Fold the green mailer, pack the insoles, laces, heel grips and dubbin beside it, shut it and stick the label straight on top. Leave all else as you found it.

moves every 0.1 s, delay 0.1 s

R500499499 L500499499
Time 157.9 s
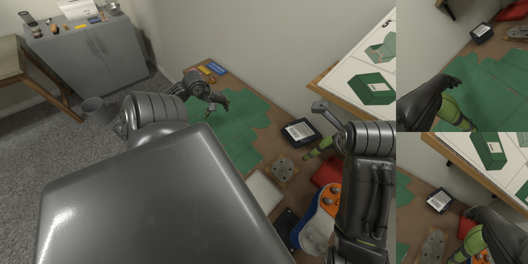C559 R603602296500600500590500544096t515488623i521606624m504606625r487607622l472604602e583597222 L523623352500600500410500456096t515512623i521394624m504394625r487393622l472396602e436605318 E564559

E491498
E469494
E438487
E405480
E377474
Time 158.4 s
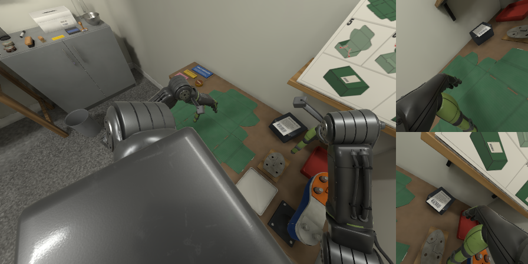C557 R588603316500600500579500562096t515488623i521606624m504606625r487607622l472604602e584598239 L497624354500600500422500438096t515512623i521394624m504394625r487393622l472396602e420606301 E552557

E360471
R500499498 E355470
E364472
E384476
E415482
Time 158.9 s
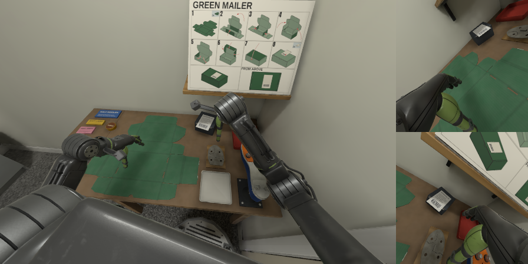C548 R511606350500600500517500599096t515488623i521606624m504606625r487607622l472604602e560600291 L419626318500600500483500401096t515512623i521394624m504394625r487393622l472396602e397608228 E510548

E450490
hold
hold
hold
hold
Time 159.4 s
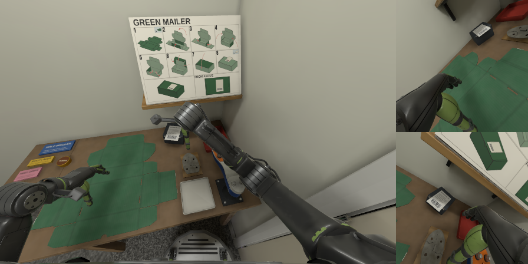C546 R491606350500600500500500600096t515488623i521606624m504606625r487607622l472604602e549601299 L405627302500600500501500400096t515512623i521394624m504394625r487393622l472396602e399609209 E500546

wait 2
R501498499t500505501i500495501m500495500r500495500l500497502 L501486499t500496501i500505501m500505500r500505500l500503502
R501497499e503495504 L501473499t500490501i500510501m500511500r500511500l500508504
Rt500505501i500493501m500495500r500495500l500497502 L501468499t500492501i500507501m500512500r500512500l500509504
Rt500506500i500495500m500495500r500495500l500496502 L501471499t500494500i500505500m500505500r500505500l500502501
Rt500506500i500495500m500495500r500495500 L501482499t500499500i500501500r500503500l500502501
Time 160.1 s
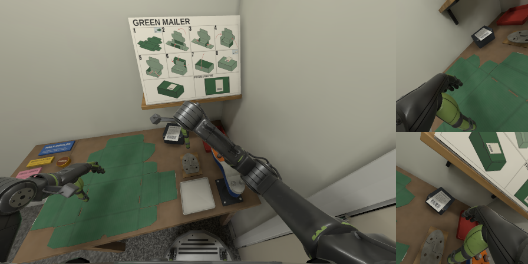C546 R491606350500600500500500600091t515494624i521598626m504601625r488601622l472601604e550600300 L405617302500600501501501400084t515503624i521403626m504405625r488405622l472404606e393606214 E500546

Rt500505500i500496500m500495500r500495500l500497501 Lt500491501i500505500m500501500r500501500
Rt500505500i500495500m500495500r500495500 L501498499t500498500i500502500l501500500
Rt500506500i500496500m500495500r500495500 Lt500493500i500503500m500502500l500501500
Rt500505500i500496500m500495500r500495500l501491503 Lt500502500i500499500
Rt500505500i500496500m500495500r500495500l501485503 Li500499500
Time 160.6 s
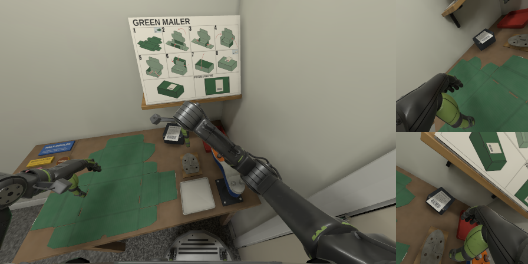C546 R491606350500600500500500600074t515503624i521591625m504592625r488592622l472597606e550600300 L405614302500600500501500400074t515496625i521408626m504406625r488406622l472405607e393605215 E500546

R501498499t500505500i500496500m500495500r500495500
R502498498t500505500i500496500m500495500r500495500l500492501 L502498499
R502498498t500505500i500495500m500495500r500495500l500493500
Rt500504500i500495500m500495500r500495500l500494500
Rt500504500i500495500m500495500r500495500l500495500
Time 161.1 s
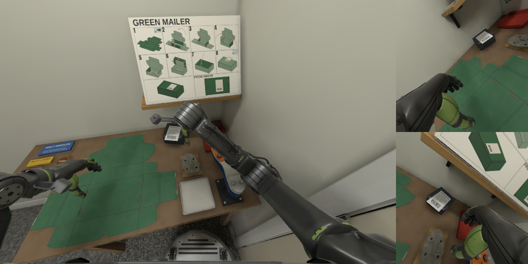C546 R491606349500600500500500600061t515510624i521585625m504585625r488585622l473580609e550600300 L406614302500600500501500400078t515499625i521407626m504407625r488406622l472405607e392605215 E500546

Rt500504500i500495500m500495500r500495500l500494500
Rt500504500i500495500m500495500r500495500l500494500
Rt500504500i500495500m500495500r500495500l500495500
Rt500504500i500495500m500495500r500495500l500495500
Rt500504500i500495500m500495500r500495500l500495500 B498502501
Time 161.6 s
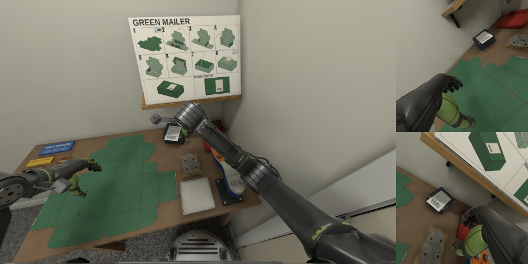C546 R491606349500600500500500600045t515516624i521576626m504576625r488576622l473570609e550600300 L406614302500600500501500400078t515499625i521407626m504407625r488406622l472405607e392605215 E500546

Rt500504500i500495500m500495500r500495500l500495500 B493507502
Rt500504500i500495500m500495500r500495500l500495500 B486514504
Rt500504500i500494500m500495500r500495500l500495500 B479522506
Rt500505500i500494500m500495500r500495500l500495500 B473528509
Rt500505500i500494500m500495500r500495500l500495500 B467534511
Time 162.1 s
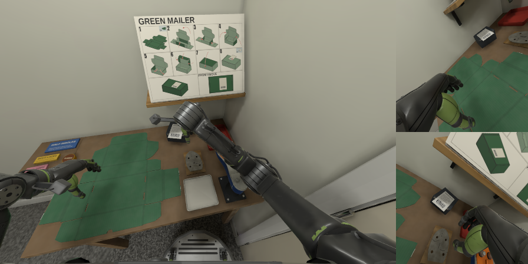C546 R490606349499600500500500600031t515522624i521567626m504568625r488568622l472561609e547600298 L405614301500600500501500400078t515499625i521407626m504407625r488406622l472405607e390605211 E500546

Rt500505500i500494500m500495500r500495500l500495500 B462539512
Rt500505500i500494500m500495500r500495500l500495500 B459543513
Rt500505500i500494500m500495500r500495500l500495500 B456546514
Rt500505500i500494500m500495500r500495500 B453548515
Rt500505500i500494500m500495500r500495500 B452549515
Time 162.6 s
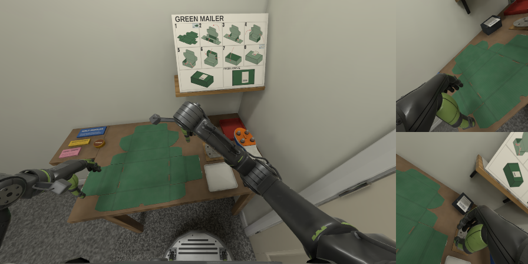C546 R491606349500600500500500600015t515530624i521558626m504561625r488560622l472554609e547600298 L405614301500600500501500400078t515499625i521407626m504407625r488406622l472405607e390605211 E500546

Rt500505500i500494500m500495500r500495500 B452549515
Rt500505500i500495500m500495500r500495500 B454548514
Rt499505500m500495500r500495500 B456545514
Rt499505500m500495500r500496500 B459542513
Rt500505500 B463537512
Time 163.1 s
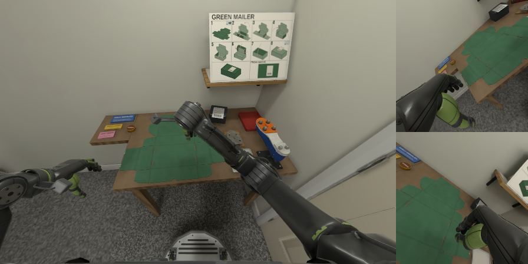C546 R491605350500600500500500600001t515537625i521551626m504553626r488553622l472553609e551600301 L406614302500600500501500400078t515499625i521407626m504407625r488406622l472405607e393605216 E500546

Rt500502499i500499499m500499499 B469533510
Rt501512496i500494498m500497498 B474527508
Rt501513495i500494497m500497498 B480520506
Rt501505498i500499499m500499500 B487513504
Rt501503499 B495506502
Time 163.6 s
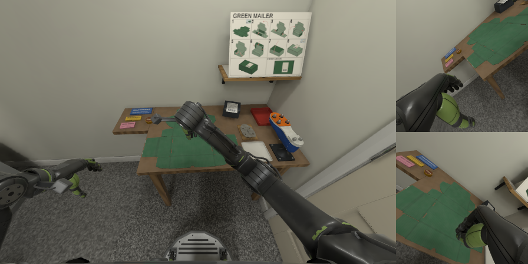C546 R492605350500600500500500600000t514542624i522550625m504549624r488551622l472553609e551600301 L406614302500600501501501400078t515499625i521407626m504407625r488406622l472405607e393605216 E500546

hold
hold
hold
Rt501504499
hold
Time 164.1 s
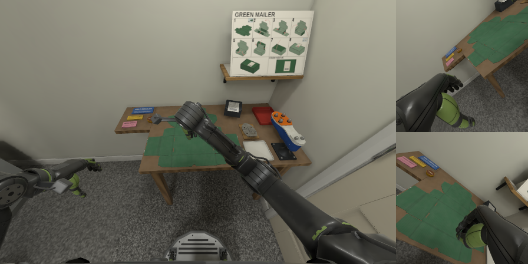C546 R491606349499600500500500600000t515541624i521551625m504550625r488551622l472553609e550600300 L406614302500600500500500400078t515499625i521407626m504407625r488406622l472405607e392605215 E500546

hold
hold
hold
R501500499 L501500499
R501504499e499505500 L501504499e500505499
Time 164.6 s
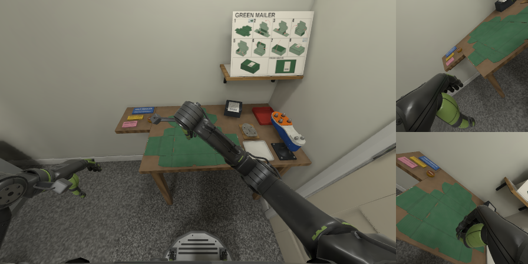C546 R491606349500600500500500600000t515541624i521551625m504550625r488551622l472553609e550600300 L406614302500600500501500400078t515499625i521407626m504407625r488406622l472405607e392605215 E500546

R500510499e499511500 L501510499e500512500
R501517499e499518500 L501516499e500518500
R501521499e500521499 L501521499e501521499
R501525499e501523498 L501525499e503523497
R501522499e500522499 L501522499e502522498
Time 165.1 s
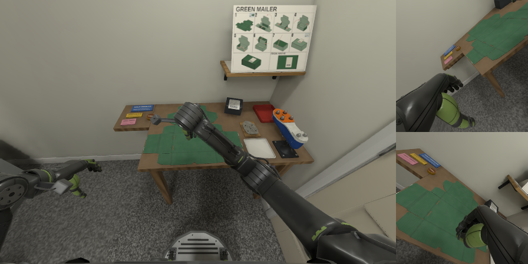C546 R491607349500600500500500600000t515541624i521551625m504550625r488551622l472553609e550602300 L406615302500600500501500400078t515499625i521407626m504407625r488406622l472405607e393607214 E500546

R501519499e499521500 L501519499e500521500
R501518499e499520501 L501519499e499520500
R501521499e500521500 L501521500e500521499
R501521499e500521500 L501521500e501521500
R501519499t501503499i500498499e499520500 L501518499e500521501
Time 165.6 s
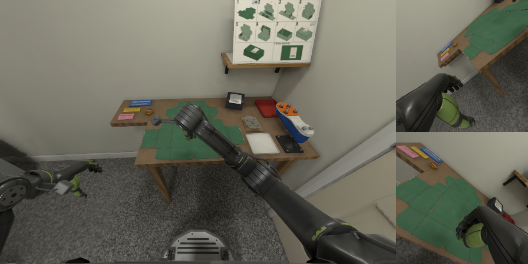C546 R491607349500600500500500600000t515541624i521551625m504550625r488551622l472553609e550602300 L406616302500600500501500400078t515499625i521407626m504407625r488406622l472405607e393607214 E500546

R501519500e499520501 L501518499e500521500
R501520500t501504499i499497499e499520500 L501519500e500521500
R501519500e499520500 L501519500e500520500
R501518499e499519500 L501518500e500520500
R501518499e499519501 L501518499e499519500
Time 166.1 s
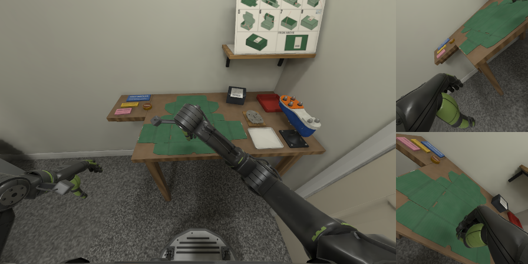C546 R491607350500600500500500600000t515541624i521551625m504550625r488551622l472553609e550602300 L406616302500600500501500400078t515499625i521407626m504407625r488406622l472405607e393607214 E500546

R501515500e498518502 L501515499e497519502
R501509500e498513503 L501509500e497514503
hold
Rt500503499i500497499
hold
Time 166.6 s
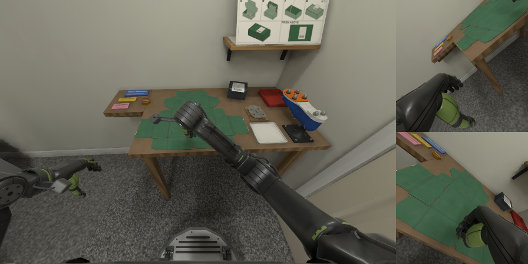C546 R491605349500600500500500600000t515541624i521551625m504550625r488551622l472553609e550599301 L406614302500600500501500400078t515499625i521407626m504407625r488406622l472405607e392605215 E500546

hold
Rt501503499
hold
L501500501
L501501504500500499500
L501501508500500498500e502505507
L501503511500501497500e503507511
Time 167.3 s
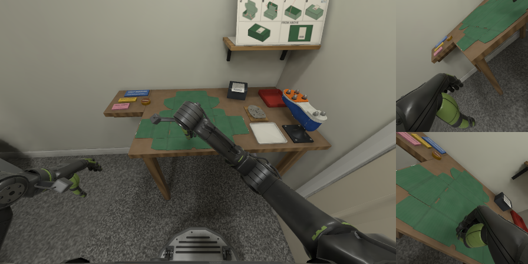C546 R491605349500600500500500600000t515541624i521551625m504550625r488551622l472553609e550600301 L406614303501600500501500400078t515499625i521407626m504407625r488406622l472405607e392605216 E500546

L502504515501501496500e503508514
L503505520501501495500e503509518
L504506524500502494500e504509523
L505506527500503494500e505509526
L507506530501503494500e505509529
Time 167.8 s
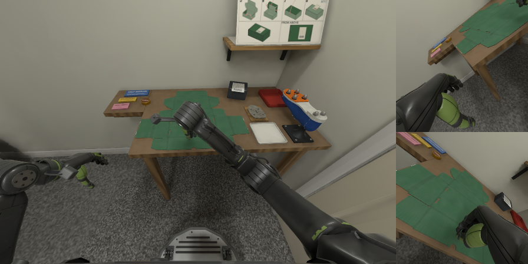C546 R491605349500600500500500600000t515541624i521551625m504550625r488551622l472553609e550600301 L407618314510599500498500400078t515499625i521407626m504407625r488406622l472405607e394610228 E500546

L510506533501504493500e506508531
L512505537500505493500e506505535
L514503539500505495500e506502539
L516502541500506496500e507501540
L518500542500506496500
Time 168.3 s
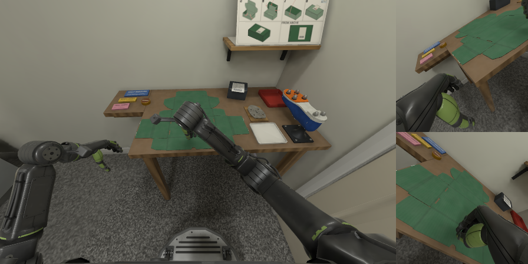C546 R491605349500600500500500600000t515541624i521551625m504550625r488551622l472553609e550600301 L412621331521598499490501401078t515499625i521407626m504407625r488406622l472405607e396612244 E500546

L519497542500507497500
L520495541501507499500
L522492541501507500500
L525489541501508500500i504489499e508483542
L528485541501509501500i507480499e507478541
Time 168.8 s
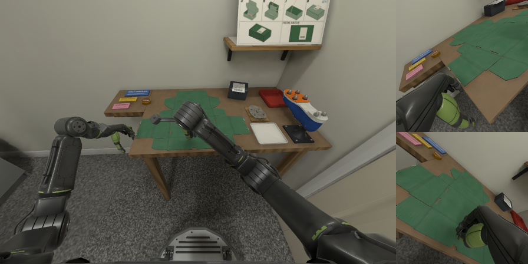C546 R491605349500600500500500600000t515541624i521551625m504550625r488551622l472553609e551600301 L421619356523597494478499402068t515499625i515426625m504407625r488406622l472405607e401606271 E500546

L531482539501509501500i510472499e509477540
L534479538502510502500i511464499e512476538
L523482533501508505500i506485498e509473533
L506480528501505506500i499503501e505471527
L499480523501503506500i496509502e504472523
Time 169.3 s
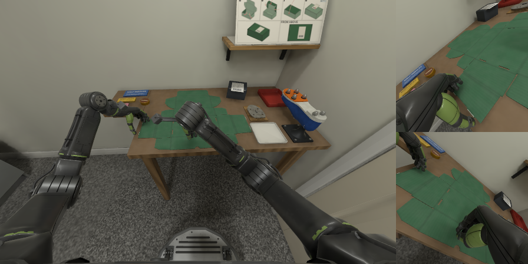C546 R491606349499600500500500600000t515541624i521551625m504550625r488551622l472553609e550600300 L429612373516598491467497406082t515499625i525398624m504407625r487406622l472405607e403594287 E500546

L498479521502502506500e505473521
L499478519502502506500e505473518
L498479516501501506500e505475515
L497481513501500506500e504478512
L496483511501500505500e503481508
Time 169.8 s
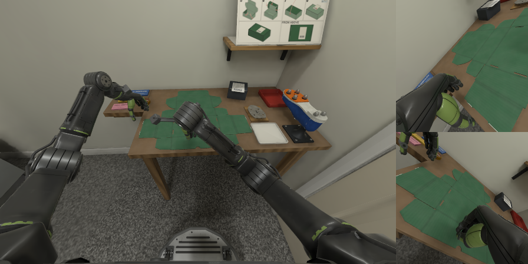C546 R491606349500600500500500600000t515541624i521551625m504550625r488551622l472553609e550600300 L428600386503600492463494407078t515500625i521406626m504407625r487406622l472405607e406577299 E500546

L496485508501500504500e503484507
L497489505501499503500e502489505
L498492503501499502500
hold
hold
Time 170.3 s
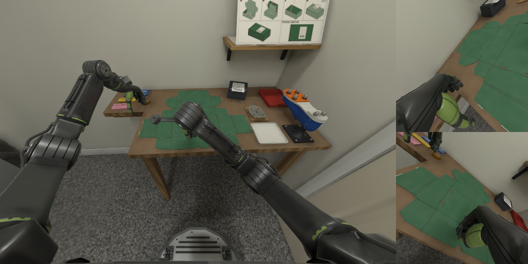C546 R491605349500600500500500600000t515541624i521551625m504550625r488551622l472553609e550600300 L426595390498600493464493407078t515500625i521406626m504407625r487406622l472405607e407572302 E500546

hold
L501498499
R503499503500499499500
R506500510499498498500
R510500519498496497500
R515500526497494496500
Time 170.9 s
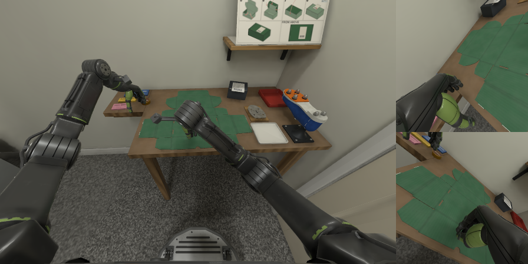C546 R492606351501600499498501600000t515541624i521551625m504550625r488551622l472553609e550599301 L425595390498600493464493407078t515500625i521406626m504407625r487406622l472405607e407571302 E500546

R521499533497492496500e506488508
R526498538496491496500e507486509
R530497542496490497500e509483511
R535496545497490498500e511480512
R539494545498489500500e512479511
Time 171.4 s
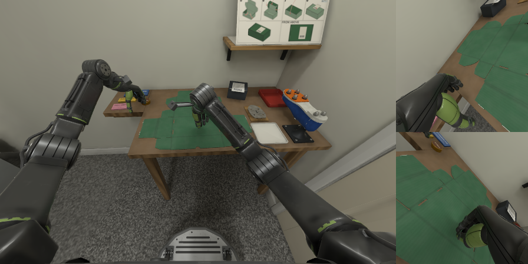C546 R505605372510599492482510598000t515541624i521551625m504550625r488551622l472553609e555589307 L426595390498600493464493407078t515500625i521406626m504407625r487406622l472405607e407571302 E500546

R542491544499489501500e513478509
R544490542501489503500e513477510
R544489538502490504500e513476509
R543488534504491505500e512477507
R541488530505492506500
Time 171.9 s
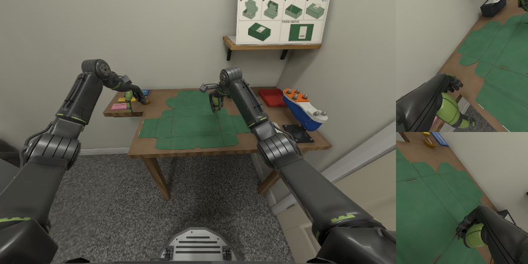C546 R527601395508599493463509592000t515541624i521551625m504550625r488551622l472553609e562576312 L425595390498600493464493407078t515500625i521406626m504407625r487406622l472405607e407571301 E500546

R537490525506493506500
R533490520507495505500
R527491515506496504500
R522493511505497503500
R515495507504498502500
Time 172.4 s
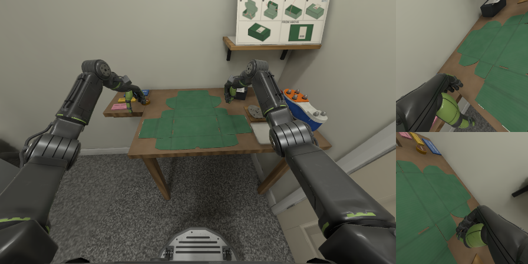C546 R544597408499600503453497588000t515541624i521551625m504550625r488551622l472553609e567568314 L425595390498600493464493407078t515500625i521406626m504407625r487406622l472405607e407572301 E500546

R508496503
R503498500501500501500
hold
hold
hold
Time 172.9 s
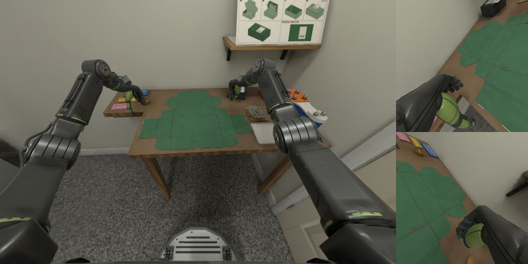C546 R547596410497600506452493587000t515541624i521551625m504550625r488551622l472553609e568567314 L425595390498600493464493407078t515500625i521406626m504407625r487406622l472405607e407572301 E500546

hold
hold
R500499497
hold
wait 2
R508517500 L508517500
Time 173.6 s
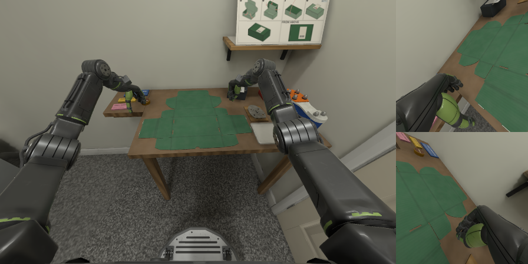C546 R547596409497600506452493587000t515541624i521551625m504550625r488551622l472553609e568567314 L425595390498600493464493407078t515500625i521406626m504407625r487406622l472405607e407572301 E500546

R515535502 L516535501
R517540502 L517539502
R512531501 L512531502
R507523499 L507523499
R503516498 L503518498
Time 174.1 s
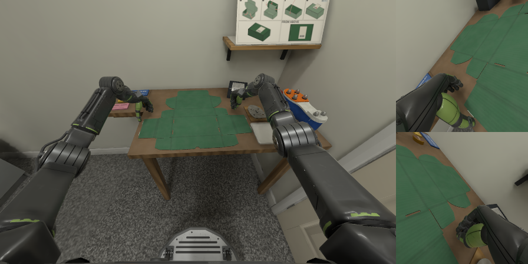C546 R553614411497600506452493587000t515541624i521551625m504550625r488551622l472553609e568571313 L432612391498600493464493407078t515500625i521406626m504407625r487406622l472405607e410580300 E500546

R501513498 L501514499
R500512498 L501512499
R500507498 L501507499
Rt501510497i499494498m500498499
Rt503523490i499486494m500494497 L500504499m500499501
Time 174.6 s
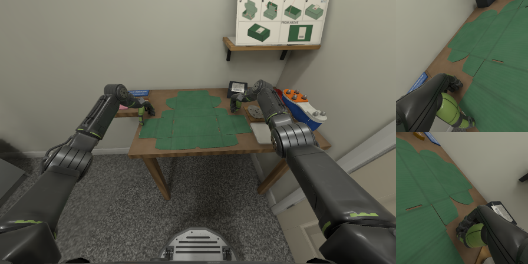C546 R554617411497600506452493587000t514542624i521551626m504550625r488551622l472553609e567571314 L432616392498600495465494407078t515500625i521406626m504407625r487406622l472405607e410583300 E500546

Rt505534481i498479490m501491495
R500504498t506534480m501491495 L500504498m500498501
R501503492 L501503491498501501500
R503503484500501500500t506530482 L502502483m501497501
R503503476 L503502476498501501500
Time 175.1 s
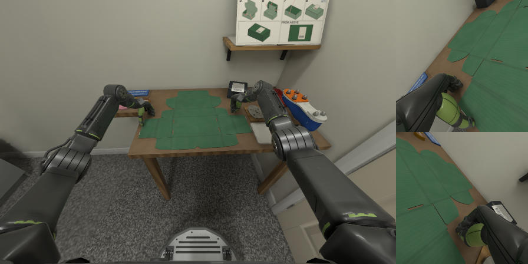C546 R554618408496600507452492588000t514548622i522550625m504549625r488551622l472553609e571578310 L432616388498600495464495407080t515500625i521407626m503403625r487406622l472405607e408584297 E500546

R503504470 L503502470m502503501
R503504466i497479489 L502502466498501500500m501504501
R503504462t505526486i497478490m501492496r500496500l500496500 L501502464m501505501
R502504460498500500500t504519490i498482492m500494497 L501502463
R502504461t503513494i498485494m500495498 L502502464i501501500m500505500e480504478
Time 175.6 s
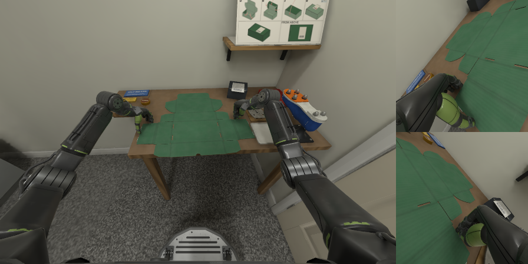C546 R555617392496600508453491588000t513547622i521550626m505549625r488548622l472550609e581596298 L434616372498600495463495407079t515500625i521406625m505404626r487406622l472405607e398590286 E500546

R502504463t503505499i499494498m500498499r500503500l501502500 L502502466i501502500m500505500
R502504466t504513495i500490496m501496498l501504500 L502502470
R502504470r500503500 L502502474i500502500m500503500
R502504474t503511495i499491496m500496498 L501502477
R502503479t503514494i498489495 L501501480
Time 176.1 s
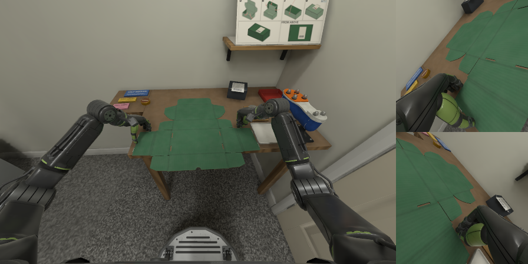C546 R556617376496600508453491588000t514546623i522551626m504550625r488551622l473553609e588605288 L434616358498600495463495407077t515500625i521407625m504408625r487406622l472405607e390591276 E500546

R501503483t504517492i498487494m500495497 L501501484
R501503489t504518492i498486494m501494497 L501501490
Rt504518491i498485494 Lm499501500
Rt505519490i499484493 L500501498
Rt505520490m500493496 Lm499500500
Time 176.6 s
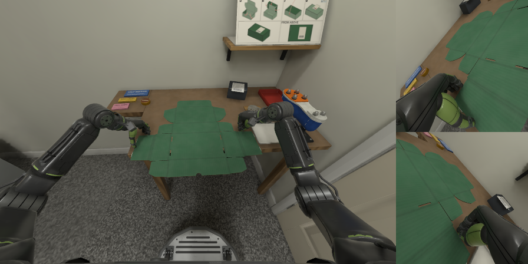C546 R556617372496600507453492588000t512546622i517553626m504550625r488551622l473553609e590606285 L435616354498600494463494407077t515500625i521407625m504408625r487406622l472405607e388591274 E500546

Rt505518491i503485494m500494497 Lm500500501
Rt504509495i504490496m500497498 Lm500499501
Rt503500499i503495499m500499500
R500499498t501496501i500499500m500501501e499497499 L500497498e500496500
R500491498e499489499 L500489498m500498500e501488500
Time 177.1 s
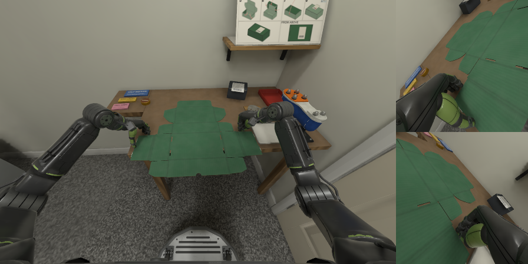C546 R557617372496600507453492588000t514545622i522551626m503550625r488551622l473553609e590606285 L435616354498600494463494407077t515500625i521407625m504408625r487406622l472405607e388591274 E500546

R500481498t501498500e499481500 L500480499e501480501
R500473498e500477501 L500473499i500499500e500477502
R500473498e500477502 L500473499e500477502
R500476499m500499500e500478502 L500475499e500478501
R500477499m500499499e500478501 L500477499e500479501
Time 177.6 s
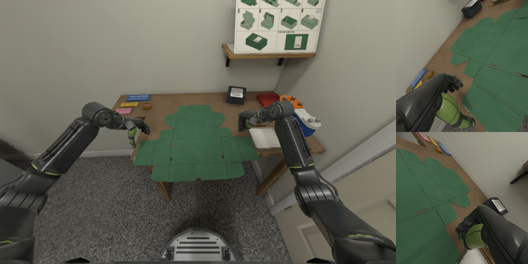C546 R556616371496600506453493588000t513542622i522551626m503551626r488551622l473553609e590606285 L435615354498600493463493407078t515500625i521407625m504407625r487406622l472405607e388590274 E500546

R501478499e500479501 L500478499e501480501
R501479499e500480500 L501479499e501480501
R500484499e499481499 L501484499e501482499
R500492499m501499500e499487498 L500491499e501488498
Le500496499
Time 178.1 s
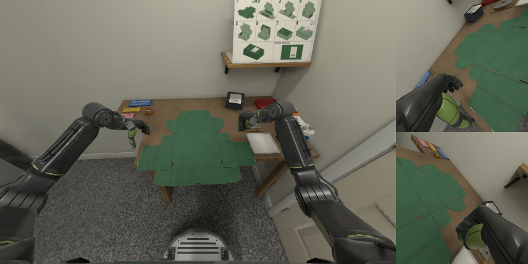C546 R556617371496600506453493588000t513542622i522551626m503550625r488551622l473553609e590607285 L435616353498600493463493407078t515500625i521407625m504407625r487406622l472405607e388591274 E500546

Rt501501500
hold
hold
R487501482502500501500i500499499 L501498504497494496500t500499499i500501500m500501500r500501500l501501501
R474505464503501501500 L501498508494488491500t500498500i500503500r500502500
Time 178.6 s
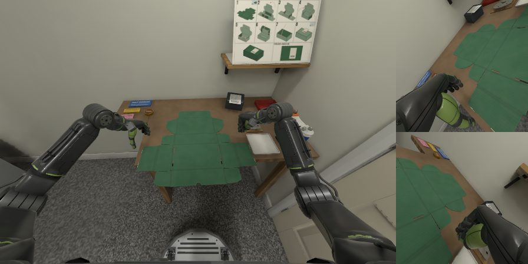C546 R554618369496600507453492588000t513542622i522551626m504550626r488551622l473553609e590608282 L435616354500600491466492406077t515499625i521407625m504407625r487406622l472405607e389591274 E500546

R468508456504501502500 L501498509493486489500i500502500m500502500
R468507457504500502500 L500498509493485489500t500495501i500504501m500502500r500502500l500502501
R468508457503500502500 L500499510493485489500t500499500i500501500m500502500
R469508458503500502500i499498500 L500499509493486490500t500496500i500503500r500502500l500502501
R469509458504500502500 L501499509493486490500t500500499i500500499m500502500
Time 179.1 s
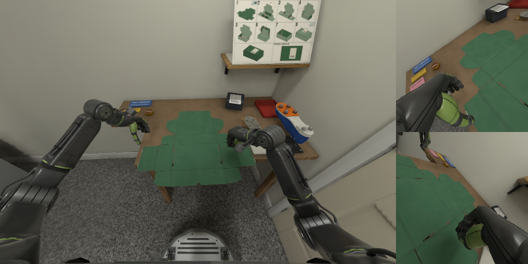C546 R537623346493599514454484587000t514543622i522551626m504550626r488551622l473553609e587620265 L436616359524595481489483402070t515495625i521411626m504409625r488409622l472408608e393592279 E500546

R469510459504500502500t501501500e486517464 L501498510493486489500t500496500i500503500m500503500r500502500l500502501
R469513459504500503500e484516461 L501498510493486489500t500500499i499500500m500502500
R470516460504499503500e485514458 L500498510493485490500t500495500i500504500m500502500r500502500
R470520460504499502500e486511455 L501499510493485490500t500501500i501500500l500501500
R473520464504500502500 L501498510493486489500t500499500i500501500r500502500l500501500
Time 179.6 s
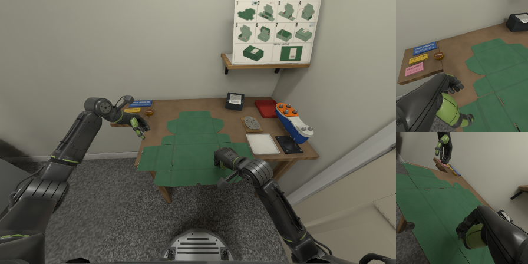C546 R520631325489597522454475585000t513542622i521551626m504550626r488551622l473553609e580628243 L437616365548585479511470405063t515492624i521414625m504412625r488411622l473410609e397593283 E500546

R483513478 L501498510493486489500t500501500m500501500l500501500
R495504492 L501499510492486490500r500502500l500501500
L502501511492486490500m500501500
L503501511492486489500t500499500l500501500
L503501510492486489500t500495500i500503500m500501500
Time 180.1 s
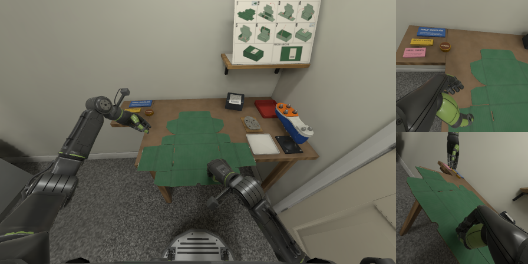C546 R516635319488596524455473585000t513542622i521551626m504550626r488551622l473553609e578629236 L438616372570569483527452416064t515492624i521414625m504413625r488414622l473412609e402594286 E500546

L503501509492486490500t499500500i500501500r500501500
L503502509492486490500t500496500i500503500m500502500
L503503510492486490500t500501500i501500500
L504504510492486490500t500501500
L504504510492486490500i500499500
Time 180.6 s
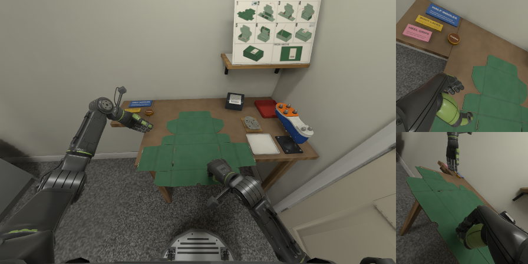C546 R516635319488596524455473585000t513542622i521551626m504550626r488551622l473553609e578629236 L439617377584554492535436432059t515489625i521416625m504415626r488414622l473412609e405595289 E500546

L504504509491487489500
L505505509491487489500
L505506509491487490500
R500500499 L505506509491487490500
R500506499 L505506509491486489500
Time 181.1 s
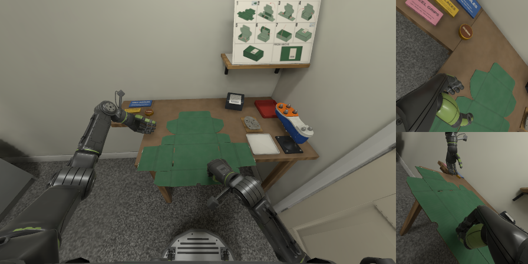C546 R516635319488596524455473585000t513542622i521551626m504550626r488551622l473553609e578629236 L442620383593535507534419453060t515491625i521416625m504415626r488414622l473412609e410596292 E500546

R500513499 L505506509491486489500
R501515500 L505507509491487489500
R501514500 L504507509491487490500
R501515500 L504507509491487490500
R501514500 L505507509492488490500
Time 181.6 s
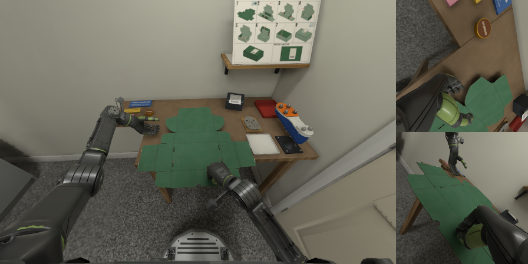C546 R516643320488596524455473585000t514542622i521551626m504550626r488551622l473553609e579628233 L444624390594517528523405478060t515491625i521416625m504415626r488414622l473412609e416596295 E500546

R500508499 L508504506495492494500
R500502499 L510500503
L511499502
L511498503
L507499502
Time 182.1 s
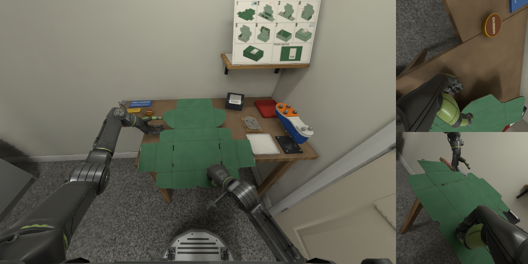C546 R516645320488596524455473585000t514542622i521551626m504550625r488551622l473553609e579628232 L449625393593513534519403484060t515491625i521416625m504415626r488414622l473412609e420597296 E500546

hold
hold
hold
hold
hold
R501500500 L500498498
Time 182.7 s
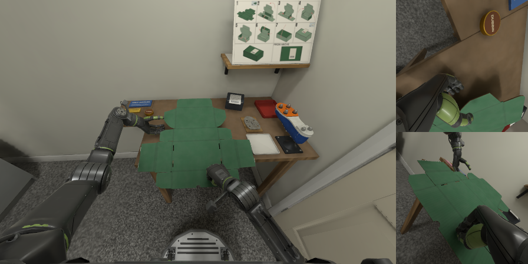C546 R516645320488596524455473585000t514542623i521551626m504550625r488551622l473553609e579628232 L449625394593513534520403484060t515491625i521416625m504415626r488414622l473412609e420597296 E500546

hold
hold
hold
L510499503
L520499506
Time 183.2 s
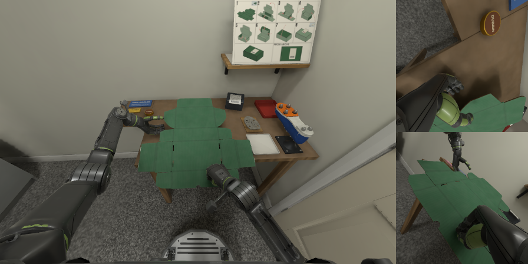C546 R516645320488596524455473585000t514542623i521551626m504550625r488551622l473553609e579628232 L449625394593513534520403484060t515491625i521416625m504415626r488414622l473412609e420597297 E500546

L525498507
L524497507
L523493506
R500497500 L519489505
R500488499501500501500 L511491503
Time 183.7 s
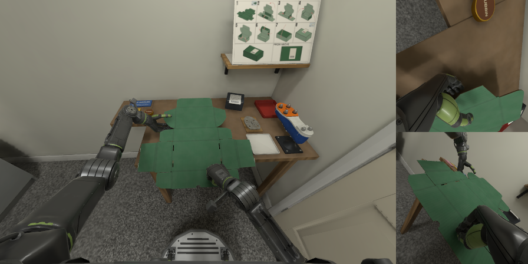C546 R516645320488596524455473585000t514542623i521551626m504550625r488551622l473553609e579628232 L462623398593513534519403484060t515491625i521416625m504415626r488414622l473412609e427595300 E500546

R499477501 L504496500
R496472510505503504500
R493473520510505507500
R492479526514507508500
R491485529515508509500e485504502 L500498499
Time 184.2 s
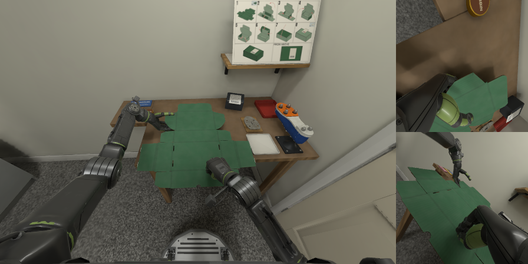C546 R513633326482592535461461584000t514542623i521551626m504550626r488551622l473553609e573630235 L463622398593513534520403484060t515491625i521415625m504415626r488414622l473412609e427595300 E500546

R490491530515508510500e492502505
R491495530516508510500e493501506
R493503529516508510500e487502500
R494513525515507509500e475504491
R496519516510505506500
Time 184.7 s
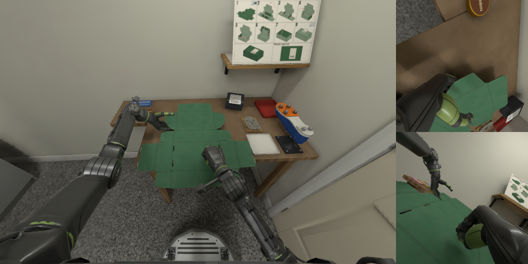C546 R509630342475577559481436575000t514542623i521551626m504550626r488551622l473553609e569631237 L463622398593513534520403484060t515491625i521415625m504415626r488414622l473412609e427595300 E500546

R498521507505502503500
R500521501t502502500
R501518499
R501514499500501500500t502503499i500494498m500497498r500498500l500499500 Ll500501500
Rt502501500i499491497m500496498r500496500l500496500 Lr500501500
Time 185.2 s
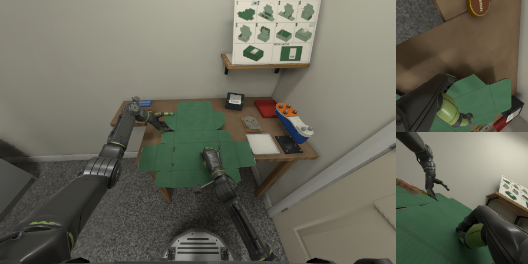C546 R507639347473568568488427567000t514546621i521553626m504552626r488551622l473553609e558631231 L463622398593513534520403484060t515491625i521415625m504415626r488414622l472411609e427595301 E500546

hold
Rt502501501i499491497r500498499 Lr500502500l500503501
Ri499492497r500497499 L501498500501501500500
L503497496507503499500
L504496492514505499500r500502500l501503501
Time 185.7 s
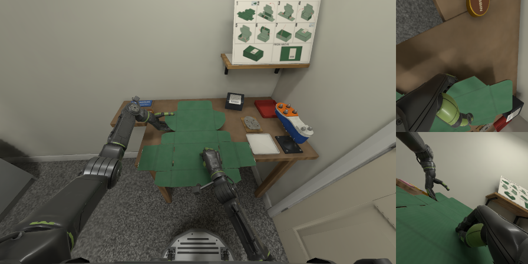C546 R507639347473567569488427567000t513547622i522551626m504552626r487550623l473549609e558631231 L463622398593513534519403483061t515491625i521415625m504415626r488414622l472411609e427595301 E500546

Ri498493497r501499499l500501500 L504495490517506499500r500503500l500503501
Ri498495498r501500499l500504500 L505495490518506499500l500503501
Ri499491497r501497499l500501500 L506496490518507498500
Rr500498499l500499500 L507497490518507498500
R501508501 L506496490519507499500i500502500m500502499r499502500l500499499
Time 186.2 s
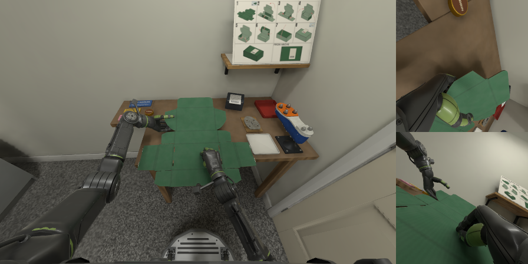C546 R507639347473567569488427567000t513547622i522552626m503552626r487550622l473551609e558631231 L465619393597500525513415449062t515491625i521414625m504414626r488415622l473415610e426606291 E500546

Rr500498499 L506496490519507499500i500503500l500498499
L506497489518507499500
L505497488518508499500i500504500m500502500r500499500
L505496487518508500500i500505500r501498500
L505496486518508500500
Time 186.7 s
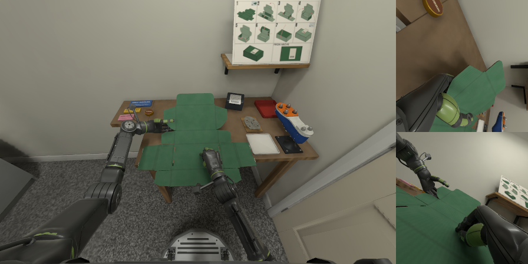C546 R507639347473568569488427567000t513547622i523551626m503552626r487550622l473549609e558631231 L467618388599494513505434425062t515491625i521413625m504415625r487417622l473413609e427611287 E500546

L505497484518509501500i499505501
L503498484518510502500i499506501
L502499483517511503500m500500501
L501500482516511503500m500499501
L501501482515511504500i500506499m500499500
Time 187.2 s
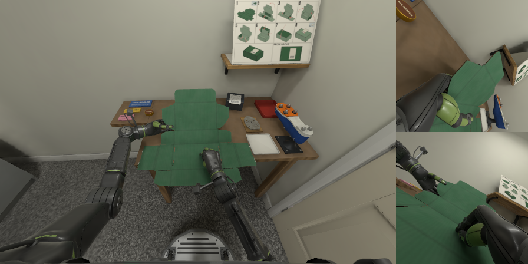C546 R507640347473568569488427567000t513547622i523551626m503552626r487550622l473549609e558631231 L468616379600497492492465407061t515491625i521414626m504416625r488415622l473413609e427613284 E500546

L500502482515511505500
L499501483516511505500i500507500
L499502483515511506500i500506500m500499500l499499500
L500503484515511507500i499506500
L500505484515511507500t500501500i499505500m500499500r500499500l500499500
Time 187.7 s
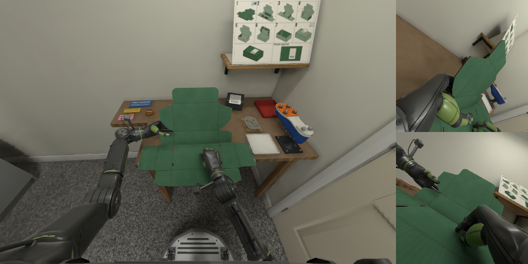C546 R507640347473568569488427567000t513547622i523551626m503552626r487550622l473549609e558631231 L467618369596511474475491404061t515491625i522415625m504415625r488415622l472413609e426612284 E500546

L499505484515510507500i499504500
L499506485515509508500t500502500i499503500m500498500r500498500
L500506486515509509500l500499500
L500506486515509509500t500503500i500501500m500498500r500497500l500501501
L500506487516508508500r500498500l500500501
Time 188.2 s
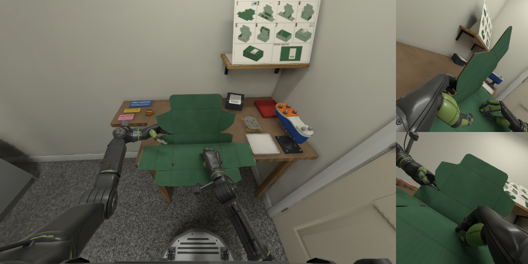C546 R507640347473568569488427567000t513547622i523551626m503552626r487550622l473549609e558631231 L466622361587534464458513410064t515492625i521414625m504413625r488413622l473411609e423612283 E500546

L499506489516508508500t500503500i500500501m500497500r500497500l500497499
L499505490515508509500i500501500m500498500e492498497
L500505490515508510500t500503500i499500500m500497500r500497500l499495498e491498497
L500505491515509509500e494499498
L499505492514509509500t500503500i500499501m500497500r500497500l499495498
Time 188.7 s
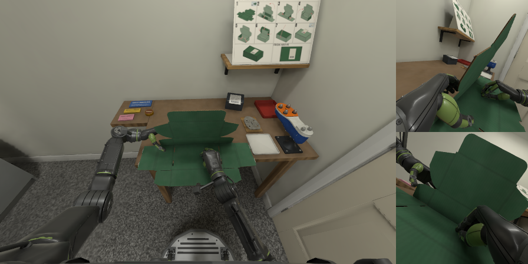C546 R507640347473568569488427567000t513547622i523551626m503552626r487550622l473549609e558631231 L465625356576556466444528422071t515496625i521409625m504410625r488409622l473410609e420612281 E500546

L499504494514509509500
L500505495514510509500t500503500i500499501m500497500r500497500l499494498
L500505496514511509500
L500504496514511509500t500503500i499500500m500497500r500497500l500496498
L499503497514510509500i500501500l500498499
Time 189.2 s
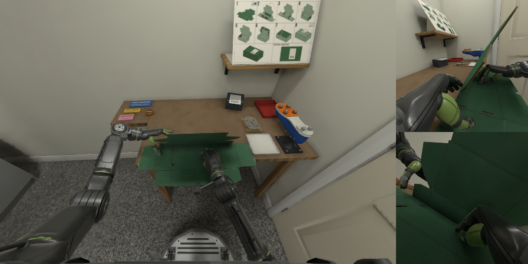C546 R507640348473568569488427567000t513547622i523551626m503552626r487550622l473549609e558631231 L464629353557577473425537446080t515500625i521404626m504406625r488405622l472405607e418611282 E500546

L499503497512510509500r500499500
L500502498507507506500
hold
Li501503500
Li501504500
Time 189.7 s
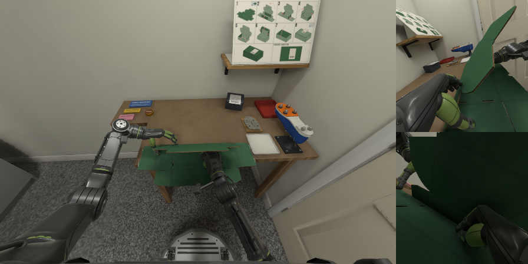C546 R507640348473568569488427567000t513547622i523551626m503552626r487550622l473549609e558631231 L463630352546586478415536460084t515502625i521402625m504404625r488404622l473405607e417610283 E500546

hold
Li500504501
L501500500499499500500i500505501r500504500l500501500
L501499502495496497500t500495501i500506501m500502500r500507500l500504502
L501499503490492494500t501493501i500507501
L502498504487490492500m500502500
L502498504486489492500t500496500
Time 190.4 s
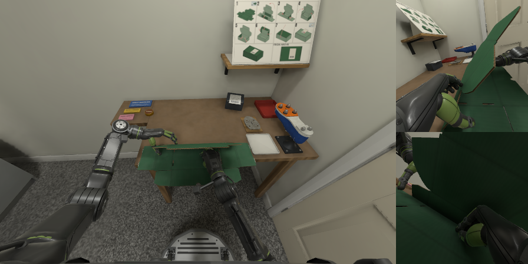C546 R507640348473568569488427567000t513547622i523551626m503552626r487550622l473549609e558631231 L463630352552582475420536452078t515498625i521406625m504406625r488410622l473409609e418610283 E500546

L502497504486489493500m500502500r500501500
L502496504487489493500t500498500i500504500r500502500l500501500
L503496505486490494500t500498500m500502500r500502500
L503496505485490495500i500504500m500502500r500502500l500501500
L502495506485489495500t500498500i500504500m500502500r500502500l499501500
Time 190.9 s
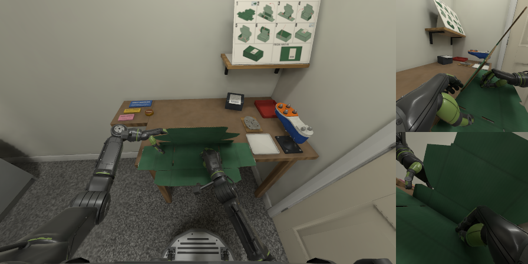C546 R507640348473568569488427567000t513547622i523551626m503552626r487550622l473549609e558631231 L465627355569564467438529427069t515493625i521410626m504408625r488412622l473410609e420612281 E500546

L502495506486489496500t500498500m500502500r500502500l499502501
L502495507485490497500t500498499i500504500m500502500r500502500
L502495507485490498500t500498499i500504500m500502500r500502500l500502500
L502495508485490499500t500497499i500505500m500503500r500503500l500503500
L502496509484491500500t500503500i500501500m500502500r500498500l500499500
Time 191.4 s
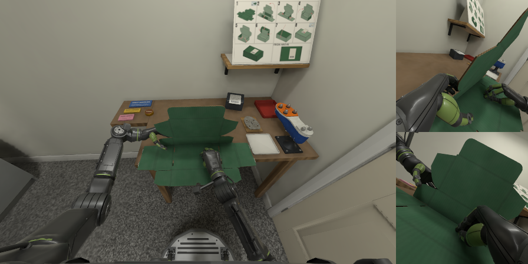C546 R507640347473568569488427567000t513547622i523551626m503552626r487550622l473549609e558631231 L466624358580550466456509411063t515490625i521412625m504411625r488415622l472414609e420613280 E500546

L502496510484491501500l501499500
L502497510484491502500t500503500i500501500m500501500l500498500
L501497510484491503500
L500498510483492504500i500501500r500504500l500503500
L500498510483492505500i500501500r500501500l500501500
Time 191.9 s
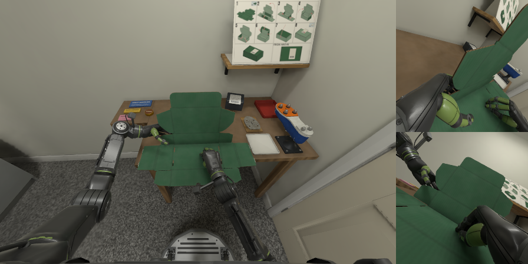C546 R507640347473568569488427567000t513547622i523551626m503552626r487550622l473549609e558631231 L467623363584542466472480406064t515493625i521413625m504413625r488413622l472411609e419610284 E500546

L500499511484492505500t500499500r500503500l500503499
L499499511484493506500m500501500r500498500l500498500
L497500510484494507500
L494501509484495508500l500498500
L492502508484496509500
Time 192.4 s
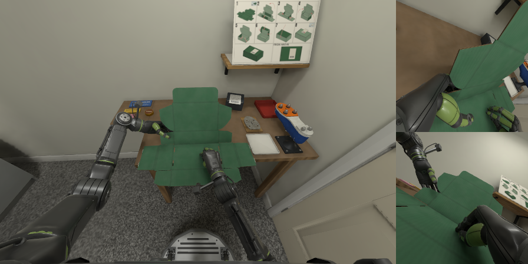C546 R507640347473568569488427567000t513547622i523551626m503552626r487550622l473549609e558631231 L466622368585540465486452413063t515492624i521414625m504414625r488414622l473412609e419605289 E500546

L490503508485496510500l499498499
L489503507486497509500
L493502504491498506500l499497499
hold
hold
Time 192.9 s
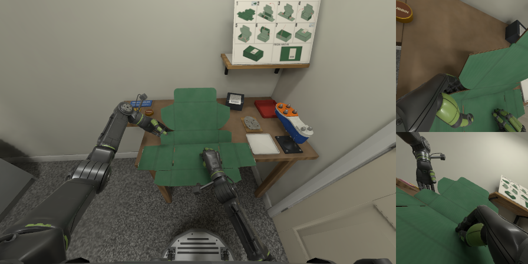C546 R507640347473568569488427567000t513547622i523551626m503552626r487550622l473549609e558631231 L461624372581542460501430428063t515492624i521414625m504414625r488414622l473413610e420595298 E500546

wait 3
L501500501
hold
L501500501
hold
hold
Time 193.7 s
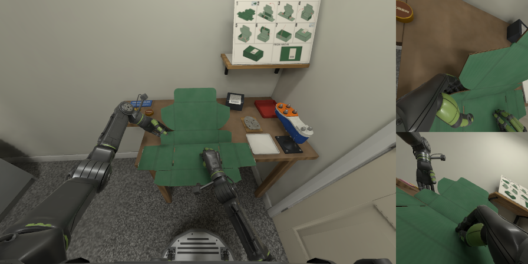C546 R507640347473568569488427567000t513547622i523551626m503552626r487550622l473549609e558631231 L461625372581543460501431428063t515492624i521414625m504414625r488414622l473413610e420595298 E500546

L497501498503504506500
L493503496506508512500
L491503495507509514500
L491503495508509513500
L491504493509510513500
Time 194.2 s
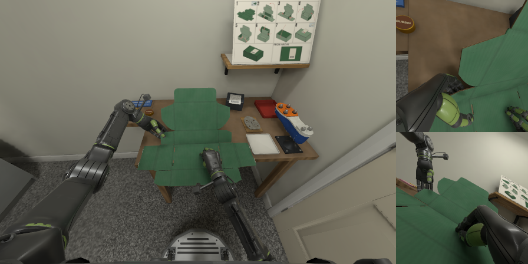C546 R507640347473568569488427567000t513547622i523551626m503552626r487550622l473549609e558631231 L457627370566561456504439421063t515492624i521414625m504414625r488414622l473413610e418595297 E500546

L491503489509509513500
L494499482510504508500
L498496475510500501500
L502495471510498495500
L505496471510496490500
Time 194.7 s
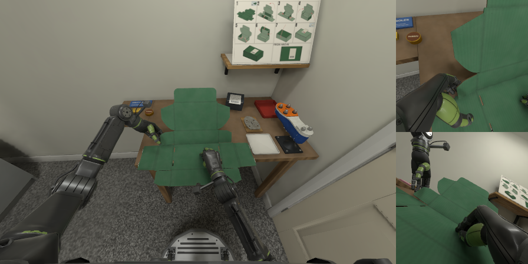C546 R507640347473568569488427567000t513547622i523551626m503552626r487550622l473549609e558631231 L454627360557574466504455411064t515492624i521412625m504414625r488414622l473413610e408603284 E500546

L510498473510495487500i499503500
L514499477509495486500
L520498486506495487500i500504500
L525497495503496489500
L528497502500498493500
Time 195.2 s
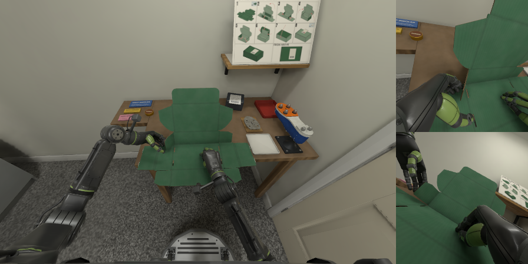C546 R507640348473568569488427567000t513547622i523551626m503552626r487550622l473549609e558631232 L462626351574564481505467406063t515492624i520414625m504414625r488414622l473414610e406612268 E500546

L526498506499499497500
L517499505
hold
hold
hold
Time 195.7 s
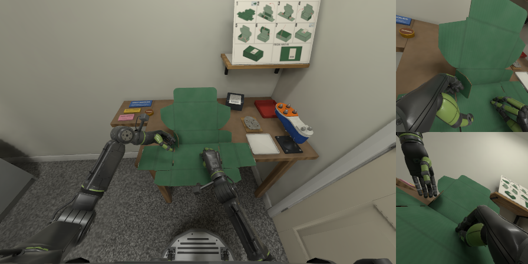C546 R507640348473568569488427567000t513547622i523551626m503552626r487550622l473549609e558631232 L470625352577561482504467406062t515492624i521416625m504414625r488414622l473414610e411615270 E500546

Li500499501
L497500499t500499500i500500501r500501500l500499499
L480501494502498497500i500499500m500501500
L462501487506496493500t500495500i500502499m500505500r500505500l499500499
L460500482510493492500i500503499l499499499
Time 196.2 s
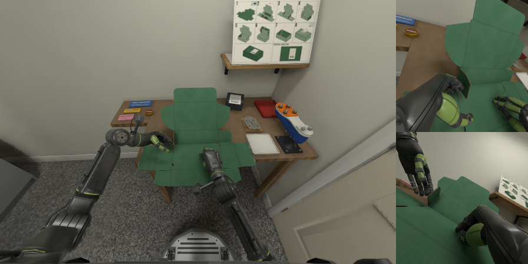C546 R507640347473568569488427567000t513547622i523551626m503552626r487550622l473549609e558631231 L461625350581558487506470405059t515490625i521416625m504416625r488415622l474416611e406616262 E500546

L469500479512490492500i500501500m500501500r500506500l499503499
L478501478512489492500t501484498i500508500m500504499r500505500l499504498
L483502477512489492500t500496500i500505500m500505500r500505500l499502498
L487503475512490490500t499497500i500505500r500504500l499500499
L488505472511490489500i500503500m500504500r500503500l500502500
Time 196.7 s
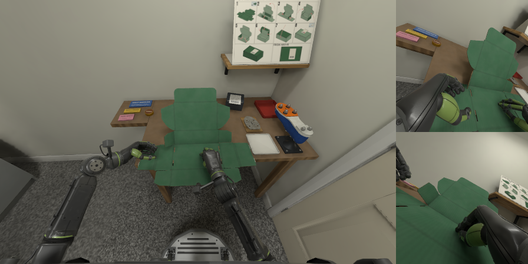C546 R507640348473568569488427567000t513547622i523551626m503552626r487550622l473549609e558631232 L450625340588546513520489403042t516480624i521423625m504422625r488423622l473420609e405620239 E500546

L489507470510491488500t500493499i500504500m500501500l500503500
L491509469509491487500t501486497i500507499m500502499
L493512469509492486500t500498500i500502500m500501500
L494516469509493485500t500506501i500498500
L495526473508493485500m500501501e543504476
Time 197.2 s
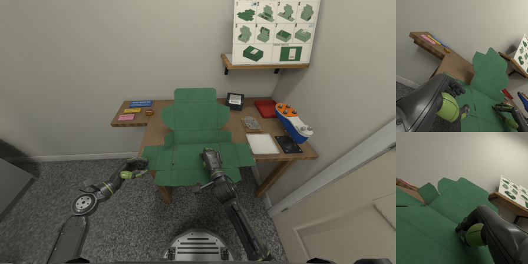C546 R507640348473567569488427567000t513548622i523551626m503552626r487550622l473549609e558631232 L444630322592517536536501407034t515476624i521428625m504425625r488425622l472423609e424623209 E500546

L498537479506494486500e530503487
L505543493503497489500e511504502
L512541507501499493500e499506515
L521525519e493506519
L528506524e490504516
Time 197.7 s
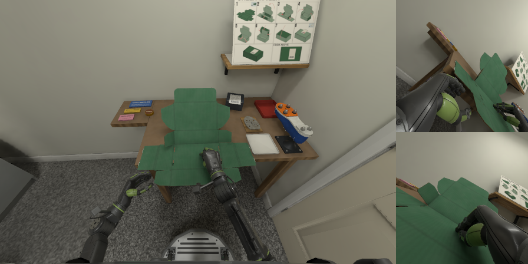C546 R507640348473568569488427567000t513548622i523551626m503552626r487550622l473549609e558631232 L448648321591499542542499409039t515480624i521426625m504426626r488425622l472423609e431625211 E500546

L524484518499500504500e485498504
L516468510499499509500e477490493
L512465504499497514500e468485489
L513469502500496517500t500501500e456480495
L515475502501496516500e444475507
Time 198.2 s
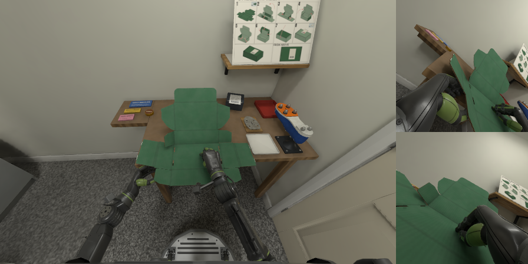C546 R507640348473568569488427567000t513548622i523551626m503552626r487550622l473549609e558631232 L456636326588516545545506411039t514480624i520427625m504426626r488425622l472423609e416620209 E500546

L517479503502496514500i501499501e432467526
L518482502502495514500e434464542
L519486502502494516500t502500501e455473544
L521490501502494518500i501500500e479487538
L524493502502495518500e496501531
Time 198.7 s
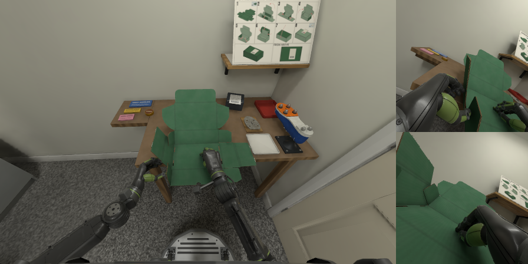C546 R508640348473568569488427567000t513548622i523551626m503552626r487550622l473549609e558631232 L465629326575538555550522416040t514480625i521425626m504426626r488425622l472423609e389605227 E500546

L526496502501497518500t502500500i501500500
L526498502500499519500t502501500
L524501503498502519500i501501500
L522503503496505518500
L520504503494506517500i501502500
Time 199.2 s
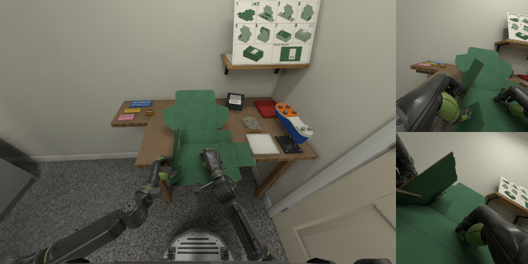C546 R507640348473568569488427567000t513548622i523551626m503552626r487550622l473549609e558631232 L475629327559559556543536417039t516480625i521425626m504426626r488425622l472423609e392610238 E500546

L518505503492507516500
L514504502493506513500t500502500
L509503501496504507500i500503500
L508504501
hold
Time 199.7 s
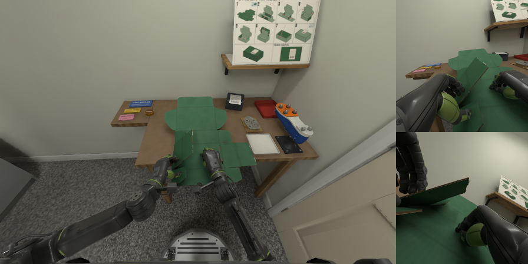C546 R508640348473568569488427567000t513548622i523550626m503552626r487550622l473549609e558631232 L479630327548575546529536411041t516480625i521423626m504426626r488425622l472423609e395611249 E500546

Lt499502500i501505499
Li501506499
L502503502500501497500
L495500501502499490500t499501500i501507500
L486496501504498484500
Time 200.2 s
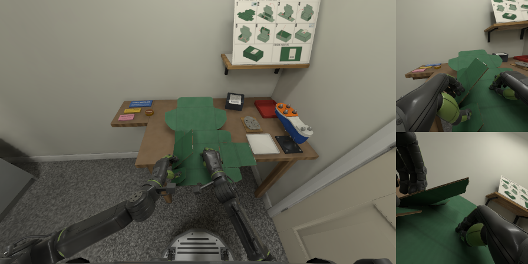C546 R507640348473568569488427567000t513548622i523550626m503552626r487550622l473549609e558631232 L478630326552571548532536412040t515481624i521426625m504426626r488425622l472423609e393610246 E500546

L479494501504498481500i501505500
L470495499502499482500
L459498497500502484500t499500500
L452496492499505490500t500499500i499499500e468454471
L450491484500505498500i499496500e469445473
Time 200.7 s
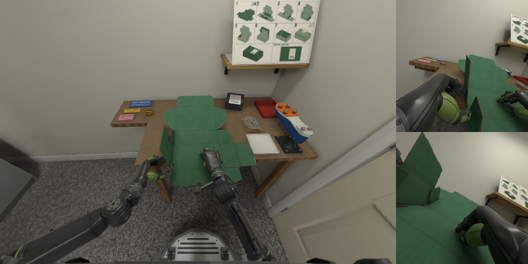C546 R507640348473568569488427567000t513548622i523550626m503552626r487550622l473549609e558631232 L463627325569552550541528413038t515481624i522431625m504426626r488425622l472423609e383599235 E500546

R501502500 L456484481504504503500t501500500i499495500m500499500r500499500l500499500e472440482
R501493500 L467478485508503505500t500501500e478441496
R505483501497501500500i498493497 L477473491512503506500t500502500i500496500m500497500r500498500l500498500e482440516
R515478503491501502500t502497500i499499499m500501499r500504500l499505501 L488469497516503505500t500502500r500498500l500498500e489455521
R524480503485501503500t502495501i499504500m500504499r500507500l499508500e544495531 L498468503519503503500t500503500i500497500m500497500r500497500l500497500e496478515
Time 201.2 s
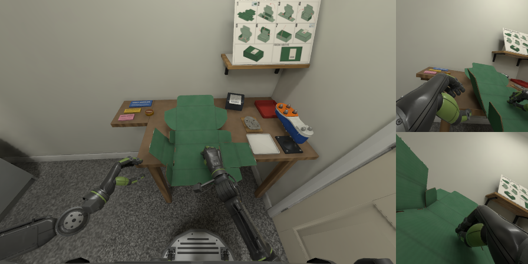C546 R509635348474570566489430570000t513544623i522548625m504551626r487548621l473549609e561631233 L444617317569551551532542415043t515482624i521424625m504424626r488424622l473422609e370567230 E500546

R527481503482501503500t502481501i501521501m500516500r500519501l499521501e545491535 L503467507520501502500i500498500e500499502
R528482503482501502500t503493501i500507500m500507500r500508500l500506500e536489535 L504467508520501502500t500504500i500497500m500497500r500497500l500497500e502511493
R528483505482500502500t501485501i500516500m500514501r500514500l501510500e530488534 L505468508520501502500e503516490
R529485507482500503500t500496500i499506499m500504500r500504500l501504499e526485534 L506468509519502503500t500504500i500497500m500497500r500496500l500497500e503518492
R530487510482500503500t500485500i499517500m501515500r500513500l501513500 L510469511517504506500t500502500
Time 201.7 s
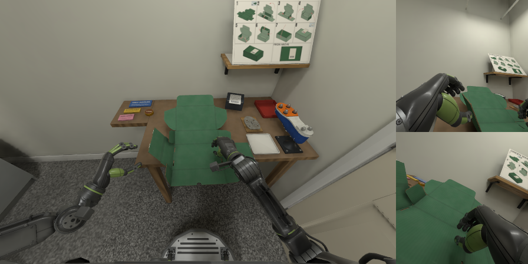C546 R525625350470587538494458591025t515527624i521566626m503567626r487568622l472567610e583625254 L445597321569532565526573437052t515487624i521420625m504420626r488419622l473417609e369567231 E500546

R528490511483500503500t500482500i500519500m501516500r500517500l499519500 L512474511514504507500i500498500r500498500
R517494508490500502500i500516500m500515500l500516500 L509484507509503504500e505519493
R506497502l501509499 L504494501503501501500e507521486
Rl501503499 L500499498e508521482
Rt500501500i500499500m500499500r500499500l500500499 Lt500501500m500499500l500499500e510521483
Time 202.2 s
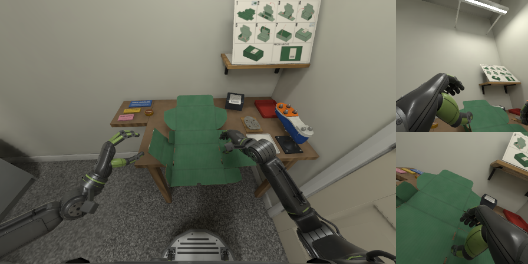C546 R532623352468591524495473596060t515509624i521584626m504584626r487584622l473586610e589620262 L448590324570527566518583447055t515488624i521418625m504419626r488417622l473416609e371575228 E500546

R509498505495501500500t500499500i500501500m500501500r500502500l500502500 L506498504500502504500i500499500e509520491
R522497513488501501500 L515496512501506511500e504513508
R531495519483501503500l500501500 L520498517499508515500e500507520
R534495521482501503500 L521504517496508517500
R534495520482500503500 L520508515494507517500
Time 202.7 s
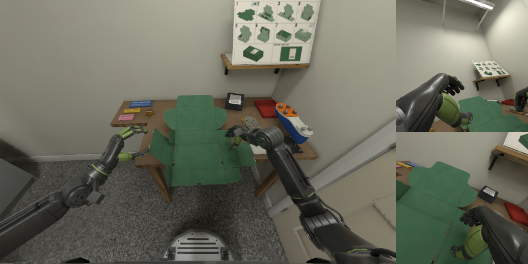C546 R541622357465594507497491600062t515508624i521585626m504585626r487586622l473588609e592616269 L454591329570540560500584445056t515489624i521417625m504418626r488417622l473415609e375584228 E500546

R533495519483500503500 L520509514493507517500
R530496519483501503500 L520510513492507516500
R527500519482501503500 L520510513492507516500
R521506520482501503500 L520510514492507517500
R514513521483501502500 L520510514493507517500
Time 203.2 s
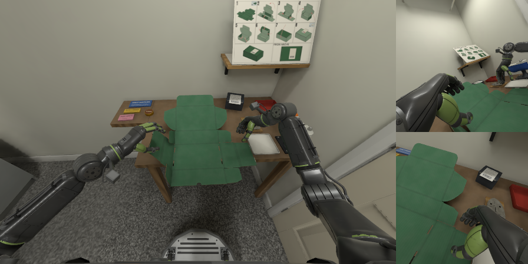C546 R557621367460588476497525597062t515508624i521585626m504585626r487586622l472588609e594604285 L465597336560567544468570437056t515489624i521417625m504418626r488417622l473415609e382598240 E500546

R504518521483501502500 L520510514493507516500
R496522521484501502500 L520510513492507516500
R484522514487501501500 L521510513492507516500
R471519505492501501500 L521510513493507516500
R473512500496501500500 L521511513493507517500
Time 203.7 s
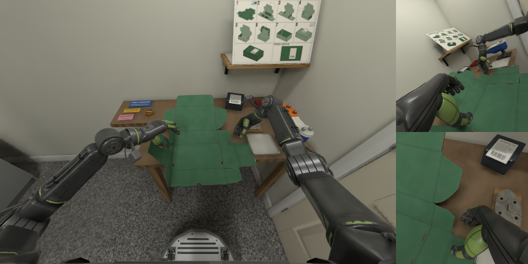C546 R554631375456576452496551586062t515508624i521585626m504585626r487586622l472588609e582591301 L475605344541588526441547434056t515489624i521417625m504418626r488417622l473415609e390600263 E500546

R488505498 L520512512493507517500
L520515511493508516500
R501502498 L518518511493508516500
Rr500504500 L515523509492508516500
Rr500505500 L511530505492508515500
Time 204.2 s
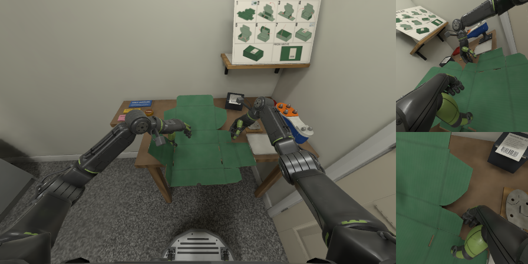C546 R548633376456575452497553585062t515508624i521585626m504585626r488583621l472588609e577591303 L484614350513599509421516440056t515489624i521417625m504418626r488417622l473415609e403597285 E500546

Rr500506500 L506536501493507513500
L502539498494506511500
Rr499507500 L500536498495504508500
Rr499507501 L500530499497502506500
Rr499508501 L501525500498501505500
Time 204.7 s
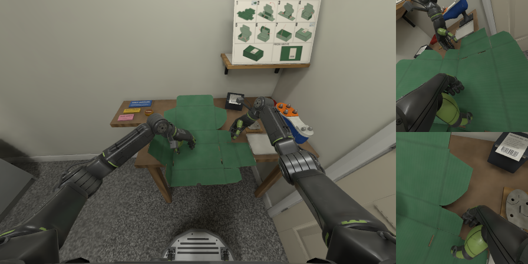C546 R548633376456575452497553585062t515508624i521585626m504585626r488583621l472588609e577591303 L485635350492600495415490449056t515489624i521417625m504418626r488417622l473415609e413598292 E500546

L501522501498501504500
Rr499509500 L500519500498500503500m500498500
hold
L496518497i499493502m500494501
Rr499507500 Li499491502m500492502
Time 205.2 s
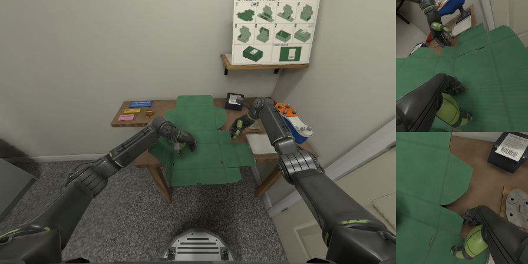C546 R548633376456576452497552585062t515508624i521585626m504585626r488586621l472588609e577591304 L487638353492600496414490450051t515489624i521424624m504422624r488417622l473415609e416599294 E500546

R500503500 Li499489502m500492502
R497500494500500502500 Li500488502m500492502
R492496485502501504500 Li500487502m500491502
R492492479504502506500 Li500486501m500491502
R496488477506503508500r500501500 Li499484501m499491502
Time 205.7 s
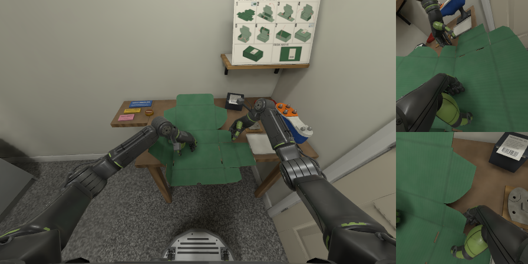C546 R546631371452575455496549587062t515508624i521586626m504585626r487592622l472588609e581598298 L487637352492600496414491450053t515489624i521423625m504419625r488417622l473415609e415599293 E500546

R499489476507504509500r501495500 Li499483501m499491502
R498492475507505510500r501494500 Li499482500m499490502
R494495475507505512500 Li499481500
R490497477507505514500i500497500r500498500 Li500480499
R484498483505504513500 Li500480499
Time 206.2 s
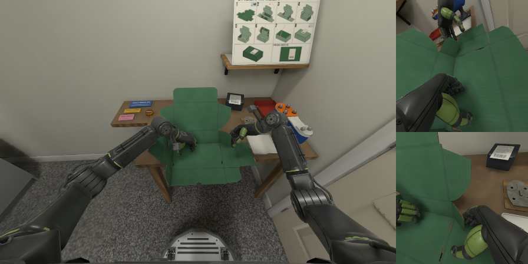C546 R542626358434569471496535594063t515508624i521588626m504585626r488587622l472588609e587612280 L487637352492600496414491450054t515489624i521422625m504418625r488417622l473415609e415599294 E500546

R479498492502503511500i500496500 Li500479499
R475499500500502508500 Li500479499m500491502
R474499505499501504500t500501500r500499500l500499500 Li500478499
R494499506500501504500t501503500m500499500
R526498507503503507500t500501500r500499500l500499500 Li500477499
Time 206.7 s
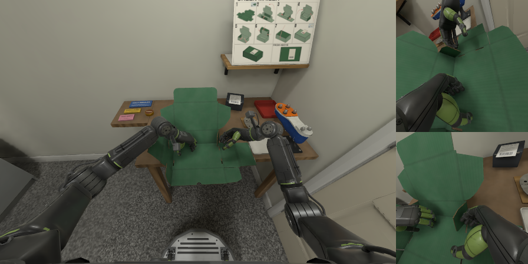C546 R531624357425561475495532594061t515508624i520584626m504585626r488586622l473587609e583617277 L487637352492600496414491450055t515489624i521421625m504417625r488417622l473415609e415599294 E500546

R541500499506506508500t500501500r500495500l500496500 Li499476498
R538502487510509509500t501510499i500495499m500497499r500493500l500494500
R529504477512511509500t501521498i500489499m500494499l500495500 Li499475498
R523505472512511509500t502533492i500482497m500489498r500495500l500496500 Lm499493502
R518506471510510510500t499499501i500496501m500496501r500496500l500496500 Li500474497
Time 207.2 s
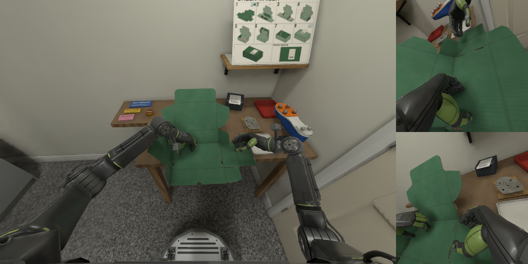C546 R550624349413550500508514599030t516531622i521572624m504578624r488579622l473580609e587624255 L486637353492600496414491450056t515489624i521420626m504416625r488417622l473415609e415599294 E500546

R517508471509510512500t499490502i500503501m500500501r500496500l500496500
R515509471509510514500t499485503i500505501m500499501
R514510470509509514500 Li500476497
R512511470508508515500 Lm499494502
R511514470507508515500e483498457
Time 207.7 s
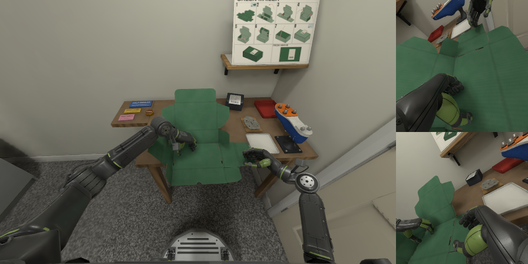C546 R558628333406526522524501597040t515520624i521574625m504575625r488575622l473577609e576628228 L486637353492600496414491450058t515489624i521416625m504416625r488417622l473415609e415599294 E500546

R509523473507507515500e491495462
R508534478506506515500e494495473
R501541489503504514500e497498489 Li500478497m500495501
R493544502501502510500e502501505
R482533513500500505500e505502513 Li501479497
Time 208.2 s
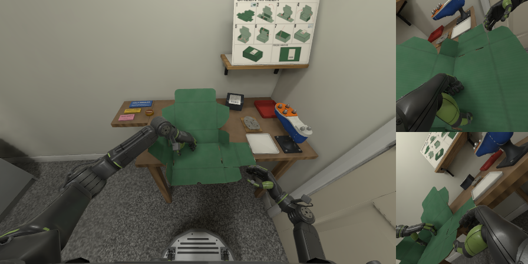C546 R559645324406500533533500594040t515520624i521574625m504574625r488575622l473577609e574627218 L486637353492600496414491450058t515489624i521416625m504416625r488417622l473415609e415599294 E500546

R472515521e502503514
R473493520500500498500e504500505
R482474512500501493500 Lm499495502
R488466504500502488500 Li500479498
R488468501500504485500
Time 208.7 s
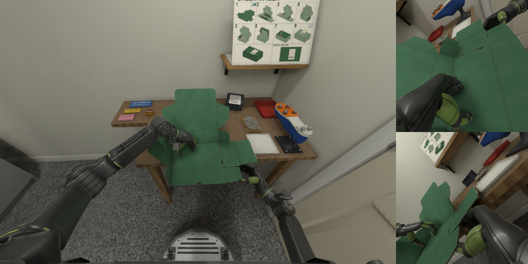C546 R548640330406508534534497594039t514520624i520574625m504574625r488575622l473577609e579626219 L486637353492600496414491450058t515489624i521416625m504417625r488417622l473415609e415599294 E500546

R487474501501504485500t501499501i501500501 Li500480498
R488482501501504488500 Lm499495502
R490488501501503490500t502499501
R489489501502503490500t503499500e522490502 Li501482499
R486489501503504489500e489504495
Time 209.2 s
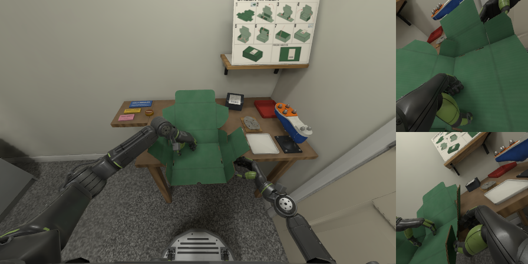C546 R543632330413527540538487592040t513520625i520574626m504574625r488575622l473577609e591620216 L486637353492600496414491450058t515489624i521414625m504418625r488417622l473415609e415599294 E500546

R483489501503505488500t504500500i502499500 Li501483499m499494502
R481492502502505487500 Li501484499
R479495502503505485500i501499499e446512492
R478498502503504483500e456507495 Li501485498m499494501
R477501501501502481500t501499500e467505499 Li501486499
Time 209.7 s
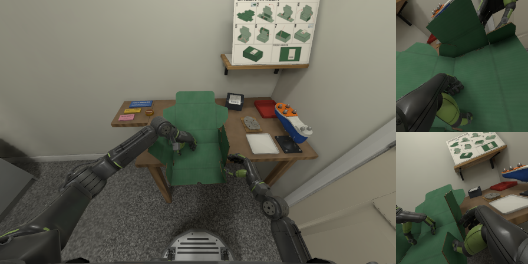C546 R533628330427546550540469586040t517520624i522574625m504574625r488575622l473577609e568626212 L487637353493600496414492450058t515489624i521414626m504417626r488417622l473415609e415599294 E500546

R478503501498499481500t500499500i500499500e480504504 Li501487499
R481505502496496482500i500498500e494504510
R483507502495495483500e507504515 Li501488499
R485509502493494483500t499498500e515505520
R489508502493495486500e516503520 Li501489499
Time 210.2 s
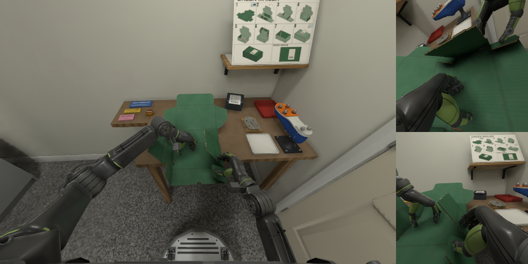C546 R524630330444570544524463590040t516520624i521575625m504574625r488575622l473577609e566628218 L487637353493600496414492450058t515489624i521414625m504417625r488417622l473415609e415599294 E500546

Re509501511
R495508501497498498500 Li501490500
Rt499499501i501497501 Lm499493501
hold
Rt498499500 Li501490500
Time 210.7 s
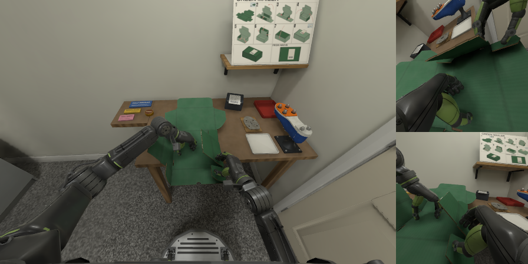C546 R523630330448574542521463591041t516519625i520575626m504574625r488575622l473577609e568629221 L486637353492600496414492449058t515489624i521415625m504417625r488417622l473415609e415599294 E500546

Ri502496500 Li501491500
R499506502498499503500t499500500
R506504502499501510500t499500500e519496496 Lm500493501
R513501502501502515500e526493493 Li501492501
R521499502501502517500e526491490
R529499502500500517500e538485493 Li501493501
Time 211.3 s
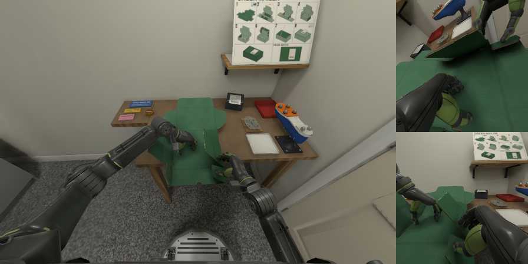C546 R527629329437564545528465589040t514519625i522573626m504574625r488575622l473577609e578626217 L487637353493600496414492450058t515489624i521415625m504416625r488417622l473415609e415599294 E500546

R538502500499496515500e565473500
R540504496499491512500t501500499i499499499 Li501494500
R534504490502488506500t501500500i499501500 Li500494500m499496501
R527503486506487501500i499502500 Li500494500m500497501
R522503483508486499500i499502500 Li500494500
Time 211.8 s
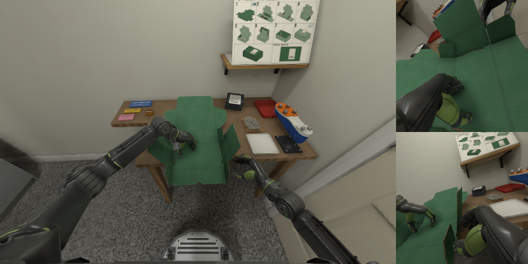C546 R544628326420549536522469592039t515519624i521572625m504574625r488575622l473577609e616602223 L487637353493600496414492449058t515489624i521416625m504416625r488417622l473415609e415599294 E500546

R520501482509485497500i500502500m500501500r500501500l500501500
R520498481511487494500i500502500 Li500494501
R519496480513491492500t500498500i500503500m500502500r500502500l500502500 Li500494501m500497502
R516493480513496490500 Li500494501
R514490483513501489500t500497500i500503500m500503500r500503500l500503500
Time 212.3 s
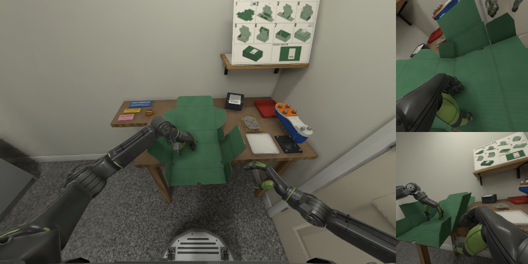C546 R555628314419551528499450586043t515518625i521576625m504576625r488576622l473578609e631576229 L487637353493600496414492449057t515489624i521417626m504417626r488417622l473415609e415599294 E500546

R510488485513504488500m500502500 Lm500496501
R506487487512506488500t500497500i500503500m500503500r500503500l500503500 Li500494500
R501488488512507488500
R494490489512505487500t500498500i500502500m500502500r500502500l500502500
R479495491510501486500 Lm501497501
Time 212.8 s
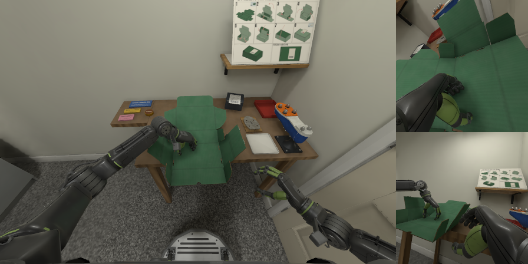C546 R559622307433558546493433574050t515515625i521579625m504579625r488580622l473582609e629573216 L487637353493600496414492449057t515489624i521417625m504417625r488417622l473415609e415599294 E500546

R464501494508497486500
R453506498507493487500
R448509500504490488500
R447511501503489489500
R446512500503489489500 Lm501498501
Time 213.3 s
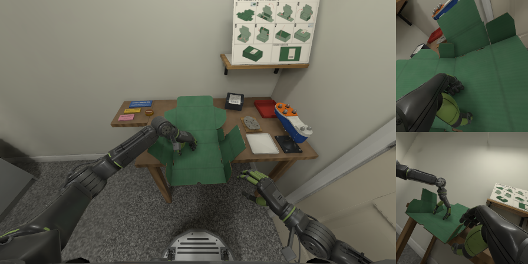C546 R541624303445565551471427562051t515514625i521580625m504580625r488581622l473583609e620590209 L487637353493600497414492449057t515489624i521417625m504416625r488417622l473415609e415599294 E500546

R446512500502489489500
R447513501502489489500
R450518505502490489500 Li499495500
R458524512500492491500
R476527523
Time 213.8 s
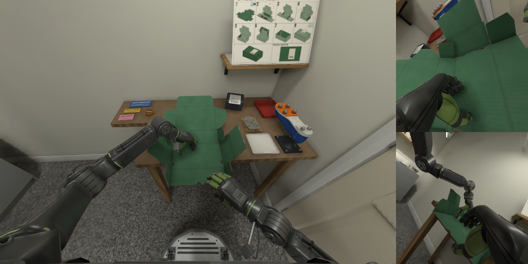C546 R513632303450574546446433550051t515514625i521580625m504580625r488581622l473583609e606612219 L487637353493600497414492449057t515489624i521417625m504416625r488417622l473415609e415599294 E500546

R491525532497500499500
R495517535497502501500 Li499496501
R492508531 Lm501499502
R494503519500501500500
hold
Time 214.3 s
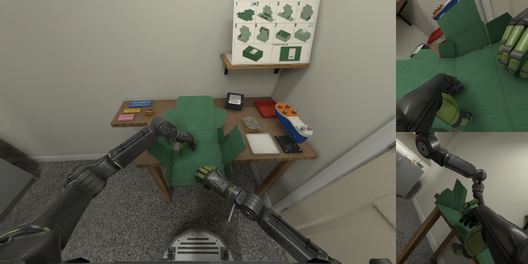C546 R505642318452576543443436551051t515514625i521580625m504580625r488581622l473583609e598620235 L487637353493600497414492449057t515489624i521417625m504417625r488417622l473415609e415599294 E500546

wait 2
R500500502
Li498495501
R500501503
R500501504
Rt500501499 Li499495500
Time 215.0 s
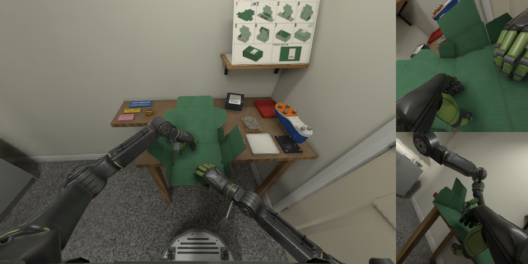C546 R505642319453576544443435551052t515513625i521580625m504580625r488581622l473583609e597621236 L487637353493600497414492449057t515489624i521417626m504417626r488417622l473415609e415599294 E500546

hold
hold
R500486505498498498500t499500500i500501500r500501500 Lm501498501
R499471508496497496500t499494500i500506500m500506500r500506500l500506500
R498464514494497493500t498493500i500507500r500507500l500504500
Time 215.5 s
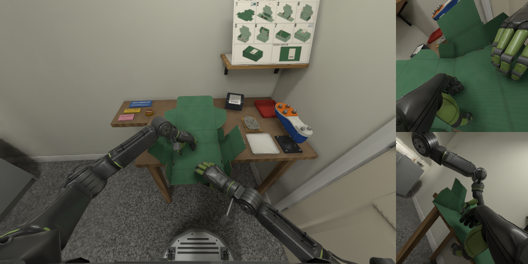C546 R505636320454579541441439552057t517510624i521582625m504582625r488583622l473585610e597620240 L487637353493600497414492449057t515489624i521417625m504417625r488417622l473415609e415599294 E500546

R497464521491498490500t497495500m500505500l500504500
R497469528489502488500t496492500i500508500m500508500r500508500l499507498 Lm501499501
R497476532488506487500i500505500m500506500r500505500l500505499 Li500496500
R499487530488510488500t496492500i500507500m500508500r500507500l500507497
R502497525489513490500t496494500i500506500m500506500r500506500l500505498
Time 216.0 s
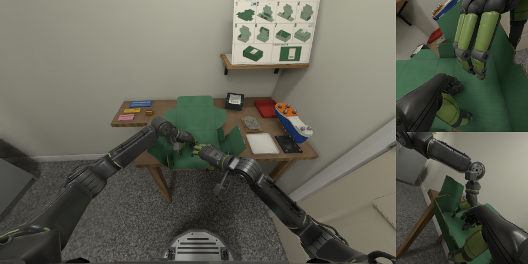C546 R504624332473593526435463566083t516495624i521593625m504593626r487593622l473594607e586621263 L487637353493600497414492449057t515489624i521417625m504417625r488417622l473415609e415599293 E500546

R506505518489514492500t496497500
R508510513489515494500i500503500m500503500r500503500l500502499
R510515510490515494500t495503501i500501500
R511519508490515494500i500501500r500501500l500501499
R512523507489515495500t496506501 Lm500499501
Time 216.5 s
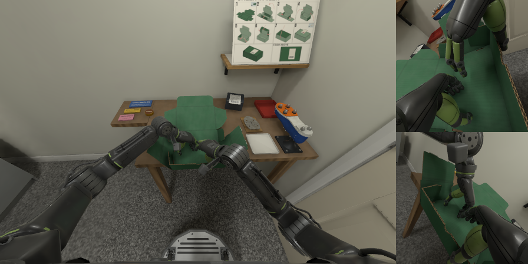C546 R509630338490599512454484587094t514489623i521598625m504598626r487598622l473596606e576623269 L487637353493600497414492449057t515489624i521417625m504417625r488417622l473415609e415599294 E500546

R511525505490515496500t497507501
R511527503491513496500t498507501 Li499496501
R510528501493510497500
R506519501496506499500t500504501
Rt501503500 Li500497501m500500501
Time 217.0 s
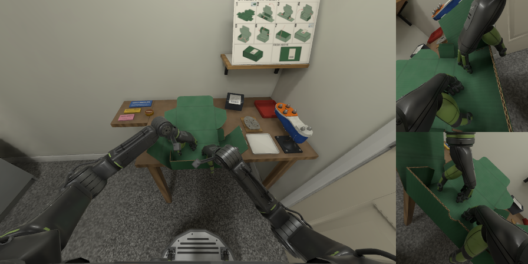C546 R513639338496600502473497596088t512496624i521599625m505599625r487599622l473595607e572624268 L487637353493600497414492449058t515489624i521416625m504416625r488417622l473415609e415599294 E500546

hold
Rt501501500
Rt501500500 L496516498
Rt501500500 L495500497498499502500
Rt501499500 L495481496501498497500i501498501m501501501
Rt501499500 L496460499503497493500i501501500
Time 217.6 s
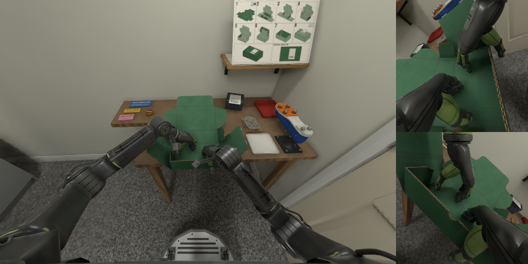C546 R513639338496600502473497596087t514496624i521599625m505597625r487599622l473595607e572624267 L486634351495600497415494448059t515489624i521414626m504416626r488417622l473415609e413599292 E500546

L495449502503497492500i500503500m500501500
Rm498502501 L492447505502496492500i500503499m499500499
L490447507500495492500t500501500i500501499r500499500l500499500
L486447509499493491500
Rt500500501m498502502 L481450510498492491500t500504500i500496500m500496500r500496500l500499500
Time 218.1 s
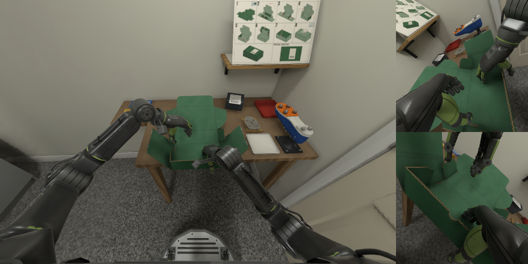C546 R513639338496600503473496596088t515495624i521599625m505597625r487599622l473596607e572624267 L481606354511599501420509441058t515489624i521416625m504417625r488417622l473414609e407591293 E500546

Rm497503502 L473462512496491489500r500496500
L466474514494489487500t500505500i500495500m500495500r500494500l500495499
L462487513493488487500t500505500i500496500m500495500r500495500l500494499
Rm497503501 L460496513492488487500t500506500i500495500m500495500r500495500l500494498
Rt500502500i500498500m500499500r500495500l499499501 L460502513492489487500t500506500i500494500m500494500r500494500l500496498
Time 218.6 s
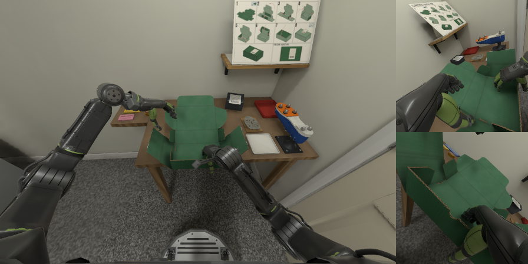C546 R513639338496600503473496596090t515495625i521599625m503600625r487599622l473596607e573624267 L464593360534594495437519425072t515497625i521410625m504409625r488409622l472407608e398588288 E500546

Rt500506501i500496501m501497500 L460502513492489488500t500506500i500495500m500495500r500495500l500496498
L461503512491488488500t500507500i500494500m500493500r500494500l499493497
L462503511491488488500t500506500i500495500m500494500r500495500
L466505511492488488500t501505500i500495500m500495500r500495500l499493497
L473507511492488488500t501504500i500496500m500496500r500495500l499494497
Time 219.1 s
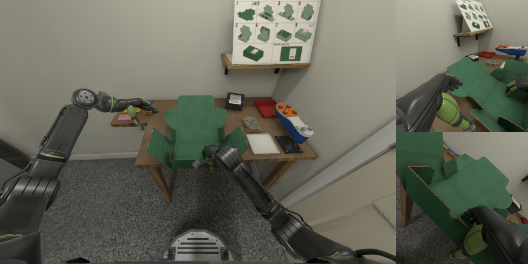C546 R514639338496600503473496596083t515500626i521595626m504600624r487594622l472594607e573624267 L445594365555583491457518411090t514506624i521401625m504401626r487401622l473403606e394589282 E500546

L480509510492488488500
L485511510492487488500i500498500m500497500
L489514510493487488500t500501500r500499500l500498499
Rt499500500 L492516510493487488500
L495517509493487488500
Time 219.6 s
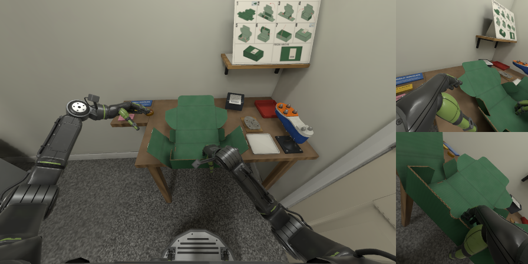C546 R514639338496600503473496596083t515500626i521595626m504600624r487594622l472594607e573624267 L436601371576565496486511402096t515510624i521398626m504396626r487396622l472398604e394594278 E500546

Rt500499500i499500500 L496519509493487488500
L497522509493487488500
L498524508493487488500
Rt500503500i500499500 L501529508493488488500
L504534507494488488500
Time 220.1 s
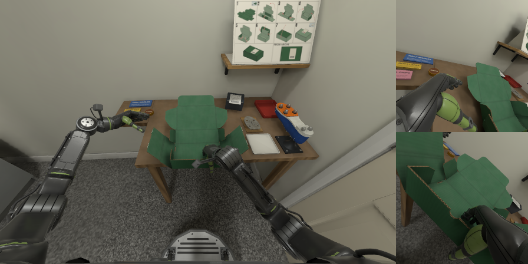C546 R514639338496600503473496596084t515499626i521596626m504600624r487594622l472594607e573624267 L434613376589546509511498401096t515510624i521398626m504396626r487396622l472397603e398602274 E500546

Rm500496501 L514541505497491489500
L522542503499494491500
Rt499498500i500501500m500497501 L517528501500497495500e515513497
Rt499497500 L507509500
Rt500496500i500502500m500498501
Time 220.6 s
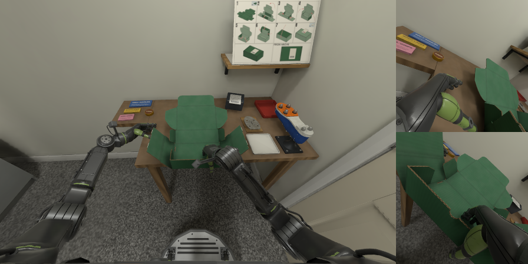C546 R513639338496600503473496596085t515498625i521596626m504600624r487594622l472594607e573624267 L441628378593534516520493402096t515510624i521398626m504396626r487396622l472397603e406611271 E500546

hold
Rt500503500i500499500m500497501
Rt500505501i500498500m500496502
L501499501
hold
L501499501
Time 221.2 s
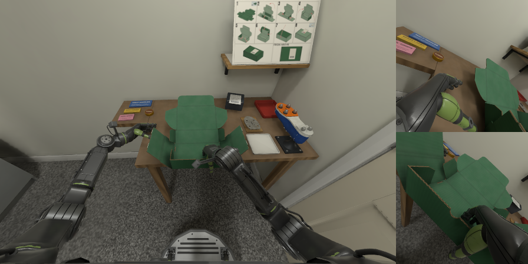C546 R514639338496600504473495596083t516500626i521595626m504600624r487594622l472594607e573624267 L441628378593534516520493402096t515510624i521398626m504396626r487396622l472397603e406611271 E500546

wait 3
Lm500501500
Lt500501500i498498499m500517498r500507501l500502501
Li496497499m501544485r500537494l502520506
Lt500502499i495496498m502554461r501558472l506550497
Lt500502499i496496498m502537455r503550448l507559470
Lm502515467r501524456l504538452
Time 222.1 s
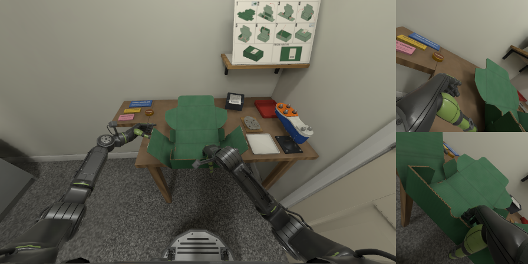C546 R514639338496600504473495596083t516500626i521595626m504600624r487594622l472594607e573625266 L441628378593534516520493402076t515510624i517398625m505442608r489436614l475423609e406610271 E500546

Lm501503487r500505477
Lm500501495r501500492l500500485
Lr500499496l500499496
Lm500500499r501500498
Lr500500499
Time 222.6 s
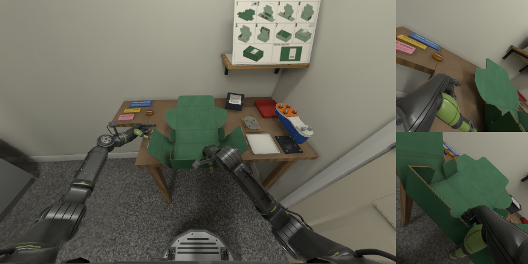C546 R514639338496600504473495596083t516500626i521595626m504600624r487594622l472594607e573625266 L441628378593534516520493402070t515512623i515399625m506456574r490460567l478461560e406610271 E500546

Lr500500499l500500499
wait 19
L514502505501505497500t500499501i500497499
L527504508501509494500t500498501i500498499
L532504509501512495500
L530502507501512496500
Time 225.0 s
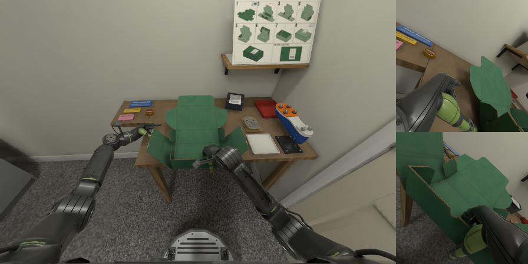C546 R514639338496600504473495596083t515500626i521595626m504600624r487594622l472594607e573625266 L449629381596528506508494401068t515511623i515400625m506456574r490460566l478461560e412610279 E500546

L528501506501513498500
L526500503501512499500
L518494494507508499500
L510490485513505499500
L509488478510506498500
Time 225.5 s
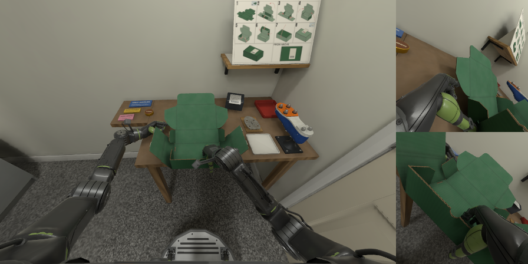C546 R513639338496600504473495596082t515500626i521595626m504599624r487594622l472594607e573624266 L460628379596525491491502400067t515510624i515401626m506456574r490460566l478461560e419607287 E500546

L511488477502509497500i500495498
L511490481494510497500i500494498
L510492487487510498500i500494498
L510493491484508498500i500494498
L509494491483505498500
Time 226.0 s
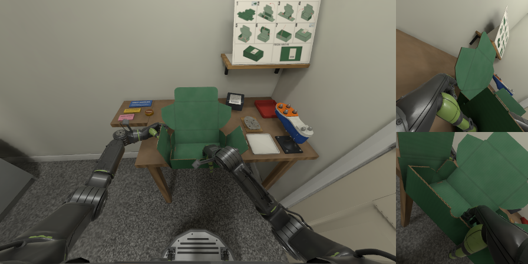C546 R514639338496600504473495596082t515500626i521595626m504599624r487594622l472594607e573624266 L465622369595518473474493404069t515510624i515397624m506456574r490460566l478461560e417609284 E500546

L509494490483501499500
L508495489484498499500e488503488
L507496489486495499500i500499500
L507497488488494500500i500501500
L507496486491494501500
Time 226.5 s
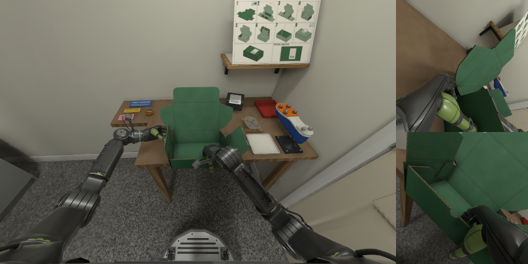C546 R514639338496600504473495596082t515500626i521595626m504599624r487594622l472594607e573624266 L469620364596509473477469408070t515510624i515394623m506456574r490460566l478461560e413610279 E500546

L508497486495493502500
L509499488498491503500t500499500i500502501
L510501490501489504500i499503501
L510504492504488505500i499504502
Rm500497501 L510506494507489505500t500501500
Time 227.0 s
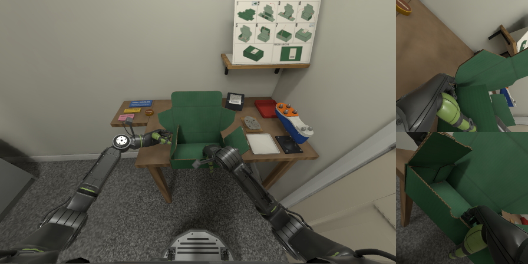C546 R514639338496600504473495596082t515500626i521595626m504599624r487594622l472594607e573625266 L472619358599513492497465407068t516508624i515394624m506456574r490460566l478461560e406614266 E500546

Rt500501500 L509508494511490504500t499502500i500504502
R501507498496501499500 L507509495512492504500i500504501
R498494496501504500500 L506507496508496503500t496502499
R495479494507507502500t500501500r500499500 L504505498t494502499
R493469495512509503500t500494498i500504499m500501500r500505500l500505498e496500500 Lt492501499
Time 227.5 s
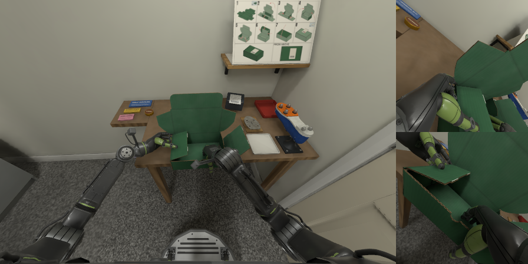C546 R513637337496600507477492597080t515501626i521595626m504597625r487594622l472594607e572625265 L474622357598518505509478403068t520510624i515398625m506456574r490460566l478461560e406617258 E500546

R492470495515510502500e498499502 Lt491500499
R491473495516510502500e496500501 Lt490500499i499500500
R487476494515510502500e494499505 Lt490500499i500499500
R477480496513508502500e483499508 Lt489499499
R467485497510505502500e471501507 Lt489498499
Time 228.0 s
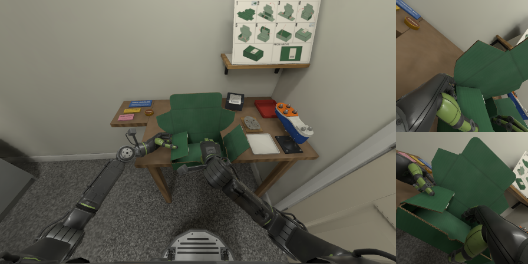C546 R505621336495593537497463593089t515495624i521599625m504598625r487599622l472599605e567625267 L474622357598518505509478403070t518511623i515397624m506456574r490460566l478461560e407617258 E500546

R462491498505503502500e465501506 Lt489496500i500501500
R461495499e465498507 Lt490494500
R463497500501500501500e468497507 Lt489494500
R466498501e475494511 Lt489494500i500501500
R473500503499499501500e485490517 Li500502500
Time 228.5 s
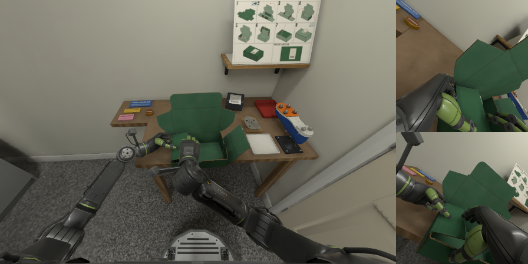C546 R486619336494591541500459591089t515495624i521599625m504598625r487599622l472599605e552624270 L475622357598517505509478403067t516509623i515397624m506456574r490460566l478461560e407617258 E500546

R482501506498499501500e494489520 Li500503501
R494505509497500501500e503490519 Li501504501
R502506511497500501500t500502501e506494513 Li501505502
R505504508t501504501 Lt492496500i501506502
R504501503499500500500t501506502 Li500506502
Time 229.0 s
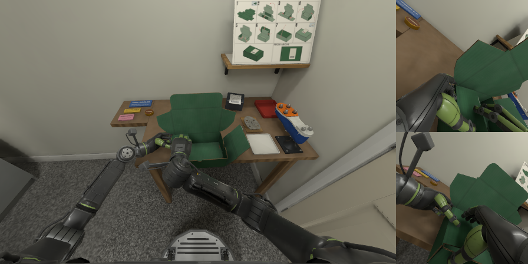C546 R480621340493592537500463593093t515490623i521599625m504598625r487599622l472599605e550620279 L475622357598518505509478403064t513508623i516401626m506456574r490460566l478461560e407617258 E500546

R502500501t500507502 Lt494497500
Rt499508502
Rt499509501 Lt495497500
Li500504500
Rt499508501 Li499503500
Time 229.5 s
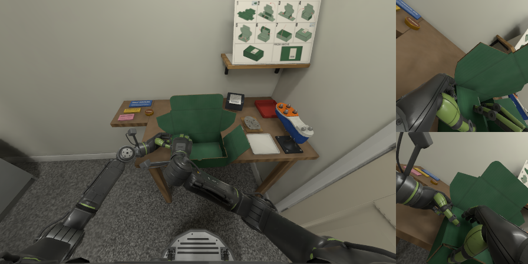C546 R480621340493593536500463593090t515493624i521599625m504598625r487599622l472599605e550619279 L474622357598518505509478403064t514508623i516403626m506456574r490460566l478461560e407617258 E500546

Li499501500
Lt495497500
Rt499507501 Li500502500
Lt496498500
Lt496498500
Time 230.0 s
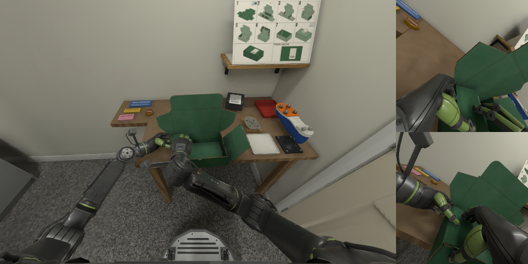C546 R480621340493593537500463593089t515495624i521599625m504598625r487599622l472599605e550619279 L475622357598518505509478403062t514507624i515403626m506456574r490460566l478461560e407617258 E500546

Li500502501
Li500503501
Rt500507502 Lt496498500i500504501
Li500505501
Lt496498500
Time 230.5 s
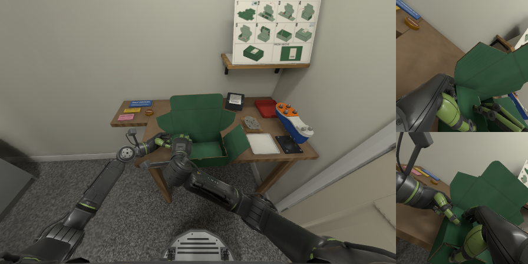C546 R480621340493593537500463593089t515495624i521599625m504598625r487599622l472599605e550620279 L475622357598518505509478403062t515507624i515403626m506456574r490460566l478461560e407617258 E500546

hold
Li499505501
R503501501499500501500 L499501501498505501500t496498500m500501500
R505505502497500502500t500506501 L496499503494512501500i500505501
R506508503495499502500 L493498504494517501500
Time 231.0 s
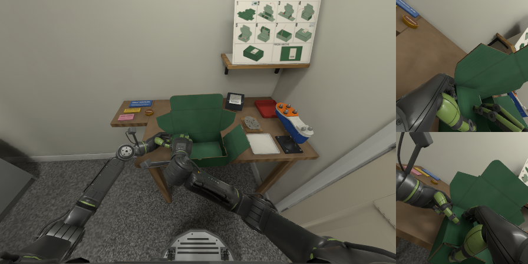C546 R481621340492593535500465594088t515496625i521599625m504598625r487599622l472599605e550620279 L474622357598518500505476403060t514506624i515405626m506457574r490460566l478461560e407617260 E500546

R506510503494499502500 L492498505497519500500t500500501
R505508502t500505500 L492499505500519499500t503504500m500499500
Rt500504500 L492500504503518498500i499502500
R504503500499501500500m499499501 L494502502509515498500t502503500
R503502500 L496504500514511498500
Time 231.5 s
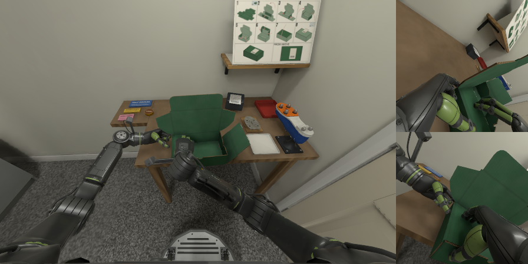C546 R482624340489595529500470596088t515497624i521599625m505599625r487599622l472599605e551620278 L469622358593517467472475407063t514509624i515406626m506456574r490460566l478461560e410611275 E500546

Rt500503500 L499505498517506500500
L500506497518501501500
Rm499498500 L502507496518497500500
R503502500t499502501 L504507496517493500500
R503505500498500502500 L504504496511494500500i500503501
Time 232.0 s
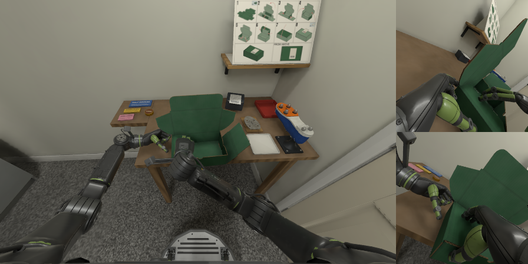C546 R482624340489595529501471596088t515496624i521599625m504599625r487599622l472599605e551620278 L469627358592528473469508405064t515510624i515405626m506456574r490460566l478461560e414614273 E500546

R503505500 L502501497504497500500
R503504500498500501500
Rt500502500
Ri500499500m499498500
R501499499500500500500m499498500 L501499499500500500500i500503500
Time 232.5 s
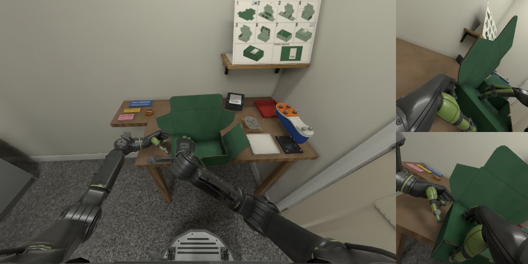C546 R482625340487595527501473596088t515496624i521599625m504599625r487599622l472599605e551620277 L469627358593529476472512405065t515510624i515404626m506456574r490460566l478461560e415616271 E500546

Rm500498501
Rt500502501m500498501 Li500502500
hold
Rt500502501
Rm501498500 Li500503501
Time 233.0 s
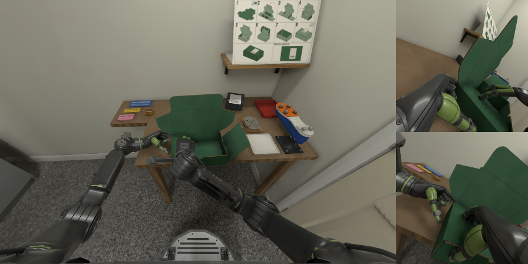C546 R482625340487595528501472596088t515496625i521599625m503599626r487599622l472599605e551620277 L469627357593529476472512405065t515510624i515404626m506456574r490460566l478461560e415616271 E500546

Rt501501500i500499501
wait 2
R502506498497499503500t500501500 L502500498
R503511498494499506500 L503500497501501500500
R503514498492499508500i499499500
R501515499492498508500m500501500 L502500498i501503500
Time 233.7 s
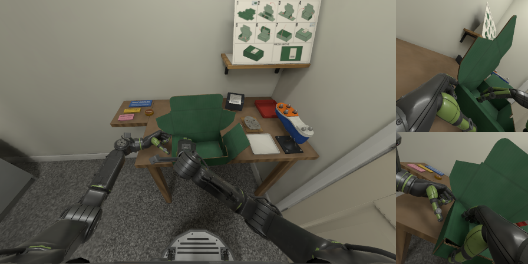C546 R482627340482596522501477597090t515494624i521600625m504597626r487599622l472599605e553621276 L469627357593529476472513405065t515510624i515403626m506456574r490460566l478461560e415616271 E500546

R499515499492498507500i499497500
R497515498492498507500t500502500i500496500
R494514498492498506500i501495501m500501500 Li500504501
R492513498493498505500i501495501 Li500505501
R488510497494498504500 Li500506502
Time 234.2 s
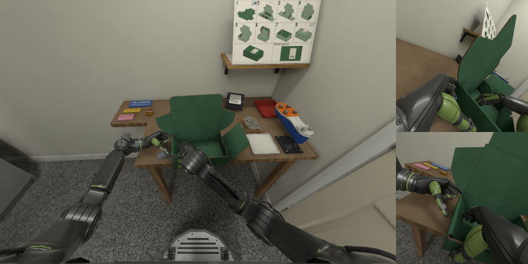C546 R479634339469595509500491600089t515496624i520600625m504598626r487599622l472599605e554623273 L469627357593529476472513405065t515510624i516402626m506456574r490460566l478461560e415616271 E500546

R486506498495498502500i502496501e492498504 Li500506502
R485502498e493495508 Li500507501
R485499497497498501500i503495502e494494510
R485496498t500501501i506494502e494493511 Li501505501
R486493498e495493512 Li501503501
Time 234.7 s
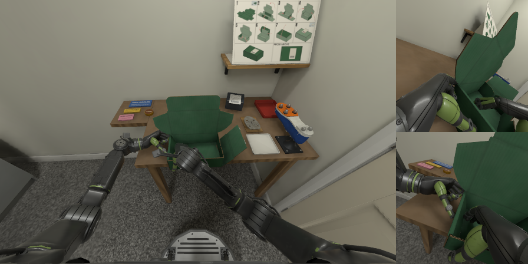C546 R474635338467594504501496600089t515496624i515600625m504598626r487599622l472599605e551622275 L468627358593529477473513405066t514511623i515405626m506456574r490460566l478461560e414616271 E500546

R489494498i509494502e496495509 Lt502498501
Rt500502501i510494502e498497505 Lt502497501
R494498498i510494502 Li500502500
R495502498498496501500i510493502e504495507 Lt503496502i500501500
R496505499497496501500t501505501i508493502e506494510 Lm499500501
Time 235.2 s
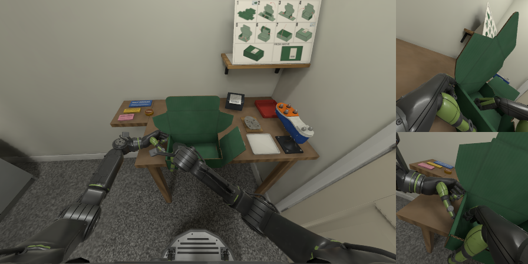C546 R472634338467594503501497600092t514492624i517600625m504598626r487599622l472599605e551620278 L467627358593530476472512405066t513512623i515405626m507456574r490460566l478461560e414615272 E500546

R497507499497496501500i508492502e506495509 Lt504495502
Rt501506501i509492502 Li501501500
R496506499i509491501 Lt505496502
Ri509491501
Rt499504500i510491501 Lt505495502
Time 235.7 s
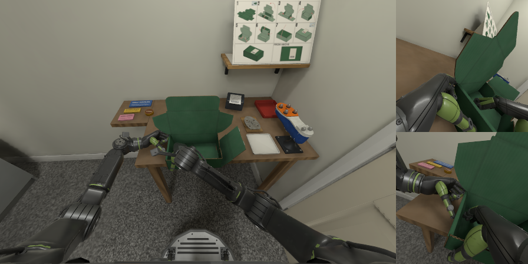C546 R473635339466594503501497600089t516495624i519600624m504598626r487599622l472599605e553619281 L467627358592530476472512405066t514511623i516404626m506456575r490460566l478461560e414615272 E500546

Ri510490502
Rt498503500i510490502 Lt506495502
R495505498497495501500 Li500502501
Ri508490502 L510499497500501499500t506494502i500503501
R496505497t498502501 L508497499496506500500m500500499
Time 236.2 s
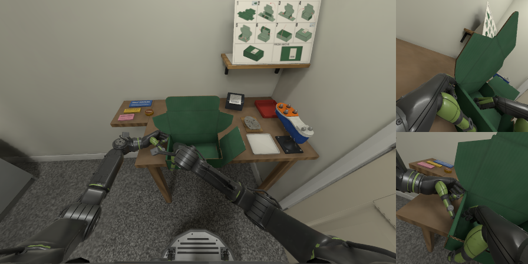C546 R473635339466594502501498600088t516495624i522599625m504598626r487599622l472599605e553619281 L467627358592529476471512405065t514511623i516404626m506456575r490460566l478461560e414615272 E500546

Ri507490502 L506495501493511501500m501500499
Rt498503501i506490502 L505494502490512501500i500502500
L504493502488511501500
Rt498505501i505489502 L504493501486508500500t497503499i500501500m500499502
L504492500484505500500t496504499m499499502
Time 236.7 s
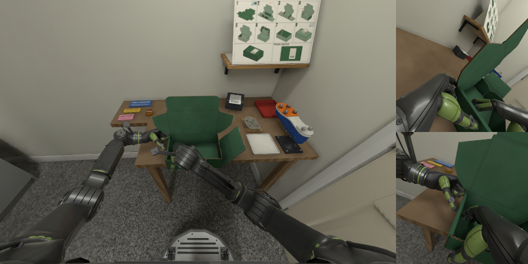C546 R472635339466594502501498600090t515494624i523600625m504598626r487599622l472599605e552619281 L466625359587524456456493410060t519506625i515404626m507457573r490460566l478461560e415607284 E500546

Ri504489503 L505492499484501500500t496504499
Rt498505502i504488503 L506492499485498500500m499499502
L508493497488494501500i501502501
Rt498507502i503488502 L510495494491491503500
L511496492496489505500
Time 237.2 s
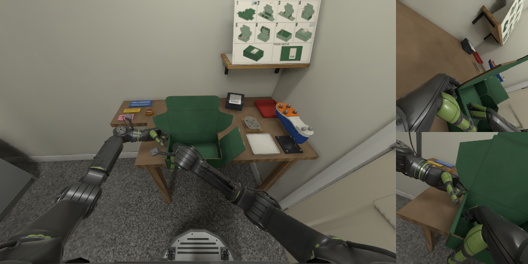C546 R472635338466594502500498600093t514492624i522600626m504598626r487599622l472599605e552619280 L467622359590515460466470411065t515510624i515404627m506455576r490460566l478461560e412607281 E500546

Rt499510501 L513498491500489506500m500501500
Ri504488501 L512502491506493504500i500500499
L509506493510500503500i500499499
L508509494512503502500i500498499
Ri504491501 L508510494512503502500i500498500m500502498
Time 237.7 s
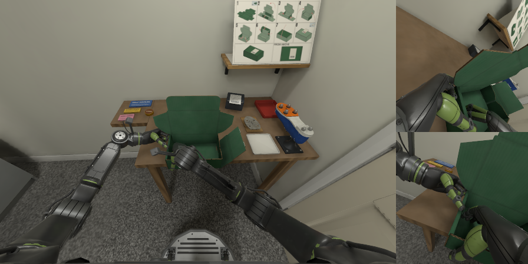C546 R472635339466594502500498600084t514498625i521597626m504598626r487599622l472599605e553619281 L469623359593526473479478405066t517510624i516404626m506455577r490460566l478461560e408611273 E500546

Rt499502501 L508513493512503503500i499494499m500502497
L508514493512503503500t490498500i499494499m500502497
Rt500502500i504492501 L508513493508503502500t489498501m500502497
R498505498t500503500 L508511494t483498501m500501498
R501505497t500502500 L508511497t478498501
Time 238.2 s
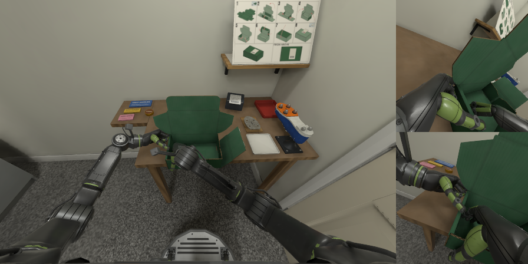C546 R472635339466594501500498600086t515497625i521597625m504598626r487599622l472599605e552619281 L468626358591533476477493403068t535511623i515397625m506458574r490460566l478461560e410613272 E500546

R505505494 L507511498502502501500t476498501
R507503493499497500500t499500500i503494501 L507512499t473497501
R508499494500498499500i502497501 L506512500t470496501
R509496497501500498500t500499501i501501501 L505513500503502501500t467494501m500498502
R508494499502500498500t500499500i497506499 L504513501t465492501
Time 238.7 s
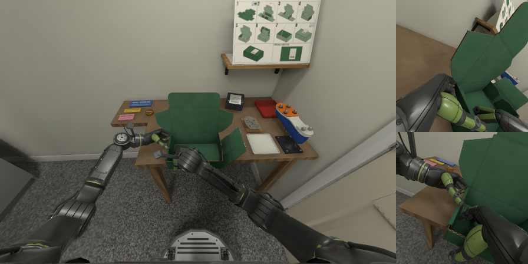C546 R476636336468595501498498600083t514497625i525591627m504598626r487599622l472599605e556620280 L469626360591532474475492403072t536515621i515397625m506458572r490460566l478461560e411612274 E500546

R505496500502500499500t500499500i496507499 L504513500t464491501
L504513499t463489502
Rt500499500 Lt463487502m500498502
Lt463486502
Lt461484502
Lt462483502m500499502
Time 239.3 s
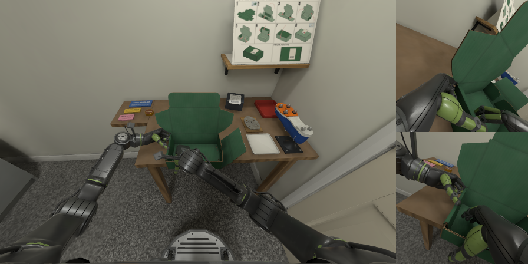C546 R477635336469595503498496600088t514496625i521598626m504598626r487599622l472599605e557620280 L469627360591532473475491404075t535517621i515397625m506456574r490460566l478461560e411612275 E500546

R501499501 Lt461482502m500500502
R501499500 Lt461481502
Lt461480502
Lt461479502
Lt461478502
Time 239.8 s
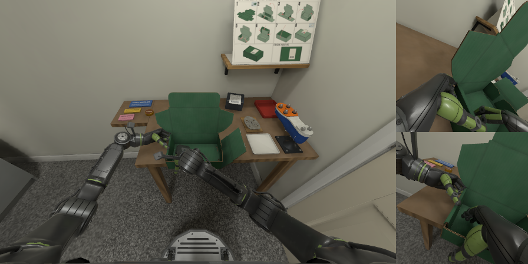C546 R477634336469595503498496600088t514496625i521598626m504598626r487599622l472599605e557620280 L469626360591532473475491404074t535516621i515397625m506456575r490460566l478461560e411612275 E500546

hold
R498500503 L504511499t461479502m500500499
R491500506499501501500 L504508499
R486500508500502502500 L503507499
R485500507500502503500t501500500 L503508499
R486499506t501500500e489496505 Lm500501500
R485498505i502501499e490493509 Lt465481501
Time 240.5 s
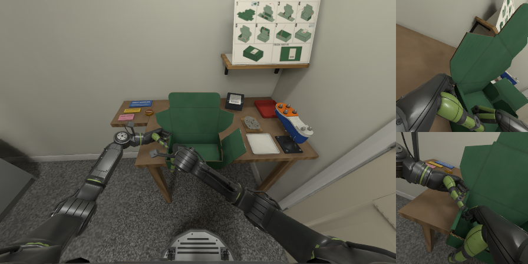C546 R471634338466594503501497600088t514494624i518597626m504598626r487599622l472599605e551619281 L469625360591532473475491404073t531514622i515397625m507456575r490460566l478461560e411612275 E500546

R486499504t501501500i503503499e492493509
R489499502i505504499e495496505 Lm499501499
R492502500499497501500t501502500i507505500e499497504 L505514497t471489501
R495506500497496501500i509505500e503497505 L505518497t481492502i500505501m500501498r500500499l501500499
R496508501496496501500i510505500e504497505 L506520497t484489503i500510502m500500497r500500497l501500497
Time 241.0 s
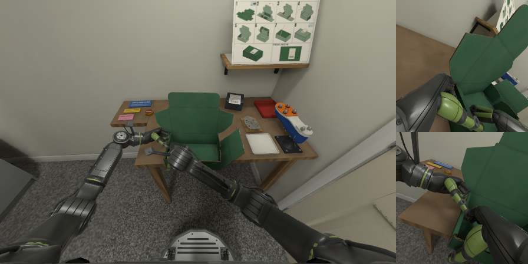C546 R468634339467594504503497600088t515495624i514596625m503599625r487599622l472599605e550617284 L468626361591533474475491404072t531513622i515397625m506456575r490460566l478461560e411612276 E500546

Ri511504500e502498504 Lt482489503m500500497
Ri511504500 Lt479490504i500503501m500500497r500500497l501500497
Rt500502501i512504500 Lt478489505m500500497r500500497
Rt499502501i512504500 L506514496t477490504i500498499m500500497l500500498
Rt499503501i513504500 Lm500500497r500499498l500499498
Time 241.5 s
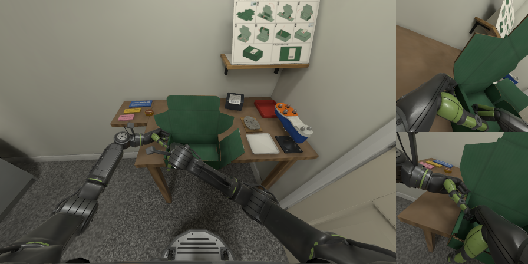C546 R469635340467594503504499600090t516494624i516598625m504600625r487599622l472599605e550616285 L468627361591533473474493404067t539513621i515407627m506456571r490460561l479461556e411612276 E500546

Ri513503500 Lm500500497
Ri514504499 Lt476492504i500498499
Rt498503501i514504499 Li500497499l500500501
R496506498i515504499 Lt476493504i500495499m500500501r500500501
R501506493i515504499 Lt475493504m500500502r500500502l500500502
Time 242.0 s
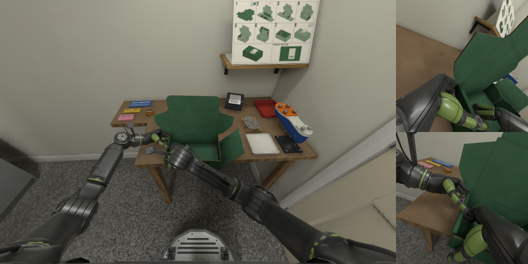C546 R469635340467594503504499600088t516495625i517598625m504599626r487599622l472599605e550616285 L468627361591533473474493404068t540514621i516407627m506456568r490459560l479460555e411612276 E500546

R505503491499495500500i516502500 Lt475494504m500500503r500500502
R507498492501496498500t499500500 Lt476492504i500497499m500500502
R506494494502497498500t499500499i510495501 Lt475491505i499499500m500500501
Ri505494501 Lt475490505i500503500m500500499r500500499l500500499
Rt500499499i501494501 Li500501500
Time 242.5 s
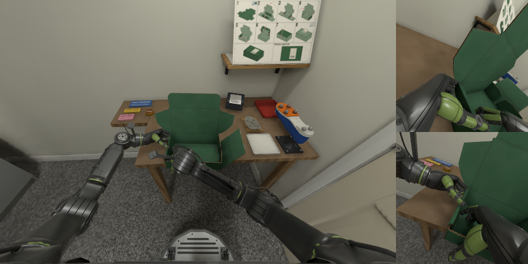C546 R473635336469595504503497600089t514497625i531603624m504599626r487599622l472599605e554618282 L469628360591533473474492404070t541515620i515402626m506456570r490459562l478460556e412612275 E500546

Rt501498500i499495501 Lt476496503i500493498m500501504r500501503l501501503
Ri498495501 Lt473495503m500501505r500500505l501502503
R498501502500499501500i497495501 L504506496500498500500t470494504m500500505r500499503
R494505507500502503500i497496501 L502499495493496498500t466492504m500499504r500500502l500500501
R494505508500503503500i497498501 L500492495487496496500t465491503m500498504e491498494
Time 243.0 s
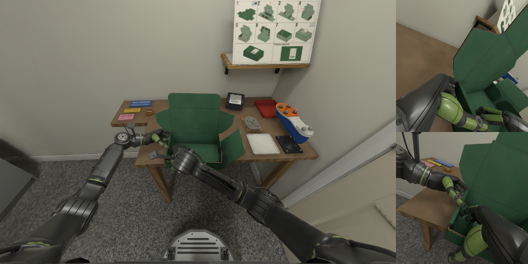C546 R473635337468595504502497600087t515495625i527596626m504599626r487599622l472599605e554618282 L469627360591531473476488404072t536514621i515396624m506457574r490459565l479462559e411612274 E500546

R496503504i499501500 L498488495486497494500t469491501l500499501e491495498
Ri500503500 L496490498490503494500t474492499m500499501
L494496501498511495500t481495498i500502501
Ri499503500 L494500502507514496500t486497498i500503501m500500499
Ri498502499 L496504500514512497500t491498499i501504502m500500499
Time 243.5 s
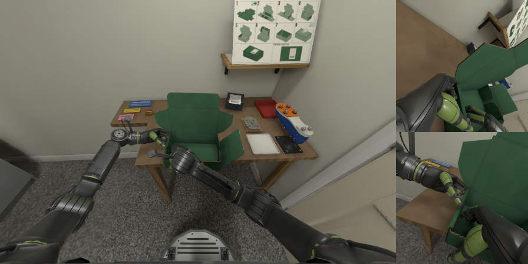C546 R471636338466594505505497600089t515494624i524597626m504599626r487599622l472599605e553618282 L466623359591517463468474409067t504507623i515394623m506456577r490460566l479461560e411608280 E500546

Ri497501499 L499504498518507498500t504501500i501504501m500501498
Rt500502500 L501505497519502499500t514505501m500501498
L502506495519496499500t514505501i500503501
L504506494517491498500t510503500m500500499
R500500500 L505504494512491498500t505501500
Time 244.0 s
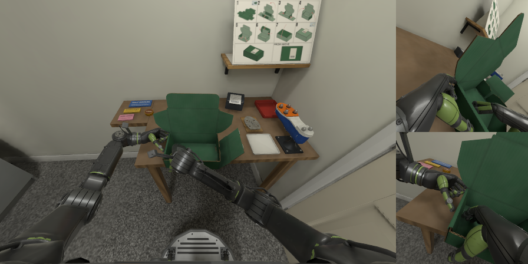C546 R471636338466594505505497600088t515496624i521598625m504599626r487599622l472599605e553618282 L465627358590527466464505407069t512510623i515395624m506457575r490460567l479461560e414612276 E500546

R496498500 L505502496506493499500i500504501
R493496501 L507502497502496499500
R491494501 L508502497500496499500t499498501i501503501
R490493501500499501500 L509502497500496499500t499497501
R491493501i503502500e495493509 L508502497500496499500t498496501i501501500
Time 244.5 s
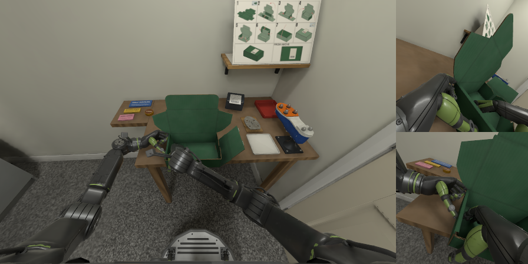C546 R469635338467594505505497600088t514495624i518597625m504599626r487599622l472599605e550617283 L467627358593527477473513405071t516513623i515398625m506456574r490460567l479461560e415616271 E500546

R492494501e497493510 L508502496501497500500
Ri506503501e497495507 Lt498494502
R494497500500498501500t501501501i507503500 Lt498493502i500502501
R495501500498497501500i508503500e501495506 L509502497i501504501
R495503500497496501500t502502501i509504499e502495507 Lt498492502i501505502
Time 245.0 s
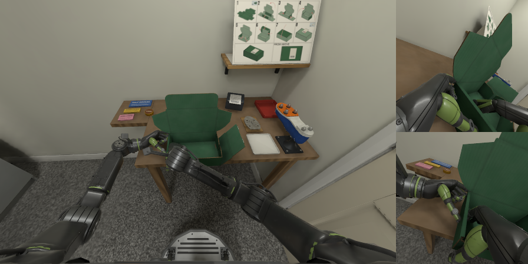C546 R468635339467594504506498600089t514494624i516597626m504599626r487599622l472599605e550615286 L467627358594528479475513404071t516513623i515397624m506456574r490460567l479461560e414616270 E500546

Ri510503499e500497504 Li501506502
R495502500499497501500 L509503497500498499500t498491502i501507502
Rt501503501i511503500 Li501508502
Ri511503500 Lt498490502
Ri512503500 Li500507501
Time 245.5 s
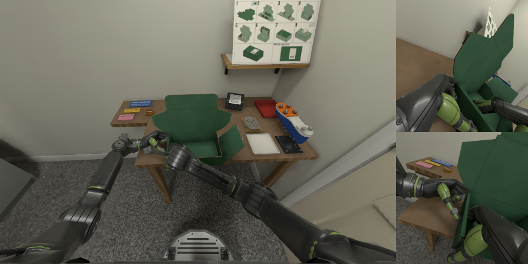C546 R468635339466594503506499600089t516494624i517598625m504599626r487599622l472599605e551614287 L466627358594527480475513404070t515513623i516399625m506456574r490460567l479461560e414616271 E500546

Rt500503500i511503499 Lt498491502i500508502
Lt497492502m499500500
Rt499503500i512503500 Lt497492501i500509502
R494501500i512503500 Li500510502
Rt499501500
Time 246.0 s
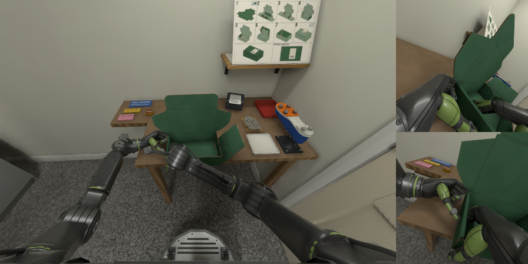C546 R468635339467594503507500600087t516497625i518598625m504599626r487599622l472599605e550614287 L466627358594527480476513404070t515513622i515400625m506457574r490460567l479461560e414616270 E500546

Ri513504500
Rt499500500 Li500511502
Ri514504499
Rt498500500 Lm501500500
Rt498500500i514504498 Li501511502
Ri514504499
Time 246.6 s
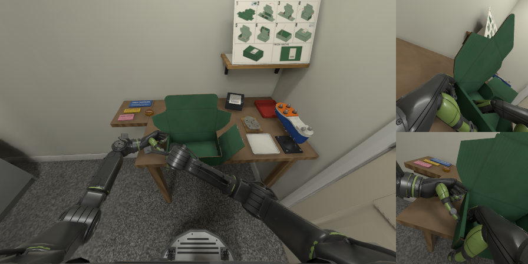C546 R468636340467594503507500600087t515496624i520598626m504599626r487599622l472599605e550614287 L466627358594527480476513404069t515512622i515400625m506456574r490460567l479461560e414616270 E500546

Rt499500500i514504499
Lt497493501
hold
hold
Ri514504499
hold
Rt500500501
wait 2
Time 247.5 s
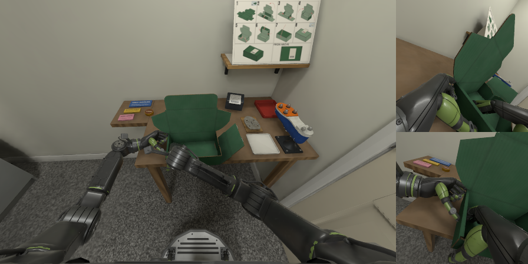C546 R468636340467594503508500600091t514493624i521599625m504599626r487599622l472599605e550614287 L466627358594528480476513404069t515512622i515400625m507457574r490460567l479461560e414616270 E500546

Lm499500500
Rt501503500i513502499
hold
Rt501503500i513501500 Lt496493501
L511502496
hold
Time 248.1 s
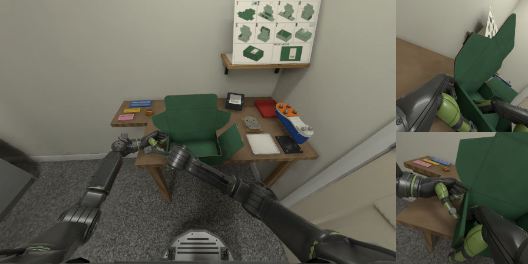C546 R468636340467594503508500600088t515496625i521599626m504599626r487599622l472599605e550614286 L466627358594527480476513404069t515512623i516400625m506457574r490460567l479461560e414616270 E500546

hold
Ri513503499
Rt499499499
Ri513503498 Lm500500501
hold
Rt500499500
Ri512503499
Li500511503
Lm500499500
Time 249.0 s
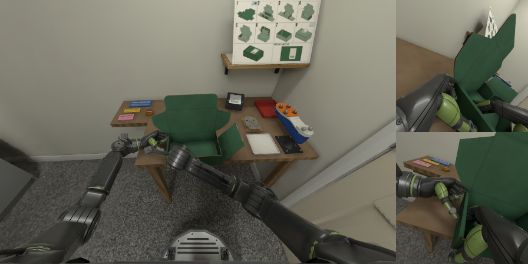C546 R468636340467594503507500600089t515495624i522599625m504599626r487599622l472599605e551614286 L466627358594527480476513404068t515512623i516400625m506457575r490460567l479461560e414616270 E500546

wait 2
Ri512502500 Lt496493501
hold
Ri511502500 Lt496493501
Li501512502
Lm501499501
hold
Lm500499501
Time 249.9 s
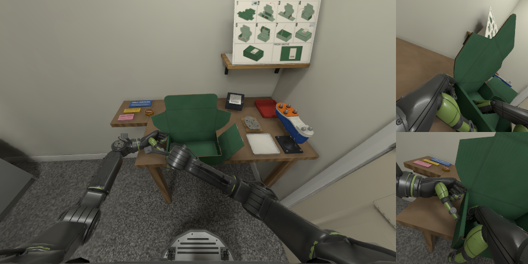C546 R468636340467594503507500600089t515495624i521599625m504599626r487599622l472599605e551614286 L466627358594527480476513404069t514512623i515400625m507456574r490460567l479461560e414616270 E500546

Li501511503
hold
hold
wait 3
R496499498499492501500 L504499498494503501500
R499499498499489501500 L498495501488505501500i502512503
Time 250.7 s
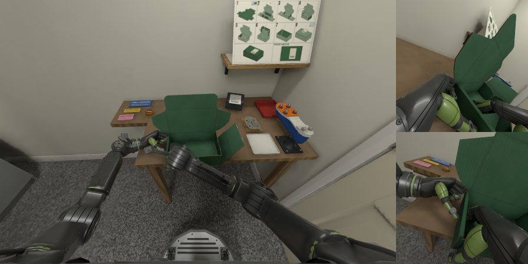C546 R468636340467594503507500600089t515495624i521598625m504599626r487599622l472599605e551614286 L466627358594527480476513404069t515512623i515399625m507456574r490460567l479461560e414616270 E500546

R503499499500488501500i509502500 L497493503485504501500t499494501
R505498499500489502500i507501500 L498492502483502500500t503496501
R504497500t500501501 L501491500482500499500t505498501i500506501m499500501
Ri503499500 L502491499483497499500t505499500i499504500
Ri501499500 L505493498485493501500t505499500i499502500
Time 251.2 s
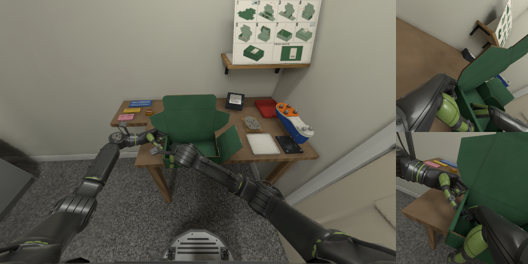C546 R470636339466594498494500600091t516494624i529601626m504599626r487599622l472599605e556614287 L464624359593520468471486405061t511506623i516405627m506456575r490460567l479461560e411610276 E500546

R500499500500498500500t499503501i499498500 L507494496488490503500i499501500m500501499
Ri498498500 L509496495493487506500t503500501e483500482
Ri498497500 L510498494498487507500t500503501i499501500
Ri498497500 L508501495504492505500t499504500
Ri498497500 L505505496509498504500
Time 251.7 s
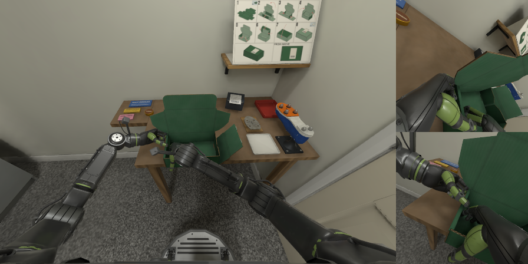C546 R470636339466594498493500600090t515495625i526600625m504599626r487599622l472599605e556614287 L466622359596523484491469405063t516507624i516403626m506456575r490460567l479461560e404610268 E500546

Rt500502500i498498500 L503508497512501504500m501500499
Ri497499500 L502510497512501504500
Rt500502500i497500500 L502511496512501504500
L502513495511501504500t492499500
Ri499501501 L503512496507501502500t489499500i500502500
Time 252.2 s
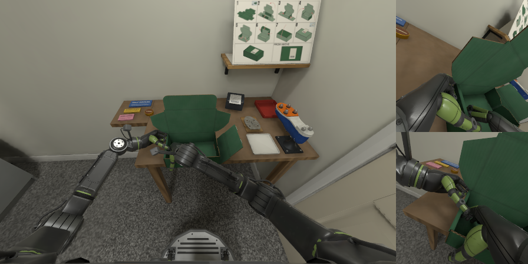C546 R470636339466594498492500600087t515496625i522597625m504599626r487599622l472599605e556614287 L467625359594532490493489401066t527511623i515403626m507457574r490460567l479461560e405613265 E500546

R501499500 Lt482498500
R505500498 L503510498t479498500i500502500
R509501495500500499500 L502510500502501501500t476498500
R510498495502501498500t501500500 L502510501t474498500i500499500
R509494497503501497500t500499500 L501511502t471497500i500494499m499500501
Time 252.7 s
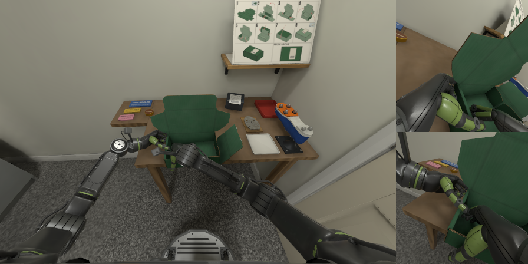C546 R472636338467594498492499600087t515497625i521598626m504599626r487599622l472599605e558615287 L466626359594533490492493401066t533512622i515405626m507457574r490460567l479461560e406614266 E500546

L501512502502501501500t469494500i500492499
R502498500t500499500 L500512503t466492500
Lt464490500m500499501
Lt463488500
Lt463487499
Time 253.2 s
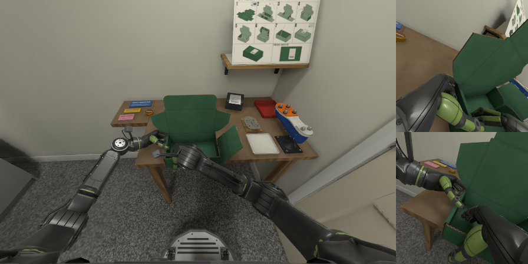C546 R474634338469595501493497600088t515495625i521598626m504599626r487599622l472599605e559614288 L466626361594533490492492401073t531515621i515397625m506457574r490460567l479461560e407614268 E500546

hold
hold
Lt466486500
R500501502 Lt468486500
R500501503 Lt469486501
Lt470487501
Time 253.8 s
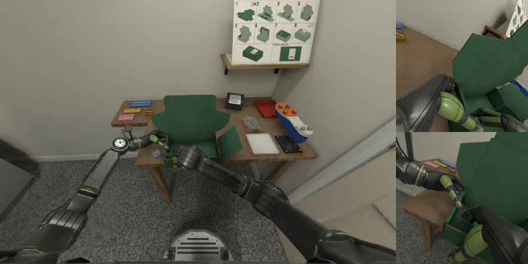C546 R474634338469595501493497600089t515495625i521598626m504599626r487599622l472599605e559614288 L466626361594533490492492401074t530516621i515397625m506457574r490460567l479461560e406614268 E500546

R500501502 Lt471487501
Lt471487501
Lt472487502
R506491501503500499500t500502501i500501500
R517476501509500497500t500507501i500498500m500498500e515495505 Lt471487502
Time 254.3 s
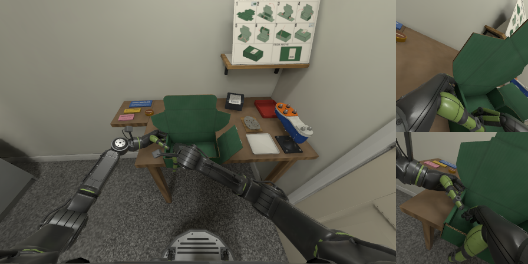C546 R475633338469595503493495600088t515495625i521599626m504599626r487599622l472599605e559614288 L466627361594533489492492401075t532516621i515397625m506456575r490460567l479461560e407614268 E500546

R528468500513499499500t500503500m500496500r500496500l500497502e528494503 Lt472487502
R536470499513498503500i500497499m500496500e540497495 Lt473487502
R542477497512497507500t500507499i500491499m500488500r500488500l500489504e551500484
R545483496511496510500t500509500i500490500m500488500r500488500l500489502e559499475 Lt474488502
R547488493509496512500t500509500i500488500m500488500r500489500l500487501e563496465 Lt476489502m500500499
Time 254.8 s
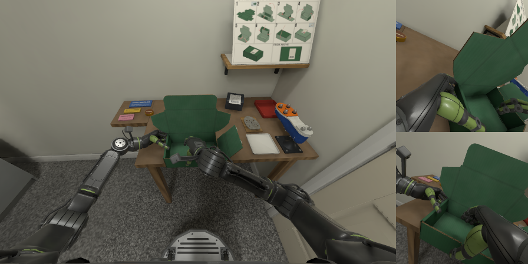C546 R494619338462589523491471595067t515505625i521589625m504587626r487587622l473587610e582613283 L466627361594533489491492401074t533516621i515397625m506456575r490460567l479461560e407614268 E500546

R547492489509496513500t500509500i500488500m500489500r500489500l500491499e564491457 Lt478489502
R547496485509496513500t500508500i500489500m500495500r500495500l499497500 Lt475489502
R547501481508497512500t500508500i500495500m500494500r500495500l500497500 Lt477489502
R546504479508497512500t500500499m500498499r500496500l500498500 Lt480490503
R545506477508497512500t501513498i500491499m500493499 Lt479490502
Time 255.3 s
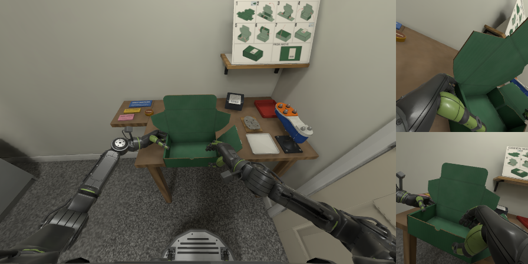C546 R518616329441574534493454588045t515516625i521576626m504576625r487576622l473577609e614604254 L466627361594533489491492401074t534515621i515397625m506456574r490460567l479461560e407614268 E500546

R542507478508497511500t500504499i500497499m500499499e529473438 Lt480490502
R537508482507497509500t501515497i500492498m500496499e513484442
R534510486506497508500t500497501i500504501m500502501
R538516492506497509500i500504501
R544523497507497510500m500502501 Lm500501500
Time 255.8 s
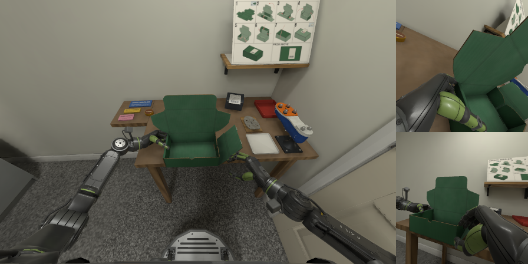C546 R536619320429559538496443582033t516524624i521571625m504573625r488575622l473577609e621597229 L466627361594533489491493401073t535514621i515397625m506456574r490460567l479461560e407614268 E500546

R541526509507498510500
R533526523506498509500
R514517538504498506500
R496506545
R491500533
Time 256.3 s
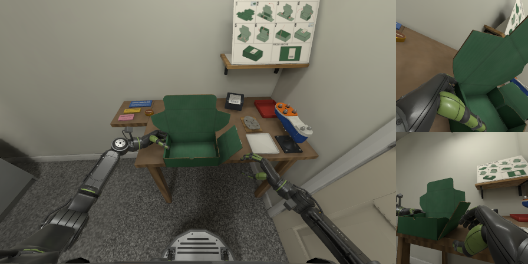C546 R551629333419543539501434575039t515520625i521574625m504574626r487575622l473577609e609611227 L466627361594533489491493401072t535514621i515397625m506457574r490460567l479461560e407614268 E500546

R495499514 Lm500499500
hold
R499500500
Lm500500501
hold
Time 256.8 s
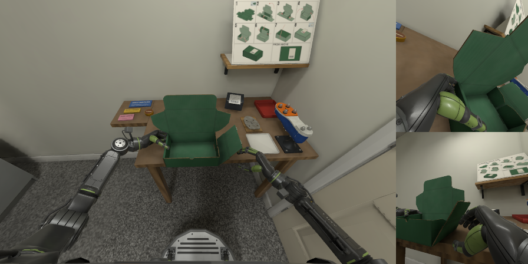C546 R550629336419544540501434575039t515520625i521574625m504574626r488575622l473577609e609611230 L466627361594533489491493401072t535514621i515397625m506456575r490460567l479461560e407614268 E500546

hold
R498500501
hold
R499500501
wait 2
R496495505504494497500
R492491509508488494500
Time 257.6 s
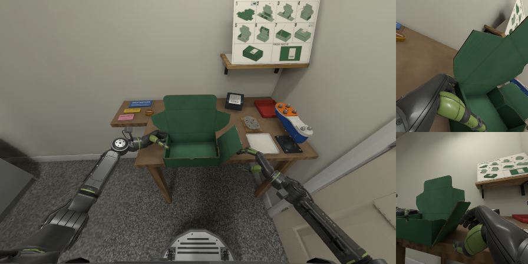C546 R549629336419544540501434575039t515520625i521574625m504574626r488575622l473577609e609611230 L466627361594533489491493401072t535514621i515397625m506456575r490460567l479461560e407614268 E500546

R491490512509486493500
R491490511509485493500
R492491510509485493500e501497529
R492492510509486493500e499498528
R492493509509486493500 L500509500m500500499
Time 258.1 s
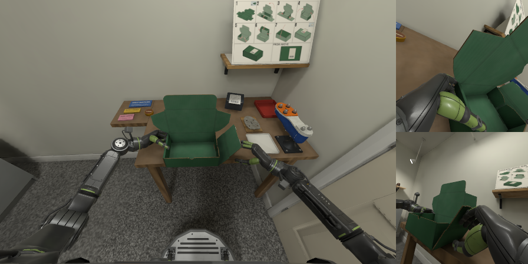C546 R545624340416548526475424560039t515520625i521574625m504574626r488575622l473577609e611609245 L466627361594533489491493401072t535514621i515397625m506456575r490460567l479461560e407614268 E500546

R492493509509486493500
R491493509509486493500
R490494509509486493500
R490494509509485493500
R489494509509485493500
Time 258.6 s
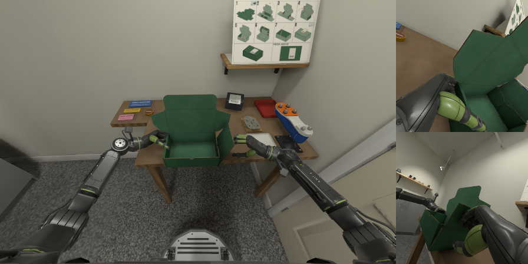C546 R540621344418556512450420534039t515520625i521574625m504574626r488575622l473577609e609606264 L466627361594533489491493401072t535514621i515397625m506456574r490460567l479461560e407614268 E500546

R488494510509486493500
R487494509509486493500 Lm500500501
R487494509509486493500
R486495509508487492500
R483496507505492491500
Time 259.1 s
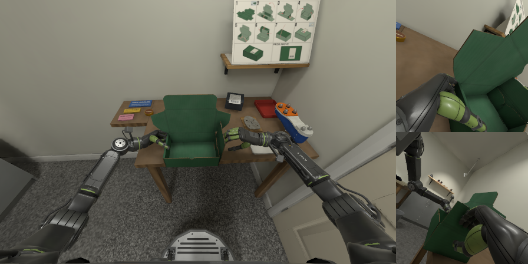C546 R534618348424565501435424505039t515520625i521574625m504574626r488575622l473577609e602601280 L466627361594533489491493401072t535514621i515397625m506456575r490460567l479461560e407614268 E500546

R481497505502497490500
R480499502501500487500
R479502501500501484500i500503501
R479506500499500483500i500505501
R481509500500500482500i500506501
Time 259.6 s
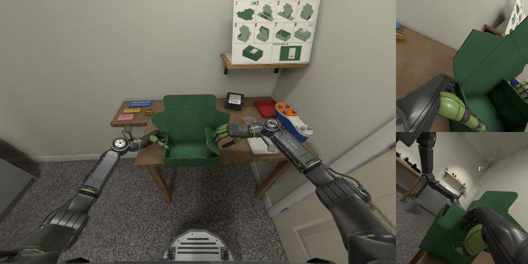C546 R525619350442581500419442499038t515520625i521571625m504573625r487575622l473577609e601595287 L466627361594533489491493401073t535514621i515397625m506456575r490460567l479461560e406614268 E500546

R485511500500500481500 Lm500500499
R488511500500500481500i500501500m499502501
R490513500500500482500i500499500
R492516500500500483500m500502500
R494517499500500483500t500503499i500498500m500501500
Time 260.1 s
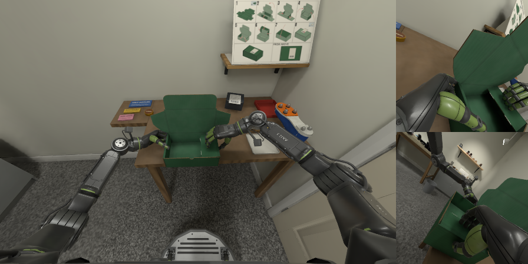C546 R520625349473596500404473499044t515516625i521575626m503575625r487575622l473577609e599589294 L466627361594533489491493401073t535514621i515397625m506456574r490460567l479461560e407614268 E500546

R496518499500500484500t500505499
R499519500500500485500t500504499m500501500r500497500l500496500
R502519500500500487500t501510499i500495499m500498500r500495500l500495500
R506515499500500492500t501508499
R509509498t501507499i500495499r500498500l500498500
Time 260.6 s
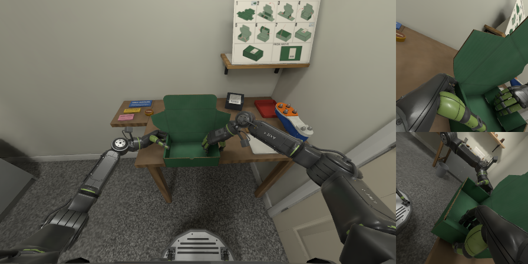C546 R521634349499600500400499499038t515520624i521572625m504575625r487571622l473573609e595586298 L466627361594533489491493401073t535514621i515397625m506456574r490460567l479461560e407614267 E500546

R507505498t500506499i500495499m500497499r500498499l500498500
Rt500506499l500497500
Rt500506500i500495500m500497500
Rt500506499m500498500r500499500l500498500
Rt500507499i500493499m500497500l500498500
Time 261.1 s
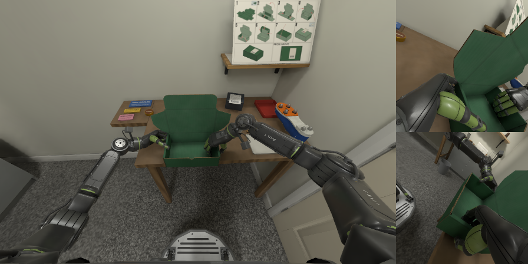C546 R523636349500600500400500499027t516529623i521569625m504571625r487570621l473569609e596586297 L466627361594533489491493401073t536514621i515397625m506456574r490460567l479461560e407614267 E500546

Rt500509498i500491498m500496499l500497500
R501500500500500503500t501510498r500498500
R502500500500500506500t501511497i500490498m501495499l500498500
R503500500500500507500t501513497i500490498r500497500
R503500500500500508500t501513496i499489497l500499500
R503499500499500508500t501514496i499488497m500495499l500499500
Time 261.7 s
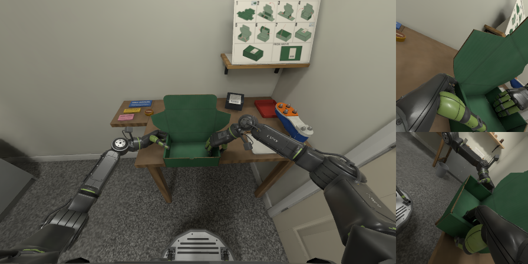C546 R523636349493600500400493499023t516531623i521568625m504569625r487569622l473566609e598588295 L466627361594533489491493401073t536514621i515397625m506456574r490460567l479461560e407614267 E500546

R503499500499500507500t501515495i499486496m500494498r501496499
R503499500500501507500t501515495
R503499501501501507500t502516495i500485496m500493498l500498500
R502498501500500505500t502516495r500496499
Rt502517495i500486496l500497499
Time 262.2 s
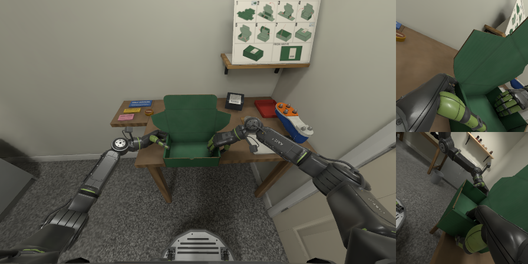C546 R524636349479598500402479499016t516534622i521565625m504566624r488567621l473566609e600591291 L466627361594533489491493401073t536514621i515397625m506456574r490460567l479461560e407614267 E500546

R499499500500500501500t502517494i499486496m500495499r500497499l500496499
Rt502518493i499486495m500495498r500497499
Rt502520492i499486495m500495499
Rt502521492i500486495l501498500
Rt502522491m500496499l501498500 Lm500500501
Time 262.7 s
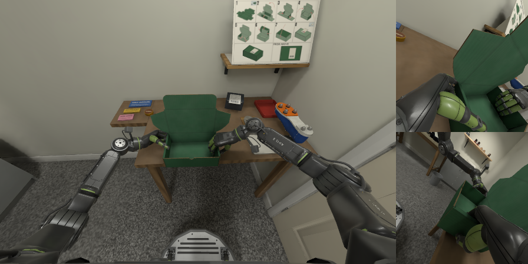C546 R524636349478598499402478499010t516537622i520560624m504562624r488563620l473564609e600591291 L466627361594533489491493401073t535514621i515397625m506456574r490460567l479461560e407614267 E500546

Rt503523490i500487495m500496499r500499500l501497500
Rt503524489i499486495m500496499
R497498500500500500500t503524489m500495498r500499500
R496498500500501498500t503526488i499486495m500494498r500498500l500497499
R495499501500501495500
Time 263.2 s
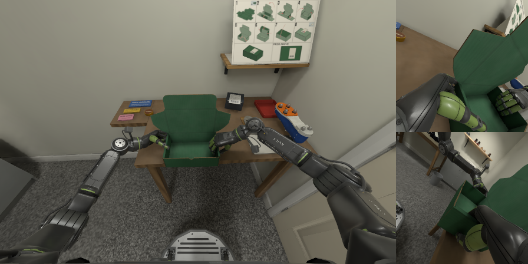C546 R525636349479598499402479499004t516539622i521557624m504559623r488562620l473562609e600591292 L466627361594533489491493401073t535514621i515397625m506456575r490460567l479461560e407614267 E500546

R494499500500500494500t502520492i499489496m500497499r500499500l500498500
R494499500501500494500t501512496i499494498m500498500l500499500
R494499500501500494500t500504499i500498500m500499500l500501500 Lm500500499
R493500500500500494500t500500499i500501500m500501500r500501500l500502500
R493501500500500494500t500499499i500504500m500504500r500504500l500504500
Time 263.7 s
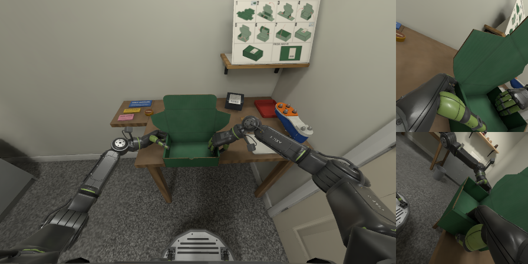C546 R524636349490600500400490500007t516536623i522556625m504558624r488560620l473561609e598588295 L466627361594533489491493401073t535514621i515397625m506456574r490460567l479461560e407614268 E500546

R494501500500500493500t500503499i500501500m500501500r500501500l500501500
R495501500500500493500t500503499i500502500m500502500r500502500l500502500
R495501500500500493500t500495500i500509500m500508500r500508501l500508500
R495501500500499494500t499491501i500511501m500510501l499510500
R496501500500499495500t499497501i499498501m500498502r500497501l499496500
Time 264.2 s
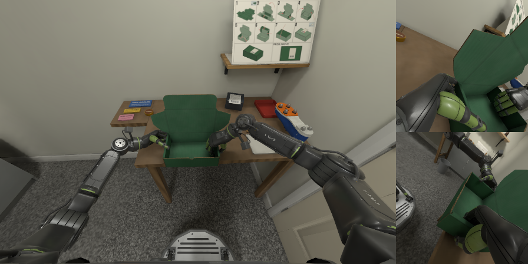C546 R523636349503600500400503500021t516528623i522564625m504565624r488567621l474568609e595586298 L466627361594533489491493401073t535514621i515397625m506456574r490460567l479461560e407614267 E500546

R500500500500500500500t499499501i499497501m500497501r500496500l499495500
R503498499500500505500i500494500m500495500r500495500
R503498499500500505500i500494500m500494500r500495500l500495500
Ri500494500m500495500
Ri500493500m500495500r500495500l500495500
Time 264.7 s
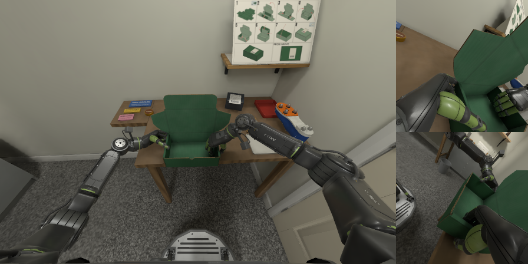C546 R523636348500600500400500499020t515526625i521560626m504561625r488563622l472564609e596586297 L466627361594533489491493401072t536514621i515397625m506456574r490460567l479461560e407614267 E500546

Ri500493500m500494500r500495500l500495500
Rr500495500l500495500
R500500500500500501500i500496499m500494500r500495500l500495500
R501500501499500503500t501510498i500495498m500498499r500495500l500496500
R503499501499500506500t502522494i499489495m501496497r500492500l500493500
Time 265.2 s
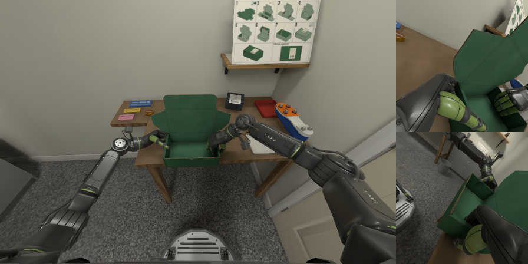C546 R523636348500600500400500499011t515526625i521551626m504553626r488555622l472556609e597586297 L466627361594533489491493401072t536514621i515397625m506456574r490460567l479461560e407614267 E500546

R503499500500500508500t504533487i498483492m501494495
R503499500501500508500t504537483i497478489m501491495r501494497l501496499
R503499500500501507500r502492496
R503499501499501507500i497477489m501491496l502496498
R504498501500501508500r501493496
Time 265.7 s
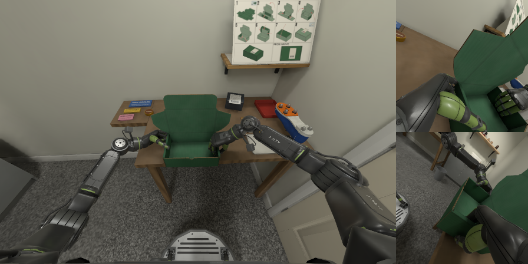C546 R523636348486599500401486499004t515532624i522550625m504551624r488551623l472553610e599590293 L466627361594533489491493401072t536514621i515397625m506456574r490460567l479461560e407614267 E500546

R504498501500501507500i497477488m500491495l502496498
R503499501500501504500
hold
hold
R502498502501502499500t503526490i498483493m500494497r501495498l502497499
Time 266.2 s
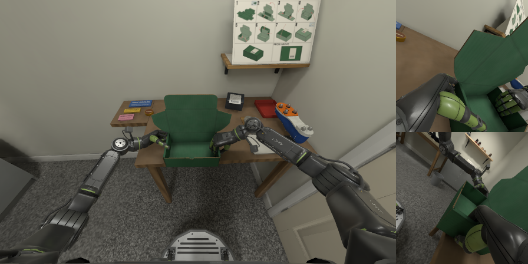C546 R524636348479598499402479498003t515532624i521550626m504551625r487551622l472553610e600591292 L466627361594533489491493401072t536513621i515397625m506456574r490460567l479461560e407614267 E500546

R501498502501502497500t501508498i499495498m500498499r500498499l501499500
R501499501501501496500t500499500i500501500m500501500r500501500l500501500
R501499501501501496500
R501499501500501496500t500498500i500502500m500502500r500502499l501501499
R501499501500501496500i500500499r500501499l500501500
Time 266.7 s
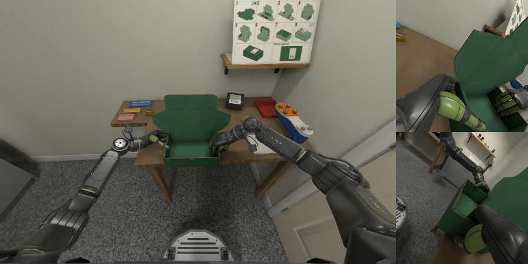C546 R524636348484599500401484499007t515531624i521553626m504553625r487553623l472555610e599590293 L466627361594533489491493401072t536513621i515397625m506456574r490460567l479461560e407614267 E500546

R500499501500500495500t500491500i500512499m500513500r500510499l500514500
R500499500500500495500t500495500i500514498m501511499r501509499l499514500
R499499500500500495500t500495500i499518498m500513499r501511499l501513499
R499500500500500496500t500500501i500508500m500506500r500509500l500506499
Ri500502501r500505500l500502499
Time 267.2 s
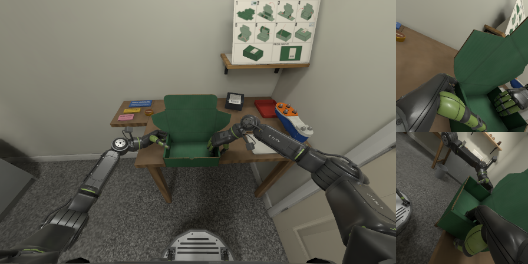C546 R524635349493600499400493499030t515524624i521570624m504568625r488566621l473571609e598587295 L466627361594533489491493401072t536513621i515397625m506456574r490460567l479461560e407614267 E500546

R500500500500500499500t500501500i500498501
hold
hold
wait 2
R500499499
R500498498
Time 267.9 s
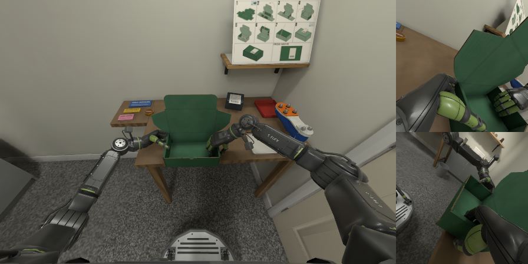C546 R524636349495600499400495499030t515524624i521569625m504569625r488569621l472572609e598587295 L466627361594533489491493401072t536513621i515397625m506456574r490460567l479461560e407614267 E500546

R500499499
hold
hold
hold
R498478502500500499500
R497458505500500500500
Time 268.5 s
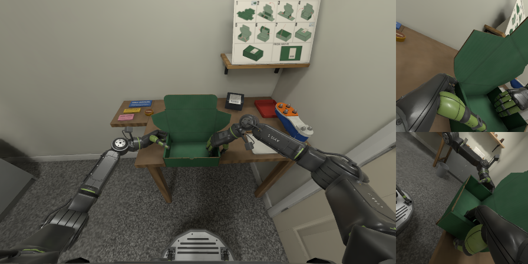C546 R524632348495600499400495499030t515524624i521569625m504569625r488569621l472572609e598586296 L466627361594533489491493401072t536513621i515397625m506456574r490460567l479461560e407614267 E500546

R498458505500500507500
R500470502500500514500
R502480500500500518500
R503485500500500519500
R502488501499500519500
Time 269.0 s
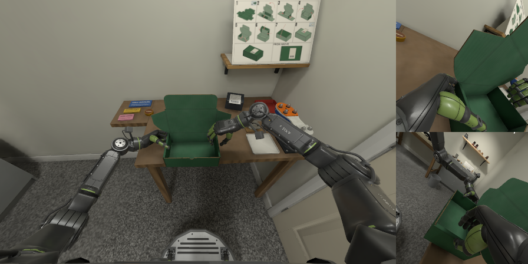C546 R523616350471596500404471499030t515524624i521569625m504569625r488569621l472572609e602585293 L466627361594533489491493401072t536513621i515397625m506456574r490460567l479461560e407614267 E500546

R501490501499500518500
R498493500500500518500
R496495499500500518500
R493497499500500518500
R492500500500501517500
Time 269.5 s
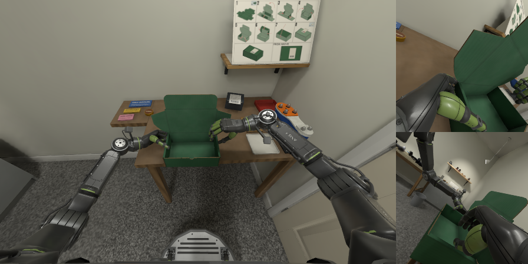C546 R521612350441580499420441499030t515524624i521569625m504569625r488569621l472572609e601594288 L466627361594533489491493401072t536513621i515397625m506456574r490460567l479461560e407614267 E500546

R494506500500500511500
R498511500 L499507499501500501500
R500513500 L496499502495500500500
R500514500 L490489504488500500500
R500514500 L479482505487500500500
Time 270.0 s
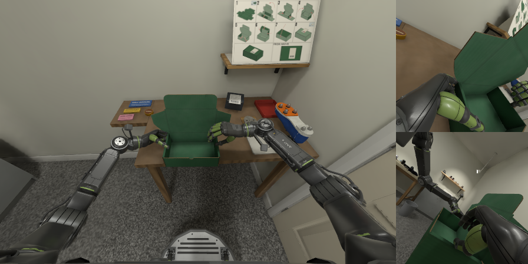C546 R519616350433574500426433499025t516530623i521569625m504569625r488569621l472572609e598599286 L465625361594532485491482402067t523509623i515397625m506456574r490460567l479461560e404611269 E500546

R501516499 L468478503489500500500t490497500
R501518498t498489503 L457478499495500503500t495499500
R500520498t498484504 L453480494502500506500t502503501
R499518498499500499500t498478505 L462481490508498510500t501504501
R497513498t497472506 L474481487512495512500t500503500
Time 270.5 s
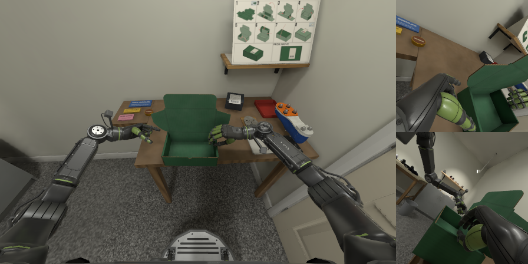C546 R520620350432574500426432499011t517543619i521569625m504569625r488569621l472572609e598600286 L446616360591537484493475403066t515507624i515397625m506456574r490460567l479461560e396603270 E500546

R496501498t497467506 L486482485513494513500t499501500
R496488498t497463506 L495484484513494513500t500501500
R498479499t498464504e503495501 L503486484513494512500
R501475499t499472501 L508488484512494513500
R501481498t500489500 L514490484512495514500
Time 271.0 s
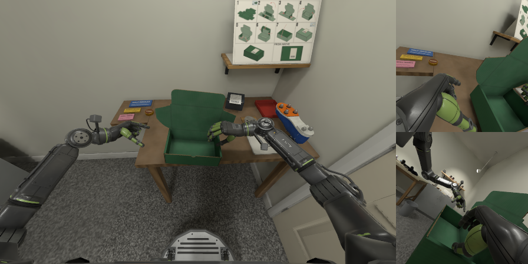C546 R520613350433575499425433500045t514509626i521569625m504569625r488569621l472572609e600598286 L441609352580560506508499400068t515510624i515397625m506456574r490460567l479461560e385597255 E500546

Rt501514500 L518492484511496515500
Rt501520499 L524495487509497516500
Rt501517499 L530498491507498517500
Rt500509499 L536500496505499518500
L541501499503499519500
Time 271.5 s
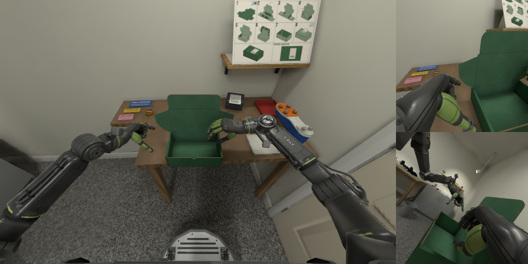C546 R519610349433574499426433500032t515522625i521569625m504569625r488569621l472572609e600597286 L453607347558578522511519402068t515510624i515397625m506456574r490460567l479461560e384598252 E500546

L544501500502500520500
L544501500501501520500
L544502500501501520500
L541502499501501518500
L526501499501500511500
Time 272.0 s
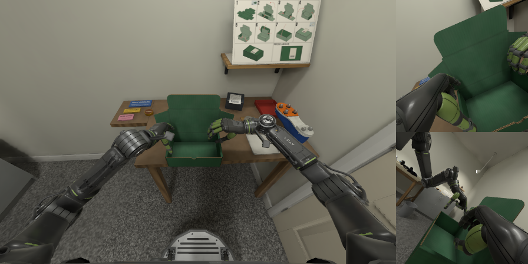C546 R519610349433574499426433500030t515525624i521569625m504569625r488569621l472572609e600597286 L474609347527593524503525403068t515510624i515397625m506456574r490460567l479461560e402607273 E500546

R500499499
L500499499500500501500
L498499499
hold
hold
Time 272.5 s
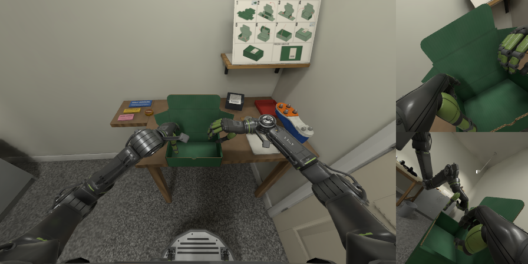C546 R519610349433574499426433500030t515525624i521569625m504569625r488569621l472572609e600597286 L479609347520595525501525403068t515510624i515397625m506456574r490460567l479461560e409607279 E500546

hold
L499499498
R500498499 L498499497
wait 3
Lm500500501
Li502499500m499499512r500501504l500501501
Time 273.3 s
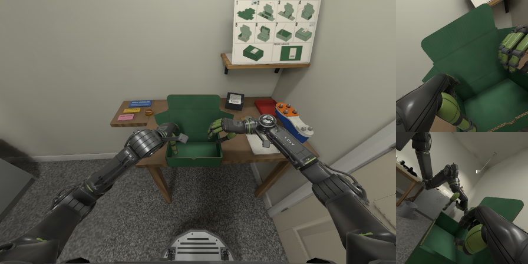C546 R519610349433574499426433500030t515525624i521569625m504569625r488569621l472572609e600597286 L478610347521595525501525403068t515510624i515397625m506456574r490460567l479461560e409607279 E500546

Lt500501500i504498500m498489533r499498524l501503513
Lt500502499i505498499m498461546r497473549l499491538
Lm499441536r497446549l494458546
Lm500451516r498438526l491438528
L500499499m500477501r500464505l495450505
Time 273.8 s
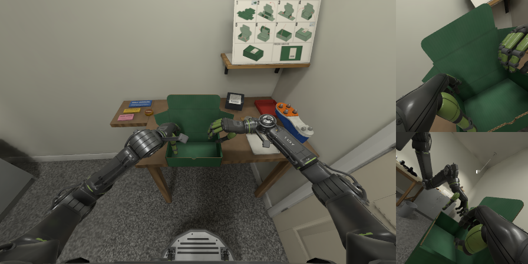C546 R519610349433574499426433500030t515525624i521569625m504569625r488569621l472572609e600597286 L478610347521595525501525403096t515512623i520398625m504402626r487411624l473423610e409607279 E500546

Lm500492499r500484498l499474493
Lr500493499l500490495
hold
Lm500499500
hold
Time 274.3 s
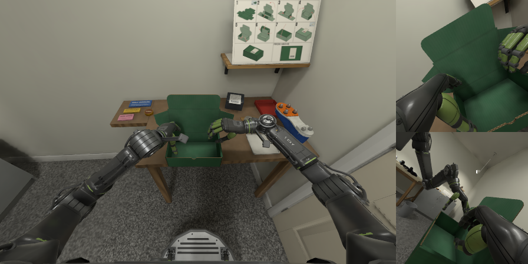C546 R519610349433574499426433500030t515525624i521569625m504569625r488569621l472572609e600597286 L478610347521595525501525403096t515512623i521398625m504394625r487393622l471396602e409607279 E500546

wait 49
R503498496498504507500 L521510504501501506500t500493502i500503500m500505500r500505500l501503502
R506498493496507514500 L541522509502502512500t500489502i500508500m500511500r500511500l501508504
R509499493495508517500 L547529510503501514500m500511500r500511500l501508504
R508498493495508517500 L539532509503499512500i501501499m500505500r500504500l500502501e538506512
R506498492495508516500 L526534507502497507500t500497500i501500499m500503500r500503500l500502501e527507504
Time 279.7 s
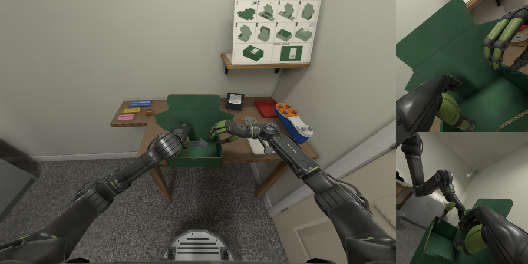C546 R521609347420560502441420510030t515525624i521569625m504569625r488569621l472572609e601604277 L493620351506596527496527404081t515502625i520406626m504405625r487404622l473403606e425611286 E500546

R505498492495508516500 L514533507502496502500t500494500i500502500e518508497
R504497492495508517500 L506526511501496500500t500499500i500502500
R505498492495508517500 L502516518t500493500i500503500m500503500
R505498493495508517500 L500506525501499499500t500502500i500499500m500501500
R505499493495508517500 L498501531501499500500i500499500m500499500
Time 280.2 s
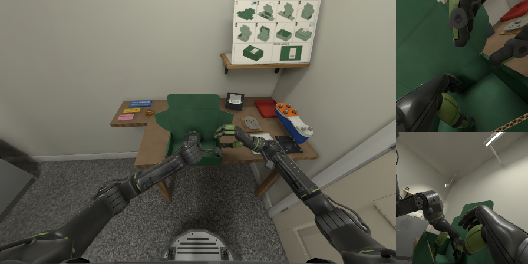C546 R525607344406533511470408526030t515525624i521569625m504569625r488569621l472572609e598614263 L499633359500596529500529404072t515496625i521408626m504408625r487406622l472405607e432612287 E500546

R504499492495508517500 L497499533500498500500
R504498492495508516500 L497498533m500498500
R504498492495508516500 L497498533501499499500e509487515
R504498492495508517500 L497498533501499499500e510486515
R503497492495508517500 L497498533500498500500e513485515
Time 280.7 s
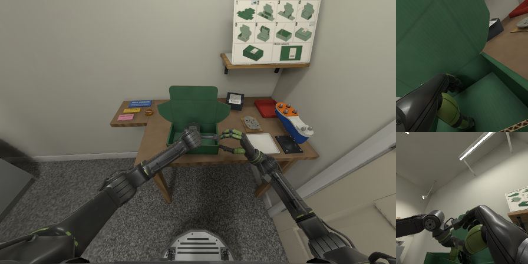C546 R527606341403505524505407537030t515525624i521569625m504569625r488569621l472572609e589623250 L498633377499596529502529404077t515499625i521407626m504407625r487406622l472405607e438606294 E500546

R503497492495508516500 L497498532500498500500
R504497492494508516500 L497498532
R505496493493509515500e473510474 L497497528501499499500
R505494494491509514500 L498489507
R506492495489509513500 L497479485
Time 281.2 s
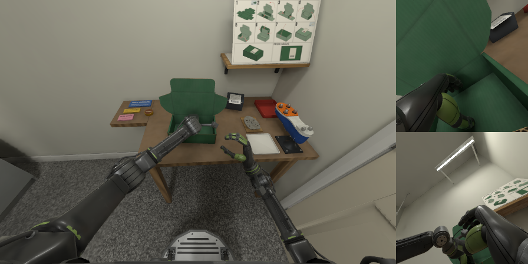C546 R530604338409483539534417543030t515525624i521569625m504569625r488569621l472572609e579628239 L497633393499596528505529404078t515499625i521407626m504407625r487406622l472405607e444599300 E500546

R507490496488509510500 L491466479499503500500
R507488497486509508500 L483458483498505500500t500501500i500499500r500499500
R508487500485509505500 L474457489497505500500e470487505
R509486502484508503500 L465462493496504500500t500502500i500498500m500498500r500498500l500498499
R510485504482507501500 L456472495496503500500
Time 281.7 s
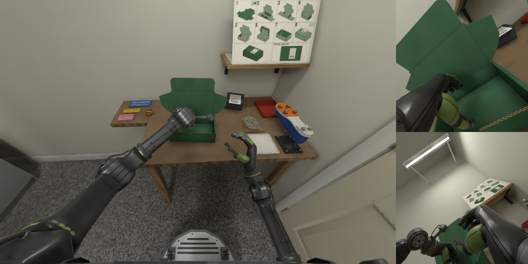C546 R536598338422481560557438554030t515525624i521569625m504569625r488569621l472572609e571629224 L489614386501596526499526404079t515500625i521406626m504406625r487406622l472405607e430596301 E500546

R510484505482506498500 L452485496496502500500t500503500i500497500m500497500r500497500l500497499
R510484506482505496500 L449493496495501500500
R510484507482504496500 L449495497496500500500t500503500i500497500m500497500r500497500l500497499
R510484507482504496500 L449496497496500500500
R509485507482504496500 L450497496496499500500t501502500i500498500m500498500r500498500l500499499e469491488
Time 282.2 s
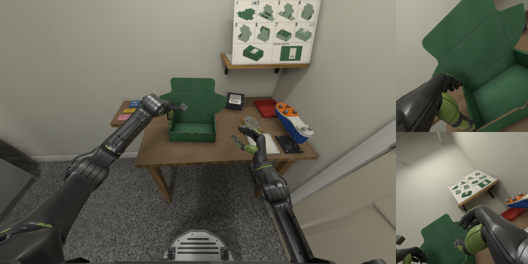C546 R541592342428504569560455566030t515525624i521569625m504569625r488569621l472572609e580627225 L465608384501598520497520402087t514504625i521402626m504403625r487402622l472402605e416593297 E500546

R509485507481504495500e532490534 L449498494496498500500
R510484507481504495500e532487541 L449498491497496500500m500499500
R511484508481504495500 L450499488497494500500
R511484508481503495500 L449498485497493500500
R512483507481503495500 L448499482498491499500
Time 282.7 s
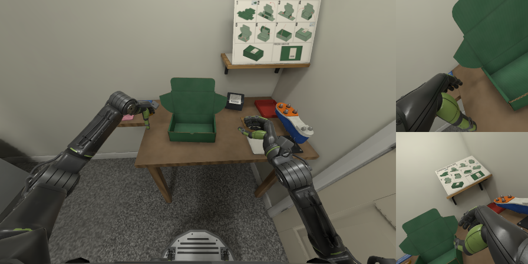C546 R547584347435536566562476574030t515525624i521569625m504569625r488569621l472572609e597619249 L435608379500599513503513401091t515506625i521400626m504401625r487400622l473404606e397589286 E500546

R514482505481502496500r500499500l500499500 L448499481498490499500
R520479501482499498500t501505499i500498500m500499500 L449499481498490500500
R526476495484496500500t500502500m500498500r500498500l500498500 L450499482498490500500
R529477485491491504500t501505499i500498500 L450499481497491500500
R528481478499487509500t500500501i500498500m500498500r500498500l500498500 L449499481497491499500
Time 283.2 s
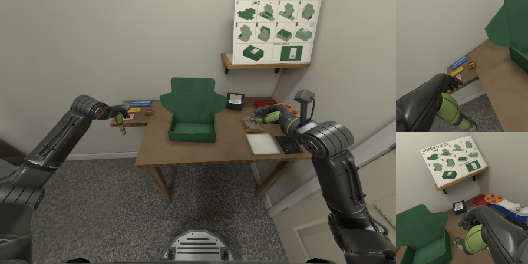C546 R556575347436557552561496579026t515528624i521568625m504568625r488568621l472571609e607607266 L410608370500600509520509402091t515506625i521400626m504401625r487400622l473404606e387587274 E500546

R526485474505486512500t500504499i500498500 L449498481498490499500e481486476
R523487476507487511500t500498500i500501500m500501500 L449499481498490500500e482484476
R514492485505492507500t500499500i500499500m500499500 L449500482498490500500
L449500482498490500500
R500499500i500499500 L448500482498490500500
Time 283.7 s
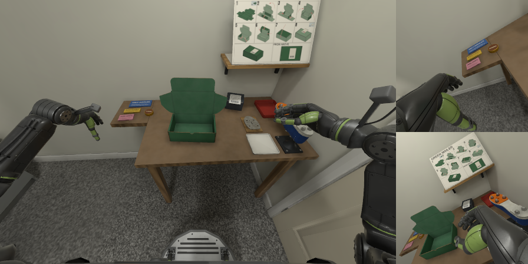C546 R567567337418543539543500590024t515528624i521567625m504567625r488566621l472569609e611608252 L382609360500600505537505407091t515506625i521400626m504401625r487400622l473404606e377579262 E500546

L448499482498491500500
L449499481497491499500
L453498482498491499500
L471499489499494500500
L491499496
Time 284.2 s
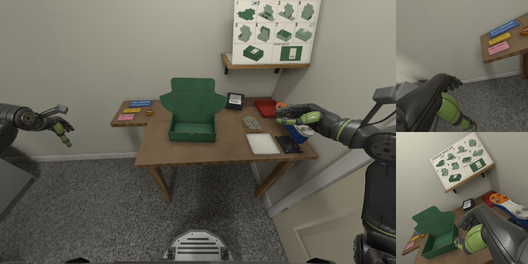C546 R568567336418542539543500590023t515528624i521565625m504566625r488566621l472569609e611608252 L353609350501600500554500416091t515506625i521400626m504401625r487400622l473404606e372572254 E500546

hold
hold
hold
hold
L502498499
hold
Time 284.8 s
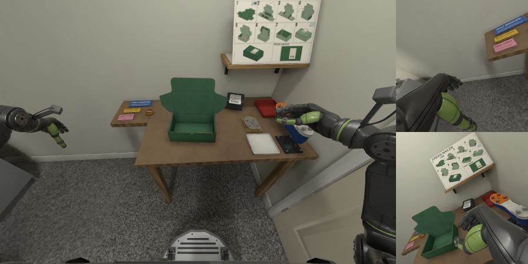C546 R567567336418542539543500590023t515528624i521565625m504566625r488566621l472569609e611608252 L352609350500600500554500416091t515506625i521400626m504401625r487400622l473403606e372572253 E500546

hold
L501499500
hold
hold
Rt500496501i500506502m500497498r500499500
Rt499484503i498519503m501485486r501488493l501494499
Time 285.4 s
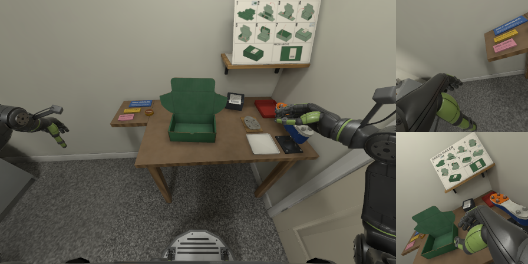C546 R567567336418542539543500590023t515528624i521566625m504566625r488566621l472569609e611608252 L352609350500600500554500416091t515506625i521400626m504401625r487400622l473403606e372572254 E500546

Rt500472502i496528501m501477467r501478476l505479489
Rt501469498i495531496m501484462r502476457l507471470
Rt500476496i496521496m501495471r500489459l505480459
Rt500487497m501500486l501492469
Rm501499493r501500491l500500482
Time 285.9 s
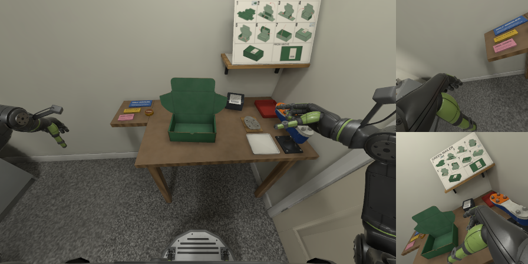C546 R567567336418542539543500590070t515490624i515605624m506544580r489541572l479539567e611608252 L352609350500600500554500416091t515506625i521400626m504401625r487400622l473403606e372572254 E500546

Rm500500495r501500498
Rr500500498l500501496
Rr500500498
Rm500500499r500500498
Rr500500498
B502503496
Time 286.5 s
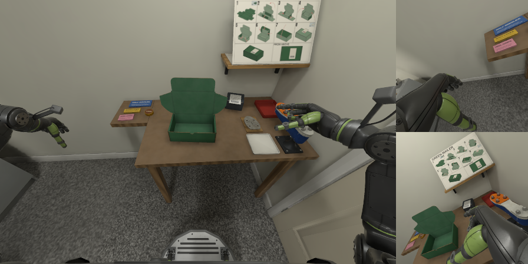C546 R567567336418542539543500590072t515488623i515605624m506544574r490540567l478539560e611608252 L352609350500600500554500416091t515506625i521400626m504401625r487400622l473403606e372572254 E500546

B507509484
R500500500 B515517469
B523525455
R497500503 B529532443
B533536435
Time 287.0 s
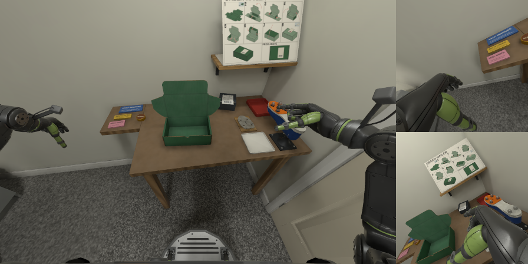C546 R567567337418542539543500590072t515488623i515605624m506544574r490540567l478540560e610608252 L352609350500600500554500416091t515506625i521400626m504401625r487400622l473403606e371572255 E500546

B536538430
B536539428
L502498500 B535537430
B532534437
B527529447
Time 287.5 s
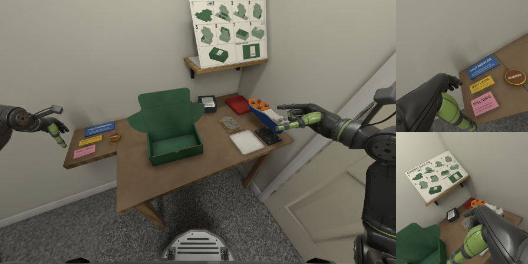C546 R568567336418543539543500590072t515488623i515605624m506544574r490540567l478540560e612608251 L353609350501600500554500416091t515506625i521400626m504401625r487400622l473403606e373572253 E500546

B520523458
B513515472
B506507488
hold
hold
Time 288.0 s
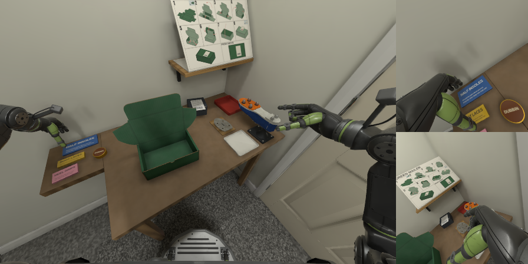C546 R568567336418542539543500590072t515488623i515605624m506544574r490540567l478540560e611608250 L353609349500600500554500416091t515506625i521400626m504401625r487400622l473403606e372572253 E500546

hold
hold
hold
hold
hold
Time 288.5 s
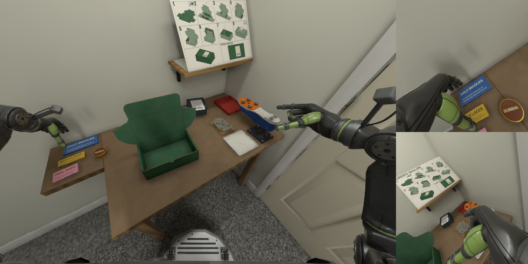C546 R568567336418542539543500590072t515488623i515605624m506544574r490540567l478540560e611608251 L352609350500600500554500416091t515506625i521400626m504401625r487400622l473403606e372572253 E500546

hold
hold
hold
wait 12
Rt500508502i500492502 L492512513
Rt500516502i500483502 L483525526
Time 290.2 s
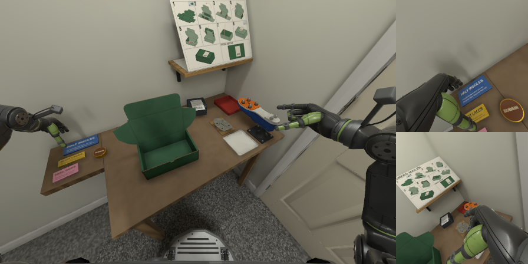C546 R568567336418542539543500590069t515490624i515603624m506544574r490540567l478540560e611608252 L350611352500600500554500416091t515506625i521400626m504401625r487400622l473403606e373574256 E500546

Rt500515501i500484501 L481532533
Rt500510500i500489500 L482529531
Rt500508499i500490499 L490517519
Rt500511500i500489500 L497504506
Rt500511500i500488500
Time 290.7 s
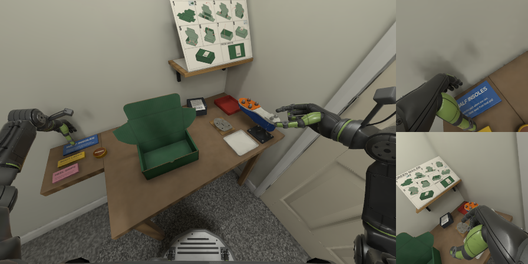C546 R568567336418542539543501590040t515508624i515582625m506544574r490540567l478540560e611608251 L343623363501600500554499416091t515506625i521400626m504401625r487400622l473403606e381580271 E500546

Rt500511500i500488500
Rt500509500i500489500
Rt500509500i500495500
Rt500499500
R501500500t500505499i500492499m500500499r500500499l501500499
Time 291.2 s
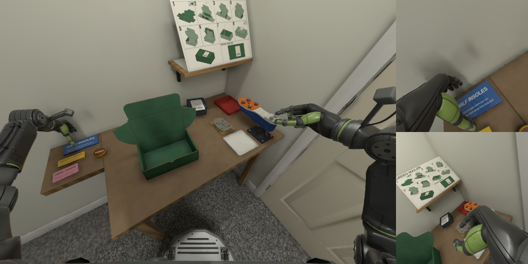C546 R568567336418542539543500590017t515523625i515568625m506543574r490540567l478540560e611608251 L343623364500600500554500416091t515506625i521400626m504401625r487400622l473403606e381580271 E500546

Rt500505500i500498500m500500501l501500500
Rt500508499i500495499m500500499
Rt500502500i500502500m500500501
hold
hold
Le505508503
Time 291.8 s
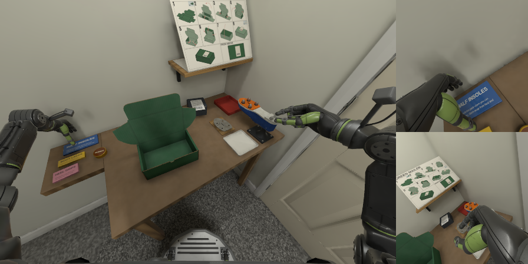C546 R568567336418542539543500590011t515528624i515565625m506543574r490540566l479540559e611608251 L343623364500600500554500416091t515506625i521400626m504401625r487400622l473403606e381580271 E500546

Le509513505
L502500499e510514506
Le511512507
Le512512508
Le512511509
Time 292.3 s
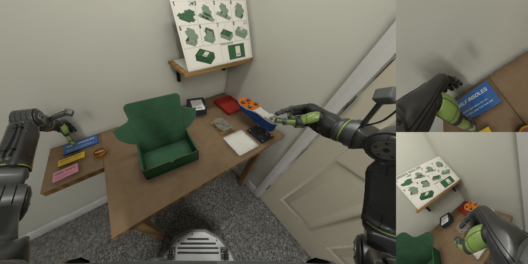C546 R568567336418542539543500590012t515528624i515565625m506543575r490540566l479540559e611608251 L343623364500600501554500416091t515506625i521400626m504401625r487400622l473403606e387587275 E500546

Le510509507
L501499499
hold
hold
L499518502
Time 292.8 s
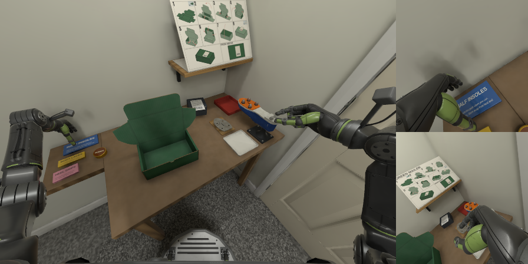C546 R568567336418542539543500590012t515528624i515565625m506543575r490540566l479540559e611608251 L343623364500600500554500416091t515506625i521400626m504401625r487400622l473403606e389589277 E500546

L498537505
L499540504
L500529502
L500516500
hold
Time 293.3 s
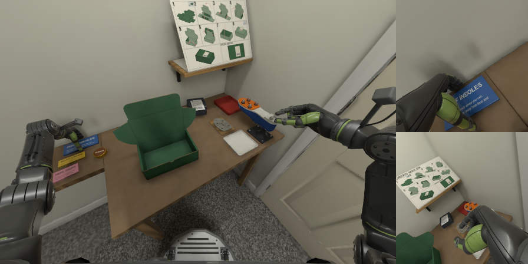C546 R568567336418542539543500590012t515528624i515565625m506543575r490540566l479540559e611608251 L342637366500600501554501416090t515506625i521400626m504402626r487400622l473403606e392591279 E500546

Lt500495500i500505500m500505500r500505500l500506503
Lt500489500i500511500m500511500r500511500l500511503
Lt500490500i500511500m500511500r500511500
L500501499t500491500i500510500m500510500r500510500l499504500
Lt500501500i500499500m501500500r500504500l499497499
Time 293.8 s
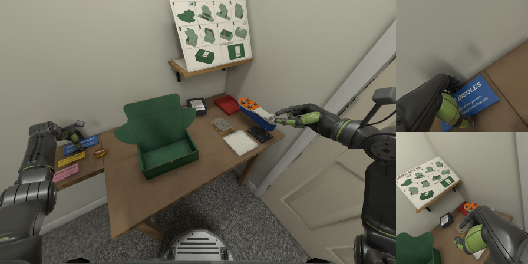C546 R568567336418542539543500590012t515528624i515565625m506543575r490540566l479540559e611608251 L342639366499600501554502416072t516498625i521410626m504410625r487411622l474416611e392592279 E500546

Lt500489500i500502500m500501499r500501500
Lt500476499i500508500m500504499r500501500
Lt500469498i499514500m500507500r501503500
hold
Lt500471496i500517499m500510499l499499499
Li500517499l499499499
Lr500504500l499498498
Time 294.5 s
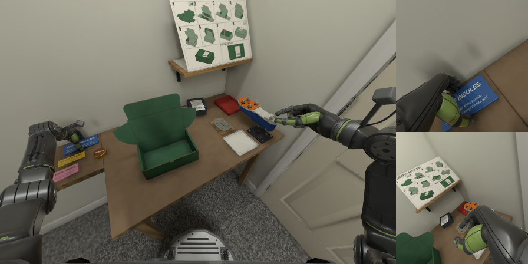C546 R568567336418542539543500590012t515528624i515565625m506543575r490540566l479540559e611608251 L342639366500600501554501416068t516495625i521411626m504411625r488411622l473418611e392591279 E500546

Lt500471497l499497498
hold
hold
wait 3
L501497498
L502478497
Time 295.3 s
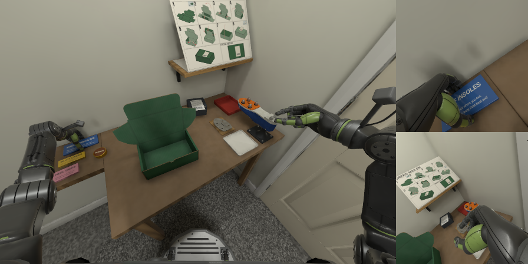C546 R568567336418542539543500590012t515528624i515565625m506543575r490540566l479540559e611608251 L342639366500600501554501416068t516495625i521411625m504411625r487411622l472415609e392591279 E500546

L505457494
L516453486501501501500
L529463477501503501500
L539476472501504501500
L544485470502504500500
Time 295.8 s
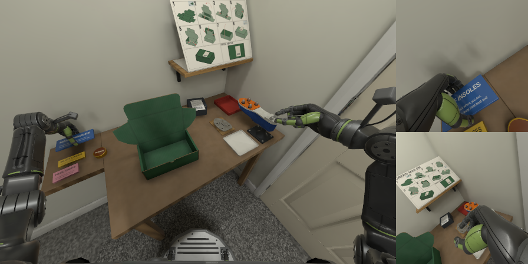C546 R568567336418542539543500590012t515528624i515565625m506543575r490540566l479540559e611608251 L351621359498600502552503415068t515495625i521412625m504411625r487412622l472415609e388596266 E500546

L546491469502504500500
L547492468502505500500
L547492468502505500500
L546492468501505501500
L546492469501505501500
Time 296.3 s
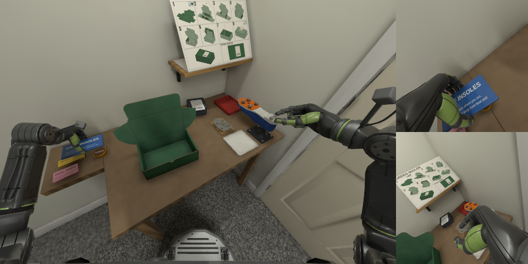C546 R568567336418542539543500590012t515528624i515565625m506543575r490540566l479540559e611608251 L376616343496600507545508411068t515495625i521412625m504411625r487412622l472415609e389605248 E500546

L546492469502505500500
L546493469502504500500
R500499499 L547493470501504501500
L549493475501505501500
L551494483502505500500
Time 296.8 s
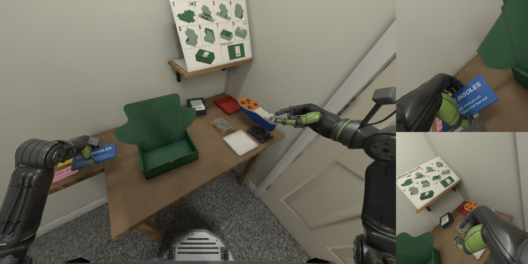C546 R567567336418542539543500590012t515528624i515565625m506543575r490540566l479540559e611608252 L400612327495599512538513408068t515495625i521412625m504411625r487412622l472415609e393611239 E500546

L553497497502504500500
L553499510501503500500
L552500518501502500500
L551500521501502500500
L550500522502503500500
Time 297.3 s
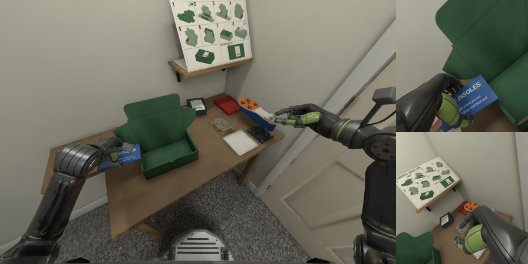C546 R567567336418542539543500590012t515528624i515565625m506543575r490540566l479540559e611608252 L425611328495599515533516407068t515495625i521412625m504411625r487412622l472415609e400615251 E500546

L550500522502503500500
L550501522502503501500
L549501522
L549500521502502500500
L546500519502503500500
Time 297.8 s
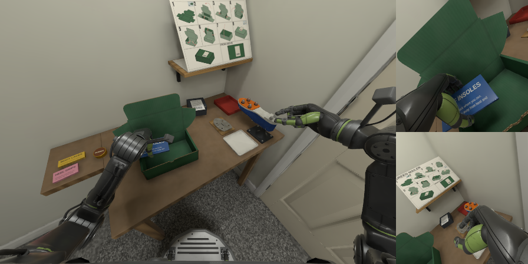C546 R567567336418542539543500590012t515528624i515565625m506543575r490540566l479540559e610608251 L455612342494598518528519406068t515495625i521412625m504411625r487412622l472415609e421618274 E500546

L529500512
hold
hold
hold
hold
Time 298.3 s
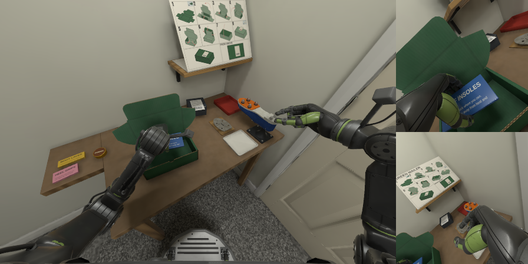C546 R567567336418542539543500590012t515528624i515565625m506543575r490540566l479540559e610608251 L465612347494598520526521406068t515495625i521412625m504411625r487412622l472415609e427618277 E500546

hold
L499499499
L498499499
L497499499
hold
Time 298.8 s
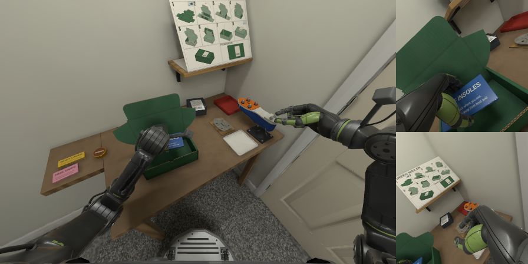C546 R567567336418542539543501590012t515528624i515565625m506543575r490540566l479540559e610608251 L465612347494598520526521406068t515495625i521412625m504411625r487412622l472415609e426618277 E500546

hold
hold
L499522500494498498500
L499544501488496496500
L498548501488496496500
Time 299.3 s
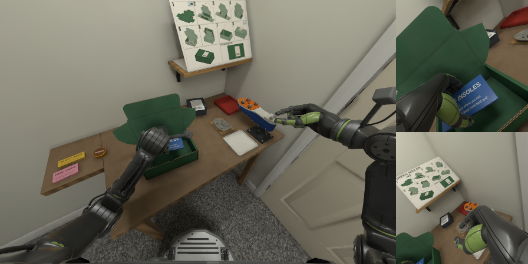C546 R567567336418542539543501590012t515528624i515565625m506543575r490540566l479540559e610608251 L465621347497599511529511405068t515495625i521412625m504411625r487412622l472415609e428620274 E500546

L498540500491497497500
L499532499
L499524499498500500500t500478499i500512500m500507500r500503500
L499513499499500500500t500492500i500504500m500502500r500501500
Lt500501500i500499500m500499500r500499500l500499500
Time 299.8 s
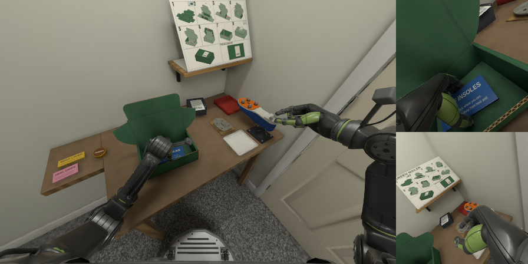C546 R567567336418542539543501590012t515528624i515565625m506543575r490540566l479540559e610608251 L465637347499600501532502405069t515496625i521412625m504411625r487412622l472415609e429622269 E500546

Lt500503500i500497500m500497500r500496500
Lt500504500i500495500m500495500r500495500l500495500
Lt500506500i500492500m500493500r500493500l500490498
Li500495500m500495500
Lt500502500m500498500l500494498
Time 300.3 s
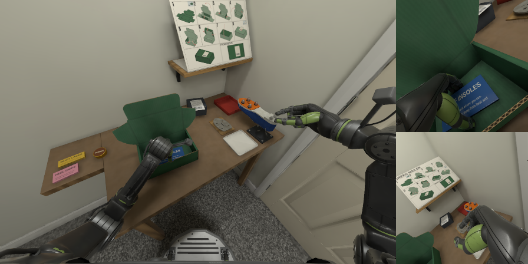C546 R567567336418542539543501590012t515528624i515565625m506543575r490540566l479540559e610608251 L465637347499600501532502405083t515502624i521403625m504404625r487405622l472407608e429622269 E500546

Li500501500
hold
hold
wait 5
L499496499501500500500
L499477499505501501500e495496506
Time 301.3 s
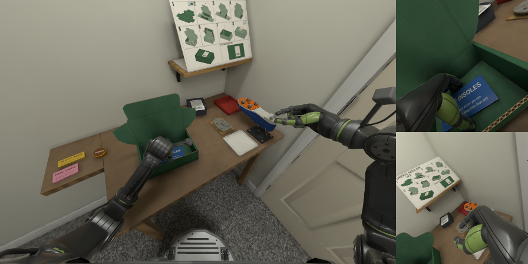C546 R567567336418542539543501590012t515528624i515565625m506543575r490540566l479540559e610608251 L465637347499600502532502405085t515503624i521404625m504403625r487403622l472403606e429622269 E500546

L499457498509503503500t500499500m500501500
L495448495510503503500
L487451492509502503500r500502500l500502501
L473464487506501502500t500494500i500503500m500502500
L461479481503500501500t500496500i500504500m500504500r500504500l500501500
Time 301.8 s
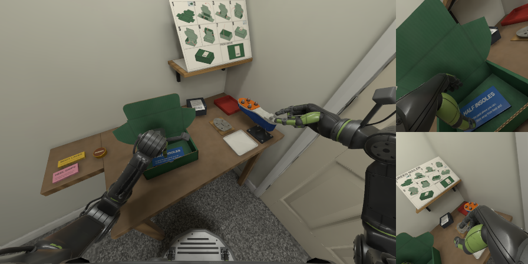C546 R567567336418542539543501590012t515528624i515565625m506543575r490540566l479540559e610608251 L458614344495598518528519406081t515501625i521405626m504404625r487405622l472404607e422619273 E500546

L454492477500499500500t500492500i500504500l501502501
L451497476499498499500t500499500i500503500m500504500r500503500e463496470
L451499477498498499500t500494500i500503500m500502500l500503501
L451500477498498500500t499500500i500503500m500503500r500503500l500502501
L452500477499497500500t500494500i500503500l500503501
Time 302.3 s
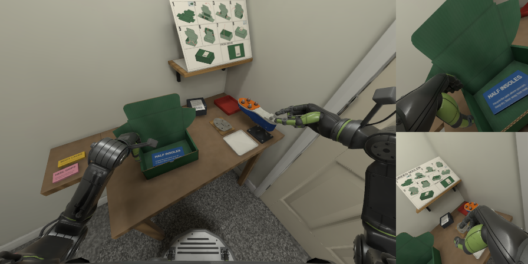C546 R567567336418542539543500590012t515528624i515565625m506543575r490540566l479540559e611608251 L433612332495599516530517406069t515494625i521410625m504410625r487409622l472407608e404617256 E500546

L452500477499497499500t499500500i500503500m500503500r500504500l500503501
L451500480498498499500t500495500i500503500m500501500l500503501
L450501484498497500500t500501500i500500499l500502501
L449503492498496500500t500496500i500502500m500501500
L448505501497496499500t500502500i500500501m500502500
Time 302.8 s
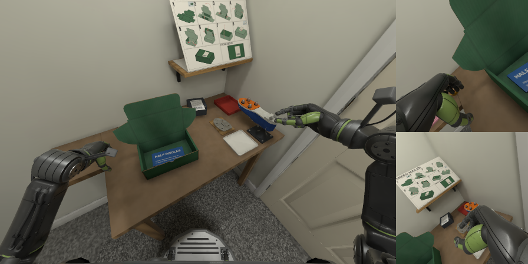C546 R568567336418542539543500590012t515528624i515565625m506543575r490540566l479540559e611608252 L410613323495599513535514407063t515491625i521413625m504412625r487413622l472410609e395612238 E500546

L448506510497495499500i500500501
L450507515497495499500
L450506517497495499500
L450506518498495499500
L450506518498494499500
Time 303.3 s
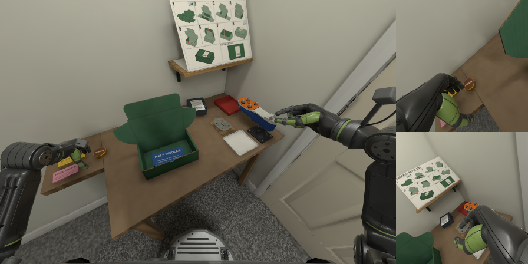C546 R568567336418542539543500590012t515528624i515565625m506543575r490540566l479540559e611608252 L379617330497600507544507410064t515492625i521414626m504414625r487413622l472411609e388606237 E500546

L451507517498494499500
L452507517498495499500
L451507518498495500500
L451507518497495500500
L455506516498495500500
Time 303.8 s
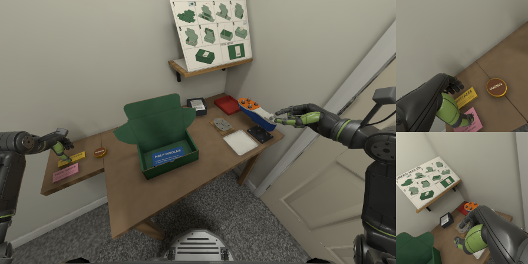C546 R568567336418542539543500590012t515528624i515565625m506543575r490540566l479540559e611608252 L352622339500600501552501415064t515492625i521414626m504414625r487413622l472411609e383598248 E500546

L473503510499497500500l500499500
L492500503
hold
hold
L501499500
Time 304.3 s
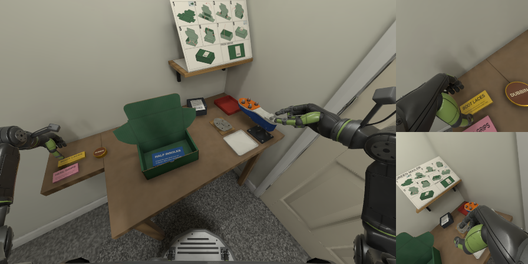C546 R568567336418542539543500590012t515528624i515565625m506543575r490540566l479540559e611608252 L345622341500600500555500416064t515492625i521414626m504414625r487413622l473411609e383596253 E500546

hold
L501510500t500499500i500499500m500501500r500501500l500501500
L501529500500501500500t500493500i500502500m500502500
L500539500500502500500t500496499m500505500r500505500l500502500
L500535500l499499499
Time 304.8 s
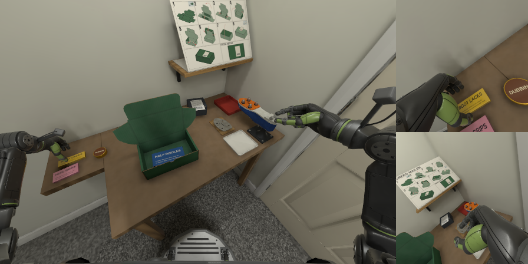C546 R568567336418542539543500590012t515528624i515565625m506543575r490540566l479540559e611608251 L345631342500600500554500416059t515489625i521414626m504415625r487414622l473415610e384598252 E500546

L501523500i500503499l499498499
Ll499497498
L501501499t500498501i500499500l499499498
Lt500500501i500502500
Lt500488500i500512500m500512500r500512500l499504498
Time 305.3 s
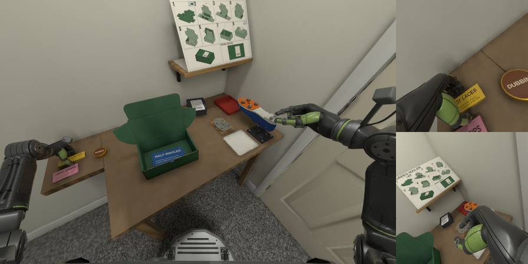C546 R568567336418542539543500590012t515528624i515565625m506543575r490540566l479540559e611608252 L345639342500600500553501415055t515487624i521417625m504418625r487418622l473417610e386601252 E500546

L501501499l500509499
Lt500488500i500512500m500512500r500512500l500512500
Lt500495500i500505500m501500500l500506500
Lt500500499i500501500m500501500r500501500l500505500
Lt501489498i500505499m500503499r501503499
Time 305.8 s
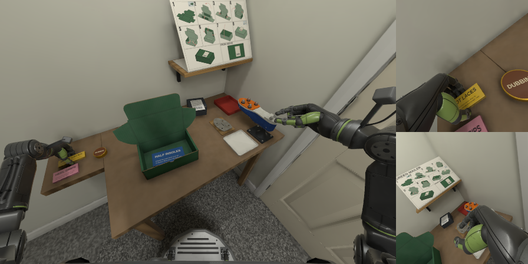C546 R568567336418542539543500590012t515528624i515565625m506543575r490540566l479540559e611608252 L345639342500600500553500415037t515481625i521428626m504428625r487430622l472429609e386601252 E500546

Lt502478494i500510497m500507498r501504499
Lt502471491i500514496m500508497
Lt501473492r500504499
Lt501473492i499516496m500509497l500502500
Lr500505499
Lt500473492
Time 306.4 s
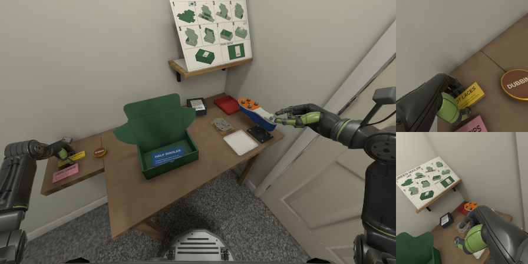C546 R568567336418542539543500590012t515528624i515565625m506543575r490540566l479540559e611608252 L345639342500600501553501415034t516478624i521428625m503429625r487431622l472432609e386601252 E500546

hold
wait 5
L501489498
L503467497
L511453494501501501500
L526456489501502501500t499473492m501509498
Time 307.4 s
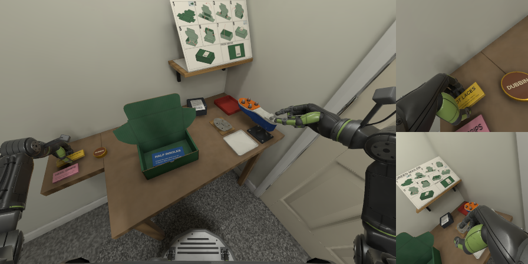C546 R568567336418542539543500590012t515528624i515565625m506543575r490540566l479540559e611608251 L346630341500600501553501415034t516478624i520429625m503430625r487431622l472433609e384599250 E500546

L539469485502503501500
L547480484502504501500
L551488483502505501500
L551490482502505501500
L551491482502505500500
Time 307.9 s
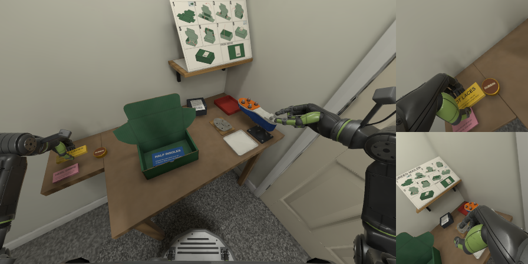C546 R568567336418542539543500590012t515528624i515565625m506543575r490540566l479540559e611608252 L368617333497600505547506412034t516478624i520429625m504430625r487431622l472433609e386603240 E500546

L552491483503505500500
L553491483503505501500
L552492483502505501500
L552493486502505501500
L553493491502505501500
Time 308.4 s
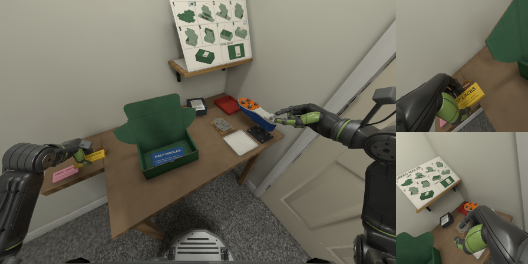C546 R568567336418542539543500590012t515528624i515565625m506543575r490540566l479540559e611608252 L393613325495599511540511409034t516478624i520429625m504430625r487431622l472433609e390608235 E500546

L553494499502504500500t498473492
L552497508501503500500
L551499515501503501500
L550500520
L550500522501502500500
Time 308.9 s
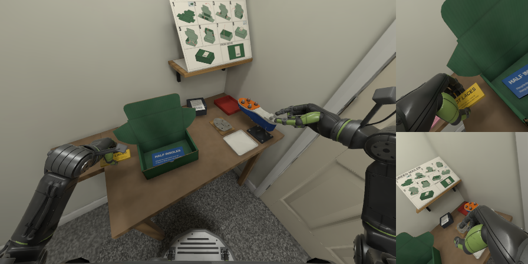C546 R567567336418542539543500590012t515528624i515565625m506543575r490540566l479540559e611608252 L421611327494599514533516407034t514478624i520429625m504430625r487431622l472433609e396612247 E500546

L550500522502503500500
L549500522
L548500521502502500500
L549500521502502500500
L549500521501502500500
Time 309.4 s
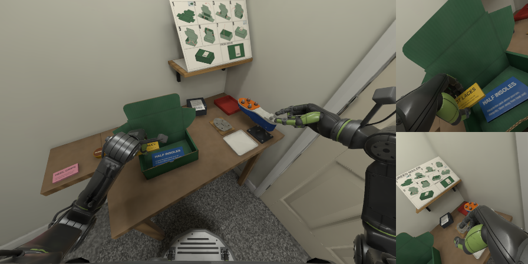C546 R567567336418542539543500590012t515528624i515565625m506543575r490540566l479540559e610608251 L448611339494598517530518406034t514478624i520429625m504430625r487431622l472433609e413616269 E500546

L548500521502502500500
L548500521502503500500
L537500516e526495518
L517499507
hold
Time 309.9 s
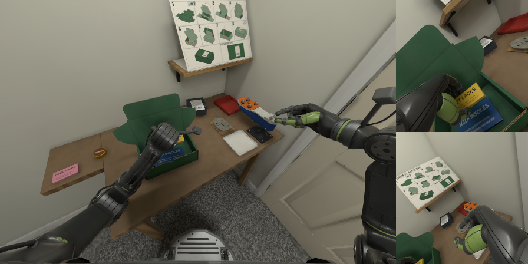C546 R567567336418542539543501590012t515528624i515565625m506543575r490540566l479540559e610608251 L473612351494598519526520406034t514478624i520429625m504430625r487431622l472433609e432615283 E500546

hold
hold
L499499499501500500500t501473492i501514497r501506498
L499503500500500500500
L499521500494498498500
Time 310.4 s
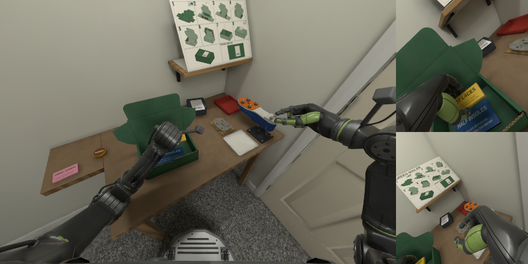C546 R567567336418542539543501590012t515528624i515565625m506543575r490540566l479540559e610608251 L474612351494598520526521406034t515478624i521429625m504430625r487431622l472433609e432615283 E500546

L498539501488496496500
L498542500488496496500
L498536500491498497500e497503494
L499528500495499498500e493501496
L498521500t500479495i499511498m500507498r500504499
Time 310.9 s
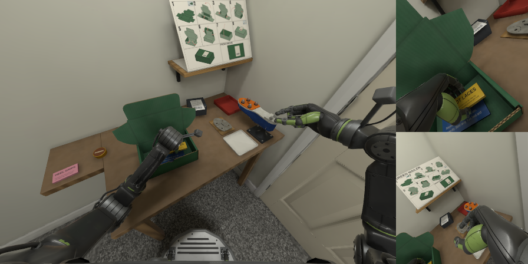C546 R567567336418542539543501590012t515528624i515565625m506543575r490540566l479540559e610608251 L473631351499600503531503405034t515478624i522429625m504430625r488431622l472433609e432618278 E500546

L499512498t500493499i500504500m500502500r500501500
L499503498500500500500t500501500i500499500m500499500r500499500l500499500
Lt500503500i500497500m500497500r500497500l500496500
Lt500504500i500495500m500495500r500495500l500494500
Lt500507500i500492500m500492500r500491500l500489500
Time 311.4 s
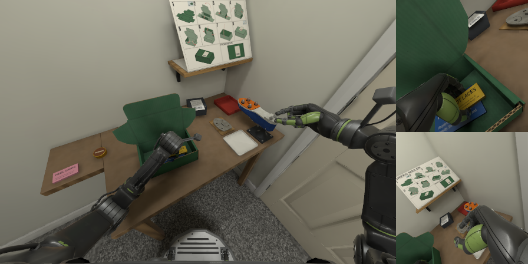C546 R567567336418542539543501590012t515528624i515565625m506543575r490540566l479540559e610608251 L473635351499600502532502405038t515481624i522427626m504428626r487429622l472431609e431619277 E500546

Li500495500m500494500l500491500
Lt500505500r500496500l500493500
Lt501500500m500500499
Lt500498500
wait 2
Lt500499500
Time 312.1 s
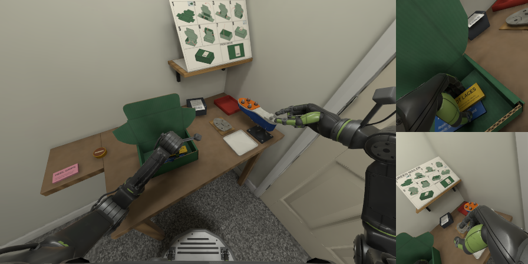C546 R567567336418542539543501590012t515528624i515565625m506543575r490540566l479540559e610608251 L473635351499600502531502405049t515485624i522421626m504421625r487420622l472419609e431619277 E500546

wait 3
L500496499501500500500
L500477499505501502500
L498457498509503503500t500501500m500499501l500499500
L491449494511503503500
L482454489510502503500t500503500i499497500m500497500r500497500l500497500
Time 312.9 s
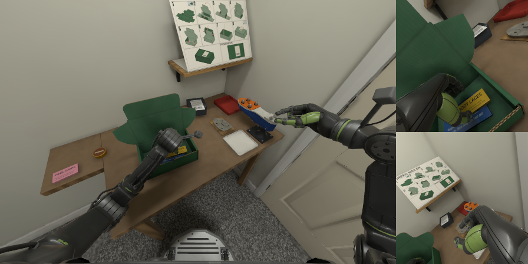C546 R567567336418542539543501590012t515528624i515565625m506543575r490540566l479540559e610608251 L472620350496599513528514405050t515486624i522421626m504420626r487420622l472418609e430617280 E500546

L468470483506501502500e473495495
L457485479502499500500t500504500i500495500m500496500r500495500l500495500e464498484
L451495477m500497500l501497500
L451498476498498500500t500505500i500496500m500495500r500496500l501496500
L451500476498498500500
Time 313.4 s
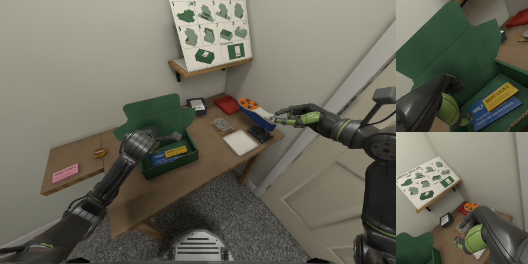C546 R567567336418542539543500590012t515528624i515565625m506543575r490540566l479540559e611608251 L451612340495598518529519406061t515491624i521415626m504415625r487415622l473412609e412615270 E500546

L451500477498498499500t500505500i500496500m500496500r500496499l500498500
L452500477498498499500m500497500l500498499
L451499477499498500500t500505500i500495500m500496500r500495500l500496499
L451499477499498500500
L451500477498498500500t500504500i500496500m500496500r500496500l499495498
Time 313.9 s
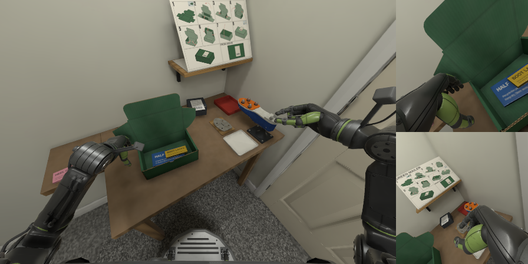C546 R568567336418542539543500590012t515528624i515565625m506543575r490540566l479540559e611608252 L424612327495599515532516407073t515497624i521409626m504409625r487408622l473408608e394610248 E500546

L450501481498497500500
L449502486498496499500l500498499
L448504492498495499500
L447506497497495499500
L447508501497494499500l500501500
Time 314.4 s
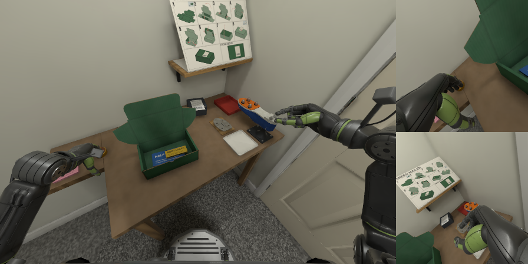C546 R568567336418542539543500590012t515528624i515565625m506543575r490540566l479540559e611608252 L397614321496599511539511409078t515500624i521407626m504407625r487406621l472405607e387604229 E500546

L447508504497493499500l500499500
L447508505497493499500l500499500
L447507505497494499500
L448508504497494499500e491489505
L448508504497494499500e490488507
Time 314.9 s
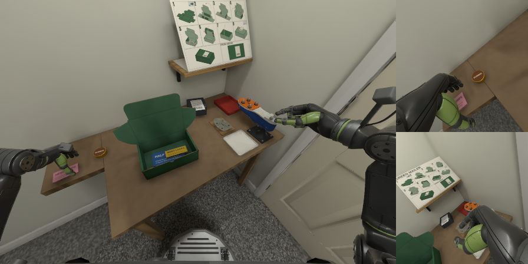C546 R568567336418542539543500590012t515528624i515565625m506543575r490540566l479540559e611608252 L371619322498600505548505413078t515500624i521407626m504407625r487406621l472404607e385602229 E500546

L448507505497494499500e490488510
L451507504498494499500
L470504502499496500500
hold
hold
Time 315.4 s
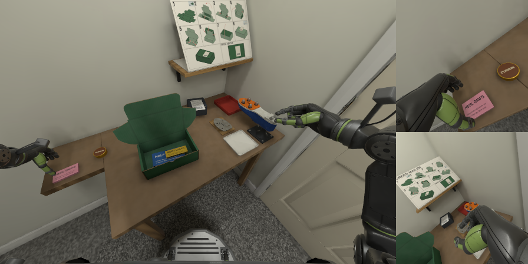C546 R568567336418542539543500590012t515528624i515565625m506543575r490540566l479540559e611608252 L349623324500600500556500417078t515500624i521407626m504407625r487406621l472404607e381596233 E500546

hold
L501499500
hold
L501510500t500497500m500501500l500501500
L503529498500499500500t500492501i500502500m500502500
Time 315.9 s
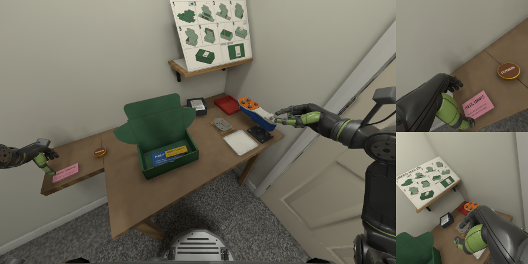C546 R568567336418542539543500590012t515528624i515565625m506543575r490540566l479540559e611608252 L349623324500600501556501417078t515500624i521407626m504407625r487406621l472404607e381596233 E500546

L504539497t500496500i500503500m500505500r500505500l500502501
L503535498l500503502
L501523499t500503500i500499500m501500500
L501510500t500493500i500503500m500502500r500501500
Lt500499500i500502500m500501500
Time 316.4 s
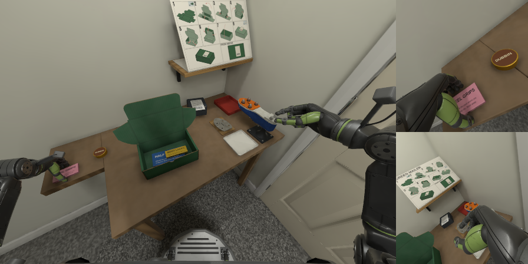C546 R568567336418542539543500590012t515528624i515565625m506543575r490540566l479540559e611608252 L350639324500600501557501418070t515495625i521409626m504411625r487411621l472408608e385602232 E500546

Lt500495500m500502500
Lt501485499i500506500m500506500r500505500l500505501
Lt502474497i500512500m500509499
Lt502472495i500515499m500510499r500506500l500506500
Lt501476494i500517498m500513498r500509500l500508500
Li500518498m500515498l500508500
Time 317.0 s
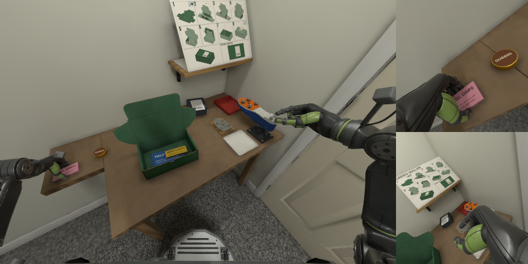C546 R568567336418542539543500590012t515528624i515565625m506543575r490540566l479540559e611608252 L350639324500600501557501418049t516480624i521416626m504416625r487416621l473416609e385602232 E500546

Lt501477494r500504500
Lt501475494
Li499515498m501511498r501503500
hold
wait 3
L501488498
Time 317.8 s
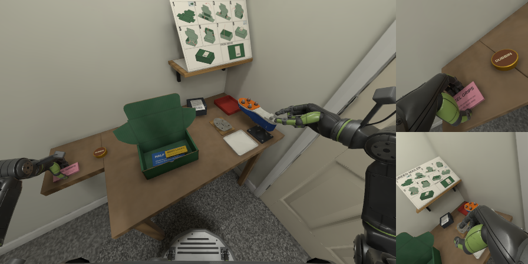C546 R568567336418542539543500590012t515528624i515565625m506543575r490540566l479540559e611608252 L350639324500600501557501418049t516482624i521418626m504419625r488419622l473422609e385602232 E500546

L503466497
L513453497500501500500t500474493i500514498
L529457497501503501500
L543468497502505501500
L551480497503506501500
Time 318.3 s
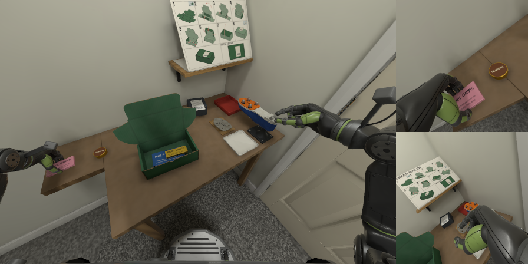C546 R568567336418542539543500590012t515528624i515565625m506543575r490540566l479540559e611608252 L358621322499600502554502416048t516482624i521419625m504419625r488419622l473422609e383599231 E500546

L555486497503507501500
L556489497503507502500e505505495
L556490498503507502500e503503498
L555490498503507501500
L555490499503507501500t499474493r500503499
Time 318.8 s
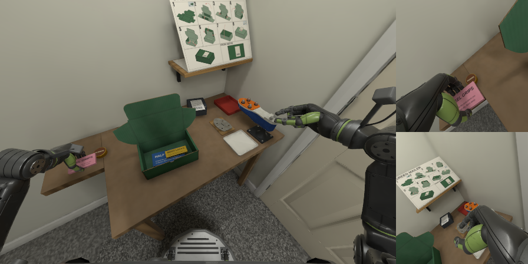C546 R568567336418542539543500590012t515528624i515565625m506543575r490540566l479540559e611608252 L390614321495599509542510410048t516482624i521419625m504419625r488419622l473422609e386602228 E500546

L555491502503507501500
L555493507502506501500
L554495512502504500500
L552497517502503500500
L551500521501503500500
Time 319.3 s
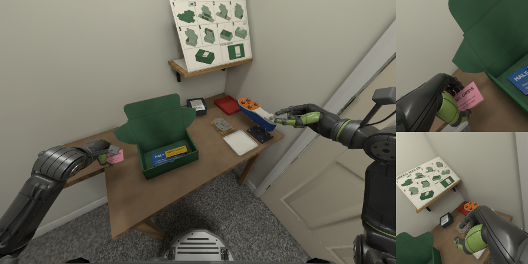C546 R567567336418542539543500590012t515528624i515565625m506543575r490540566l479540559e611608252 L419611326495599515534515407049t515482624i521419625m504419625r488419621l473422609e389606245 E500546

L551501523501503500500
L552500523502502500500
L552500522502502500500
L551500522501503500500
L550500522501503500500
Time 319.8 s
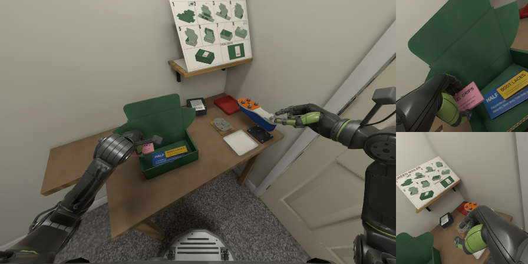C546 R567567336418542539543500590012t515528624i515565625m506543575r490540566l479540559e610608251 L444611337495598517530518406049t515482624i521419625m504419625r488419621l473422609e403612265 E500546

L550500522502502500500
L550501521502502500500
L550501521502502501500
L539500516
L518499507501501500500
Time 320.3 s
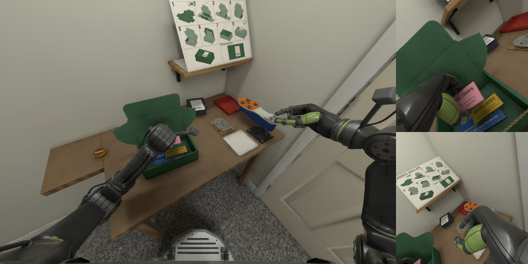C546 R567567336418542539543501590012t515528624i515565625m506543575r490540566l479540559e610608251 L473612350494598519526521406049t515482624i521419625m504419625r488419621l473422609e428613284 E500546

L502499501
hold
hold
hold
L499516500494498497500e500502498
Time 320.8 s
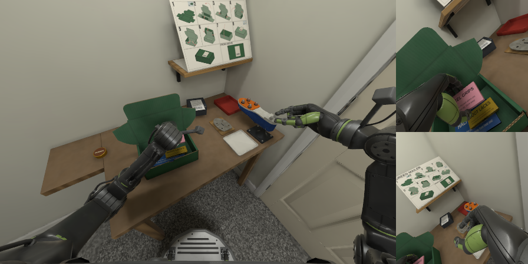C546 R567567336418542539543500590012t515528624i515565625m506543575r490540566l479540559e610608251 L474612351494598520526521406049t515482624i521419625m504419625r488419621l473422609e429613285 E500546

L499533501488496496500
L498538501487496496500
L498532500491498497500
L498526499495499498500
L499519499t501480496i500510499m500509498r500502500
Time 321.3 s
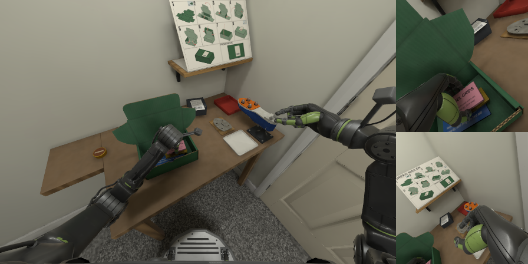C546 R567567336418542539543501590012t515528624i515565625m506543575r490540566l479540559e610608251 L474629351499600502531502405049t515482624i521419625m504419625r488419621l473422609e430616281 E500546

L499510499t500493499i500503500m500503500r500501500
Lt500501500i500499500m500499500r500499500l500499500
Lt500503500i500497500m500497500r500497500l500496500
L499499499t500504500i500495500m500495500r500494500l500495500
Lt500510500i500492500m500492500r500493500l500491500
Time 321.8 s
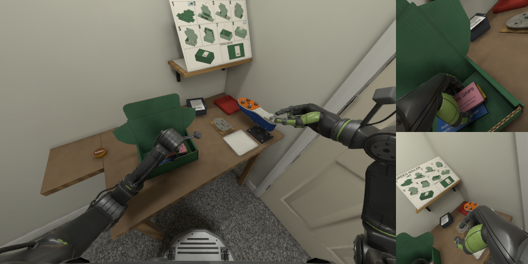C546 R567567336418542539543501590012t515528624i515565625m506543575r490540566l479540559e610608251 L473632351499600502532502405056t515486624i521415625m504416625r487416621l472419609e430617279 E500546

Lt500508500i500496500m500496500r500497500
Lt500504500i500501500m500501500
Lr500501500l500499500
hold
hold
hold
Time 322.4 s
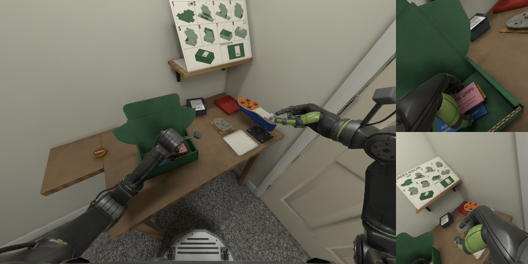C546 R567567336418542539543501590012t515528624i515565625m506543575r490540566l479540559e610608251 L473632351499600502531502405065t515493624i521413625m504414625r487413621l472411609e430617279 E500546

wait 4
L499495499501500500500
L499476498506501502500
L497456496511503504500t500501500i500499500m500499500r500499500l500499500
L486453491512503504500e483491506
L472462485509502502500t500502500i500498500m500497500r500498500l500498499
L459477480504500501500m500498500
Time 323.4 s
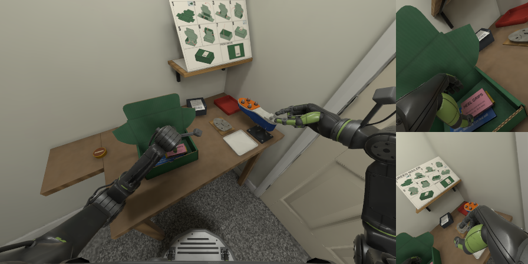C546 R567567336418542539543501590012t515528624i515565625m506543575r490540566l479540559e610608251 L469616349495598517528517406066t515494624i521412626m504413625r487412621l472411609e423614281 E500546

L452491477t500503500i500497500m500497500r500497500l500496499
L449498476499498500500
L449500475498498499500t500503500i500497500m500497500r500497500l500494498
L449500475498498499500e458491462
L448500476498498500500t500503500i500497500m500497500r500497500l500496499e457486458
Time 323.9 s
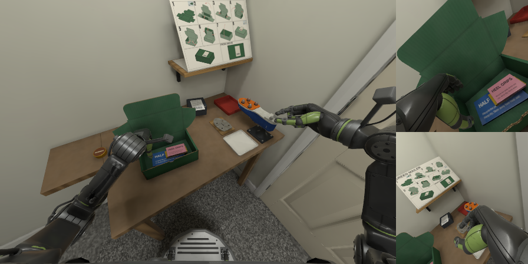C546 R567567336418542539543500590012t515528624i515565625m506543575r490540566l479540559e610608251 L444612337495598517530518406074t515497624i521409626m504409625r487408622l473407608e402612264 E500546

L448500476498498500500
L449500476499497499500t500503500i500497500m500497500r500497500l499498499
L449500479499497499500
L449501485498498500500t500502500r500498500l499497499
L449504499497498500500
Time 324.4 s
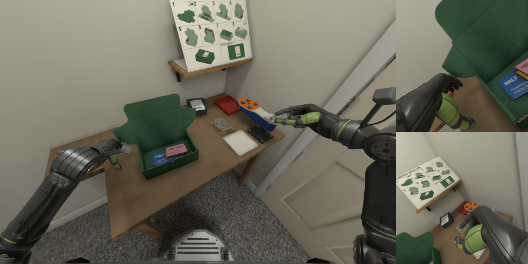C546 R568567336418542539543500590012t515528624i515565625m506543575r490540566l479540559e611609252 L416613325496599514534515407081t515501624i521405626m504405625r487404622l473407608e385602238 E500546

L450506514496497499500
L454509528496496498500l500498499
L458510536496496498500
L460511538496497499500
L461510538496497499500
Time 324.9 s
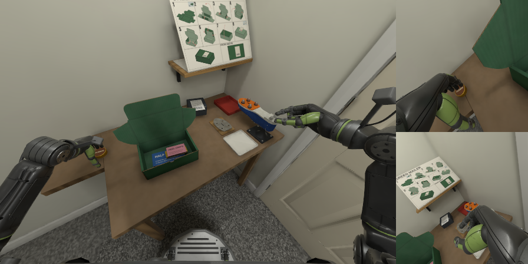C546 R568567336418542539543500590012t515528624i515565625m506543575r490540566l479540559e611609252 L394617334498600507539507408082t515502624i521405626m504405625r487404622l472404607e382598240 E500546

L462511538497497499500
L465510536497497499500
L478506522
L493501508
L501499500
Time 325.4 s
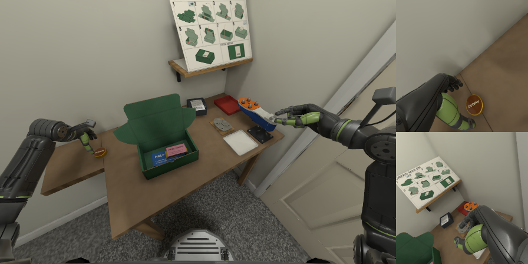C546 R568567336418542539543500590012t515528624i515565625m506543575r490540566l479540559e611608251 L375623351501600500543500410082t515502624i521405626m504405625r487404622l472405607e383595256 E500546

hold
hold
hold
L501499500
L502499500
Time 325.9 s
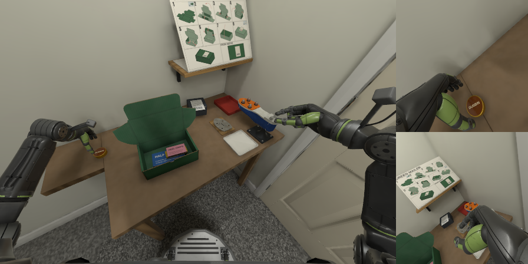C546 R568567336418542539543500590012t515528624i515565625m506543575r490540566l479540559e611608251 L375623352500600500543500410082t515502624i521405626m504405625r487404622l472405607e383595256 E500546

hold
hold
hold
L501518498r500501500l500499500
L502535497t500495500i500504500m500504500r500505500l500503501
L502537497l500503501
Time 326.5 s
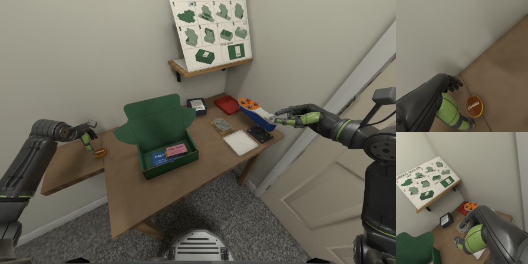C546 R568567336418542539543500590012t515528624i515565625m506543575r490540566l479540559e611608251 L376628352500600500543500410082t515502624i521405626m504405625r487404622l472404607e384598254 E500546

L501527499t500498500i500499500m501500500
L500515499t500492501i500503500m500502500
Lt500499500i500502500m500501500l500501500
Ll500499500
Lt500497500i500504500m500506500r500506500l500508501
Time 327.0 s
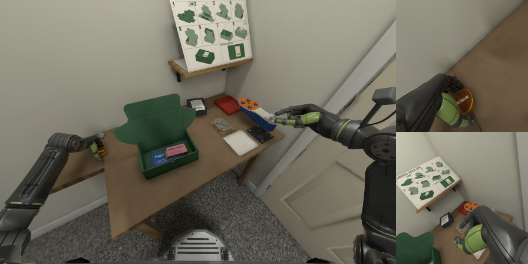C546 R568567336418542539543500590012t515528624i515565625m506543575r490540566l479540559e611608251 L376638351500600500543500410071t515495625i521409626m504409625r487408622l472408608e386601253 E500546

Lt500489500i500511500m500512500r500512500l500514501
Lt500488500i500511500m500512500r500512500l500513501
Lt500490500i500510500m500506500r500506500l500505500
Lt501495500i500501500m500501500r500503500l500499500
Lt501483498i500506499m500503499r500501500
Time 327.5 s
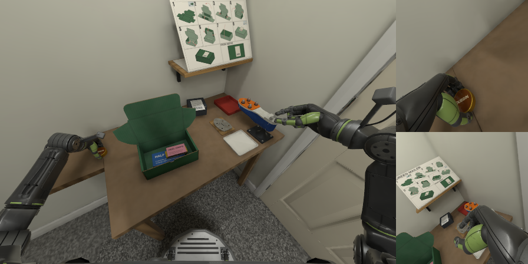C546 R568567336418542539543500590012t515528624i515565625m506543575r490540566l479540559e611608251 L376638351500600500543500410054t515488625i521419626m504419626r487421622l472421609e386601253 E500546

Lt502472494i499512498m500506498
Li499513498m500508498
Lt502472494i499518498m501513498r500504500l500504500
Lt502474494i500519497
hold
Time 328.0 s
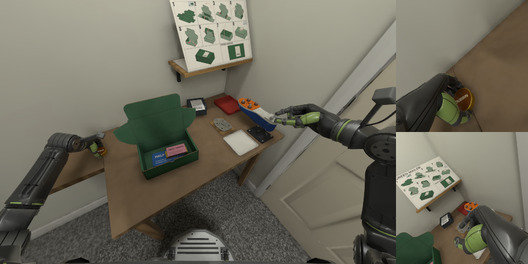C546 R568567336418542539543500590012t515528624i515565625m506543575r490540566l479540559e611608251 L376638351500600500543500410051t515484624i521418625m504418626r487425622l472423609e386601253 E500546

hold
hold
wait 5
L501495499
L502476498
L505456495
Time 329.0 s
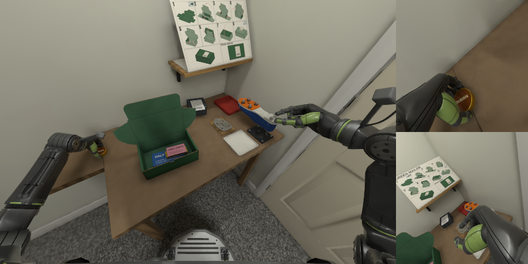C546 R568567336418542539543500590012t515528624i515565625m506543575r490540566l479540559e611608251 L376637351500600500543500410051t515485624i522419625m504419626r487425622l472424609e385599253 E500546

L514453485501501500500
R501499499 L525462475502502501500i499516498
L533473468503502502500
L538482464504503502500
L539487462504503501500
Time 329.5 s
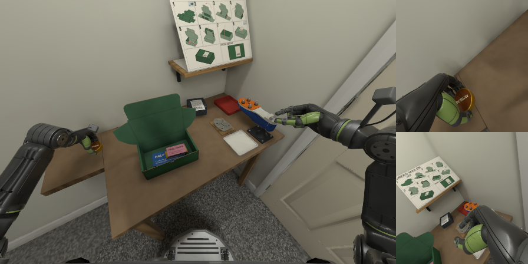C546 R568567336418542539543500590012t515528624i515565625m506543575r490540566l479540559e611608251 L387617340497600505540506409051t515485624i522419625m504419626r487425622l472424609e381596244 E500546

L541489463504503501500
L544490469504503502500
L547491477503504502500
L551495492503504501500
L552498507502503500500
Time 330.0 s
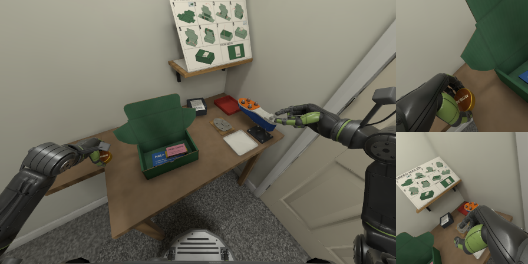C546 R568567337418542539543500590012t515528624i515565625m506543575r490540566l479540559e611608252 L411611325494599514534515407051t515485624i522419625m504419626r487425622l472424609e384600240 E500546

L551500516502503500500
L551500521502503500500
L551500522502503500500
L551500522502503501500
L550500521502503501500
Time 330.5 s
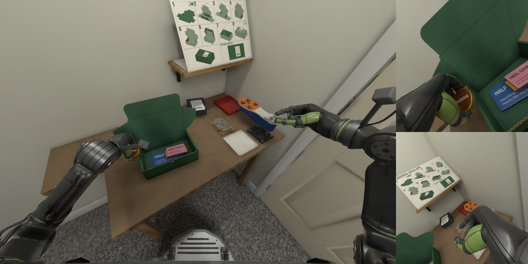C546 R568567336418542539543500590012t515528624i515565625m506543575r490540566l479540559e611608251 L436612333495598517530518406051t515485624i522419625m504419626r487425622l472424609e395608259 E500546

L546500519502503500500
L529500512
hold
L499499499
hold
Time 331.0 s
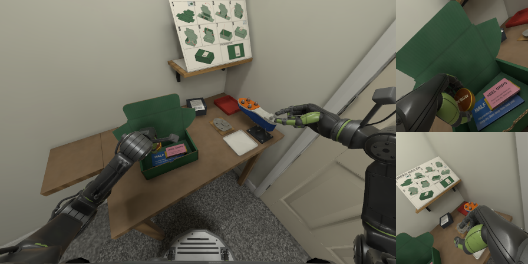C546 R567567336418542539543501590012t515528624i515565625m506543575r490540566l479540559e610608251 L454612342494598520526520406051t515485624i522419625m504419626r487425622l472424609e410612273 E500546

hold
hold
L498499499
hold
hold
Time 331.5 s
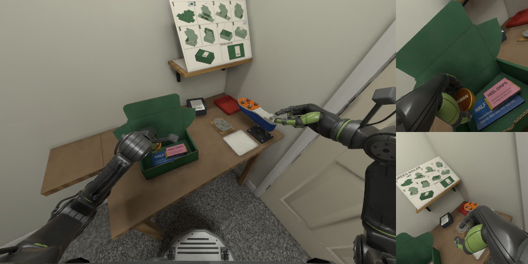C546 R567567336418542539543501590012t515528624i515565625m506543575r490540566l479540559e610608251 L453612342495598520526521406051t515485624i522419625m504419626r487425622l472424609e410612273 E500546

hold
L499520500494498498500
L498539501488497497500
L499543501487497496500
L499535500491497497500
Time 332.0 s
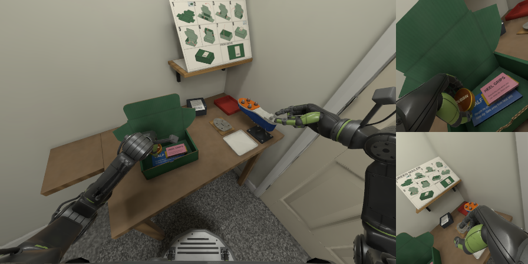C546 R567567336418542539543501590012t515528624i515565625m506543575r490540566l479540559e610608251 L453623342497600508530509405051t515485624i522419625m504419626r487425622l472424609e411615270 E500546

L499528499495498498500e499504493
L499521499t501479496i499513499m500509498
L499511499500500500500t500493500i499504500m500503500
Lt500501500i500499500m500499500r500499500l500499500
Lt500503500i500497500m500497500r500496500l500496500
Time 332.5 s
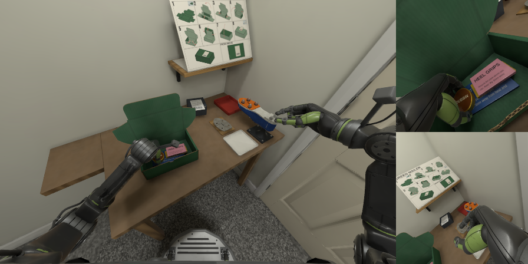C546 R567567336418542539543501590012t515528624i515565625m506543575r490540566l479540559e611608252 L453634342500600502532502405053t515487625i521418625m504418626r487425622l472424609e411616267 E500546

Lt500504500i500495500m500495500r500494500l500494500
Lt500510500i500491500m500491500r500487500l501490500
Lt500507500i500495500m500496500
Li500499500
Lt500500499
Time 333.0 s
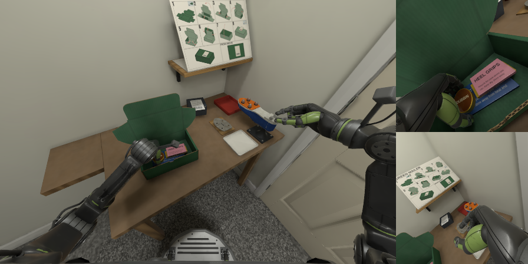C546 R567567336418542539543500590012t515528624i515565625m506543575r490540566l479540559e611608252 L453634341500600502532502405070t515495625i522410625m504410626r487412622l473412609e411616267 E500546

Lt500499500
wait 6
L499496499501500500500
L500477499505502502500
L500456498510503503500
L500447497511505501500
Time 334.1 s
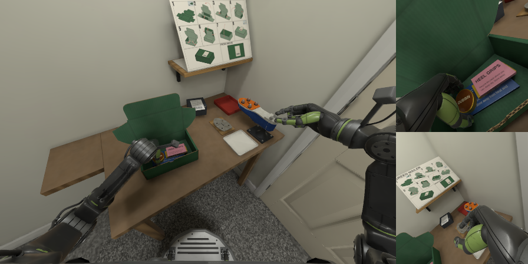C546 R567567336418542539543501590012t515528624i515565625m506543575r490540566l479540559e611608251 L453628341498600507530507405068t515495625i522411626m504411626r487411622l473412609e410615269 E500546

L499446496509506499500
L498446494506508496500
L497446492503510492500e491484515
L496448490501512489500e489482514
L494450490501512487500e480477510
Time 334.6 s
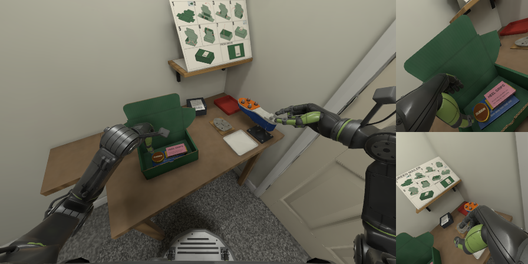C546 R567567336418542539543501590012t515528624i515565625m506543575r490540566l479540559e610608251 L453599339507598519517518403068t515495625i522411626m504411626r487411622l473412609e406608276 E500546

L489459489502508484500e470477497
L484468489503504482500e471487483
L480478489504501481500
L478485490505499482500
L478491490505497483500
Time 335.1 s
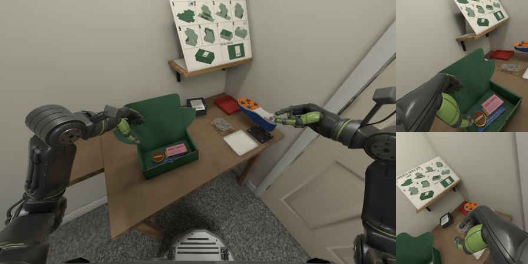C546 R568567336418542539543500590012t515528624i515565625m506543575r490540566l479540559e611608251 L447581334538590523513520403068t515495625i522411626m504411626r487411622l473412609e395604267 E500546

L477494491505496483500
L477497491505495482500
L477498491505495482500
L477499491505495483500
L477499492505494484500
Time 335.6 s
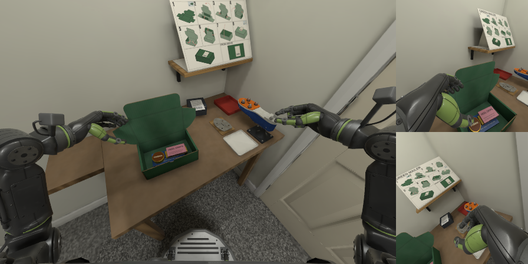C546 R568567336418542539543500590012t515528624i515565625m506543575r490540566l479540559e611608252 L437578330560572534526523406068t515495625i522411626m504411626r487411622l473412609e399614253 E500546

L477499492505494484500
L478499492506494483500i499500500m500500499l499497500
L478499492506495483500t500495500i499503500m500502499e528516487
L479498492505495483500t500498500m500503500r500502500l500501500
L481497494503495482500t500492500i500504500
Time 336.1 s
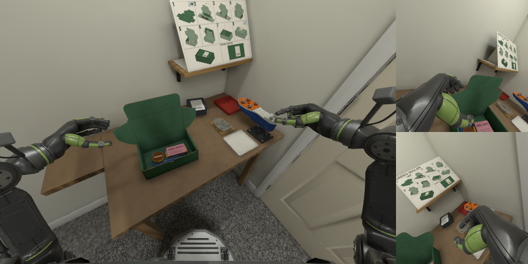C546 R568567336418542539543500590012t515528624i515565625m506543575r490540566l479540559e611608252 L424576325576544548544521413065t515492625i521413626m504412625r487411622l472410609e415625241 E500546

L486494499501496483500t500497500i500504500m500504500r500504500l500505500
L502488510496498490500t500500499m500504500r500507500l500505500
L520481522491502497500t500493500i500504500r500507500l500506500
L531479528487505504500t500496500i500504500m500504500r500504500l500504500
L533481527486505507500t500489500i500512500m500512500r500512500l500512500
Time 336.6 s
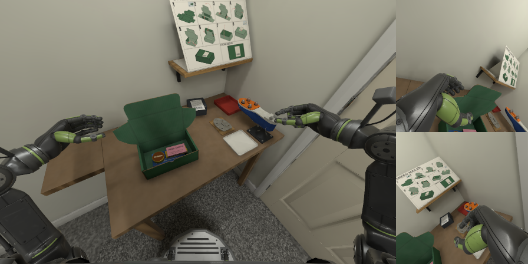C546 R568567337418542539543500590012t515528624i515565625m506543575r490540566l479540559e611608252 L423571329581531550550508414055t515488624i521418626m504417625r487419622l473417609e413623247 E500546

L521489516491503506500t500490500i500512500m500512500r500512500l500512500
L507496505t500490500i500512500m500512500r500511500l500506500
Lt500497500i500506500m500505500l500504500
Lt500497500m500504500
Lt500494499i500504499m500502499
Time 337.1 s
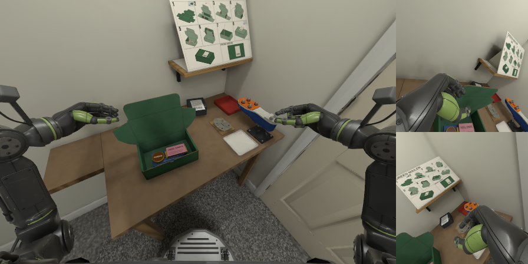C546 R568567336418542539543500590012t515528624i515565625m506543575r490540566l479540559e611608252 L432567336581542541545500411027t515475624i521433626m504433625r487433622l473430609e402614259 E500546

Lt501485496i500509497m500505498
Lt500499500i501500500m500501500
Li500496501m500499501
Lt499507502
hold
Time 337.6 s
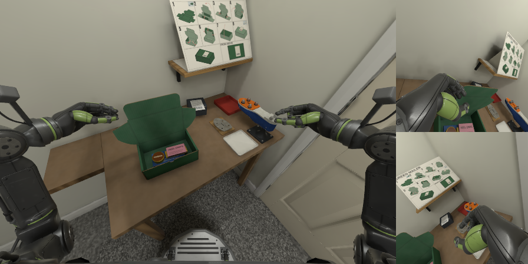C546 R568567336418542539543500590012t515528624i515565625m506543575r490540566l479540559e611608252 L432567336581542541545500411020t515470624i521435625m504435625r487433622l473432609e402614259 E500546

hold
Lt500502500i500498500
Lt500510502i500488503m500508494r500505497l500501500
Lt499523502i497477502m501521476r501519485l503513495
Lt500531500i495468499m502522459r503528464l506527479
Lt500529497i495474496m501511464r503519455l506527461
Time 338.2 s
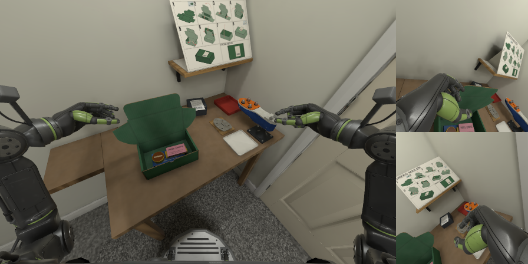C546 R568567336418542539543500590012t515528624i515565625m506543575r490540566l479540559e611608252 L432567336581542541545500411040t514488627i519416628m505451608r488448611l475441606e402614259 E500546

Lt501518496i498485496m501499479r501507466l502515462
Li499494498m501500491r500499485l501502475
Lm500500494r500500495
Lr500500498
Lt500501500m500500498r500500498l500500498
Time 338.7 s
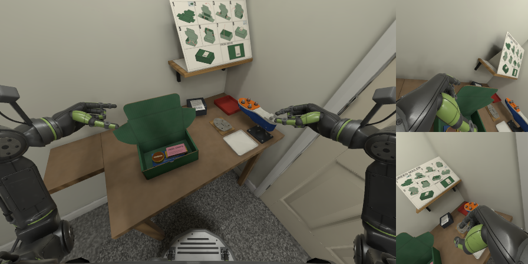C546 R568567336418542539543500590012t515528624i515565625m506543575r490540566l479540559e611608252 L432567336581542541545500411071t515511623i515395624m506457575r490461569l479462562e402614259 E500546

hold
Lr500499499l500499499
Lr500499499 B500499505
B501495516
L501499500r500499499 B502490532
B502486547
Lr500500499 B503482558
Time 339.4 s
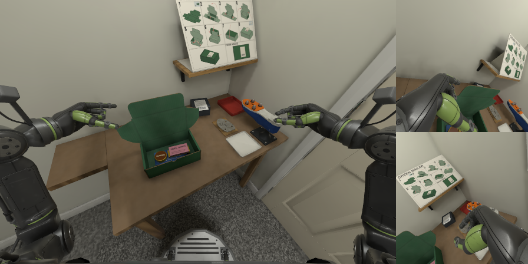C546 R568567336418542539543500590012t515528624i515565625m506543575r490540566l479540559e611608252 L433567336581542541545500411072t515512623i515394624m506457574r490460567l479461560e403614259 E500546

B504480565
B504479569
B504480569
B503481564
B503483556
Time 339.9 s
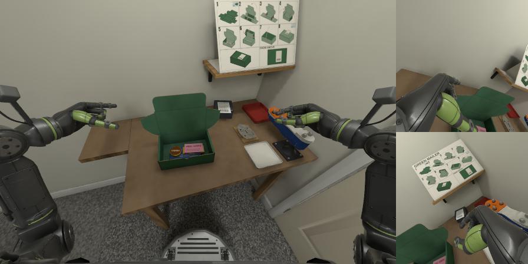C546 R567567336418542539543500590012t515528624i515565625m506543575r490540566l479540559e611608254 L433566336581542541545500411072t515512623i515394624m506457574r490460566l478461560e402614257 E500546

B502487544
B502492529
B501496512
hold
hold
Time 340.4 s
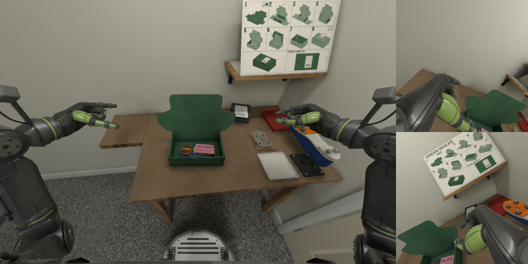C546 R567567336418542539543501590012t515528624i515565625m506543575r490540566l479540559e610608251 L433567336581542541545500411072t515512623i515394624m506457574r490460566l478461560e402614259 E500546

hold
hold
hold
R487499515500495500500 L515499518500507500500t500491502i500505502
R472499531500489500500 L529500537500513500500t500484502i500512502
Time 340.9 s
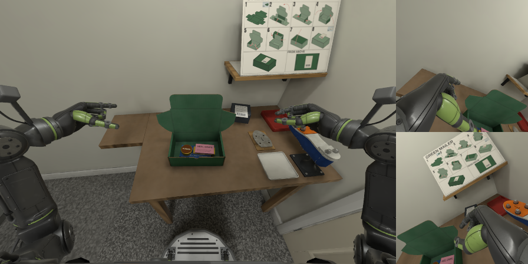C546 R565567339417542536540500591012t515528624i515565625m506543575r490540566l479540559e611608255 L435566339583542537541500409070t515510623i515395624m506457574r490460566l478461560e402613262 E500546

R467500540500487500500 L534501546500515500500t500485501
R467501540500487500500 L534501546500516500500t500489500i500512500
R467499537501487500500 L535500544500516500500t500490500i500510500e519485541
R467498535501487500500 L535499542501515500500t500488500i500511500
R467498534501488500500 L535500536501513500500t500488500i500511500
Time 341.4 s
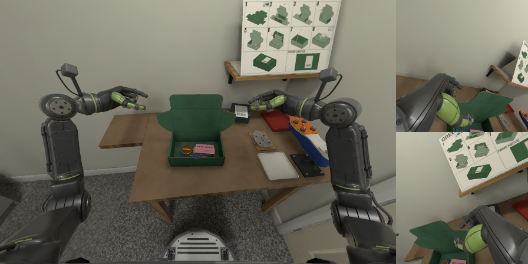C546 R547567358411542515517500599012t515528624i515565625m506543575r490540566l479540559e604602276 L454567362590543511513500401038t515489625i515415626m506457574r490460566l478461560e410605282 E500546

R467499533500489500500 L533502530500510500500t500490500i500511500
R469501528500490500500 L530505521500507499500t500491500i500512500
R470503521501492500500 L528507511501504500500t500492500i500512500
R473505512501496500500 L526509504t500497499i500506499
R475506506501498500500 L523508500500500500500t501484496i502518495m500500498r500500498l500500498
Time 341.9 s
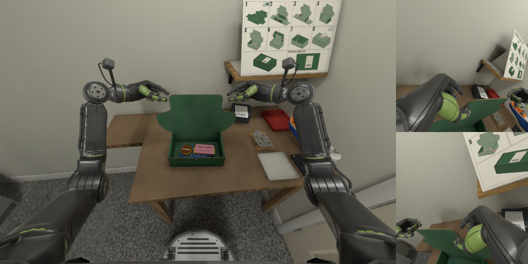C546 R531569371409542500500500600012t515528624i515565625m506543575r490540566l479540559e593598290 L470571372590543500500500400016t515475625i516432626m506457574r490460566l478461560e419602291 E500546

R477507502 L514506498t500496499i500506499m500500499r500499500l500500499
R480508500 Lt501487497i502513497m500500498r500499498l501500498
R487505499 L500499499t499502501i499497501m500500501r500500501l501500501
Lt499505502i498492502
hold
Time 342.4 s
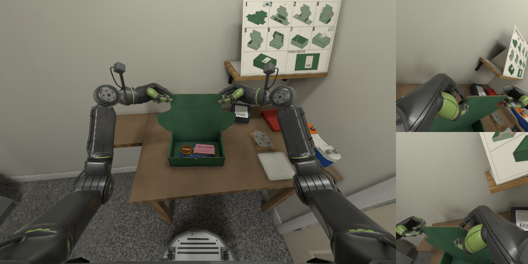C546 R523573372409542500499500600012t515528624i515565625m506543575r490540566l479540559e588600291 L474572372591542500501500400005t515468623i516440624m506457574r490460566l479461559e421604291 E500546

Rt500505500i500496500 Lt500498501i500500501
Lt500494500
Ri500496500 L500499499t500493500i500505500
Rt500504500i500496500 Lt500494500i500504500
Rt499504500i500496500 Lt500495500i500504500
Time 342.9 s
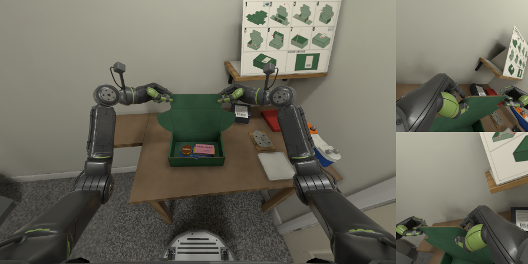C546 R523573372409542500500500600004t515533624i516560625m506543575r490540566l479540559e588600291 L474572372591542500501500400000t515464625i516441625m506457574r490460566l479461560e421604291 E500546

Rt500504500i501496500 Lt500495500i501505500
Rt500504500i500497500 Lt500500499i501505500
Rt500504500i500501500 Li501505500
Rt500504500 Lt500497499i500503500
Rt500504500 Lt501482494i502513494m500500499r500500499l500500499
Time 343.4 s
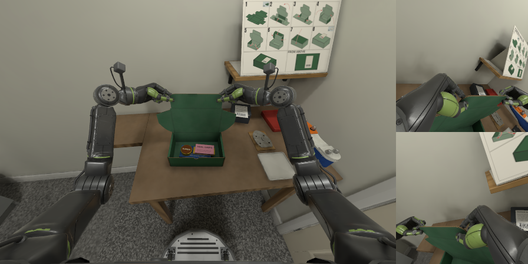C546 R523573372409542500500500600000t515539624i516558625m506543575r490540566l479540559e588600291 L474572372591542500501500400000t515463624i517447626m506457574r490460566l479461560e421604291 E500546

Rt500502500i500499500 Lt503468486i505526485m500500497r500500497l500500497
Rt501509497i502489497m500500498r500500499l500500499 Lt506461479i508534477
Rt500502500i500496500m500500499r500500501l500499500 Lt505463480m500500497r500500497l501500497
Rt501508497i501493497r500500499 Lt505464480m500500497r500500497
Rt502523490i503480491m500500498r500500498l500500498 Lm500500497r500500497l500500498
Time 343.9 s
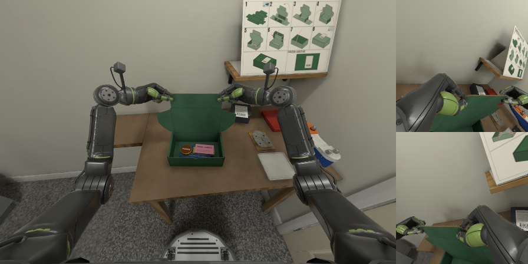C546 R523573372409542500500500600000t515542624i516556625m506543574r490540566l479539559e588600291 L474572372591543500501499400000t515458624i517447625m506457570r490460562l479460556e421604291 E500546

Rt505535480i507468481m500500497r500500497l501500497 Lm500500497r500500497l500500498
Rt504535479i504466479m500500497r500500497
Rm500500497r500500497l501501497 Lm500500497r500499497l500499498
R500499498500500500500t505534480m500500497r500500497l501500498
Rm500500497r500500497l500500498 Lm500500497l500499498
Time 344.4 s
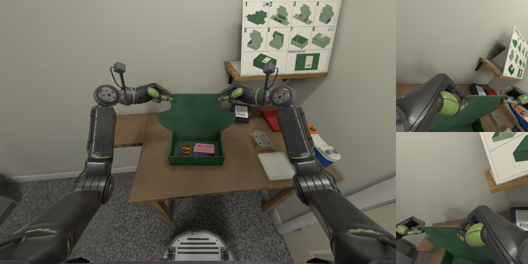C546 R523573372409542500500500600000t514545623i517556625m506544569r490540561l479540555e588600291 L474572372591542500501500400000t515459624i517448625m506456566r491459558l479460553e421604291 E500546

Rt507534480m500500497r500500497l500500498 Lm500499498r499499499
hold
Ri507467480m500500497r500501498l500501498
R500499499 Lm500499499r500499499l500499499
hold
Rm500501498r499501499l500501499
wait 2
Rr500501499l500501499
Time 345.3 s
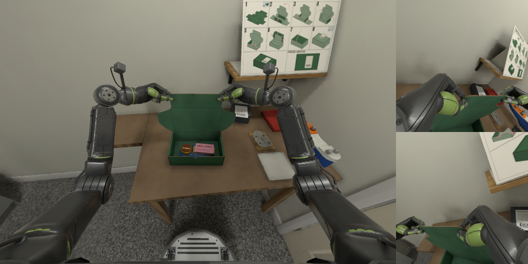C546 R523573372409542500500500600000t515544623i516555625m506545563r490542556l478542551e588600291 L474572372590543500501499400000t515459624i517447625m506454563r490458556l478458551e421604291 E500546

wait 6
L499498498
hold
hold
hold
R500499498508500500500 L499499498508500500500
R500499496516500500500 L499499496516500500500
R501499495519500500500 L500499495519500500500
R501499495519500500500 L500499495519500500500
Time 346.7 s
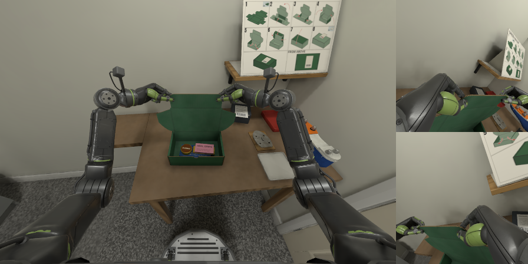C546 R523573371409542506500485599000t515544623i516556625m506545563r490542556l478542551e588605287 L474572371590542507501514401000t515459624i517447625m506454563r490458556l478458551e422608286 E500546

R500499495519500500500e494516487 L500499495519500499500
R500500495519500501500 L499500495519500499500
R500500494519499501500 L499500494519501500500
R500500493519499500500 L500501493519500500500
R500500493519500500500 L500501493519500500500
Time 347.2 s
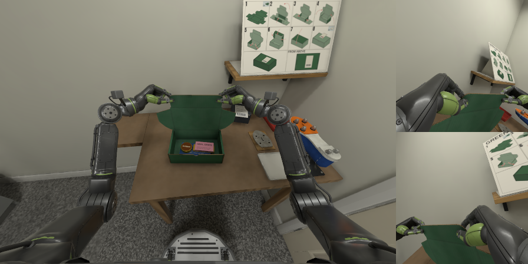C546 R523573370409537520499452588000t517544623i516556625m506545563r490542556l478542551e586612280 L473572369590538520500548412000t517458624i516447625m506454563r490458556l478458551e425615279 E500546

R500501492519500501500 L500502493519500500500
R499501492519500501500 L500502493519500500500
R499502492519500500500 L500503492519500499500
R499503492520499500500 L500504492519501499500e506507489
R499503492520499500500 L501504492519501500500t500466480r500499500e501505491
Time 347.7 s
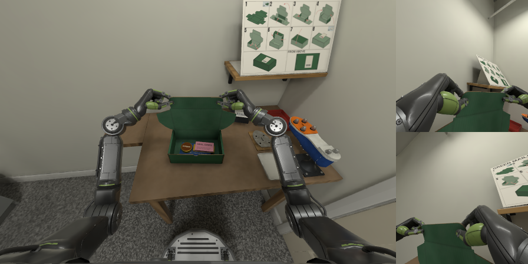C546 R523574367409529531500428569000t518545623i516556625m506545563r490542556l478542551e582617274 L473573367590529532501573431000t519457624i516446625m506454563r490458556l478458551e429620274 E500546

R499503492520500500500 L500505492519500500500e500504492
R499504492519500500500t501533480r500501500e483508494 L501506492519500500500t499468482i508536478e502504493
R499505492519500500500e491505496 L501506493519500500500e503503496
R499506493519500500500t500532481i508465479e494503498 L501508494519500500500e504502498
R499507494520500500500e494502500 L500509494519500500500t497469482i508537477e503501499
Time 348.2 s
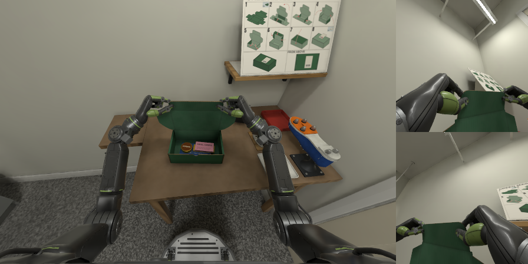C546 R523576364409517539500408540000t520546623i516557625m506545563r490543556l478542551e573622271 L473575363591516539501592460000t520455623i516445626m506454563r490457556l478458551e429622270 E500546

R499508494520500500500e494500502 L500510495519500501500e503500501
R499508495519500500500e490500504 L500510496519500501500e509500504
R499508496519499500500e486499507 L500510497519500500500e514499507
R499508497519499500500t499531482i508464478e485498510 L500511497519500500500t496470483i508538476
R499508497519500500500e487497511 L500511497519500501500
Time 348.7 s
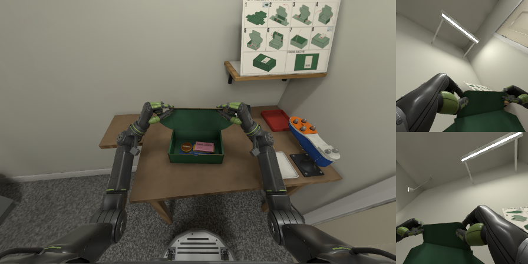C546 R523580361409501542500400502000t519546623i516557625m506545563r490543556l478542551e567623273 L473579360590500543501600498000t519455623i516444626m506454563r490457556l478458551e434622272 E500546

R499508497519500500500e490495512 L500510497519500501500
R499508498519500500500 L500510498519501501500
R500508498519500500500 L500510498519501501500
R500508499519500500500 L500510499519500501500
R500508499519499500500 L500509499519500501500
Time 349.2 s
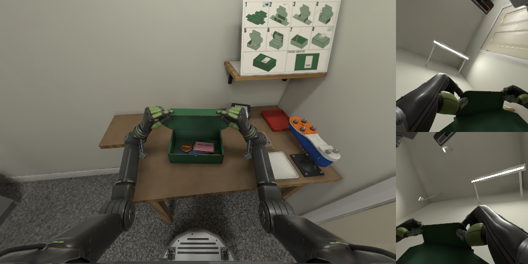C546 R523584360409487540501404470000t518546623i516557625m506545563r490543556l478542551e563620278 L473583359590487541500596530000t518455623i516444626m506454563r490457556l478458551e438620278 E500546

R500507500519499499500 L500509500519501501500
R500507500519500499500 L500509500519501501500t496470483i508539475
R500508501519500500500 L500509501519500501500
R500508502518500500500 L500509501519500501500
R500507502517500499500t499531482i508464477 L500508501517501502500
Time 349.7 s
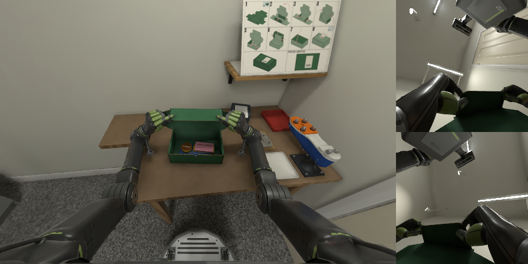C546 R523589360409474533501421439000t518545623i516557625m506545563r490543556l478542551e561612289 L474588359590473535500579561000t518455623i516444626m506454563r490457556l478458551e439611288 E500546

R501504500511499499500 L500505500511501502500
hold
hold
hold
hold
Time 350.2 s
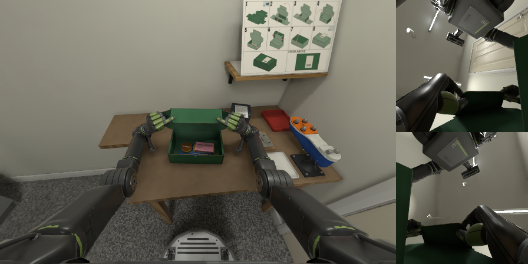C546 R523591360409469528501432427000t518545623i516557625m506545563r490543556l478542551e562605296 L474590360590469529500568573000t517456623i516444626m506454563r490457556l478458551e438604295 E500546

R500496498492500500500 L500497498492500501500t495470483
R500493497484500500500 L500494497484500500500
R500492495481500500500e501524474 L500493495481500500500
R500491496481500500500t499531482i508464477 L499493496480500500500e498521476
R500492497481500500500 L500493497480500500500
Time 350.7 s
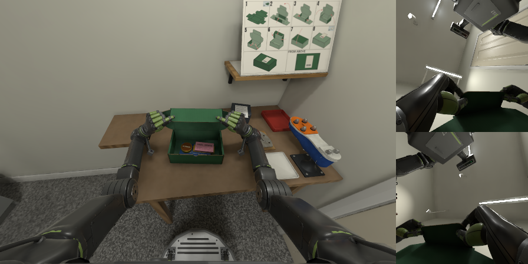C546 R523589359409477534500417444000t517545623i516556625m506545563r490543556l478542551e562614286 L474588359590476536500583556000t516456623i516444626m506454563r490457556l478458551e439614285 E500546

R500493498481501500500 L500494498480500500500
R501493498481501500500 L500494498481500500500
R501492498481500501500t499524488i506471485 L500493498481500500500t498477489i506531483
R500492498481500501500t499509496i502490496 L500493498480500500500t499492497i502511496
R500492498481500500500t501499500i500501500 L500493498480500500500t500501500i500499500
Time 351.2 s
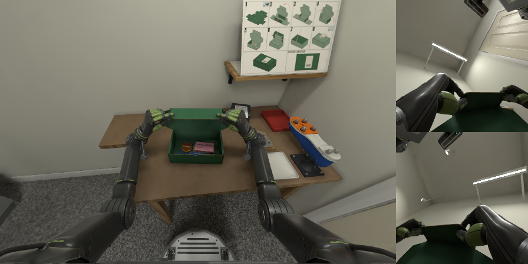C546 R523586359409490540500403478000t516544624i516556625m506545563r490543556l478542551e563622275 L474585359590490542500597523000t516456623i516444626m506454563r490457556l478458551e437621274 E500546

R500492499481500500500i500502500e511507484 L500493499480500500500t500502500i499497500
R500492500481501500500e514506486 L500493500480500500500t500500499i500501500e485505485
R500493500481501500500t500499500i500501500 L500492500481500500500t500502500i500500499e478503486
R499493499481500500500t500498500i499502500 L500492500481500500500t500504500i500499499e477500488
R499492500481500500500t500498499i499502500 L500493500480500500500
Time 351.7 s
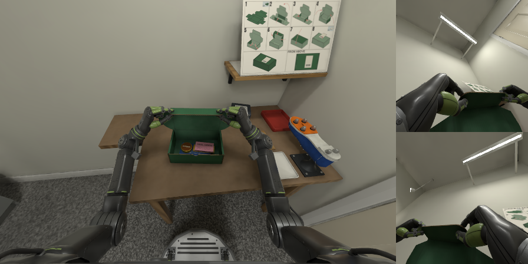C546 R523583360409506541500401514000t517542624i516559625m506545563r490543556l478542551e571624268 L474582359591506542500599487000t516458623i516441626m506455563r490457556l478458551e429623267 E500546

R501492500480500500500t500492500i500505500m500500502r500499501l500499501 L498492499480499500500t500507500i500496499m500500502r500501501l500501501
R509492497480500500500t499492500i500503500r500498504 L491491497481499500500t500506501i500496499m500499504r500500503
R516491495481500500500t499491501i500503500m500499507l501498505 L484490495481500500500t499508501i499495500m500501505r500501504l501502505
R519493495481501500500t499494501m500499504r500499507l501499504 L481491496481499500500i499498501m500502507r500502507l501501504
R519495498480501501500t499495500i499501500m500499507l501499506e549476494 L481494498481499499500t500505500l501502504
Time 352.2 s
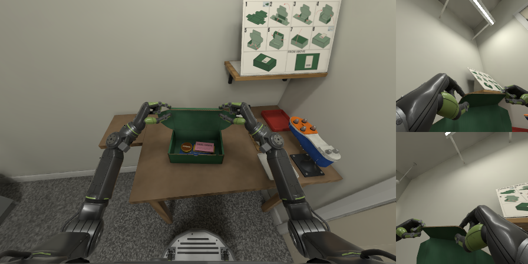C546 R526580359409519537500411545006t516533624i516564625m506544566r490541559l478541553e585621265 L470579359590520538500589455007t515467624i515435625m506454567r490458559l478460553e415620263 E500546

R519499501480501501500t499497500m500500505r500500504e548471497 L482498501481499499500t500503500i500501500m500501505r500501504l500501504
R518502504481502501500t500498500i500501500m500500505r500500502l500499503e544468499 L482501504481498499500m500500502l500500504
R517504506481503501500i500501500 L482503506481497499500m500500502r500500502l500500502
R517506507481503501500r500500501l500500501 L482504507482497499500l500500501e466464500
R518507507481503501500 L483505507482497498500
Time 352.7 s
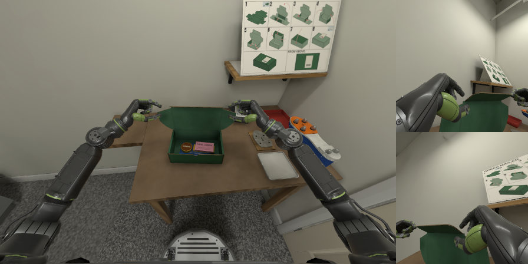C546 R536580360410530531503433574011t515528624i515566625m507543574r490540565l478539559e610605264 L460580360590531531503567426011t515472624i515434626m507457573r490460565l479461559e393605261 E500546

R518508508481503501500 L483507508481497498500
R518508509481503501500 L483508509481497499500
R518508510481503501500 L482508510481497499500
R518509509481503501500 L482508510481496499500
R518509509480503501500 L482508509481496499500
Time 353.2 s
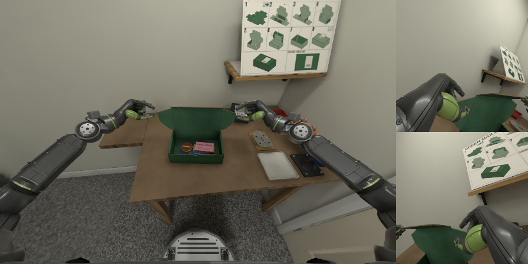C546 R546586366410538523509466593012t515528624i515566625m507543574r490541566l478539559e624582267 L450585365590538523509534406011t515472624i515434626m507457574r490460566l478461559e379584263 E500546

R518508509481504501500 L482508509481497499500
R516508509482504501500 L484508508482497499500
R510505506489502500500 L490504505489498499500
hold
hold
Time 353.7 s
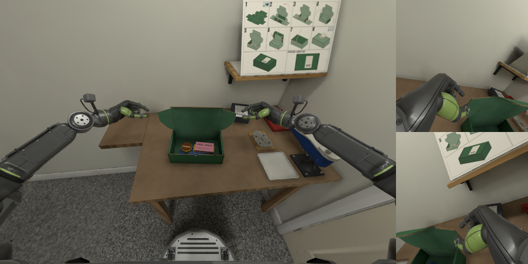C546 R554590370411542516514493599012t515528624i515566625m507543574r490541566l478539559e625575269 L443590369589542516515506401011t515472624i515434626m507457574r490460566l478461559e378578266 E500546

R500498498500500500500
hold
hold
R499499499 L501499499
R498498498
L501499499
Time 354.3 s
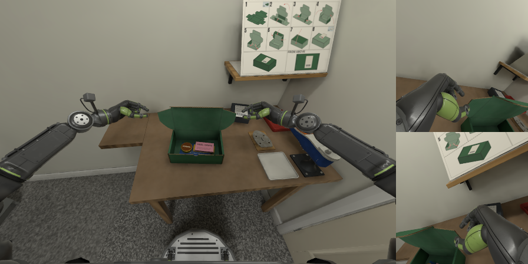C546 R554590370411542516514493599012t515528624i515566625m507543574r490541566l478539559e625575269 L443590369589542516515507401011t515472624i515434626m507457574r490460566l478461559e378578266 E500546

hold
hold
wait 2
Le503508501
L501499499e506515500
R500499499 Le508519500
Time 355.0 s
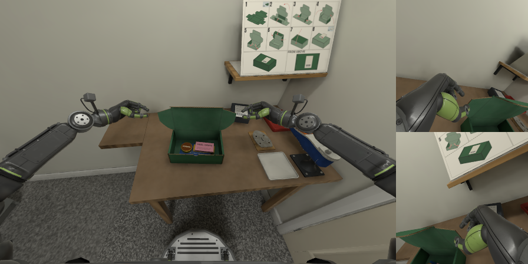C546 R553589370411542516514493599012t515528624i515566625m507543574r490541566l478539559e625575269 L443589369589542516515507401011t515472624i515434626m507457574r490460566l478461559e379581266 E500546

Le510520501
Le511521501
Le509516501
hold
L500499498
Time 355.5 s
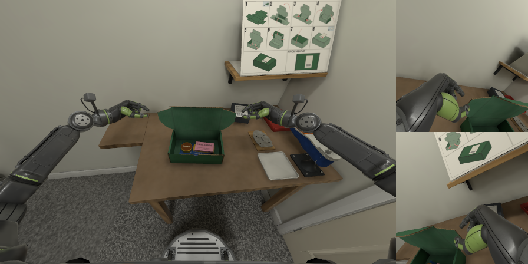C546 R553589370411542516514493599012t515528624i515566625m507543574r490541566l478539559e625575269 L443589369589542516515507401011t515472624i515434626m507457574r490460566l478461559e383589266 E500546

hold
hold
hold
hold
Re498506500
Re496512499
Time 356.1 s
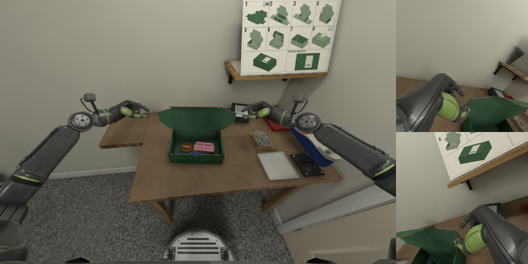C546 R553589369411542516514493599012t515528624i515566625m507543574r490541566l478539559e625575269 L443589369589542516515507401011t515472624i515434626m507457574r490460566l478461559e383589266 E500546

Re494517499
Re492519500
Re491520500
Re492516500
hold
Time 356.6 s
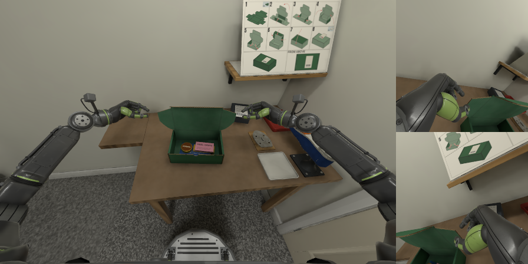C546 R553590369411542516514493599012t515528624i515566625m507543574r490541566l478539559e621585268 L443590369589542516515507401011t515472624i515434626m507457574r490460566l478461559e383589266 E500546

hold
hold
R485506507502499500500 L512504507501501501500
R472513514503499499500 L523509514502502501500
R469515514 L526511514502502500500
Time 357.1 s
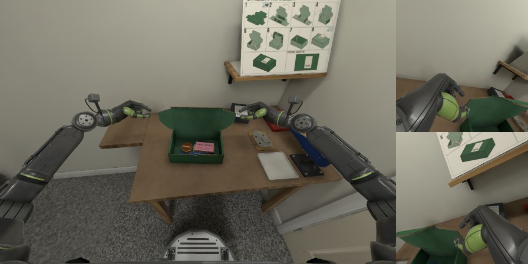C546 R549592372411542515513492599012t515528624i515566625m507543574r490541566l478539559e620587271 L447591372589542516513508401011t515472624i515434626m507457574r490460566l478461559e384590268 E500546

R475510508 L522509509
R486505501 L519507503
L516505500
L510503499
L504501500
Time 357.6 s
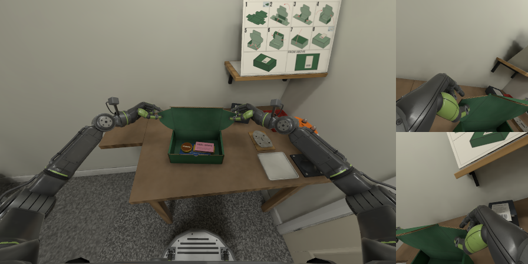C546 R540596375411542516513491599012t515528624i515566625m507543574r490541566l478539559e614591276 L457596375590542515512509401011t515472624i515434626m507457574r490460566l478461559e391595274 E500546

hold
Rt500505500i500496500 Lt500496500i501506500
hold
Ri501495500 Lt500496500i501506500
Rt500504500i501495500 Lt500496500i500506500
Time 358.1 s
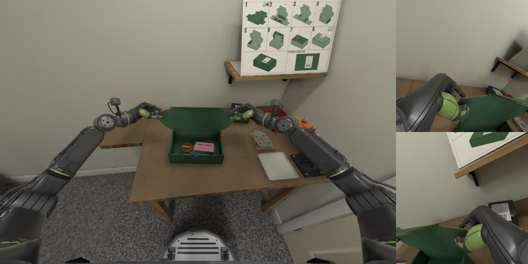C546 R541596375411542516513491599005t515532624i516562625m507543574r490541566l478539559e614591276 L458596375589542515512509401005t515468624i516440626m507457574r490460566l478461559e391595274 E500546

Ri501495500 Lt500496500i500505500
Rt500504500i500495500 Lt500496500i501506500
Rt500504500i500495500 Lt500496500i501506499
Rt499504500i500495500 Lt500495500
Rt500504500i501495500 Lt500497500
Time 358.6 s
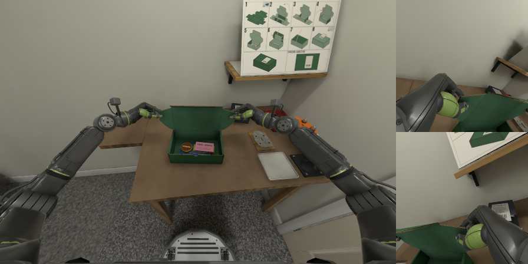C546 R541596375411542516513491599000t515537624i516555626m507543574r490541566l478539559e614591276 L458596375589542515512509401000t515464625i517447626m507457574r490460566l478461559e391595274 E500546

Rt500501500 Lt500493498i501507498r500500499
Rt501507497i502492496m500500499r500500499l500500499 Lt501487494i502515494m500500497r500500497l501499498
Rt501514494i502485493m500500497r500500497l501500497 Lt502481492i504520491
Rt502520492i503482491 Lm500500497r500500497l501499497
Rm500500497r500500497l501501497 Lt502481493m500500497r500500497
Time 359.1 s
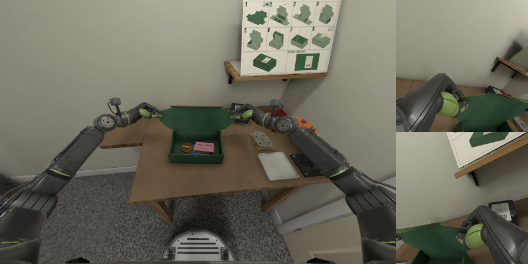C546 R540596375411542516513491599000t515539624i517552625m507543572r490541564l479539557e614591276 L458596375589542515512509401000t515462624i517449625m507457571r490460563l479460557e391595274 E500546

Rm500500497r500500497 Lm500500497l500500498
Rt502518493m500500497l500500498 Lm500500497r500500497l500500498
Rm500500497r500500497l500500498
Lm500500497r500500497l500499498
Rm500500497r500501497l500501498
Lm500500497r499499498l500499498
R500499498501501500500m500500497r500501498l500501498 L499499498501499501500
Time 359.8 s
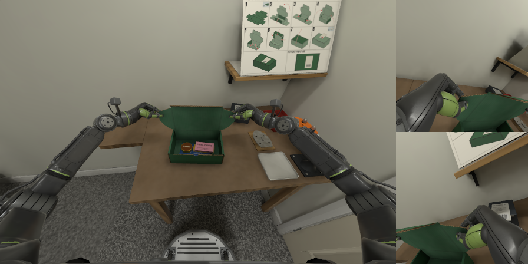C546 R540596375411542516513491599000t515540624i517552625m507544567r490541559l479540553e614591276 L458596375589542515512509401000t515462624i517449625m507456565r491460558l479459553e391595274 E500546

R500500497502507499500 L499499497502494501500
R499500494503512499500e500511490 L500499495503488501500m500499499r500499499l500499499
R498499492504515499500m500501498r499501499l500501499e490526486 L502500492504485502500e502514486
R498499492504517498500 L503500491504484502500e514528485
R497499493504518499500 L504500491503482501500r500498499
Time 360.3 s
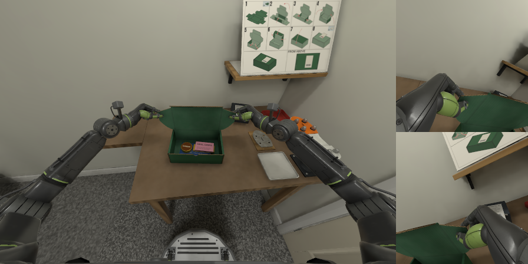C546 R540596373415543531527486595000t515540624i517552625m507544564r490542557l478542551e613596272 L458596374585543530526514405000t515462624i517449625m507456563r490458556l478458551e390597270 E500546

R496499492503519499500 L505501491502481501500
R495499490502519500500 L506501491502481500500
R495499489501519501500 L507501490501481500500
R493499489500519501500 L508501489499482499500
R491499489499519502500 L509501488499482498500
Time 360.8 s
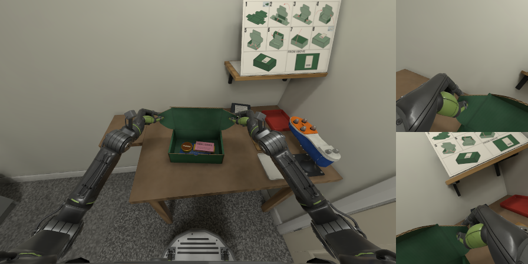C546 R540596370431542559558483580000t515541623i517553625m507545562r490542556l478542551e595616264 L458596371569542558557518420000t515461624i517449625m507456563r490457556l478458551e407616262 E500546

R489499489498518504500 L511501488498482496500
R487499488498517506500 L513501488497482495500
R485500488498516508500e458511499 L514502489497483493500e544512498
R483501489497515509500t503514494r500501499e467505503 L516503489496485491500e534507500
R482501490496514511500e475501507 L517503489496486489500e528503502
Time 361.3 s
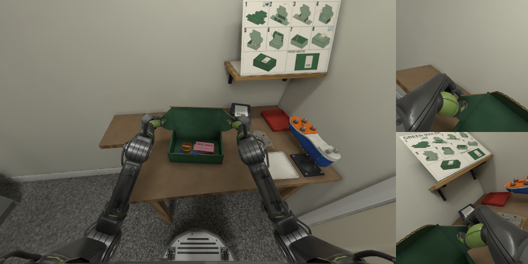C546 R537596365451539578582491556000t515542623i516554625m507545562r490542556l478542551e571626261 L461596365550539577581509443000t515460624i517448625m507456563r490457556l478458551e431627259 E500546

R480502490496512513500e481499509 L519504490495487487500e525502504
R480504490496511514500e485499509 L519506490495489486500e519501505
R480505490497510515500e479500504 L519508489496491485500e512500505
R481509487498508515500e476504492 L518512486497492485500e506501499
R482514483499506515500t503517493e479507480 L516517483498493485500e507504488
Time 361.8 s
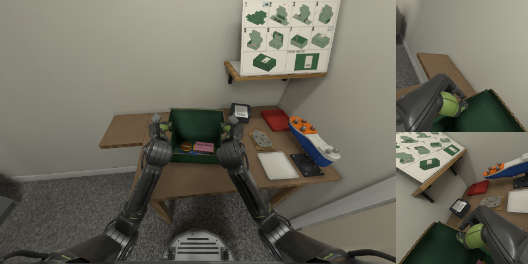C546 R529598359463533587593518532000t515540624i517553625m507545562r490543556l478542550e558627263 L469598360539532586592482465000t515462624i517448625m507456563r490457556l478458551e442628261 E500546

R484521480502503512500e491508470 L513524480501497489500e503507473
R488527480505499506500 L509530480504500494500e493508463
R493532482507496500500 L505533482507503499500e482506460
R497534486508495495500t507517494i503479491 L501534485509505504500t508481493i504520491e476503462
R499529490508494490500 L499529490508506510500e474499471
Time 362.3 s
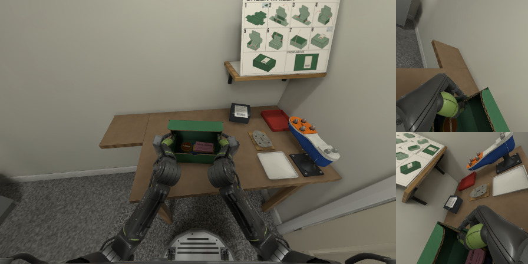C546 R527608351466520592592526529000t512540623i517554626m507545562r490543556l478542550e560631249 L471607351536520591592473470000t511462624i516448625m507456563r490457556l478458551e440631247 E500546

R501519496507494486500 L497519495507506514500e476497484
R500510499505495489500 L498510498505504511500e482497493
R499506500 L501505499502503505500e491498498
L503503500499502502500
R498504501498498499500
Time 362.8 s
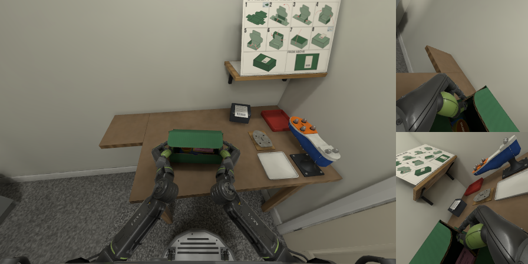C546 R528615347464514592593507536000t514539624i516553625m507545562r490543556l478542550e570630241 L469615348538514591592494462000t513462624i517449625m507456563r490457556l478458551e430630238 E500546

Rt507519493i503482492 Li504518492
L502501500498502500500t503491497i501509497
L501500499497502500500t500501500i500499500
Ri500480491 L501500499497502500500t500503500i500498500
Lt500504500i499496500
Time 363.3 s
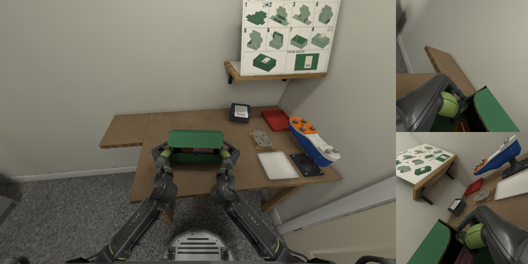C546 R528615347463515592593506536000t516539624i520553626m507545562r490543556l478542550e570630241 L469615347539516590592493461000t512464624i516447626m507456563r490457556l478458551e429630238 E500546

L501500500t501511500i499487499m500500502r500502502l500501502
Lt502509500i499484498m500500504r500501504l500501503
L498498500498501500500i499486498m500503506r500502507l501502505
R498502500 L494496500496503500500i499495500m500501507l500501503
L493495491495504499500i500501501m499500506r500500504
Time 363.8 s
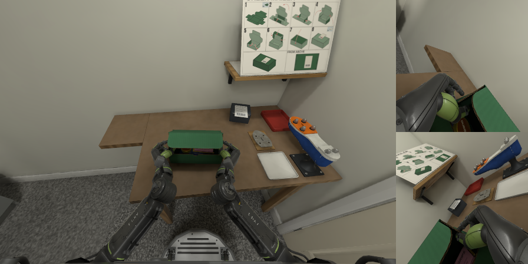C546 R528615347463514592593506536000t515539624i518553626m507545562r490543556l478542550e570630241 L469614347541519589591492460015t514474624i515429624m507457568r490459561l478460555e427629239 E500546

L495495478496505499500t501501500i500500501m499499505r500501504l501501504
Rt507519493i502481491 L492495475495508498500t501497499i501500500m500499502r500501503l501501503
L486496481493512496500t500501500i500501500m500499501l500500502e455482491
L481495492490513494500m500500501l500500501
Ri503483492 L478494500487512494500t500504501i500500501
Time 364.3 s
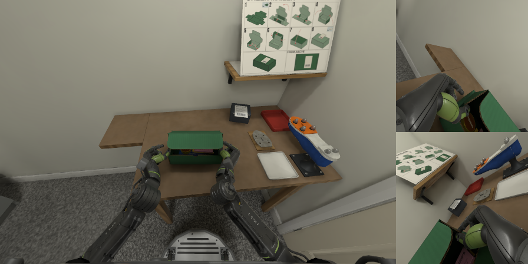C546 R528615347463514592593506537000t516539624i517552625m507545562r490543556l478542550e570630242 L465612338553525581585485449015t515473624i516430625m506456574r490460566l479461559e415625233 E500546

L478492506485511495500t500505500i500497500
L479492508485511495500t500503500i500499500
Rt505518492i501481491 L480491509486512496500t500506500i499495500
L482490509487513498500t500502500i499498500
L485487508491515501500t500506500i499493500e464452517
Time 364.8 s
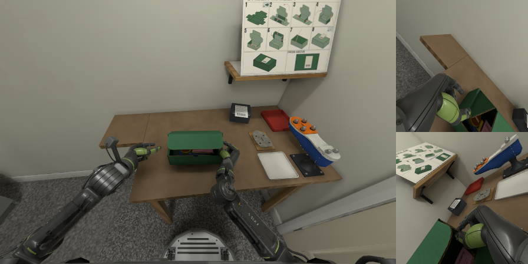C546 R528615347463515592593506537000t518539624i519553625m507545562r490543556l478542550e570630241 L455610339572537559570463439022t515479624i515428625m506457575r490460566l479461560e390607241 E500546

Ri503482492 L489486508495517503500t500501500i500499500e470454513
L493486507499517505500t500506500i500494500
L497485506502517506500t500501500i501500500
L500486505504517507500t500506500i500495500
L502487504506517507500t500501500i500499500
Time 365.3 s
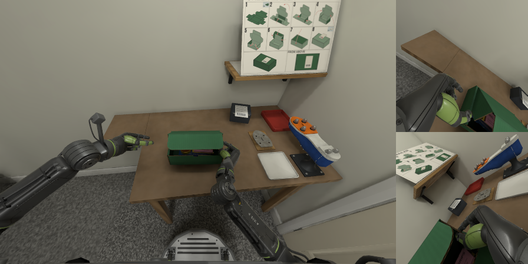C546 R528615347463515592593506537000t516539624i517552625m507545562r490543556l478542550e571630241 L450602342583547530550463421031t515485624i515421625m506457575r490460566l479461560e375584249 E500546

L504487504507516507500t501505500i500495500
L505487503507516507500t501501500i500499500
L505488503508516507500t500505500i500495500
L505487503508515507500t500501500i500499500
L506487503508515508500t500505500i500495500
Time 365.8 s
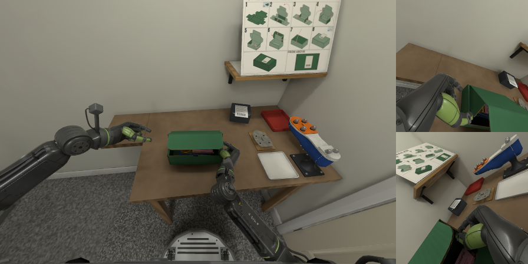C546 R528615347463515592593506537000t516539624i517552625m507545562r490543556l478542550e571630241 L451596343582555512527480406039t515490624i515416625m506457575r490460566l479461560e374580253 E500546

L508487504508515508500t500501500i500499500
L510487503508515509500t500505500i500495500
L512487503508514510500t500501500i500499500
L516487503508513511500t500506500i500495500
L520487502507512512500t500502500i500499500
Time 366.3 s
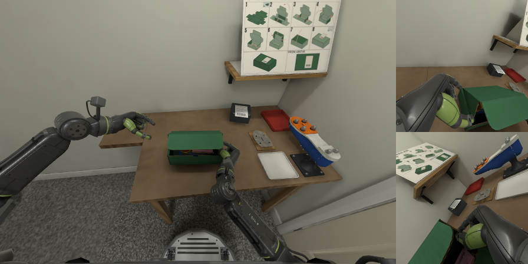C546 R528615347463515592593506537000t516539624i517552625m507545562r490543556l478542550e571630241 L456590345573568500502497400045t515494624i515412626m506457575r490460566l479461560e378581263 E500546

L527488502506509514500t500506500i500494500
L535489501506504517500t500502500i500498500
L540490501506500518500t500506500i500494500
L542491501505497518500t500502500i500498500
L544492500505495517500t500506500i500494500
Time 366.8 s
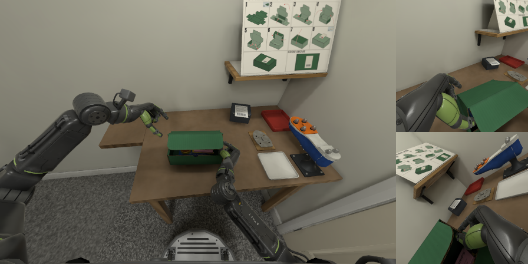C546 R528615347463515592593506537000t516539624i517552625m507545562r490543556l478542550e571630241 L469586346553585501491506401053t515500624i515406626m506457575r490460566l479461560e387582279 E500546

L546492500505494517500t500503500i500497500
L549494500505495516500t500506500i500495499
L552496499504496514500t500503500i500499500
L554499498503497510500t500504499i500496499
L555502497503498505500t500501500i500499500e553490523
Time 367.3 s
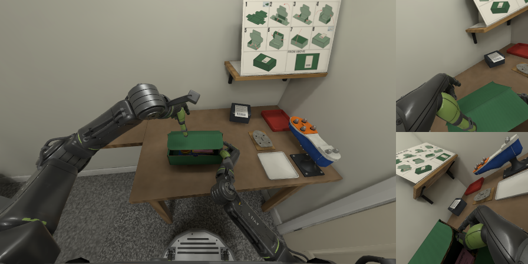C546 R528615347463515592593506537000t516539624i517552625m507545562r490543556l478542550e570630241 L496583346524596513498514401065t515508624i515399625m506457575r490460566l479461560e420576307 E500546

L554505497503499502500t500504499i500496499e547492516
Rt505519493 L552506497e543488512
L538504498e530488508
L517501499501500499500
hold
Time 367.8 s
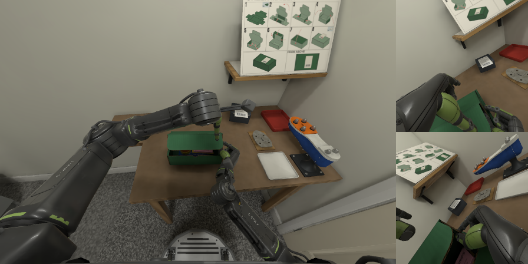C546 R528615347463515592593506537000t516538624i517552625m507545562r490543556l478542550e570630241 L520586346520597516498516401070t515512623i515396624m506457575r490460566l479461560e437571313 E500546

hold
L499499499
hold
hold
Li502498500m500500505r500500501
Li503498500m499494524r500503513l501502506
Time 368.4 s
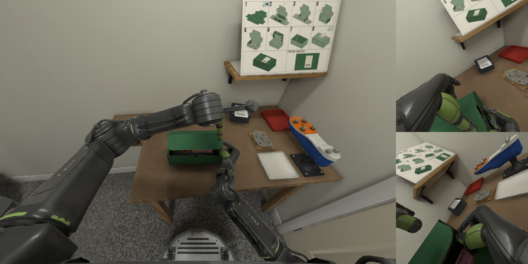C546 R528615347463515592593506537000t516538624i517552625m507545562r490543556l478542550e570630241 L521586346521596516498517401071t515512623i515395624m506457576r490460566l479461560e438571313 E500546

Li505499500m498470544r498486542l501499528
Li504500500m498447542r497455553l497473546
Li503499500m499451523r497440538l492444537
Lm500466505r499450512l492445515
Lm500484500r500477500l497465497
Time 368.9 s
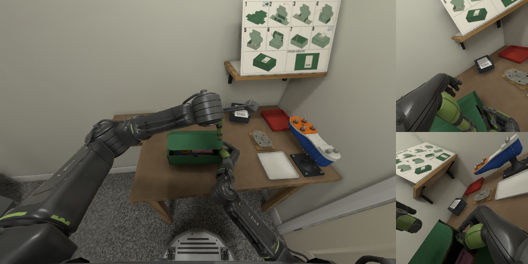C546 R528615347463515592593506537000t516538624i517552625m507545562r490543556l478542550e570630241 L521586346521596516498517401096t515512623i521396625m504405626r487412624l474422610e438571313 E500546

Lr500488498l500483493
Rt505525489i504479489m500500501 Lt500499500i500501500m500501500r500497499l501494497
Rt507535481i507469481r500500501l500499501 L499502501498500500500t500493502i500504501m500504500
Rt507536480i507467480 L498504503496499500500t500495501i500504501m500504500r500504500l500502501
L497506504496498500500t500493502i500504501m501500500
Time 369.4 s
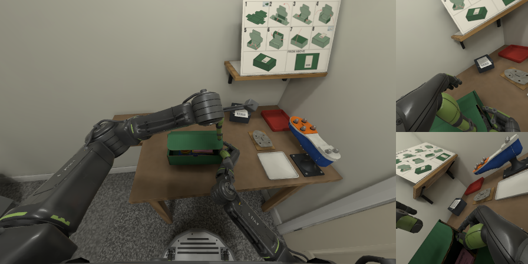C546 R528615347463515592593506537000t516539624i517551625m507545563r490543556l478541551e570630241 L521587346521597514499514401094t515507624i521398625m504398625r487397622l472399604e438571313 E500546

Rr500500499 L498506503496498500500t500487502i500507502m500502500r500506500l500503502
L498505503495499500500t500497500i500504500m500505500l500501501
L498506502495499500500t500500499i500503500r500504500l500503501
L498509500496499500500i500501499m500505500l500502501
R499500499t505526488i505476487 L499511498497500500500t500497500i500501500m500501500r500503500l500503501
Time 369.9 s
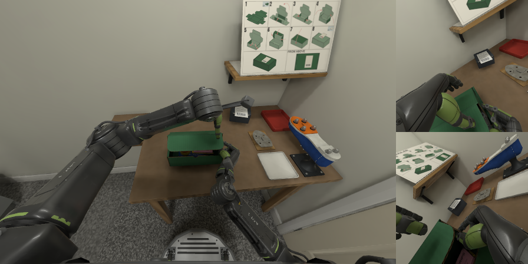C546 R528615347463515592593506537000t516539624i517551625m507545563r490543556l478541551e570630241 L520591348521598506501506400083t515502625i521404626m504403625r487403622l472403606e438573313 E500546

R498499496498498500500t501508497i501493497 L500512497497500500500t500482501i500508501m500505500l500502501
R497498493497497500500t500499500i500501500 L500512497497500500500t500499500i500499500m500501500r500504500l500503501
Rt501497500i500503500 L500512496497500500500t500493500i500504500m500504500
R499498497t501495500i500506500r500500501 L499511497498500500500t500506499i500500499
Rt500486500i498514499m500499505r500499502l501499504 L499507498t500494500i500502500m500503500
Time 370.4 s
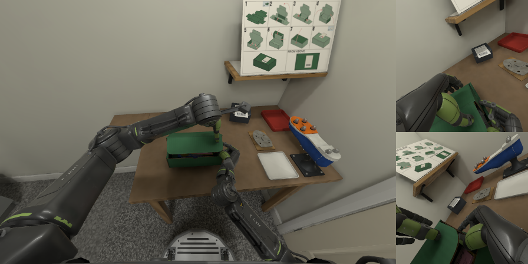C546 R527615345461518590592507539000t516536624i517556625m507545563r490543556l478541551e570630240 L520598346521598500501500400070t515493625i521409626m504408625r487408622l472407607e438577311 E500546

R500498499500499500500t499490501i498514500m500499504r500498506l501499503 Lt501483499i500507501m500506500
R503497499498498500500i499508500m500498505r500499504l501499506 Lt499505499i500499500m500500499
R506495496496496501500m499500506 Lt499511499m500498500
R506493484495495501500r500498503l500499504 L500499499500500500500t498516499i500496499m500497500
R506494473495494502500t500498500i500502501m500501504r500498504 Lt499509498
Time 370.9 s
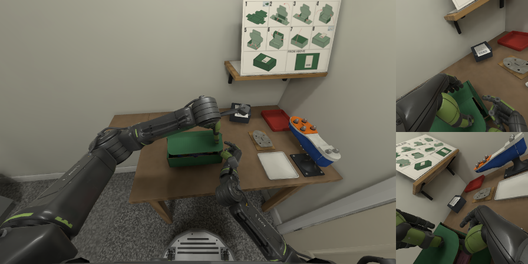C546 R529613342456522587590510543015t515526625i515568625m506543572r490541562l478540558e575629238 L520599346521598500501500400075t515499624i521409626m504408625r487408622l472407607e438577311 E500546

R511495475494490503500e535488485 Lt500505499
R517495485492487505500t500493500i500506500r500500502e548482496 Lt500501500
R520495496488487506500r500501501l501500500e550478509 Lt500497501
R521494502486488506500i500504500r500501501e547476517 Lt500495501
R521493506485489505500t500493500i500507500e545472522 Lt501495501
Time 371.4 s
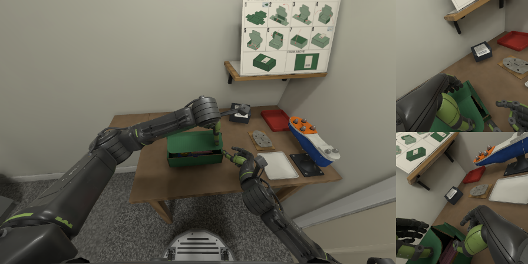C546 R536612335439530573579525556025t515519625i515574625m507544574r490540565l479539559e592623236 L520599346521598500501500400079t514502624i521409626m504408625r487408622l472407607e438577311 E500546

R520494507484489505500 Lt501495501
R518494510484489505500t500491500i500509500 Lt501495500
R515495513485489506500t500495500i500504500
R512497517485489507500t500493500i500507500 Lt500496500
R509499520486488507500t500494500i499506500 Lt500497500
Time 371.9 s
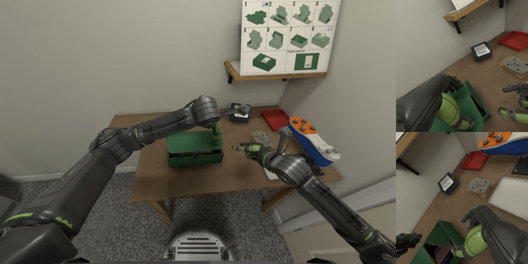C546 R545610340423540549563549560039t515510625i515584626m506544574r490540566l479539559e613607248 L520599346521598500501500400075t515498624i521409626m504408625r487408622l472407607e438577311 E500546

R506501524487488508500
R502503527487488508500i500502500
R498505531488488509500
R495507533488487509500
R492508533489487509500
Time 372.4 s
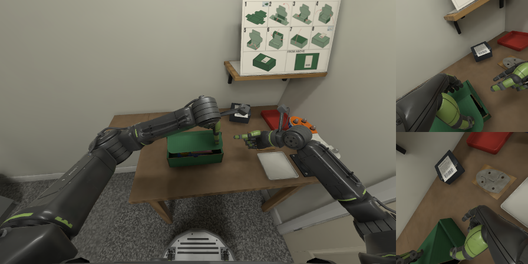C546 R547611355409535521540571557047t515504625i515589626m507544574r490540566l479539559e615599263 L520599346521598500501500400074t515497624i521409626m504408625r487408622l472407607e437577311 E500546

R491508534489487509500
R490509533489488509500 Lt500499501
R489509532489488509500 Lt499499501
R489510528490489508500
R490508525492491507500
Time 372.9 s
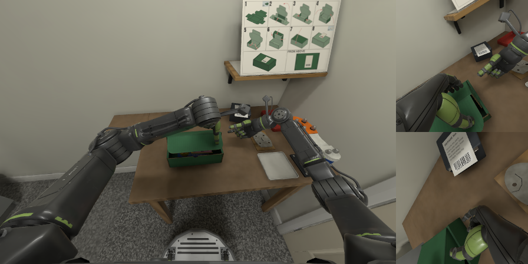C546 R542616372402519492513587547047t515504625i515589626m506544574r490540566l479539559e599598286 L520598346521598500501500400074t515497625i521409626m504408625r487408622l472407607e437577311 E500546

R492506518494494505500
R496502508497497502500
Lt499499499
Lt499500499
hold
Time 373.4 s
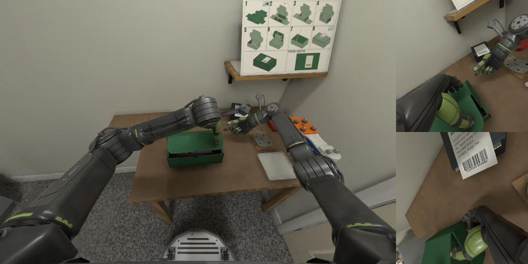C546 R539618378402512483504591541047t515504625i515589626m506544574r490540566l479539559e587591298 L520598346521598500501500400074t515497624i521409626m504408625r487408622l472407607e438577311 E500546

hold
hold
R498500499 L497500500
hold
Lt499500500
hold
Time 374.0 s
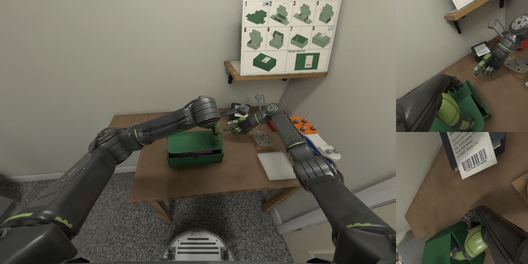C546 R539619378402512483504591541047t515504625i515589626m506544574r490540566l479539559e587592298 L519599346521598500501500400075t515498624i521409626m504408625r487408622l472407607e437577311 E500546

hold
R484498505500495503500
R469499510500491506500
R461500506499491509500 Lt499500501
R463502497498494511500
R477503488497497510500
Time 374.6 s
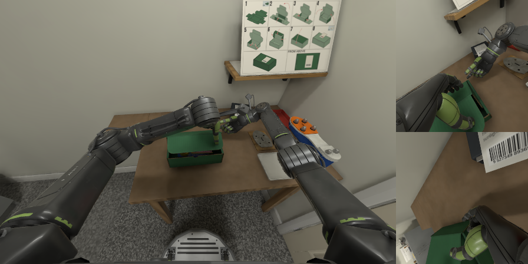C546 R525619379404499471487591539047t515504625i515589626m507544574r490540566l479539559e573585307 L519599346521598500501500400075t515499625i521409626m504408625r487408622l472407607e438577310 E500546

R494504483497499508500
R503503486498500505500 Lt498499500
R502500493
hold
Lt500500499
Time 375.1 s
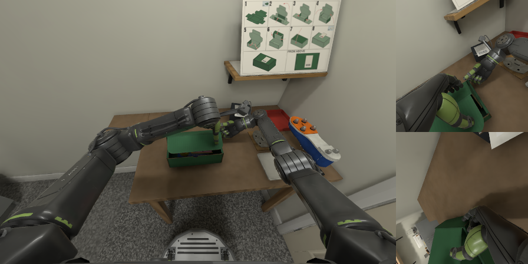C546 R524620375405490471480591536047t515504625i515589626m506544574r490540566l479539559e574591303 L519599346521598500501500400074t514498625i521409626m504408625r487408622l472407607e437577311 E500546

Lt500502499i500499500r500499500l500499500
L499500498506498500500t500501500
L499500498514495501500
L499501498518494501500t500499500
L500503499519495501500t500497500i500502500m500501500r500502500l500502501e501502499
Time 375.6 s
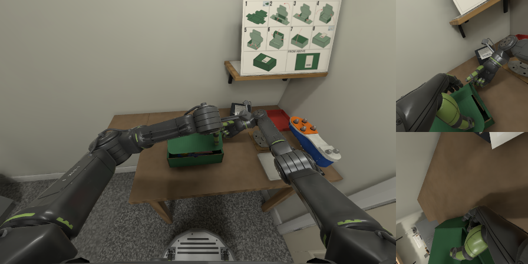C546 R524620375405490471480591536047t515504625i515589626m506544574r490540566l479539559e574591303 L519599346519597517507516402077t514500624i521408626m504408625r487407622l472406607e438578310 E500546

L500506501518496502500t501495500i500501500
R499499499 L500508504517498502500t502488501i500506500m500504500r500503500l500503501
L499509506515499501500t502479500i500510500m500507500
L498508508514499501500t502475499i500512500m500508500r500506500l500504501
L498509509512500501500t501486499i500505500m500503499l500504501
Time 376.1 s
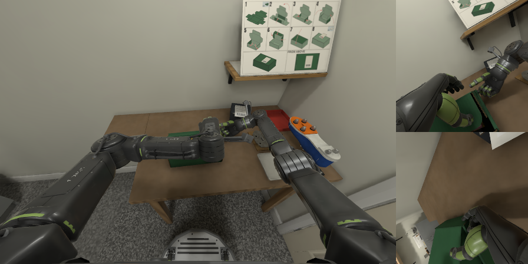C546 R524620375405490471480591537048t515504625i516590626m506544574r490540566l479539559e574591304 L519602350516588545510543410053t515485625i521418626m504415625r487411622l472410609e437581310 E500546

L498511509509500501500t500505500i500499500m500502500r500503500l500504500
Ri498498500 L498515506502500500500t500511500r500503500l500502500e498504498
L498519502494499499500t499507500i500501500m500503501r500505500l500504500e498505498
L499520498488499499500i500502500m500503500r500504500e499506498
L500520495484500498500t499500500i500500499m500501500
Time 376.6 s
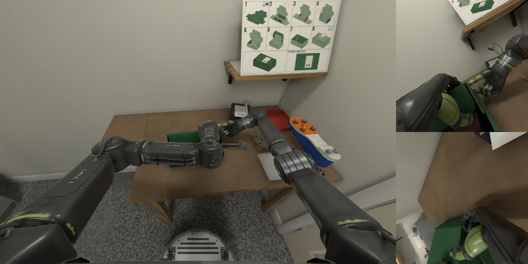C546 R524620375405490471480591537048t515504625i515590626m506544574r490540566l479539559e574591303 L519610352516589543511541410060t515493624i521418626m504417625r487418622l472417609e437583308 E500546

Ri498498499 L500515495487501498500t501487500i500504500m500502500r500501500l500504500
Lt501488500i500502500
L499504499498500500500i500502500
hold
hold
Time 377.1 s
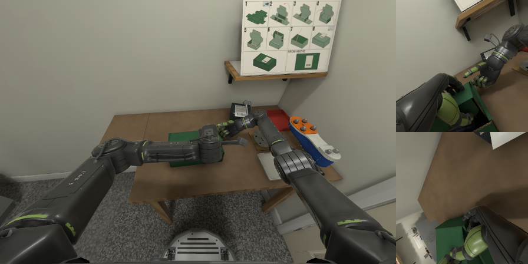C546 R524620375405490471480591537048t515504625i515590625m506544574r490540566l479539559e574591304 L519613350517593533510532406057t515490625i521420625m504416625r487417622l472420609e436584308 E500546

L497504498496499501500
Ri498497501 L496504497493499501500
L495505496492499501500t500494500i500501500r500501500l500499500
L494504495491499501500t500499500i500497500m499501500r500498500l500495500
L495503493488499500500t500503500i500495500m499499500r500497500l501494500
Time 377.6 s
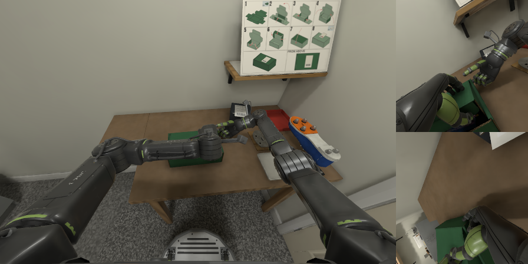C546 R524620375405490471479591537047t515504625i514589626m506544574r490540566l479539559e574591304 L518614349516595528510526404058t515490625i521419625m505414625r488416622l472420609e436584308 E500546

L496502492485499499500t500506500i500492500m498497500r500495500l500490499
Ri500499500 L497502492483499499500t500504500i500493500m498499500r500496500
L498503491482499499500t500503500i500493500m498499501r499495500l500494498e503498501
Ri501500500 L500506492484500500500i500497500r499496500e504498501
Ri501501500 L501509493487500501500t500502500i500498500m498501501r500497500l500497499e506499501
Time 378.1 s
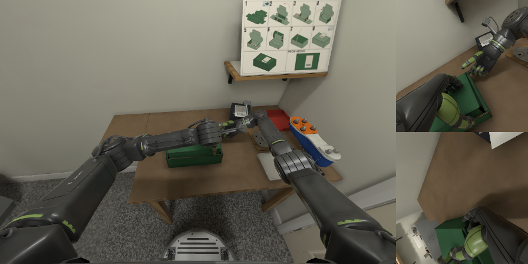C546 R524620375405490471480591536047t515504625i514588626m506544574r490540566l479539559e574591303 L518615345516599503511501401077t515498625i521408625m504405625r487408622l472408608e437583308 E500546

Ri501502500 L501512494490500503500
L500512495492500504500m499503500l500499500
L500508496m500504500
hold
L499507496m500506501
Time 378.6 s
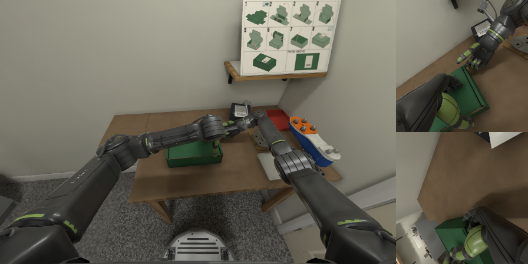C546 R524620375405490471480591536047t515504625i515589626m506544574r490540566l479539559e574591304 L518618344512599492511491401079t515500625i521407625m504403624r488406622l472405607e440583309 E500546

hold
R501498500500500499500 L499504496t500496500i500504500m500509502r500505500l500504501
R510496504502500492500 L499494497499500498500m500507502
R519494507505500486500t500498500i500501500 L496482499502502496500t500496500i500505500m500507501r500505500l500505501
R521490506510500485500t500504500i500495500 L488474504505507496500t500496500i500505500m500505500r500505500l500504501
R518490502514499487500t500502500i500498500 L478476507505512498500t500496500i500505500m500505500r500505500l500505501
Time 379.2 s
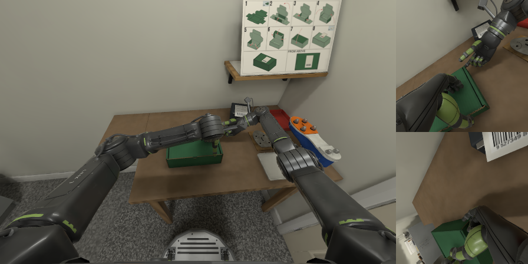C546 R529620377405505471492591541048t515504625i515590626m506544574r490540566l479539559e579588303 L517613343514599494509493401069t515496625i521412625m504411625r488411622l472411609e436581309 E500546

R513489500517497491500t501509500i501491500m500500499r500500499 L472483507504516499500t500496500i500505500m500505500r500505500
R509488499518496493500t500501500i500499500m500500501r500500501 L471488507503518500500t500496500i500505500m500505500r500505500l500504500
R506488499518495494500t500505500i500494500m499500500r500500499e516501492 L472492508502518501500t500496500m500505500
R505488498518495494500t500498500i500501500m500500501r500500501 L473494508502518502500t500496500i500503500m500505500r500504500l500503500
R505488498518495495500t500503500i500496500m500500499r500500499 L473495507502518502500t500496500e469490490
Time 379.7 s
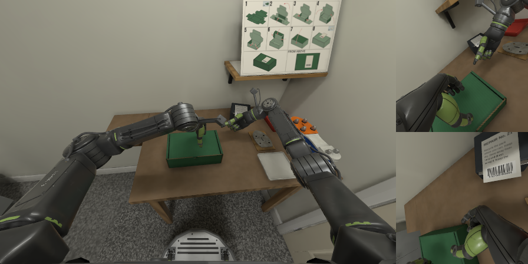C546 R536615378409527470502576565039t515509625i515583626m506544574r490540566l479539559e587590300 L504607348513599496481499402056t515490625i521419625m504418626r488418622l472417609e421578306 E500546

R504488497518495495500t500499500i500501500m500500501r500500501 L474495506502518502500t500496500i500503500m500503500r500503500l500503500
R503488496518495496500t500500499i500501500 L475495507502518502500t500496500
R503488496518495496500t500498500i500501500 L475495507502518501500t500494499i500504499m500503499r500503500l500503500
R503488496518495496500t500504500i500495500m500500499r500500499 L476494506502518502500t500496500i500503500m500503500
R503489495518495495500t500503500i500498500m500500499r500501500 L477494506502518502500t501492499i500504500m500503500r500503500l500503500
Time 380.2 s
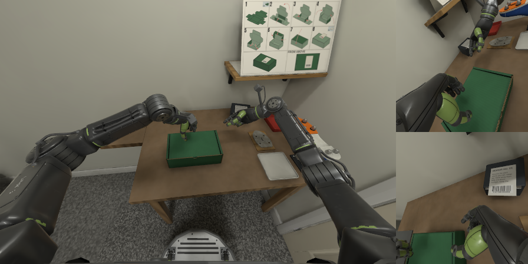C546 R539610377415547475500546589039t515509625i515582626m506544575r490540566l479539559e595593293 L489605352507600497446501416044t515482624i521424625m504424625r488423622l472421609e404573299 E500546

R503490494518495495500t500508499i500494499m500500499r500500499 L478495505501518502500t500498500i500502500m500502500
R503490493518494496500t500502500i500500499r499500500 L478495505501519502500t500492499i500504500m500502500r500504500l500504500
R503491493518494496500i500501500r499500500 L479494504502519502500t500500501i500502500m500503500
R503491493518495495500t500499500i500501500 L479495504503518501500t500494500i500503500r500504500l500503500
R503491492518495495500t500501500m500500501 L480495503502518502500t500501500m500503500
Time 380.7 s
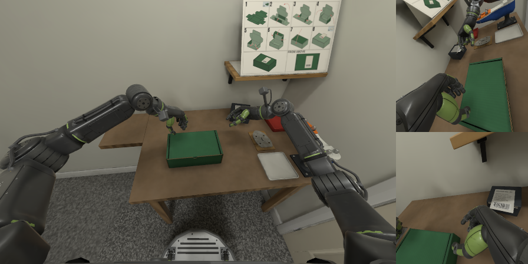C546 R540606375422560484494518598032t515515624i515578625m506544574r490540566l479539559e599595288 L478602355503600498423501436033t515476624i521429625m504427625r488427622l472426609e399571297 E500546

R503492491519495496500t500501500r501500500 L481495502502517502500t500493498i500504499m500502499
R503493492518495496500t500506500i500495500m500500499 L489496501501511501500t500502500i500500501m500501500
R504493492518495496500t500503500i500497500m500500499 L496499499i500499501
R504493491518494496500t500508499i500493499r500500499
R504494491518494495500t500499500i500501500m500500501r499500500 L500499499
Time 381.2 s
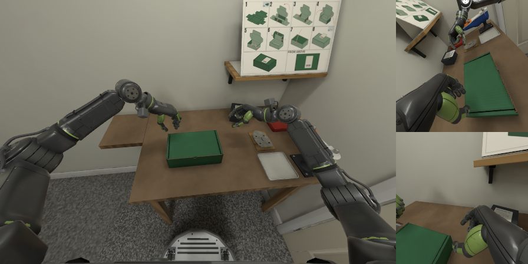C546 R543602371429570502484481597026t515519624i515575625m506544573r490540566l479539559e605599279 L471601356501600500410500456030t515475624i521430626m504430625r488430622l472427609e397570295 E500546

R503495491518495495500t500504500i500496500m501500500
R503496491518495496500t500499500i500501500m500500501
R504497492518495495500t500505500i500496500m500500499
R505497493518496494500t500499500i500501500m500500501
R506498494518499494500t500505500i500496500m500500499
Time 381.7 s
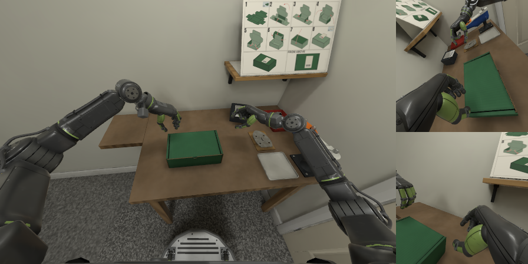C546 R546600368435573520472452583020t515523624i515572625m506543574r490540566l479539559e607603271 L471601357500600500410500456031t515476624i521430626m504430625r488430622l472427609e397570296 E500546

R506499496518501493500t499500500i500499500m500500501
R506500500517504492500t500505499i500496499m500500499
R506501503515507491500t500499500i500502500m500500501
R507503506512510491500t500503500i500498500m500500499
R506504508510513492500t500507499i500494499m500500497r500500497l500500498
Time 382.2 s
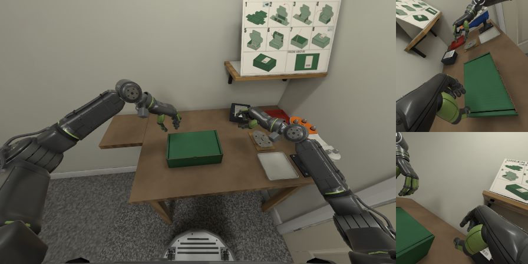C546 R549600369447572544468435568016t515526624i516569624m506543574r490540566l479539559e608606265 L471601357500600500410500456031t515476624i521430626m504430625r488430622l472427609e397570296 E500546

R505503510508516493500t501511498i501489498l501500497
R504503512507517493500t500496501i499502501m500500502r500500501l500500501
R504503513505518493500m500500502l500500502
R504503514504519494500m500500502
R504504514503520494500i500502500m500500501
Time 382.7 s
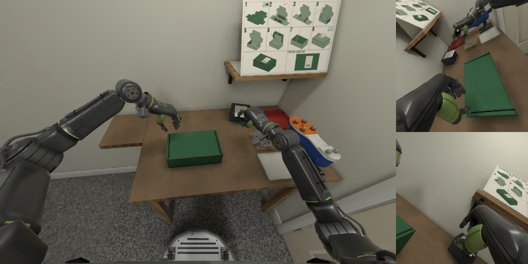C546 R554603377476570567479428567016t515525625i515569625m507543573r490540566l478539559e590619263 L471601357500600500410500456031t515476624i521430626m504430625r488430622l472427609e397570296 E500546

R504505514503520494500
R505504514503519494500e449514507
R505504515503519494500e458508509
R504504516503519494500e461503510
R504504515503519494500e462500511
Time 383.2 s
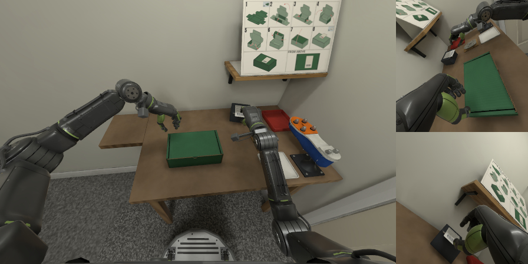C546 R558605384505567574494426567018t515524625i515570625m507543574r490540566l478539559e570625266 L471601357500600500410500456031t515476624i521430626m504430625r488430622l472427609e398570296 E500546

R504504515503520494500e463497512
R504504515503520494500e465495514
R504504516503519494500e471492517
R504504515503518495500e481490518
R502501509503511496500e492492513
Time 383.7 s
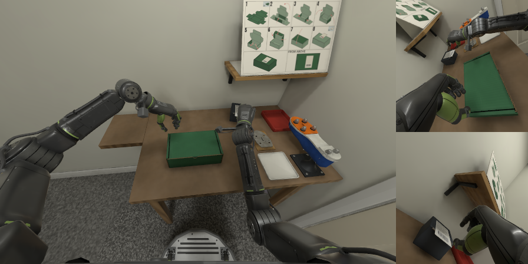C546 R561609394540561569511423562018t515524625i515570625m507543574r490540566l478539559e551622275 L471601357500600500410500456031t515476624i521430626m504430625r488430622l472427609e398570296 E500546

hold
hold
hold
hold
hold
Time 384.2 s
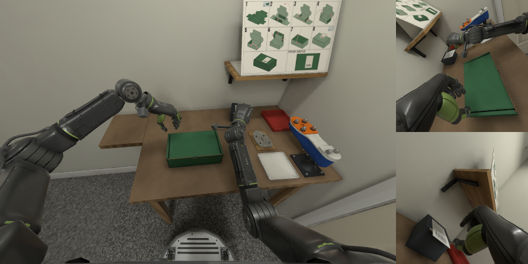C546 R562609395546558567513421560018t515524625i515570625m507543574r490540566l478539559e550621275 L471601357500600500410500456031t515476624i521430626m504430625r488430622l472427609e398570296 E500546

R502499499
R503499499 L502499499
hold
hold
hold
R501509503t500501499i500499500e507499503
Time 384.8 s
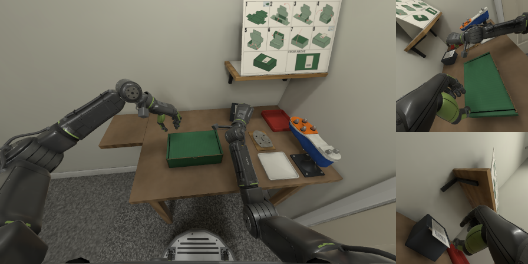C546 R562609395546558567513421560018t515524625i515570625m507543574r490540566l478539559e550621275 L472601357500600500410500456031t515476624i521430626m504430625r488430622l472427609e398570296 E500546

R502519508t500503499i499500500e515497506
R503523510500499500500t500507499i500496499m500500499r500500499e518496508
R503521511t500502500i500497500m499500500r501500500e517494510
R503517512t500506499i501492499m500500499r500500499l501500499e515492513
R504512513t500500501i500498501m500501501r500500501l501500500e513490515
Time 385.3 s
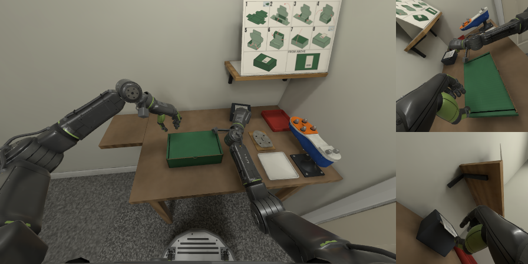C546 R563619400546558567512421560012t515529624i515567625m506543574r490540566l478539559e557620278 L471601357500600500410500456031t515476624i521430626m504430625r488430622l472427609e398570296 E500546

R504508515t500504499i500496499m500501500r500501500e512488517
R504504514t501513497i502489497m500500498r500501498l500500498e510487517
R503501509t500499500i500501500m500500501r500500501l500500501e506491511 L501499499
Rm500500501r500500501l500500501e501496504 Le500496501
hold
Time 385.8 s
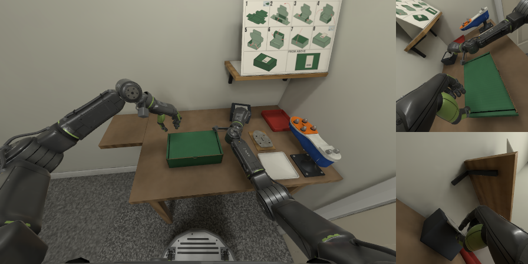C546 R564623407545558567512421560006t515532623i516562625m506544574r490540566l479539560e563614286 L472601356500600500410500456031t515476624i521430626m504430625r488430622l472427609e397569296 E500546

Rt500502501i500498501
hold
Rt500505500i500496500
Rt500505500i500494500
Rt500505500
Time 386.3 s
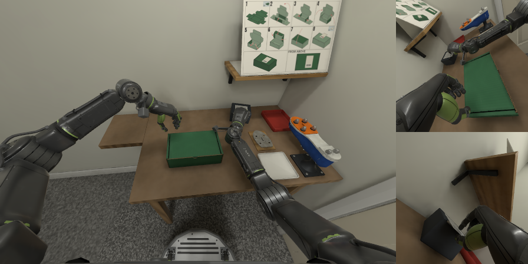C546 R564623407545559567512421560001t515535624i516559626m506544574r490541566l479539560e563614286 L472601357500600500410500456031t515476624i521430626m504430625r488430622l472427609e397569296 E500546

Ri501494500
Rt500504500i501494500
Rt500502500i501498499
Rt501514495i502484494m500500499r500500498l500500499
Rt503527487i505472485m500500497r500500497l500500497
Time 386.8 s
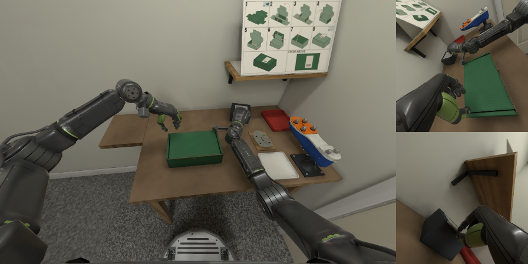C546 R564623407545558567512421560000t515540624i516555626m506544574r490541566l479539560e563614286 L472601357500600500410500456031t515476624i521430626m504430625r488430622l472427609e397569296 E500546

Rt505535480i508463477r500500497l501500497
Rt504531482m500500497r500500497
Ri508464477m500500497r500500497l501501498
R500502498m500500497r500500497l501500498
Rm500500497r500500497l500500498
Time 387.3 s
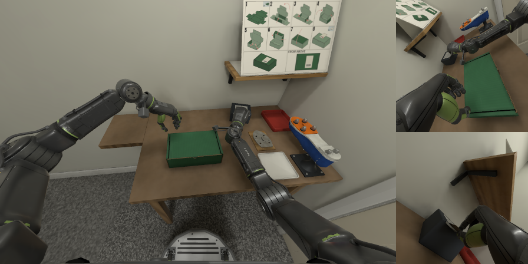C546 R564622407545558568512421560000t516544623i516554625m506544569r490540561l479540556e563614286 L472601357500600500410500456031t515476624i521430626m504430625r488430622l472427609e397569296 E500546

Rm500500497r500500497l500500498
hold
Rm500500497r500501498l500501498
R500501498
R500493497e505498501
R500483497m500501498r499501499l500501499e511496503
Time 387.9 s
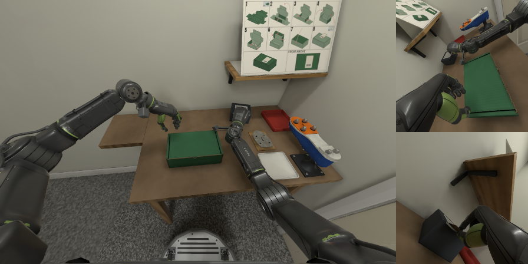C546 R564622407545558568512421560000t516544623i516554625m507544564r491541558l479540552e563614286 L472601357500600500410500456031t515476624i521430626m504430625r488430622l472427609e397569296 E500546

R499474494e516494504
R499469493e518492506
R499465491499500500500t506527484i508464477r500501499e514493505
R498462488498500501500e509496503
R497458485498500501500
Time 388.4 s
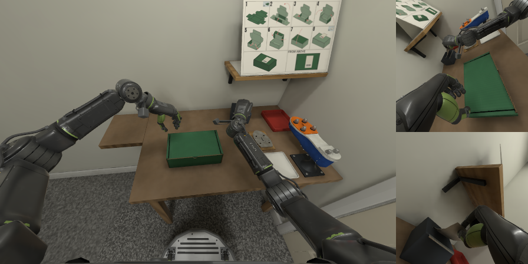C546 R563605403545559567512422561000t515545622i517553625m507545563r490542556l478541551e571611288 L472601357500600500410500456031t515476624i521430626m504430625r488430622l472427609e397569296 E500546

R497459483498500500500
R498474488498500500500
R500490495
hold
R501499500
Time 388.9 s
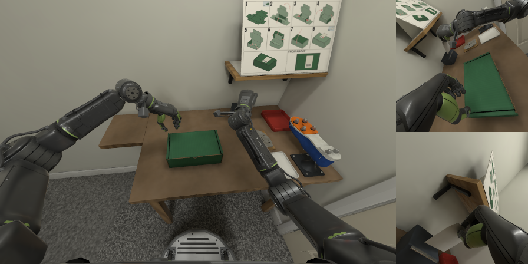C546 R562593399545561565513423563000t515545622i517553625m507545563r490543556l478541551e572610288 L472601357500600500410500456031t515476624i521430626m504430625r488430622l472427609e397569296 E500546

hold
hold
R483500487500497500500
R466500475500495500500
R458500470500494500500e496508491
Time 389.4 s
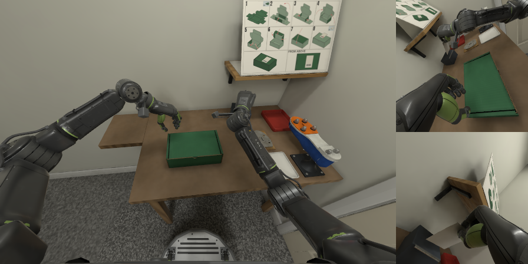C546 R555594394542561567510423564000t515545622i517553625m507545563r490543556l478541551e570613286 L472601356500600500410500456031t515476624i521430626m504430625r488430622l472427609e397569296 E500546

R458500471499494500500e500503496
R460501472499494500500e497503496
R460501472499494500500t506527485e497501499
R460501472499494500500e494502499
R460501471499494500500e487505497
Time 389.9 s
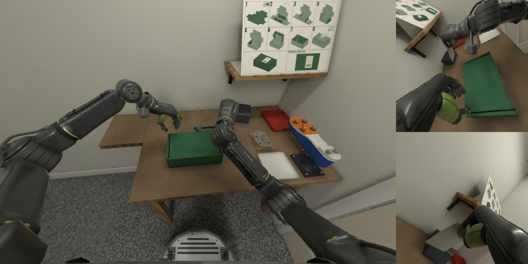C546 R533594379535562571503424565000t515545622i517553625m507545563r490543556l478541551e569615284 L472601357500600500410500456031t515476624i521430626m504430625r488430622l472427609e397569296 E500546

R459501471499494501500e482507495
R459500472499494501500e480506495
R460500472499494500500e479506495
R459500471499494500500e478505494
R460500471500494500500t507526485i508464476e477505494
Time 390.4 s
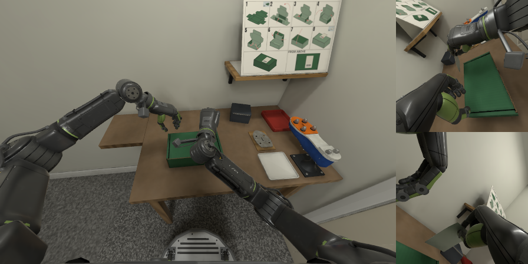C546 R510595364526563573496425566000t515545622i517553625m507545563r490543556l478541551e559618280 L472601357500600500410500456031t515476624i521430626m504430625r488430622l472427609e398569296 E500546

R463500474500494500500e479504494
R478500484e487502497
R493499494
hold
hold
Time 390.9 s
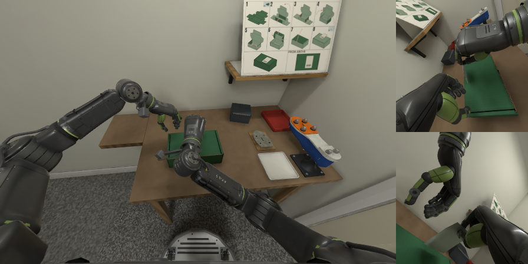C546 R499596357523563574492425566000t515545622i517553625m507545563r490543556l478541551e553620279 L472601357500600500410500456031t515476624i521430626m504430625r488430622l472427609e398569296 E500546

R501499497499501503500
R501499495499503505500
R501499494500504505500
R501500494500503505500
R501500496500502503500
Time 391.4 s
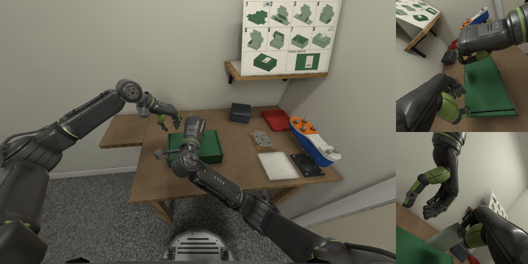C546 R499596355521566572500426567000t515545622i517553625m507545563r490543556l478541551e551620277 L472601357500600500410500456031t515476624i521430626m504430625r488430622l472427609e398569296 E500546

L501499499
R501499499
hold
R501500499
R501508499t508526486
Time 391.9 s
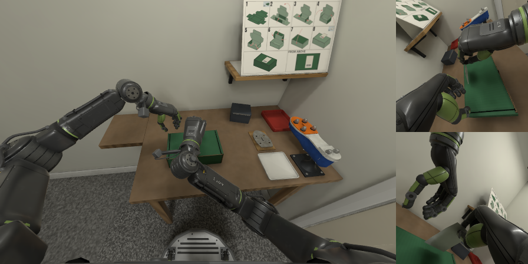C546 R499596354521566572501426567000t515545622i517553625m507545563r490543556l478541551e550621277 L472601357500600500410500456031t515476624i521430626m504430625r488430622l472427609e398569296 E500546

R501516497
R502519492
R503517487
R503516485t507525487i508467479r500501499
R502516485t505518492i505474486m500500499l500501499
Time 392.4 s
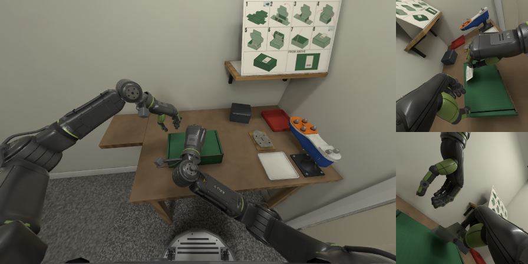C546 R500606350521566572501426567000t516544622i517552625m507545563r490543556l478541551e554624270 L472601357500600500410500456031t515476624i521430626m504430625r488430622l472427609e398569296 E500546

R502517487t505513495i504479489e508504490
R502517488
R502519489
R502518491
R501511494
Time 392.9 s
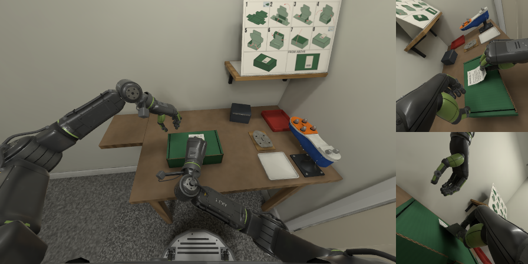C546 R500616344521566572501426567000t517542623i517552625m507545562r490543555l478542550e558627264 L472601357500600500410500456031t515476624i521430626m504430625r488430622l472427609e398569296 E500546

R501503498
R501500499
hold
L504500499500501501500
L519505501500507501500
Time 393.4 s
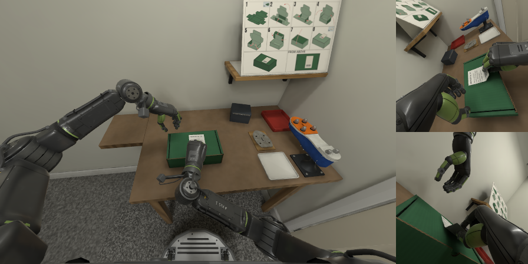C546 R500617344521566572501426567000t517542623i517552625m507545562r490543555l478542550e558627264 L472601357500600500410500456031t515476624i521430626m504430625r488430622l472427609e398569296 E500546

L536511504500513500500
L544516505500516500500
L544518506501515500500
L539521506501512500500
L533523505500509500500
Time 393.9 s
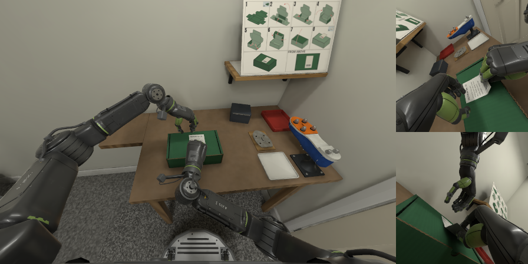C546 R500617344521566572501426567000t517542623i517552625m507545562r490543555l478542550e557627264 L492610360500600500402500480031t515476624i521430626m504430625r488430622l472427609e416574306 E500546

L522521503500505500500
L512517502501503500500
L505513500
L502510499
L500506499
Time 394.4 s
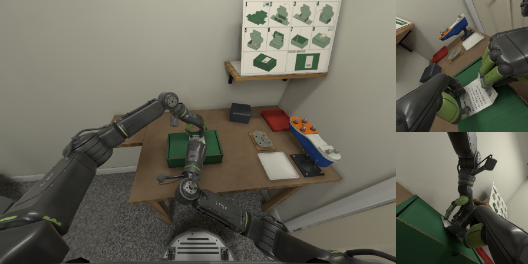C546 R500617344521566572501426567000t517542623i517552625m507545562r490543555l478542550e558627264 L499619362500600500401500486031t515476624i521430626m504430625r488430622l472427609e423578308 E500546

hold
hold
Rt503511496i502485493m500500501 Lt500500501
Rt501504499i501495498m500500501
Rt500499500i500501500m500500499
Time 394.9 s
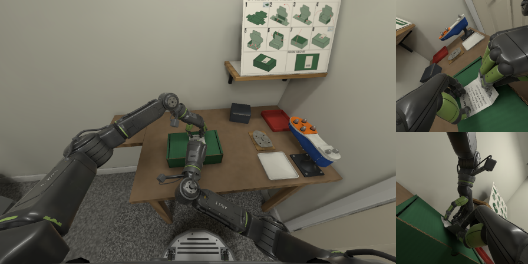C546 R500617344521566572501426567000t516542623i517552625m507545562r490543555l478542550e558627264 L499619362500600500401500486031t515476624i521430626m504430625r488430622l472427609e423578308 E500546

Rt500497500i500503500m500500499 Lt499500500i499500499
Rt500495500i499505500
Rt500486500i499513500m500499505r500498504l500498503
Rt499484501m500499504r500499503l501497504 Lt499501500
Rt499485500m500499508r500498507l500498504
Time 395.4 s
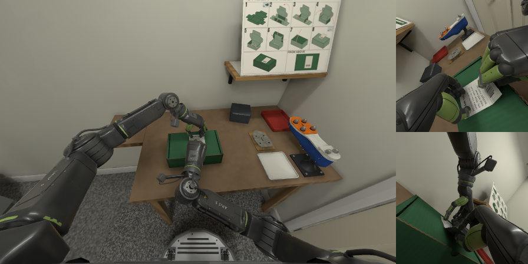C546 R500617344521566572501426567010t516529624i516564625m507544565r490542558l478540553e558627264 L499619362500600500401500486031t516476624i520430625m504430625r488430622l472427609e423578308 E500546

Rt498490500i499503501m500500504r500499504l501498504 Li501500501
Rt498491501m500498504
Rt498492501m500499504r500500502l501499503 Lt499497500
Rm499500504 Lt500492499i500502499m500502500
R501501497t498491501i500502500r500500502 Lt500493499
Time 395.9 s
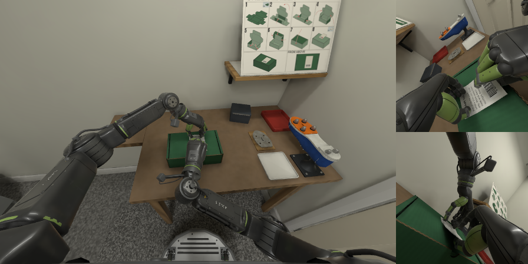C546 R500617344521565573501426567015t516525623i515567626m506542573r490541564l479538558e558627264 L499619362500600500401500486030t516476624i521431625m504430625r488430622l472427609e423578308 E500546

R502501488500498497500r500500502l500501501 Lt500495499m500501500
R504501477500496494500t498490501m500501501 Lt499497499i500499500
R513495471500496494500l500501501 Lt498499500r500506500l501507500
R524488473e527501489 Lt498500500
R537483486499499498500e534497495
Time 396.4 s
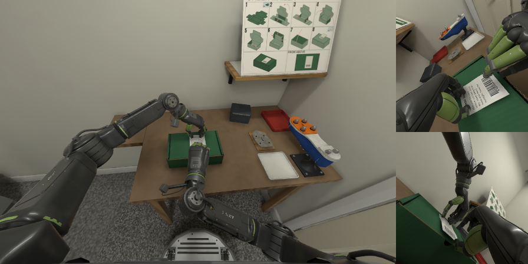C546 R504615335522564574493425566022t514520624i515569626m506544574r490541565l479539559e562628261 L499619362500600500401500486027t517473624i521431625m504432625r488433622l472431609e423578308 E500546

R546479502t500502501i499501500e538493501 Lr500495500l500495500
R549478512t501506500i500501500e540489504
R548479517t501504500i500504500e540486506 L500502499
R546480522e540482508 L500494499
R544482525t501497500i500505500e538480508 L500486496
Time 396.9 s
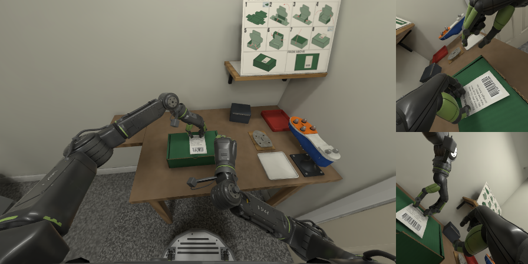C546 R530603341522564574492426567023t515520625i515573626m506544574r490541565l479539559e587621262 L499619362499600500401499486027t515474624i521431625m504432625r488430622l473428609e423577308 E500546

R544482527i500504500e537478508 L502485482t500503501i500499501m500498501
R542483527t500496500i500504500e535476506 L503492469t500503501e482500493
R541483528t500495500i500505500e533475505 L502502475m500499500e487502494
R539485528e529476504 L500508490
R525491518 L499513499
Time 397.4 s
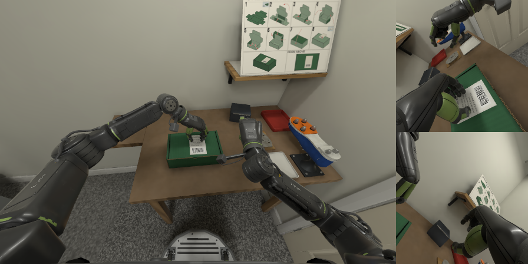C546 R553595356523564574492426567033t515514625i515580626m506544574r490541565l479539559e605608265 L500617353500600501401500486031t515476625i521430626m504430625r488429622l473428609e417577306 E500546

L499510500
L499496499
L499486495
L502485482
L503493469
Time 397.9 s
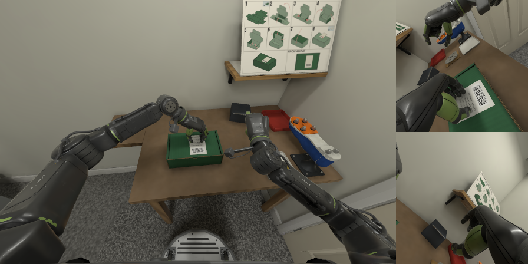C546 R555594358522564574492426567034t515514625i515580626m506544574r490541565l479539559e606607265 L500615350500600500401500486031t515477625i521430626m504430625r488429622l473428609e416577305 E500546

L502503476
L500509491
L500512499
R500499500 L500510500
L500495499
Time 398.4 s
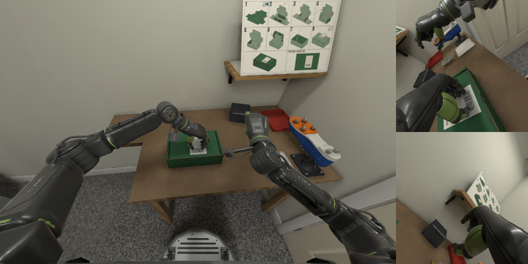C546 R555594358523564574492426567034t515514625i515580626m506544574r490541565l479539559e606607265 L501619344500600500401500486031t515477625i521430626m504430625r488429622l473428609e414579303 E500546

L498480499500499500500t500501500i500499500m500499500r500499500l500499500
L491468498501496499500m500499500
L482464497501493499500t500502500i500498500m500497500r500498500l500498500
L472469495501488498500i500498500m500498500e472485489
L464479494501484497500t500503500i500497500m500497500r500497500l500497500e463489480
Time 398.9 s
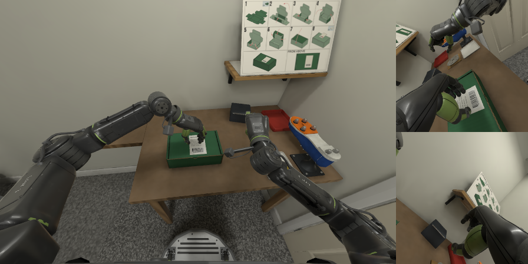C546 R555594358522564574492426567034t515514625i515580626m506544574r490541565l479539559e606607265 L496606343501600501402501478034t515478625i521429626m504428625r488428622l472426609e409575302 E500546

L460485494502483497500
L461488494502483497500t500503500i500497500m500497500r500497500l500497500
L461488494502483497500
L462488494502484497500t500503500i500497500m500497500r500497500l500497500
L462488494502484497500
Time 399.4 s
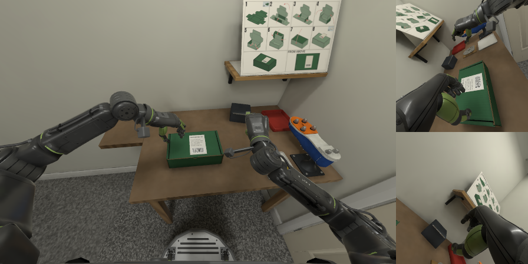C546 R555594358523564574492426567034t515514625i515580626m506544574r490541565l479539559e606607265 L473598340506600507416509446043t515482625i521424626m504424625r488424622l472422609e387570286 E500546

L462487494502483497500t500503500i500497500m500497500r500497500l500497500
L462488493501483497500
L462488493501483497500t500503500i500497500m500497500r500497500l500497500
L462488494502483497500
L465488494502484498500
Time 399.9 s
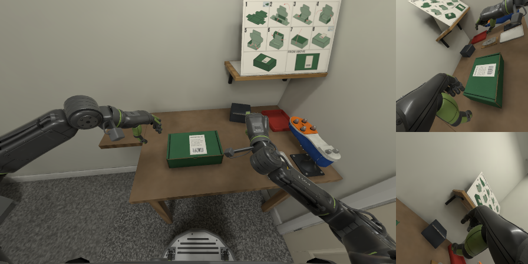C546 R555594358523564574492426567034t515514625i515580626m506544574r490541565l479539559e607607265 L455593338509599512436515425050t515485625i521421626m504420625r488420622l472418609e377566271 E500546

L478492496501491499500
hold
hold
hold
hold
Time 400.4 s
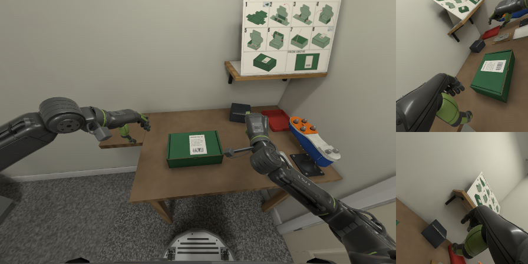C546 R555594358523564574492426567034t515514625i515580626m506544574r490541565l479539559e606607265 L447590337510599514445517418051t515486625i521420626m504420625r488419622l472417609e372562261 E500546

hold
hold
hold
hold
hold
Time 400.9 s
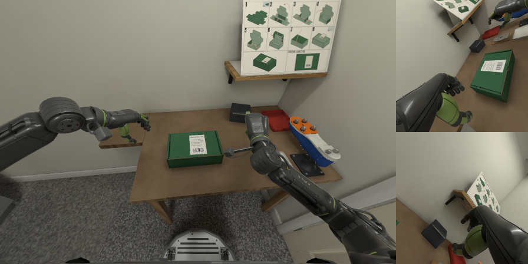C546 R555594358523564574492426567034t515514625i515580626m506544574r490541565l479539559e606607265 L447590337509599514445517418051t515486625i521420626m504420625r488419622l472417609e372562262 E500546

hold
hold
hold
hold
hold
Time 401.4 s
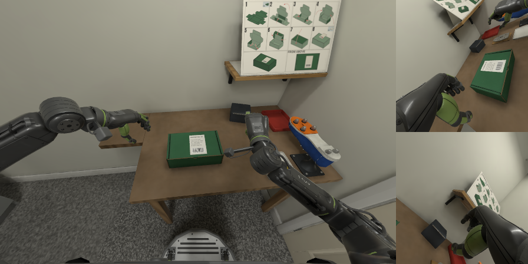C546 R555594358523564574492426567034t515514625i515580626m506544574r490541565l479539559e606607265 L447590337509599514445517418051t515486625i521420626m504420625r488419622l472417609e372562262 E500546

done
